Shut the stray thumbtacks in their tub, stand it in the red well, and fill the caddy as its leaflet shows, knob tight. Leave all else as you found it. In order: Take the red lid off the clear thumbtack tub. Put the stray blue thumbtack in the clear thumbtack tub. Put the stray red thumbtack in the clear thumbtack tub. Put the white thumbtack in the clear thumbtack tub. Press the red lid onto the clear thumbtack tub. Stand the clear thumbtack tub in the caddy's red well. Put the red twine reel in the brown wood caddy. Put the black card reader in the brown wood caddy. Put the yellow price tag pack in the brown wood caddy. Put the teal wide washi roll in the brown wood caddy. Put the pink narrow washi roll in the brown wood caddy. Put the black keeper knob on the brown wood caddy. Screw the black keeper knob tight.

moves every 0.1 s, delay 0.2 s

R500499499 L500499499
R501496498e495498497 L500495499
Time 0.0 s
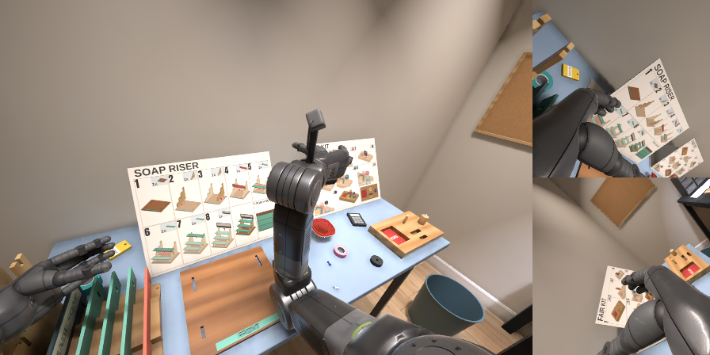C530 R535539366492510599600505508096t515488623i521606624m504606625r487607622l472604602e525612314 L430580311577497563558462428096t515512623i521394624m504394625r487393622l472396602e409621200 E461524

R502488498e489491491 L501487498e503491501
R502478497501500501500e485482486 L501478498501500501500e506482500
R501472497e485476485 L501473498e507476500
R500470498e485473486 L501470499e505473501
R500474499e489475486 L501474499e505474500
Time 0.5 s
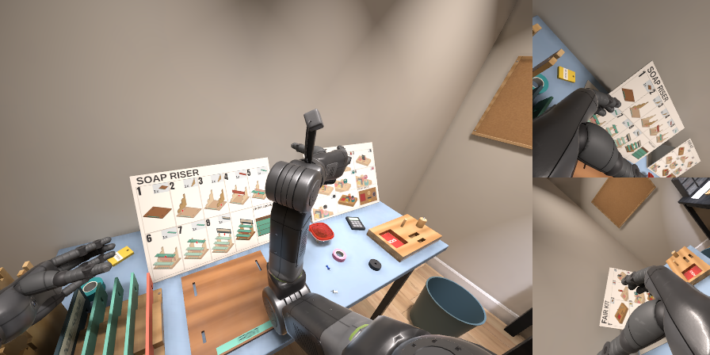C529 R533539368491509599600506508096t515488623i521606624m504606625r487607622l472604602e517612313 L428579314577497563558463427096t515512623i521394624m504394625r487393622l472396602e409621203 E461524

R500477500e493477486 L500477500e505475499
R500479500e493478486 L500479500e506476498
R500481500e493480484 L500481500e506478498
R499488500500500499500e495485482 L500488500500500499500e507482496
R499496500e495494487 L500497499e506491497
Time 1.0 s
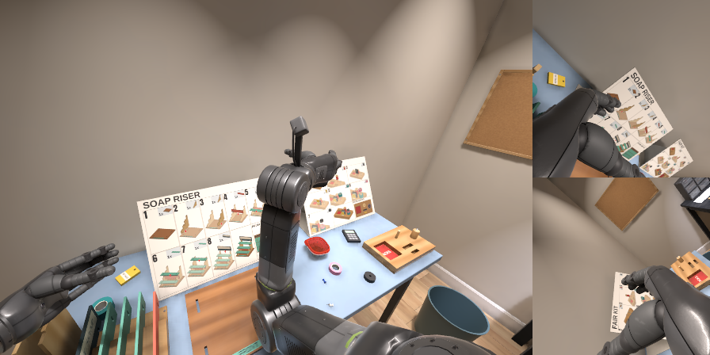C526 R528540374491509599599506508096t515488623i521606624m504606625r487607622l472604602e508613311 L424580319577497563558463428096t515512623i521394624m504394625r487393622l472396602e407622208 E461524

L500500499
hold
hold
hold
hold
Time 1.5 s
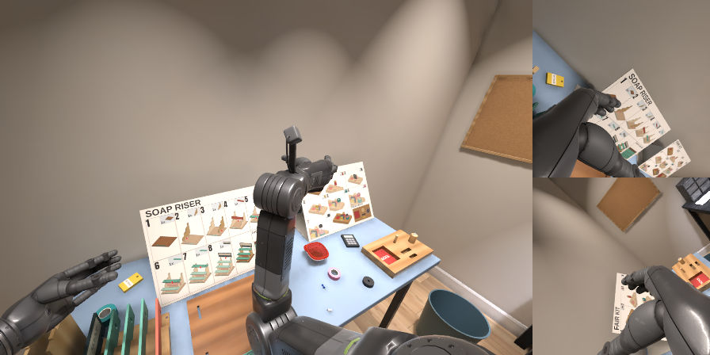C526 R527543375491510599600504508096t515488623i521606624m504606625r487607622l472604602e506615308 L423583320577496563558462428096t515512623i521394624m504394625r487393622l472396602e408623208 E461524

Li499500500m500504500
Li498500500m500524497r500516501l500505502
Li496500500m501551480r500543492l502529507
Li495500500m502556456r502563465l506558492
Lm502536456r503550448l507560464
Lm501514472r503524456l505535455
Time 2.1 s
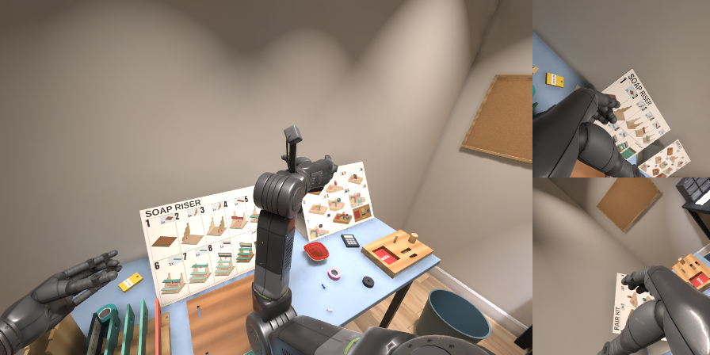C526 R527543375491509599600505508096t515488623i521606624m504606625r487607622l472604602e506615308 L423583320577496563558462428079t515512623i517394624m505443606r488436613l474425609e408623208 E461524

Lr501504478l501509465
Lm500501495
Lr500500496l500500494
Ri499500500m500496500
Ri497500500m500476497r500484501l500495502 Lr500500498
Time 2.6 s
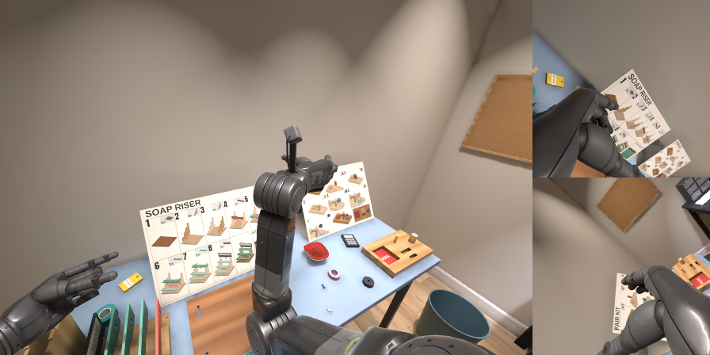C526 R527543375491509599600505508096t515488623i521606624m504606625r487607622l472604602e506614308 L423583320577496563558462428071t515512623i515396624m506456576r490460569l478461561e408623208 E461524

Ri496500500m501449480r500456492l502471507 Lr500500499
Ri495500500m502444456r502437465l506442492
Rm502464456r503451448l507440464
Rm501486472r503476456l505465455
Rr501496478l501492466
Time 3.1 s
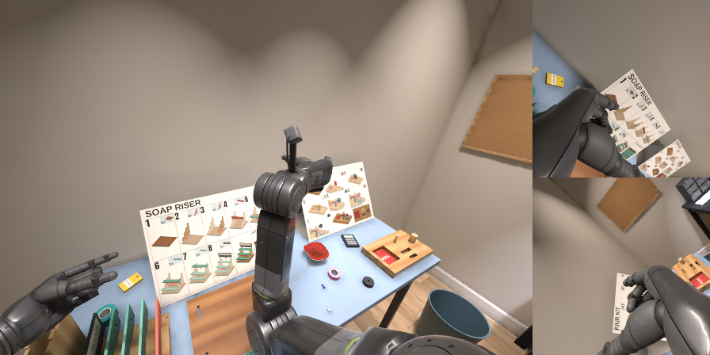C526 R527543375491509599600505508073t515488623i516605624m505546587r489544591l477548596e506614308 L423583320577496563558462428071t515512623i515396624m506456575r490460566l478461559e408623208 E461524

Rm500499495l500501488
Rr500501496l501500495
Rl501500497
Rr500500498l500500498
Rr500500499l500500498
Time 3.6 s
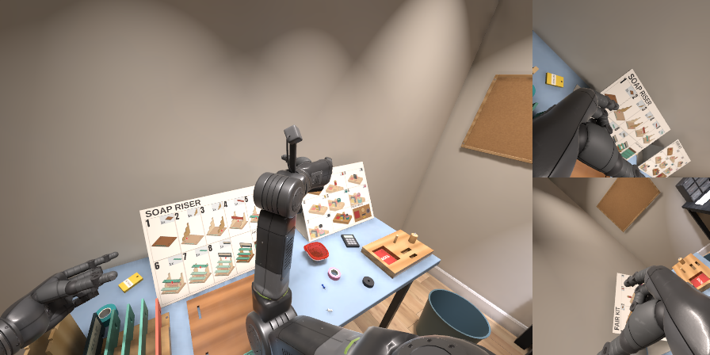C526 R527543375491509599600505508072t515488623i515605624m506544575r490540567l479539561e506614308 L423583320577496563558462428071t515512623i515396624m506456575r490460566l478461559e408623208 E461524

Rl500500499 B499496499
B497488496
B494478493
B491468490
B489460487
B487454485
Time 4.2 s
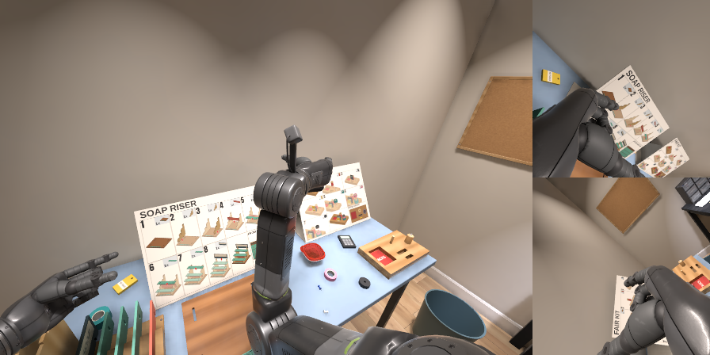C526 R528542375491509599600504508072t515488623i515605624m506544575r490540566l479539560e511615310 L423583320577496563558462428071t515512623i515396624m506456575r490460566l478461559e412623210 E461524

B486448483
B485443482
B483440481
B482437480
R502499499 B482436480
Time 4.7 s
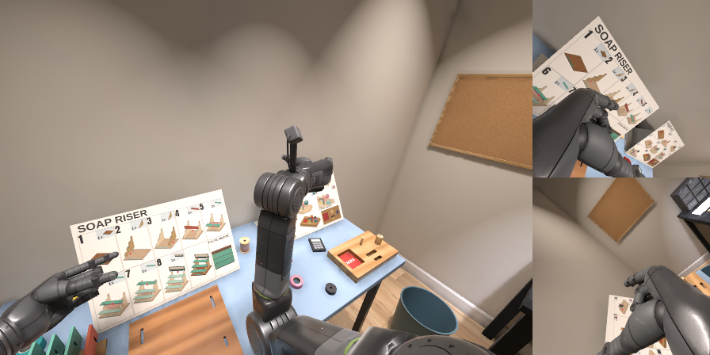C526 R527542375491509599600504508072t515488623i515605624m506544575r490540566l479539560e511614310 L423583320577496563558462428071t515512623i515396624m506456575r490460566l478461559e412623210 E461524

B483437480
B484440481
B484444482
B485448483
L500498498500500500500 B488455485
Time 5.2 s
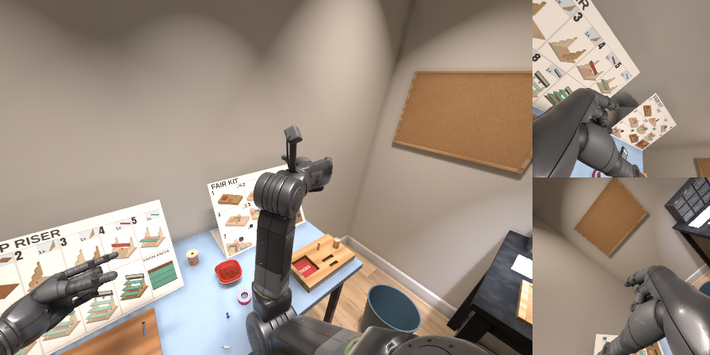C526 R527543375491510599600505508072t515488623i515605624m506544575r490540566l479539560e509614309 L422583320577496563558462428071t515512623i515396624m506456575r490460566l478461559e411623210 E461524

B490462488
B492470490
B494478493
B497487496
hold
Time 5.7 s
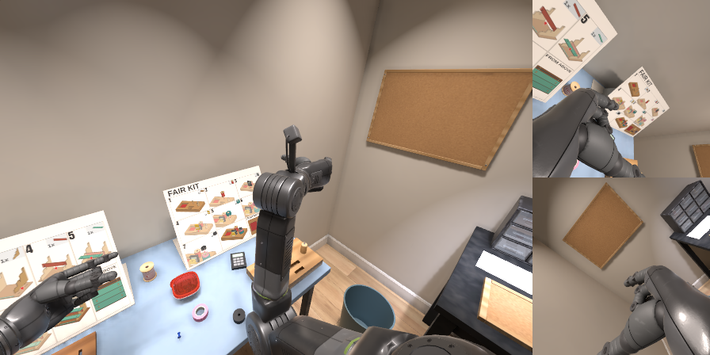C526 R527543375491510599600505509072t515488623i515605624m506544575r490540566l479539560e506614308 L422583320577497564558462428071t515512623i515396624m506456575r490460566l478461559e408622208 E461524

hold
hold
hold
hold
hold
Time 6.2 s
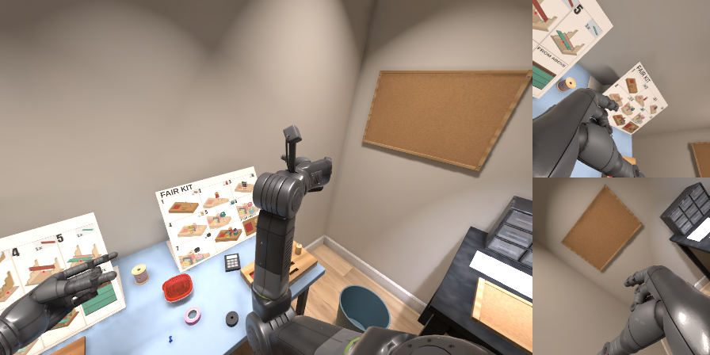C526 R527542375491509599600504509072t515488623i515605624m506544575r490540566l479539560e507614309 L423583320577496564558462428071t515512623i515396624m506456575r490460566l478461559e409623209 E461524

hold
hold
hold
hold
hold
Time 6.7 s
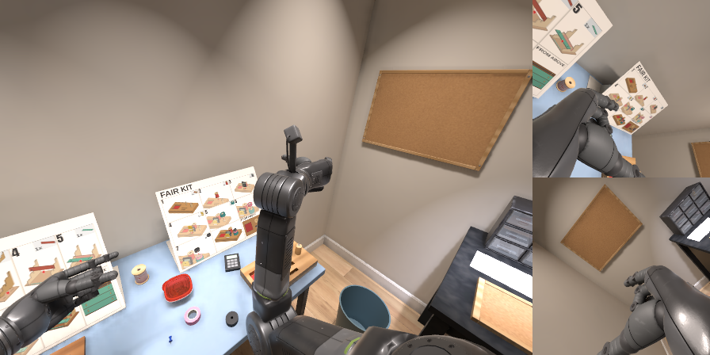C526 R527543375491509599600505508072t515488623i515605624m506544575r490540566l479539560e506614308 L423583320577496563558462428071t515512623i515396624m506456575r490460566l478461559e408623209 E461524

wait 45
E512509
E539530
E571554
E594573
E599576
E583564
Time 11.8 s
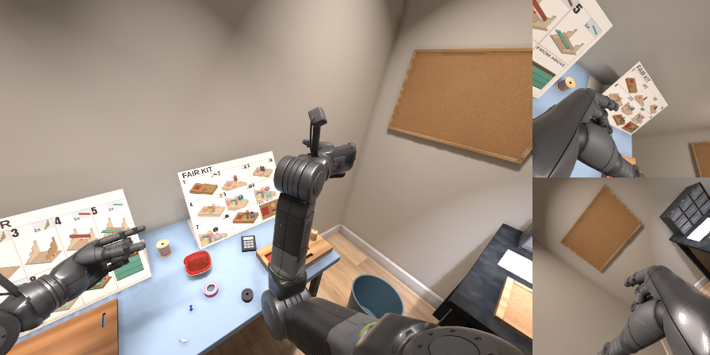C534 R555539369510509599599505490072t515488623i515605624m506544575r490540566l479539560e521611307 L441579334588496548543462418071t515512623i515396624m506456575r490460566l478461559e406619227 E472532

E552540
hold
hold
hold
hold
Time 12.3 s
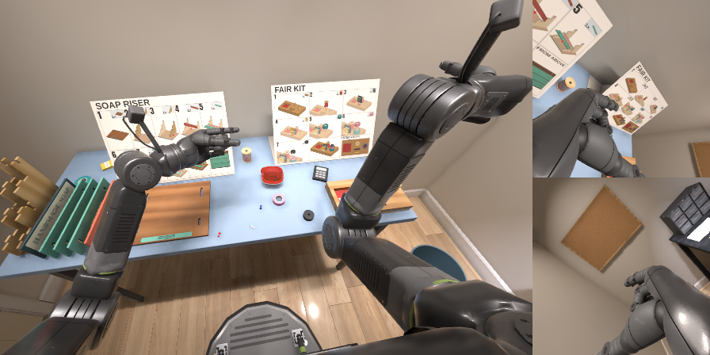C550 R599534345543509590590505456072t515488623i515605624m506544575r490540566l479539560e547606298 L481574351599496515513462408071t515512623i515396624m506456575r490460566l478461559e412614263 E492547

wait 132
R501497499501501499500
R502494499502501497500
R504490498503502494500
R505486498505503492500e505503498
R505482498506504490500e505503497
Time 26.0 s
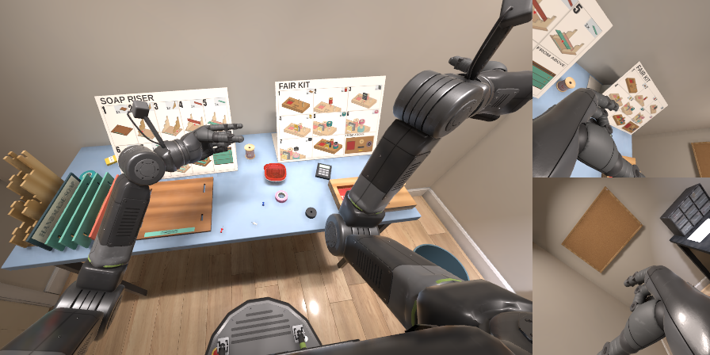C550 R600532345545507589589503455072t515488623i515605624m506544575r490540566l479539560e549606298 L482574351599496515512462408071t515512623i515396624m506456575r490460566l478461559e412614263 E492547

R504479499507504487500e508504496
R502475499508504484500e512505495
R500472499509503482500e514506495
R496470500509502479500e515505494
R491469502509501476500e517506492
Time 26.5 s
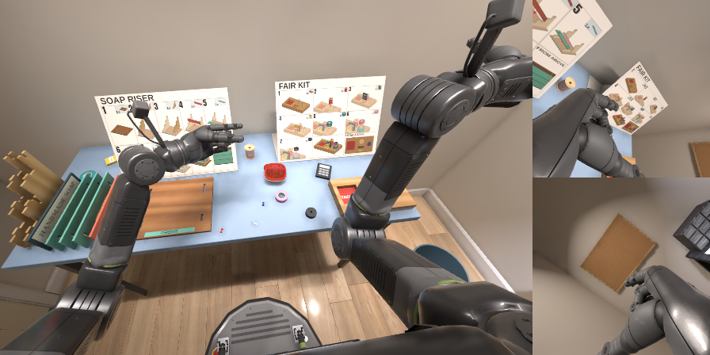C550 R603521344550486586585489449072t515488623i515605624m506544575r490540566l479539560e554608296 L482574351599496515512462408071t515512623i515396624m506456575r490460566l478461559e412614263 E492547

R485469504509499474500e518506491
R478470506508497472500e520505491
R471473510506495470500e521505490
R464478514505492468500e523505489
R458486517502490467500e523505489
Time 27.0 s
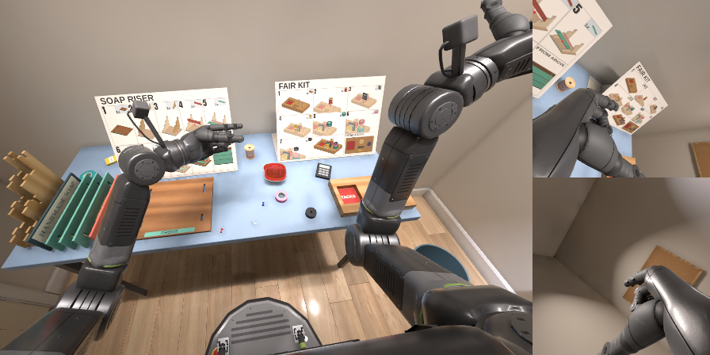C550 R595505347535454582574461446072t515488623i515605624m506544575r490540566l479539560e563610292 L482574351599497515512462408071t515512623i515396624m506456575r490460566l478461559e412614263 E492547

R453496521499487466500e524505488
R450507524495485466500e525503487
R448519527491483466500e526502486
R448532529487483466500e526501486
R452543527483484466500e526499487
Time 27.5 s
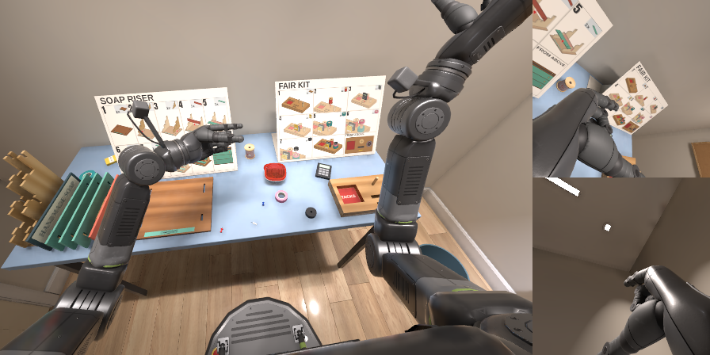C550 R570502358487449585549423461072t515488623i515605624m506544575r490540566l479539560e575612286 L482574351599497515512462408071t515512623i515396624m506456575r490460566l478461559e412614263 E492547

R454549523481485467500e527497488
R455551519479479477500e526493492
R456555517474473489500e524491494
R460560516468472496500e523491495
R467563513465476499500e522491495
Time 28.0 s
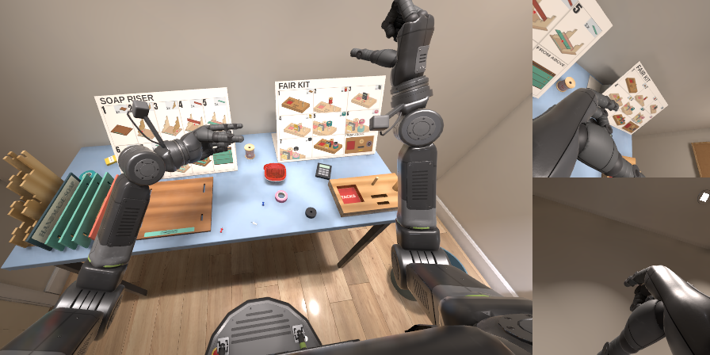C550 R544527371443493582511401500072t515488623i515605624m506544575r490540566l479539560e587610281 L482574351599497515512462408071t515512623i515396624m506456575r490460566l478461559e411614263 E492547

R474564509464480500500e521490495
R481564505463484500500e519490495
R487564503463488500500e518490495
R493561501464492500500e517490495
R498558498466495500500e516490496
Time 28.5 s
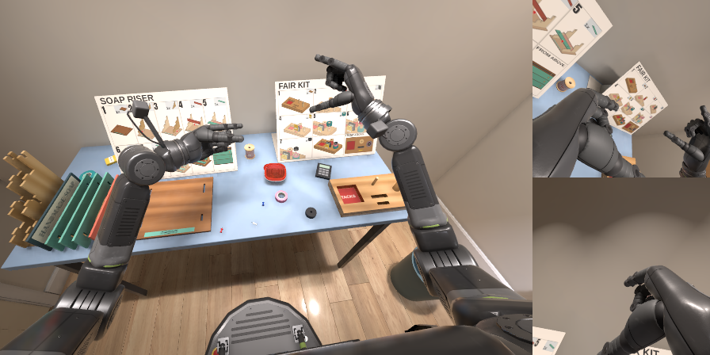C550 R529562375418535546500420560072t515488623i515605624m506544575r490540566l479539560e596606279 L482574351599497515512462408071t515512623i515396624m506456575r490460566l478461559e412614263 E492547

R502553496468498500500e515491496
R505549496470500499500e513492496
R507544495473502499500e511492497
R508538495477503499500e510493497
R509533494480503499500e509494497
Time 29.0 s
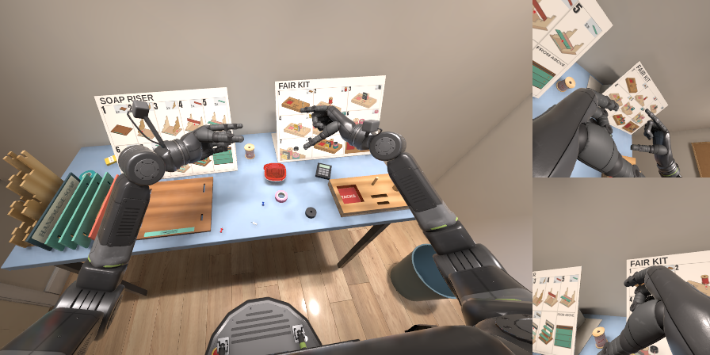C550 R529591373416552515496466594072t515488623i515605624m506544575r490540566l479539560e603601277 L482574351599497515512462408071t515512623i515396624m506456575r490460566l478461559e411614263 E492547

R508527495483503499500e507494498
R507521495487503499500
R505514496491503499500
R503508497494502499500
R501502499
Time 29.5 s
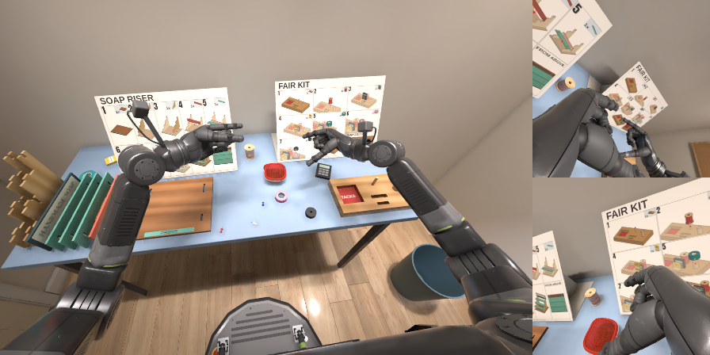C550 R533607370417555503501496600072t515488623i515605624m506544575r490540566l479539560e606599275 L482574351599497515512462408071t515512623i515396624m506456575r490460566l478461559e411614263 E492547

hold
hold
R499499499
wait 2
R498498498
hold
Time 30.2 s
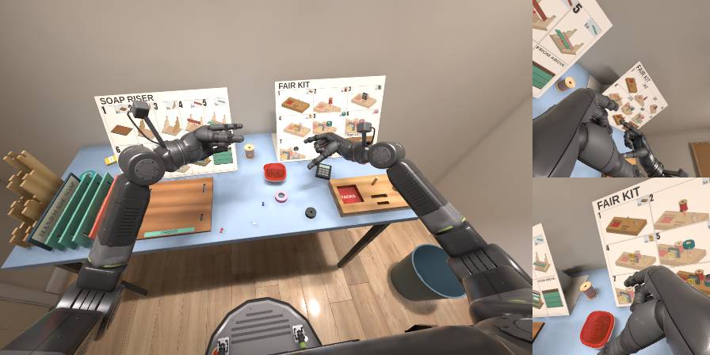C550 R534609370417556502503500600072t515488623i515605624m506544575r490540566l479539560e606599275 L482574351599497515512462408071t515512623i515396624m506456575r490460566l478461559e411614263 E492547

R499498498
hold
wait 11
R498504500t500504501i500490502 L500503500501500501500t500496501i500504501
R497510501t500510502i500484502 L500508502503500504500t500490501i500510501
R495522501t500511501i500484501 L501516506505501507500t500489501i500512500
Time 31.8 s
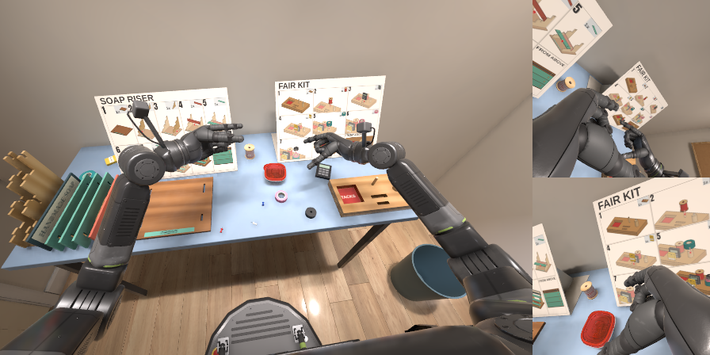C550 R534609370417556502503500600072t515488623i515605624m506544575r490540566l479539560e606599275 L482574351599497515512462408071t515512623i515396624m506456575r490460566l478461559e411614263 E492547

R493531502t500513500i500488500 L501524509507501510500t500487500i500508499
R492538503t500510500i500489500 L502531512509501513500t500488500i500508499
R493536503t500511500i500488500 L503535513510501515500t500487500i500511500
R494528502t500512500i500488500 L503537514511501516500t500487500i500513500
R496517501t500511500i500488500 L503538514511501516500t500488500i500513500
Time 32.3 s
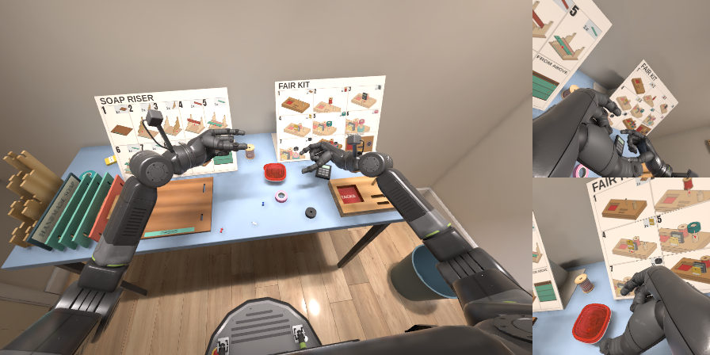C550 R531623371417556502502500600044t515504624i515583626m506544575r490540566l479539560e601605274 L483586356598511514516475404046t515495624i515412625m506456575r490460566l478461559e411613263 E492547

R498507500t500510500i500488500 L503538513512501517500t500490500i500512500
Rt500509500i500494500 L503537513512501516500t500491500i500511500
Rt500510500i500495500 L504538513511501516500t500492500i500511500
Rt500507500i500499500 L504538514511501516500t500491500i500511500
Rt500507498i501489497m500500499r500500499l500500499 L504538513511501516500t500490500i500505500
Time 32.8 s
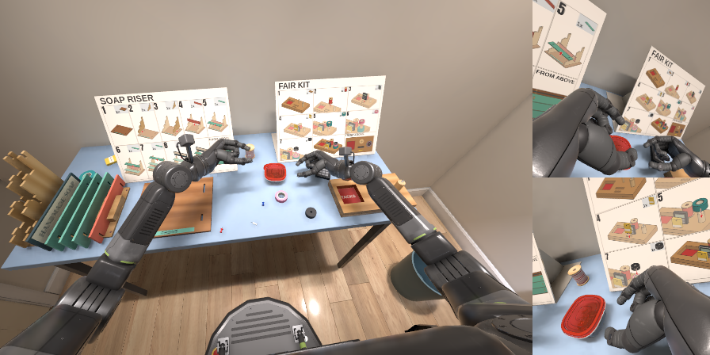C550 R530630372417556502502500600021t515520625i515567626m506544575r490540566l479539560e599607274 L485607364592536516517500401020t515478624i516431625m506456575r490460566l478461559e412613264 E492547

Rt500501500i500499500r499500500l500499500 L504537513511501516500t500490500i500505500
Rt500503499i500497499l500499500 L503533512510501515500t500497499i500505499m500500499
Rt501513497i501490497m500500498r500500498l500500499 L503528510508501512500t501488496i502517495m500500497r500499498l501499498
Rt500501500i499503500m500500501r501500500l500501500 L502520506506501509500t500498500i500501500m500500499r500499500l501500500
Rt500503500i500498500m500500501 L501512503504500505500t501489497i502508497m500500499r500500499l500500499
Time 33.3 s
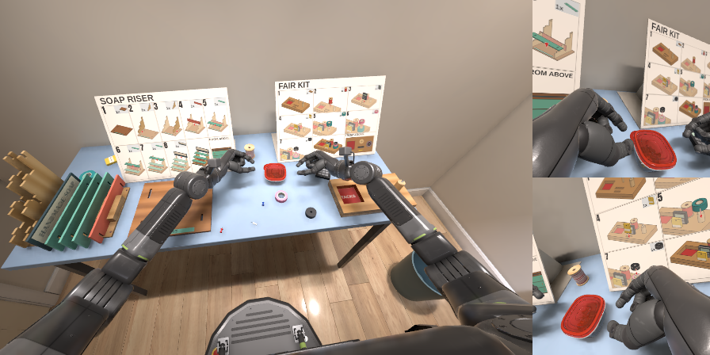C550 R530630372417556502503500600011t515527624i516562625m506544574r490540566l479538560e599607274 L486627371580556522511522403003t515467624i516442625m506456574r490460566l478461559e415612267 E492547

Rt499494502i499509502r500500501 L500505501t499505502i499493503m500500502r500500501l500500501
L500501500501500501500t500499500i500501500m500500501
Lt500498499i500503499m500500497r500500497l501500497
Lt500502501i499497501m500500501r499500500l500500501
Lm500500501r500500501l500500501
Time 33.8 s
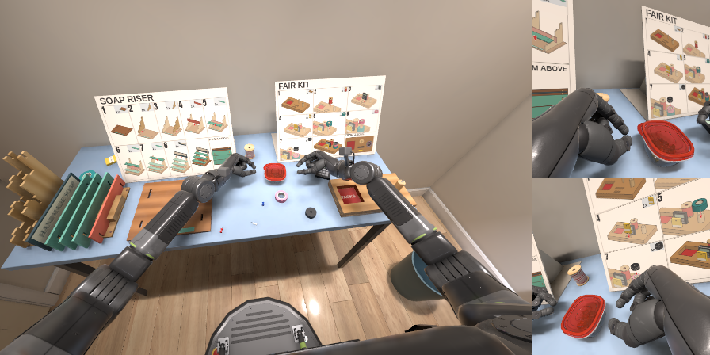C550 R530630372417556502502500600010t515529624i516564625m506544574r490540566l478540559e599607274 L487632373576560525509528404000t515463623i517446625m506456574r490460566l479461559e416612268 E492547

Lm500500502r500500502l500500502
hold
Li500499500
hold
L499498498
hold
L499498498
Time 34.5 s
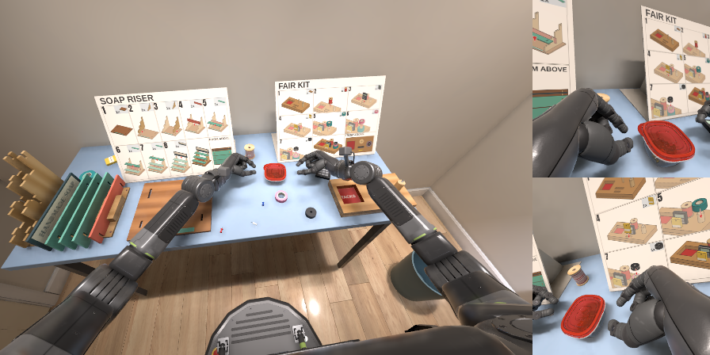C550 R530630372417556502502500600011t515528624i516565625m506544574r490540566l478540559e599607274 L487632373576560525509528404001t515465624i516442626m506456574r490460566l479461559e416612268 E492547

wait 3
R497500499 L500501500
R494503499 L502503501
R490506500 L506507503
R488508500501499499500 L508511505
R489507500 L509514506500499500500
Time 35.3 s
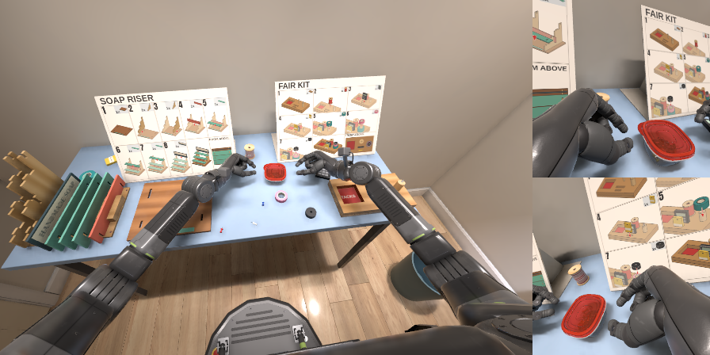C550 R529631372417556502502500600011t515528624i515565625m506544574r490540566l478540559e597608274 L487633373576561525509528404001t515465624i516442626m506456574r490460566l479461559e417612269 E492547

R492504500 L509514505
R496501499 L507510504
R497499499 L505505503
R495499499 L506502503
R491499500 L508500503
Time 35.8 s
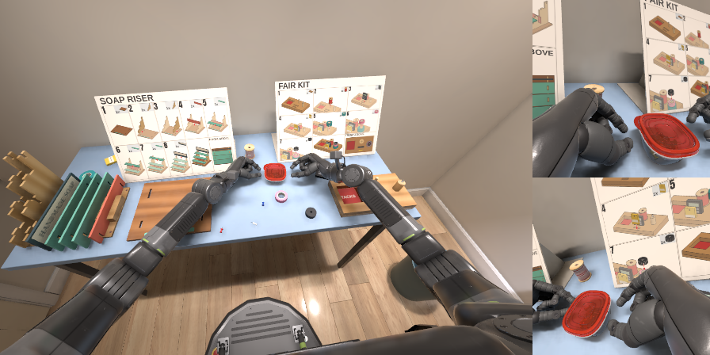C550 R525634372417556502502499600011t515528624i515565625m506544574r490540566l478540559e595609275 L492639376575561525510528404001t515465624i516442626m506456574r490460566l479461559e421612272 E492547

R490499500 L509499503
R492498500 L507499502
R493499500 L506498500
R494500499 L504498499
R495501499 L502499498
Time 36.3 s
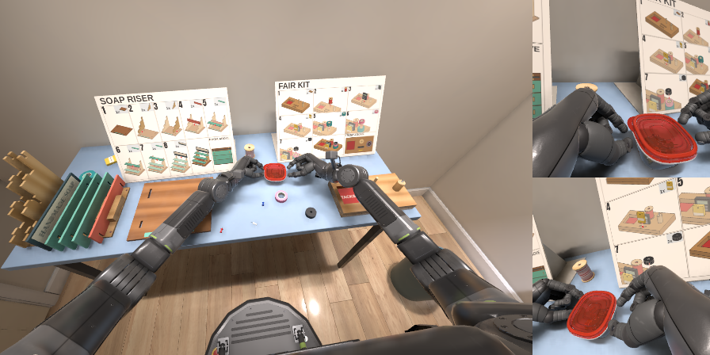C550 R521634373417556502502499600011t515528624i515565625m506544574r490540566l478540559e593610276 L496640378575561525510528404001t515465624i516442626m506456574r490460566l479461559e425612273 E492547

R496503499
R497505499
R497505498 L502499499
Rt500502500i499500501
R497503498499500500500 Lt504501501
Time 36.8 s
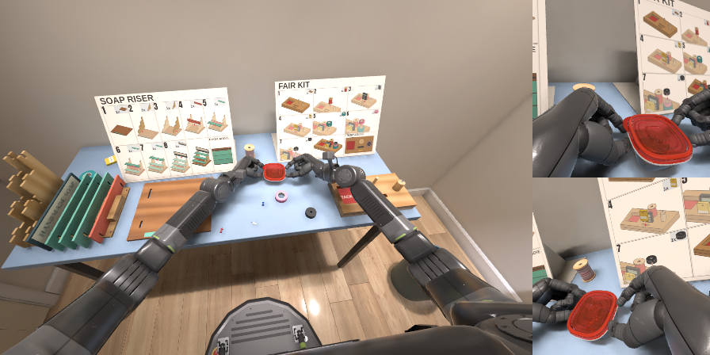C550 R520635373417556502502499600013t515527625i516565625m506544574r490540566l478540559e592610276 L496640378575561526510528405000t513464624i516442626m506456574r490460566l479461559e426612273 E492547

hold
Lt505501501
R496504498t500503499i499501500
Lt506502501
hold
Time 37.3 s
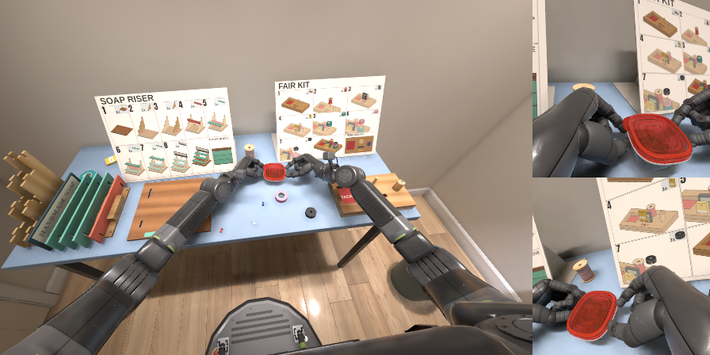C550 R520635374417556502502499600012t515527625i515564626m506544574r490540566l478540559e592610276 L497640378575561526510528405000t513464624i516442626m506456574r490460566l479461559e426612274 E492547

hold
Ri499501500 Lt507502500
R494503498t501503500 L504499499t507503500
R493503498 L505499499
R492503498i499502500 L506498499t508503501
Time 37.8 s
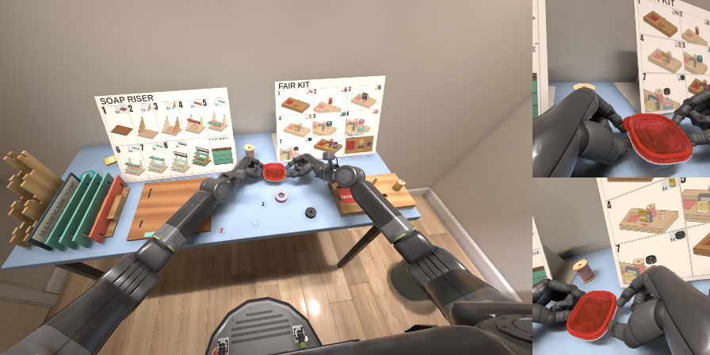C550 R520635374417556502502499600012t515528624i515565625m506544574r490540566l478540559e592610277 L496640378575561526510528405000t513464624i516442626m506456574r490460566l479461559e426612274 E492547

R491503498 L507498499
R491502498 L508498498
Rt501504499 L508498498502500499500t510504502
L508498497506500499500
R492503497t502504499 L508498497509501499500t511505502
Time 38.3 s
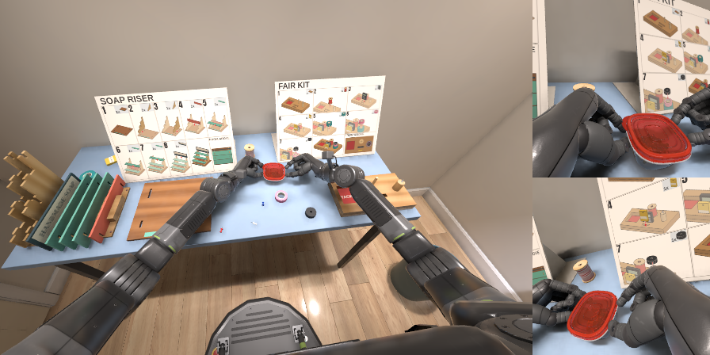C550 R520634374417556502502499600012t514528625i515565625m506544575r490540566l478540559e592610277 L497640378575561526510528405000t512463623i516441626m506456574r490460566l479461559e426613273 E492547

Rt503504500 L508497497510501500500t512506501i500501499
L508497497510501500500
Rt504504500 L508497496510501500500t513506501
L508496497508501499500
Lt513505502
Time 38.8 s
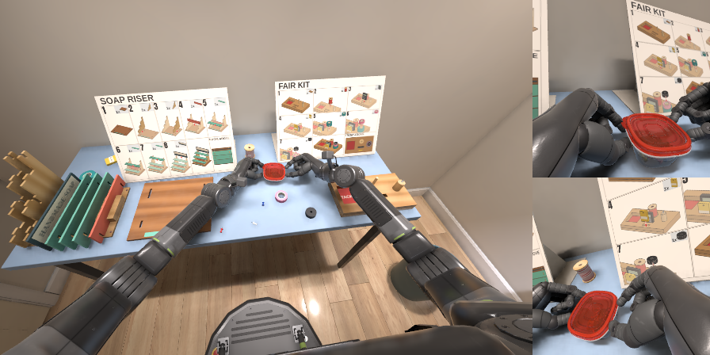C550 R520634374417556502502500600012t513528625i515566625m506544575r490540566l478540559e592610277 L496640377574558535509542410000t513464623i516440625m506456574r490460566l479461559e424612273 E492547

L508497497t508502501i500502499
Rt505504499 Lt505492498i502509497m500500498r500500498l500500499
Ri500501501 Lt505484495i503516494m500500497r500500497l501500497
Lt505483494i503517493m500500497
R494502497t504504499 L506496499498500499500m500500497r500500497
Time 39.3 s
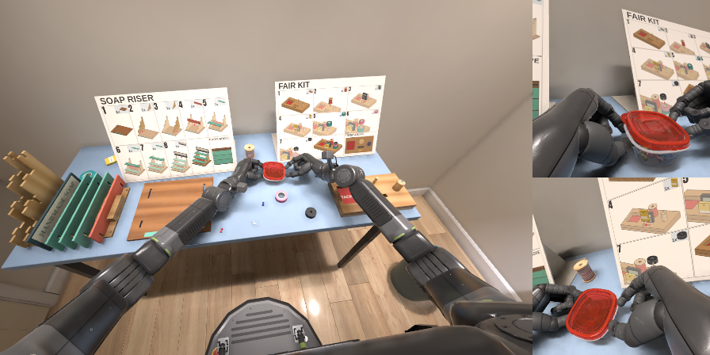C550 R520634374417556502502499600012t514528624i515566625m506544575r490540566l478540559e592610277 L497640377574556537509547412000t511462623i516444624m506456573r490460565l479461559e423612273 E492547

R497501497 L504497498495500499500t505491497i502511496m500500497r500500497l501500498
R499500497 L502498499491501498500t504494498i501509497m500500497l500500498
R501499497t503500500i499503500 L499499500488501498500t504495499i501507498m500500497r500500497l500500498
R505497498t503492500i500509500 L494499500488500498500t504497499i501505498m500500497r500500497l500500498
R508495498t501484500i499516499 L491500498491500499500t503499500i500502499m500500497l500499498
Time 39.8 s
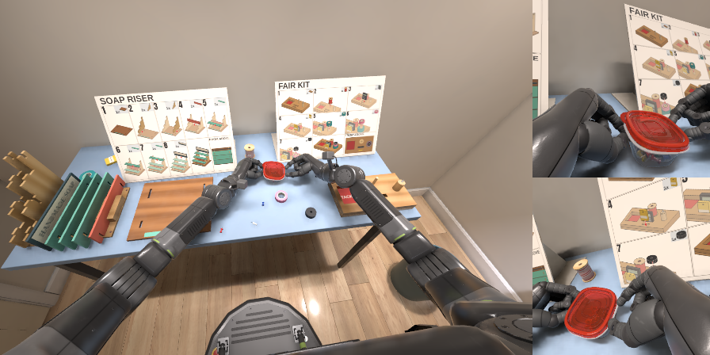C550 R520635373417556502502500600010t516530624i515567626m506544574r490540566l478540559e592610276 L497639377575558532510538408000t512457622i517448623m506456569r490460561l479461555e425612273 E492547

R509494498t498479500i500518499 L489499497495500500500t502507502i499494502m500501506r500500504l500500504
R507495498t497479500i500517499 L490499497l500500504
Rt497481500i500515500 L494499498
R502498499t498482500i500512500 Lr500500502l500500502
Ri500510500 Li500499500m500499501r500500502l500500502
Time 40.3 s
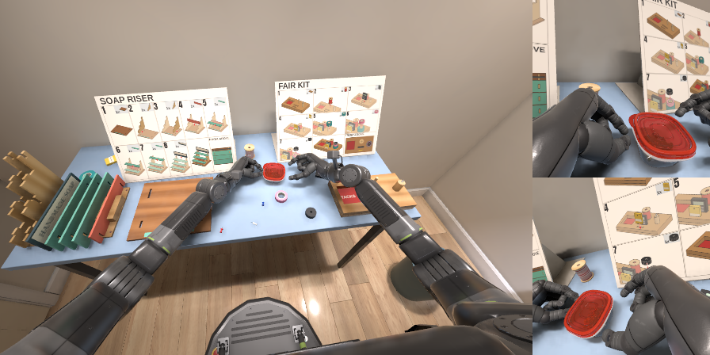C550 R524633372417556502502500600044t516507624i515588625m506544574r490540566l478540559e595609275 L493640376575561525510528404000t514463624i516443625m506457572r491460563l479461557e422612272 E492547

hold
hold
Lr500500501
hold
hold
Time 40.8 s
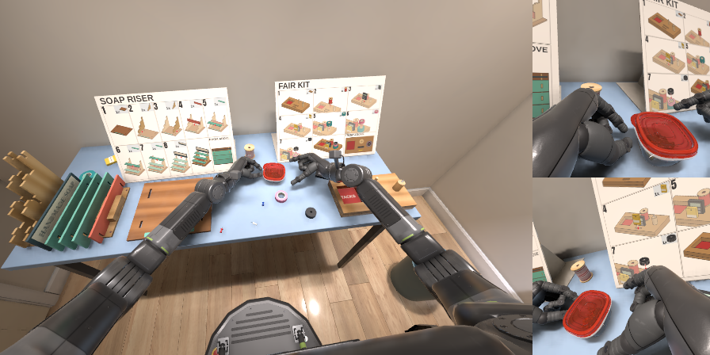C550 R524633372417556502502500600065t515492624i515601625m506544574r490540566l478540559e595609275 L493640376575561525510528404001t515465624i516442625m506456574r491460566l479461559e422612272 E492547

R501494499 L496493497
R504490499 L494486495t500503500i499497500
R509483498 L494477494500501500500t500509500i499491500
R512479497 L499471495499501500500t500514500i499486500
R511481497 L506476496496504502500t501517500i500483500
R507486498 L514484497492507505500t501519500i500482500
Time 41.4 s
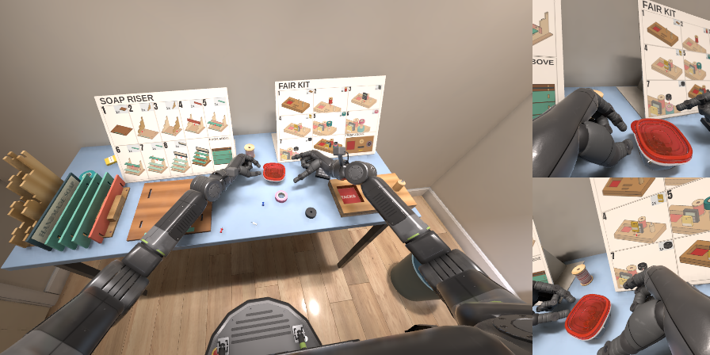C550 R528627372417556502502500600065t515492624i515601625m506544574r490540566l478540559e598607275 L491632375575561525509527404012t515472624i515434625m506456574r491460566l479461559e421613270 E492547

R503493499 L519491499489509507500t500519500i500482500
L523495500487510507500t500519500i500482500
L522497499487509507500t500518500i500485500
L518497499489508506500t500513500i500488500
L513497498492506505500i500492500
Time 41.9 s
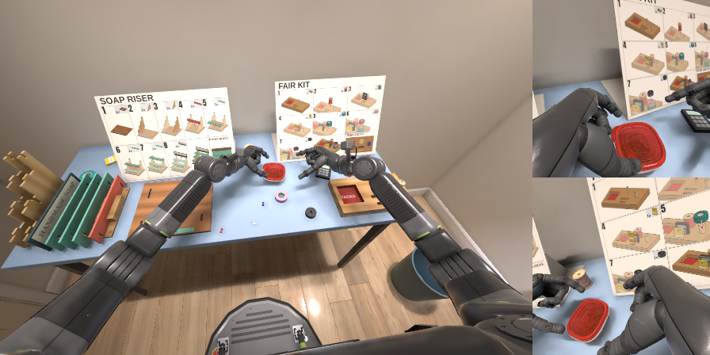C550 R530624372417556502502500600065t515492624i515601625m506544574r490540566l478540559e600605274 L501628373570571501493509401054t515500625i515406626m506456574r491460566l479461559e424605281 E492547

L508498498495504503500
L503498499498502502500
hold
hold
hold
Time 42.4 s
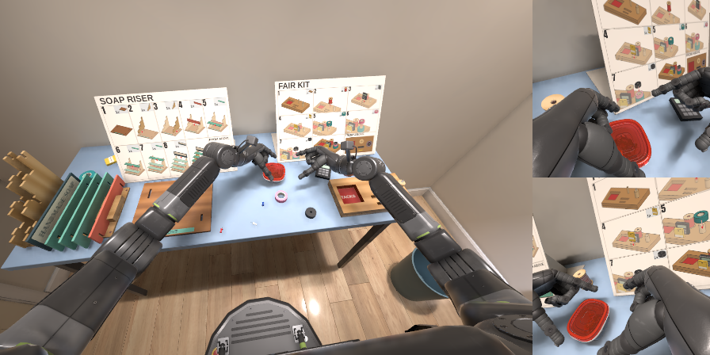C550 R529624372417556502502500600065t515492624i515601625m506544574r490540566l478540559e600605274 L505628373566574491486500401065t515507624i515400626m506456574r491460566l479461559e428600286 E492547

hold
Rt500499500i500502500
Rt500497499i500503499
Rt500496499i500504499
Ri501504499
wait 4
Rt500505501i499495501 L499504499
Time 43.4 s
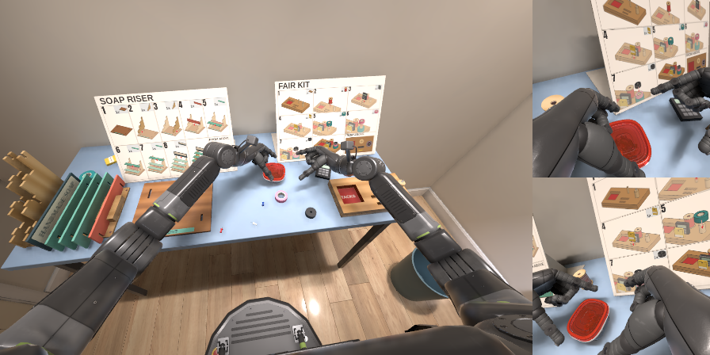C550 R529624372417556502502500600072t515488623i516605624m506544574r490540566l478540559e600605274 L505628373566574491486500401065t515507624i515400626m506456574r491460566l479461559e428601286 E492547

Rt500511501i499489501 L500509500
Rt500512501i499489501 L500512500500501499500
Rt500511499i500488496 L500510500
Rt500511494i500487489 L499508499500500500500
Rt500512486i501487483 L499505499
Rt501512484i501490486
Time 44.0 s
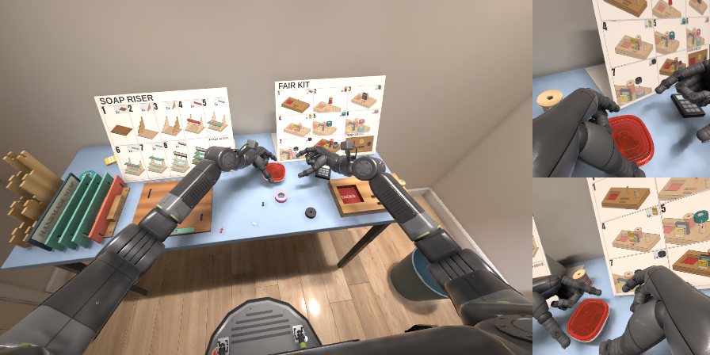C550 R529624372417556502502500600050t515502624i515589623m506544574r490540566l478540559e600605274 L505633373567574490485500401065t515507624i515400626m506456574r491460566l479461559e429602286 E492547

Rt500504491i501497493
Rt500503495i500500499
Rt500503498i500498499m500500499r500500499l500500499 Lt500496500i500502500
Rt500501498i500499500m500499500r500500501l500499500
Rt500501500m500500499r500501500 Lt500496500
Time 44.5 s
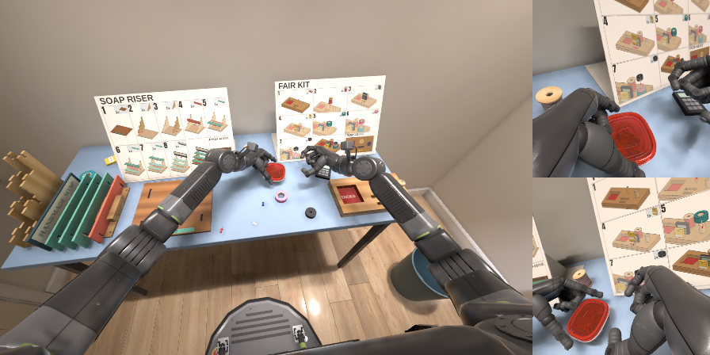C550 R529624372417556502502500600032t515515609i516578608m506544574r490540566l478540559e600605274 L505634373566574490486500401064t515507624i515400626m506456574r491460566l479461559e429602286 E492547

Rt500501499m500500501r500500501 Lt500496500i500498499
Lt500496500i500492498
Lt500498500i500495499
Lt500497501i500501500m500500497r500499498l500500498
Lt500496501r500500497
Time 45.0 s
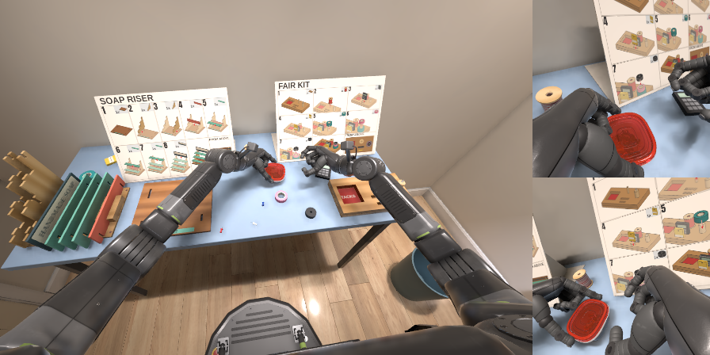C550 R529624372417556502502500600028t516517607i516577608m506544575r490540566l478539560e600605274 L505634373566574490486500401057t515501625i515403626m506456574r491460566l479461559e429602286 E492547

Rm500500499 Lm500500497l501500497
Lt500501500i500498500m500501502r499500502l500500502
Lt500497500i500502500m500501501r499499501l500500501
Lm500500498r500499498l500499499
Lm500500497r500500497
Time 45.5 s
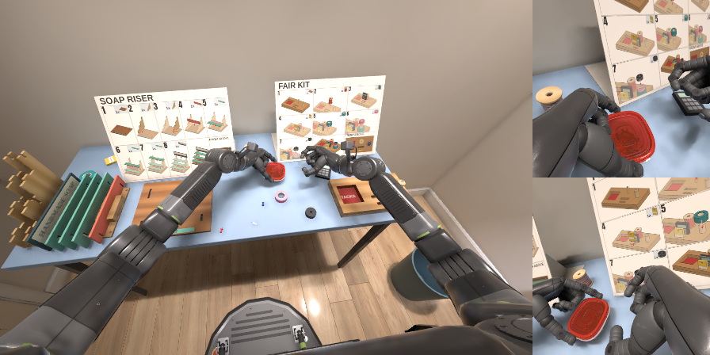C550 R529624372417556502502500600028t516517607i516577608m506544574r490540566l478539560e600605274 L505634373566574490486500401055t515500625i515403626m506457573r490460565l478461558e429602286 E492547

Lt500496500i500503501m500500497r500500497
Li500504501m500500497r500500497l500500498
Ll500500498
Lr500499498
Rt501503500i501497500 L500498499m500499499
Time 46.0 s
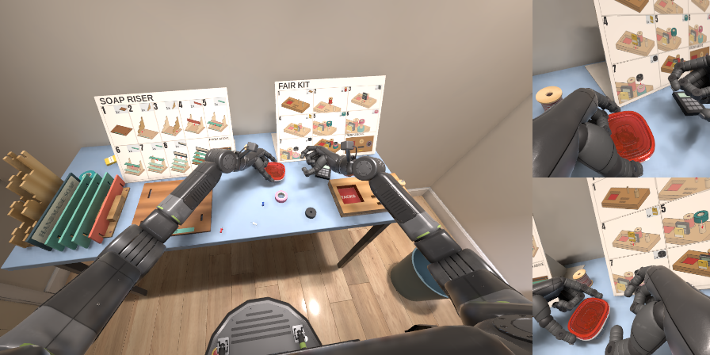C550 R529624372417556502502500600028t516517607i516577608m506544574r490540566l478539560e600605274 L505634373566574490486500401054t515499625i515404626m506456567r490459560l478460554e429602286 E492547

R498499498501498499500t501509500i501491500 L499490499r500499499
R496499496502496498500t502512500i502488500 L497481498
R492499494503492496500i501489500 L484477497500498500500
R488500492505489494500i501495500 L469479495500495500500
R485500490506486492500t500503500i500497500 L455483493500493500500
R484501489507484491500t499496499i500498499 L447488491500492500500
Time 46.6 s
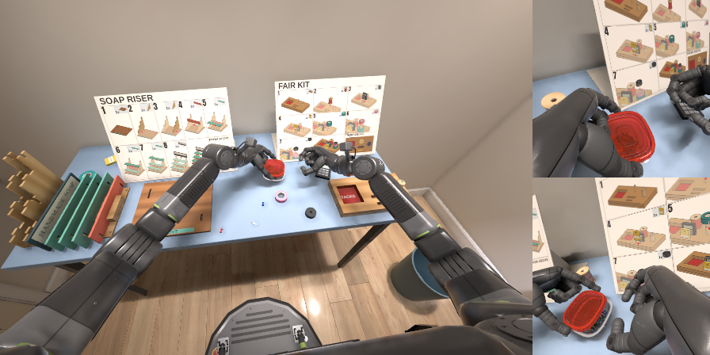C550 R527625370420559497494497600011t517529607i518565608m506544574r490540566l478539560e599605276 L501627373566574492488500401055t515499625i515404626m506455567r490458559l478460554e423601284 E492547

R485500489507484491500t499496499i500496498m500500498r500501498l501501498 L444490491500491499500e461501479
R485501488507484492500t500501500i500499500m500500501r500500499l501500500 L444490490500491499500
R485501488507484492500t500501500i500499500m500500501 L444489491500491500500
R485501489507484491500t500503499i500498499m500500498r500500498l500500499 L444490490500491500500
R485501489507484491500t501502500i500501500m500500501r500500501l500500501 L444490491500491500500
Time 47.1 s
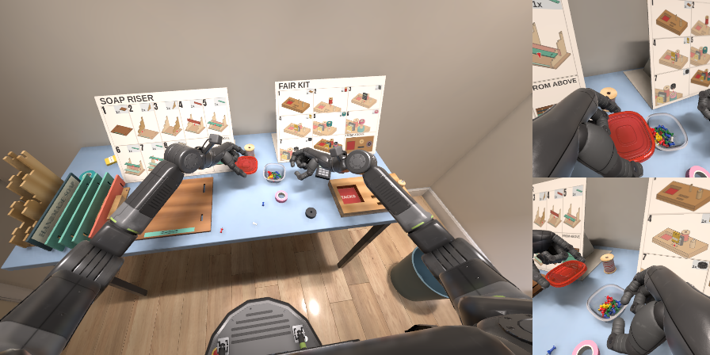C550 R521626364432572484466488593010t517528606i518562607m506543573r490540565l479539559e597603281 L474621369567574503503500400055t515499625i515404626m506455567r490458559l478460554e405602274 E492547

R484501488507484491500m500500501 L444491491499491500500
R484501488507484491500 L443490491500491500500
R484501488507484492500 L444490491500492500500
R485501488506484492500 L450491491500492500500
R485501488506484491500 L457492493500493500500
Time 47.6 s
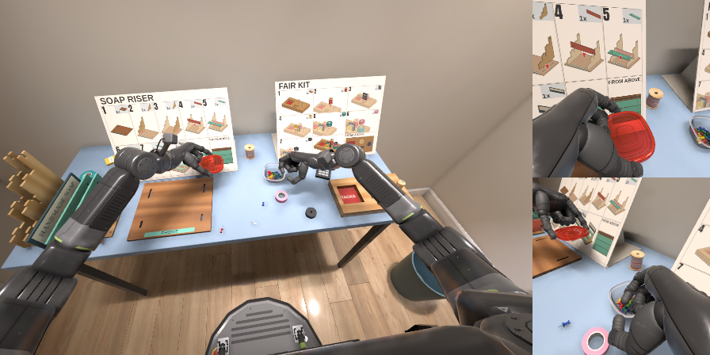C550 R514628359450584477439485578008t518531606i518563608m506543574r490540566l479539560e594601287 L445617365566574514520500402055t515499625i515404626m506455567r490458559l478460554e390599261 E492547

R484501488507484491500 L470494495500495500500
R485502488507484491500 L482496497500497500500
R485502488507484492500 L492498498
R485501488507484492500
R485501487507484492500
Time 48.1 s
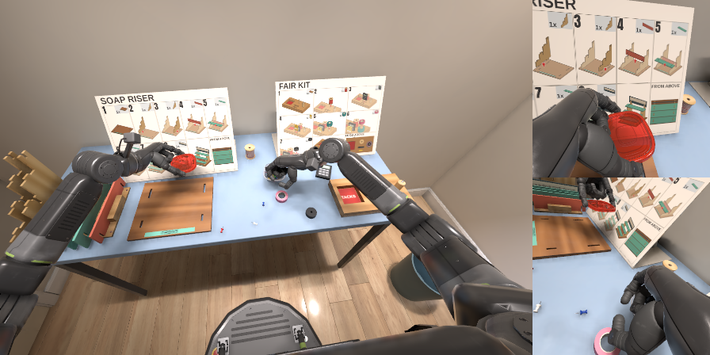C550 R507630353471593476418488555008t518531606i518563608m506543574r490540566l479539560e589599293 L429614363564574519529500404055t515499625i515404626m506455567r490458559l478460554e384596256 E492547

R485501487507485492500
R486501488506485492500
R487501489505487492500
R491501492504490494500
R494500494503493497500
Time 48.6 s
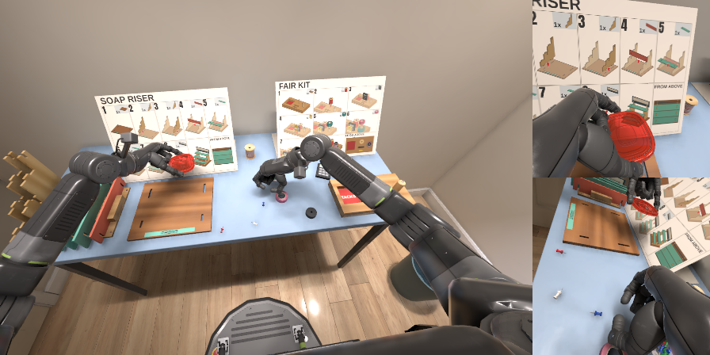C550 R499631347491598482405496530008t518531606i518563608m506543574r490540566l479539560e582597299 L428614363564574519529500404055t515499625i515404626m506455567r490458559l478460554e384596256 E492547

hold
hold
R501499499
hold
hold
hold
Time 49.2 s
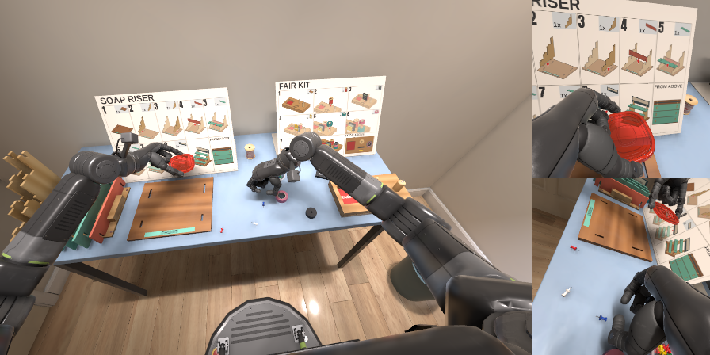C550 R497632345496599485402500522008t518531606i518563608m506543574r490540566l479539560e581597300 L428614363564574519529500404055t515499625i515404626m506455567r490458559l478460554e384596256 E492547

hold
R502499500 L502499499
hold
hold
R501499499
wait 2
R500506496
R500514493
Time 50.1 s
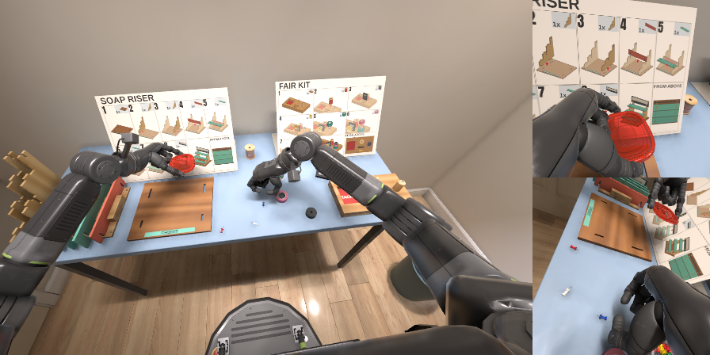C550 R498632345496599485402500522008t518531606i518563608m506543574r490540566l479539560e581597300 L429614363564574519529500404055t515499625i515404626m506455567r490458559l478460554e384596256 E492547

R500522493500500499500
R501525496 Lt501495500i500502500l500500499
R500525498
R501521499
R500514499 Li500505501
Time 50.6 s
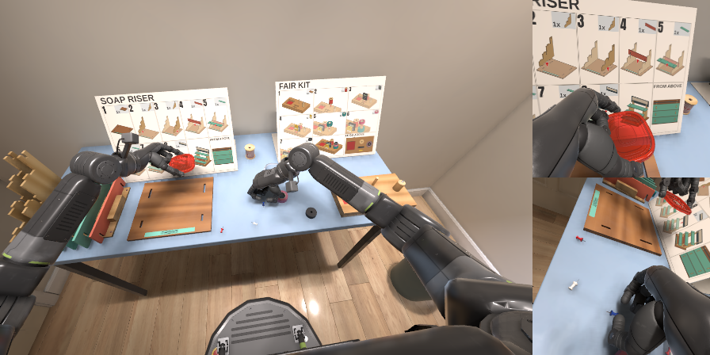C550 R498642343497599484402501522008t518531606i518563608m506543574r490540566l479539560e581601297 L429614363564574519529500404054t516498625i515403626m506455567r490458559l478460553e384596256 E492547

R500507499
R500502499
Lt500495500i500506500
Rt499500500
Rt499505500i500496500
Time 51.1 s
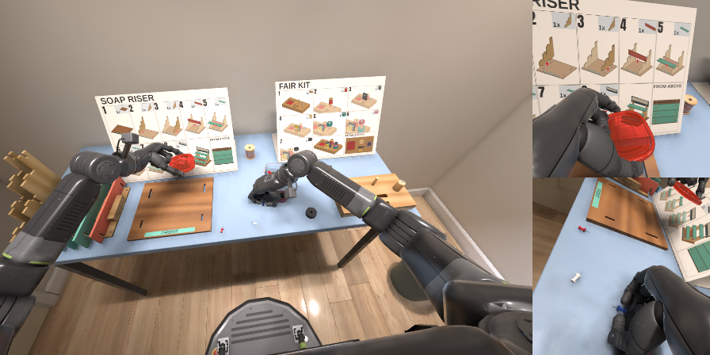C550 R497646343497599485402500522007t518531606i518563607m506543574r490540566l479539560e580602296 L429614363564574519529500404054t516498624i515404626m506455567r490458559l478460553e384596256 E492547

hold
Ri500496500
Ri500496501
Ri500496501
Rt500501501i500496501
Rt500502500i500495500 Lt499494501i500505501
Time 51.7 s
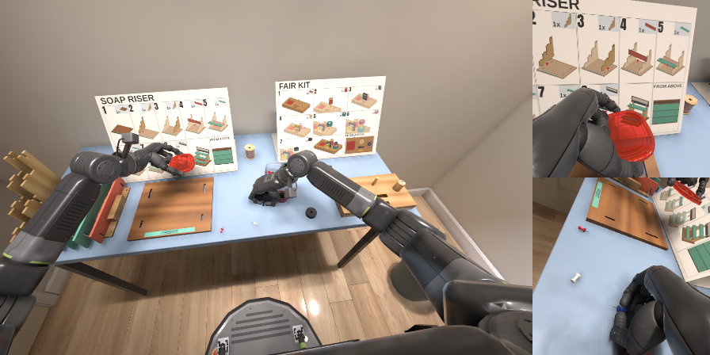C550 R497646343497599485402500522000t517536606i518558608m506543574r490540566l479539560e580602296 L429614363564574519529500404054t516499624i515404625m506455567r490458559l478460553e384596256 E492547

Rt500503500i500495500
hold
Rt500499500i500499500
Rt501501498i501498498m500500498r500500498l500501498
Rt501502498i501497498m500500497r500500497l501500497
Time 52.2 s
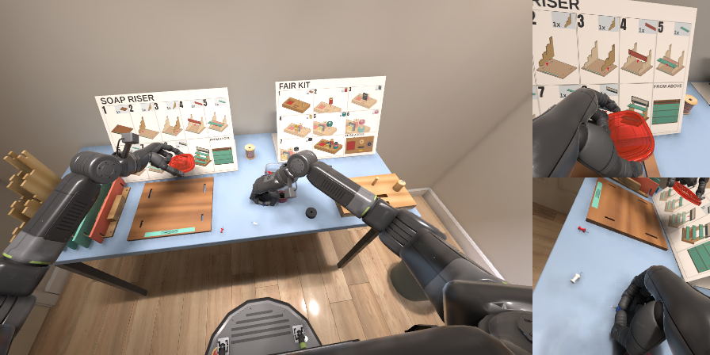C550 R497646343497599485402500522000t517537606i519553608m506543574r490540566l479539560e580602296 L429614363564574519529500404054t515498625i515404625m506455567r490458559l478460553e384596256 E492547

R502499499t501503499m500500497
R501496499m500500497r500500497l501500497 L501498499
R501489500m500500497r500500497
R501479501t500502499i500499500m500500497l500500498
R502473503m500500497r500501498l500501498
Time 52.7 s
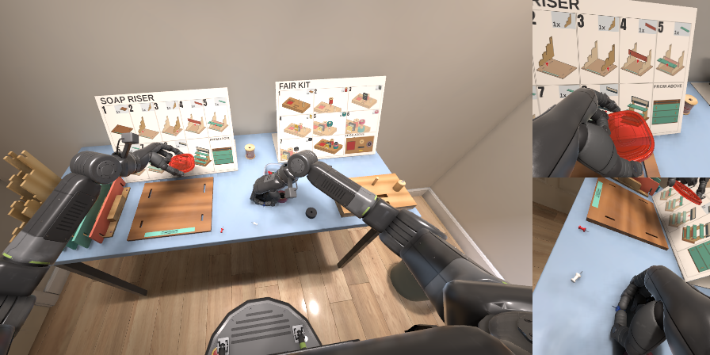C550 R498646343497599485402501522000t518537606i520553607m506543571r490540563l479539556e580601296 L429614363564574519529500404054t515498625i515404625m506455567r490458559l478460553e384596256 E492547

R502471503m500501498
R502475503
R501481502
R501489501
hold
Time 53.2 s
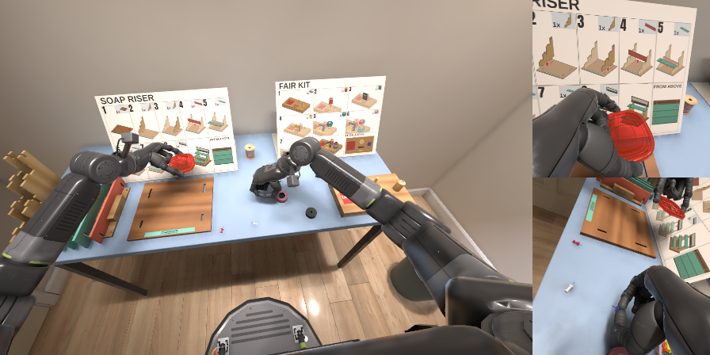C550 R498634345497599485402500522000t518537606i519553607m506544567r491541560l479540554e581597299 L429614363564574519529500404054t515498625i515404625m506455567r490458559l478460553e384596256 E492547

hold
hold
R502499502501500500500
R503499507
R506498515502500500500
R508497523503500500500
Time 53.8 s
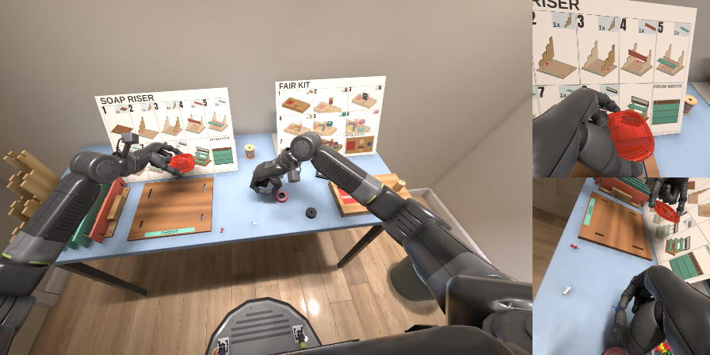C550 R498632346497599485402500522000t518537606i519553607m506544567r491541560l479540554e581597300 L429614363564574519529500404054t515498625i515404625m506455567r490458559l478460553e384596256 E492547

R511496531505500499500
R513495537506500499500
R515494541506500499500
R515495541506500499500
R512500533505500499500
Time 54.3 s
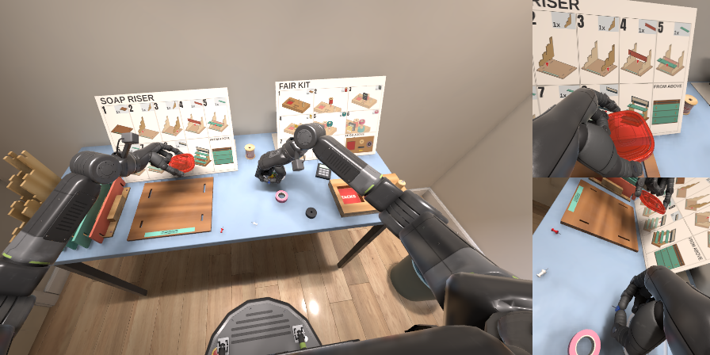C550 R503631361498600492402500522000t518537606i519553607m506544567r491541560l479540554e577592305 L429614363564574519529500404054t515498625i515404625m506455567r490458559l478460553e384596256 E492547

R508504522i500498500m500500501l500500501
R505503511502500500500t500503498i500498499
R502500503t500502499
Ri500498499
hold
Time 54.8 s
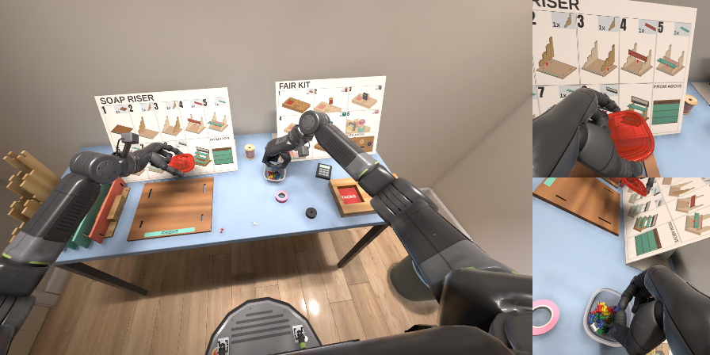C550 R508631374499600497402500522000t518537606i519553608m506544568r491541560l479540555e574589308 L429614363564574519529500404054t515498625i515404625m506455567r490458559l478460553e384596255 E492547

hold
R500507499
R500513500
R501514499
R501509500i500499500
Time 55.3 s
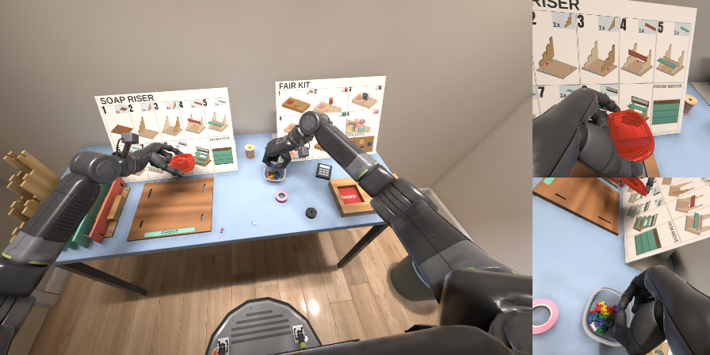C550 R508633374499600498402500522000t518537606i519553608m506544568r491541560l479540555e573590308 L429614363564574519529500404054t515498625i515404625m506455567r490458559l478460553e384596255 E492547

R501504499t500501500
Rt500499500i500501500
R501499499t500498500
Rt500498500i500502500
Rt500497500i499504500
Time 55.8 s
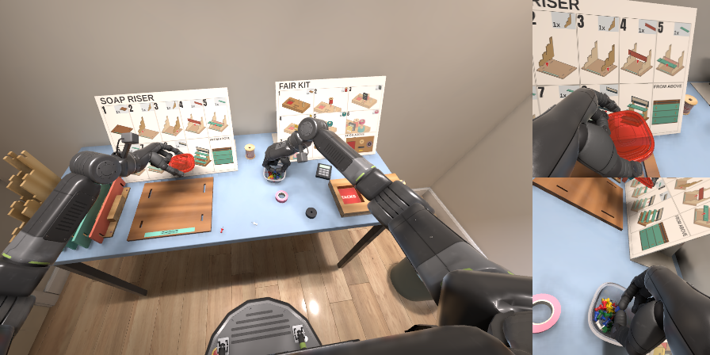C550 R508637374499600498402500522000t518537606i519553608m506544568r491541560l479540555e573591307 L429614363564574519529500404054t515498625i515404625m506455567r490458559l478460553e384596255 E492547

Rt500496500i499507500m500500502r500500502l500500502
Rt500498500m500499504l500499503 Lt501495500
hold
Ri500502500m500499503r499500502l500499503
Rm500500502
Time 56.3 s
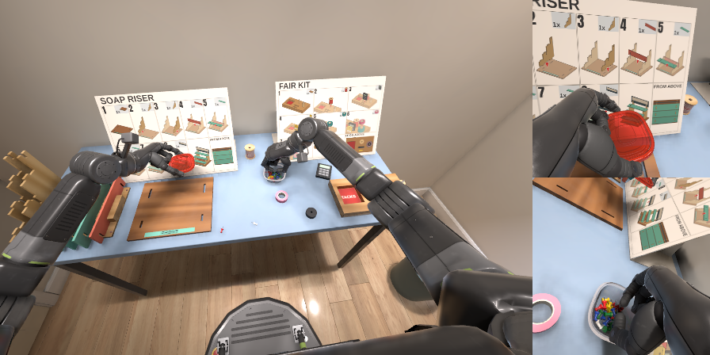C550 R508637374499600498402500522004t517533606i518560608m506544571r491541562l479540557e573591307 L429614363564574519529500404054t515498625i515404625m506455567r490458559l478460553e384596255 E492547

Rm500500502r500500502
Rr500500502
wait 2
R500490499
R499482497500501500500t500498500i499502500e505492504
R491480489498502500500
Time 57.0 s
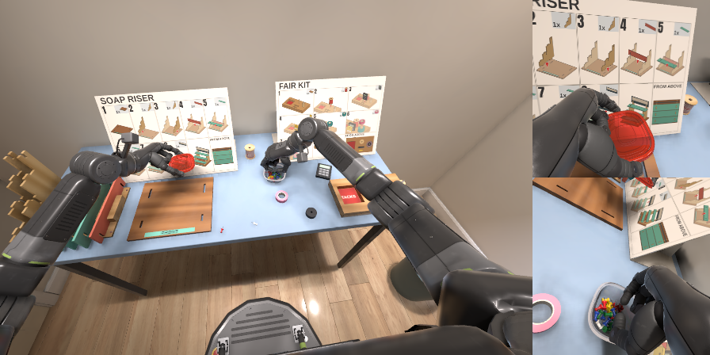C550 R508637374499600498402500522004t517533606i518561608m506543574r490541565l478539559e573591307 L429614363564574519529500404054t515498624i515404625m506455567r490458559l478460553e384596255 E492547

R482485479496502500500i500501500
R472492468494503500500
R466497461493504500500
R464500458493505500500
R464501456492505501500
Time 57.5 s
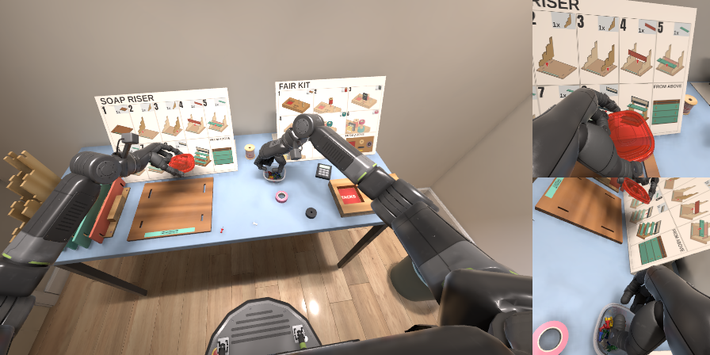C550 R499630364499600492403501526007t517531606i518563608m506543574r490541565l478539559e573591307 L429614363564574519529500404054t515498624i515404625m506455567r490458559l478460553e384596255 E492547

R466502455492506502500
R467501456493507503500
R468501456493509504500
R469501455492510504500
R470502455492510505500
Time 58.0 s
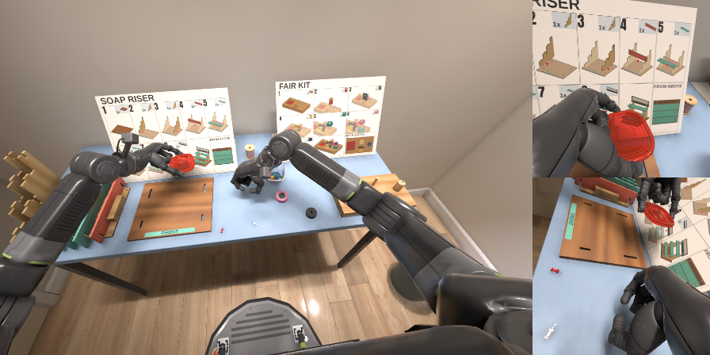C550 R481631342495598479407503536007t517531606i518563608m506543574r490541565l478539559e569599302 L429614363564574519529500404054t515498624i515404625m506455567r490458559l478460553e384596256 E492547

R472501457492511506500
R479501466494509505500
R487501476496506504500
R494500488498503502500
hold
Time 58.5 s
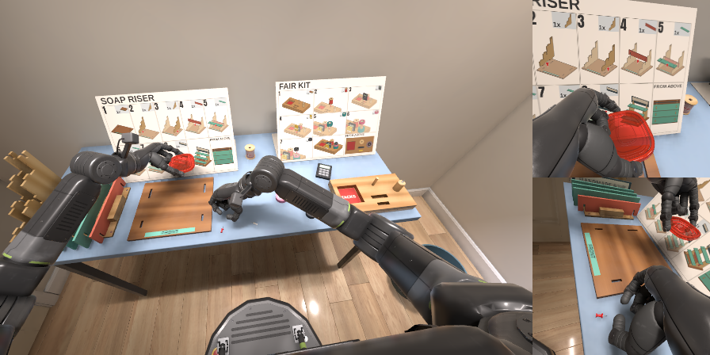C550 R467632322482594469414501551007t517531606i518563608m506543574r490541565l478539559e566608295 L429614363564574519529500404054t515498624i515404625m506455567r490458559l478460553e384596256 E492547

hold
hold
R500506496500500501500
R499514494 Lt499495500
R500522494
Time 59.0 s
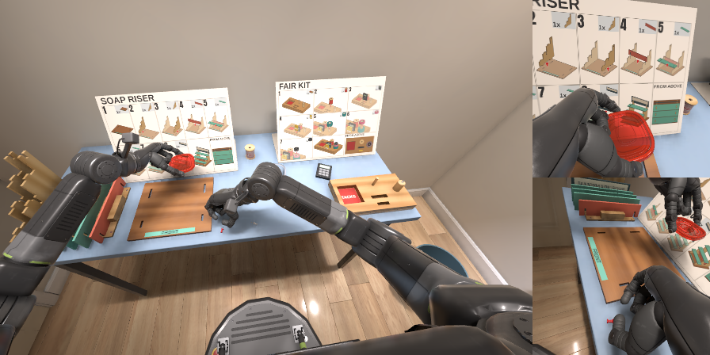C550 R465633319480593468415500553007t517531606i518563608m506543574r490541565l478539559e565609293 L429614363564574519529500404054t515498624i515404625m506455567r490458559l478460553e384596256 E492547

R500524497
R500524498
R500520499
R501513499
R501507500
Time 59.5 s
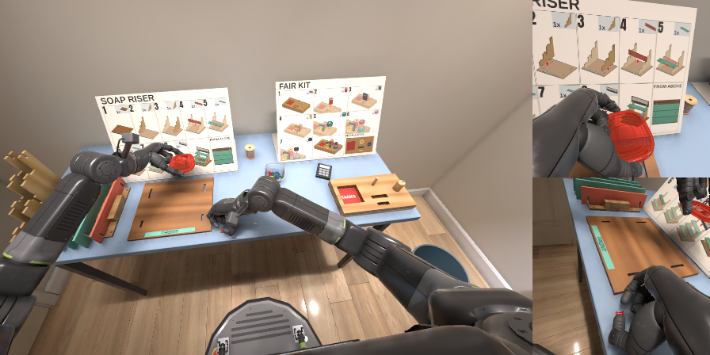C550 R464645318480593468415500552007t517531606i518563608m506543574r490541565l478539559e565612289 L429614363564574519529500404054t514498624i515404625m506455567r490458559l478460553e384596256 E492547

hold
hold
Rt500502500i500497500
Rt500505500i500495500
hold
Ri500495500
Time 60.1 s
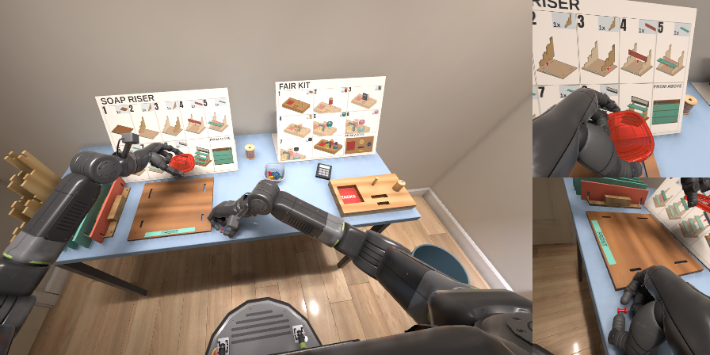C550 R464646318480593469415500553005t518533606i518561608m506543574r490541565l478539559e565613289 L429614363564574519529500404054t514498624i515404625m506455567r490458559l478460553e384596256 E492547

Ri500495500
Lt501495501
Rt499502500i500496500
R502500499499500500500i500496500
Rt499503500
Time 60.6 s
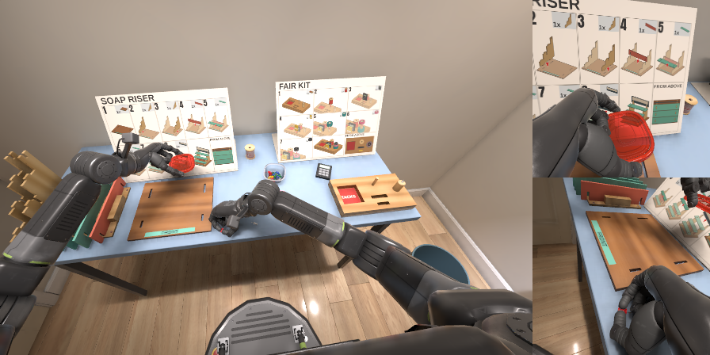C550 R464646318480593469415499553000t518536606i519554608m506543574r490541565l478539559e565613289 L429614363564574519529500404054t515498624i515404625m506455567r490458559l478460553e384596256 E492547

Rt500500499i500499499
R502501499t501502498i501497497m500500498r500500498l501500498
Rm500500497r500500497
Rt501503499i501496499m500500497l501501497
R501497499m500500497r500500497
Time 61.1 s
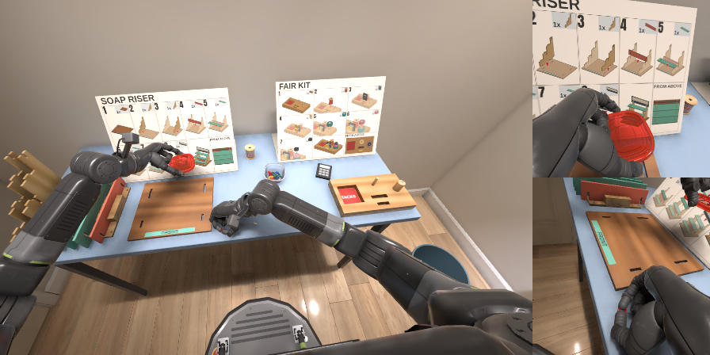C550 R464646318480593468415500553000t518537605i519553607m507543572r490541564l479539558e565613289 L429614363564574519529500404054t515498625i515404625m506455567r490458559l478460553e384596256 E492547

R501493499m500500497r500500497l501500498
R502484500t500504498m500500497l500500498
R503476502t500503499i500498499m500500497r500501497l500500498
R503472503m500501498r500501498
R502472503r500501500l500501499
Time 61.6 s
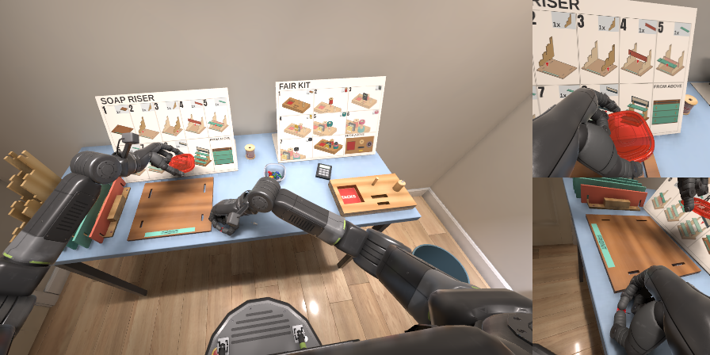C550 R465641318480593468415500553000t518536606i519553608m507543568r490541560l479540555e566612290 L429614363564574519529500404054t515498625i515404625m506455567r490458559l478460553e384596256 E492547

R502477502t500502499m500500501
R502485501l500500501
R502493500
hold
hold
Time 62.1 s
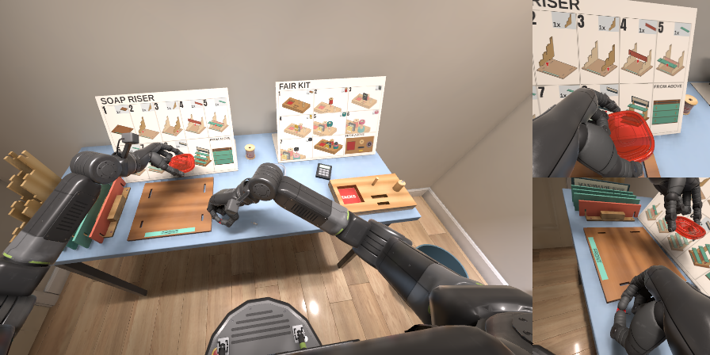C550 R466632320480593468415500553000t518537606i519553608m507543568r490542560l478540555e566609294 L429614363564574519529500404054t515498625i515404625m506455567r490458559l478460553e384596256 E492547

hold
R503498503501500500500
R507498508502500500500
R515498517503500499500
R521498526503500498500
R527497534505500497500
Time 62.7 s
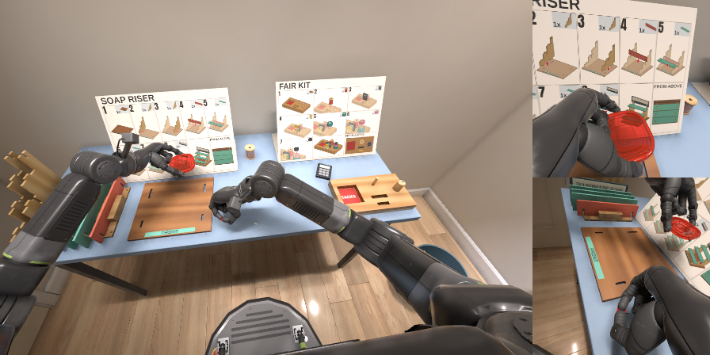C550 R468632323481593470415499553000t518537606i519553608m507543568r490542560l478540555e568608294 L429614363564574519529500404054t515498625i515404625m506455567r490458559l478460553e385596256 E492547

R530497539506500496500
R532497542506500496500
R533496542506500497500
R533496541506500497500
R533497542506500496500
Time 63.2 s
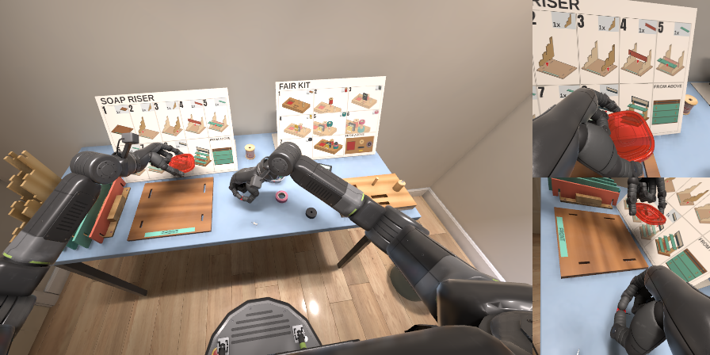C550 R483631343486597479415500552000t518537606i519553608m507543568r490542560l478540555e574601299 L429614363564574519529500404054t515498625i515404625m506455567r490458559l478460553e384596256 E492547

R532497542506500496500
R532497542506500496500
R532496542507500496500t500503499i500497498
R531497540507500497500l501500499
R526501533505500497500t501504499i501496498m500501499r500500499
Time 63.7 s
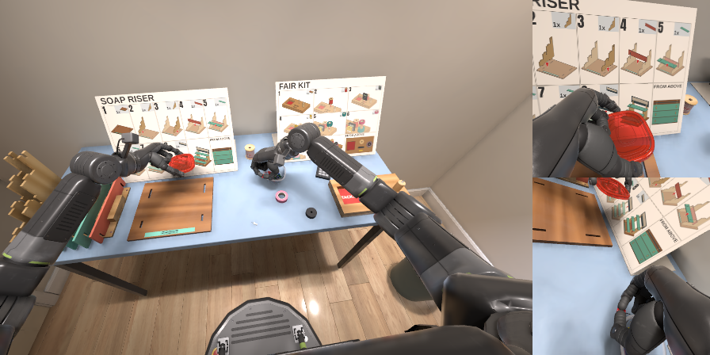C550 R500630366493599489415500552000t518537606i519553608m507543568r490542560l478540555e577594304 L429614363564574519529500404054t515498625i515404625m506455567r490458559l478460553e384596255 E492547

R519505523504500498500t501505498i501496497m500501498r500500498l500501498
R510504512
Rt501504498m500500498
Rt500503499i500497498m500499500
Rm500500501r500500501l501500501
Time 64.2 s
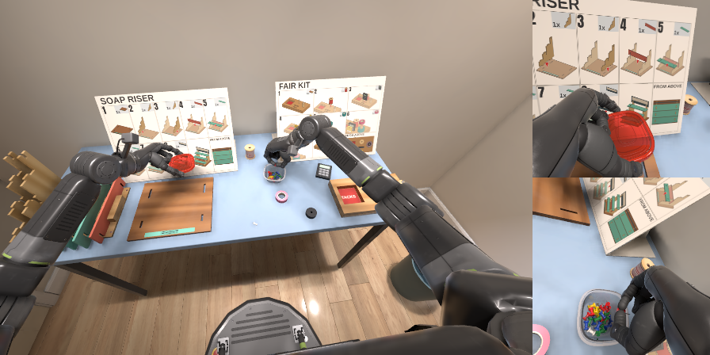C550 R508631377496600494415500552000t518537607i519553608m507544566r490542558l478541553e576591306 L429614363564574519529500404054t515498625i515404625m506455567r490458559l478460553e384596255 E492547

Rm500500502
R501503499r500500502l501499502
R501510499
R501514499
R500512499
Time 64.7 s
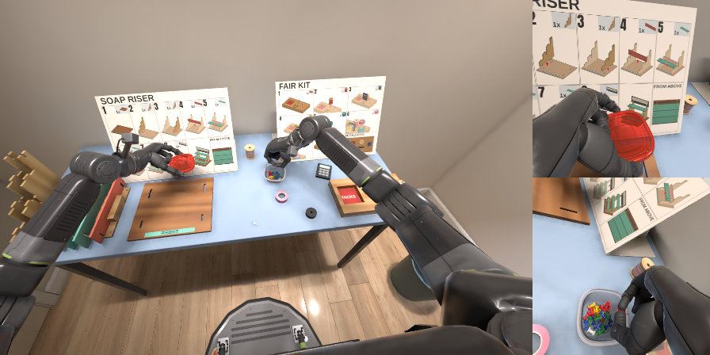C550 R508633377496600495415500552000t518537607i519553608m507544567r490542560l479540555e576592306 L429614363564574519529500404054t515498625i515404625m506455567r490458559l478460553e384596255 E492547

R501507499t500501499i500498499
R501503499t500500499i500499500
Rt500499500i500501500
Rt500498500i500502500
Rt500497501i500503500
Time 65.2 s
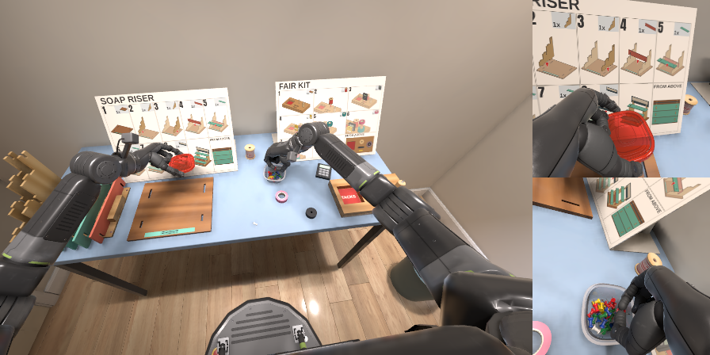C550 R508637377496600495415500552000t518536606i519553608m507544567r490542560l479540555e576593305 L429614363564574519529500404054t515498625i515404625m506455567r490458559l478460553e384596255 E492547

Rt500495501i499508500m500500502r500500502l500500502
Rt500498500m500501503l500499502
Rm500500505l500499503
Rm500499505r500500502
Rl500500502
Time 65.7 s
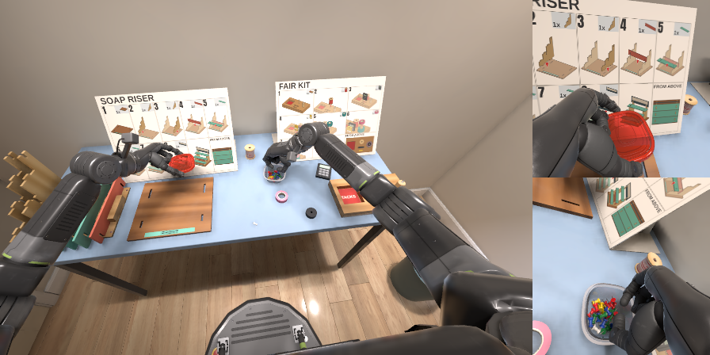C550 R508637377496600495415500552005t518533607i518561608m507545570r490542562l479539557e576593305 L429614363564574519529500404054t515498625i515404625m506455567r490458559l478460553e384596255 E492547

Rr500500502l500500502
hold
Rr500499501
Rr500499501
hold
R500497499r500499501
R500490499
R500482498500501500500t500498500i500501500e505492504
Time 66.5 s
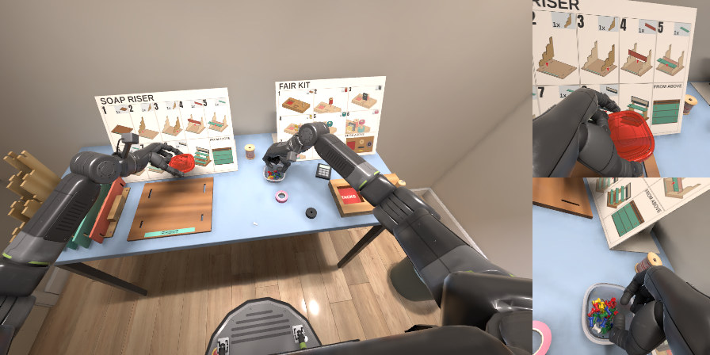C550 R508637377496600495415500552005t518533607i518562608m507543574r490541565l478539560e576593305 L429614363564574519529500404054t515498625i515404625m506455567r490458559l478460553e384596255 E492547

R499480493500506501500
R497484485499511502500
R495491478499515504500
R494497475498518505500
R494500474498519505500
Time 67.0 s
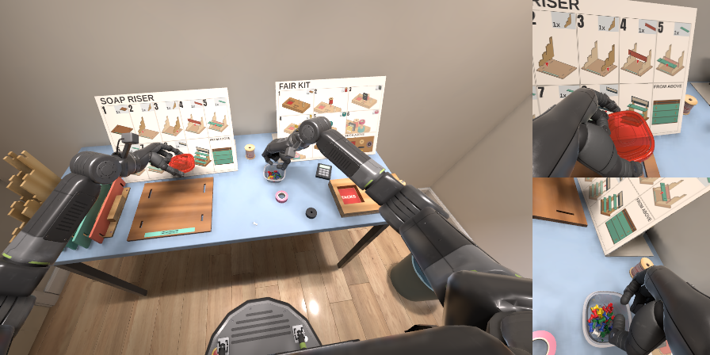C550 R507630373494600495421498561007t517531607i518562608m507543574r490540566l478539560e581593303 L429614363564574519529500404054t515498625i515404625m506455567r490458559l478460553e384596255 E492547

R493500474498519505500
R493501473498520504500
R493501473498520504500
R493501473498519505500
R493500472498519505500
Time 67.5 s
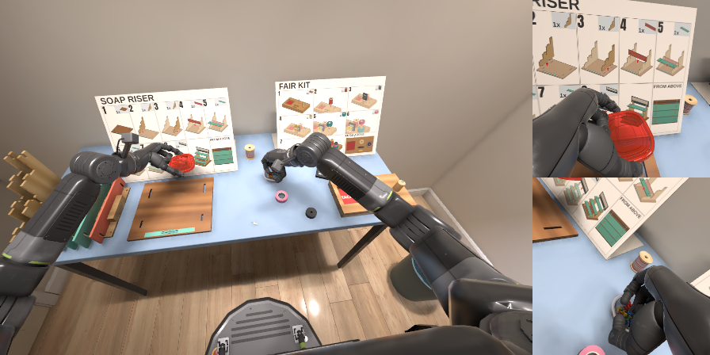C550 R503630360484599496446495584007t517531607i518563608m507543574r490540566l478539560e585601294 L429614363564574519529500404054t515498625i515404625m506455567r490458559l478460553e384596256 E492547

R493500472498520505500
R493501472499520504500
R493501473499519504500
R493501473498519504500
R493501473498519505500
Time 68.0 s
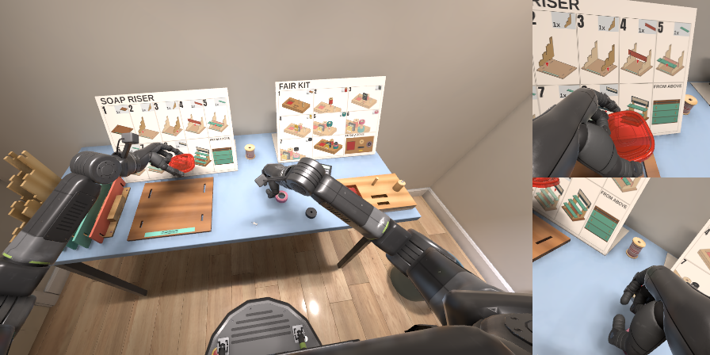C550 R499631346475597501478494597007t517531607i518563608m507543574r490540566l478539560e582611284 L429614363564574519529500404054t515498625i515404625m506455567r490458559l478460553e384596256 E492547

R493501472498520505500
R493501472498520504500
R493501473498519504500
R493501474498518504500e479513483
R494501476499516503500
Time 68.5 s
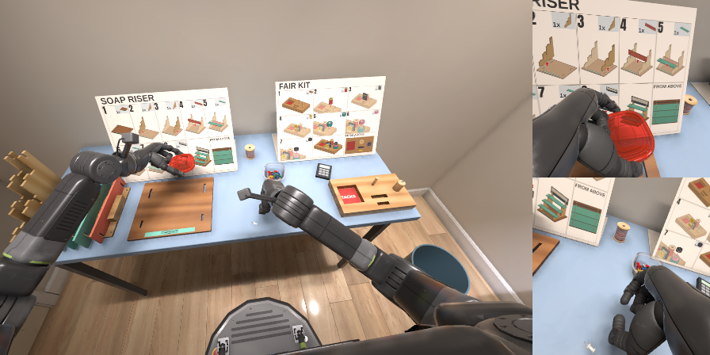C550 R495631333468594508514497599007t517531607i518563608m507543574r490540566l478539560e572621273 L429614363564574519529500404054t515498625i515404625m506455567r490458559l478460553e384596256 E492547

R496500482499512502500
R498500488499508502500
hold
hold
R501499500500500500500
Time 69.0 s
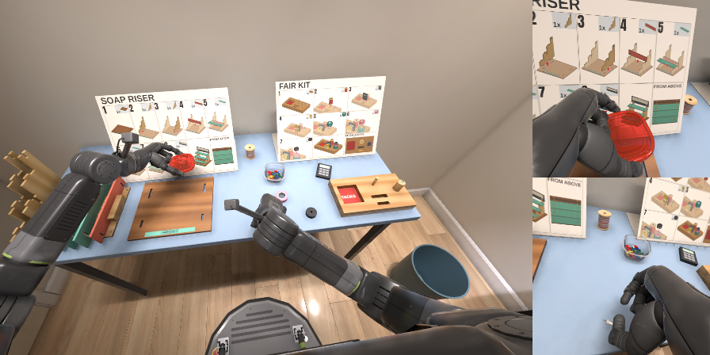C550 R492632324465593513535500594007t517531607i518563608m507543574r490540566l478539560e565624267 L429614363564574519529500404054t515498625i515404625m506455567r490458559l478460553e384596256 E492547

hold
hold
R498507500
R496515501
R497522501
R498525500
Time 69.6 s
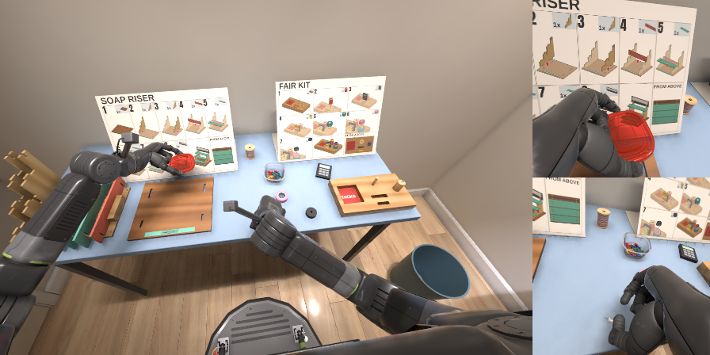C550 R491635324465593513536500593007t517531607i518563608m507543574r490540566l478539560e565625266 L429614363564574519529500404054t515498625i515404625m506455567r490458559l478460553e384596256 E492547

R500524500
R501520500e506501495
R501514500e505500498 Le497497500
R501507500
R501502500
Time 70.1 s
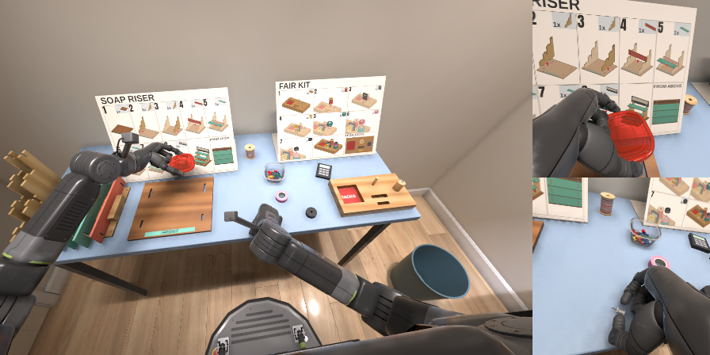C550 R491646325465593513536500593007t517531607i518563608m507543574r490540566l478539560e567625263 L429614363564574519529500404054t515498625i515404625m506455567r490458559l478460553e384596256 E492547

Ri500501500
hold
Rt500503500i500497500
Rt500505500i500495500
hold
Ri501495500
Ri501495500
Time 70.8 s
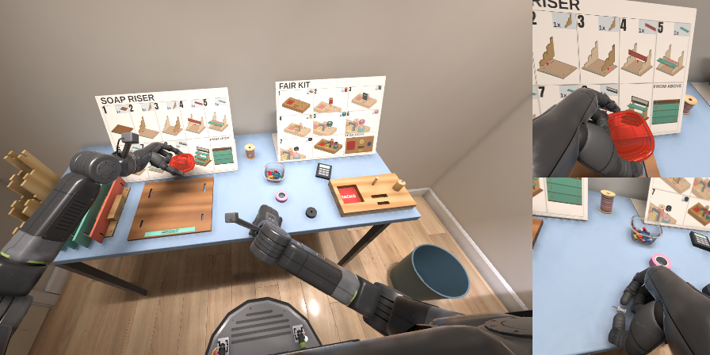C550 R491646325465593514535500593002t518534606i518560608m507543574r490540566l478539560e568625263 L429614363564574519529500404054t515498625i515404625m506455567r490458559l478460553e384595256 E492547

hold
Rt499502500i500495500
Rt499502500
Rt500498500i499500500
Rt500501499i500498499r500500499l500500499
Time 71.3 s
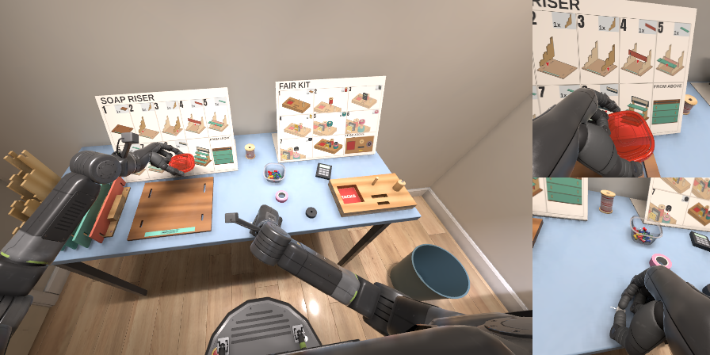C550 R491646325465593514535500593000t518537606i519554608m507543574r490540566l478539560e568625263 L429614363564574520529500404054t515498625i515404625m506455567r490458559l478460553e384595256 E492547

R501501499t500502498i501497498m500500497r500500497l501500497
R501498499
R501494499t500504499m500500497r500500497
R502484499t500503499m500500497r500500497l501500497
R503476499t500502499i500498499m500500497
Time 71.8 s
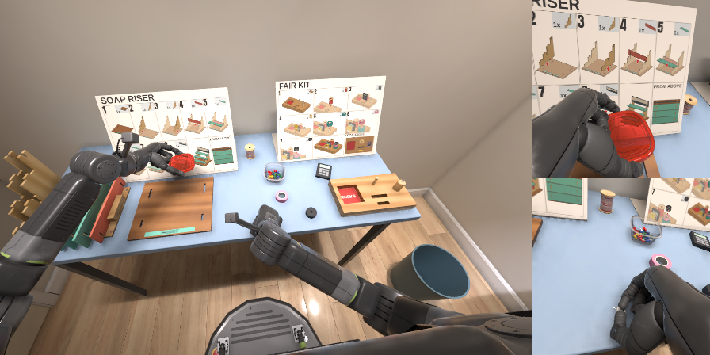C550 R491646324465593513536500593000t518536606i519553607m507543571r491540563l479539557e568625263 L429614363564574519529500404054t515498625i515404625m506455567r490458559l478460553e384595256 E492547

R504472498r499501498l500501498
R505473498
R504478499e497497509
R503486500e498497508
R502493500
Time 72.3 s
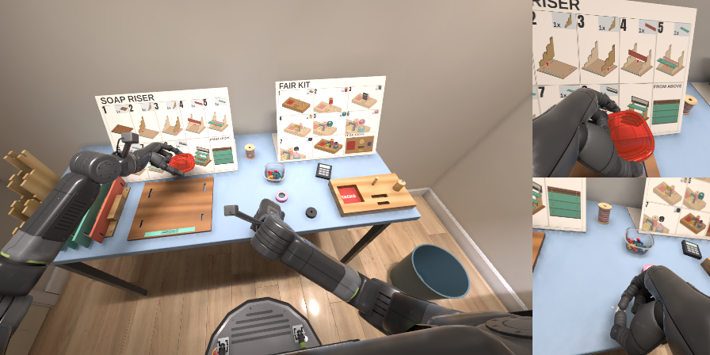C550 R492634324465593514536500593000t518536606i519553607m507543568r490540560l479540554e566625266 L429614363564574519529500404054t515498625i515404625m506455567r490458559l478460553e384595256 E492547

hold
hold
hold
R503499505499500499500
R505499511499500498500
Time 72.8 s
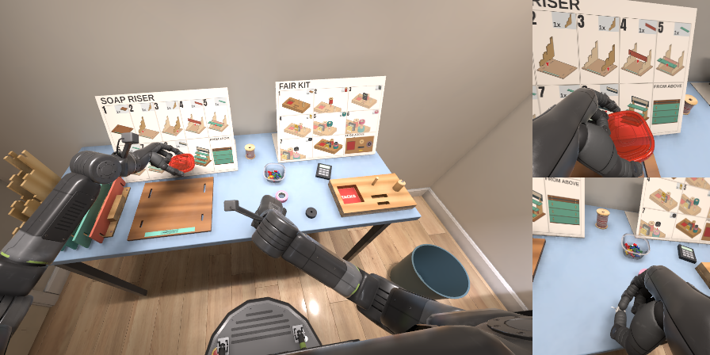C550 R493632324465593513535500594000t518536606i519553607m507543568r490540560l479540554e565624267 L429614363564574519529500404054t515498625i515404625m506455567r490458559l478460553e384595256 E492547

R509498523499500496500
R512497534498500495500
R516497544497500493500e498487531
R517497550497500492500e498483535
R519496553497500491500
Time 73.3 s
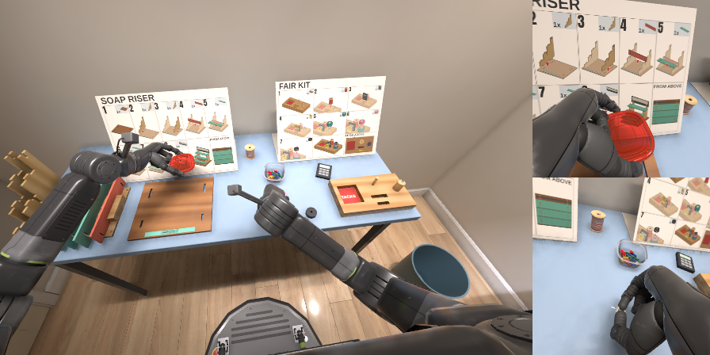C550 R497631337473596510535500594000t518536606i519553607m507543568r490540560l479540554e565621276 L429614363564574519529500404054t515498625i515404625m506455567r490458559l478460553e384595256 E492547

R519495553497500491500
R519496553497500491500t500503499r500501500
R518496552497501491500t501503499i501497499m500501499r500501499
R515500542497501493500t501504499m500501498l500501499
R512503531498500494500t501504498r500501498
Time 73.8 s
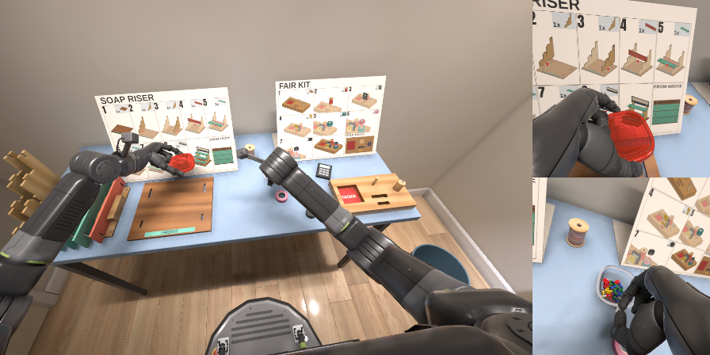C550 R507630364489599504536501593000t518537606i519553608m507544568r490541560l479540554e562610293 L429614363564574519529500404054t515498625i515404625m506455567r490458559l478460553e384595256 E492547

R507504516i500496498m500500498l500501498
hold
Rt500504498
Rt500503499i500498499l500500501
Rm500500502r500500501
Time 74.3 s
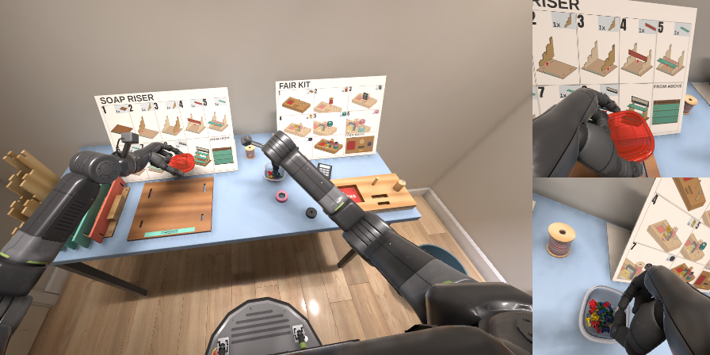C550 R510631373494600502536501593000t518537606i519553608m507544565r490542558l478541552e560607297 L429614363564574519529500404054t515498625i515404625m506455567r490458559l478460553e384595256 E492547

R500503500r500500502l501499502
R500509500e502500499
R500513500
R501511500
R500506499t500501499i500499499
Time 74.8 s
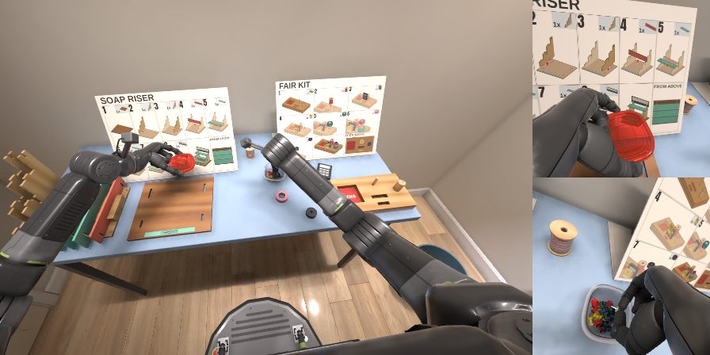C550 R510635373494600502536500593000t518537606i519553608m507544567r490542560l479540554e561607296 L429614363564574519529500404054t515498625i515404625m506455567r490458559l478460553e384595256 E492547

R500502499t500499500i500499500
Ri500501500
Rt500498500i500502500
Rt500498500i500503500
Rt500495500i499508500m500500502r500499501l500500501
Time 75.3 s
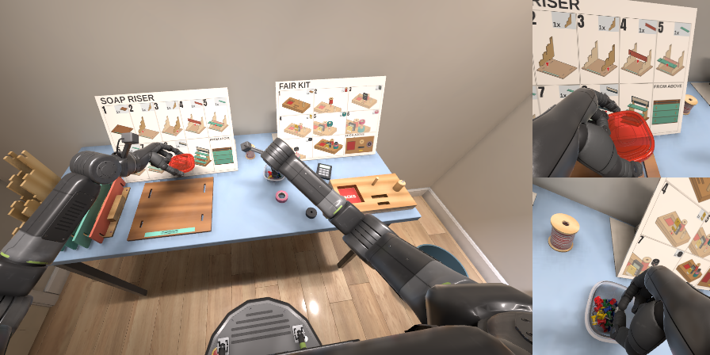C550 R510637373494600502536500593000t518536606i519553608m507544567r490542560l479540554e560608296 L429614363564574519529500404054t515498625i515404625m506455567r490458559l478460553e384595256 E492547

Rt500497500m500499504r500500502l500499502
Rt500499500m499499505r500500502l500498503
Rm499500505r500500502
Rr500500502l500500502
Rr500500502
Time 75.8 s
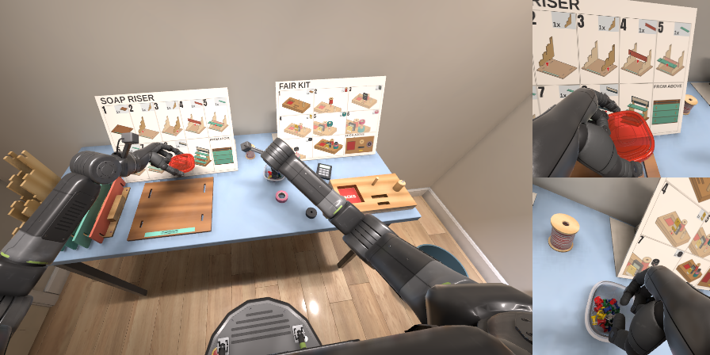C550 R510637373494600502536500593005t518533606i518561608m506543572r490541562l479538557e560608296 L429614363564574519529500404054t515498625i515404625m506455567r490458559l478460553e384595256 E492547

Rm500500501r500500502l500500501 Lt500495500i501506501
Rl500500502
Rr500499501
Rr500499501
R501497499r500499501
R501490499l501500500 L506500500500501500500
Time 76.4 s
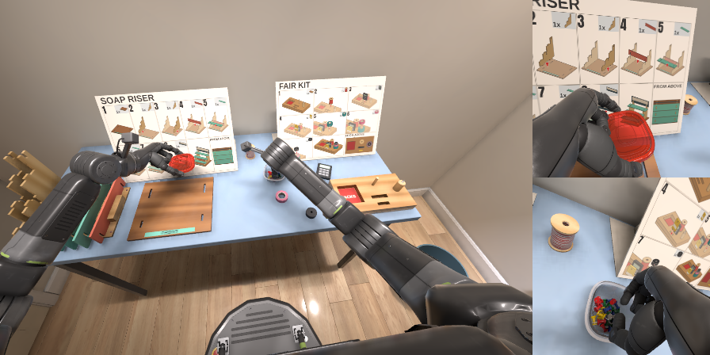C550 R510637373494600502536500593005t518533606i518562608m506543574r490541565l478539560e560608296 L429614363564574519529500404054t515499624i516404625m506455567r490458559l478460553e384595256 E492547

R502483499501500501500t500502500i500497500 L513501502500502500500
R509479499502501504500t500504500i501495500 L525503504500504500500
R516480498504503509500 L537505506500506500500
R524486496506504513500t500503500 L547507508500508500500
R528491495507504516500t499500500 L553509509500510500500
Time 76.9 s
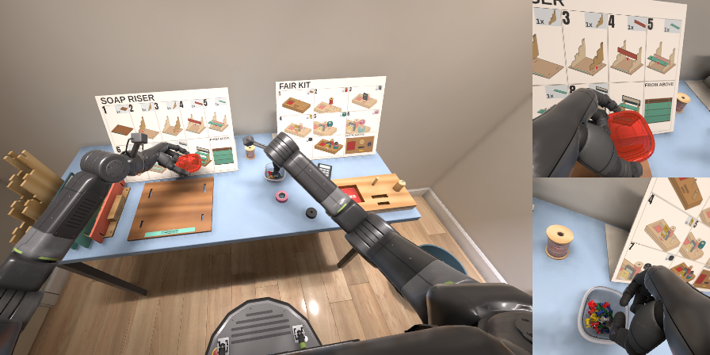C550 R513629373488599505537500593000t518536606i519558608m506543574r490540566l479539560e564608295 L438616365566574516524500403054t515499624i516404625m506455567r490458559l478460553e388597260 E492547

R528494495507504516500t500499499i500497498m500500499r500500499l500500499 L555509510500510501500
R525495496506504515500t500499500i500499500m500500501r500500501l500501500 L556510510500510501500
R519496497505503511500t500499500i500499500m500500501r500500501 L555510509500509500500
R512497498503502507500t500502499i500497499m500500499r500500499l500500499e514502489 L555510509500509500500
R505498498502501503500t500501500i500500499m500501500r499500500l500499500 L555510510499510500500
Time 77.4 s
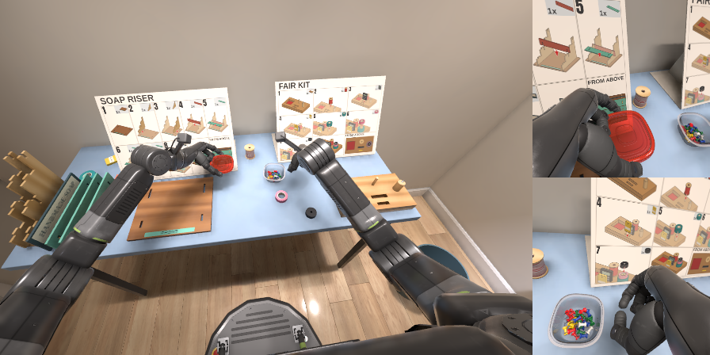C550 R524626371464592517544500590000t518536606i519556608m506543574r490540566l479539560e576613284 L465622369567574504506499400054t515499624i516404625m506455567r490458559l478460553e402601272 E492547

Rt500502500i500501500 L553508510500510500500t501495501i499506501
R500499499t500501501m500500501r500500501l500500501 L549508509500509500500
L541507507500507500500
L529504504500505500500
L518502502
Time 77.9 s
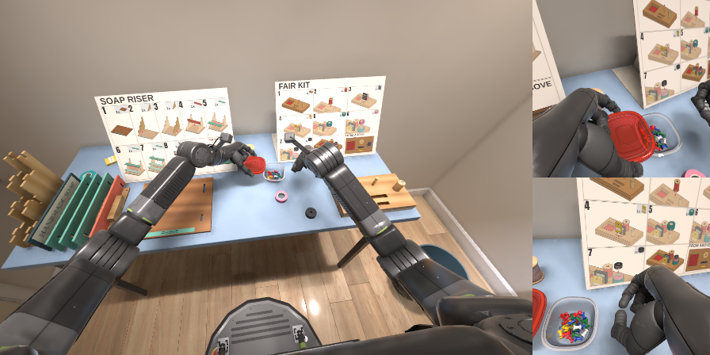C550 R525626371462591519544500590000t518538606i519556608m506544574r490540566l478539560e578613282 L491627374567574492490498401054t515499625i515405626m506455567r490458559l478460553e420600284 E492547

L507500501
hold
hold
hold
hold
hold
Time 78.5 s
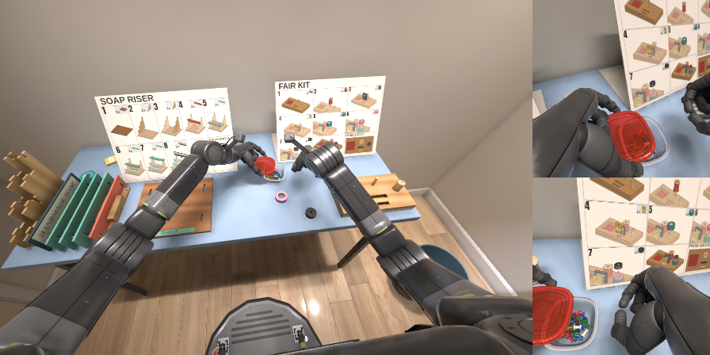C550 R525626371462591519544500590000t518538606i519556608m506543574r490540566l478539560e578613282 L496628375566574491488498401054t516499625i515405626m506455567r490458559l478460553e424600286 E492547

hold
R499499499 L499499499
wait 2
L499498499500501500500
hold
Lt499494500
L502500499
L505501498
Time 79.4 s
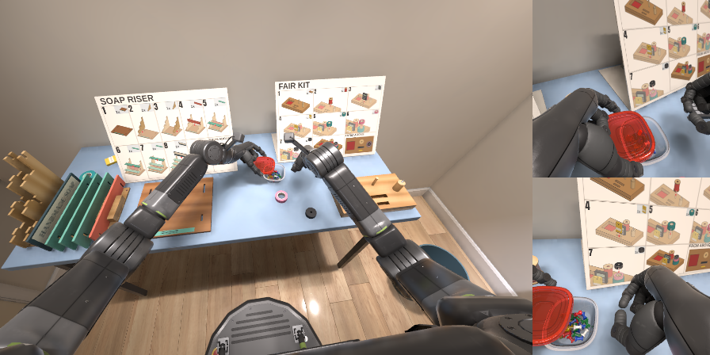C550 R525626371462591519544500590000t518538606i519556608m506543574r490540566l478539560e578613282 L495628375566574490487498401054t515499625i515405626m506455567r490458559l478460553e424600286 E492547

L510502497500499500500
L515503497
L520503497501499500500
L520504496
L513505497
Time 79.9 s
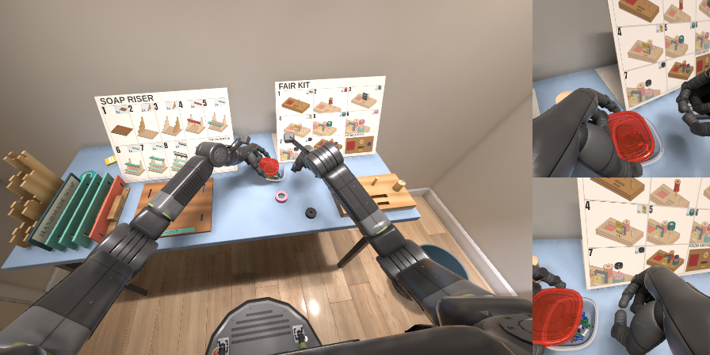C550 R525626371462591519544500590000t518538606i519556608m506543574r490540566l478539560e578613282 L502629374566574491488498401054t515499624i515405626m506455567r490458559l478460553e427601286 E492547

L506505498
L500504499
L499501499
hold
hold
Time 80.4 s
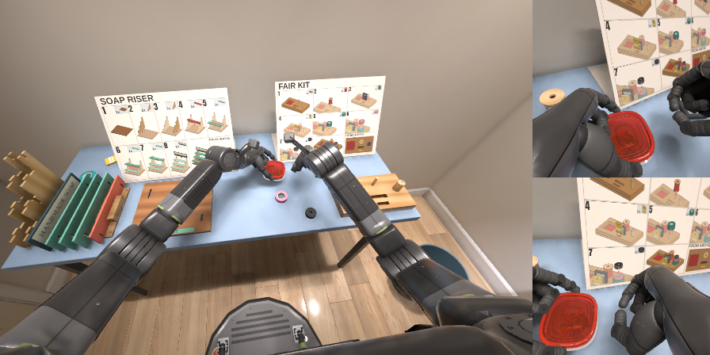C550 R525626371462591519544500590000t518538606i519556608m506543574r490540566l478539560e578613282 L505632373566574491488499401054t515499624i515405626m506455567r490458559l478460553e430602286 E492547

L500499499500499500500
L501500498
L501502498500499499500
L500502499
L499502499
L499501499t500496501i500504501
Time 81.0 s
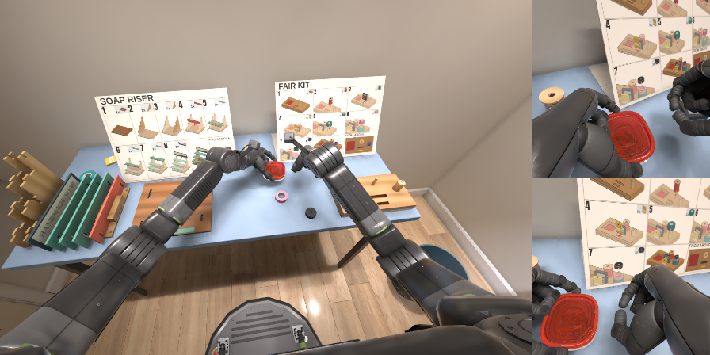C550 R525626371462591519544500590000t518538606i519556608m506543574r490540566l478539560e578613282 L505633373567574492490499401054t515499624i515405626m506455567r490458559l478460553e430602285 E492547

Lt500499500i500501500
Lt500501500i500499500
Lt500501500i500499500
Lt500502500i500498500
Lt500503500i500498500
Lt500505500i500497500m500500501r500500501l500500501
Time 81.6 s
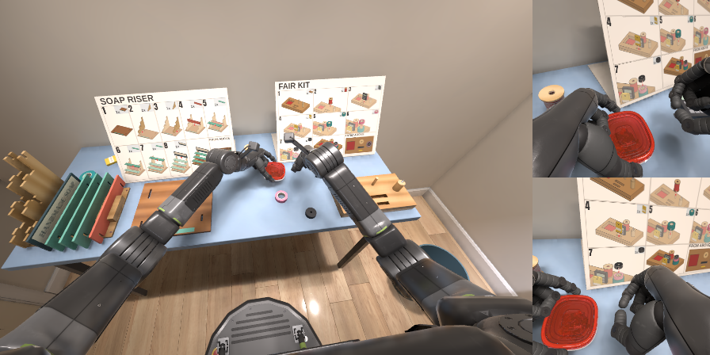C550 R525626371462591519544500590000t518538606i519556608m506543574r490540566l478539560e578613282 L505633373567574492490499401057t514500624i515403626m506455567r490458559l478460553e430603285 E492547

Lt500505500i500499500m500501504r500500502l500501503
Lm500501505r500500503l501501504
Lm500501505r500500504l501501504
Lt501500500m500500504l501500503
hold
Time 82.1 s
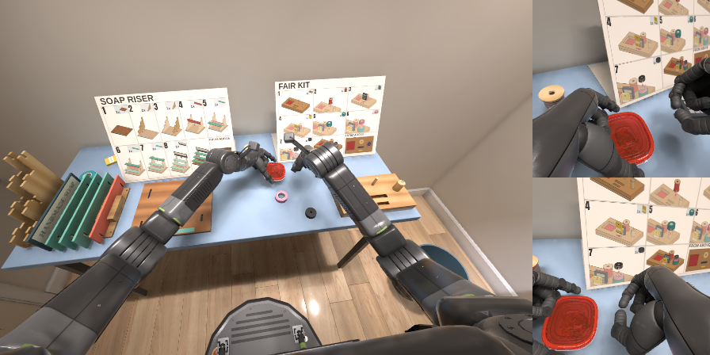C550 R525626371462591519544500590000t518538606i519556608m506543574r490540566l478539560e578613282 L505633373567574492490499401063t514506624i515401626m506457571r490459561l478461556e430603285 E492547

Lr500500502l500500502
Ll500500501
Lr500501501
Lr500501501
R497499499 L500500499500500501500
R493500500 L501501500501500503500e499496504
R487502501 L502501500502500505500e500496505
R480504502 L501501500502501505500
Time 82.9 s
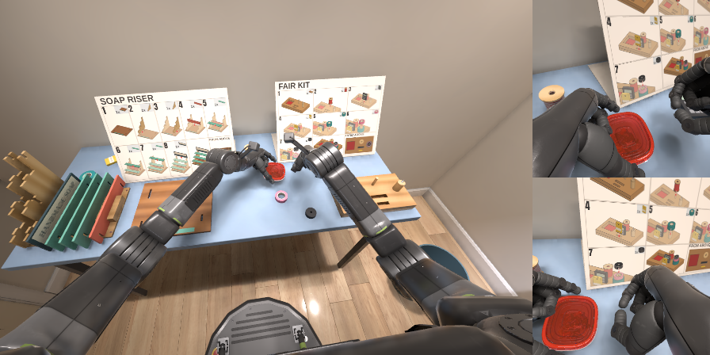C550 R524626371462591519544500590000t518538606i519556608m506543574r490540566l478539560e577613283 L505634373566575492490499401063t515506624i515401625m506456574r490460566l479461559e430602286 E492547

R472507503 L501500500501501504500t500498500i500501500
R465508504 Lt500494501i500506501m500500499r500500499l500500499
R467509504 L500499499t500498500i500502500m500500501r500500501l501500500
R475511503 Lt500496500i500504500l500500501
R486513501 Lm500500501r500500501l500500501
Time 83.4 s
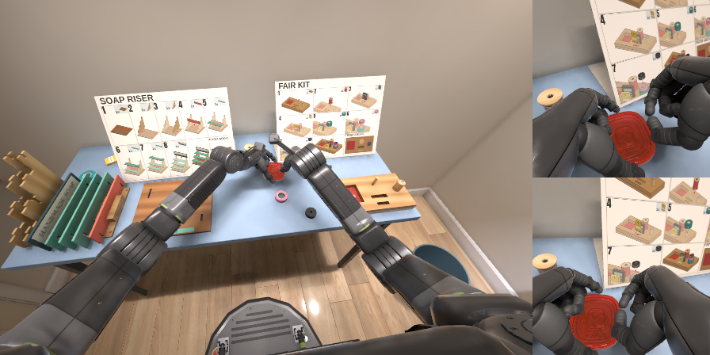C550 R511630373462591519544500590000t518538606i519556608m506543574r490540566l478539560e566614286 L506634374561579493489500401058t515503625i515404626m506456574r490460565l479461559e430601287 E492547

R494513500 Lt500496500i500503500
R499512499 Lt500497501m500500499r500500499l500500499
R500511498 Lt500493501i500507501m500500497r500500497l500500498
R500509499 Lt500489501i500511501l501500497
R500510499 Lm500500497r500500497
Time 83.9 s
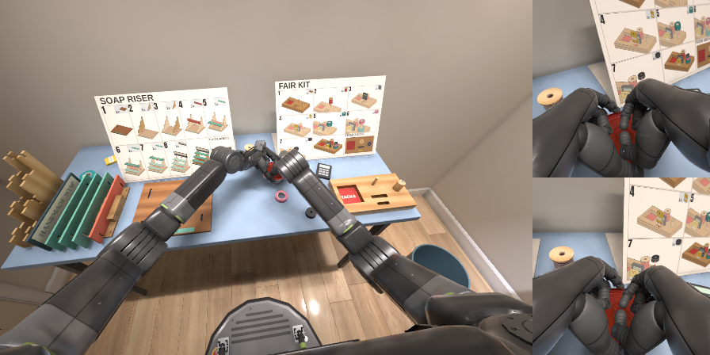C550 R506636374462591519544500590000t518538606i519556608m506543574r490540566l478539560e564616284 L506635374561579493489500401056t515501625i515405626m506456574r490460566l479461560e430601287 E492547

R500511499 Lt501489500i501512501m500500497r500500497l501499497
Ri499500501 Lm500500497
Rt499500500i499500500 Lt501490501m500500497r500500497l500500498
Rt499502499i500497499m500500498r500500498l501500498 Lm500500497r500500497l500500498
Rt500505498i501495498m500500497r500500497l501500497
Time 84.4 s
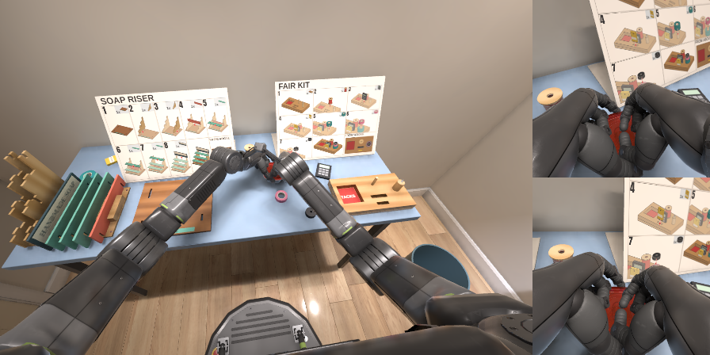C550 R506637375462590520544499590000t518538605i519556607m506543574r490540566l478539560e563616285 L506635374561579493489500401054t515499624i515406626m506456569r491460561l479460555e431601287 E492547

Rm500500497 Lm500500497r499499497l500499498
R500509497m500500497r500500497l501500497
R500506497t500501500i500499500r500500498l500500499e503500500 Lm500500497l500499498
R501502497t499497501i499503501m500500501r500499500l500500501
R502494498t499493503i499507502m500500502r500500502 Lm500499498r500499499
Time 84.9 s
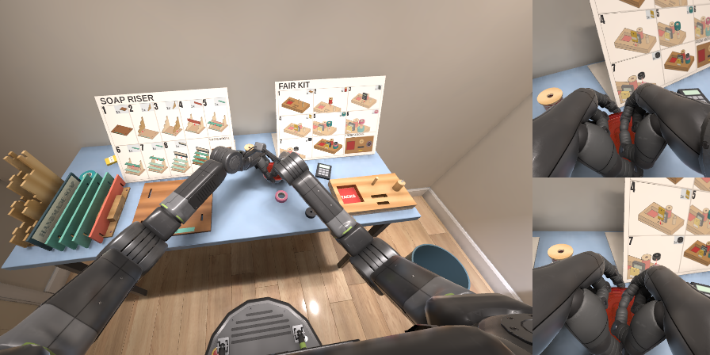C550 R506637375462590520544499590000t519541603i520553605m506544570r490540563l479539556e564616285 L506635374561579493489500401054t515500625i515406626m506456565r490459558l478459552e431601287 E492547

R503483498t499492503i499509503m500499503r500500502
R508472499t499492502i499507502m500500502r500500502l500500502
R514468498t499496501m500500502 Li500511501r500499499l500499499
R523470497r500500501
R533475496
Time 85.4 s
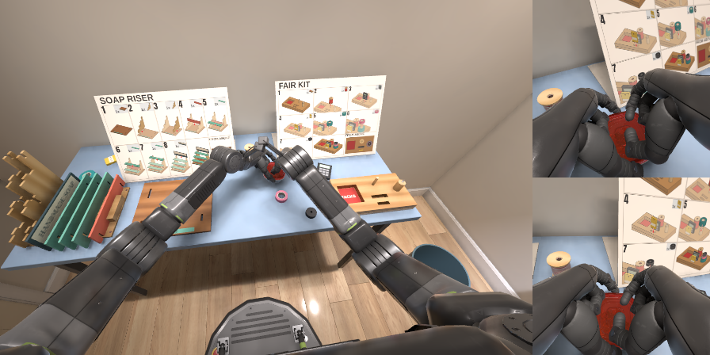C550 R510628374462591519544500590006t518532606i518562608m506543573r490540566l479539559e566614286 L506634374561579493489500401055t515500625i515407626m506455563r490458557l478459551e431601287 E492547

R534482496t500501500e526494498
R525488497e521494498
R514492498
hold
hold
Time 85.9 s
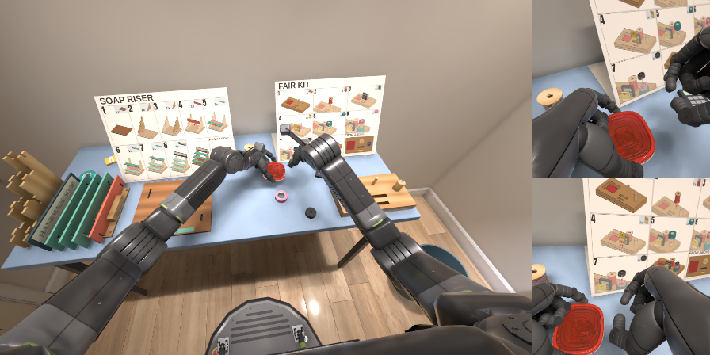C550 R523620373462591519544500590005t517532607i518562608m506543574r490540566l479539559e576612286 L506635374561579493489500401055t515500625i515407626m506455563r490457556l478458551e430601287 E492547

hold
R500499499t500499501i499501502
Rt501493508i498509511
Rt501478517i497526517
Rt500464516i496535514
Rt500466509i499531505
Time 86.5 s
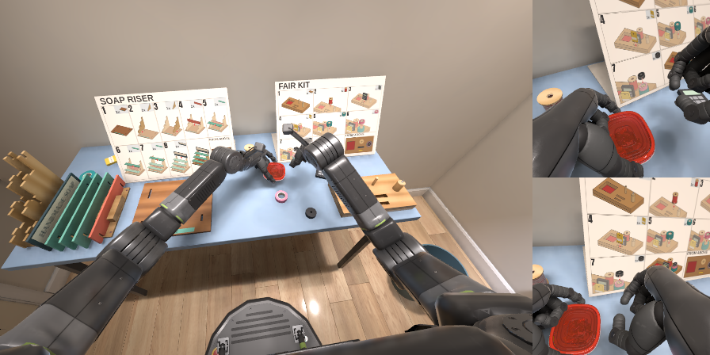C550 R523620373462591519544500590012t518529611i516567615m506543574r490540566l479539559e576612286 L506635374561579493489500401055t515500625i515407626m506455563r490457556l478458551e430601287 E492547

Rt498475501
Rt497488498i501508498
Ri501504499
hold
hold
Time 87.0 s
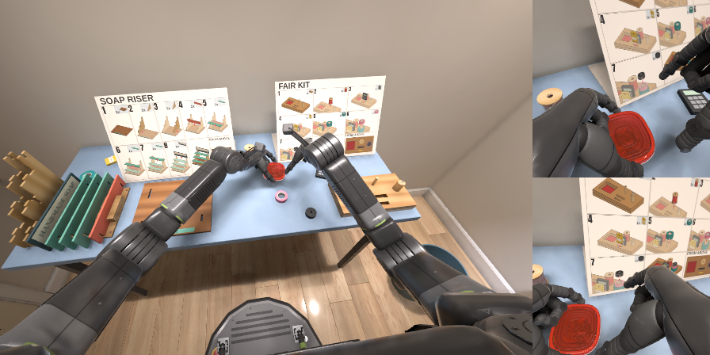C550 R523620373462591519544500590071t516489623i515605624m506543574r490540566l479539559e576612286 L506635374561579493489500401055t515500625i515407626m506455563r490457556l478458551e430601287 E492547

L500492499
L499485499
L494476499
R498499500t500508502i500497501 L486472497
R491500504501503502500t500514502i500492502 L471474495
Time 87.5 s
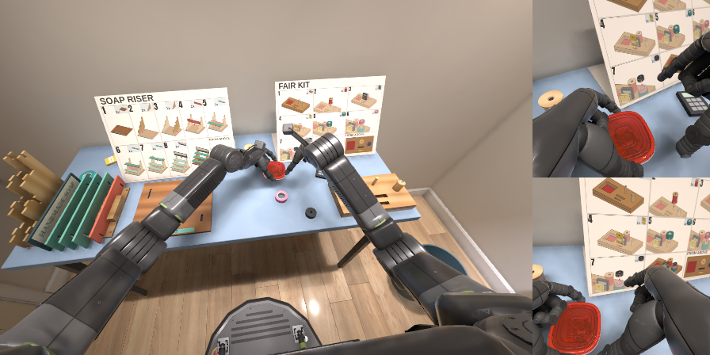C550 R523620373462591519544500590072t515488623i515606624m506543574r490540566l479539559e576612286 L506631374561579493489500401055t515500625i515407626m506455563r490457556l478458551e429600287 E492547

R483501510503505505500t500517501i500489501 L457480494
R472502517505508507500t500512500i500488501 L449485493
R463503522506510508500t500510500i500489500 L447487492
R457504522507511509500i500489500e466500510 L445488491
R455504520509510510500t500507500i500496500e477493514 L445487491
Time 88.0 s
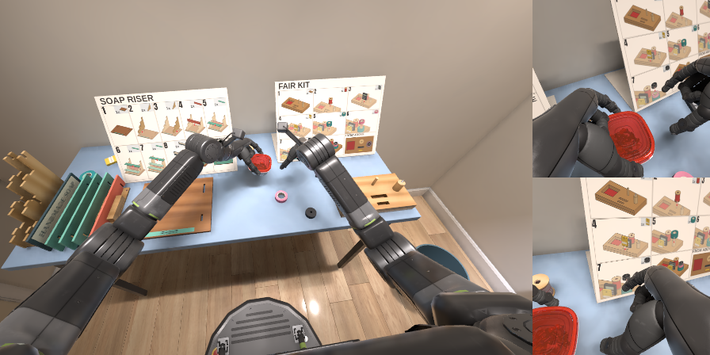C550 R515621379457587526552499586048t515505624i515593625m506543574r490540566l479539559e566613288 L488620371561579494489500401055t515500625i515407626m506455563r490457556l478458551e413598283 E492547

R454504517510508510500t500510499i500494500m500500498r500501498l500500498e485488517 L446487492
R456504514509506509500t500501500i500498500m500500501r500501500l501500500e482490514 L449487492
R463504510508504507500t500501500i500495500m500501500e478495508 L452488493
R472502506506502505500t500495500i500499500m500500501r500500501l500500501 L459489494
R485501505t500497500 L471492495
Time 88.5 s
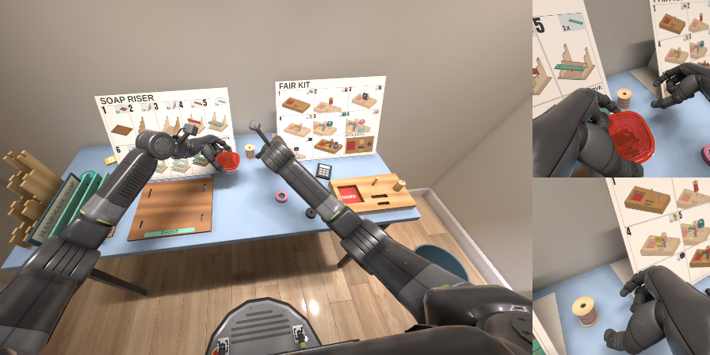C550 R493623389449574544564497577034t515514624i515583626m506543574r490541565l479539559e555609294 L460615367561579493489500401055t515500625i515407626m506455563r490457556l478458551e398595275 E492547

R494501507i500501500 L483495496
R499502512 L494498498
R499503515500500501500
R498502513
R499501509 L501498499
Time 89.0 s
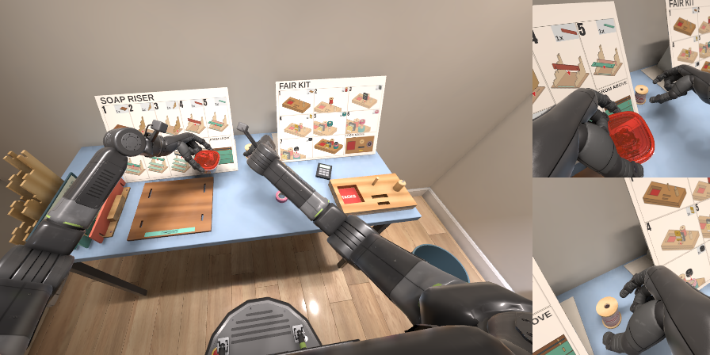C550 R486625394448571548565496576037t515511624i515582626m506543574r490541566l478539559e550607296 L449612366561579493489500401055t515500625i515407626m506455563r490457556l478458551e394593272 E492547

hold
R501499501 L501498499
hold
hold
hold
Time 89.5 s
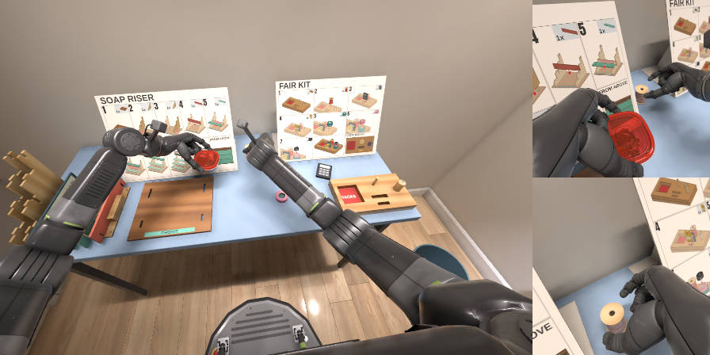C550 R486626397447570548565497576037t515511624i515582626m506543574r490541566l478539559e548606298 L449612366561579493489500401055t515500625i515407626m506455563r490457556l478458551e394593272 E492547

hold
hold
R502499499 L502499499
L503499499
R502499499
hold
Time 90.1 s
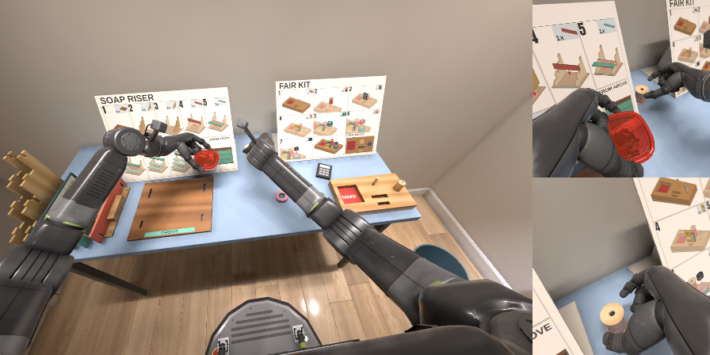C550 R486626397447570548565497576037t515511624i515582626m506543574r490541566l478539559e548606298 L450612366561579493489500401055t515500625i515407626m506455563r490457556l478458551e394593272 E492547

hold
R499502505501500501500
R497506511
R496512511501500502500
R497516507500500503500
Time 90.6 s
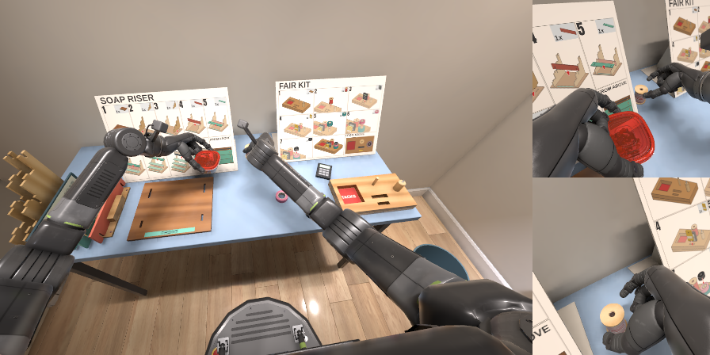C550 R485627400447570548565497576037t515511624i515582626m506543574r490541566l478539559e547605298 L450612366561579493489500401055t515500625i515407626m506455563r490457556l478458551e394593273 E492547

R500517503500498504500
R501514501500495504500 L501498499
R502511500
R502506499
R501503499
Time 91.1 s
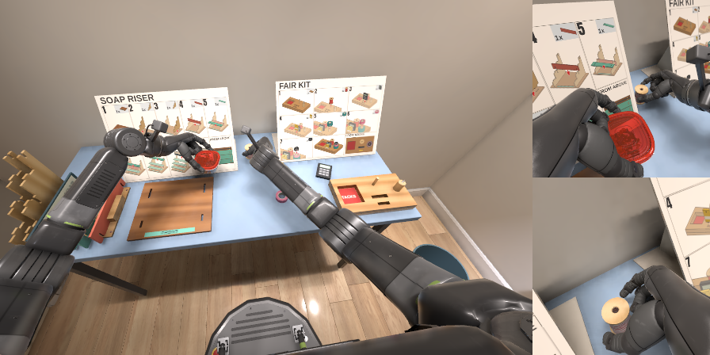C550 R484635402441567546561500579037t515511624i515582626m506543574r490541566l478539559e546605298 L450612366561579493489500401055t515500625i515407626m506455563r490457556l478458551e394593272 E492547

R501500499
hold
Rt500503500i500498500
Rt500505500i500495500
Rt500505500
Rt500504500i500495500
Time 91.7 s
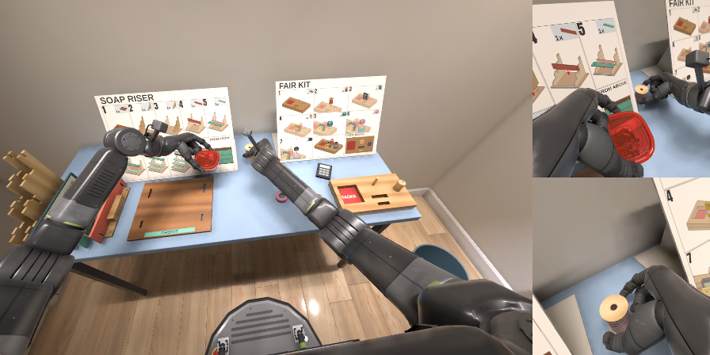C550 R484636402441567546561500579034t515513624i515581626m506543574r490541566l478539559e546606297 L450612366561579493489500401055t515500625i515407626m506455563r490457556l478458551e394593272 E492547

Rt500504500i500495500
Ri500495500
Rt500504500i500495500
Rt500504500i500495500
Rt500504500i500495500
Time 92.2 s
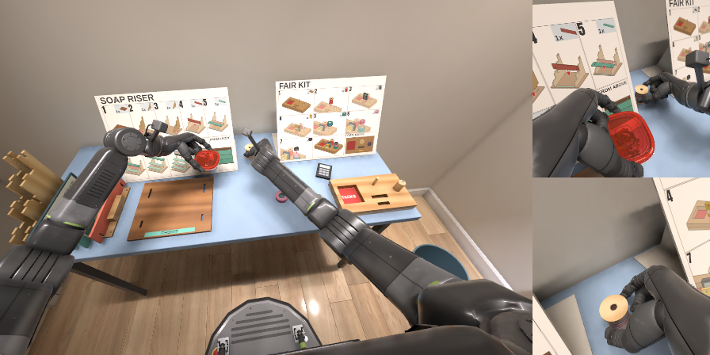C550 R484636402441567546561500579025t515518624i515573626m506543574r490541566l478539559e546606297 L450612366561579493489500401055t515500625i515407626m506455563r490457556l478458551e394593272 E492547

Rt500504500i500494500
Rt500505500i500497500
Rt500504499i500496499
Rt501508498i501492497m500500498r500500498l501500498
Rt501511497i502488496m500500497r500500497
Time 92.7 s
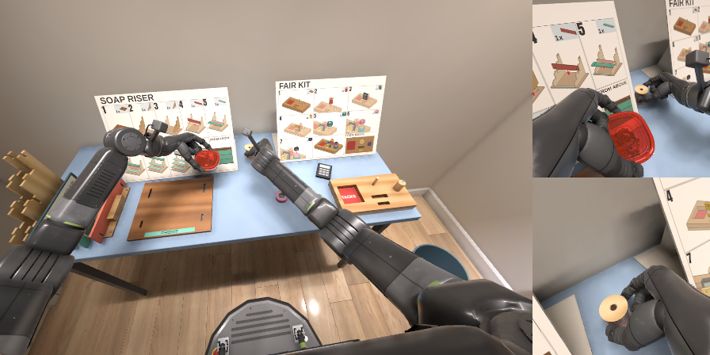C550 R484636402441567546561500579020t515522625i515569626m506543574r490541566l478539559e546606297 L450612366561579493489500401055t515500625i515407626m506455563r490457556l478458551e394593272 E492547

Rm500500497l501501497
Rt501511498i501489498m500500497r500500497
Rm500500497r500500497l501500498
Rm500500497l500500498
Rm500500497r500500497l500500498
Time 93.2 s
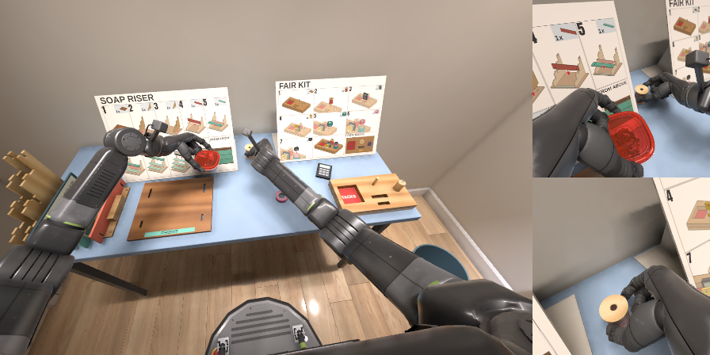C550 R484636402441567546561500579019t515522624i515568625m507543570r490541562l479540556e546606297 L450612366561579493489500401055t515500625i515407626m506455563r490457556l478458551e394593272 E492547

hold
R500494499501501500500m500500497r500500497l500501498e502498503
R500487498501503498500e500496503
R502480495500503497500m500500497r499501498l500501498
R504475489500502497500
R507477482500502497500
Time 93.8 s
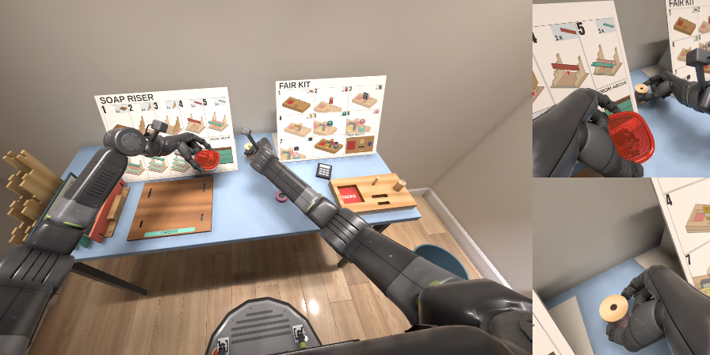C550 R484633401444567548563498577019t515522624i515568625m507543565r491541558l479541553e546605298 L450612366561579493489500401055t515500625i515407626m506455563r490457556l478458551e394593272 E492547

R508482477500501498500m500501499r500501499l500501499
R507488477
R505492481
R503496488
R502498494
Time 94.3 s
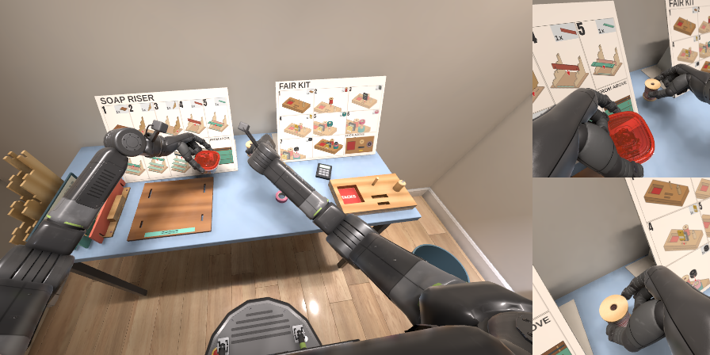C550 R487624392447569549565496576019t515522624i515568625m507544563r490542557l478542551e552609294 L450612366561579493489500401055t515500625i515407626m506455563r490457556l478458551e394593273 E492547

Rm500501500r500501499
hold
hold
R506496493 L504499496500498500500
R513492485500502500500e514505494 L508500491500496500500
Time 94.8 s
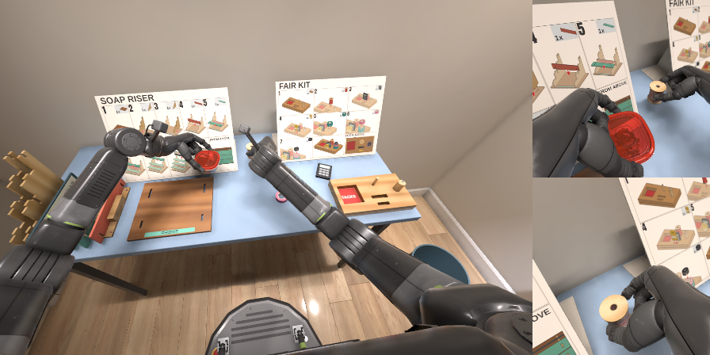C550 R487624390447569548565496576020t515522624i515568625m507545563r490543556l478542551e552610293 L450612366561579493489500401055t515500625i515407626m506455563r490457556l478458551e394593273 E492547

R522488474500503501500e523508490 L515501483500493500500
R528485466500504502500e531508487 L522501475500489500500
R531484462500504502500e532509483 L530503467500486500500
R530484462500503502500e529509480 L534503462500484500500
R530486461499503502500e526509479 L536503460500483499500
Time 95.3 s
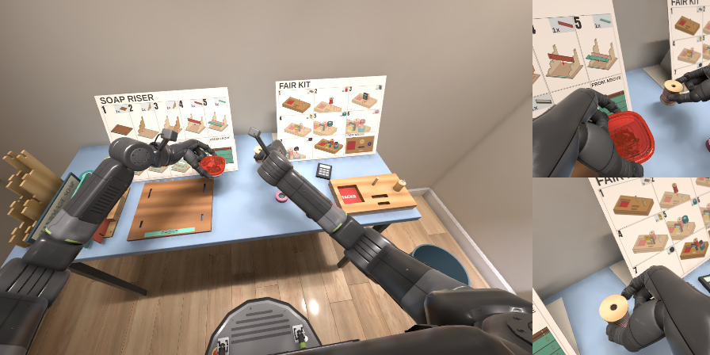C550 R498618377448568552569497573020t515522624i515568625m507545563r490543556l478542551e564614288 L458613357562579503504500400055t515500625i515407626m506455563r490457556l478458551e392598265 E492547

R529486461499503502500e526507478 L536503460500482499500
R528486460500503501500e525505478 L536504461500482499500
R526487462500503501500e523504479 L536503462500482499500
R520490470 L532503465500484500500
R513493480500501500500 L526503471500487500500
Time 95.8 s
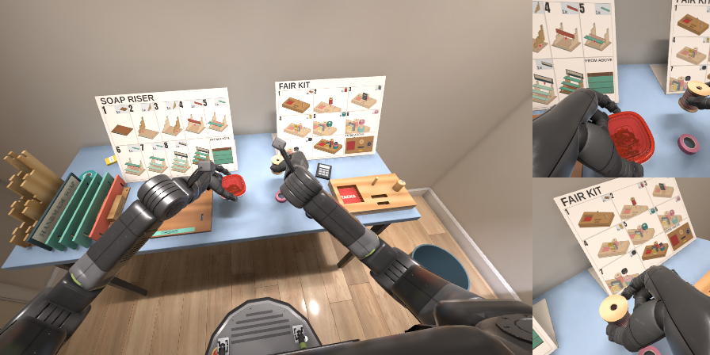C550 R512611358449567554572500569020t515522624i515568625m507545563r490543556l478542551e577617277 L476615338559578522535500406055t515500625i515407626m506455563r490457556l478458551e402612256 E492547

R506496490 L518502480500491500500
L511502488500494500500
R500499500 L505501495
hold
hold
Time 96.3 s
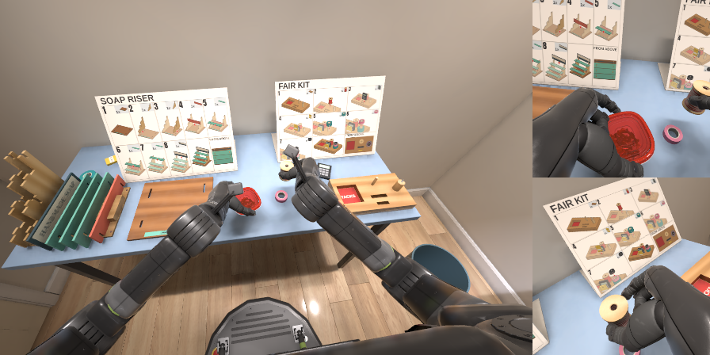C550 R516609352450567554573500568020t515522624i515568625m507545563r490543556l478542551e580618274 L484616329555577531549501413055t515500625i515407626m506455563r490457556l478458551e414620252 E492547

hold
hold
hold
R499500500 L498500500
hold
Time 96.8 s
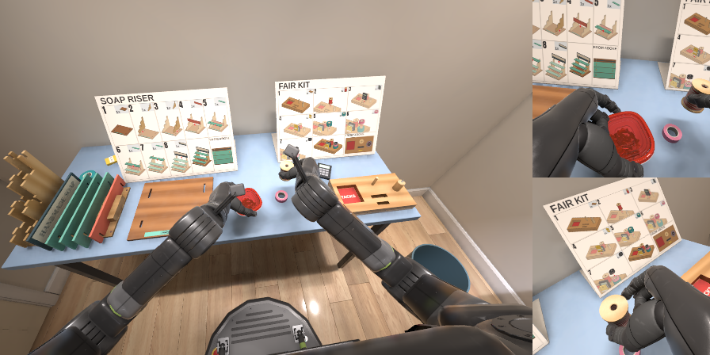C550 R516609352450567554573500568020t515522624i515568625m507545563r490543556l478542551e580618274 L484616329555577531549500413055t515500625i515407626m506455563r490457556l478458551e414620252 E492547

R499499500 L499499500
R499499500
hold
hold
B502497496
B507489485
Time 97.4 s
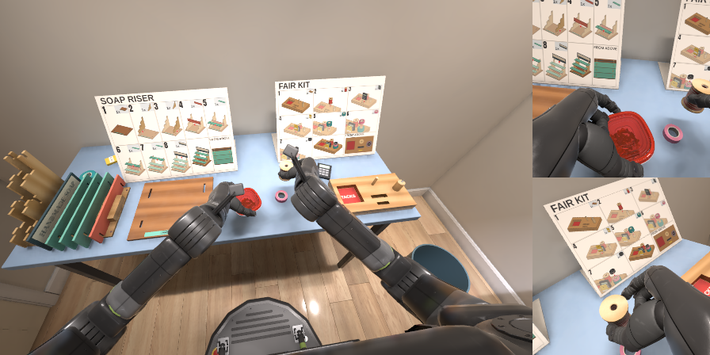C550 R516609353450567554573500568020t515522624i515568625m507545563r490543556l478542551e580618274 L484616329555577531549500413055t515500625i515407626m506455563r490457556l478458551e413619252 E492547

L501500501 B513476470
B519464455
B523456444
B526449436
B527447433
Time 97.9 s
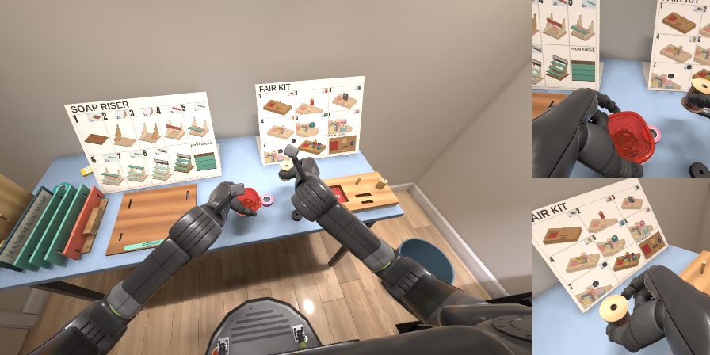C550 R517609353450567555573499568020t515522624i515568625m507545563r490543556l478542551e585618274 L485616329555577531548501413055t515500625i515407626m506455563r490457556l478458551e418620257 E492547

B527448434
B525452439
B520460450
B516470461
B510482477
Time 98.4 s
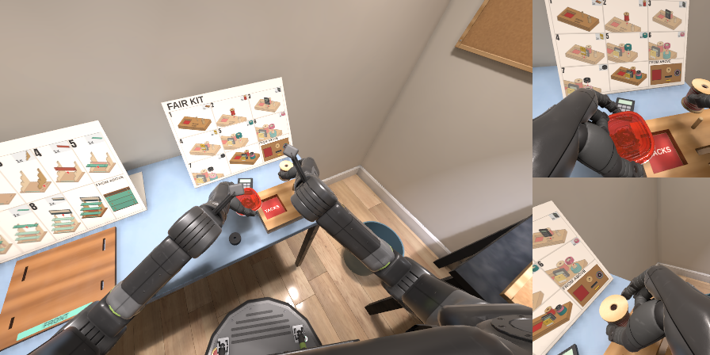C550 R515610352449567554573500568020t515522624i515568625m507545563r490543556l478542551e582618273 L484617329555578531549500413055t515500625i515407626m506455563r490457556l478458551e415619254 E492547

hold
hold
hold
hold
hold
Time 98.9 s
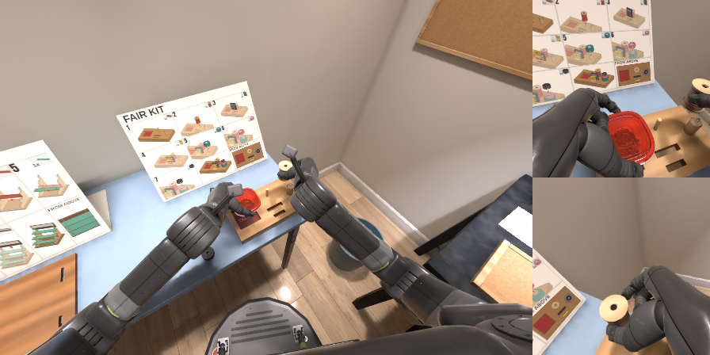C550 R515609352450567554573499568020t515522624i515568625m507545563r490543556l478542551e579618274 L483617329555577531549500413055t515500625i515407626m506455563r490457556l478458551e413619252 E492547

hold
hold
hold
R497499507 L499508499
R494500516 L499516499
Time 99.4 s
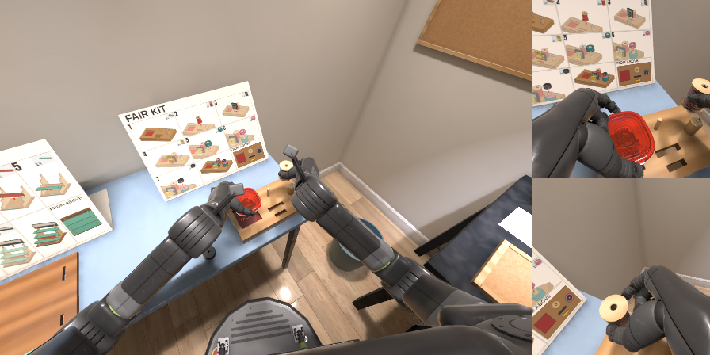C550 R516610353450567554573500568020t515522624i515568625m507545563r490543556l478542551e580618274 L484617329555577531549500413055t515500625i515407626m506455563r490457556l478458551e413619252 E492547

R493500520500500501500 L498521500
R493500518 L498520500
R496500512 L499512500t501490500i500512501r500499500
hold
hold
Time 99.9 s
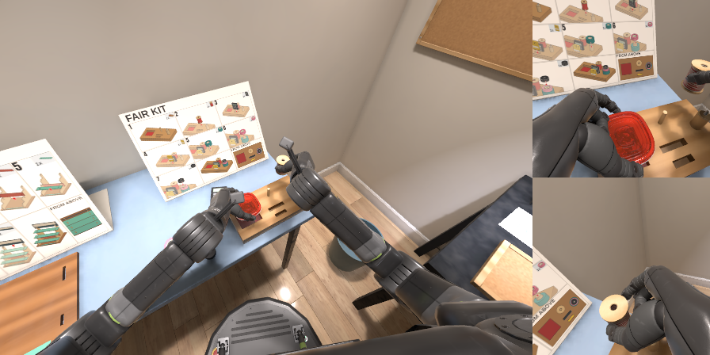C550 R513610360449567554573500568020t515522624i515568625m507545563r490543556l478542551e576617278 L483625329555578531549500413055t515500625i515407626m506455563r490457556l478458551e412621247 E492547

L500499499
hold
L500501500500500499500
L500502500
L500503499
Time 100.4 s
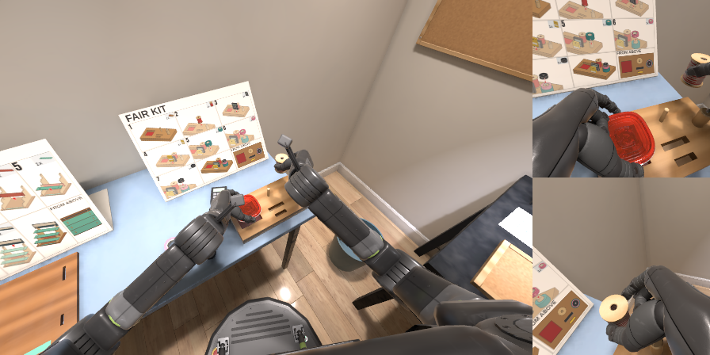C550 R513610361449567554573500568020t515522624i515568625m507545563r490543556l478542551e576617278 L483626329555577531549500413055t516501624i514407626m506455563r490457556l478458551e412621247 E492547

Rt500511498 L500503499501500499500
L500504500
L500504500
L500503500
L500504500
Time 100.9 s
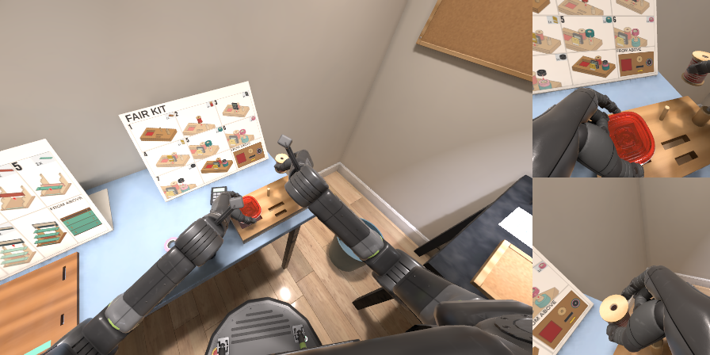C550 R513610361449567554573500568020t514522624i515568625m507545563r490543556l478542551e576617278 L483628329556576532549500413055t516501624i514407626m506455563r490457556l478458551e412621245 E492547

L500505500
L500505499t499489501i501511501
L500505499
L500505500e497499500
L500505500
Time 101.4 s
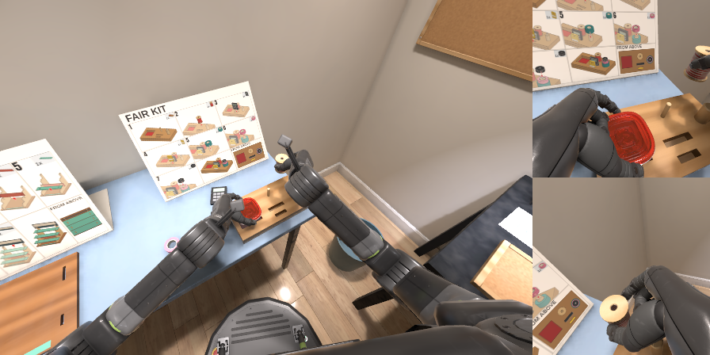C550 R513610361449567554573500568020t514522624i515568625m507545563r490543556l478542551e576617278 L483630329556576532549500413055t515501624i515407626m506455563r490457556l478458551e412621243 E492547

L499505500
hold
L500499500
hold
hold
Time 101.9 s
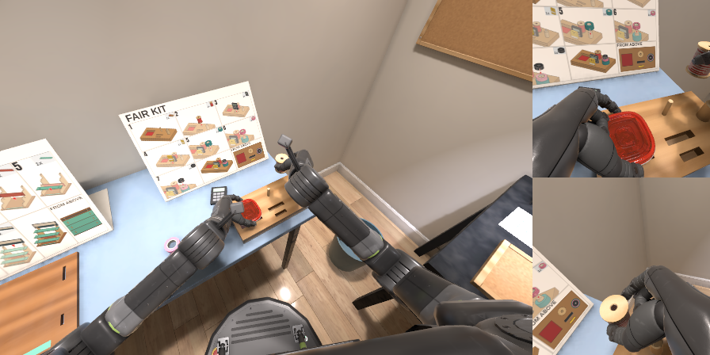C550 R513610361449567554573500568020t514522624i515568625m507545563r490543556l478542551e576617278 L483632329556576532549500413055t515501624i515407626m506455563r490457556l478458551e411621243 E492547

hold
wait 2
Lt500491501i500508501
Lt500497500i500503500
Lt500501500i500499500
Lt500501500i500499500
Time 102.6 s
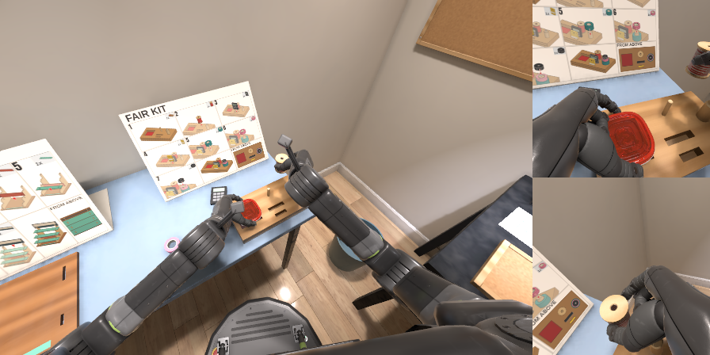C550 R513610361449567554573500568020t514522624i515568625m507545563r490543556l478542551e576617278 L483632329556576532549500413055t515501624i515407626m506455563r490457556l478458551e411621243 E492547

Rt502511498 Lt500502500i500498500
Lt500502500i500498500
Lt500505500i500495500m500500501r500501501l500500501
Lt500504500m500501505r500502503l500502504
Li500497500m500502507r500503505l500501503
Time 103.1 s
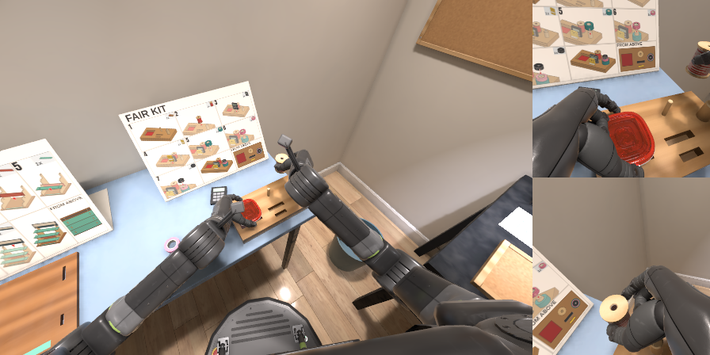C550 R513610361449567554573500568020t515522624i515568625m507545563r490543556l478542551e576617278 L483632329556576532549500413060t515504624i515404626m506455563r490457556l478458551e411621243 E492547

Lm500502508r500502506l500501504
Lm500500506r500500504
Lm500499504r500500502l501502504
Lr500500502
Lr500500502l501501503
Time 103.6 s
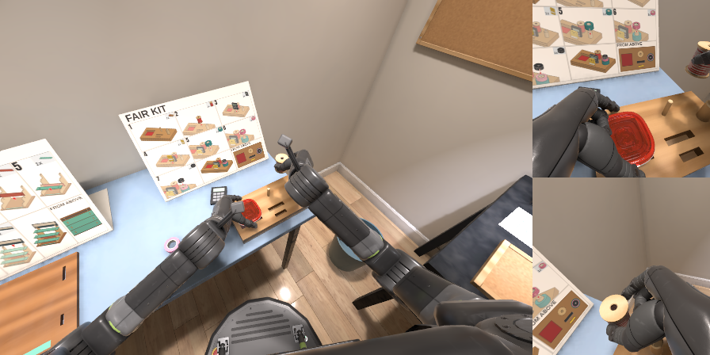C550 R513610361449567554573500568020t515522624i515568625m507545563r490543556l478542551e576617278 L483632329556576532549500413065t515508624i515400625m506457572r490459563l478460556e411621243 E492547

Lm500500501r500500502
Lr500500502
L500495499l500500501
L500486499
L499480502500502502500t500494500i500503500
L499481508499507505500t500488500i500509500
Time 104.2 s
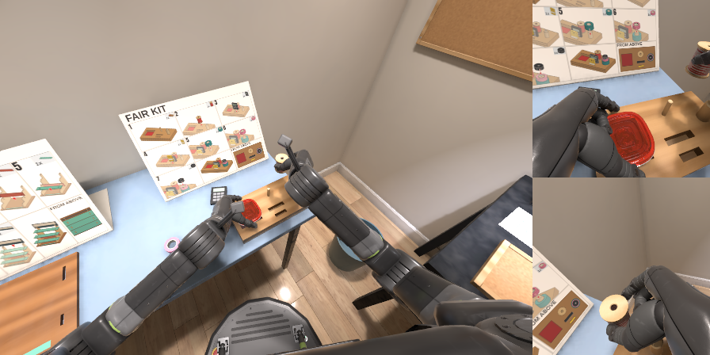C550 R513610361449567554573500568020t515522624i515568625m507545563r490543556l478542551e576617278 L484630329556576532549500413065t515508624i515400625m506456574r490460566l479461559e411621244 E492547

L499486513499511509500t500494500i500510500
L499491517499514511500t500495500i500503499
L499494518499516512500t500498500i500499500
L498496519499516512500t500492500i500503500m500500499r500500499l500500499
R498499497 L498496518500516511500t500498500i500502500m499500500r500500501l501500500
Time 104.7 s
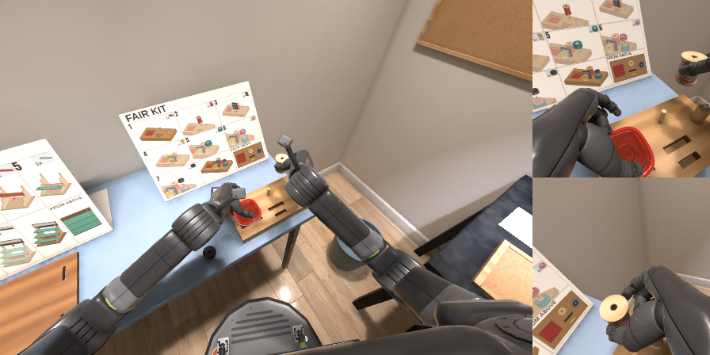C550 R513610361449567554573500568020t515522624i515568625m507545563r490543556l478542551e576617278 L483624334550584522533505406051t515499624i515409625m506456574r490460566l478461560e408615257 E492547

R494499492 L498495519500516511500t500497500i500504500m500500499r499500500e490478527
R488500483 L497496519500516511500t500502500i500499500m500500501r500500501
R480500472 L495496520500517511500t500502500
R477504468 L494497520501517511500i500499500
R480510473 L492497521502517510500
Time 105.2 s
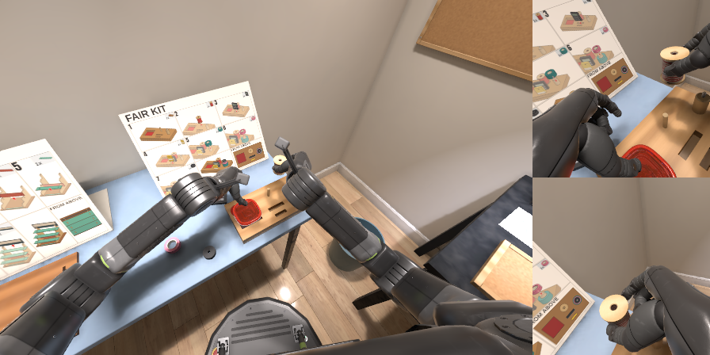C550 R510610356449567554573500568020t515522624i515568625m507545563r490543556l478542551e572619276 L481623343537593508504508400046t515495624i515411626m506456574r490460566l479461560e404604271 E492547

R488515483e496506489 L492498521501518509500
R495515492e502503493 L491498521501518509500
R499511498e504501495 L490498520501518508500
L489499518501518507500
L488498516501518507500
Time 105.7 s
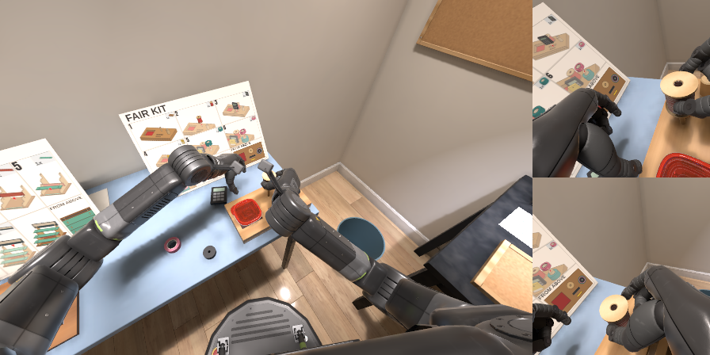C550 R502616347449567554573500568020t515522624i515568625m507545563r490543556l478542551e570622271 L477622354521598501471507405048t515496624i515410626m506456575r490460566l479461560e402594280 E492547

L487498514500519507500
R501499499 L487498512499519506500
L486499510499519505500
L486500507499519505500
R500499499 L487502504498519504500
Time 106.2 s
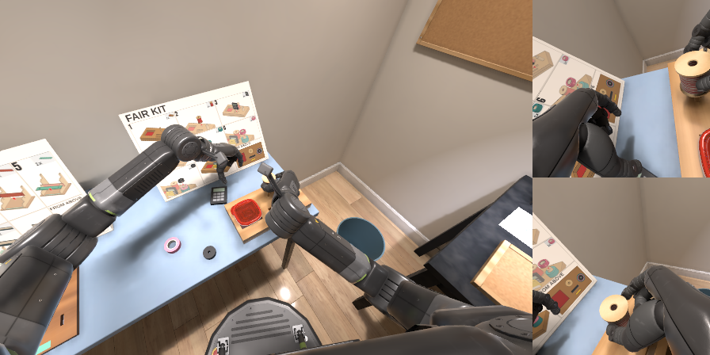C550 R503617347449567554573500568020t515522624i515568625m507545563r490543556l478542551e570622270 L470622362509599495441501419048t515496624i515410626m506456575r490460566l479461560e402586286 E492547

L488503501498520502500
L489504498498520500500
L490506496498520499500
L490508493497520499500
L491508492497519498500
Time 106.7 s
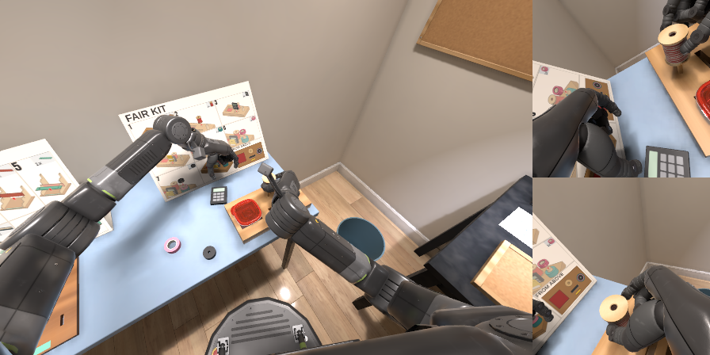C550 R503617347449567554573500568020t515522624i515568625m507545563r490543556l478542551e570622270 L463624363503599490417497444048t515496624i515410626m506456575r490460566l479461560e404583289 E492547

L492508491497519497500
L492508492497519497500
L492508492497519497500
L494506493497516498500
L496504494498511499500
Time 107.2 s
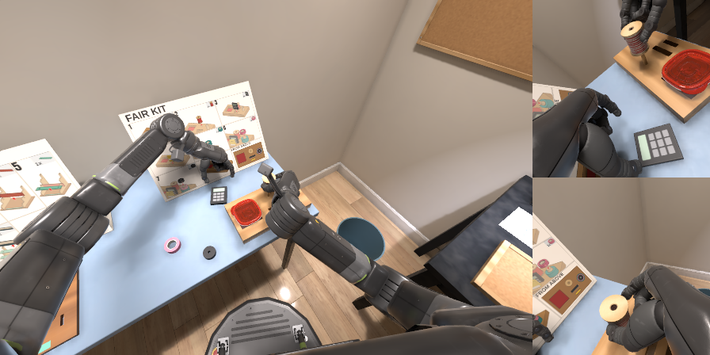C550 R503617347449567554573500568020t515522624i515568625m507545563r490543556l478542551e570622270 L458629359503599484403499475048t515496624i515410626m506456575r490460566l479461560e409582292 E492547

L498502497499506500500
hold
L500499499
L501499499500500500500
L500499499
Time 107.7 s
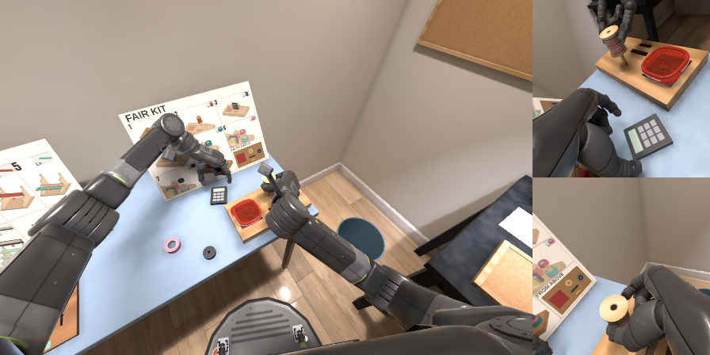C550 R503617347449567554573500568020t515522624i515568625m507545563r490543556l478542551e570622270 L457631357502598481401500489048t515496624i515410626m506456575r490460566l479461560e412581294 E492547

hold
hold
hold
R501498499 L501498498
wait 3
R500500499
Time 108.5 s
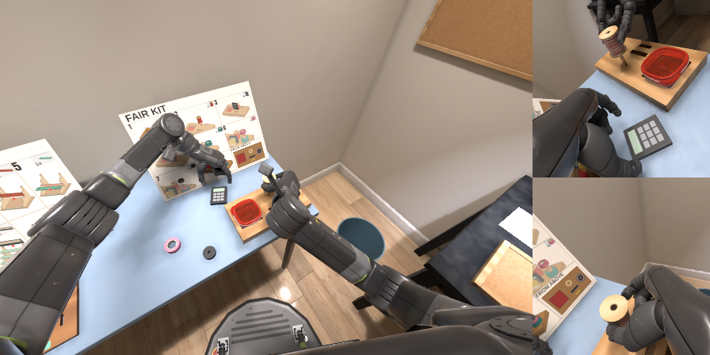C550 R503617347449567554573500568020t515522624i515568625m507545563r490543556l478542551e570622270 L457631357502598481401500489048t515496624i515410626m506456575r490460566l479461560e411582293 E492547

R500502499
R500503498
R501503498501500501500
R501503499
R500503499
R500503499
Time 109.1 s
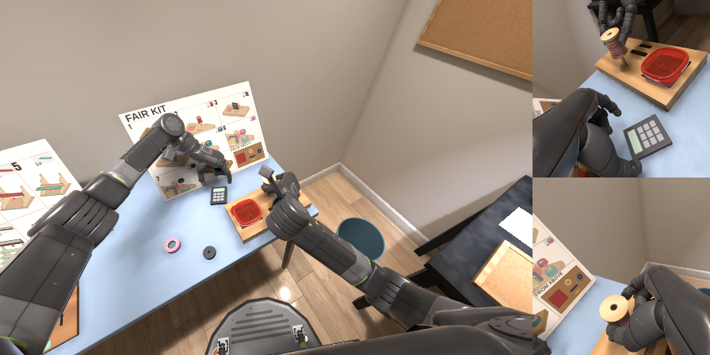C550 R503619347449566555573500568020t515522624i515568625m507545563r490543556l478542551e571622269 L457631357502598481401500489048t515496624i515410626m506456575r490460566l479461560e411582293 E492547

R500504499
R500504499
R500504499
R500505499
R501505499
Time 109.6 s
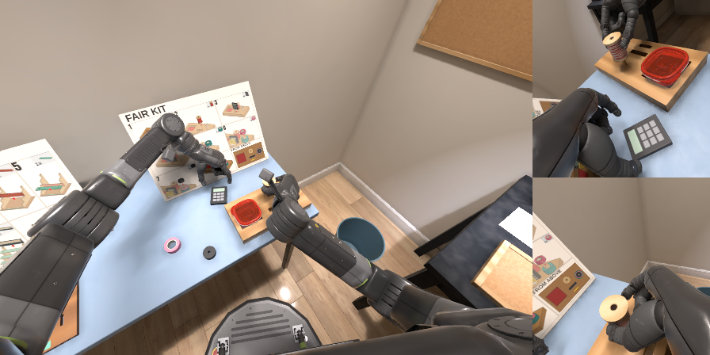C550 R503621346448566555573500568020t515522624i515568625m507545563r490543556l478542551e572623268 L457631357502598481401500489048t515496624i515410626m506456575r490460566l479461560e411582293 E492547

R501505499
R500505499
R500505499
R500505499
R501505499
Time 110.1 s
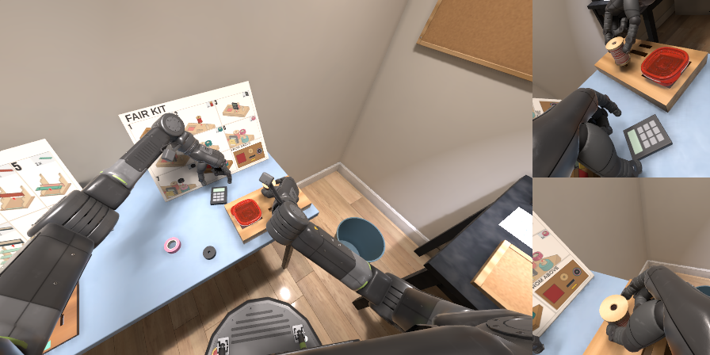C550 R503624346448566555573500568020t515522624i515568625m507545563r490543556l478542551e572623266 L457631357502598481401500489048t515496624i515410626m506456575r490460566l479461560e411582293 E492547

R500505499
R500505500e502499501
R500505500
R501505499
R501505499
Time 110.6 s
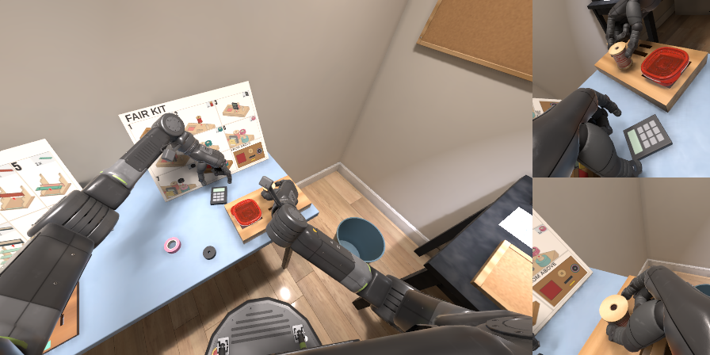C550 R503627347448566555573500568020t515522624i515568625m507545563r490543556l478542551e573623266 L457631357502598481401500489048t515496624i515410626m506456575r490460566l479461560e411582293 E492547

R500504499 L500499499
hold
R500499499
hold
hold
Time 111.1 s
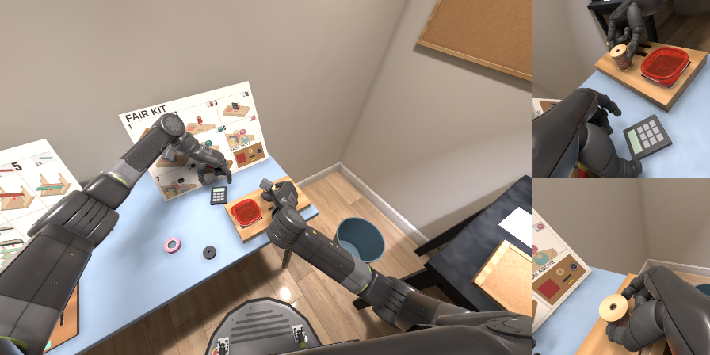C550 R503629347448566555573500568020t516522624i515568625m507545563r490543556l478542551e573623265 L457631357502598481401500489048t515496624i515410626m506456575r490460566l479461560e412582294 E492547

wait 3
Rt501506499i501493498
Rt500501500i500499500
Rt500499500i500501500
Rt500499500i500502500
Rt500498500i500502500
Rt500497500i500502500
Rt500493500i500508500m500499503r500499502l500499502
Rt500491500i500511500m500498507r500499504l501498503
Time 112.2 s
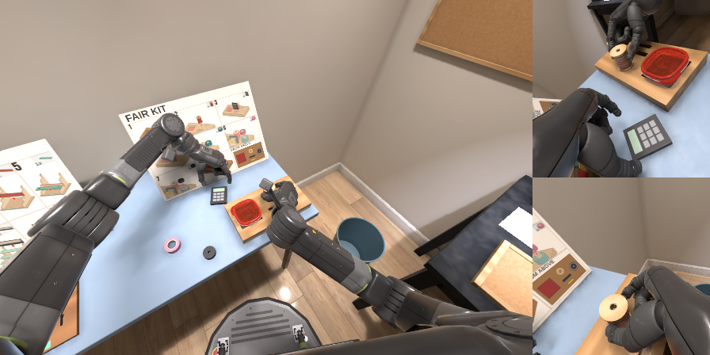C550 R503629347448566555573500568024t515520624i515571625m507545563r490543556l478542551e573623265 L457631357502598481401500489048t515496624i515410626m506456575r490460566l479461560e412582293 E492547

Rt500494500m500498507r500497505l501498506
Rm500499507r500499506l500499504
Rm500500505
Rr500500504l500500502
hold
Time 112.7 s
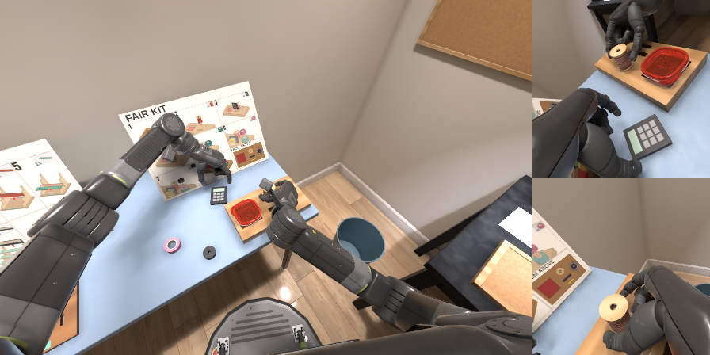C550 R503629346448566555573500568036t515512624i515582625m507543572r490540563l478540557e573623265 L457631357502598481401500489048t515496624i515410626m506456575r490460566l479461560e411582293 E492547

Rr500500502
Rl500500501
Rr500500501l500500501
hold
R500498499
R500493499l501499501
R501487499
R503478501500499500500
R507470504500497500500
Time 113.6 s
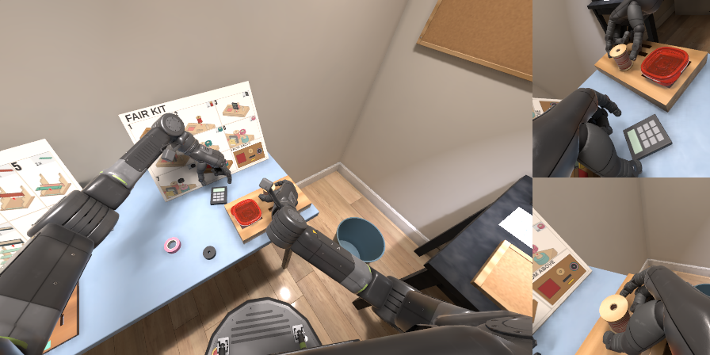C550 R503627346448566555573500568036t515512624i515582625m507543574r490540566l479539559e573623265 L457631357502598481401500489048t515496624i515410626m506456575r490460566l479461560e411582293 E492547

R516470511500492500500e521487517 L501501499
R527474518500486500500e541479518 L501504499
R535476524500482500500e554471515 L501510500
R537478525500480500500e557465511 L501515500
R535480523500481500500e552463508 L501517500
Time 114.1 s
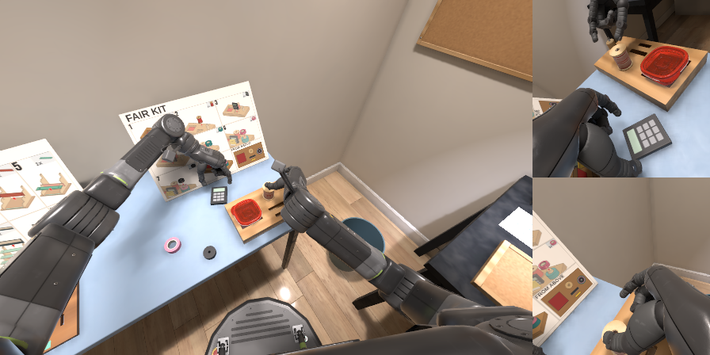C550 R510614352442566547563500578036t515512624i515582625m507543574r490540566l479539560e587615273 L457632357502598481401500489048t515496624i515410626m506456575r490460566l479461560e412582293 E492547

R531482521500484500500e544464506 L500518499501500500500
R523486515500488501500 L499514499
R514490509500493501500 L499508499
R507495504500496500500 L500503499
L500500499
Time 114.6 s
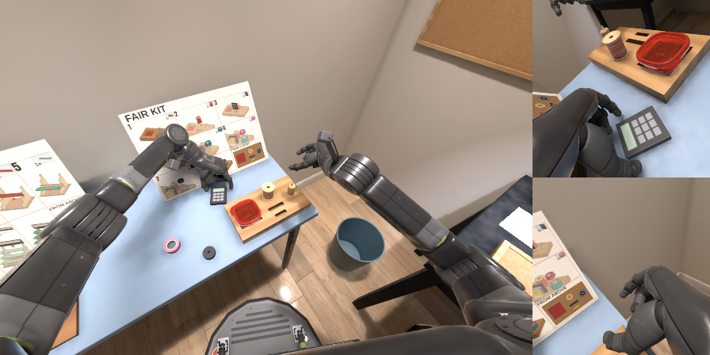C550 R525607362431566529539501592036t515512624i515582625m507543574r490540566l479539560e605600275 L457641357502598481401500489048t515496624i515410626m506456575r490460566l479461560e414585293 E492547

hold
Lt500498500i500501500
Lt500495500i500504500
hold
Lt500495500i500505500
Lt500496500i500505500
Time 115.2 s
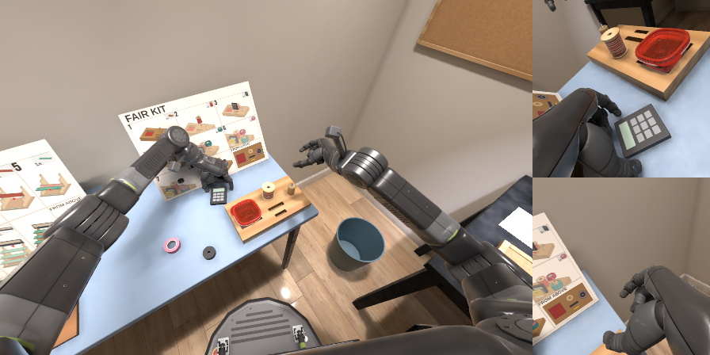C550 R526606362430566528537501593036t515512624i515582625m507543574r490540566l479539560e606599276 L457641357502598481401500489044t515493624i515412625m506456575r490460566l479461560e415585293 E492547

Lt500496500
Lt500496500i500505500
Li500505500
Lt500497500i500505500
Lt500498500i500502500
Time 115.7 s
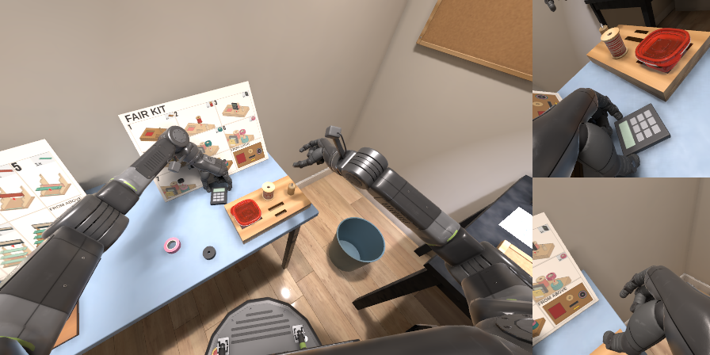C550 R526606362430566528537501593036t515512624i515582625m507543574r490540566l479539560e606599276 L457641357502598481401500489035t515488624i515420626m506456575r490460566l479461560e415585293 E492547

Lt500493499i500506499m500500498r500500498l500500498
Lt500489499i501510499m500500497r500500497l500500497
Li501511499
Lt500488499i501513499m500500497r500500497l501500497
Lt501488499m500500497r500500497
Lm500500497l501499498
Lt501487499m500500497r500500497l500500498
hold
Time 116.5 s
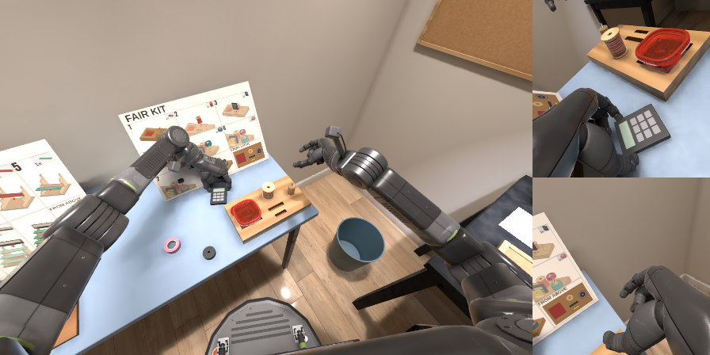C550 R526606362430566528537501593036t515512624i515582625m507543574r490540566l479539560e606599276 L457641357502598481401500489034t515487624i515421626m506456570r490460562l479461555e415585293 E492547

Lm500500497r500500497l500500498
hold
R499498499 Lm500500497r500499498l500499498
hold
hold
R499499499 Lm500499498r499499499l500499499
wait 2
L500492499r500499499l500499500
L500484499
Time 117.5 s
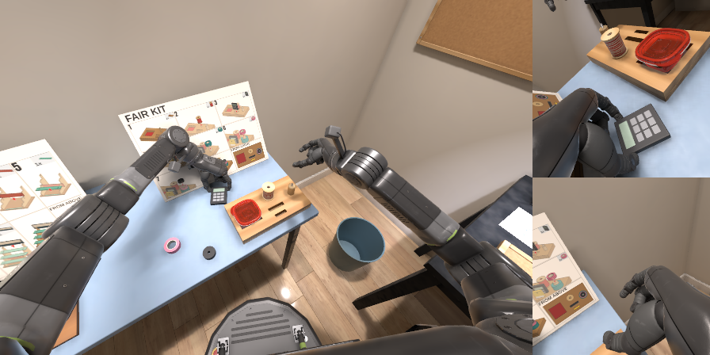C550 R526606362430566528537501593036t515512624i515582625m507543574r490540566l479539560e606599276 L457641357502598481401500490034t515487624i515421626m506455563r490458557l478459551e415585293 E492547

L501472498502500500500
L504463496504499501500
L510455493509498503500
L517452490514497505500
L521453488517496505500
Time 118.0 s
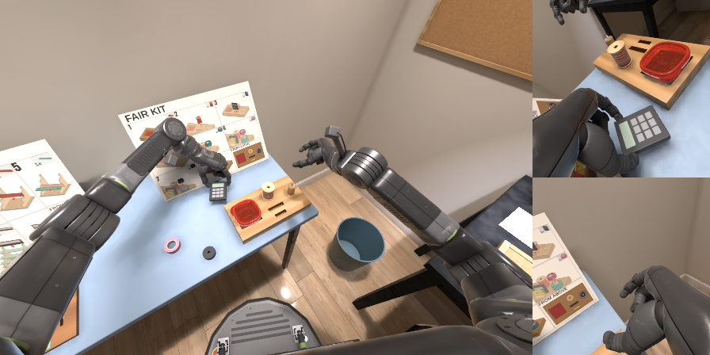C550 R526606362430566527537501593036t515512624i515582625m507543574r490540566l479539560e606599276 L458629356501599485401499489034t515487624i515421626m506455563r490458556l478458551e408583291 E492547

L522455487518496505500e481489494
L522461486518496505500
L523468486518496506500
L523478487518496506500
L523486487518496506500
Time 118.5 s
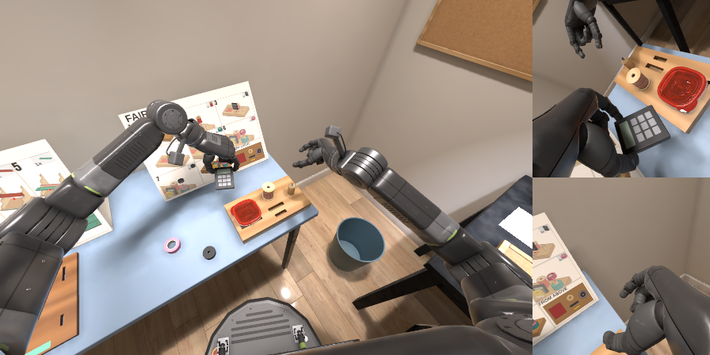C550 R526606362430566528537501593036t515512624i515582625m507543574r490540566l479539560e606599276 L469608352491598516402494481034t515487624i515421626m506455563r490458556l478458551e399578288 E492547

L522494487517496505500
L522498487518496505500
L522500487518496506500
L523500487518497506500
L523500488518497506500
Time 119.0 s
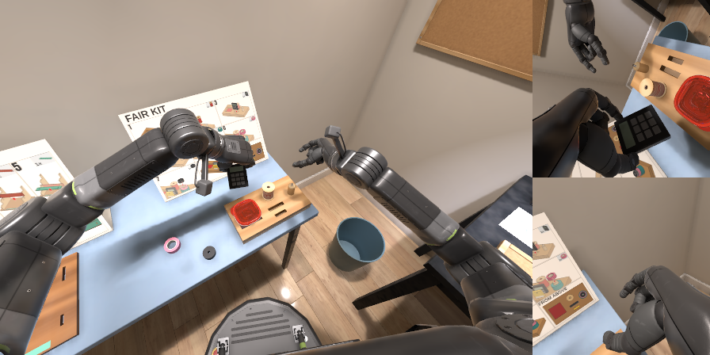C550 R526606363430566527537501593036t515512624i515582625m507543574r490540566l479539560e606599276 L480603347479587545405492471034t515487624i515421626m506455563r490458556l478458551e401580288 E492547

L522501488519496506500
L522502488519496506500
L522503488519496506500
L522506488518496506500
L522509489518496506500
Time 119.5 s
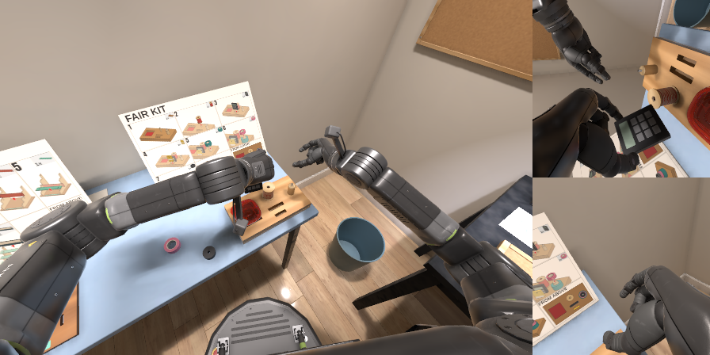C550 R525606363430566528537501593036t515512624i515582625m507543574r490540566l479539560e606599276 L491603342467566568408492462034t515487624i515421626m506455563r490458556l478458551e412587291 E492547

L522513489519496506500
L522516489519496506500e530516499
L521518489519496506500e530515498
L520519490518496505500
L517522491515497504500
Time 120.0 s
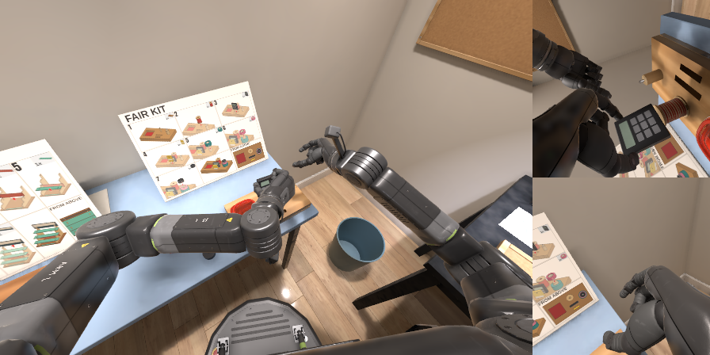C550 R525606362430566528537501593036t515512624i515582625m507543574r490540566l479539560e606599276 L502608337456537582411496454034t515487624i515421626m506455563r490458556l478458551e426596290 E492547

L512523493510498503500
L505520496505499502500
L501516498502500501500
R499499499 L499508500t499488498r500499499
L499503500
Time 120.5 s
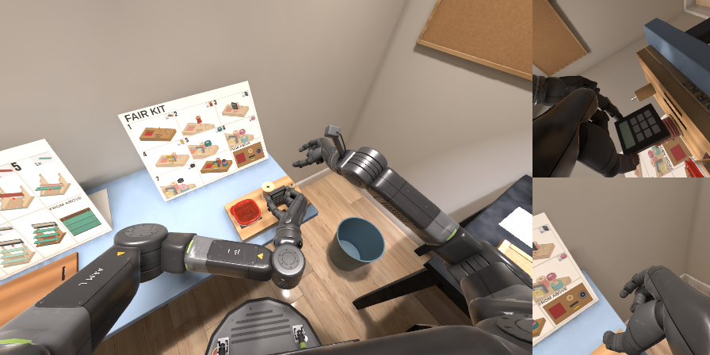C550 R525606362430566528537501593036t515512624i515582625m507543574r490540566l479539560e605599276 L509619334450518585414501449034t515487624i515421626m506455563r490458556l478458551e434602287 E492547

hold
hold
hold
hold
hold
hold
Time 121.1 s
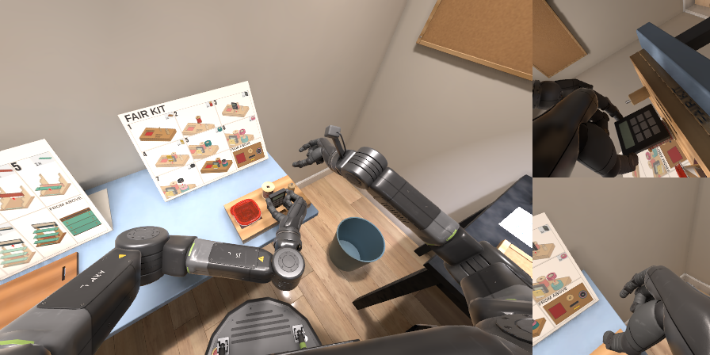C550 R525606362430566528537501593036t515512624i515582625m507543574r490540566l479539560e606599276 L509620335451518585413501450034t514487624i515421626m506455563r490457556l478458551e434602286 E492547

hold
L498499500
L498501499501499499500
L498503499
L499504499500500499500
L499502499t501488499
L498502499
L499503499
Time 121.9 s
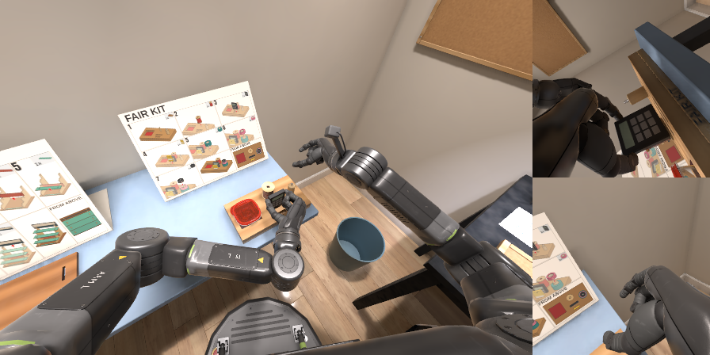C550 R525606362430566528537501593036t515512624i515582625m507543574r490540566l479539560e606599276 L508622335451519585414502449034t514487624i515421626m506455563r490457556l478458551e434603286 E492547

L499504499e502499501
L500505499
L499505500
L499505500
L499505499
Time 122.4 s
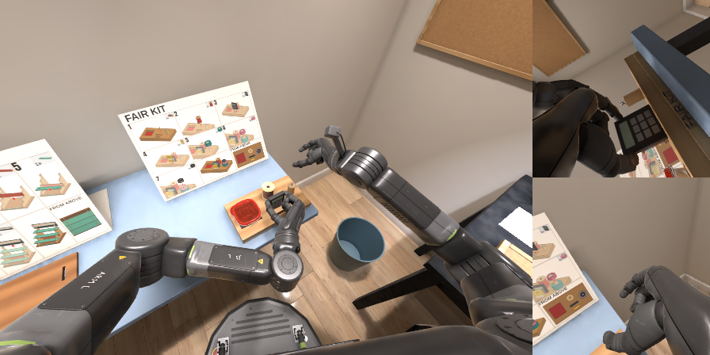C550 R525606362430566528537501593036t515512624i515582625m507543574r490540566l479539560e606599276 L508624334450519585414502449034t515487624i515421626m506455563r490457556l478458551e434603285 E492547

L499505499
L499504499
hold
hold
hold
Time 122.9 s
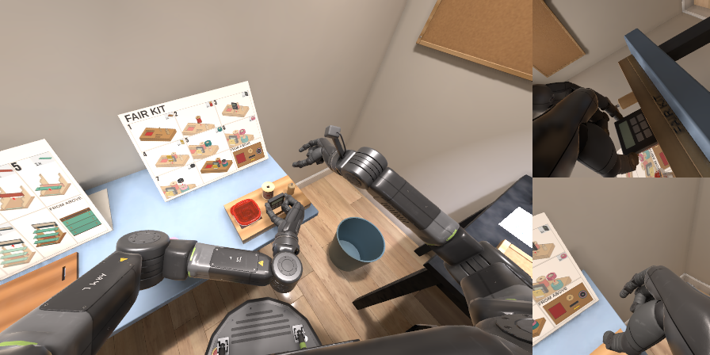C550 R525606362430566528537501593036t515512624i515582625m507543574r490540566l479539560e606599276 L508627334451519585414502449034t515487624i515421626m506455563r490457556l478458551e434604285 E492547

Lt500493499i501507499
Lt500499500i500501500
Lt500501500i500499500
Lt500502500i500499500
Lt500502500i500498500
Lt500503500i500498500
Lt500507500i500493500m500501503r500502502l500501502
Lm500501507r500501504l501503503
Lm500501509r500503505l501502505
Lr500501506l500501503
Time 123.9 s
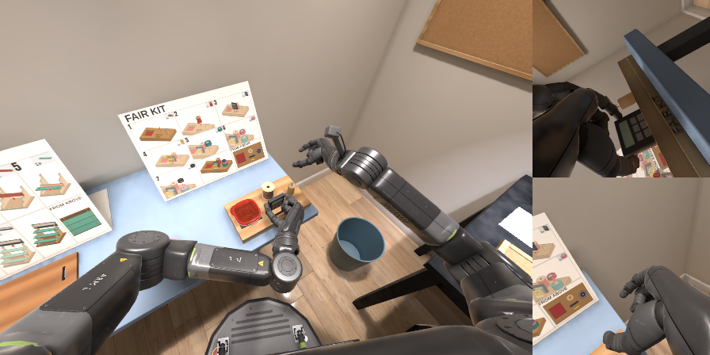C550 R525606362430566528537501593036t515512624i515582625m507543574r490540566l479539560e606599276 L508627334451519585414502449043t515492624i515414626m506456564r490458557l478459552e434604285 E492547

Lm500500505l500500502
Lr500500504l500500502
hold
Lr500500502
Lr500500502l500500502
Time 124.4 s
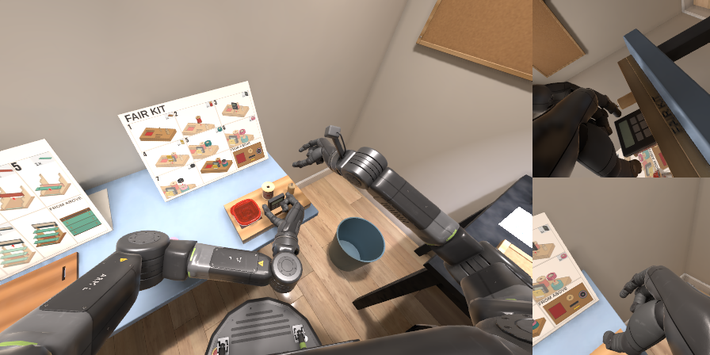C550 R525606362430566528537501593036t515512624i515582625m507543574r490540566l479539560e606599276 L508627334451519585414502449047t515496624i515411626m506457574r490460565l478461557e434604285 E492547

hold
L501493496
L503485493500500499500l501500501
L500472493497499497500
L493460495493499494500e493489509
L485451500489499490500e485485511
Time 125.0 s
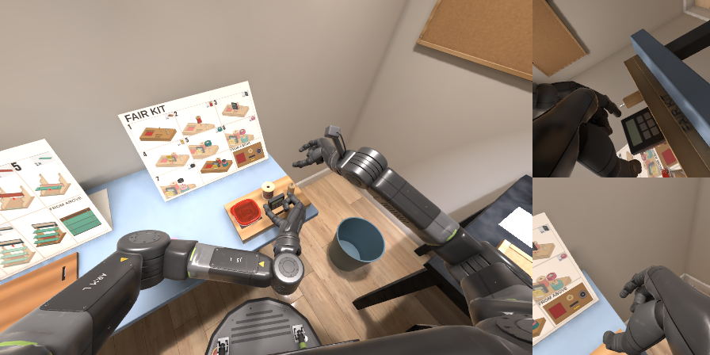C550 R525606362430566528537501593036t515512624i515582625m507543574r490540566l479539560e606599276 L509621332451521584414503449047t515496624i515411626m506457574r490460566l479461559e434604285 E492547

L479447505487499488500e481483511
L475446507485498487500e482483510
L475446508485498487500e485482510
L474446508486498487500e487482509
L473447507486499487500t500497500i500501500e487482509
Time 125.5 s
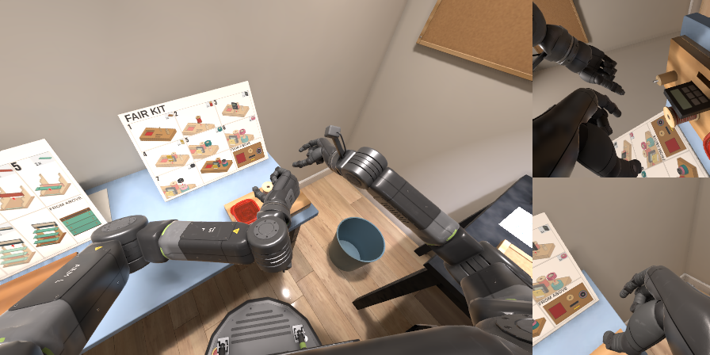C550 R525606362430566528537501593036t515512624i515582625m507543574r490540566l479539560e606599276 L499597334456549575416508446047t515496624i515411626m506457574r490460566l479461559e426595291 E492547

L470450506486500487500t500494500i500504500e486482508
L467450506487501487500e483481506
L463453506488501487500t500495500i500504500
L460455505490502488500t500499500i501500500
L456459504491503489500t501495500i501505500r500500499
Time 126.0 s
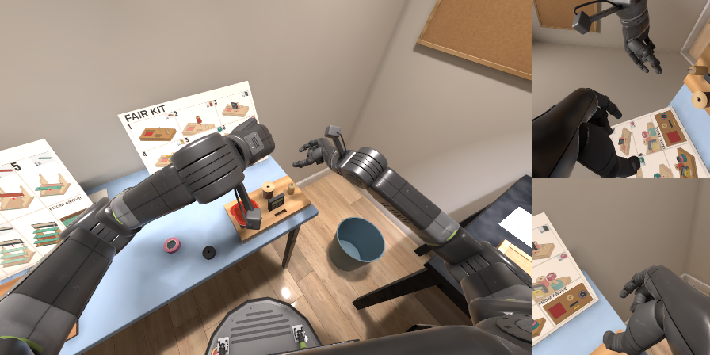C550 R525606362430566528537501593036t515512624i515582625m507543574r490540566l479539560e606599276 L484572338471574561418514444040t515490624i515415626m506457574r490460566l479461559e417586294 E492547

L453463503492505490500t500499500i500503500
L451471501494506491500t500497500i500504500
L448477500496507493500t500501500i499500500
L446486498498509496500e468503477
L443493496500511498500i500499500e468507472
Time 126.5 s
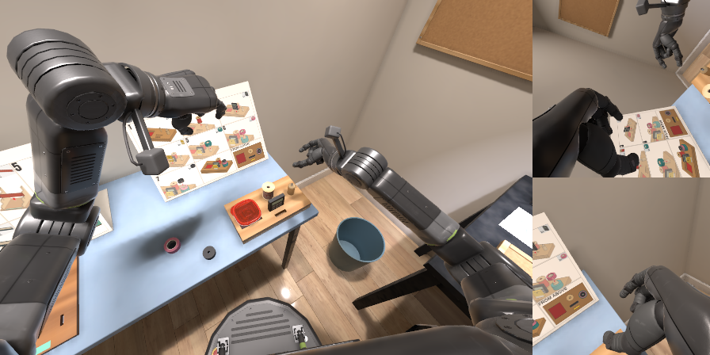C550 R526606362430566528537501593036t515512624i515582625m507543574r490540566l479539560e606599276 L461556339489585552416521450035t515487624i515419626m506457574r490460566l479461559e402581289 E492547

L443500495502512500500e468510467
L442506494504512502500e471511465
L444510493505513504500e475511464
L445514493505514506500e479511465
L446518493506514507500e482510467
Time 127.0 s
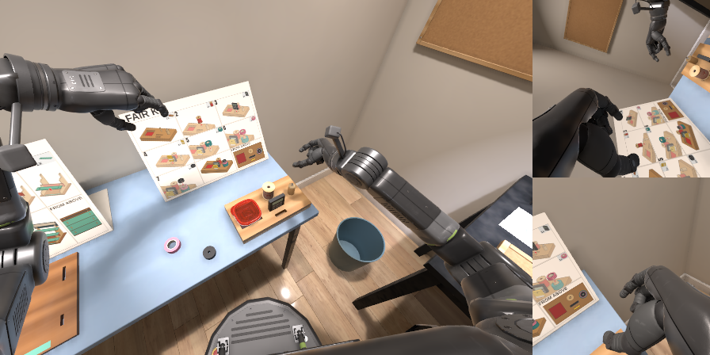C550 R526606362430566527537501593036t515512624i515582625m507543574r490540566l479539560e606599276 L433557337501582557407522470036t515488624i515418626m506457574r490460566l479461559e387586272 E492547

L447522492507514508500e485510467
L448524492507514509500e488508469
L449524491507514510500e490505473
L452524492507513510500
L459521493507512509500
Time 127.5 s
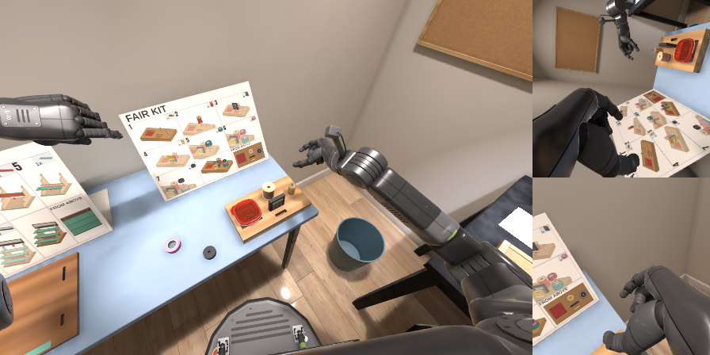C550 R526606363430566528537501593036t515512624i515582625m507543574r490540566l479539560e606599276 L406568334505575566401511496036t515488624i515418626m506457574r490460566l479461559e380591256 E492547

L470515495505509506500
L480510497503505504500e493496489
L490504498501502503500r500500501
L497501499
hold
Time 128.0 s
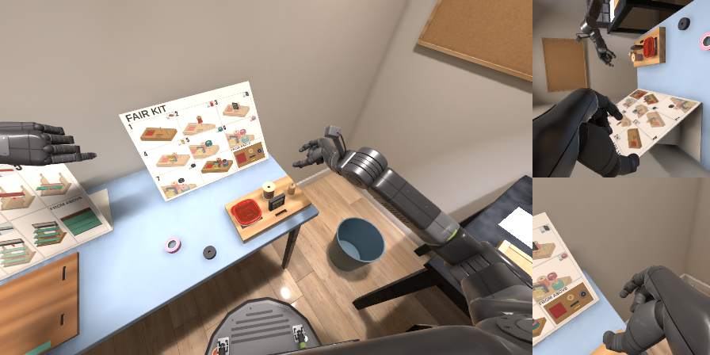C550 R526606362430566528537501593036t515512624i515582625m507543574r490540566l479539560e606599276 L391575332508570571401501510036t515488624i515418626m506457574r490460566l479461559e377590249 E492547

hold
hold
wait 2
L502499500
hold
hold
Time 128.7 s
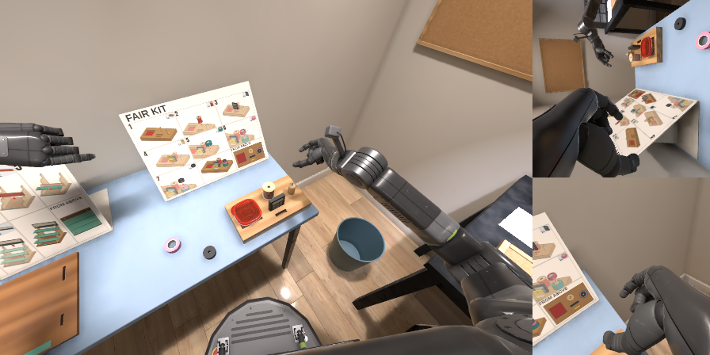C550 R526606362430566528537501593036t515512624i515582625m507543574r490540566l479539560e606599276 L391575332507570571401500510036t515488624i515418626m506457574r490460566l479461559e377590249 E492547

hold
L501499499 E505500
E526500
E558501
E590502
E611503
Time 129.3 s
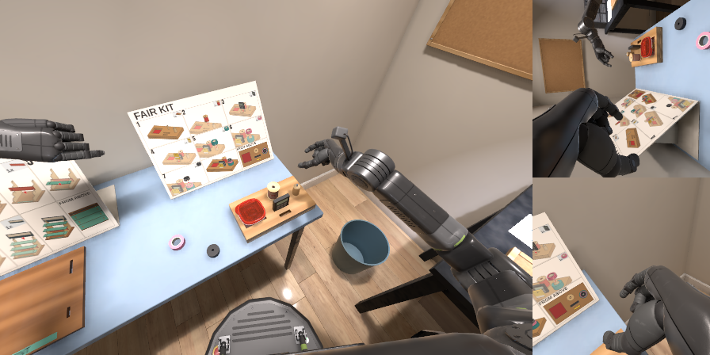C550 R538605359433566534546501589036t515512624i515582625m507543574r490540566l479539560e610599265 L402575341514570570402500520036t515488624i515418626m506457574r490460566l479461559e379590261 E498548

E615504
E599503
E566502
hold
hold
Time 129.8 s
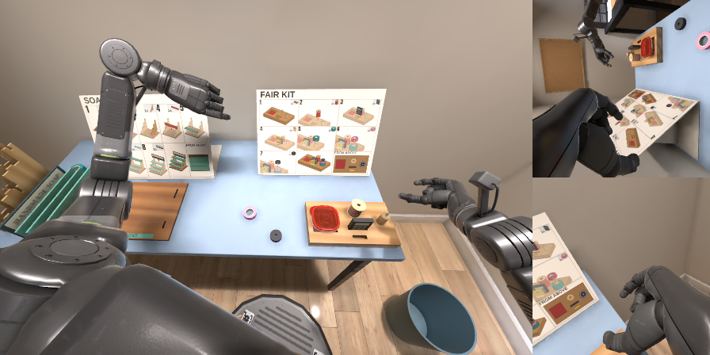C551 R599605320461566564585501552036t515512624i515582625m507543574r490540566l479539560e612599203 L473575376548570552426500568036t515488624i515418626m506457574r490460566l479461559e412590319 E529548

hold
hold
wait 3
B499501499
B496505498
B493510497
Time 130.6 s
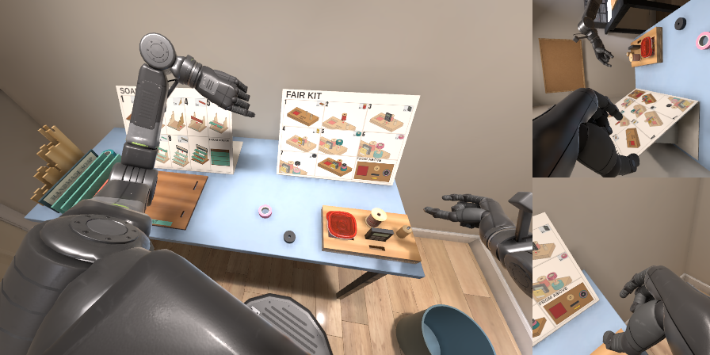C551 R603605315464566566588501548036t515512624i515582625m507543574r490540566l479539560e610599197 L480575377551570550430500571036t515488624i515418626m506457574r490460566l479461559e416590323 E532548

B490515495
B487519494
B483523492
B480527490
B478531489
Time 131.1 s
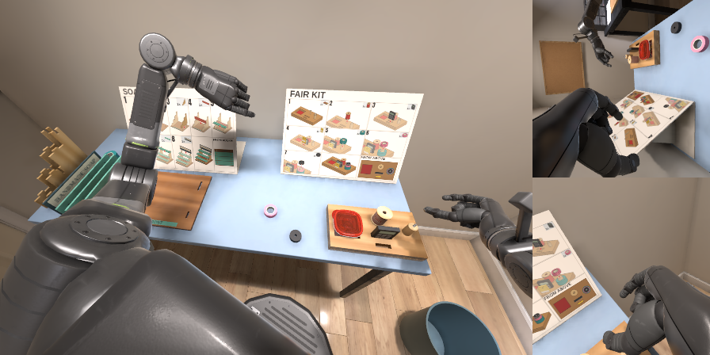C551 R603605315464566566588501548036t515512624i515582625m507543574r490540566l479539560e608599197 L480575377550571550430500571036t515488624i515418626m506457574r490460566l479461559e414590323 E532548

B475536488
B472539487
B470542485
B468545484
B466549483
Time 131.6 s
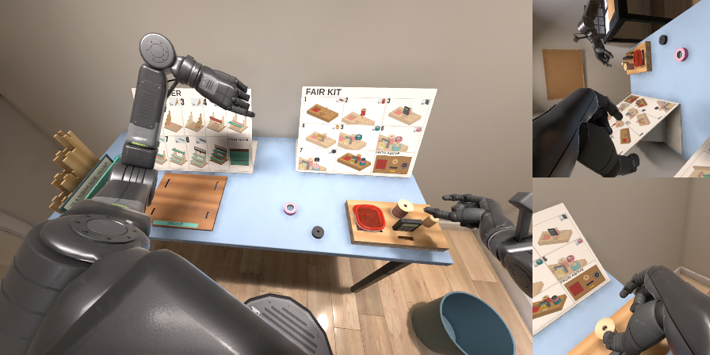C551 R603605315464566566588501548036t515512624i515582625m507543574r490540566l479539560e607599196 L480575377550571550430500571036t515488624i515418626m506457574r490460566l479461559e413590323 E532548

B464551482
B462554481
B461556480
B460557480
B459558480
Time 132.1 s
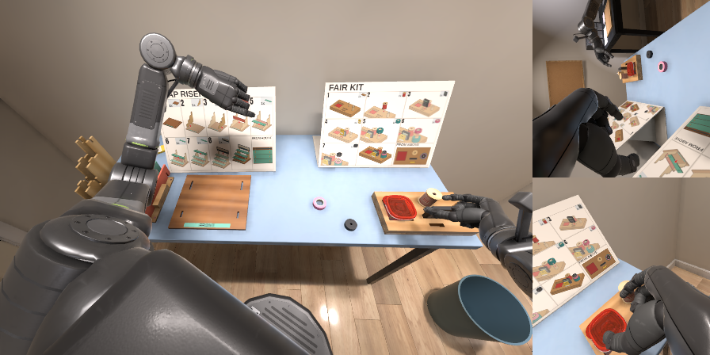C551 R603605315464566566588501548036t515512624i515582625m507543574r490540566l479539560e606599196 L480575377550570550430500571036t515488624i515418626m506457574r490460566l479461559e413590323 E532548

B459558480
B459559479
B458560479
B458561479
B459559480
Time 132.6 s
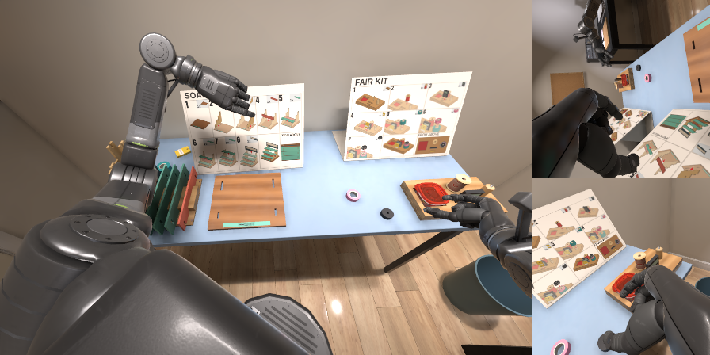C551 R603605315464566566588501548036t515512624i515582625m507543574r490540566l479539560e606599196 L480575377551570550430500571036t515488624i515418626m506457574r490460566l479461559e412590323 E532548

B459559480
B460557480
B461555480
B463553481
B464551482
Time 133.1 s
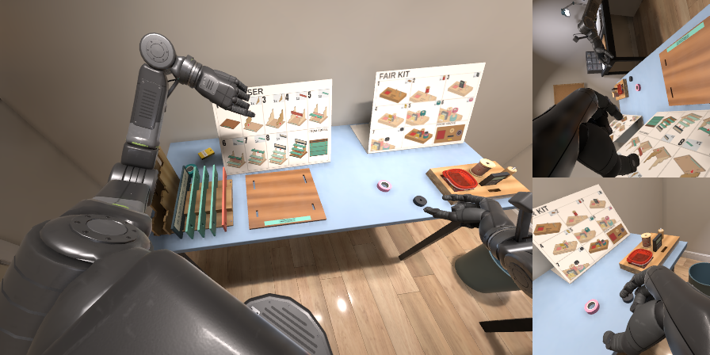C551 R603605315464566566588500548036t515512624i515582625m507543574r490540566l479539560e607599196 L480575377551570550430500571036t515488624i515418626m506457574r490460566l479461559e413590323 E532548

B466548484
B468545485
B470542485
B472539486
B475535488
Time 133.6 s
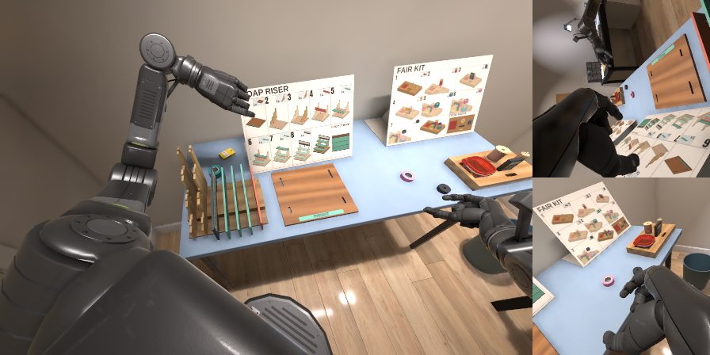C551 R603605315464566566588500548036t515512624i515582625m507543574r490540566l479539560e608599196 L480575377551570550430500571036t515488624i515418626m506457574r490460566l479461559e414590323 E532548

B478532489
B481527490
B483523492
B487519494
B490514495
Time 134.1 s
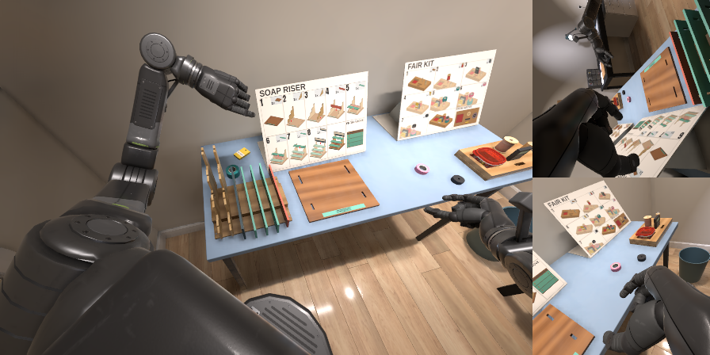C551 R603605315464566566588500548036t515512624i515582625m507543574r490540566l479539560e609599197 L480575377551570550430500571036t515488624i515418626m506457574r490460566l479461559e415590323 E532548

B493510496
B496505498
hold
hold
hold
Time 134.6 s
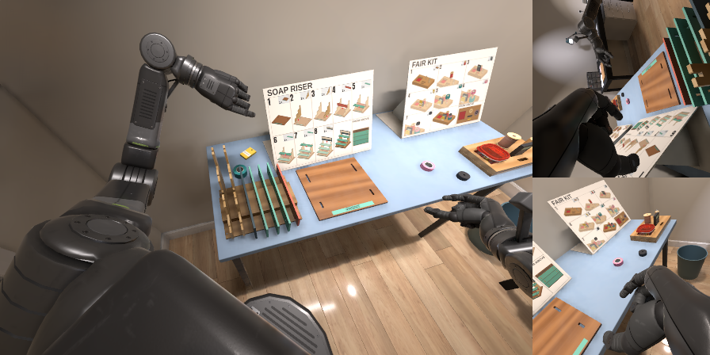C551 R603605315464566566588500548036t515512624i515582625m507543574r490540566l479539560e611599197 L480575377551570550430500571036t515488624i515418626m506457574r490460566l479461559e417590323 E532548

hold
hold
hold
hold
hold
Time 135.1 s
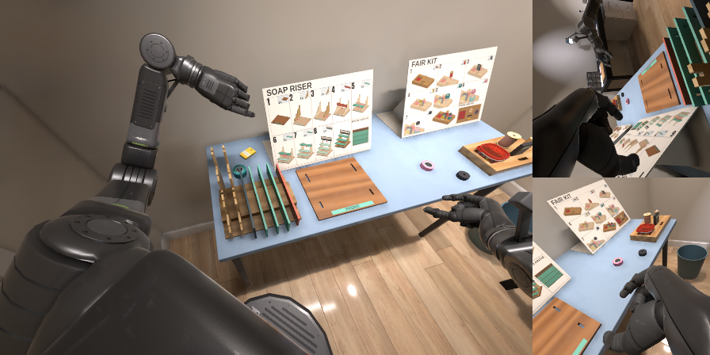C551 R603605315464566566588501548036t515512624i515582625m507543574r490540566l479539560e610599197 L480575377551570550430500571036t515488624i515418626m506457574r490460566l479461559e416590323 E532548

L499508509
L497518520500501499500
L494529529
L491536533
L489540533500499500500
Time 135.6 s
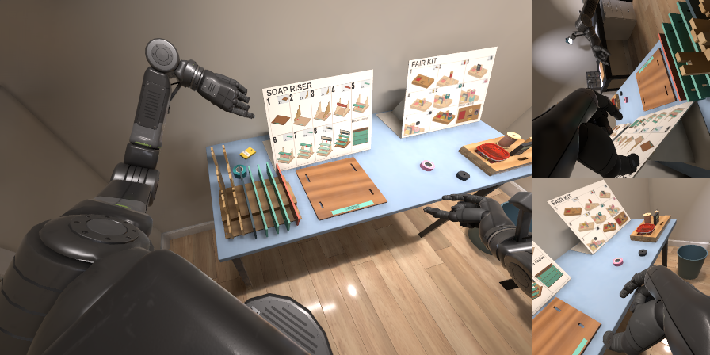C551 R603605315464566566588501548036t515512624i515582625m507543574r490540566l479539560e610599197 L479582384552570549430501572036t515488624i515418626m506457574r490460566l479461559e417590323 E532548

L487542530
L487541524501499501500
L488540518501499502500
L492536510
L496531504
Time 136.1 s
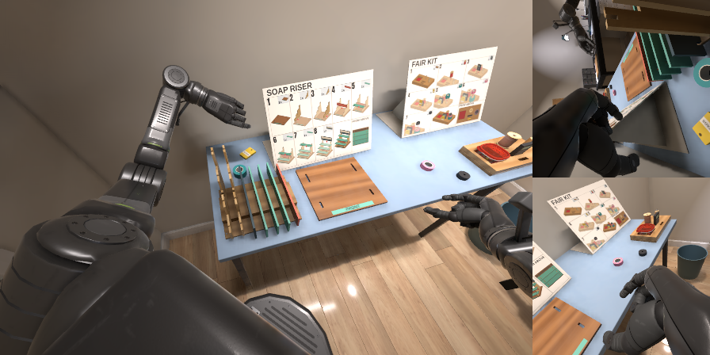C551 R603605315464566566588501548036t515512624i515582625m507543574r490540566l479539560e610599197 L472603398551570549430501571036t515488624i515418626m506457574r490460566l479461559e420592324 E532548

L499529500
L501528499
L501529499
L500528499
L500527499
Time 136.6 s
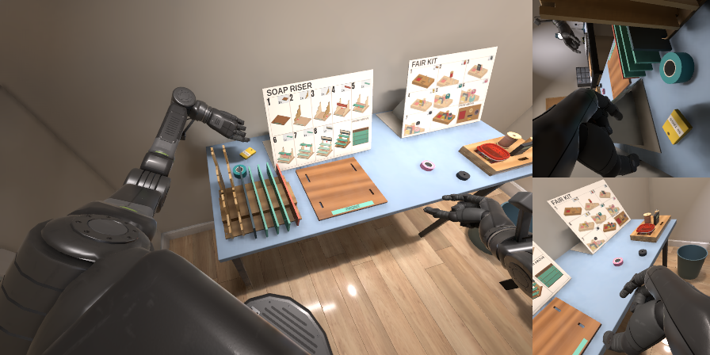C551 R603605315464566566588501548036t515512624i515582625m507543574r490540566l479539560e610599197 L471619400550571550430500571036t515488624i515418626m506457574r490460566l479461559e422596321 E532548

L500525499
L500519499
L500511499
L501504499
hold
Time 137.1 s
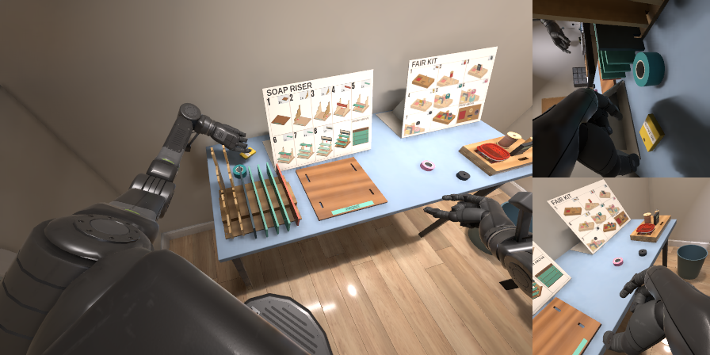C551 R603605315464566566588501548036t515512624i515582625m507543574r490540566l479539560e610599197 L471631400550571550430500571036t515488624i515418626m506457574r490460566l479461559e424598320 E532548

L500499499
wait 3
L500503500
L500509499
L501517499
L500523499
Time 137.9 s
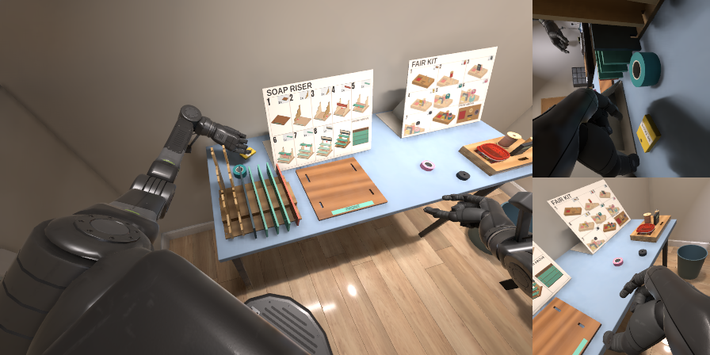C551 R603605315464566566588501548036t515512624i515582625m507543574r490540566l479539560e610599197 L471633400550571550429500571036t515488624i515418626m506457574r490460566l479461559e424599320 E532548

L500519500
L500511499
hold
hold
hold
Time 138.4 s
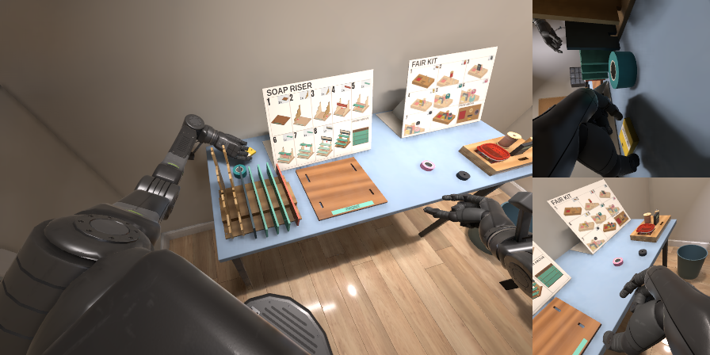C551 R603605315464566566588501548036t515512624i515582625m507543574r490540566l479539560e610599197 L471641399550571550429500571036t515488624i515418626m506457574r490460566l479461559e426600320 E532548

L500499500t500495500i500505500
hold
Lt500495500i500505500
Lt500496500i500505500
Lt500496500i500505500
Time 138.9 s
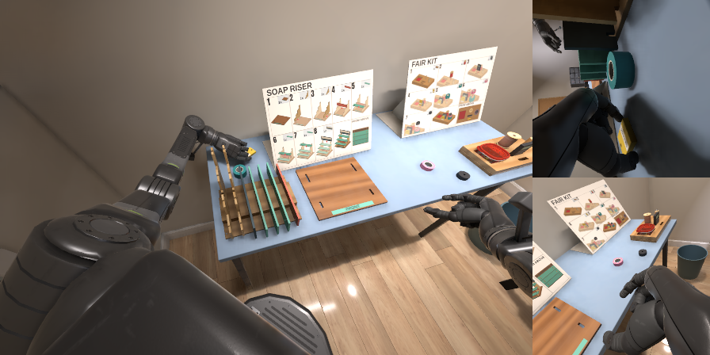C551 R603605315464566566588501548036t515512624i515582625m507543574r490540566l479539560e610599197 L471641400550571550429500571030t515484624i515423626m506457574r490460566l479461559e426600320 E532548

Li500506500
Lt500497500i500506500
Lt500497500i500506500
Lt500498500i500503499r500500499
Lt500493499i501507498m500500499r500500498l500500499
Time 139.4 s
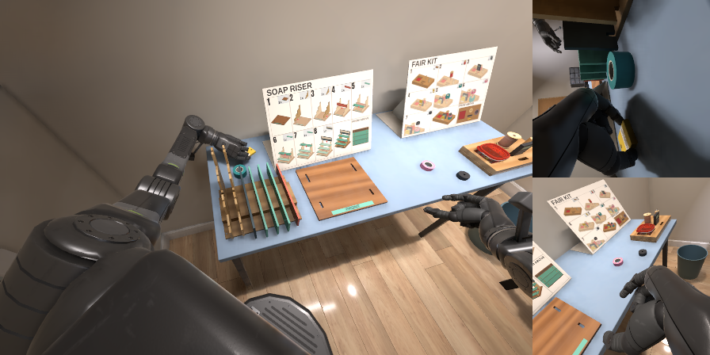C551 R603605315464566566588501548036t515512624i515582625m507543574r490540566l479539560e610599197 L471641400550571550429500571024t515481624i515429626m506457574r490460566l479461559e426600320 E532548

Lt500488498i501511497m500500497r500500497l500500497
Lr500500497
Lt501487498i501511498m500500497r500500497
Lt501488498m500500497r500500497l501499498
Lm500500497r500500497l501499498
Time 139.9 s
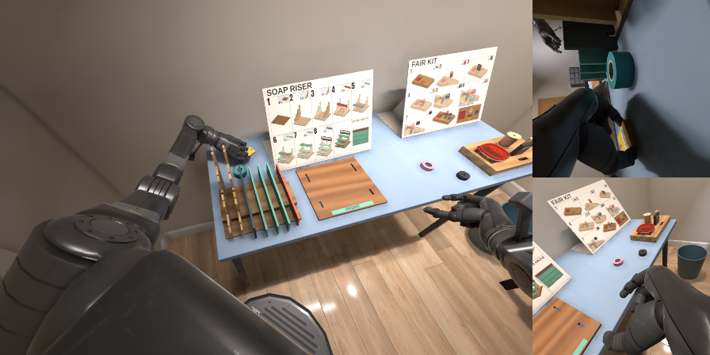C551 R603605315464566566588501548036t515512624i515582625m507543574r490540566l479539560e610599197 L471641400550571550429500571022t515480624i515430625m506457571r490460563l479461557e426600320 E532548

Lm500500497r500500497l501499498
Lm500500497r500500497l500500498
L501498499
L501495499m500500497r499499497l500500498
L500490499
L500480499
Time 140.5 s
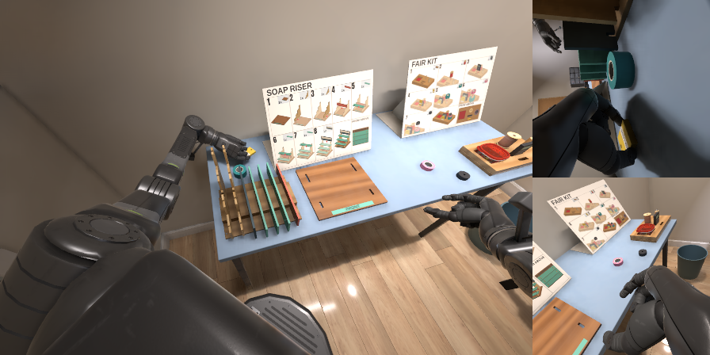C551 R603605315464566566588501548036t515512624i515582625m507543574r490540566l479539560e610599197 L471641400550571550429500571022t515480624i515429625m506456566r491460559l479460553e426600320 E532548

L500472499m500499498r500499499l500499499
L501464498
R500499500 L502459496501500501500
R501496503500498500500 L506458489503502503500m500499500r500498499l500499499
R501492508499496500500 L510460483505503504500
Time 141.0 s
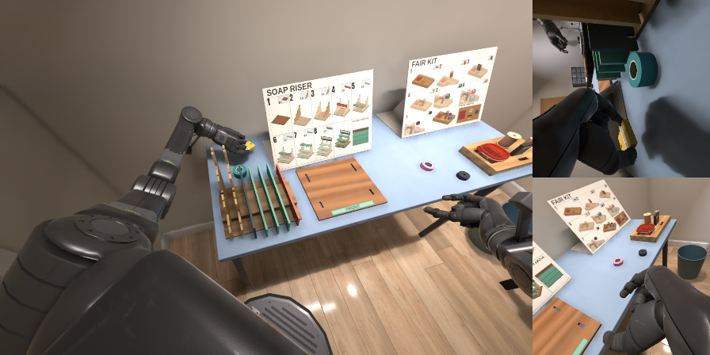C551 R603605315464566566588501548036t515512624i515582625m507543574r490540566l479539560e610599197 L472629399550571550429500571022t515480624i515429625m506456563r490459557l478459552e423598320 E532548

R502484516499492501500 L515460475508504506500
R503477525498489501500 L519460469510506507500
R503469533498485502500 L522460464511507508500
R502465538498483502500 L523461463511508509500
R498464539500482501500 L525461462511509510500
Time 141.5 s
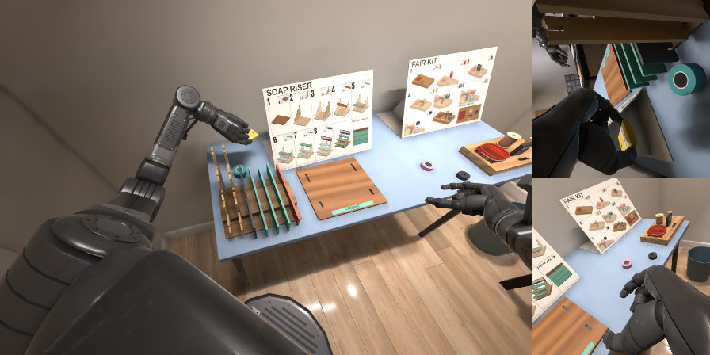C551 R603598324455567559581503559036t515512624i515582625m507543574r490540566l479539560e615593209 L478608388546569556435483574023t515480624i515429625m506455563r490457556l478458551e416598316 E532548

R492467538502482500500 L526463463511510510500
R485471534504482500500 L528465464510511509500
R479474531506483500500 L530466465510513509500
R471480525509485498500 L532470467509514509500e514476525
R464486519512487496500 L534475471507515509500e514471526
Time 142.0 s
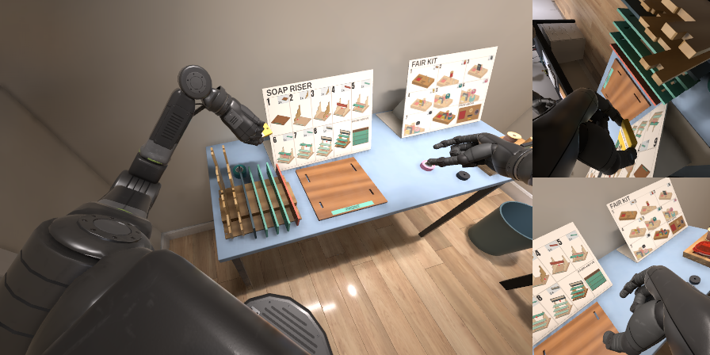C551 R599582342438566543558502581036t515512624i515582625m507543574r490540566l479539560e614584232 L491590370544565562453459578023t515480624i515429625m506455563r490457556l478458551e417591322 E532548

R457493512514488495500 L534482476505517507500e519473525
R453497507514490495500 L534488481503519505500e523479521
R450502503515491493500 L534495487501520504500e525484518
R449504500516493492500 L534500491500520503500e528489514
R447508497516494492500 L533506495500520501500e525492511
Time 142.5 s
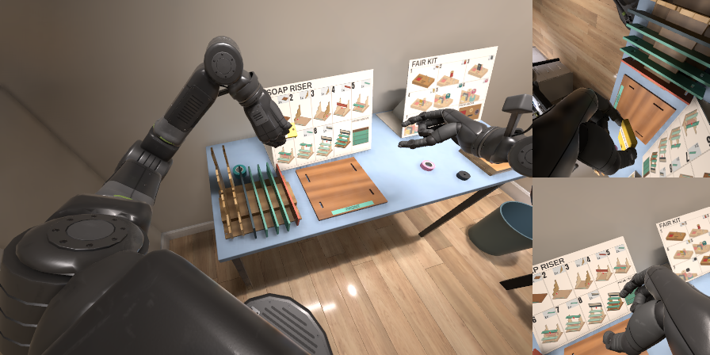C551 R578578350433562542538480590036t515512624i515582625m507543574r490540566l479539560e608589238 L509580357553565554483446582023t515480624i515429625m506455563r490457556l478458551e427579334 E532548

R447508495515495492500 L532509498500520500500e523494508
R452508495514495492500 L529511501499519499500
R460506495512496493500 L526510501498517498500
R472506496509497496500 L520508501499513499500
R482503497506498497500 L513505500500508499500
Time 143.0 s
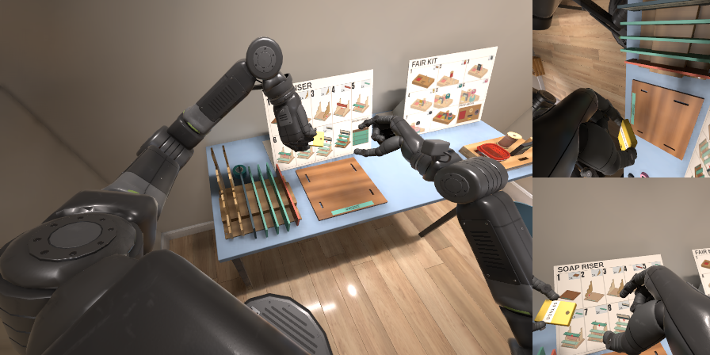C551 R553582350438559551524452585036t515512624i515582625m507543574r490540566l479539560e599601237 L526585355567567533513446583023t515480624i515429625m506455563r490457556l478458551e440578338 E532548

R492501498
R497499498 L502499499
L500498499500500500500
hold
L500499499
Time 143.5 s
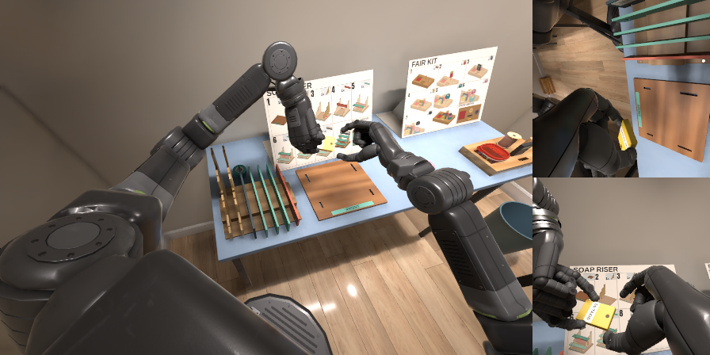C551 R546583349439558554520446582036t515512624i515582625m507543574r490540566l479539560e596603237 L530587356571566525520447582023t515480624i515429625m506455563r490457556l478458551e444578338 E532548

hold
hold
R501499498
hold
R501499498
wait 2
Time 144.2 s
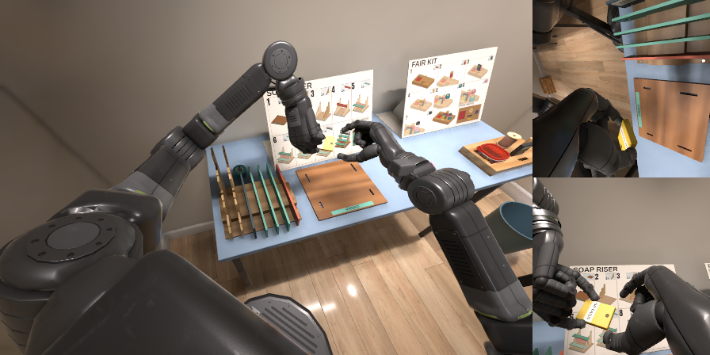C551 R547583349439558554520446582036t515512624i515582625m507543574r490540566l479539560e596603237 L530587356571566525521447582023t515480624i515429625m506455563r490457556l478458551e444578338 E532548

R500499499
R499500500
R498501501
R495504504500500501500
R493507506
R491508508500500501500
R490508508
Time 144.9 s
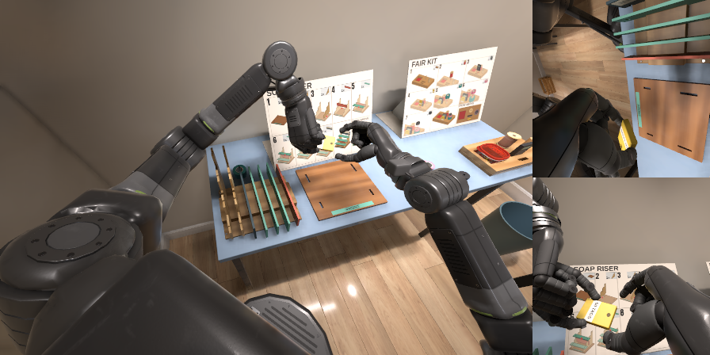C551 R545585351438558554521446582036t515512624i515582625m507543574r490540566l479539560e595604238 L530587356571566525521447582023t515480624i515429625m506455563r490457556l478458551e444578338 E532548

R491507507500500501500
R494505505
R496503503
hold
hold
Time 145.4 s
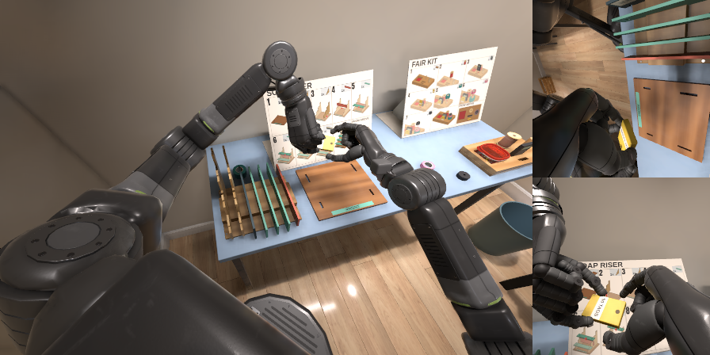C551 R541589355438557553521447582036t515512624i515582625m507543574r490540566l479539560e591605241 L530587356571566525521447582023t515480624i515429625m506455563r490457556l478458551e444578338 E532548

hold
Rt500505500i500495500
hold
Ri500495500
Rt500504500i500495500
Rt500504500i500495500
Ri500495500
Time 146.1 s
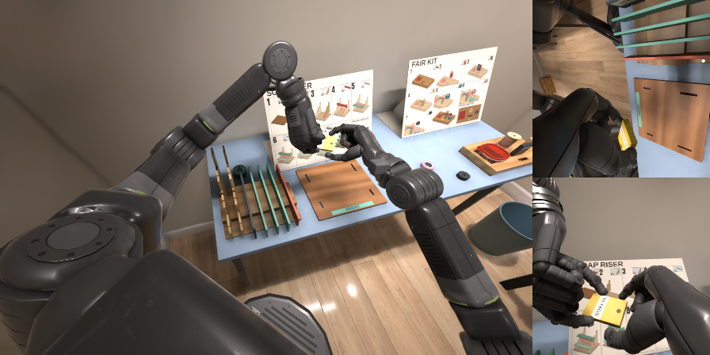C551 R541589355438557553521447582028t515517624i515576625m507543574r490540566l479539560e591606241 L530587356571566525521447582023t515480624i515429625m506455563r490457556l478458551e444578338 E532548

Rt500504500i500495500
Rt500504500i500499500
Rt499500500i500498500
Rt500504499i501494499r500500499l500500499
Rt500508499i501489498m500500497r500500497l500500497
Rt501511498i501488497l501500497
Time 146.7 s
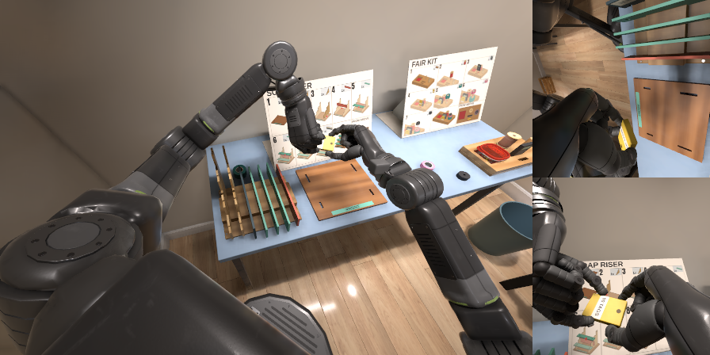C551 R541589355438557553521447582024t515520624i515573626m507543574r490540566l479539560e591606241 L530587356571566525521447582023t515479624i515429625m506455563r490457556l478458551e444578338 E532548

Rm500500497r500500497
Rt501512498i501488498m500500497r500500497l501501497
Ri501488498m500500497
Rm500500497r500500497
Rm500500497r500500497l500500498
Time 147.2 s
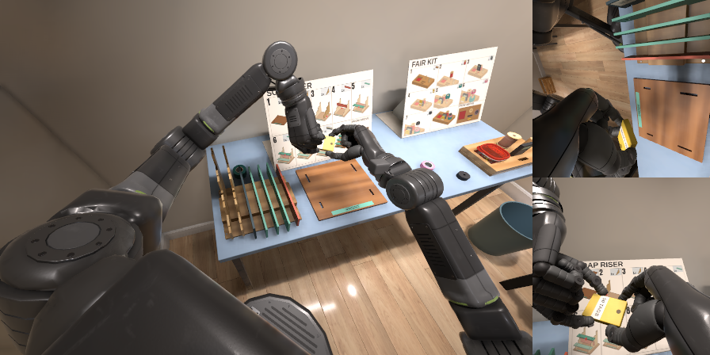C551 R541589355438557553521447582022t515521624i515571625m507543569r490540562l479539556e591606241 L530587356571566525521447582023t515479624i515429625m506455563r490457556l478458551e444578338 E532548

Lt501491498i501509498
Rm500500497r500501497l500500498 Lt500497500i500503500
Lt500501500i500499500
Lt500501500i500499500
Rm500501498r499501499l500501499 Lt500502500i500498500
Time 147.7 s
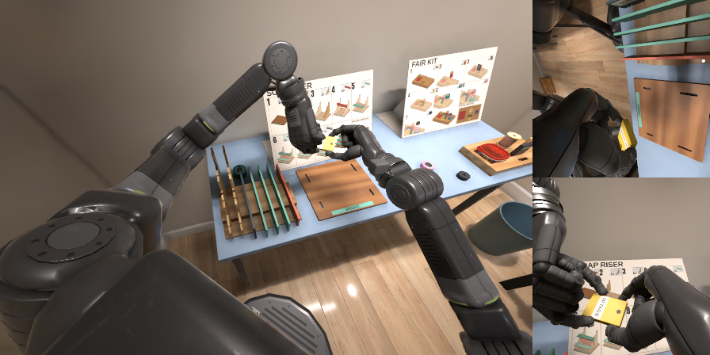C551 R541589355438557554521447582022t515521624i515571626m507543565r491540558l479540553e591606241 L530587356571566525521447582024t515480624i515429626m506455563r490457556l478458551e444578338 E532548

Lt500502500i500498500
Lt500505500i500493500m500501502r500501501l500501501
Rt500512498m500501499r500501499l500501499 Lt500505500i500493500m500501505r500501502
Lm500502507r500502506l501502505
Lm500501507r500501504l500501503
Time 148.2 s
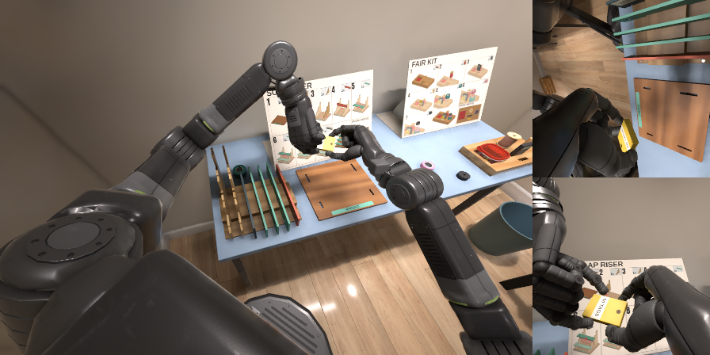C551 R541589355438557553521447582022t515521624i515571626m507544563r490541557l479541551e591606241 L530587356571566525520447582030t515484624i515423626m506455564r490457556l478458551e444578338 E532548

Lm500500506r500503504l501502506
Lr500501505
Lm500500503l501501504
hold
hold
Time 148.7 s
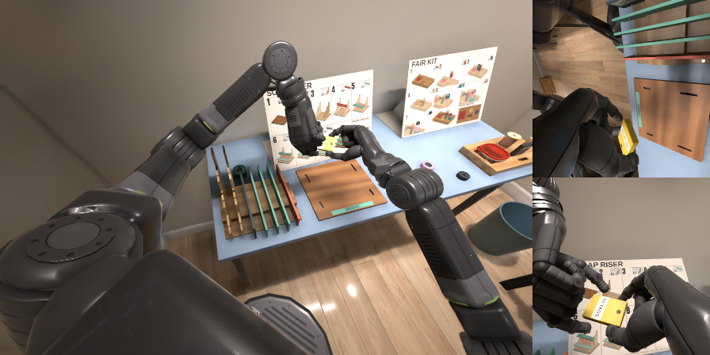C551 R541589355438557553521447582023t515521624i515571626m507545562r490542556l478542551e591606241 L530587356571566525520447582034t515487624i515420626m506456573r490460563l479461558e444578338 E532548

L496495497r500500501
L491490495
L484484494500499500500e483487503
L480482494499497501500e478483503
L480488498496493501500e480489500
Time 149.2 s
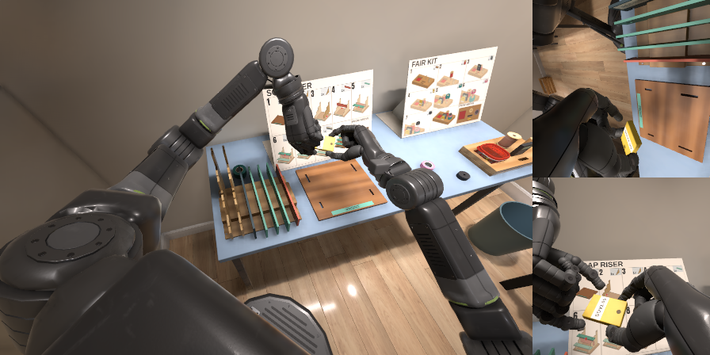C551 R541589355438557553521447582023t515521624i515571626m507545562r490542556l478542551e590606241 L527584354571566525520447582034t515487624i515420626m506457574r490460566l479461559e440576338 E532548

R500498498 L485495502492489501500
R501498497498499499500 L489502507490486502500
R502498496495498499500 L490505509490484502500
R503496493491497498500 L491507509490484502500
R502496490487496496500 L491507509490483502500
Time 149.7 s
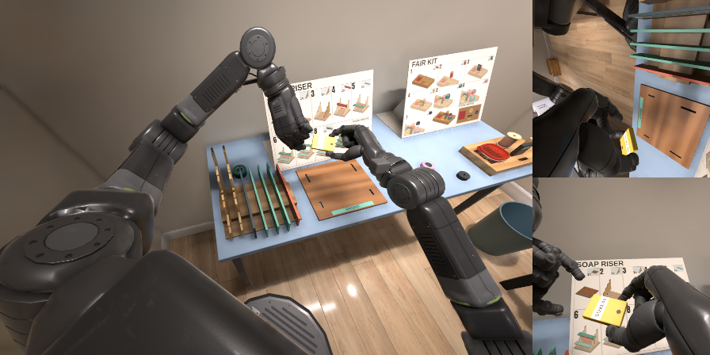C551 R541589354438559551520449584023t515521624i515571626m507545562r490542556l478542551e592604241 L519582357563571530504458591034t515487624i515420626m506457574r490460566l479461559e433573338 E532548

R502495489484495495500 L490506509490483502500
R503495488482494495500 L490506508490483502500t500502500i500497500
R504496488482493495500 L490506508489484503500t500507500i500492500
R503496487484492494500 L490506508489484503500
R502497487486490494500 L489507507489484503500
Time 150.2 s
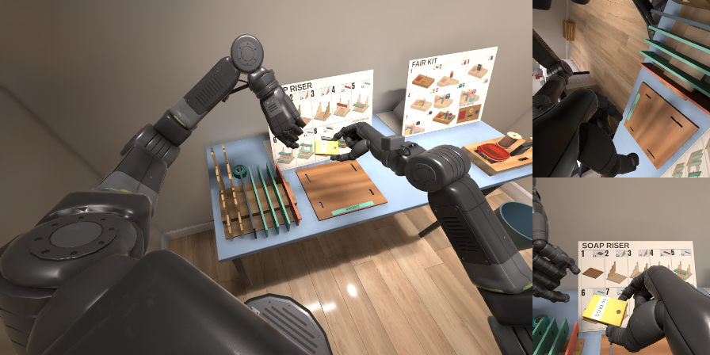C551 R542588348439575527509473596023t515521624i515571626m507545562r490542556l478542551e599593247 L513587362551580533477476594037t515489624i514417626m506457574r490460566l479461559e429575336 E532548

R502498487488488495500 L488507507489484502500
R503499486491485495500 L488507507489484502500
R502500486495483495500 L489507506490484502500
R502501486498482495500 L489507506489484503500
R501502487500482495500 L489507506489484503500
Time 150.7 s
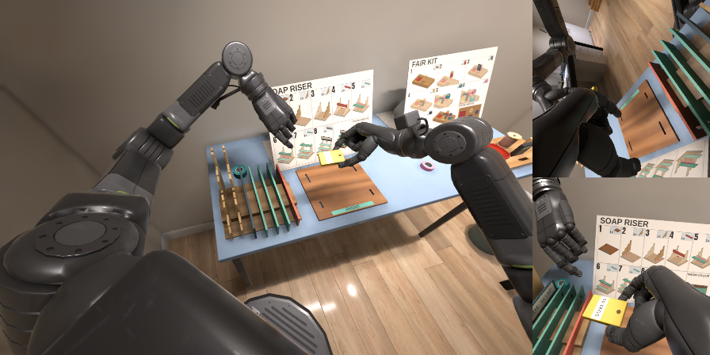C551 R544588341444583499485491598023t515521624i515571626m507545562r490542556l478542551e602584251 L507591366538588529452492587044t515494624i514412626m506457574r490460566l479461559e424576334 E532548

R500502488503483495500 L488507506489484503500
R499503489506484494500 L488507505489484502500
R500504491509485494500 L488507505488484502500
R500504491511486494500 L487507505488485503500
R500504492512486494500 L488507504489485503500
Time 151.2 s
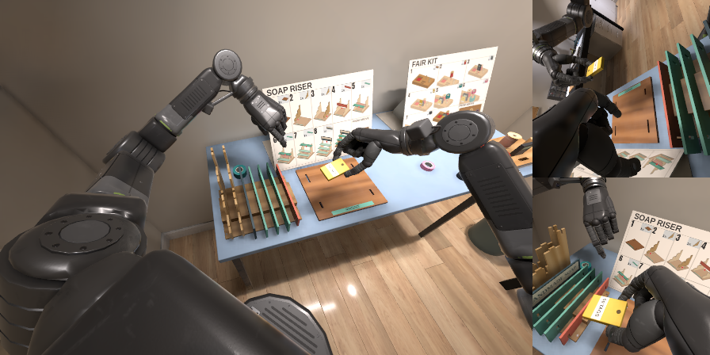C551 R544591335455589490455488589023t515521624i515571626m507545562r490542556l478542551e602583252 L500596369527594519429506570044t515494624i514412626m506457574r490460566l479461559e420577332 E532548

R499504492512486494500 L488507504489485502500e489498496
R499504492513486494500e503502496 L487507504488484502500
R499504492513487494500 L487507504488484503500
R499504492513487494500 L487507504488485503500
R499505492513487493500 L487507504488485502500
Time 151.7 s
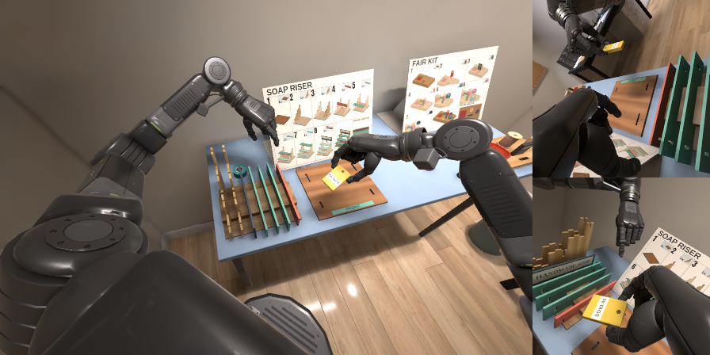C551 R544593332467594501434476571023t515521624i515571626m507545562r490542556l478542551e604584250 L493600371519598504412515546045t515494624i514412626m506457574r490460566l479461559e415576329 E532548

R499504493513487493500 L487507503488485502500
R499505493513488492500 L487508503488485502500
R498505493514489492500 L487507503488485502500
R499505493514489492500 L486507503487485502500
R499505493514489492500 L486506503487485502500
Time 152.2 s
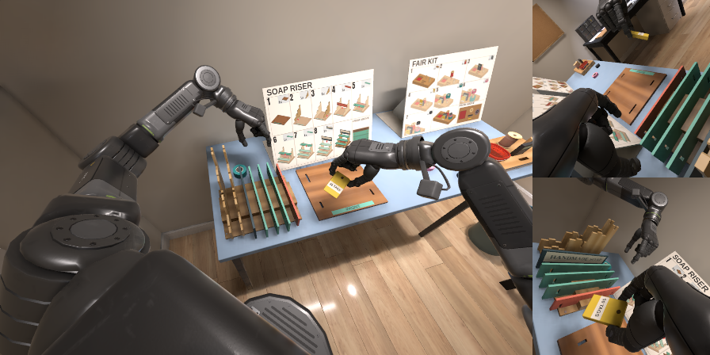C551 R544596330478596517417472548023t515521624i515571626m507545562r490542556l478542551e604586247 L486604373517598487403519517045t515494624i514412626m506457574r490460566l479461559e410576327 E532548

R499505494514489492500 L486506503488485502500
R498505494515490491500 L486507503488485503500
R499505494515490491500 L486507502487485502500
R499505494515490491500 L486506502487485502500
R499506494514490492500 L486506502488485502500
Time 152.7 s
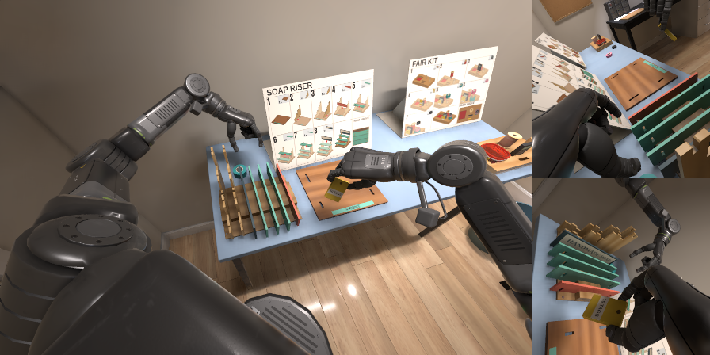C551 R543599328488591538406477525023t515521624i515571626m507545562r490542556l478542551e606589243 L479608375519593470402515486045t515494624i514412626m506457574r490460566l479461559e406575324 E532548

R499506493514490492500 L486506503488485502500
R500506494515490491500 L486507503487485502500
R499506494515490491500 L486507502488485502500
R499506494515490491500 L486510501488486501500
R500505495513490492500 L489515501491489501500
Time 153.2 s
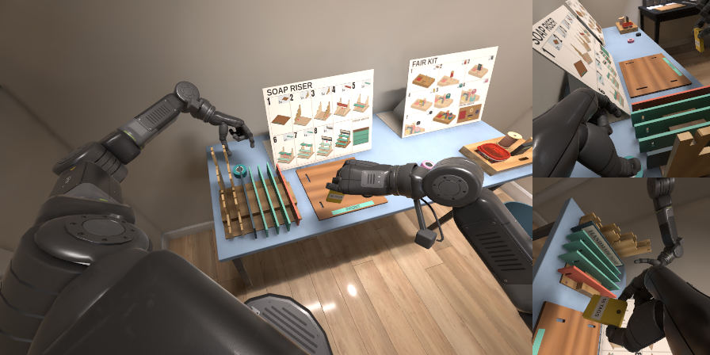C551 R543602326492580559401489502023t515521624i515571626m507545562r490542556l478542551e607592238 L472612376526586455409506458045t515494624i514412626m506457574r490460566l479461559e402574321 E532548

R499505495512491493500 L493522501493493501500
R500504496509494495500 L497527500497496501500e503507499
R500502497506496496500 L499529499e504508499
R501500498503498498500 L499523499
L500516499500500500500
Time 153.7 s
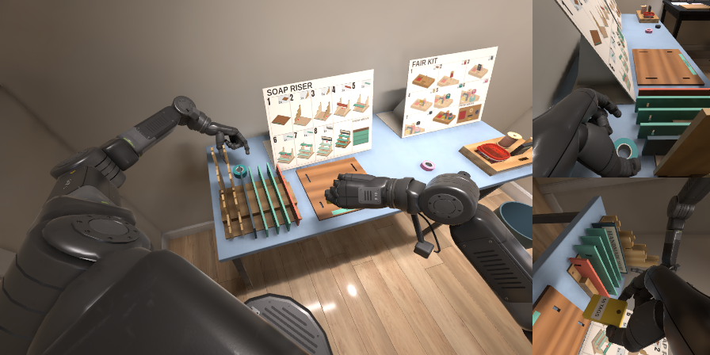C551 R543605325492569572401501488023t515521624i515571626m507545562r490542556l478542551e608594234 L469624377531581450415500447045t515494624i514412626m506457574r490460566l479461559e402577320 E532548

hold
R500499499 L501501498
hold
hold
hold
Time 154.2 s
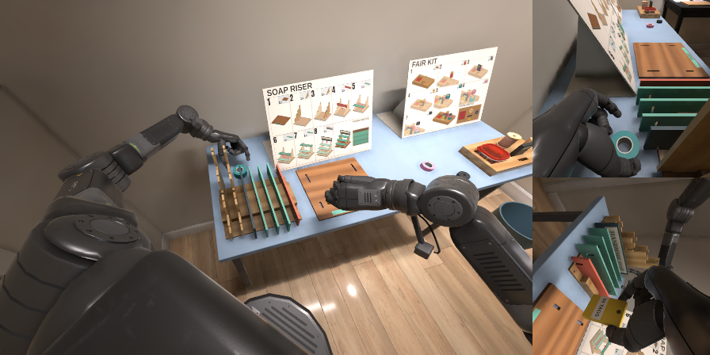C551 R542605325492568573401502488023t515521624i515571626m507545562r490542556l478542551e608594233 L469628377531581450415500447045t515494624i514412626m506457574r490460566l479461559e403579320 E532548

L500501499
L500505500
L500511500
L500515499
L500518498
L500517499
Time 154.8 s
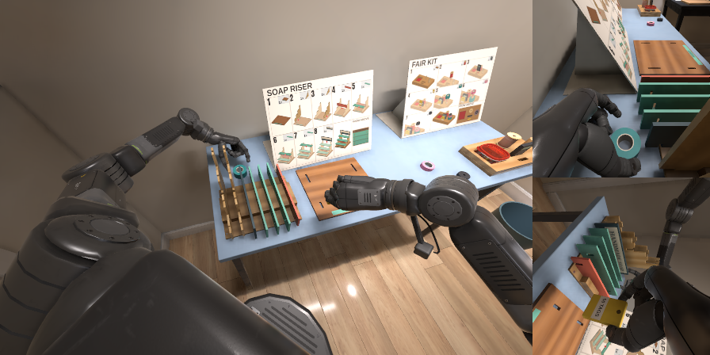C551 R542605325492568573401502488023t515521624i515571626m507545562r490542556l478542551e608594233 L468633377531581450415500447045t515494624i514412626m506457574r490460566l479461559e404581320 E532548

L501512499
L501506499
L500502499
L500500499
hold
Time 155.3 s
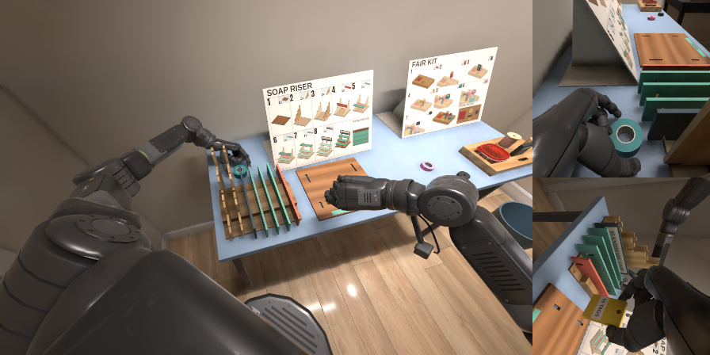C551 R542605325492568573401502488023t515521624i515571626m507545562r490542556l478542551e608594233 L468639377531581450415500447045t515494624i514412626m506457574r490460566l479461559e406584320 E532548

Lt500496500i500501500
Lt500494500i500504500
hold
Lt500495500i500504500
Li500504500
Rt502512498r500501500 Lt500497500i500504500
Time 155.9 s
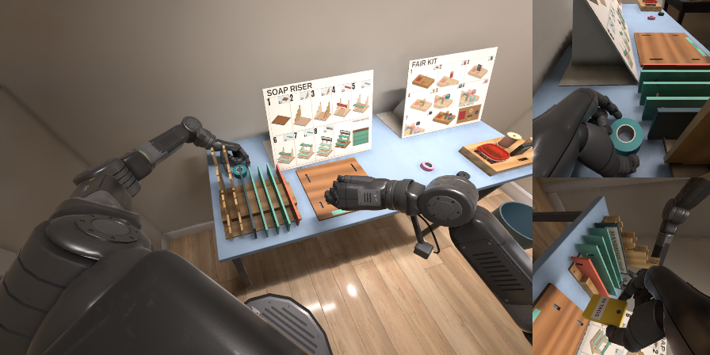C551 R542605325492568573401502488023t515521624i515571626m507545562r490542556l478542551e608594233 L468639377531581450415500447037t515488624i515416626m506457574r490460566l479461559e407584320 E532548

Lt500497500i500505500
Lt500497500i500505500
Lt500497500i500505500
Lt501500500i501502500
Lt501495499i501505499m500500499r500500499
Lt501490499i501509499m500500497r500500497l500500498
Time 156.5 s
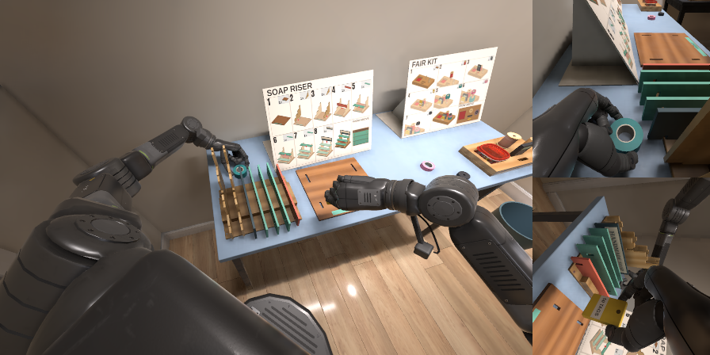C551 R542605325492568573401502488023t516521624i515571626m507545562r490543556l478541551e608594233 L468639377531581450415500447031t514485624i514422626m506457574r490460566l479461559e407584320 E532548

Lt501488498i501511498l501500497
Lm500500497r500500497
Lt500488498i501512498m500500497r500500497l501499497
Lm500500497r500500497
Lm500500497r500500497l500500498
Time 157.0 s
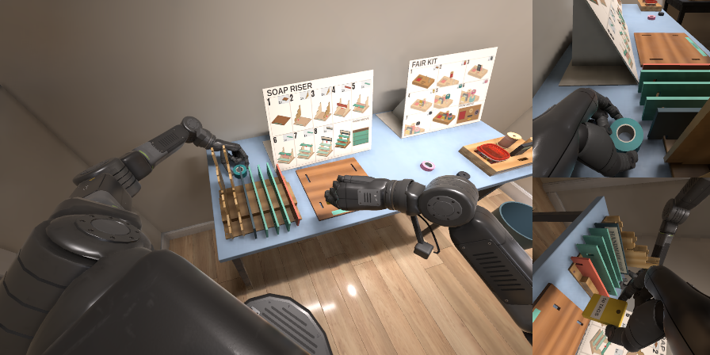C551 R542605325492568573401502488023t516521624i515571626m507545562r490543556l478541551e608594233 L468639377531581450415500447029t515483624i515423625m506457570r491460562l479461555e407584320 E532548

Lt501488499m500500497r500500497l500500498
Rt500512497 L500497499
L500493500m500500497r499499498l500499498
L500486501
L500479502
L499471502m500499498r500499499l500499499
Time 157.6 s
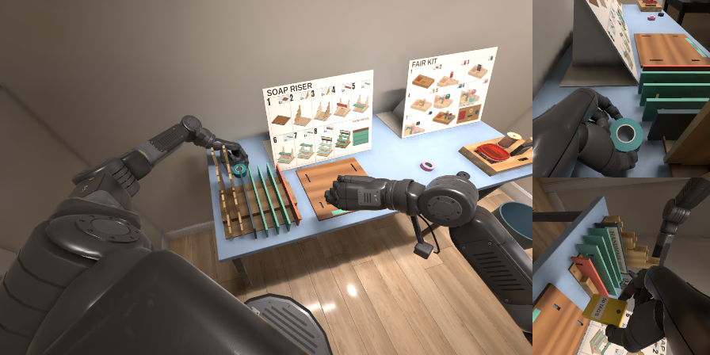C551 R542605325492568573401502488022t515521624i515571626m507545562r490543556l478541551e608594233 L468637377531581450415500447029t515483624i515423625m506457565r490460558l479460552e406583320 E532548

L499465503
L501462503501501501500
L505463501501502502500m500499499r500499499l500499499
L512465498502503504500
L518467495503505507500e502485509
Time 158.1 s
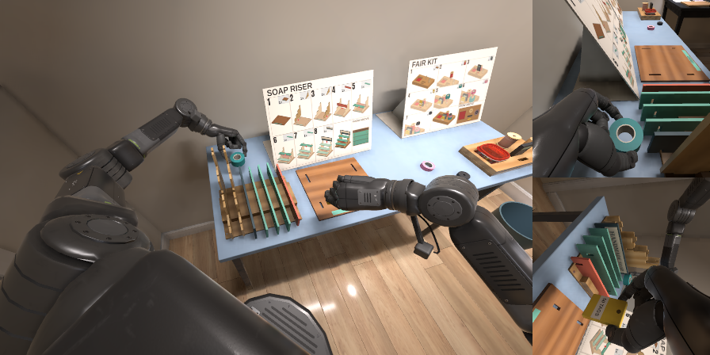C551 R542605325492568573401502488022t515521624i515571626m507545562r490543556l478541551e608594233 L469620379529582450414499448030t515483624i515423625m506455563r490459557l478459551e404577321 E532548

L525471491504507510500r500498499
L532473487505509512500
L537475484506510513500
L541476483505511513500
L543479482504511512500
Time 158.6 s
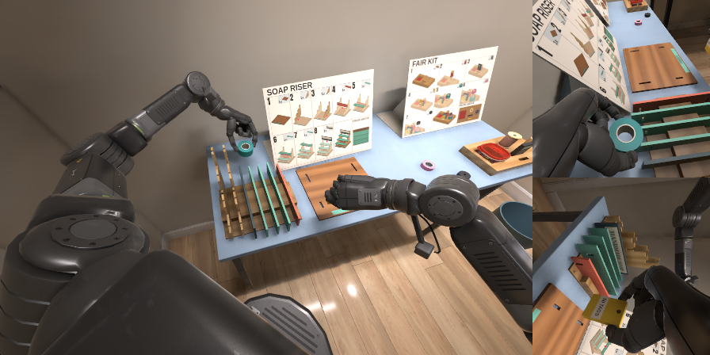C551 R542604325492568573401502488022t515521624i515571626m507545562r490543556l478541551e608594233 L481606374508589455410487459030t515483624i515423625m506455563r490457556l478458551e409571328 E532548

L547480481502512510500
Rt499512498i502488497 L548482479501512508500
L550484478499512506500
L549488477498512504500
L550491477496512501500
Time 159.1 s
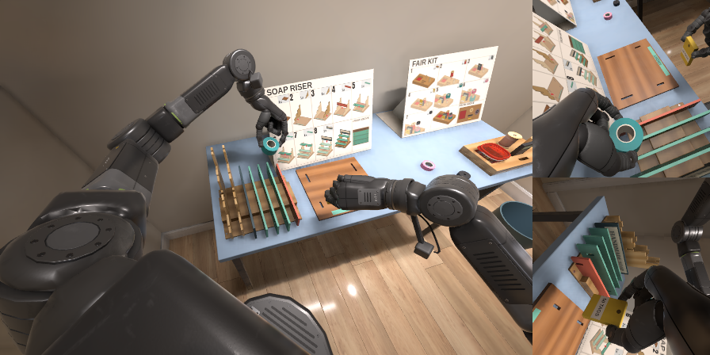C551 R542604325492568573401502488023t514521624i515570625m507545562r490543556l478541551e607594233 L504597365484589458406472478030t515483624i515423625m506455563r490457555l478458551e430571338 E532548

L550494477495511498500
L549497477493511496500e544500504
L549499477493511494500
Rt502512498 L549500477493511491500
L549502476492511490500
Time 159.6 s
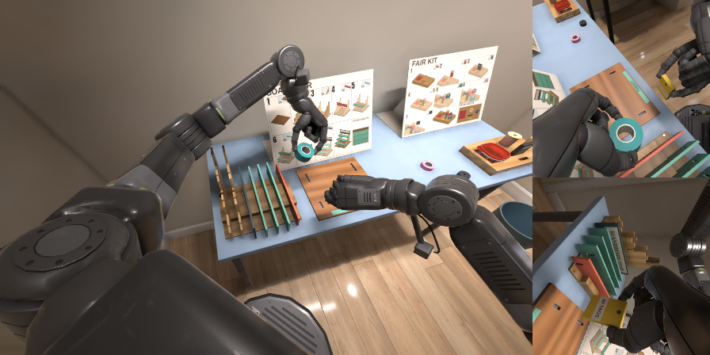C551 R542604325492568573401502488023t514520624i515570625m507545562r490543556l478541551e607594234 L529595354477586454403474500030t515483624i515423625m506455563r490457555l478458551e453571341 E532548

L548504476491511489500
L545504478492511489500
L539504481493509489500
L530503485495507491500
L519502490497504494500
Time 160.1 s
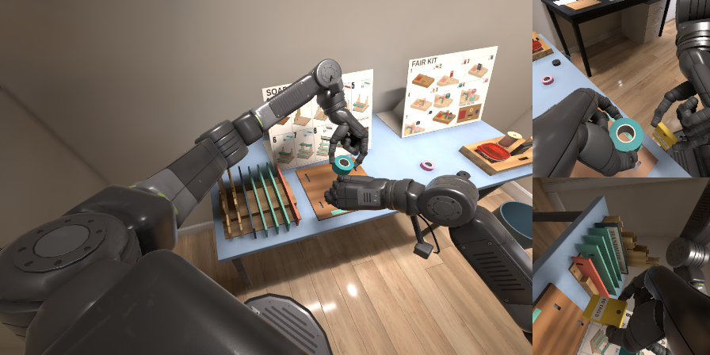C551 R542605325492568573401502488023t515520624i515570625m507545562r490543556l478541551e607594234 L553597343483582446403494522030t515483624i515423625m506455563r490457555l478458551e474574337 E532548

L510500494498502497500
hold
L500499499
hold
hold
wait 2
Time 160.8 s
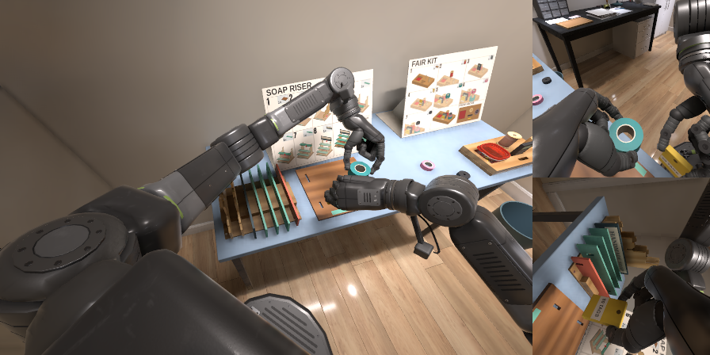C551 R542605325492568573401501488023t515520624i515570625m507545562r490543556l478541551e607594234 L558598340485581443403500526030t515483624i515423625m506455563r490457555l478458551e479575335 E532548

L498499499
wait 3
B501499500
B504496500
L500499500 B507493501
B511489502
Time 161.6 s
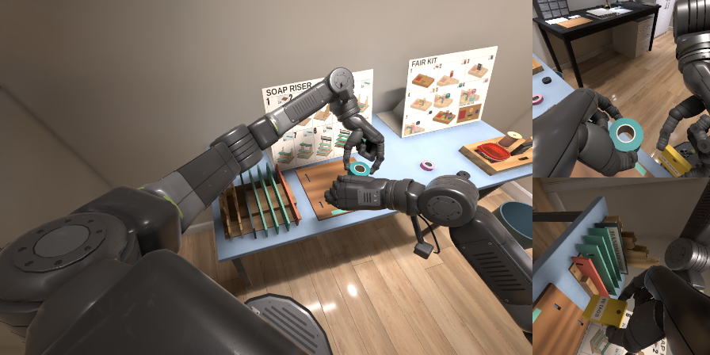C551 R542604325492568573401502488023t515520624i515570625m507545562r490543556l478541551e608594234 L558598340485581443403500526030t515483624i515423625m506455563r490457555l478458551e480575335 E532548

B516484502
B520480502
Rt502513498i501489498 B523477503
B526473504
B530470504
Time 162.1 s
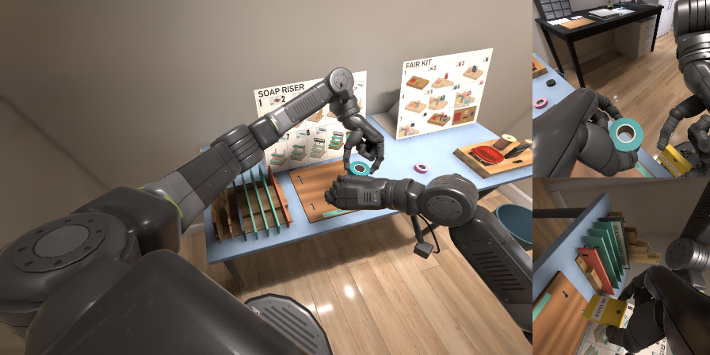C551 R542605325492568573401502488023t515520624i515570625m507545562r490543556l478541551e609594234 L558598340485581443403500526030t515483624i515423625m506455563r490457555l478458551e482575335 E532548

B533467504
Lt502488498 B536464504
B538461505
B541458505
B544456506
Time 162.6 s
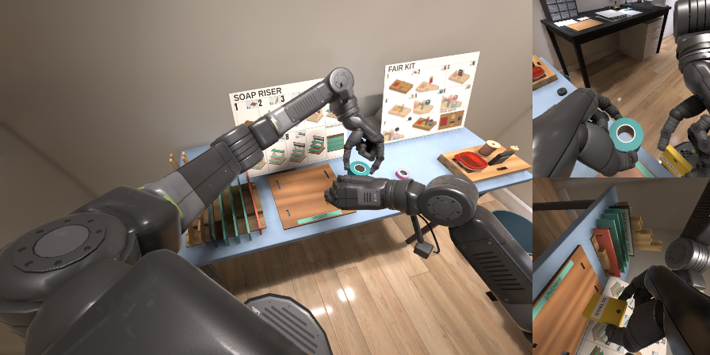C551 R542605325492568573401502488022t516521624i515571626m507545562r490543556l478541551e610594235 L558598340485581443403500526030t515483624i515423625m506455563r490457555l478458551e483575335 E532548

B546455506
B547453506
B548451506
B550450506
B551450506
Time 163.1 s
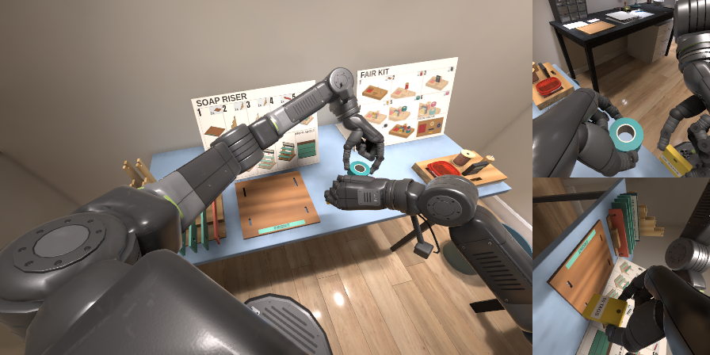C551 R542605325492568572401501488022t516521624i515571626m507545562r490543556l478541551e611594235 L558598340485581443403500526030t516483624i515423625m506455563r490457555l478458551e483575335 E532548

B551449507
B552448507
B552448507
Rt500511498i502487497 B552448506
B550449506
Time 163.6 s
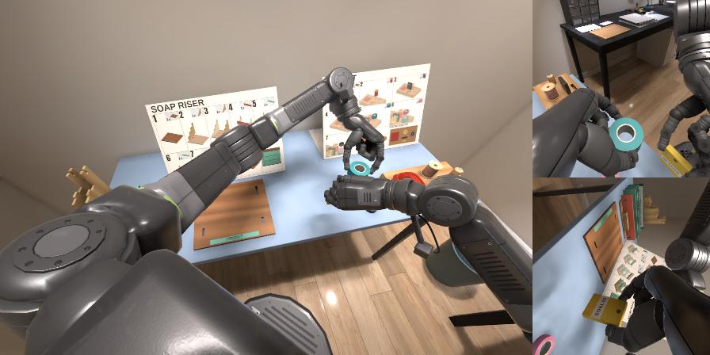C551 R542605325492568573401502488022t516521624i515571626m507545562r490543556l478541551e611594235 L558598340485581443403500526030t516483624i515423625m506455563r490457555l478458551e483575336 E532548

B548451506
B548452507
B546454506
B546455506
B543457505
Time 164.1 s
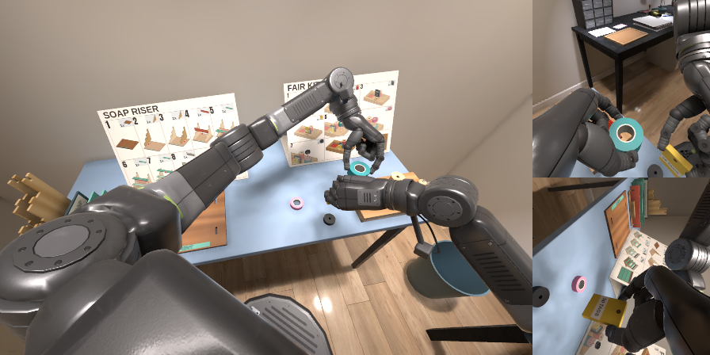C551 R542605325492568573401501488022t516521624i515571625m507545562r490543556l478541551e610594235 L558598340485581443403500526030t516483624i515423625m506455563r490457555l478458551e482575336 E532548

B540460505
B537462505
B535465505
B531468504
Lt500488498 B528472503
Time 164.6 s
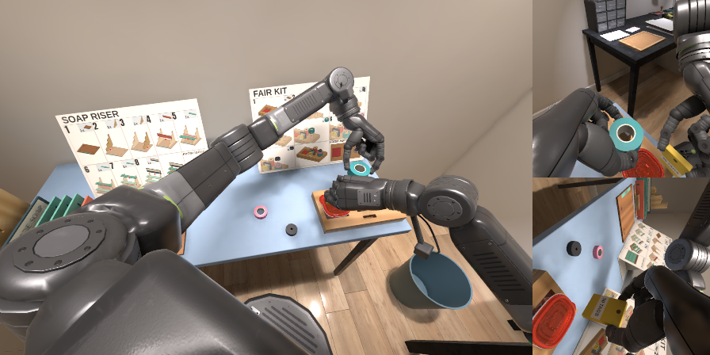C551 R542605325492568573401501488022t515521624i515571625m507545562r490543556l478541551e609594234 L558598340485581443403500526030t516483624i515423625m506455563r490457555l478458551e481575335 E532548

B525475503
B522478503
B518482503
B513487502
B510490501
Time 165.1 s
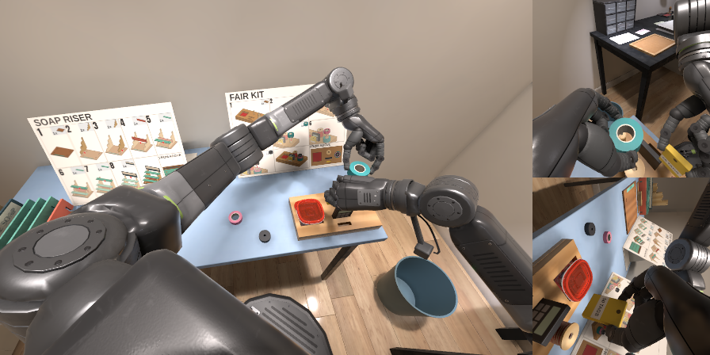C551 R542605325492568573401501488022t515521624i515571625m507545562r490543556l478541551e608594234 L558598340485581443403500526030t515483624i515423625m506455563r490457555l478458551e479575335 E532548

B506494500
hold
hold
R498499499
R501502495
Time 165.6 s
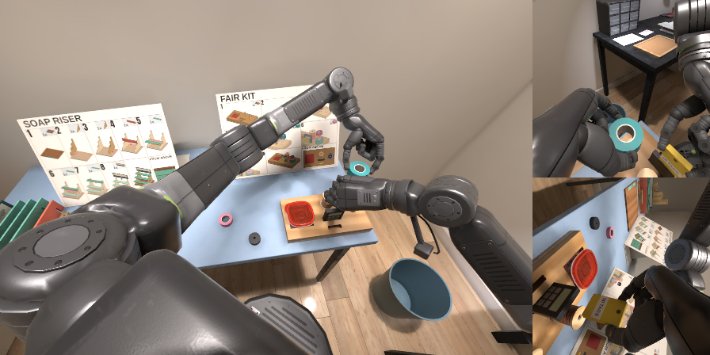C551 R542605325492568573401501488022t515521624i515571625m507545562r490543556l478541551e606594233 L558598340485581443403500526030t515483624i515423625m506455563r490457555l478458551e478575335 E532548

R504505490501500500500
R507509481503499500500
R509514475504499500500
R507519477503499500500
R505523484502499500500
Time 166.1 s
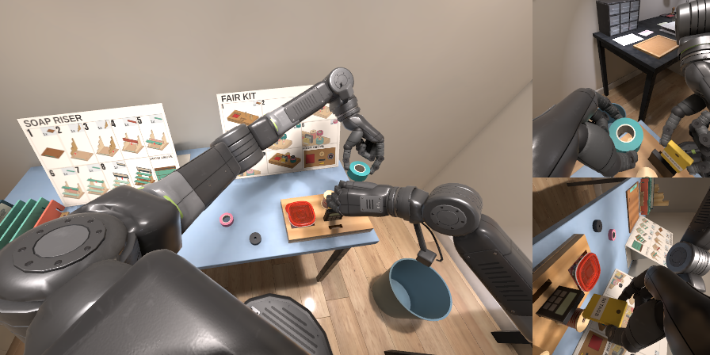C551 R544607320492567574401502487022t515521624i515571625m507545562r490543556l478541551e609596224 L558598340485581443403500526030t515483624i515423625m506455563r490457555l478458551e479575335 E532548

R502525493
R500526499
R499520501
R499512500
R499505499
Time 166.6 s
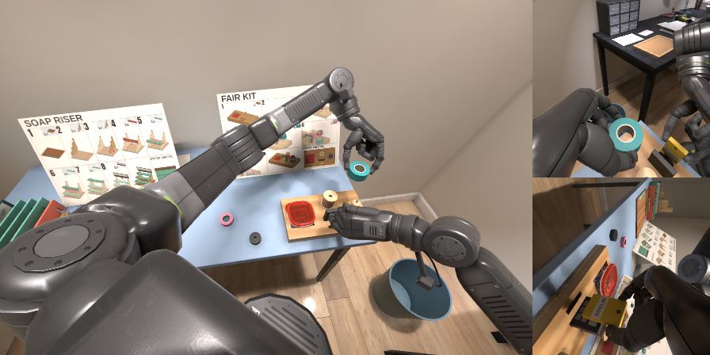C551 R546620315491565576401502486022t515521624i515571625m507545562r490543556l478541551e608600217 L558598340485581443403500526030t515483624i515423625m506455563r490457555l478458551e479575335 E532548

hold
hold
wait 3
R499498500
Rt499512498
hold
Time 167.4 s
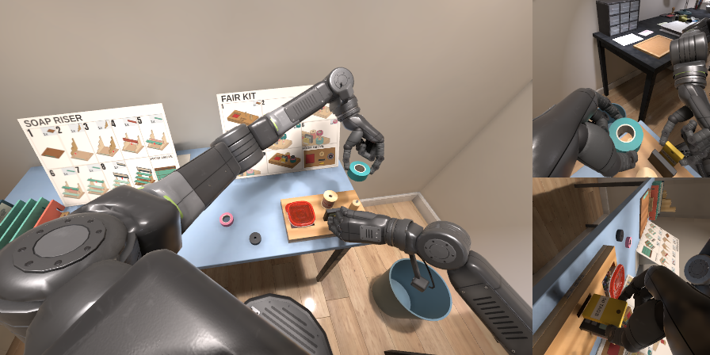C551 R546622315491565576401502486022t515521624i515571625m507545562r490543556l478541551e608600217 L558598340485581443403500526030t515483624i515423625m506455563r490457555l478458551e479575335 E532548

R499499500
hold
hold
R499500499500500501500
R500502499
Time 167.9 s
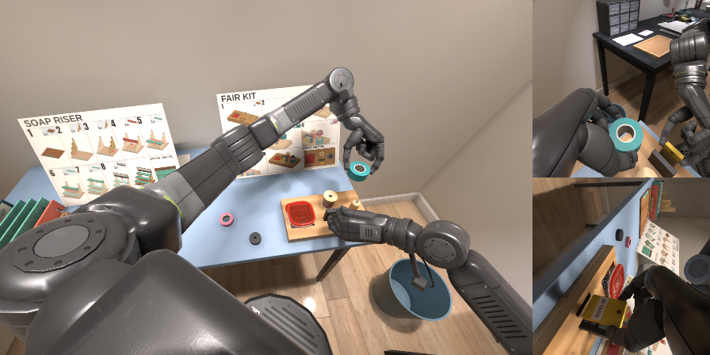C551 R546622315491565576401502486023t514521624i515570625m507545562r490543556l478541551e608600217 L558598340485581443403500526030t515483624i515423625m506455563r490457555l478458551e479575335 E532548

R501503499500500502500
R500503500
R500503500
R499503499t502512498i502488498
R499503499
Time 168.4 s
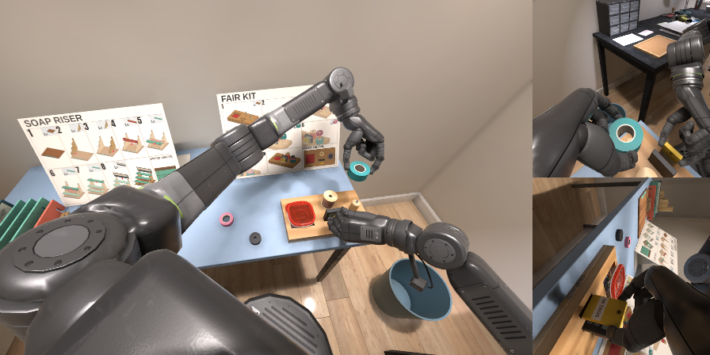C551 R546624315489565576401500486023t514521624i515570625m507545562r490543556l478541551e607601216 L558598340485581443403500526030t515483624i515423625m506455563r490457555l478458551e479575335 E532548

R499504499
R500505499
R499505499499500500500
R499505500
R499505500
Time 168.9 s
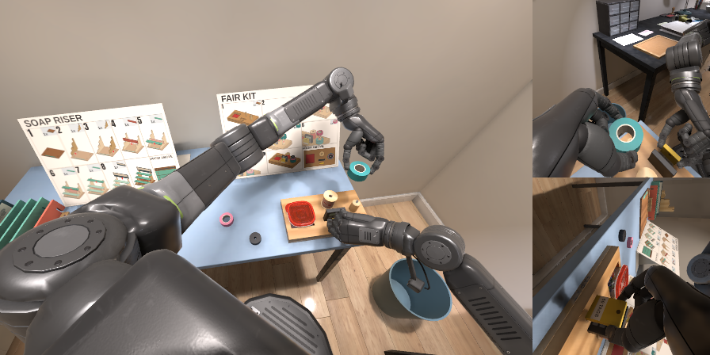C551 R546626315489565575401500486023t515520624i516570626m507545562r490543556l478541551e607601215 L558598340485581443403500526030t515483624i515423625m506455563r490457555l478458551e479575335 E532548

R499505499
R499504499
hold
hold
R500499500
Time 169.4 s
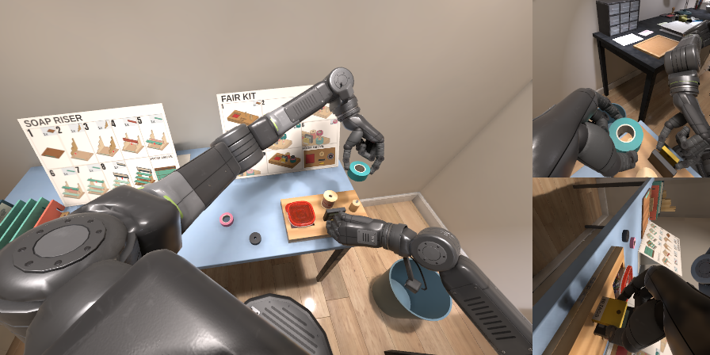C551 R546629315489565575401500486023t514520624i515570626m507545562r490543556l478541551e606602215 L558598340485581443403500526030t515483624i515423625m506455563r490457555l478458551e479575335 E532548

hold
hold
R499499499t503512498
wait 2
Rt501507499i500494499
Rt500501500i500499500
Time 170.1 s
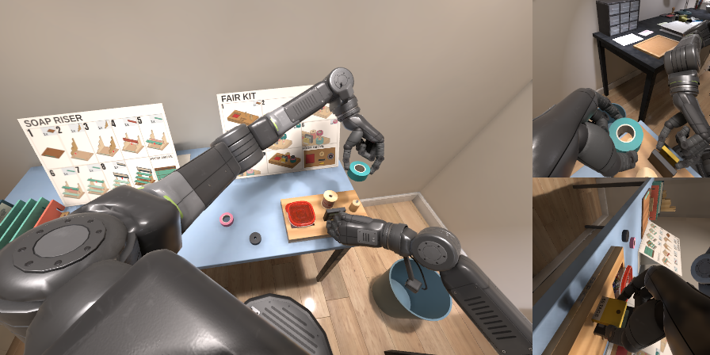C551 R546628315489565575401499486023t515520624i516570626m507545562r490543556l478541551e606602215 L558598340485581443403500526030t515483624i515423625m506455563r490457555l478458551e479575335 E532548

Rt500499500i500501500
Rt500498500i501502500
Rt500498500i500502500
Rt500497500i500503500
Rt500493500i500508500m500499504r500499502l500498502
Rt500495500m500499506r500499504l500498505
Rl500499504
Rm500500506r500498506l501500503
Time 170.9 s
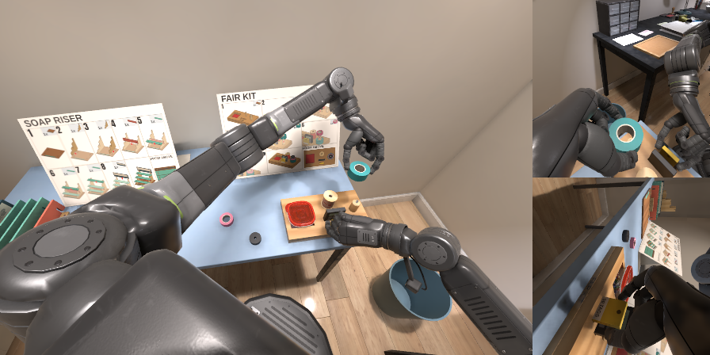C551 R546629315489565575401499486032t515514624i516577626m507545564r490542557l478540552e606602215 L558598340485581443403500526030t515483624i515423625m506455563r490457555l478458551e479575335 E532548

Rm500500506r500499505l501500504
Rr500499505l501499504
Ri499500499m499500503r500500502
Rr500500502l500500502
hold
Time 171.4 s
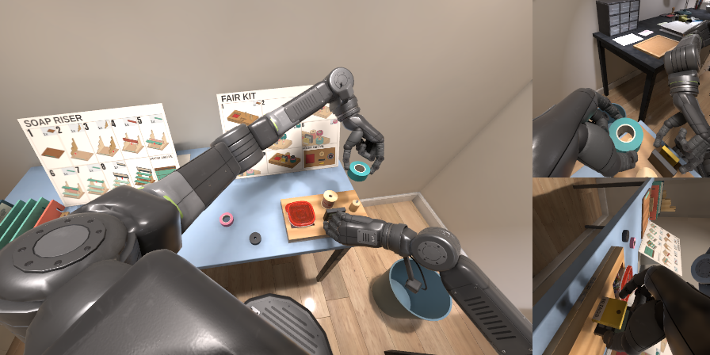C551 R546628315489565575401499486035t515512624i516581626m507544573r490540565l479539559e606602215 L558598340485581443403500526030t515483624i515423625m506455563r490457555l478458551e479575335 E532548

hold
R500494495
R500487491t500498500i500502500
R497476488498502501500i500503500
R493467489495503502500t500498500
R484458497491506503500 L500502498
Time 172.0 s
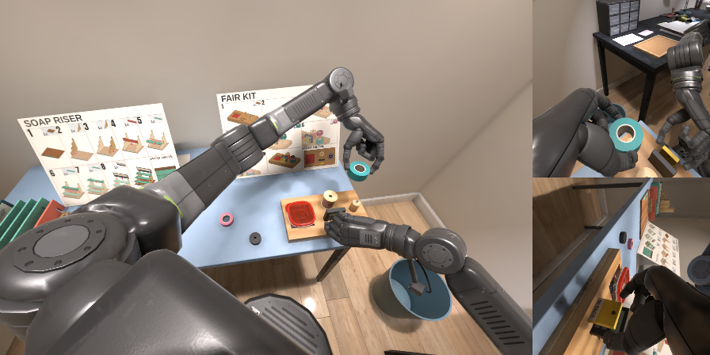C551 R546624312490566574401499487037t515511624i515582625m506544574r490541566l479539560e608600214 L558598340485581443403500526030t515483624i515423625m506455563r490457555l478458551e479575335 E532548

R477453505487508505500 L502506496
R472451510484509506500 L504514491
R471452511483510506500 L507522487500500501500
R471451510483510506500 L509528484
R472452509484510506500 L509531483
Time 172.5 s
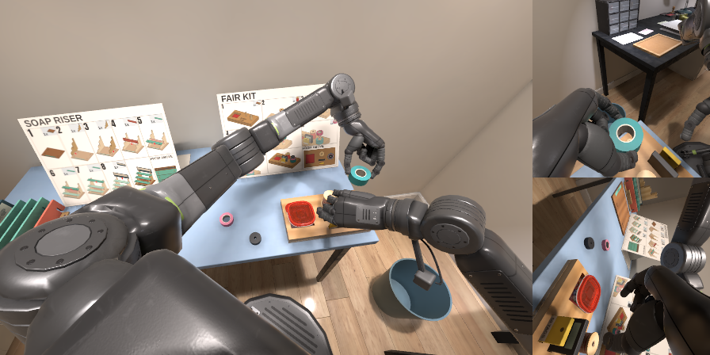C551 R535602314493580559401489502038t515510624i515583625m506544574r490541566l479539560e607594233 L560604337484581443403499526030t515483624i515423625m506455563r490457555l478458551e480578333 E532548

R475456509485509505500 L506531487500500500500
R477461508487508504500 L504528491
R484471505491506503500 L501521496
R490482503495504502500 L500513499
R495491501 L500506499
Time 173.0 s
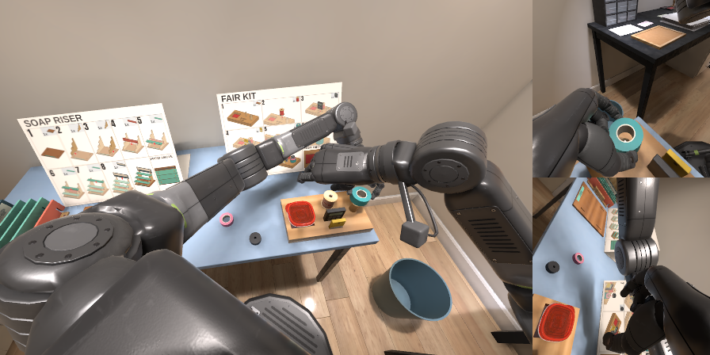C551 R523582317493592539403484520038t515510624i515583625m506544574r490541566l479539560e600582255 L563618331484580443403499526030t515483624i515423625m506455563r490457555l478458551e482585329 E532548

R498496500499500501500 L500502498500500500500
hold
hold
hold
hold
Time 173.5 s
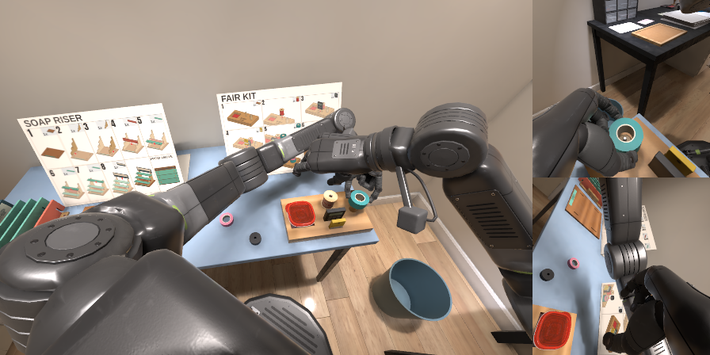C551 R522580318492593537404483522038t515510624i515583625m506544574r490541566l479539560e599581257 L563620331484580443403499526030t515483624i515423625m506455563r490457555l478458551e482585328 E532548

L500500500
L500502500
L500502499
L499503499
L499503499
L499504499
L500504499
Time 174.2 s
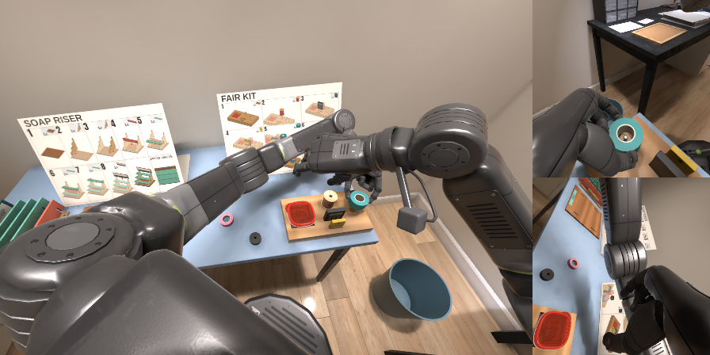C551 R522580318492593537404483522038t515510624i515583625m506544574r490541566l479539560e599581257 L563622332484580443403499526030t515483624i515423625m506455563r490457555l478458551e482586328 E532548

L500505499
L500505499
L499505499
L499505500
L499505500
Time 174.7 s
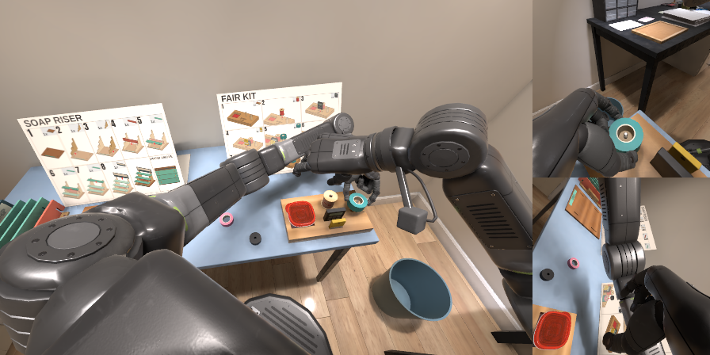C551 R522580318492593537404483522038t515510624i515583625m506544574r490541566l479539560e599581257 L563625332484580443403499526030t515483624i515423625m506455563r490457555l478458551e483587327 E532548

L500505499
L500505499
L500505499
L499505499
L499505499
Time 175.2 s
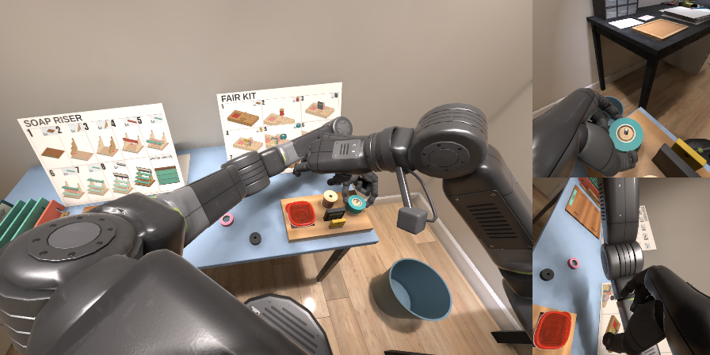C551 R522580318492593537404483522038t515510624i515583625m506544574r490541566l479539560e599581257 L563628332484580443403499526030t515483624i515423625m506455563r490457555l478458551e484587327 E532548

L500505499
L500505499
L500504499
L499502499
L499499499
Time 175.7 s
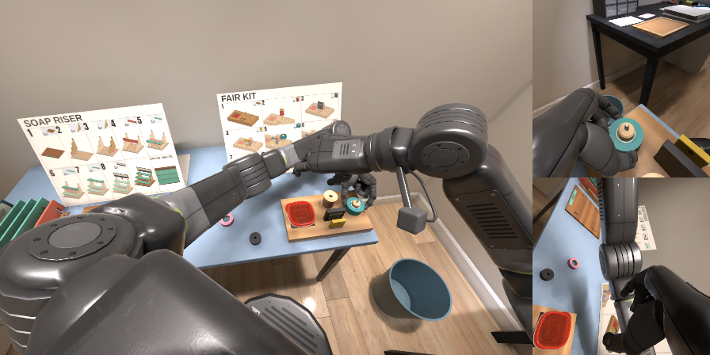C551 R522580318492593537404483522038t515510624i515583625m506544574r490541566l479539560e599581257 L563631332484580443403499526030t515483624i515423625m506455563r490457555l478458551e484588326 E532548

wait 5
Lt500489498i501510499
Lt500496500i501504500
L500499499499500500500t500501500i500499500
Li500499500
L500499499500500500500t500502500i500498500
Lt500502500i500498500
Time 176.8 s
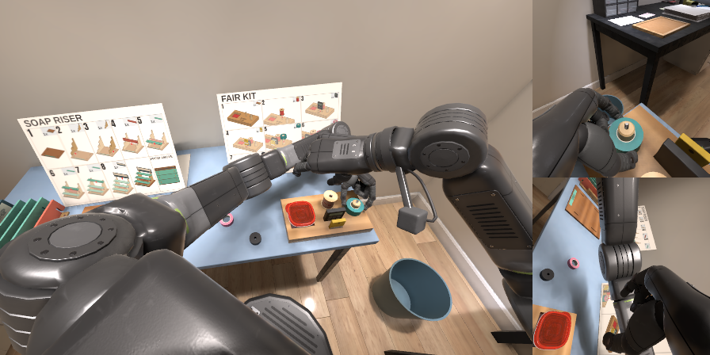C551 R522580318492593537404483522038t515510624i515583625m506544574r490541566l479539560e599581257 L563631332484580442403499526032t515485624i515422625m506455563r490457555l478458551e485588326 E532548

L499499499t500505500i500496500m500500501
Lt500506500i500495500m500501505r500501502l500501501
Lt500504500m500501506r500502506l501502505
Lt500502500m500500506r500502504l500502504
Lm500500506r500502507l501502506
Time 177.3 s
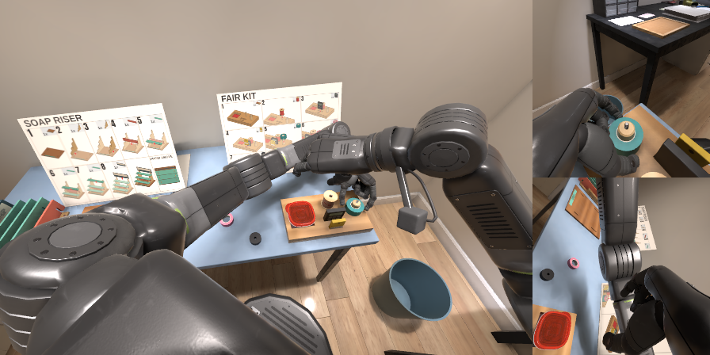C551 R522580318492593537404483522038t515510624i515583625m506544574r490541566l479539560e599581257 L563632332484580442403499526040t515491624i515416625m506456567r490458558l478459552e484588326 E532548

Lm500501505
Lm500501504r500501505l501501504
hold
hold
L500494499
L500487499
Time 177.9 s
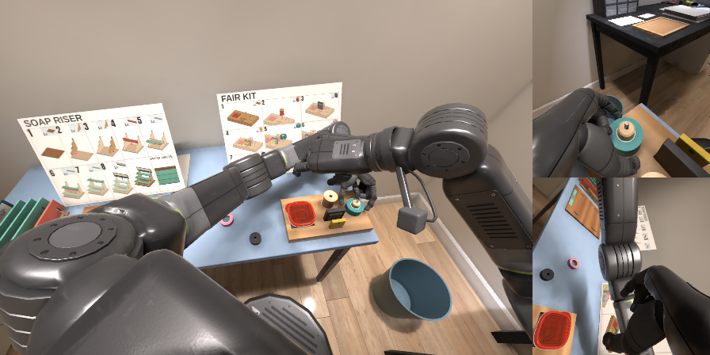C551 R522580318492593537404483522038t515510624i515583625m506544574r490541566l479539560e599581257 L563632332484580442403499526041t515491624i515415625m506457574r490460566l479461559e484588326 E532548

L500477500
R499499499 L499470500500499500500
R497500499498501501500 L497467502500495499500
R494501498496503502500 L493469504500491497500
R489504497493506503500 L488473507500487496500
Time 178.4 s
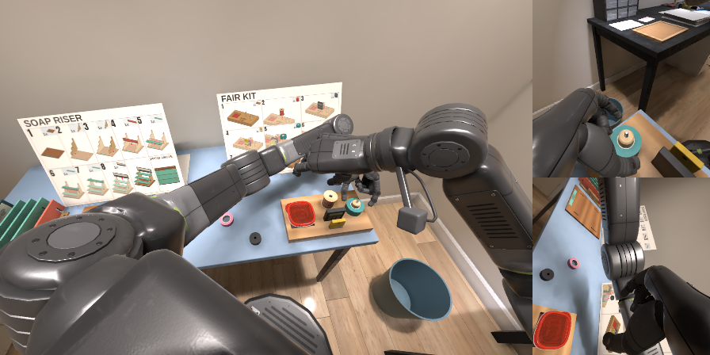C551 R522580318492593537404483522038t515510624i515583625m506544574r490541566l479539560e598581257 L563622332485580442403499525041t515491624i515415625m506457574r490460566l479461559e481586328 E532548

R484506497490508504500 L485477509500484495500
R481507497487510506500 L483478510500482494500
R480507496486511506500 L482480510500481493500
R479509496486512506500 L482480510499481493500
R479510497487512507500 L482480510499481494500e460506499
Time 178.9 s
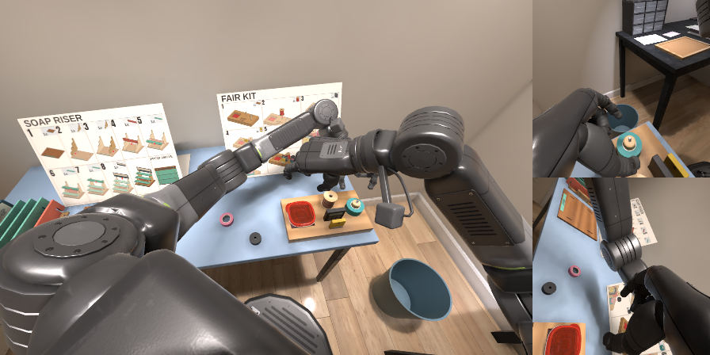C551 R515583317489597522409481537038t515510624i515583625m506544574r490541566l479539560e594583260 L558609336507581442400507499041t515491624i515415625m506457574r490460566l479461559e462592331 E532548

R479511497487512507500 L481481510499481495500
R480511498488513506500 L480481510498481495500
R479512498488514506500 L479482510498481495500
R479514499489514507500 L477482511498481495500
R479515500489515507500 L475482511497481495500
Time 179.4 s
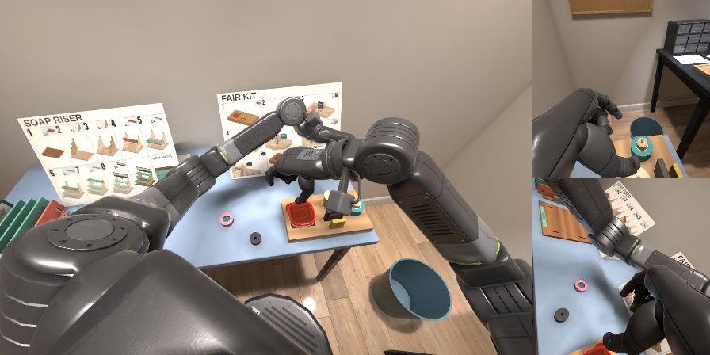C551 R504589315480598502422483560038t515510624i515583625m506544574r490541566l479539560e586588263 L549600343534578447408517465041t515491624i515415625m506457574r490460566l479461559e442594329 E532548

R479516500490515507500 L474483511497481496500
R479517501491515506500 L471485512496481498500
R480519502492515507500 L468486513495481499500
R480520503493516507500e484517494 L464487515494482500500
R479521503493517507500e491510496 L461488515494482501500
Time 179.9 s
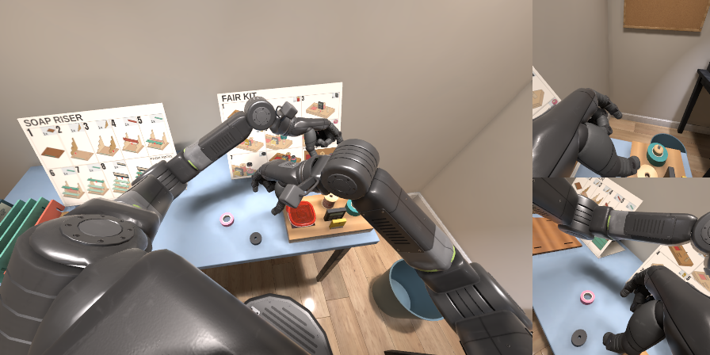C551 R493597315468594491443488581038t515510624i515583625m506544574r490541566l479539560e578596262 L536591350555572459427520435041t515491624i515415625m506457574r490460566l479461559e424593324 E532548

R479521504494517508500e496503499 L457490516494482503500
R480523505495517508500e498501499 L454493516494483505500
R480524505495517509500e496503499 L454495516493485507500
R480524506496516509500e493504500 L458496514494487507500
R480524506496516509500e490506499 L469497510496490506500
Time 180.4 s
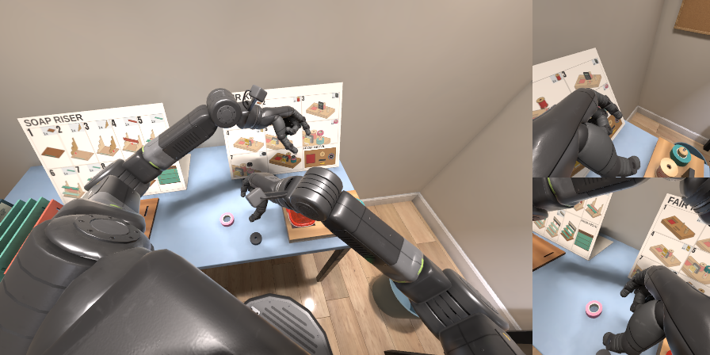C551 R482609318453588492470492595038t515510624i515583625m506544574r490541566l479539560e575599260 L515587359563571471450509414041t515491624i515415625m506457574r490460566l479461559e405583319 E532548

R480525507496517510500e488507499 L480498507497494504500
R480526507497517510500e485509498 L492499503
R481527507498517510500e482511496 L498500501499499501500
R482523506498515509500e478515492
R484521506498513508500e478515491
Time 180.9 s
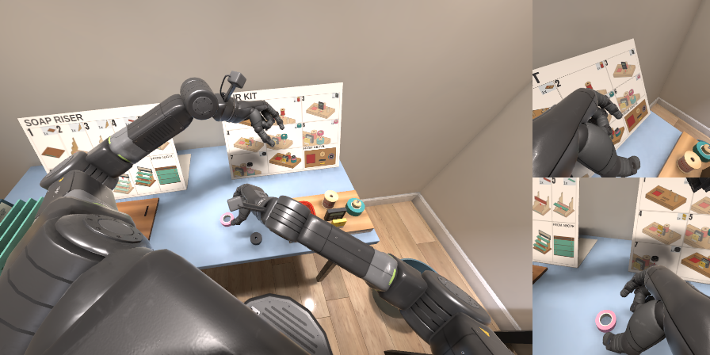C551 R470622323438578503500496600038t515510624i515583625m506544574r490541566l479539560e569603259 L503587363562574474461500408041t515491624i515415625m506457574r490460566l479461559e399576316 E532548

R488516504499510506500e483510495
R493509503499507504500e490504499
R498503501e495501500
R500500500500501501500e498500500
hold
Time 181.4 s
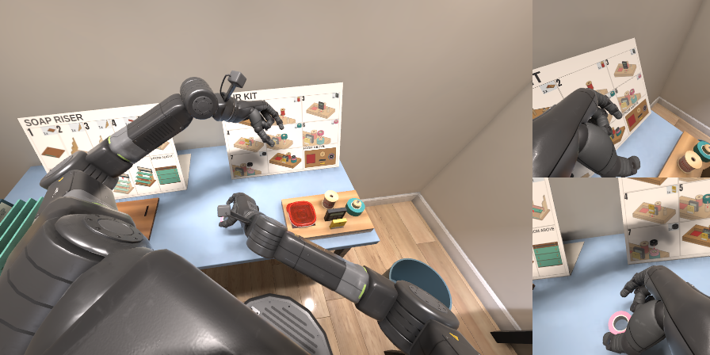C551 R464630326431571513518500598038t515510624i515583625m506544574r490541566l479539560e562608257 L503586364562574474462500408041t515491624i515415625m506457574r490460566l479461559e399576317 E532548

hold
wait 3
R502499499 L502499499
hold
hold
hold
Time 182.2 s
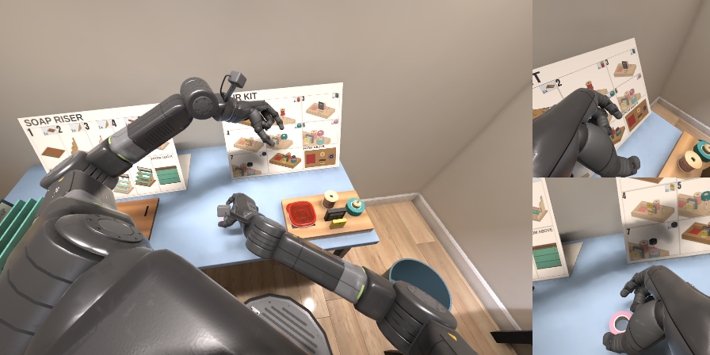C551 R464631326430571513518500598038t515510624i515583625m506544574r490541566l479539560e562608257 L503587364562574474462500408041t515491624i515415625m506457574r490460566l479461559e399577317 E532548

R500506500
R500514500
R500521500
R501523499
R501518499
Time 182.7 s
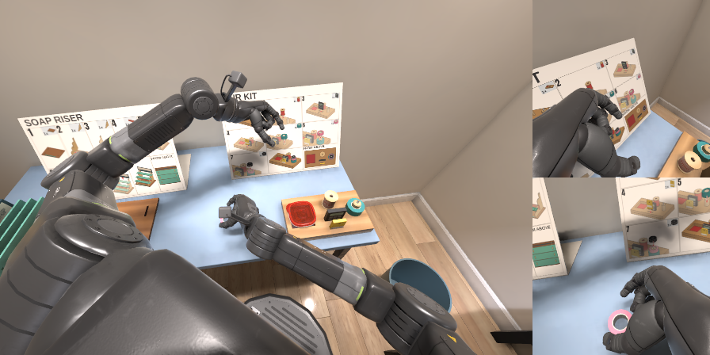C551 R464634326430571513518500598038t515510624i515583625m506544574r490541566l479539560e561609255 L503587363562574474462500408041t515491624i515415625m506457574r490460566l479461559e399577317 E532548

R501510499
R501503500e499499501
Re500498502
hold
R500499499t500503500i500496500
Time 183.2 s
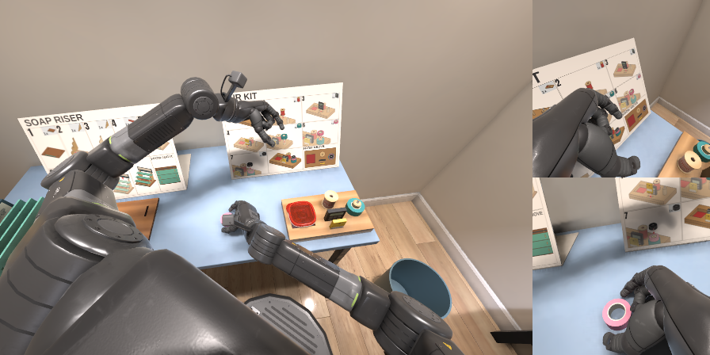C551 R464641326430571513518500598038t515510624i515583625m506544574r490541566l479539560e561611254 L503587364562574474462500408041t515491624i515415625m506457574r490460566l479461559e399577317 E532548

Rt500505500i500494500
hold
Rt500504500i500495500
Rt500503500i500495500
Rt500503500
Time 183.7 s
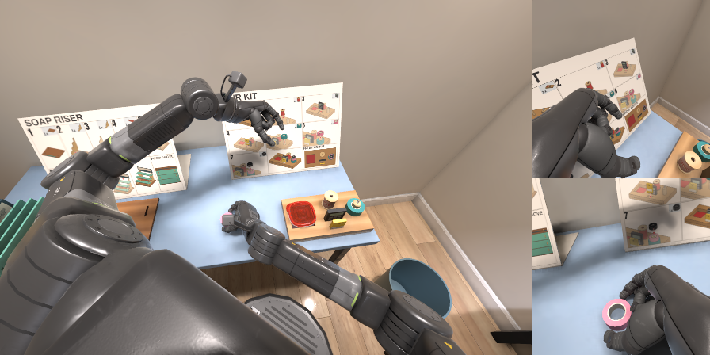C551 R464641326430571513518500598032t515515624i515578625m506544574r490541566l479539560e561611254 L503587364562574474462500408041t515491624i515415625m506457574r490460566l479461559e399577317 E532548

Rt500504500i500496500
Rt500504500i500496500
Rt500501500i500499500
Rt501503500i501497500r500500499
Rt501508499i501492499m501500498r500500497l500500498
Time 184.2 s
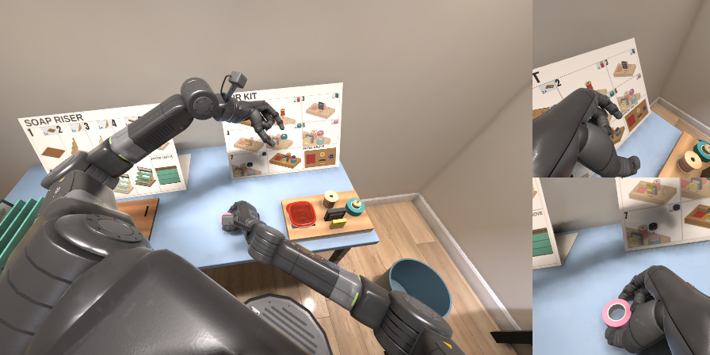C551 R464641326430571513518500598026t515518625i515574625m506544574r490541566l479539560e561611254 L503587364562574474462500408041t515491624i515415625m506457574r490460566l479461559e399577317 E532548

Rt501511498i501489498m501500497
Rt501511498r500500497l501500497
Rt501512498i501488498m500500497r500500497l501501497
Rm500500497
Rm500500497r500500497l500500498
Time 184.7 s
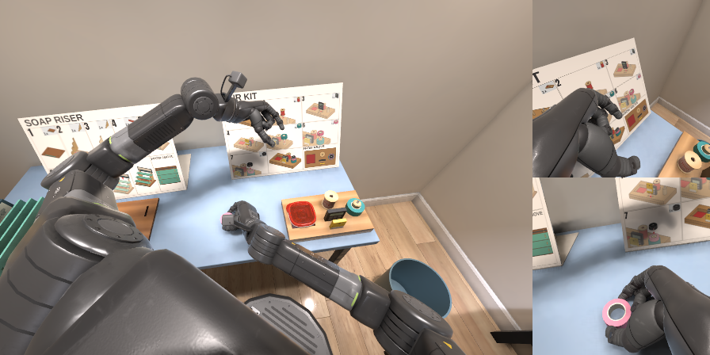C551 R464641326430571513518500598024t515520624i515573625m507544571r490541563l479539557e561611254 L503587364562574474462500408041t515491624i515415625m506457574r490460566l479461559e399577317 E532548

Rm500500497r500500497l500500498
hold
R501496499m500500497r500501497l500501498
R501489499
R503478500m500500497l500501498
R507468500500501500500m500501498r499501499e507491510
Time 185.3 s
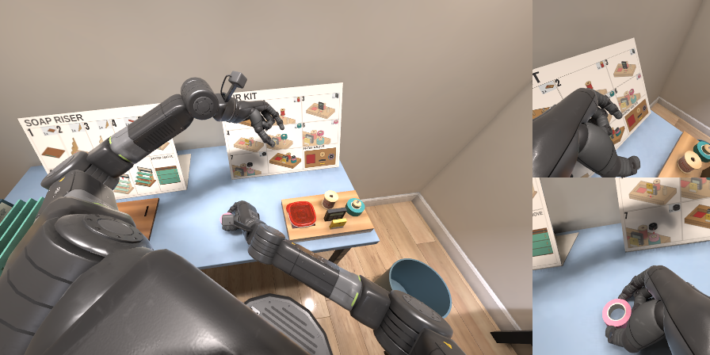C551 R464640326430571513518500598024t515519624i515573625m507544566r491541558l479541553e561610254 L503587364562574474462500408041t515491624i515415625m506457574r490460566l479461559e399577317 E532548

R516461500500503500500e514489510
R527458500500505500500e525482512
R536458500500506500500m500500499r500501499l500501499e532476513
R540459500500506500500e533477509
R543463501500506500500e531483502
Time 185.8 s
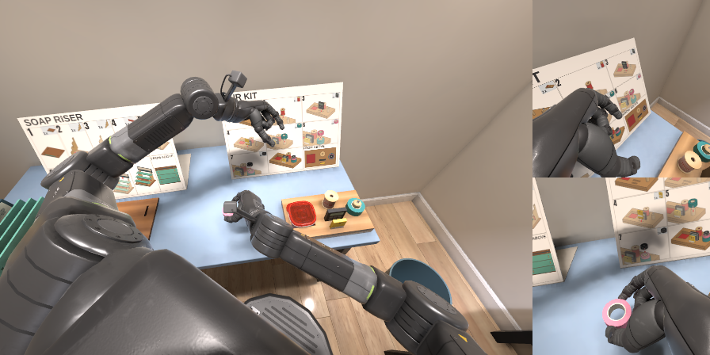C551 R472623326431571517523500597025t515519624i515573625m507545563r490542557l478541552e571603259 L503586363562574474462500408041t515491624i515415625m506457574r490460566l479461559e399577317 E532548

R545468501500507500500e530486496
R547475501500508500500e530489492
R550481500500508500500e531490487
R553488501500508500500e531495481
R556493501500509500500e528500475
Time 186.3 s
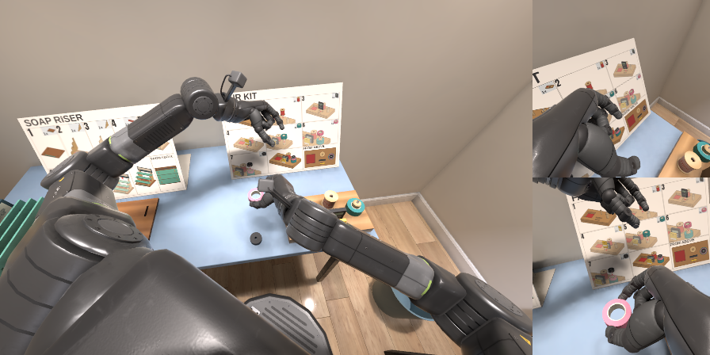C551 R494607327434571525536500593025t515519624i515573625m507545562r490543556l478542551e587596256 L503586364562574474462500408041t515491624i515415625m506457574r490460566l479461559e399577317 E532548

R556498501500509500500
R556499501500509500500
R556500501500509500500
R557503501500509500500e527492472
R557507500500509500500e525492470
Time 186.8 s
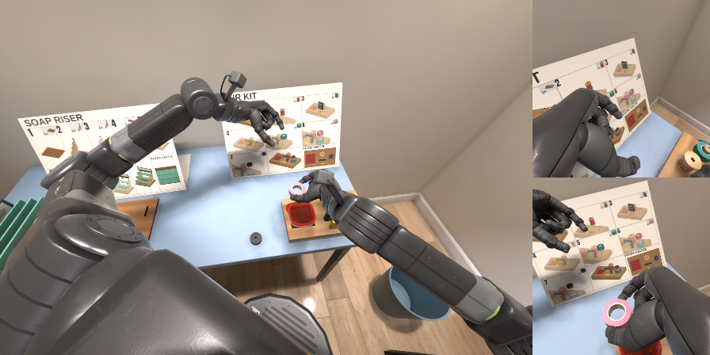C551 R523604328439571535550500587025t515519624i515573625m507545562r490543556l478542551e601595242 L503587364562574474462500408041t515491624i515415625m506457574r490460566l479461559e398577317 E532548

R555510500500509500500e520494470
R554515501500509500500e516497470
R553519501500509500500e513498472
R547522501500508499500e509500475
R537525500500506499500e504503480
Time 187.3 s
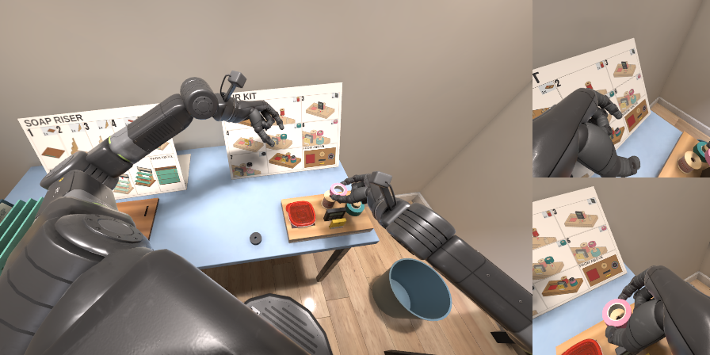C551 R551610329445571544563500578025t515519624i515573625m507545562r490543556l478542551e612592227 L503586364562574474462500408041t515491624i515415625m506457574r490460566l479461559e398577317 E532548

R522524500500504500500e500505486
R510520499
R502512499
R500505499
hold
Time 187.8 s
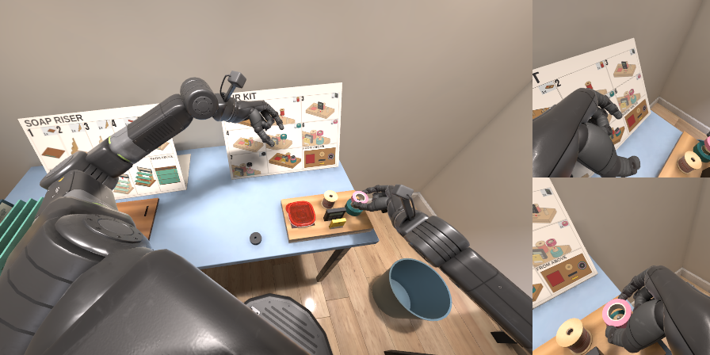C551 R565622330449571548569500573025t515519624i515573625m507545562r490543556l478542551e612595220 L503587364562574474462500408041t515491624i515415625m506457574r490460566l479461559e398577317 E532548

hold
R500500499
R500501499501500500500
R500502500
R500503500
R500502499
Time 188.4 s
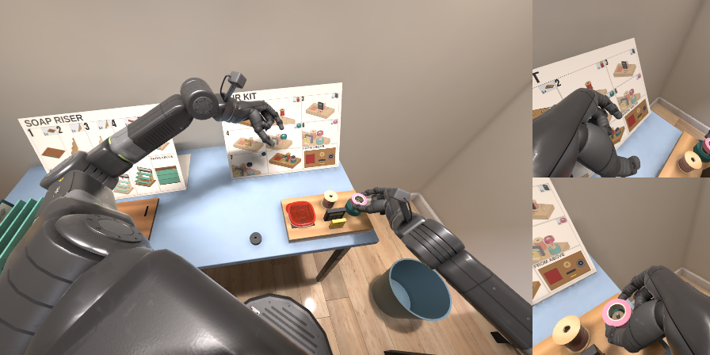C551 R564623330449571549569500573025t515519624i515573625m507545562r490543556l478542551e611595220 L503587364562574474462500408041t515491624i515415625m506457574r490460566l479461559e398577317 E532548

R501503499
R501503499
R501504499
R500504499
R500505499
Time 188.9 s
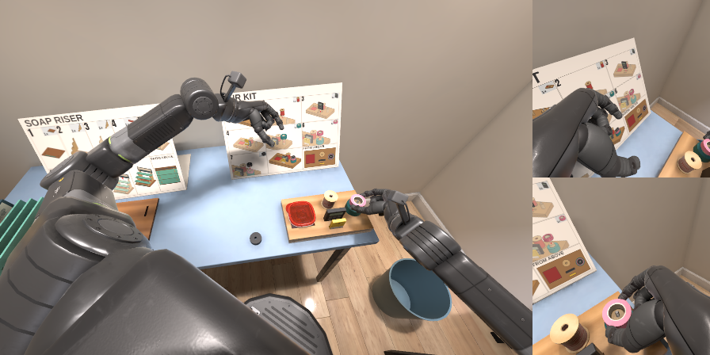C551 R564625330449571549569499573025t515519624i515573625m507545562r490543556l478542551e611596220 L503587364562574474462500408041t515491624i515415625m506457574r490460566l479461559e398577317 E532548

R500506499
R501506499
hold
R501499499
hold
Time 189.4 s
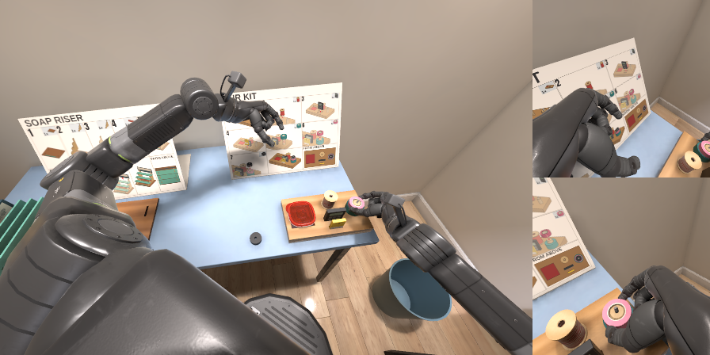C551 R564628330449571549569499573025t515519624i515573625m507545562r490543556l478542551e610597219 L503587364562574474462500408041t515491624i515415625m506457574r490460566l479461559e398577317 E532548

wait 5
Rt500510498i501490498
Rt500504499i500496499
Rt500499500i500501500
Rt500499500
Rt500498500i500502500
Rt500498500i500502500
Rt500496500i500505500m500500501
Rt500494500i500507500m500499505r500497503l500500503
Rm500498507r500498506l501498505
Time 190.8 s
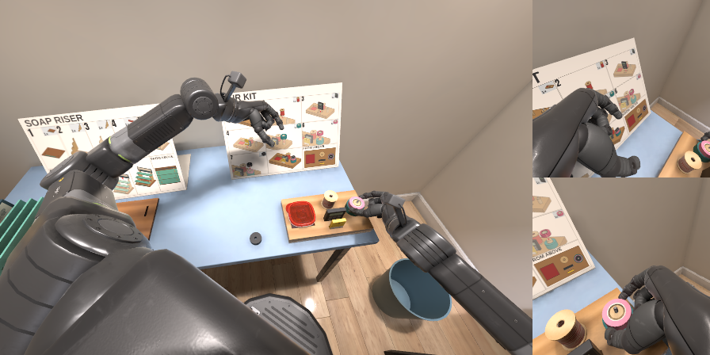C551 R565628330449571549569500573030t515516624i515576625m507545562r490543556l478542551e610597219 L503587364562574474462500408041t515491624i515415625m506457574r490460566l479461559e398577317 E532548

Ri500504500m500498508r500499505l501497506
Rm500500506r500500503l500499503
Rm500501505r500500502l500500502
Rr500500502l500500502
Rr500500502
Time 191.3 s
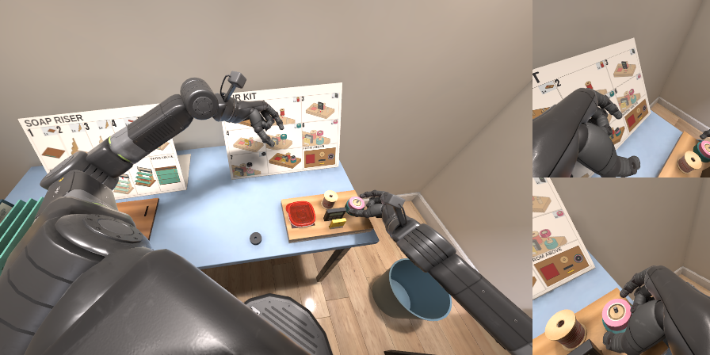C551 R564628330449571549569500573037t515511624i515583625m507543572r490541562l478540556e610597219 L503587364562574474462500408041t515491624i515415625m506457574r490460566l479461559e398577317 E532548

Rr500500502
Rr500500502l500500501
Rr500500502
hold
R500495499l501499501
R500485499
R501475499
R501472499
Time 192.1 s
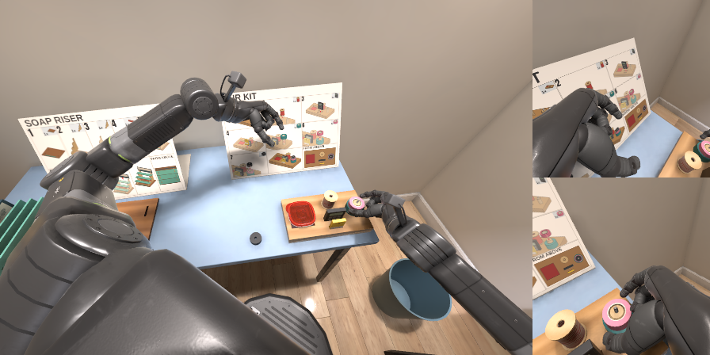C551 R564626330449571549569500573038t515511624i515583625m507544574r490540566l479539559e611597219 L503587364562574474462500408041t515491624i515415625m506457574r490460566l479461559e398577317 E532548

R501475499
R500485499
hold
hold
hold
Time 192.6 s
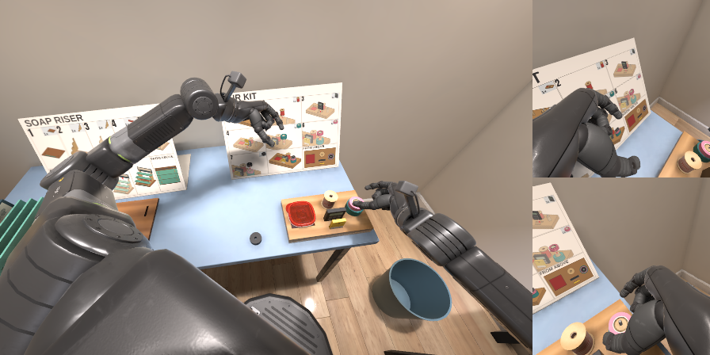C551 R564616330449571549569500573038t515511624i515583625m507544574r490540566l479539560e613593221 L503587364562574474462500408041t515491624i515415625m506457574r490460566l479461559e398577317 E532548

Ri500501500
Rt500496501i501506501m499500508
Rt500488501i504513501m498506528
Rt500481500i505516500m498533546
Rt500482498i506514499m500557542
Rt500488498i505510498m499555523
Ri504506499m503531505
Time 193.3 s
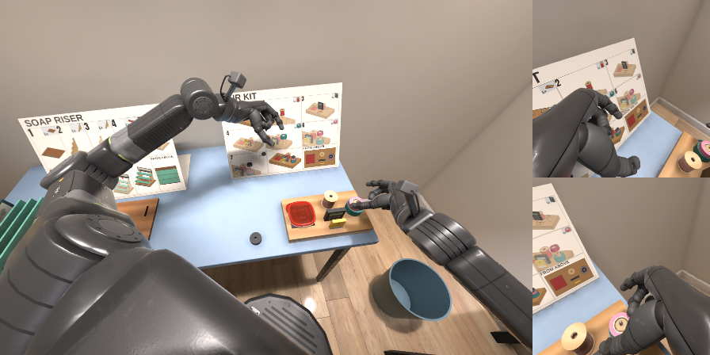C551 R564616330449571549569499573077t515493624i520600626m504571620r490540566l479539560e612593221 L503587364562574474462500408041t515491624i515415625m506457574r490460566l479461559e398577317 E532548

Ri502503499m502514499
hold
R499499499t500504501i500495501m500495500
R496499498500498499500t500509501i500489501m500487500
R490498497500496497500t500514501i500486501
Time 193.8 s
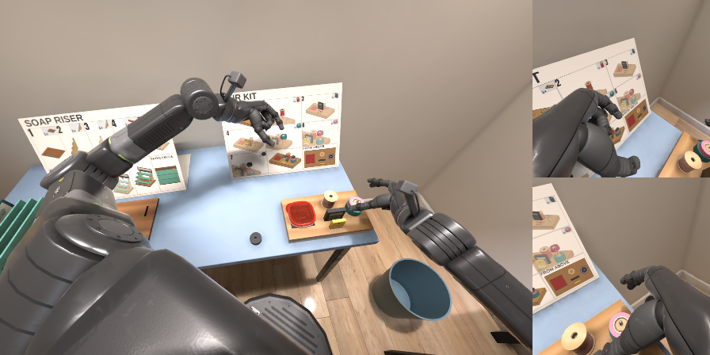C551 R564616330449571549569499573096t515489623i524605625m507605625r490540566l479539560e612594221 L503587364562574474462500408041t515491624i515415625m506457574r490460566l479461559e398577317 E532548

R482496495499493494500t500513500i500489499m500488500
R474495493498489492500t500512500i500489500m500488500e501492513
R468494492498487491500t500512500i500489500m500488500e501491517
R464493491498485489500t500506500i500497500m500498500
R461494490498484489500t500501500i500499500m500499500
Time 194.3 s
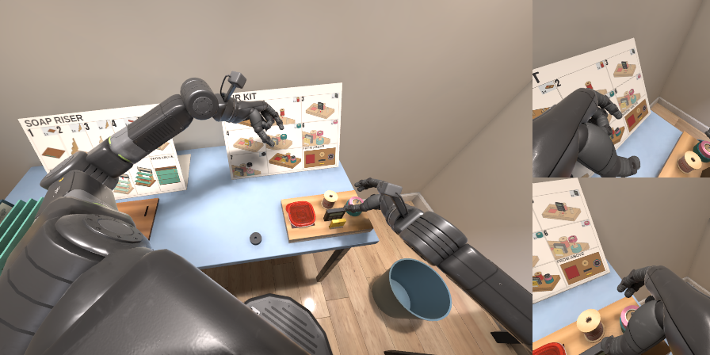C551 R554615328450577540557494582062t515508624i524585626m506584625r490540566l479539560e612591226 L503587364562574474462500408041t515491624i515415625m506457574r490460566l479461559e398577317 E532548

R461495490498484488500t500504500i500497500m500497500
R462497490498485489500t500503500i500497500m500497500
R462497491498485489500t500501500i500499500m500499500
R462497491498484489500t500501500i500499500m500499500e488490531
R461498490497484488500t500505500i500497500m500497500r500500499l500500499e486488533
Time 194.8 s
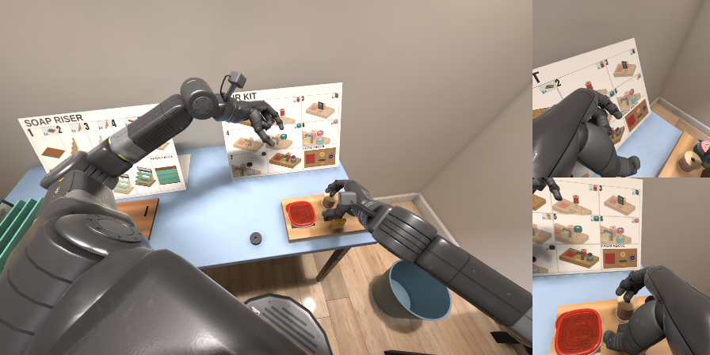C551 R534613322459588525531488594053t515513624i524581625m506581625r490540566l479539560e608589239 L503587364562574474462500408041t515491624i515415625m506457574r490460566l479461559e398577317 E532548

R461498490498485488500t500501500i500499500m500499500r500500501l500501500e483489533
R461499490498485489500t500505500i500497500m500498500r500500499l500500499
R461501490498485489500t500499500i500501500m500501500r500500501l500500501
R461503490498484489500i501500500
R461508490498484489500i500501500
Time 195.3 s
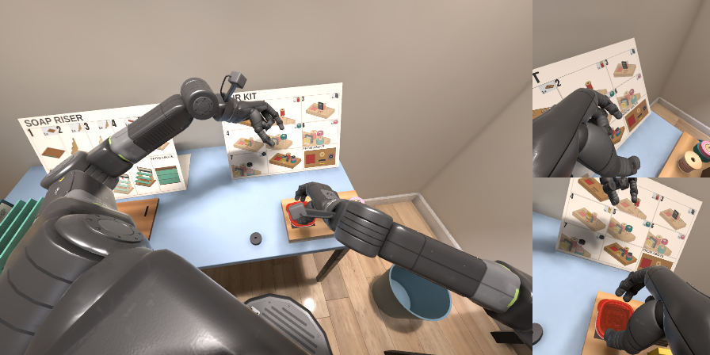C551 R515614317473596511502489599048t515516624i524579625m506579625r490540565l479539559e599584255 L503587364562574474462500408041t515491624i515415625m506457574r490460566l479461559e398577317 E532548

R461515490498484488500
R460522489498485488500e466497525
R463525490498486489500e466499522
R467525491498487491500e467509513
R473522492498489493500e470519505
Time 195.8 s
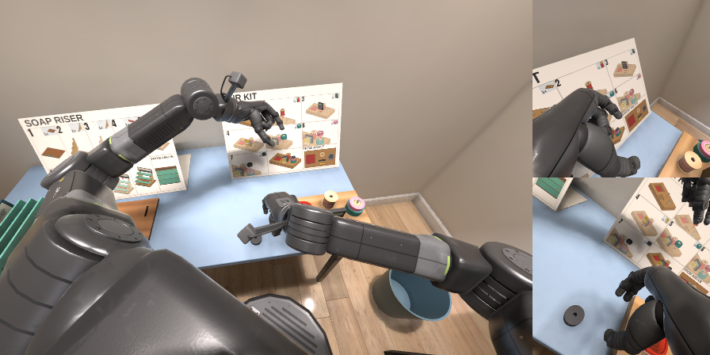C551 R495623312492600502473495596050t515515624i524579625m506580625r490540566l479539560e584582268 L503587364562574474462500408041t515491624i515415625m506457574r490460566l479461559e399577317 E532548

R482514494499493495500e478518500
R490507496500496497500e486512499
R496502498
hold
hold
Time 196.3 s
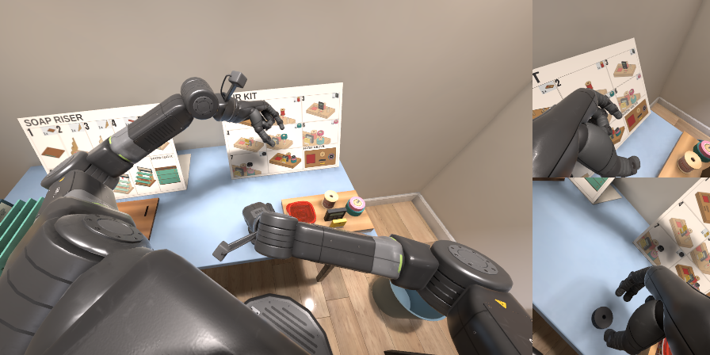C551 R487630310500600500462500592050t515515624i524579625m506580625r490540566l479539560e574588269 L503587363562574474462500408041t515491624i515415625m506457574r490460566l479461559e399577317 E532548

hold
R500506499e497511494
R500514499e495521487
R501521499e494527483
R501523499e494526482
R501519499
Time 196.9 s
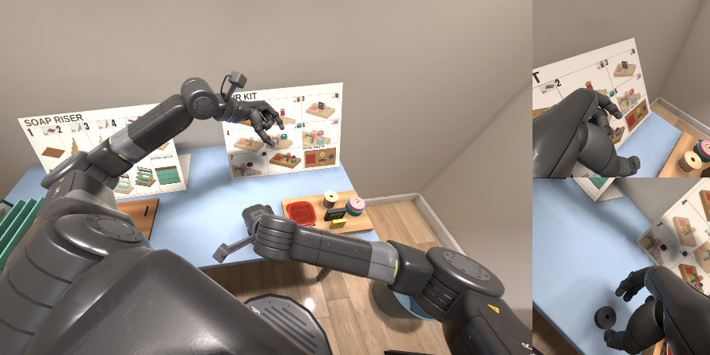C551 R487634310500600500462500592050t515515624i524579625m506580625r490540566l479539560e573595265 L503587364562574474462500408041t515491624i515415625m506457574r490460566l479461559e399577317 E532548

R500510499
R500504499
hold
hold
Rt500503500i500497500m500497500
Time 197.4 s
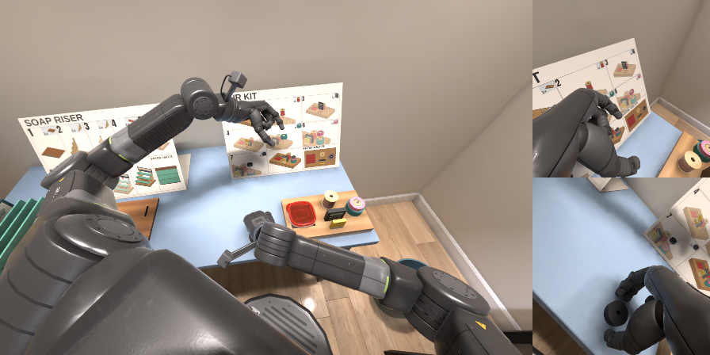C551 R487641310500600500462500592050t515515624i524579625m506580625r490540566l479539560e572600261 L503587364562574474462500408041t515491624i515415625m506457574r490460566l479461559e399577317 E532548

Rt500505500i500495500m500495500
Ri500495500
Rt500504500i500495500m500495500
Rt500504500i500495500m500495500
Rt500504500i500495500m500495500
Rt500504500i500495500m500495500
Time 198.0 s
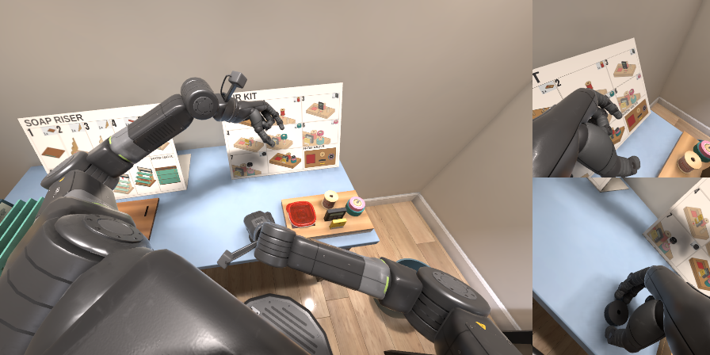C551 R487641310500600500462500592039t515520624i524573625m506574625r490540566l479539560e572600261 L503587364562574474462500408041t515491624i515415625m506457574r490460566l479461559e399577317 E532548

Rt500504500i500495500m500495500
Rt500504500i500495500m500495500
Rt500501500i500499500m500499500
Rt500507498i500497499m500498499r500500499l500500499
Rt501513497i499495498m500496498r500500497l500500497
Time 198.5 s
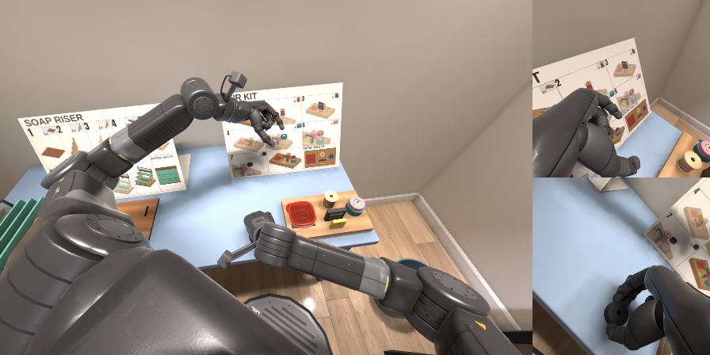C551 R487641310500600500462500592031t515522625i524567626m506568626r490540566l479539560e572600261 L503587364562574474462500408041t515491624i515415625m506457574r490460566l479461559e399577317 E532548

Rt501516496i499493498m500494497l501500497
Rt501514497r500500497
Rt501514497m500493498r500500497l501501497
Ri499493498
Rr500500497
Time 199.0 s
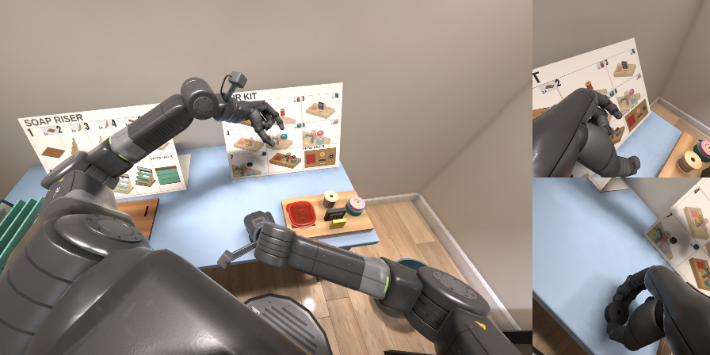C551 R487641310500600500462500592029t515524624i524567625m507568625r490540563l479539557e572600261 L503587364562574474462500408041t515491624i515415625m506457574r490460566l479461559e399577317 E532548

Rr500500497l500500498
R501495500
R501489500r500501497l500500498
R503478501
R506468503499500500500l500501498
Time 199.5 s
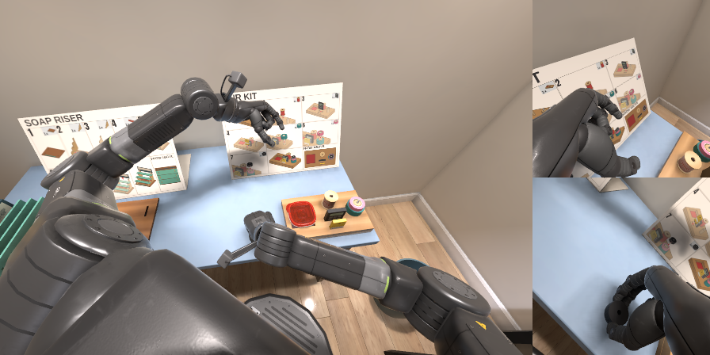C551 R487639310500600500462500592028t515524624i524567625m507568625r491540559l479540553e572599262 L503587364562574474462500408041t515491624i515415625m506457574r490460566l479461559e399577317 E532548

R515461507498499499500e510478513
R526459514498498498500r499501499e521462518
R535462518497498498500e527459515
R539465520496498498500e527466507
R543472520496497498500r500501499l500501499e527475499 L502500497t500495500i500505500
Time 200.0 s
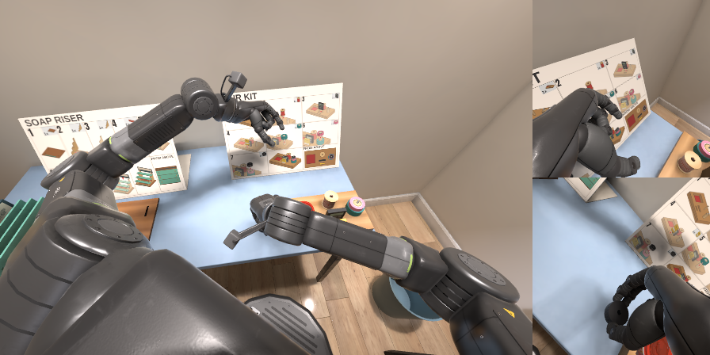C551 R496621315502600497460503592028t515524624i524567625m507568625r490542557l479541551e580586268 L503587364562574474462500408041t515491624i515415625m506457574r490460566l479461559e399577317 E532548

R548481520497496499500e529481493 L503503494500499500500
R552491518498496500500 L506509487500498500500t500495500i500505500
R555496517498495500500 L511515480500496500500t500496500i500505500
R556499514499495500500 L515521473500495500500t500497500i500505500
R557499512500495501500 L517527467500494500500t500497500i500505500
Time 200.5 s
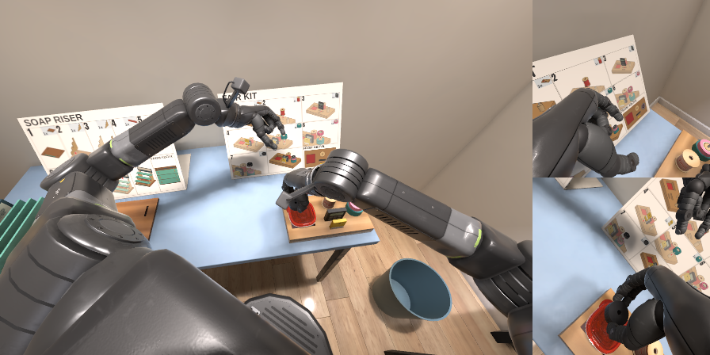C551 R521613325504600492454509588028t515524624i524567625m507568625r490543556l478542551e595577263 L505590359563574476464500407032t515486624i515421625m506457574r490460566l479461559e398578315 E532548

R557500509502495502500 L519530464500493500500t500496500i500505500
R558502507503494502500 L520532462501493500500t500496500i500505500
R559504504504494502500 L520531463501493500500t500496500i500505500
R558505502504494503500 L520530463500493500500t500496500i500505500
R548508501504495502500 L520530463500493500500t500496500i500505500
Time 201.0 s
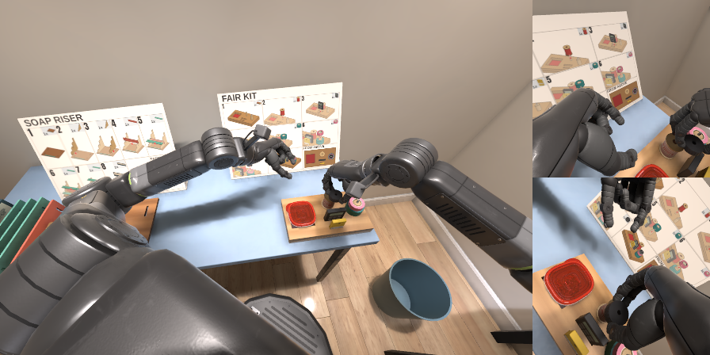C551 R550614330502600496445505583028t515524624i524567625m507568625r490543556l478542551e608576250 L514606342565574484476500403023t515481624i515429625m506457574r490460566l479461559e403594308 E532548

R529513500503497501500 L519530464501493500500t500496500i500505500
R513513499 L516530470501494501500t500496500i500505500
R504507499 L510528479500496501500t500496500i500505500
L505524489500498500500t500496500i500505500
L502518496t500496500i500505500
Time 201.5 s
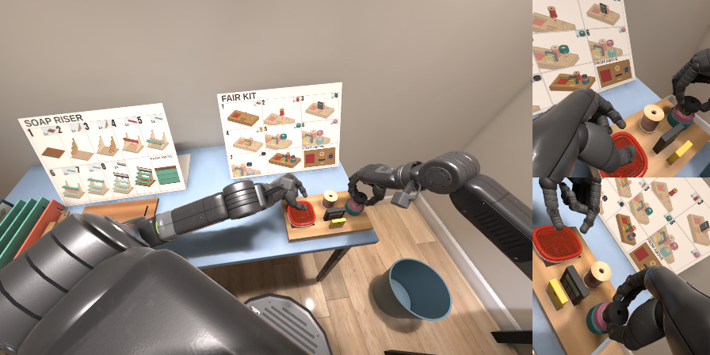C551 R564619331500600499441500581028t515524624i524567625m507568625r490543556l478542551e612578243 L523622327566575491486500401014t515475624i515436625m506457574r490460566l479461559e414612294 E532548

L500511499t500496500i500505500
Lt500496500i501505500
L500500499t500495500
Rt502515497 Lt500495500
Lt500495500i500501500
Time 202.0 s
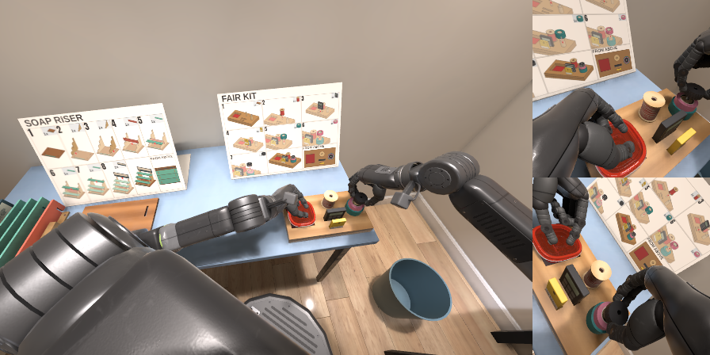C551 R564619331500600499441500581028t515524624i524567625m507568625r490543556l478542551e612578243 L523627326566574491487500401005t515469624i516443626m506457574r490460566l479461559e413614291 E532548

Lt500495500
Lt500499500i500502500
Lt500495498i501506498m500500499r500500499l500499499
Lt500499500i500501500m500500501r499500500l500499500
R499499499 Lt500499500i500498500l500500501
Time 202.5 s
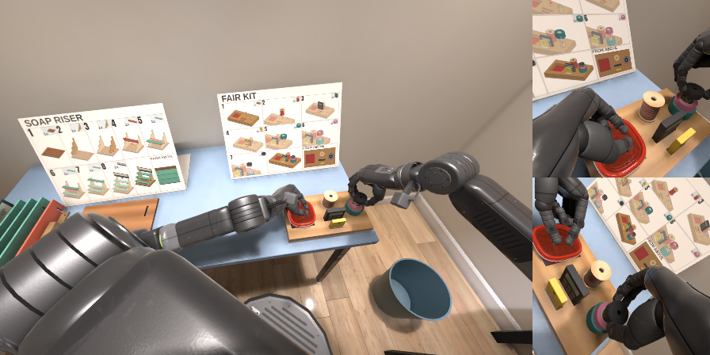C551 R564619331500600499441500581028t516524624i524567625m507568625r490543556l478542551e612578243 L523627326566574491487500401000t515464624i516446625m506457574r490460566l479461559e413614291 E532548

Lm500500501r500500501
hold
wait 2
R500500500
R500502500501500500500
R500503500
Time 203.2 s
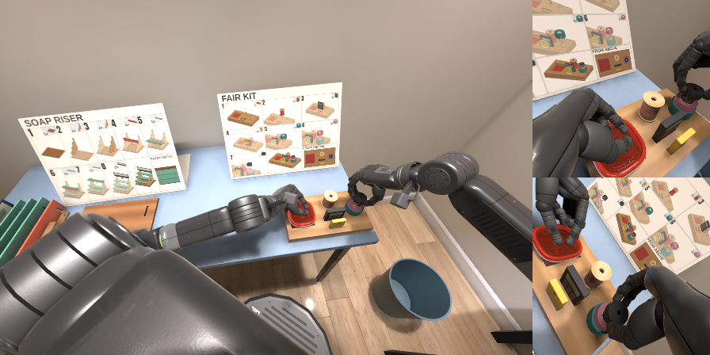C551 R563619331500600499441500581028t516524624i524567625m507568625r490543556l478542551e612578243 L523627326566574491487500401000t515463624i516444625m506457575r490460566l479461560e413614291 E532548

R500503500
R500502500
R500502499
R500502499
R500503499
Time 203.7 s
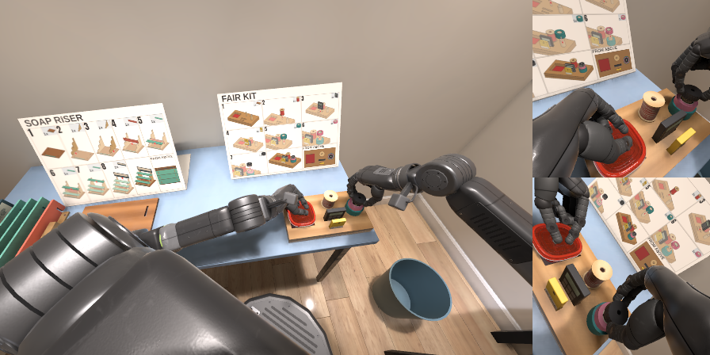C551 R563621331500600500441500581028t516524624i524567625m507568625r490543556l478542551e612579242 L523627326566574491487500401000t515463624i516444625m506457575r490460566l479461560e413614291 E532548

R500504500
R500504500
hold
R500499499
hold
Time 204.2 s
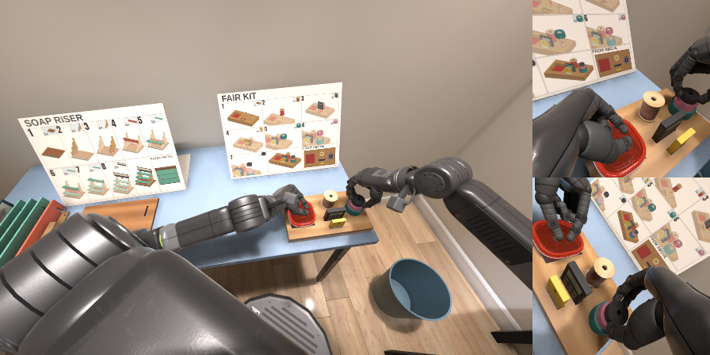C551 R563623331500600500441500581028t516524625i524567625m507568625r490543556l478542551e611580242 L523627326566574491487500401000t515463624i516444625m506457575r490460566l479461560e413614291 E532548

hold
hold
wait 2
R500499500500518500500e498509495 L500501499
R500500500500537500500 L500503499
R500500499500548501500 L500504499
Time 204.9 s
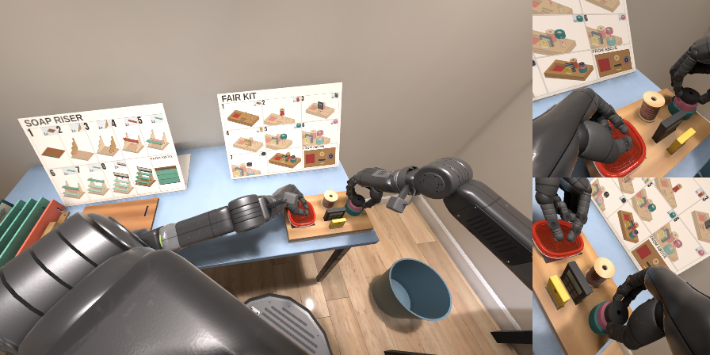C551 R563623331500600500448500586028t516524625i524567625m507568625r490543556l478542551e611581242 L523627326566574491487500401000t515463624i516444625m506457575r490460566l479461560e413614290 E532548

R500500499500552500500 L500505500
R500500500500555500500t500514496i499494499m499492497 L500505500
R500500500500557500500 L500506500
R500499500500559500500 L500508500t498499500
R500499500499560500500 L500509500t498498499i500502499
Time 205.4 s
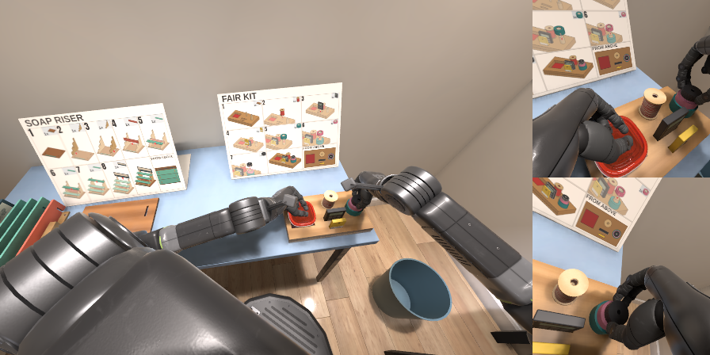C551 R564623331499600500536500593028t515525624i524567625m506568625r490543556l478542551e603590246 L524629326567574491486500401000t517463624i517444625m506457575r490460566l479461560e413614290 E532548

R500499500499556499500e457507534 L500510500t498494498i500506498m500500498r500500498l500499498
R499499500499545499500e473490531 Lt498490496i501510496m500500497r500500497l501500497
R499500500499536500500e495461533 Lt498490497m500500497
R500499499499533500500t501511498m500493498e505445533 Li501508497m500500497r500500497l501500497
R501499499499522500500t501504499i500498499m500497499e502458523 Lm500500497r500500497
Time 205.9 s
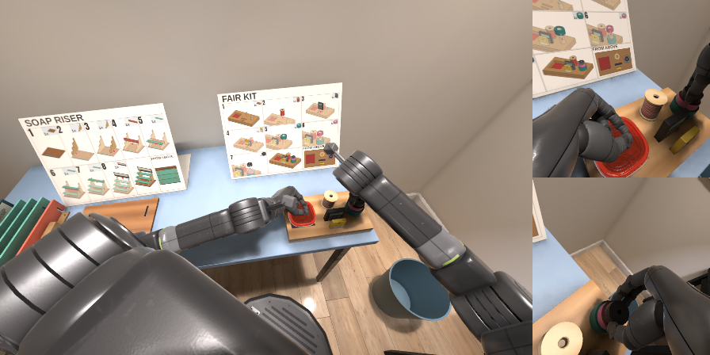C551 R563623331499600501595500532028t514525624i524568625m506569625r490543556l478542551e589588262 L524630327568573492487502401000t518458623i517447624m506456572r490460564l479461557e413614289 E532548

R501499499499510500500t501499500i500501500m500500501 Lm500500497l500500497
Rt500499500m500501500 Lm500500497r500500497l500500498
Rt500498500i500502500m500502500
Rt500498500i500502500m500502499 Lm500500497r500499497l500499498
Rt500495500i500506500m500505500r500500501l500500501
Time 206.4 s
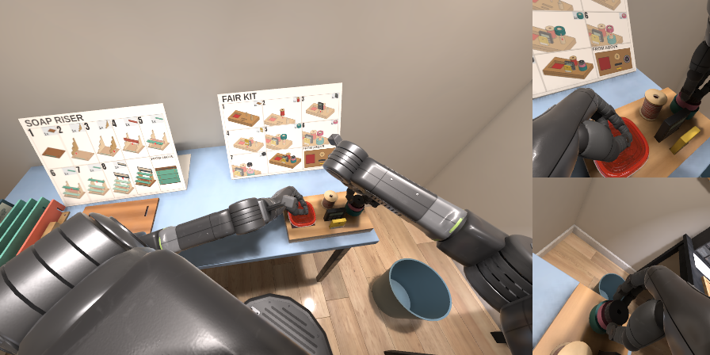C551 R564623331500600501599500512032t515523624i524569626m506571625r490543556l478542551e589577268 L524630327568573492487502401000t518458623i517447624m507456568r491460560l479461554e413614289 E532548

Rt500493500i500509500m500508500r500500503l500498504 Lm500500497l500499498
Ri500507500m500506500r500499504l500499503 Lm500500497r499499498
Rr500498507l501498505
Rr500499504l500500503
Rr500500504l500500503 Lm500499499r500498499l500499499
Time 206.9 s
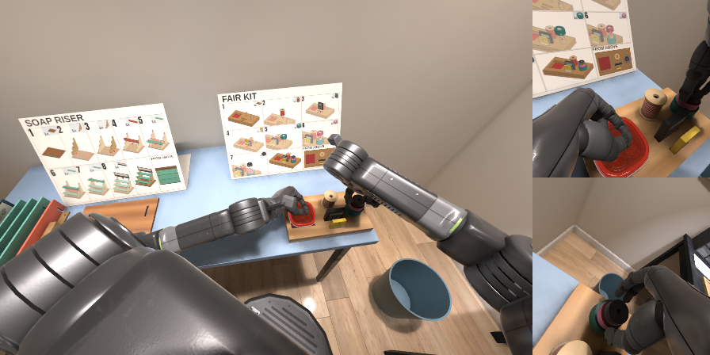C551 R563623331500600501599500512047t515516624i524578626m506578625r490541560l478540554e589577268 L524630327568573492487502401000t518458623i517447624m507456564r490459557l479459552e413614289 E532548

R502499501r500500502l500500502
R507500508r500499503e501492504
R512501515r500500502e501484506
R517500515r500500502l501500501e504481505
R519499510r500500501e508482501
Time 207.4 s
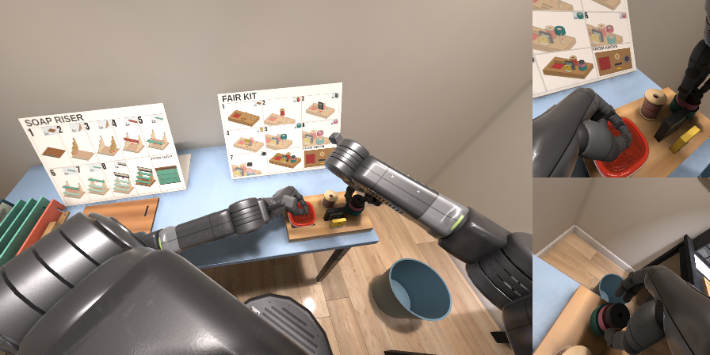C551 R566623334500600500599500512048t515515624i524578626m506578625r490540565l478540558e589574269 L524630327568573492487502401000t518458623i517447624m507455563r490457556l478458551e413614289 E532549

R521500502e511489497
R520500497l500499501
R517500490t497505500
R512501485t494505500
R505501481t490503500e514497491
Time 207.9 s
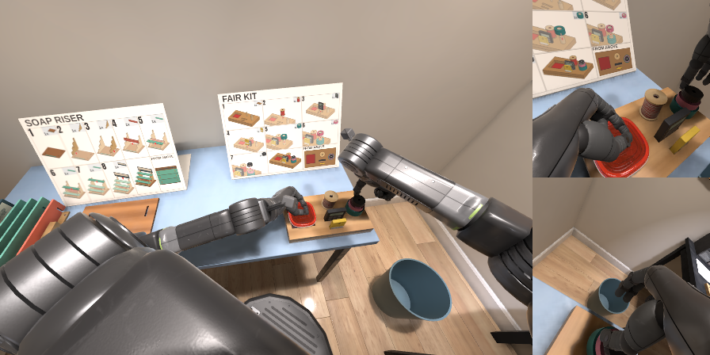C551 R575623336500600501599500512049t523514624i524578626m506578625r490540566l479539559e594569267 L524630326568573492486501401000t518458623i517447624m507455563r490457556l478458551e413614289 E532548

R498501480t488498500e512491494
R490501484t490494500e506488499
R485501488t494491500e500489503
R482501495t498489501e494493507
R482500502t502490501
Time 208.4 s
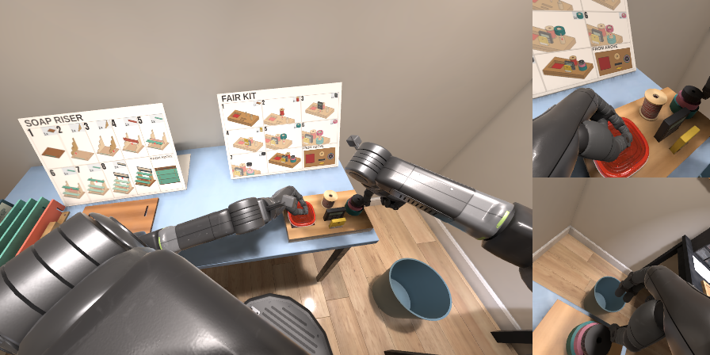C551 R573623328500600501599500512042t509521623i524578626m506578625r490540566l479539559e599565265 L523630327567573492487502401000t518458623i517447624m507455563r490457556l478458551e412614289 E532548

R485500508t503493501
R490499513t505496500
R496499516t506499500
R503500516t505501500
R509500513t505503500
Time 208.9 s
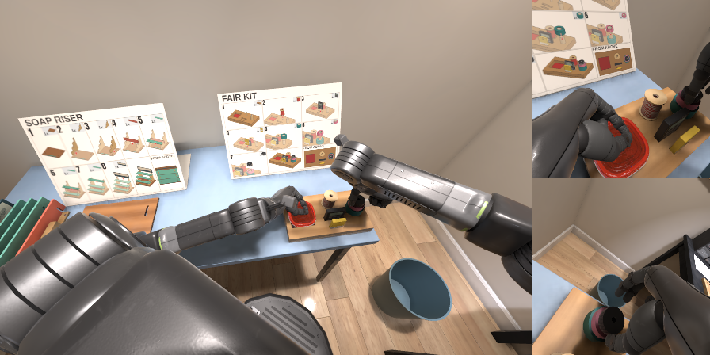C551 R567623332500600500599500512054t512510624i524578626m506578625r490540566l479539559e593565270 L524630326568573492487501401000t518458623i517447624m507455563r490457556l478458551e413614289 E532548

R514500509t503504500
R517500504t502506500
R518500498t500507500
R516500491t498508500
R513500485t495507500
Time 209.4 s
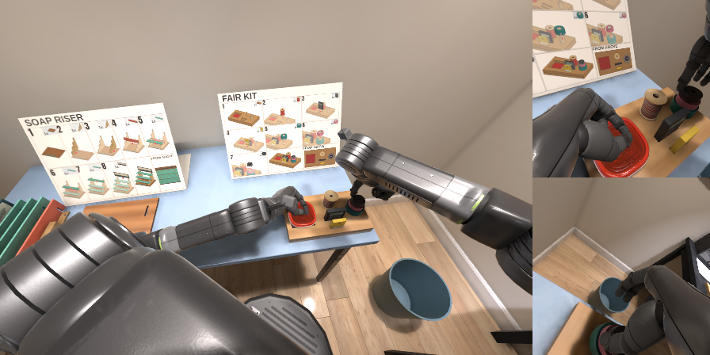C551 R573623336500600501599500512052t521511625i524578626m506578625r490540566l479539559e594564269 L524630326568573492486501401000t518458623i517447624m507455563r490457556l478458551e413614289 E532548

R506501481t492507500
R499501480t490501500e510499492
R491501483t490496500
R485501488t492492500
R482501495t494489500
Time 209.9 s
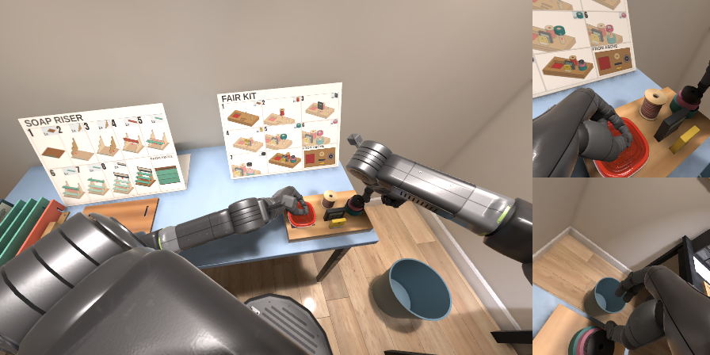C551 R575623329500600501599500512038t515525624i524578626m506578625r490540566l479539559e599564265 L523630327567573492487501401000t518458623i517448624m507455563r490457556l478458551e412614289 E532548

R481501502t499488501
R484500508t502490501
R488500513t505493501
R496500516t506496500
R503500516t507499500
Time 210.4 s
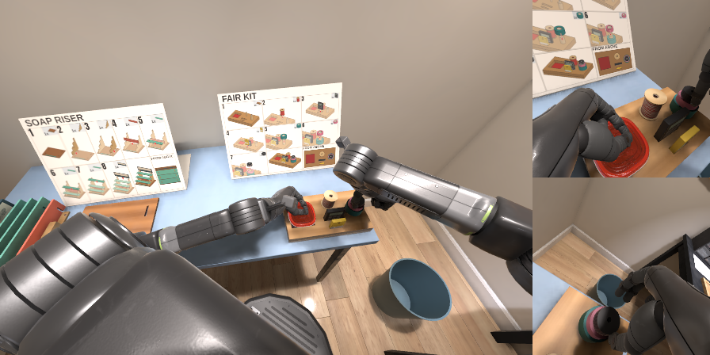C551 R567623331500600501599500512052t509511624i524578626m506578625r490540566l479539559e594565269 L524630327568573492487501401000t518458623i517448624m507455563r490457556l478458551e413614289 E532548

R509500513t506502500
R514500510t504505500
R517500504t503507500
R518500498t501508500e511495494
R516500491t498508500
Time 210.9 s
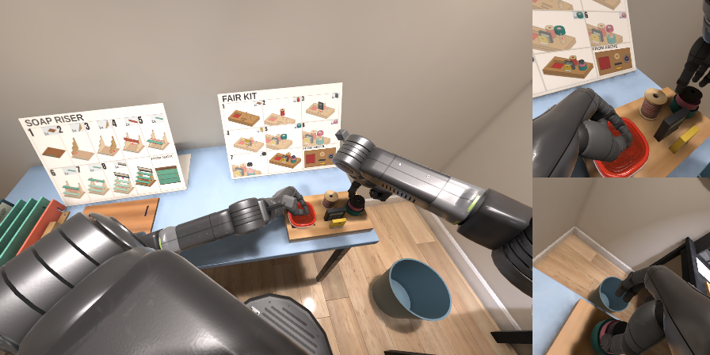C551 R571623337500600501599500512055t519509624i524578626m506578625r490540566l479539559e593565270 L524630326568573492486501401000t518458623i517448624m507455563r490457556l478458551e413614289 E532548

R512500486t495506500
R505500482t492505500
R498500481t490500500
R491501483t491495500
R485501487t492491501
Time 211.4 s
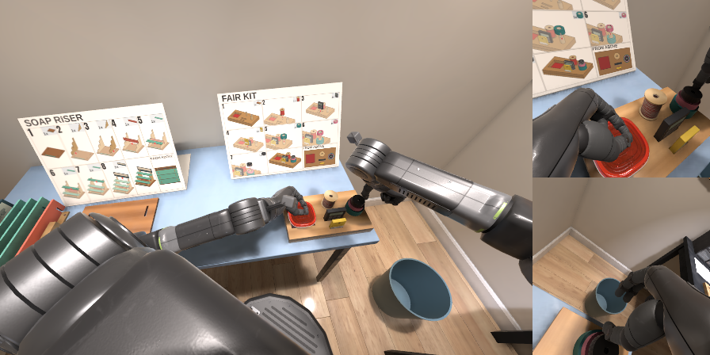C551 R576623331500600501599500511039t518524624i524578626m506578625r490540566l479539559e598564266 L523630326567573492486501401000t518458623i517448624m507455563r490457556l478458551e412614289 E532548

R480501493t496489501
R478501498t499489501e490495509
R478501506t502491501e485489514
R482500514t504495500e481491516
R491500521t504501500e481497514
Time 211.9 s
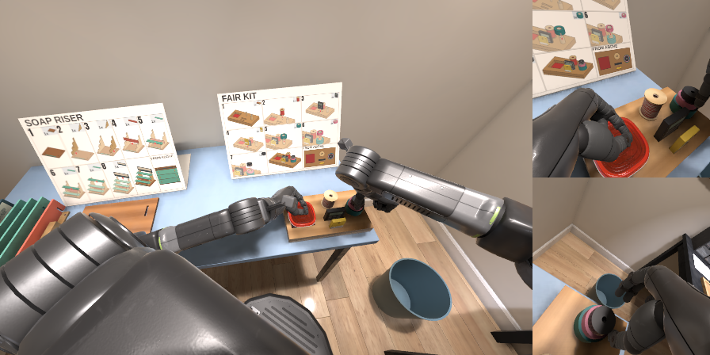C551 R567623328500600501599500512050t510513624i524578626m506578625r490540566l479539559e595563269 L524630326568573492487501401000t518458623i517448624m507455563r490457556l478458551e413614289 E532548

R501500524t503503500e485498510
R513499523t502503500
R520499517
R517500509
R508500503
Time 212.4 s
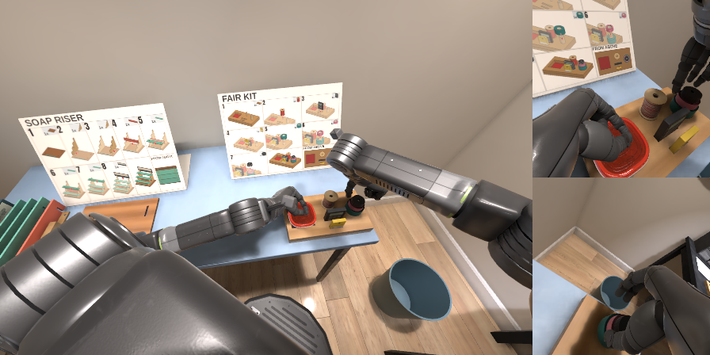C551 R569623339500600500599500512049t515515624i524578626m506578625r490540566l479539559e589561273 L524630326568573492486501401000t518458623i517448624m507455563r490457556l478458551e413614289 E532548

hold
hold
R488499484t500501500i500499500
R477499470499496500500t501508499i499496499m500496499r500500499l500500499
R482499475499477500500t500502500i500498500m500498500l501500500e520494488
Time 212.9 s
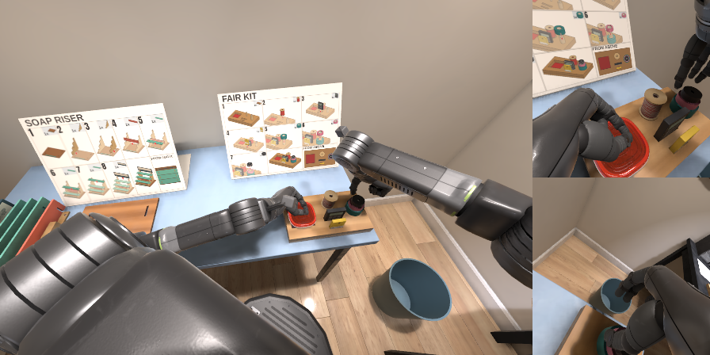C551 R569623338500600501599500512049t515515624i524578626m506578625r490540566l479539559e590562272 L524630326568573492486501401000t518458623i517448624m507455563r490457556l478458551e413614289 E532548

R494500489500457500500t500507500i500496500m500497500e531485480
R501500498500445500500t500498501i500501501m500501501l500500501e537483473
R501500499500442500500t500498500i500501500
R501499500500442501500e535486466
R501499500500443501500r500500501
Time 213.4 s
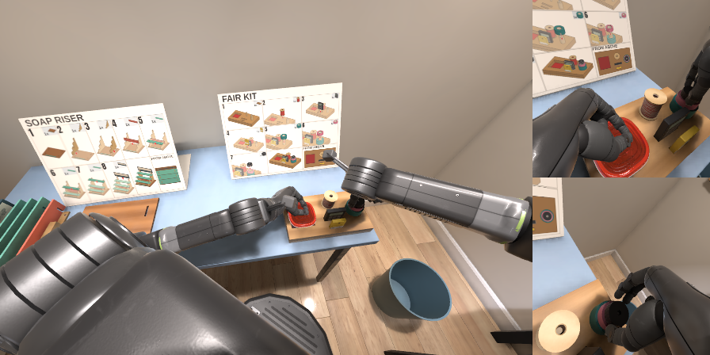C551 R564623331500600500567500574042t515519625i524576626m506576625r490540566l479539560e605557262 L524630326568573492486501401000t518458623i517448624m507455563r490457556l478458551e413614289 E532548

R501499500500446501500e524485472
R501500500500449501500e515479482
R502499501501456501500
R502498502501464501500e502480497
R501499501501470501500
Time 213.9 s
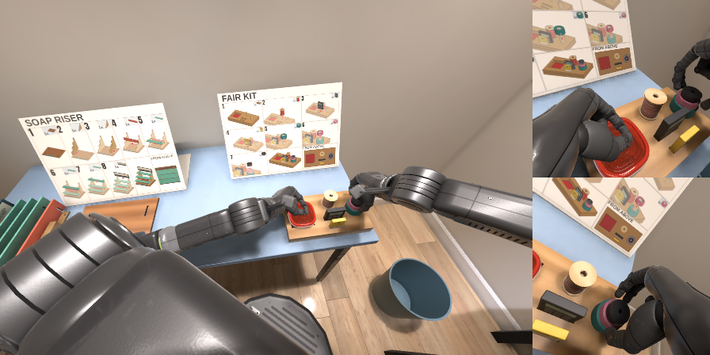C551 R563623331500600499482501598045t515517624i524577625m506577626r490540566l478539560e615547250 L523630326568573492487501401000t518458623i517448624m507455563r490457556l478458551e412614289 E532548

R501499502501472501500
R501500502500472500500e502515497
R501500501500470500500e502533496
R501499500500468500500e499542497
R501500500500469500500e494540501
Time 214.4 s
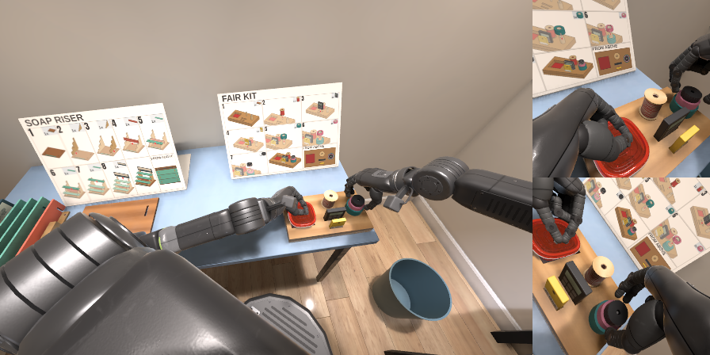C551 R564623331500600500435501576045t515517624i524577625m506577626r490540566l478539560e615550250 L524630326568573492487501401000t518458623i517448624m507455563r490457556l478458551e413614289 E532548

R500500500500479501500
hold
R500499501501498500500
R501500500t500502500i500498500m500497500
R501500500t500508500i500492500m500492500
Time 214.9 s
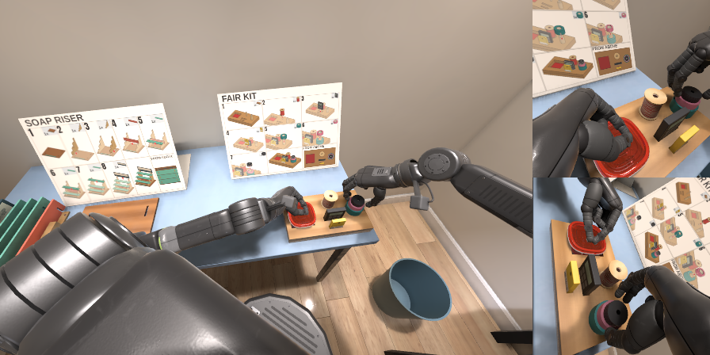C551 R564623331500600500416500554045t515517624i524577625m506577626r490540566l478539560e613561250 L524630326568573492486501401000t518458623i517448624m507455563r490457556l478458551e412614289 E532548

Rt500512500i500488500m500488500
Rt500511500i500488500m500487500
Rt500501500i500491500
Rt501510497i499496498m500496497r500500498l501500499
Rt502524492i498491496m500492494r500500497l501500497
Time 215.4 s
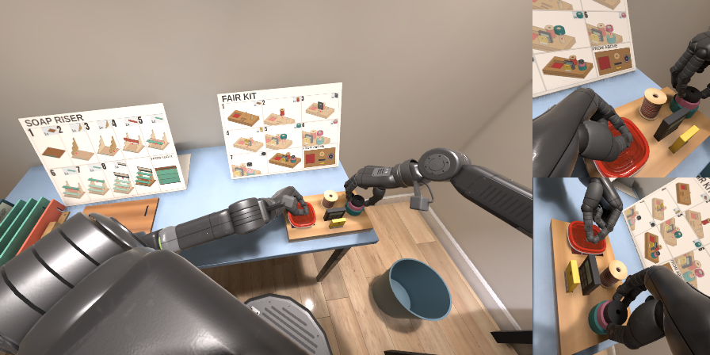C551 R564623331500600501416499554030t515523625i524567626m506567627r490540566l478539560e613561250 L524630326568573492486501401000t518458623i517448624m507455563r490457556l478458551e413614289 E532548

Rt504535488i498487495m499488493
Rt504532488r500500497
Rt504531489i498484495m499485494r500500497l501500497
Ri497483495
Rr500500497
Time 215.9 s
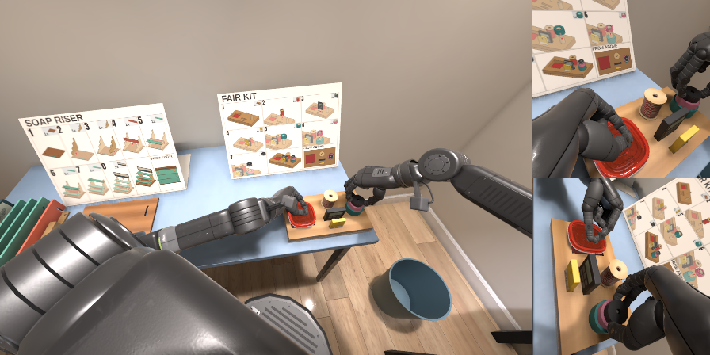C551 R564623331500600500416500554027t515526624i524568625m505567625r490540562l479539557e613561250 L523630326568573492486501401000t518458623i517448624m507455563r490457556l478458551e412614289 E532548

Rr500500497l500500498
hold
Rr500501497l500501498
hold
hold
R500499501r499501499l500501499
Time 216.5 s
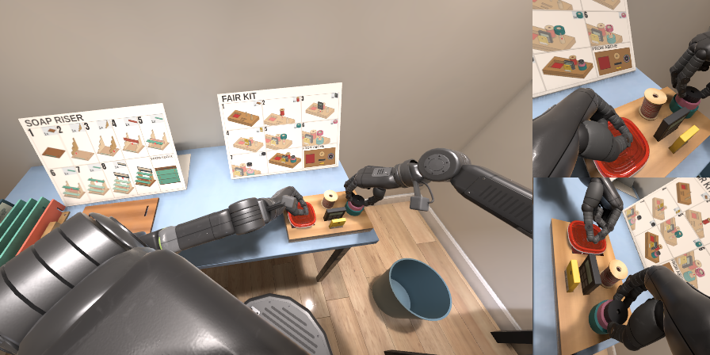C551 R564623331500600500416500554027t515525624i523568625m505567625r491541557l479540552e613561250 L523630326568573492486501401000t518458623i517448624m507455563r490457556l478458551e412614289 E532548

hold
hold
R500499501500510500500r500501499l500501499
R500499501500520500500
R500499500500526500500
R500499501500526500500
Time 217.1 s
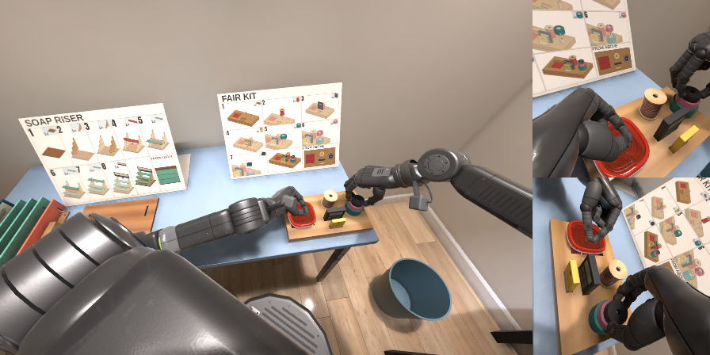C551 R564623331500600500421500561027t515525624i523568625m505566625r490542556l478541551e614560249 L523630326568573492486501401000t518458623i517448624m507455563r490457556l478458551e412614289 E532548

R500499501500526500500
R500500501500526500500
R500500500500526500500
R500500500500526500500t502532488m501487495r500501500
R500500501500526500500
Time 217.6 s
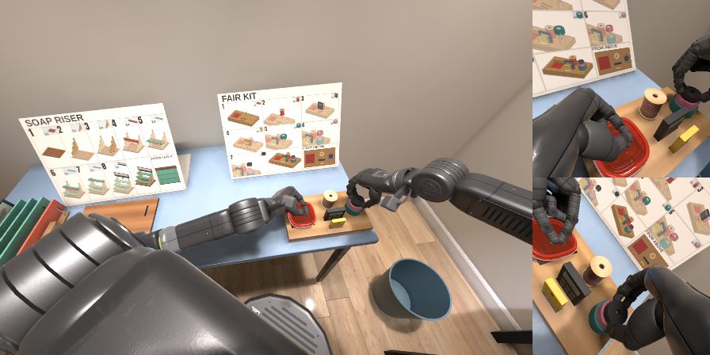C551 R564623331500600500455500590027t515525624i523567625m505566625r490542556l478542551e616554247 L523630326568573492487501401000t518458623i517448624m507455563r490457556l478458551e412614289 E532548

R500500501500526500500
R500499501500527500500e495506507
R500499501500527500500
R500500502500526500500
R500500501500526500500
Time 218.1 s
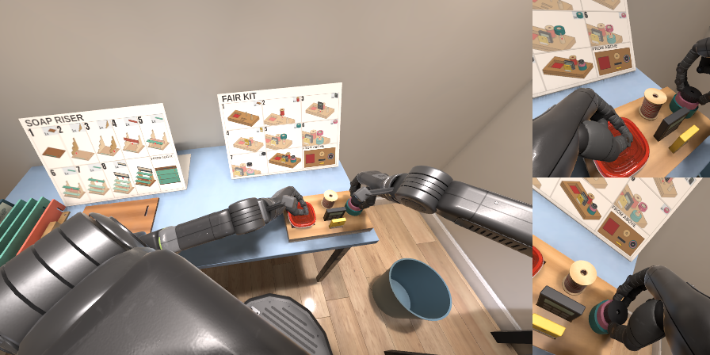C551 R564623331500600500500500600027t514525624i524567625m507567625r490543556l478542551e615557249 L523630326568573492487501401000t519458623i517448624m507455563r490457556l478458551e412614289 E532548

R500499501499526500500
R500499501499526500500t506532488m499485494e487504516
R500500502499527499500
R501499501499527499500
R501499501499527500500
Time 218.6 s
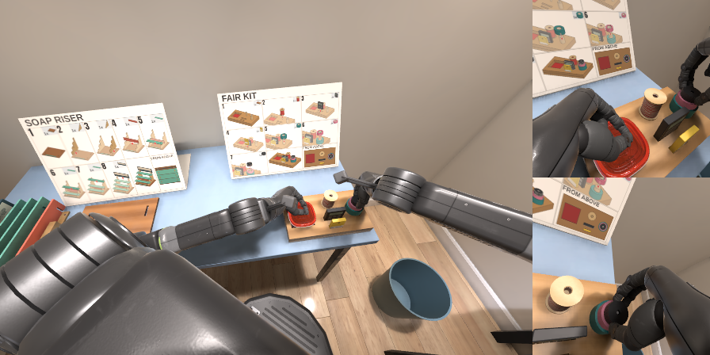C551 R564623331499600500544500590027t512525624i524567625m507567625r490543556l478542551e609560256 L523630326568573492487501401000t519458623i517448624m507455563r490457556l478458551e412614289 E532548

R501500501500526500500t508532488
R500500501500526500500e481505517
R501499501499525500500
R500499501499520500500
R500499501499514499500
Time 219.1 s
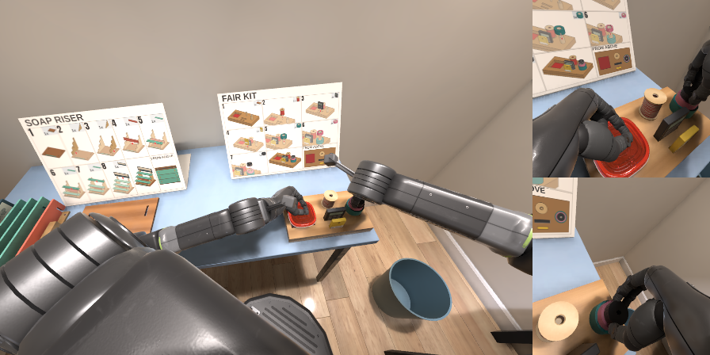C551 R564623331499600501579500562027t512525624i524566625m506567625r490543556l478542551e601564263 L524630327567573492487501401000t519458623i517448624m507455563r490457556l478458551e413614289 E532548

R501499501499510500500
R501499501499509500500t510533488
R501499501499509500500
R501499501499509500500
R501499501500509500500
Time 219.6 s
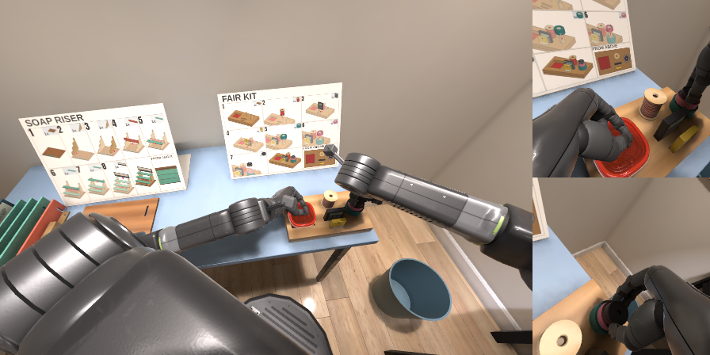C551 R564623331500600500590500543027t512525624i524566625m506567625r490543556l478542551e597566266 L524630326568573492487501401000t519458623i517448624m507455563r490457556l478458551e413614289 E532548

R501500501500510500500
R501500501499510500500
R501499501499509500500t511533488
R501499501499509500500
R501500501499510500500e493499505
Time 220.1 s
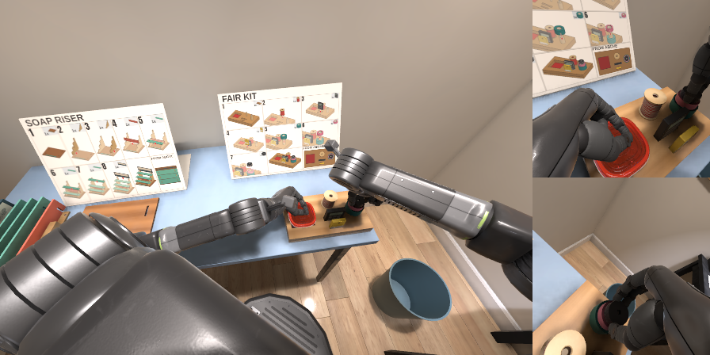C551 R564623331500600501596500529027t512525624i524566625m507567625r490543556l478542551e594567268 L524630326568573492487501401000t519458623i517448624m507455563r490457556l478458551e413614289 E532548

R501500500499510500500
R501499500499509500500t512533487e494495506
R501500500499509501500e494494506
R501500500500510500500
R501499500500510500500e494495505
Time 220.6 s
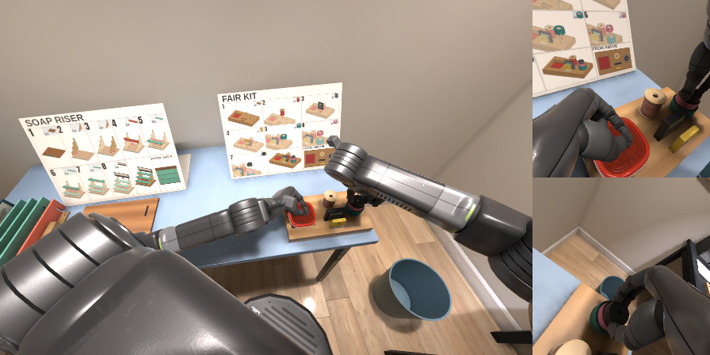C551 R564623331500600500599500514027t514525624i524566625m507567625r490543556l478542551e591566271 L524630326568573492486501401000t519458623i517448624m507455563r490457556l478458551e413614289 E532548

R501499500500509500500
R501499500499509500500e494493505
R501499500499509500500
R501500500500510501500e494494505
R501500500500510501500
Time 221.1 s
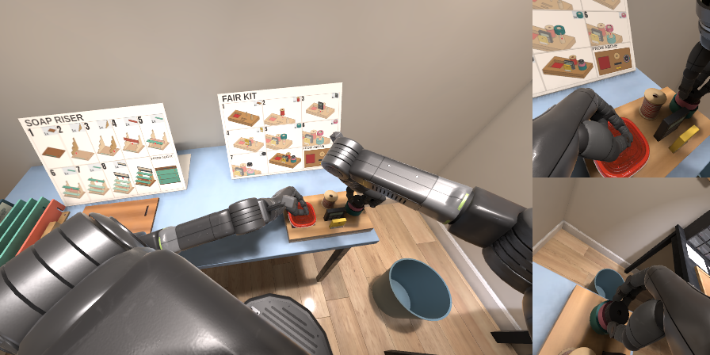C551 R564623331500600500600500499027t515525624i524566625m507568626r490543556l478542551e588564273 L524630326568573492486501401000t519458623i517448624m507455563r490457556l478458551e413614289 E532548

R501499500500509500500e494494505
R500499500500509500500t510532488m498483493
R501499500500510500500e494494505
R501499499500510500500
R501500500500499500500 L501499500500500500500
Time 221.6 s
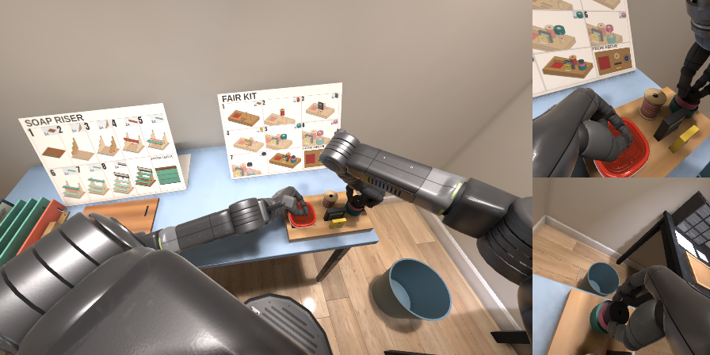C551 R564623331500600500599500484027t515526624i524566625m506568626r490543556l478542551e585561275 L524630326568573492486501401000t519458623i517448624m507455563r490457556l478458551e413614289 E532548

hold
L501500500
hold
hold
hold
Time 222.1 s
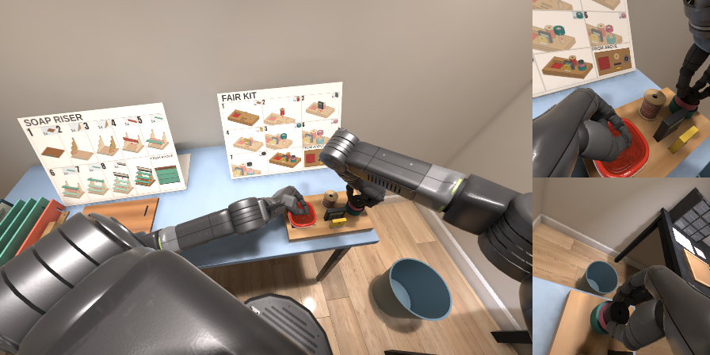C551 R564623331500600500599500484026t515525624i524566625m505568625r490543556l478542551e586560275 L524629326568573491486501401000t518459623i517448624m507455563r490457556l478458551e413614289 E532548

R501500499500509500500 L500504499t498497499i500504499m500499499r500499499l500499499
R501499499500517500500 L500507499t498501500i500500501m500500501r500500501l500500501
R500500499500521500500 L500508499t498499500i500502500m500501503r500501502l501501502
R500500499500521500500 L500509499t498494498i501506498
R500500499500522500500e486500506 L501509499m500500501
R500499499500520501500 Lt498495499i501503499m500499499r500500499l500499499
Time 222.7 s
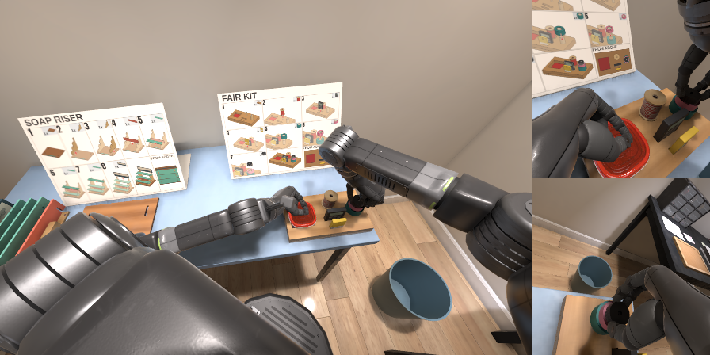C551 R564623331501600500593500463026t514526624i524565625m505568626r490543556l478542551e581563277 L524629326569572492486502401000t518459623i517449624m507456564r490457557l478459552e412614288 E532548

R500499499500514501500e492496504 Lt498497499i500502499l500499499
L501509499i500501499r499500500l500499500
R500499499500502500500 Lt497499500i499500500m500501501r500500501l500501502
Rt515531488 Lt497498500m500501502r500500502
Lt497495499i500504499
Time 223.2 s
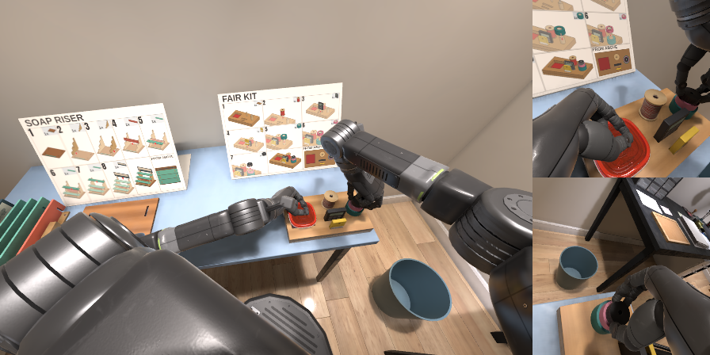C551 R564623332500600500583500444026t512526624i525565625m505569626r490543556l478542551e578562278 L524630326569572492486502401000t519459623i517449624m507455564r490458557l478458552e412614288 E532548

R500499499500506500500 Lt498493498i501506498m500499500r500500499l501500499
R500499499500514500500e492497504 Lt497495499i500503499m500499498
R500499499500516501500 Lt497497499i500501499m500500499
R500499499500511501500t516532488 Lt497499499i499500500m500501501r500500501l500500501
Li500499500m500501502l500500502
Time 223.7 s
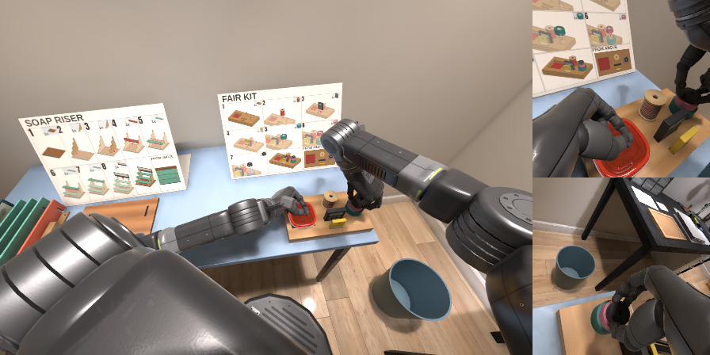C551 R564623332501600500577500436026t512526624i525565625m505569626r490543556l478542551e576561279 L524630326569572492486502401000t519459624i517449624m507455565r490458558l479459552e412614288 E532548

Lt497500500m500501503r500501503l500501503
Lt497496499i500502499
R501499500500500500500 Lt497493498i500506498m500499500r499500500l501500500
Rt517532487i496485494m500481492 Lt497493498m500499498r500499498l501499498
Lm500500497
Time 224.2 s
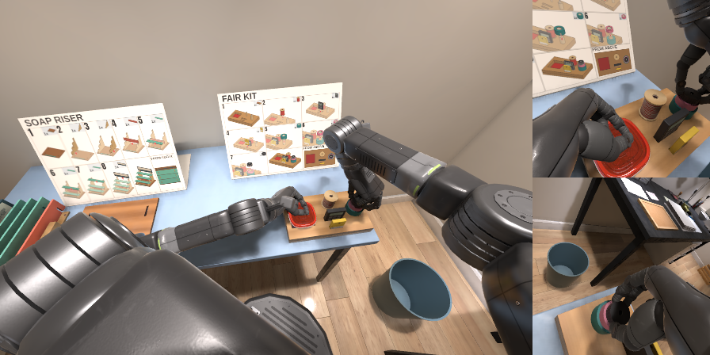C551 R564623332500600500573500432026t512526624i525565625m505569626r490543556l478542551e576561279 L524630326569572492486502401000t519459623i517448624m507457568r490459560l478460555e412614288 E532548

Lm500500497r500499497l500499498
Rt513528491i496487496m501484494 Lt498494498i501505498l500499498
Rt507512498i498495499m500493498 Lt497496498i500503499m500499498
Rt499500500i500501500m499500500 Lt497497499i500502500m500499500
R500500499t500499500m499501500 Li500501500m500500501r500500501l500500501
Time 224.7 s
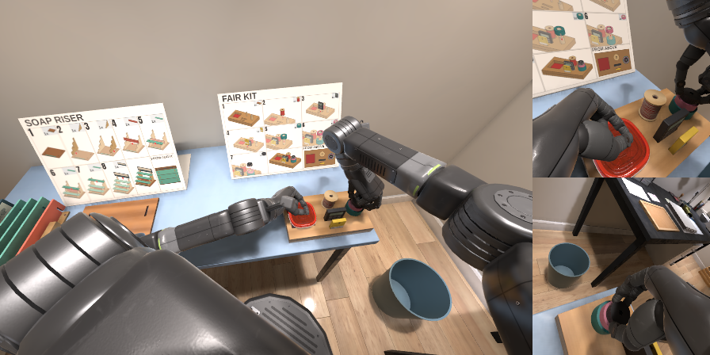C551 R564623332500600500574500433027t512525624i525565625m505569626r490543556l478542551e576561280 L524630326569572492486502401000t519459623i517448624m507455564r490457557l478458552e412614288 E532548

R500500499t501499500i500502500m500501500 Li500502499l500501501
Rt501498500i500502500m500502500 Li500501500m500501502
Rt501496500i500504500m500504500 Lt497498500i500499500r500501502l501501501
Rt502491500i500511500m501509500r500498504l500499501 Lt497498499i500501500m500501502l501500501
Rt502493500i499512500m502506499r500499504l501498505 Li499500500
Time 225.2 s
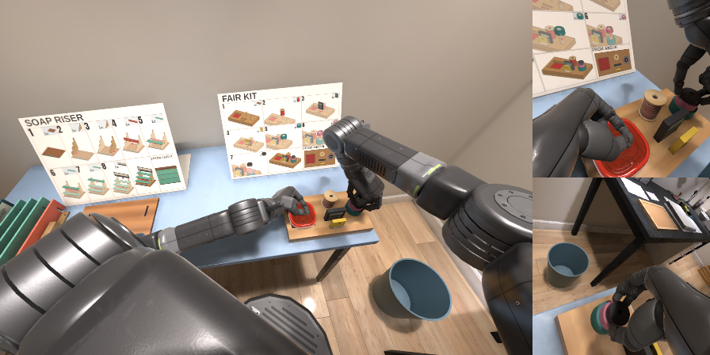C551 R564623332500600500573500432033t512522624i525568625m504572626r490543556l478542551e576561280 L524630327569572492486502401000t519459624i517449624m507456565r490458558l478459553e412614288 E532548

Rt502496500i499507500m502503499r500498507l500498504 Lt497500500m500500502r500500501l500500501
Ri499501500l500499503 Lt497498500r500500501l500501501
Rr500499505l500499505 Lt497496499i500502499
Rr500500502 Lt497497499i500501500m500500499
R500496500r500500502 L500505499t497499499i500501500r500500499l500499500
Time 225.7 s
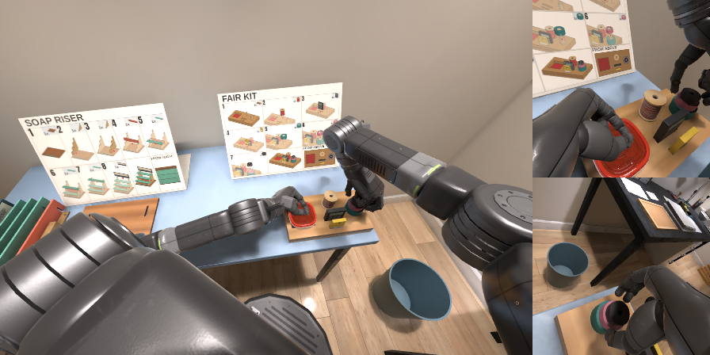C551 R564623332500600500573500432047t514516624i524578625m506578625r490540564l478539556e576561280 L524630327569572492486502401000t518459624i517449624m507456568r490458560l478460554e413614288 E532548

R500491500500501500500e500490502 L500500499i500500501m499500500r499500500
R501483499e503480502 L500489499t497499500i500499500l500500501
R502475498500499500500e505474502 L500476500t498499500m500500502r500500501
R507469494500495501500e514472497 L500463505t499503500i500497500m500500502r500500502
R514468490500491501500e522472492 L500458511t499511501i499488501m500500502r501501503l501501502
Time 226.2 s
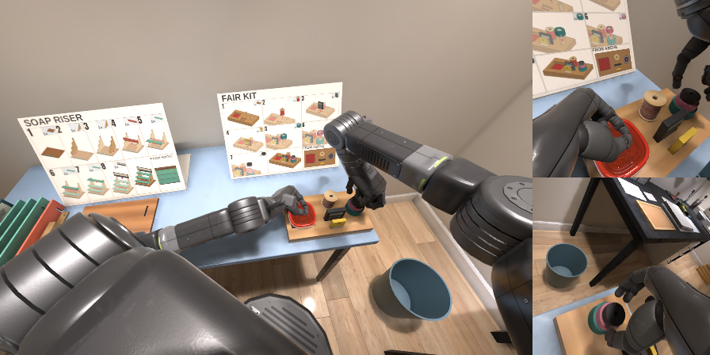C551 R564617331501600500573500432047t514516624i524577625m506578625r490540566l479539559e577554279 L524625326568573491487501401000t516460624i517447625m506456568r489458560l478460555e413614290 E532548

R522469486500487500500e528469488 L499458515t499518501i499482501m500499503r500502504l501501504
R526471484500484500500e530462483 L499460516t499517500i498483500m500500502l501501504
R525473483499484500500e526459481 L499468513m500500502r500500502l500500502
R521477485499486500500e520463481 L499478509t500505500m500500502r500500502l500500501
R515483489500489500500e513473486 L499489504m500500502
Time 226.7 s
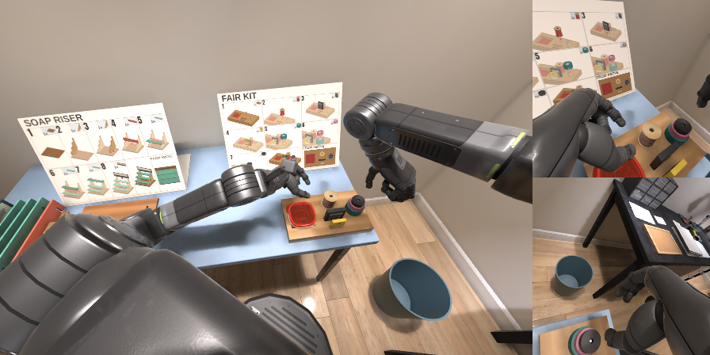C551 R574602325500600501586500450047t514516624i524577625m506578625r490540566l479539559e590537272 L523606333568573492487501401021t515478624i515428625m506456571r490460565l479461559e417609304 E532548

R510488492500493500500e507481491 Lr500500501
R505494495e503490495 Lm500500501
Lm500501501
hold
hold
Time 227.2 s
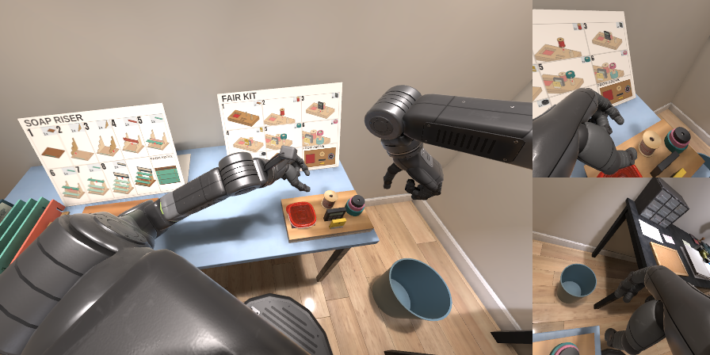C551 R579597322500600500592500460047t514516624i524577625m506578625r490540566l479539559e594528268 L523603335568573492486501401024t515480625i515427625m506456573r490460566l479461559e418608306 E532548

hold
hold
hold
R501499498
hold
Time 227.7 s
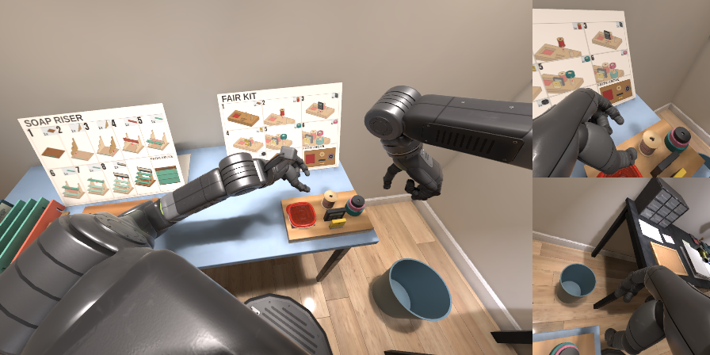C551 R579597322500600500591500460047t514516624i524577625m506578625r490540566l479539559e594528268 L523604335568573491486501401024t515480625i515427625m506457574r490460566l479461559e418608306 E532548

R501499498
hold
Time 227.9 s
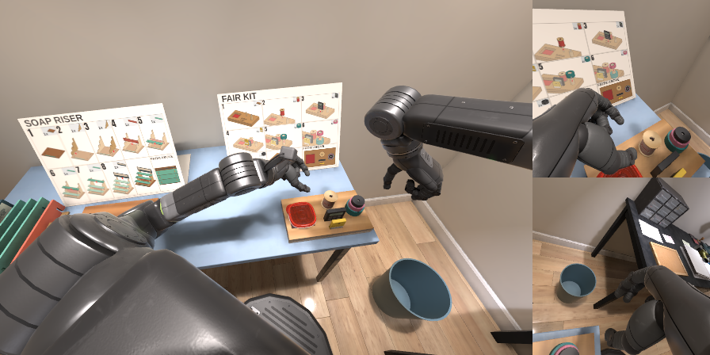C551 R579597322500600500591500460047t514516624i524577625m506578625r490540566l479539559e594528268 L523604335568573491486501401024t515480625i515427625m506457574r490460566l479461559e418608306 E532548

hold
hold
hold
hold
hold
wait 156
done
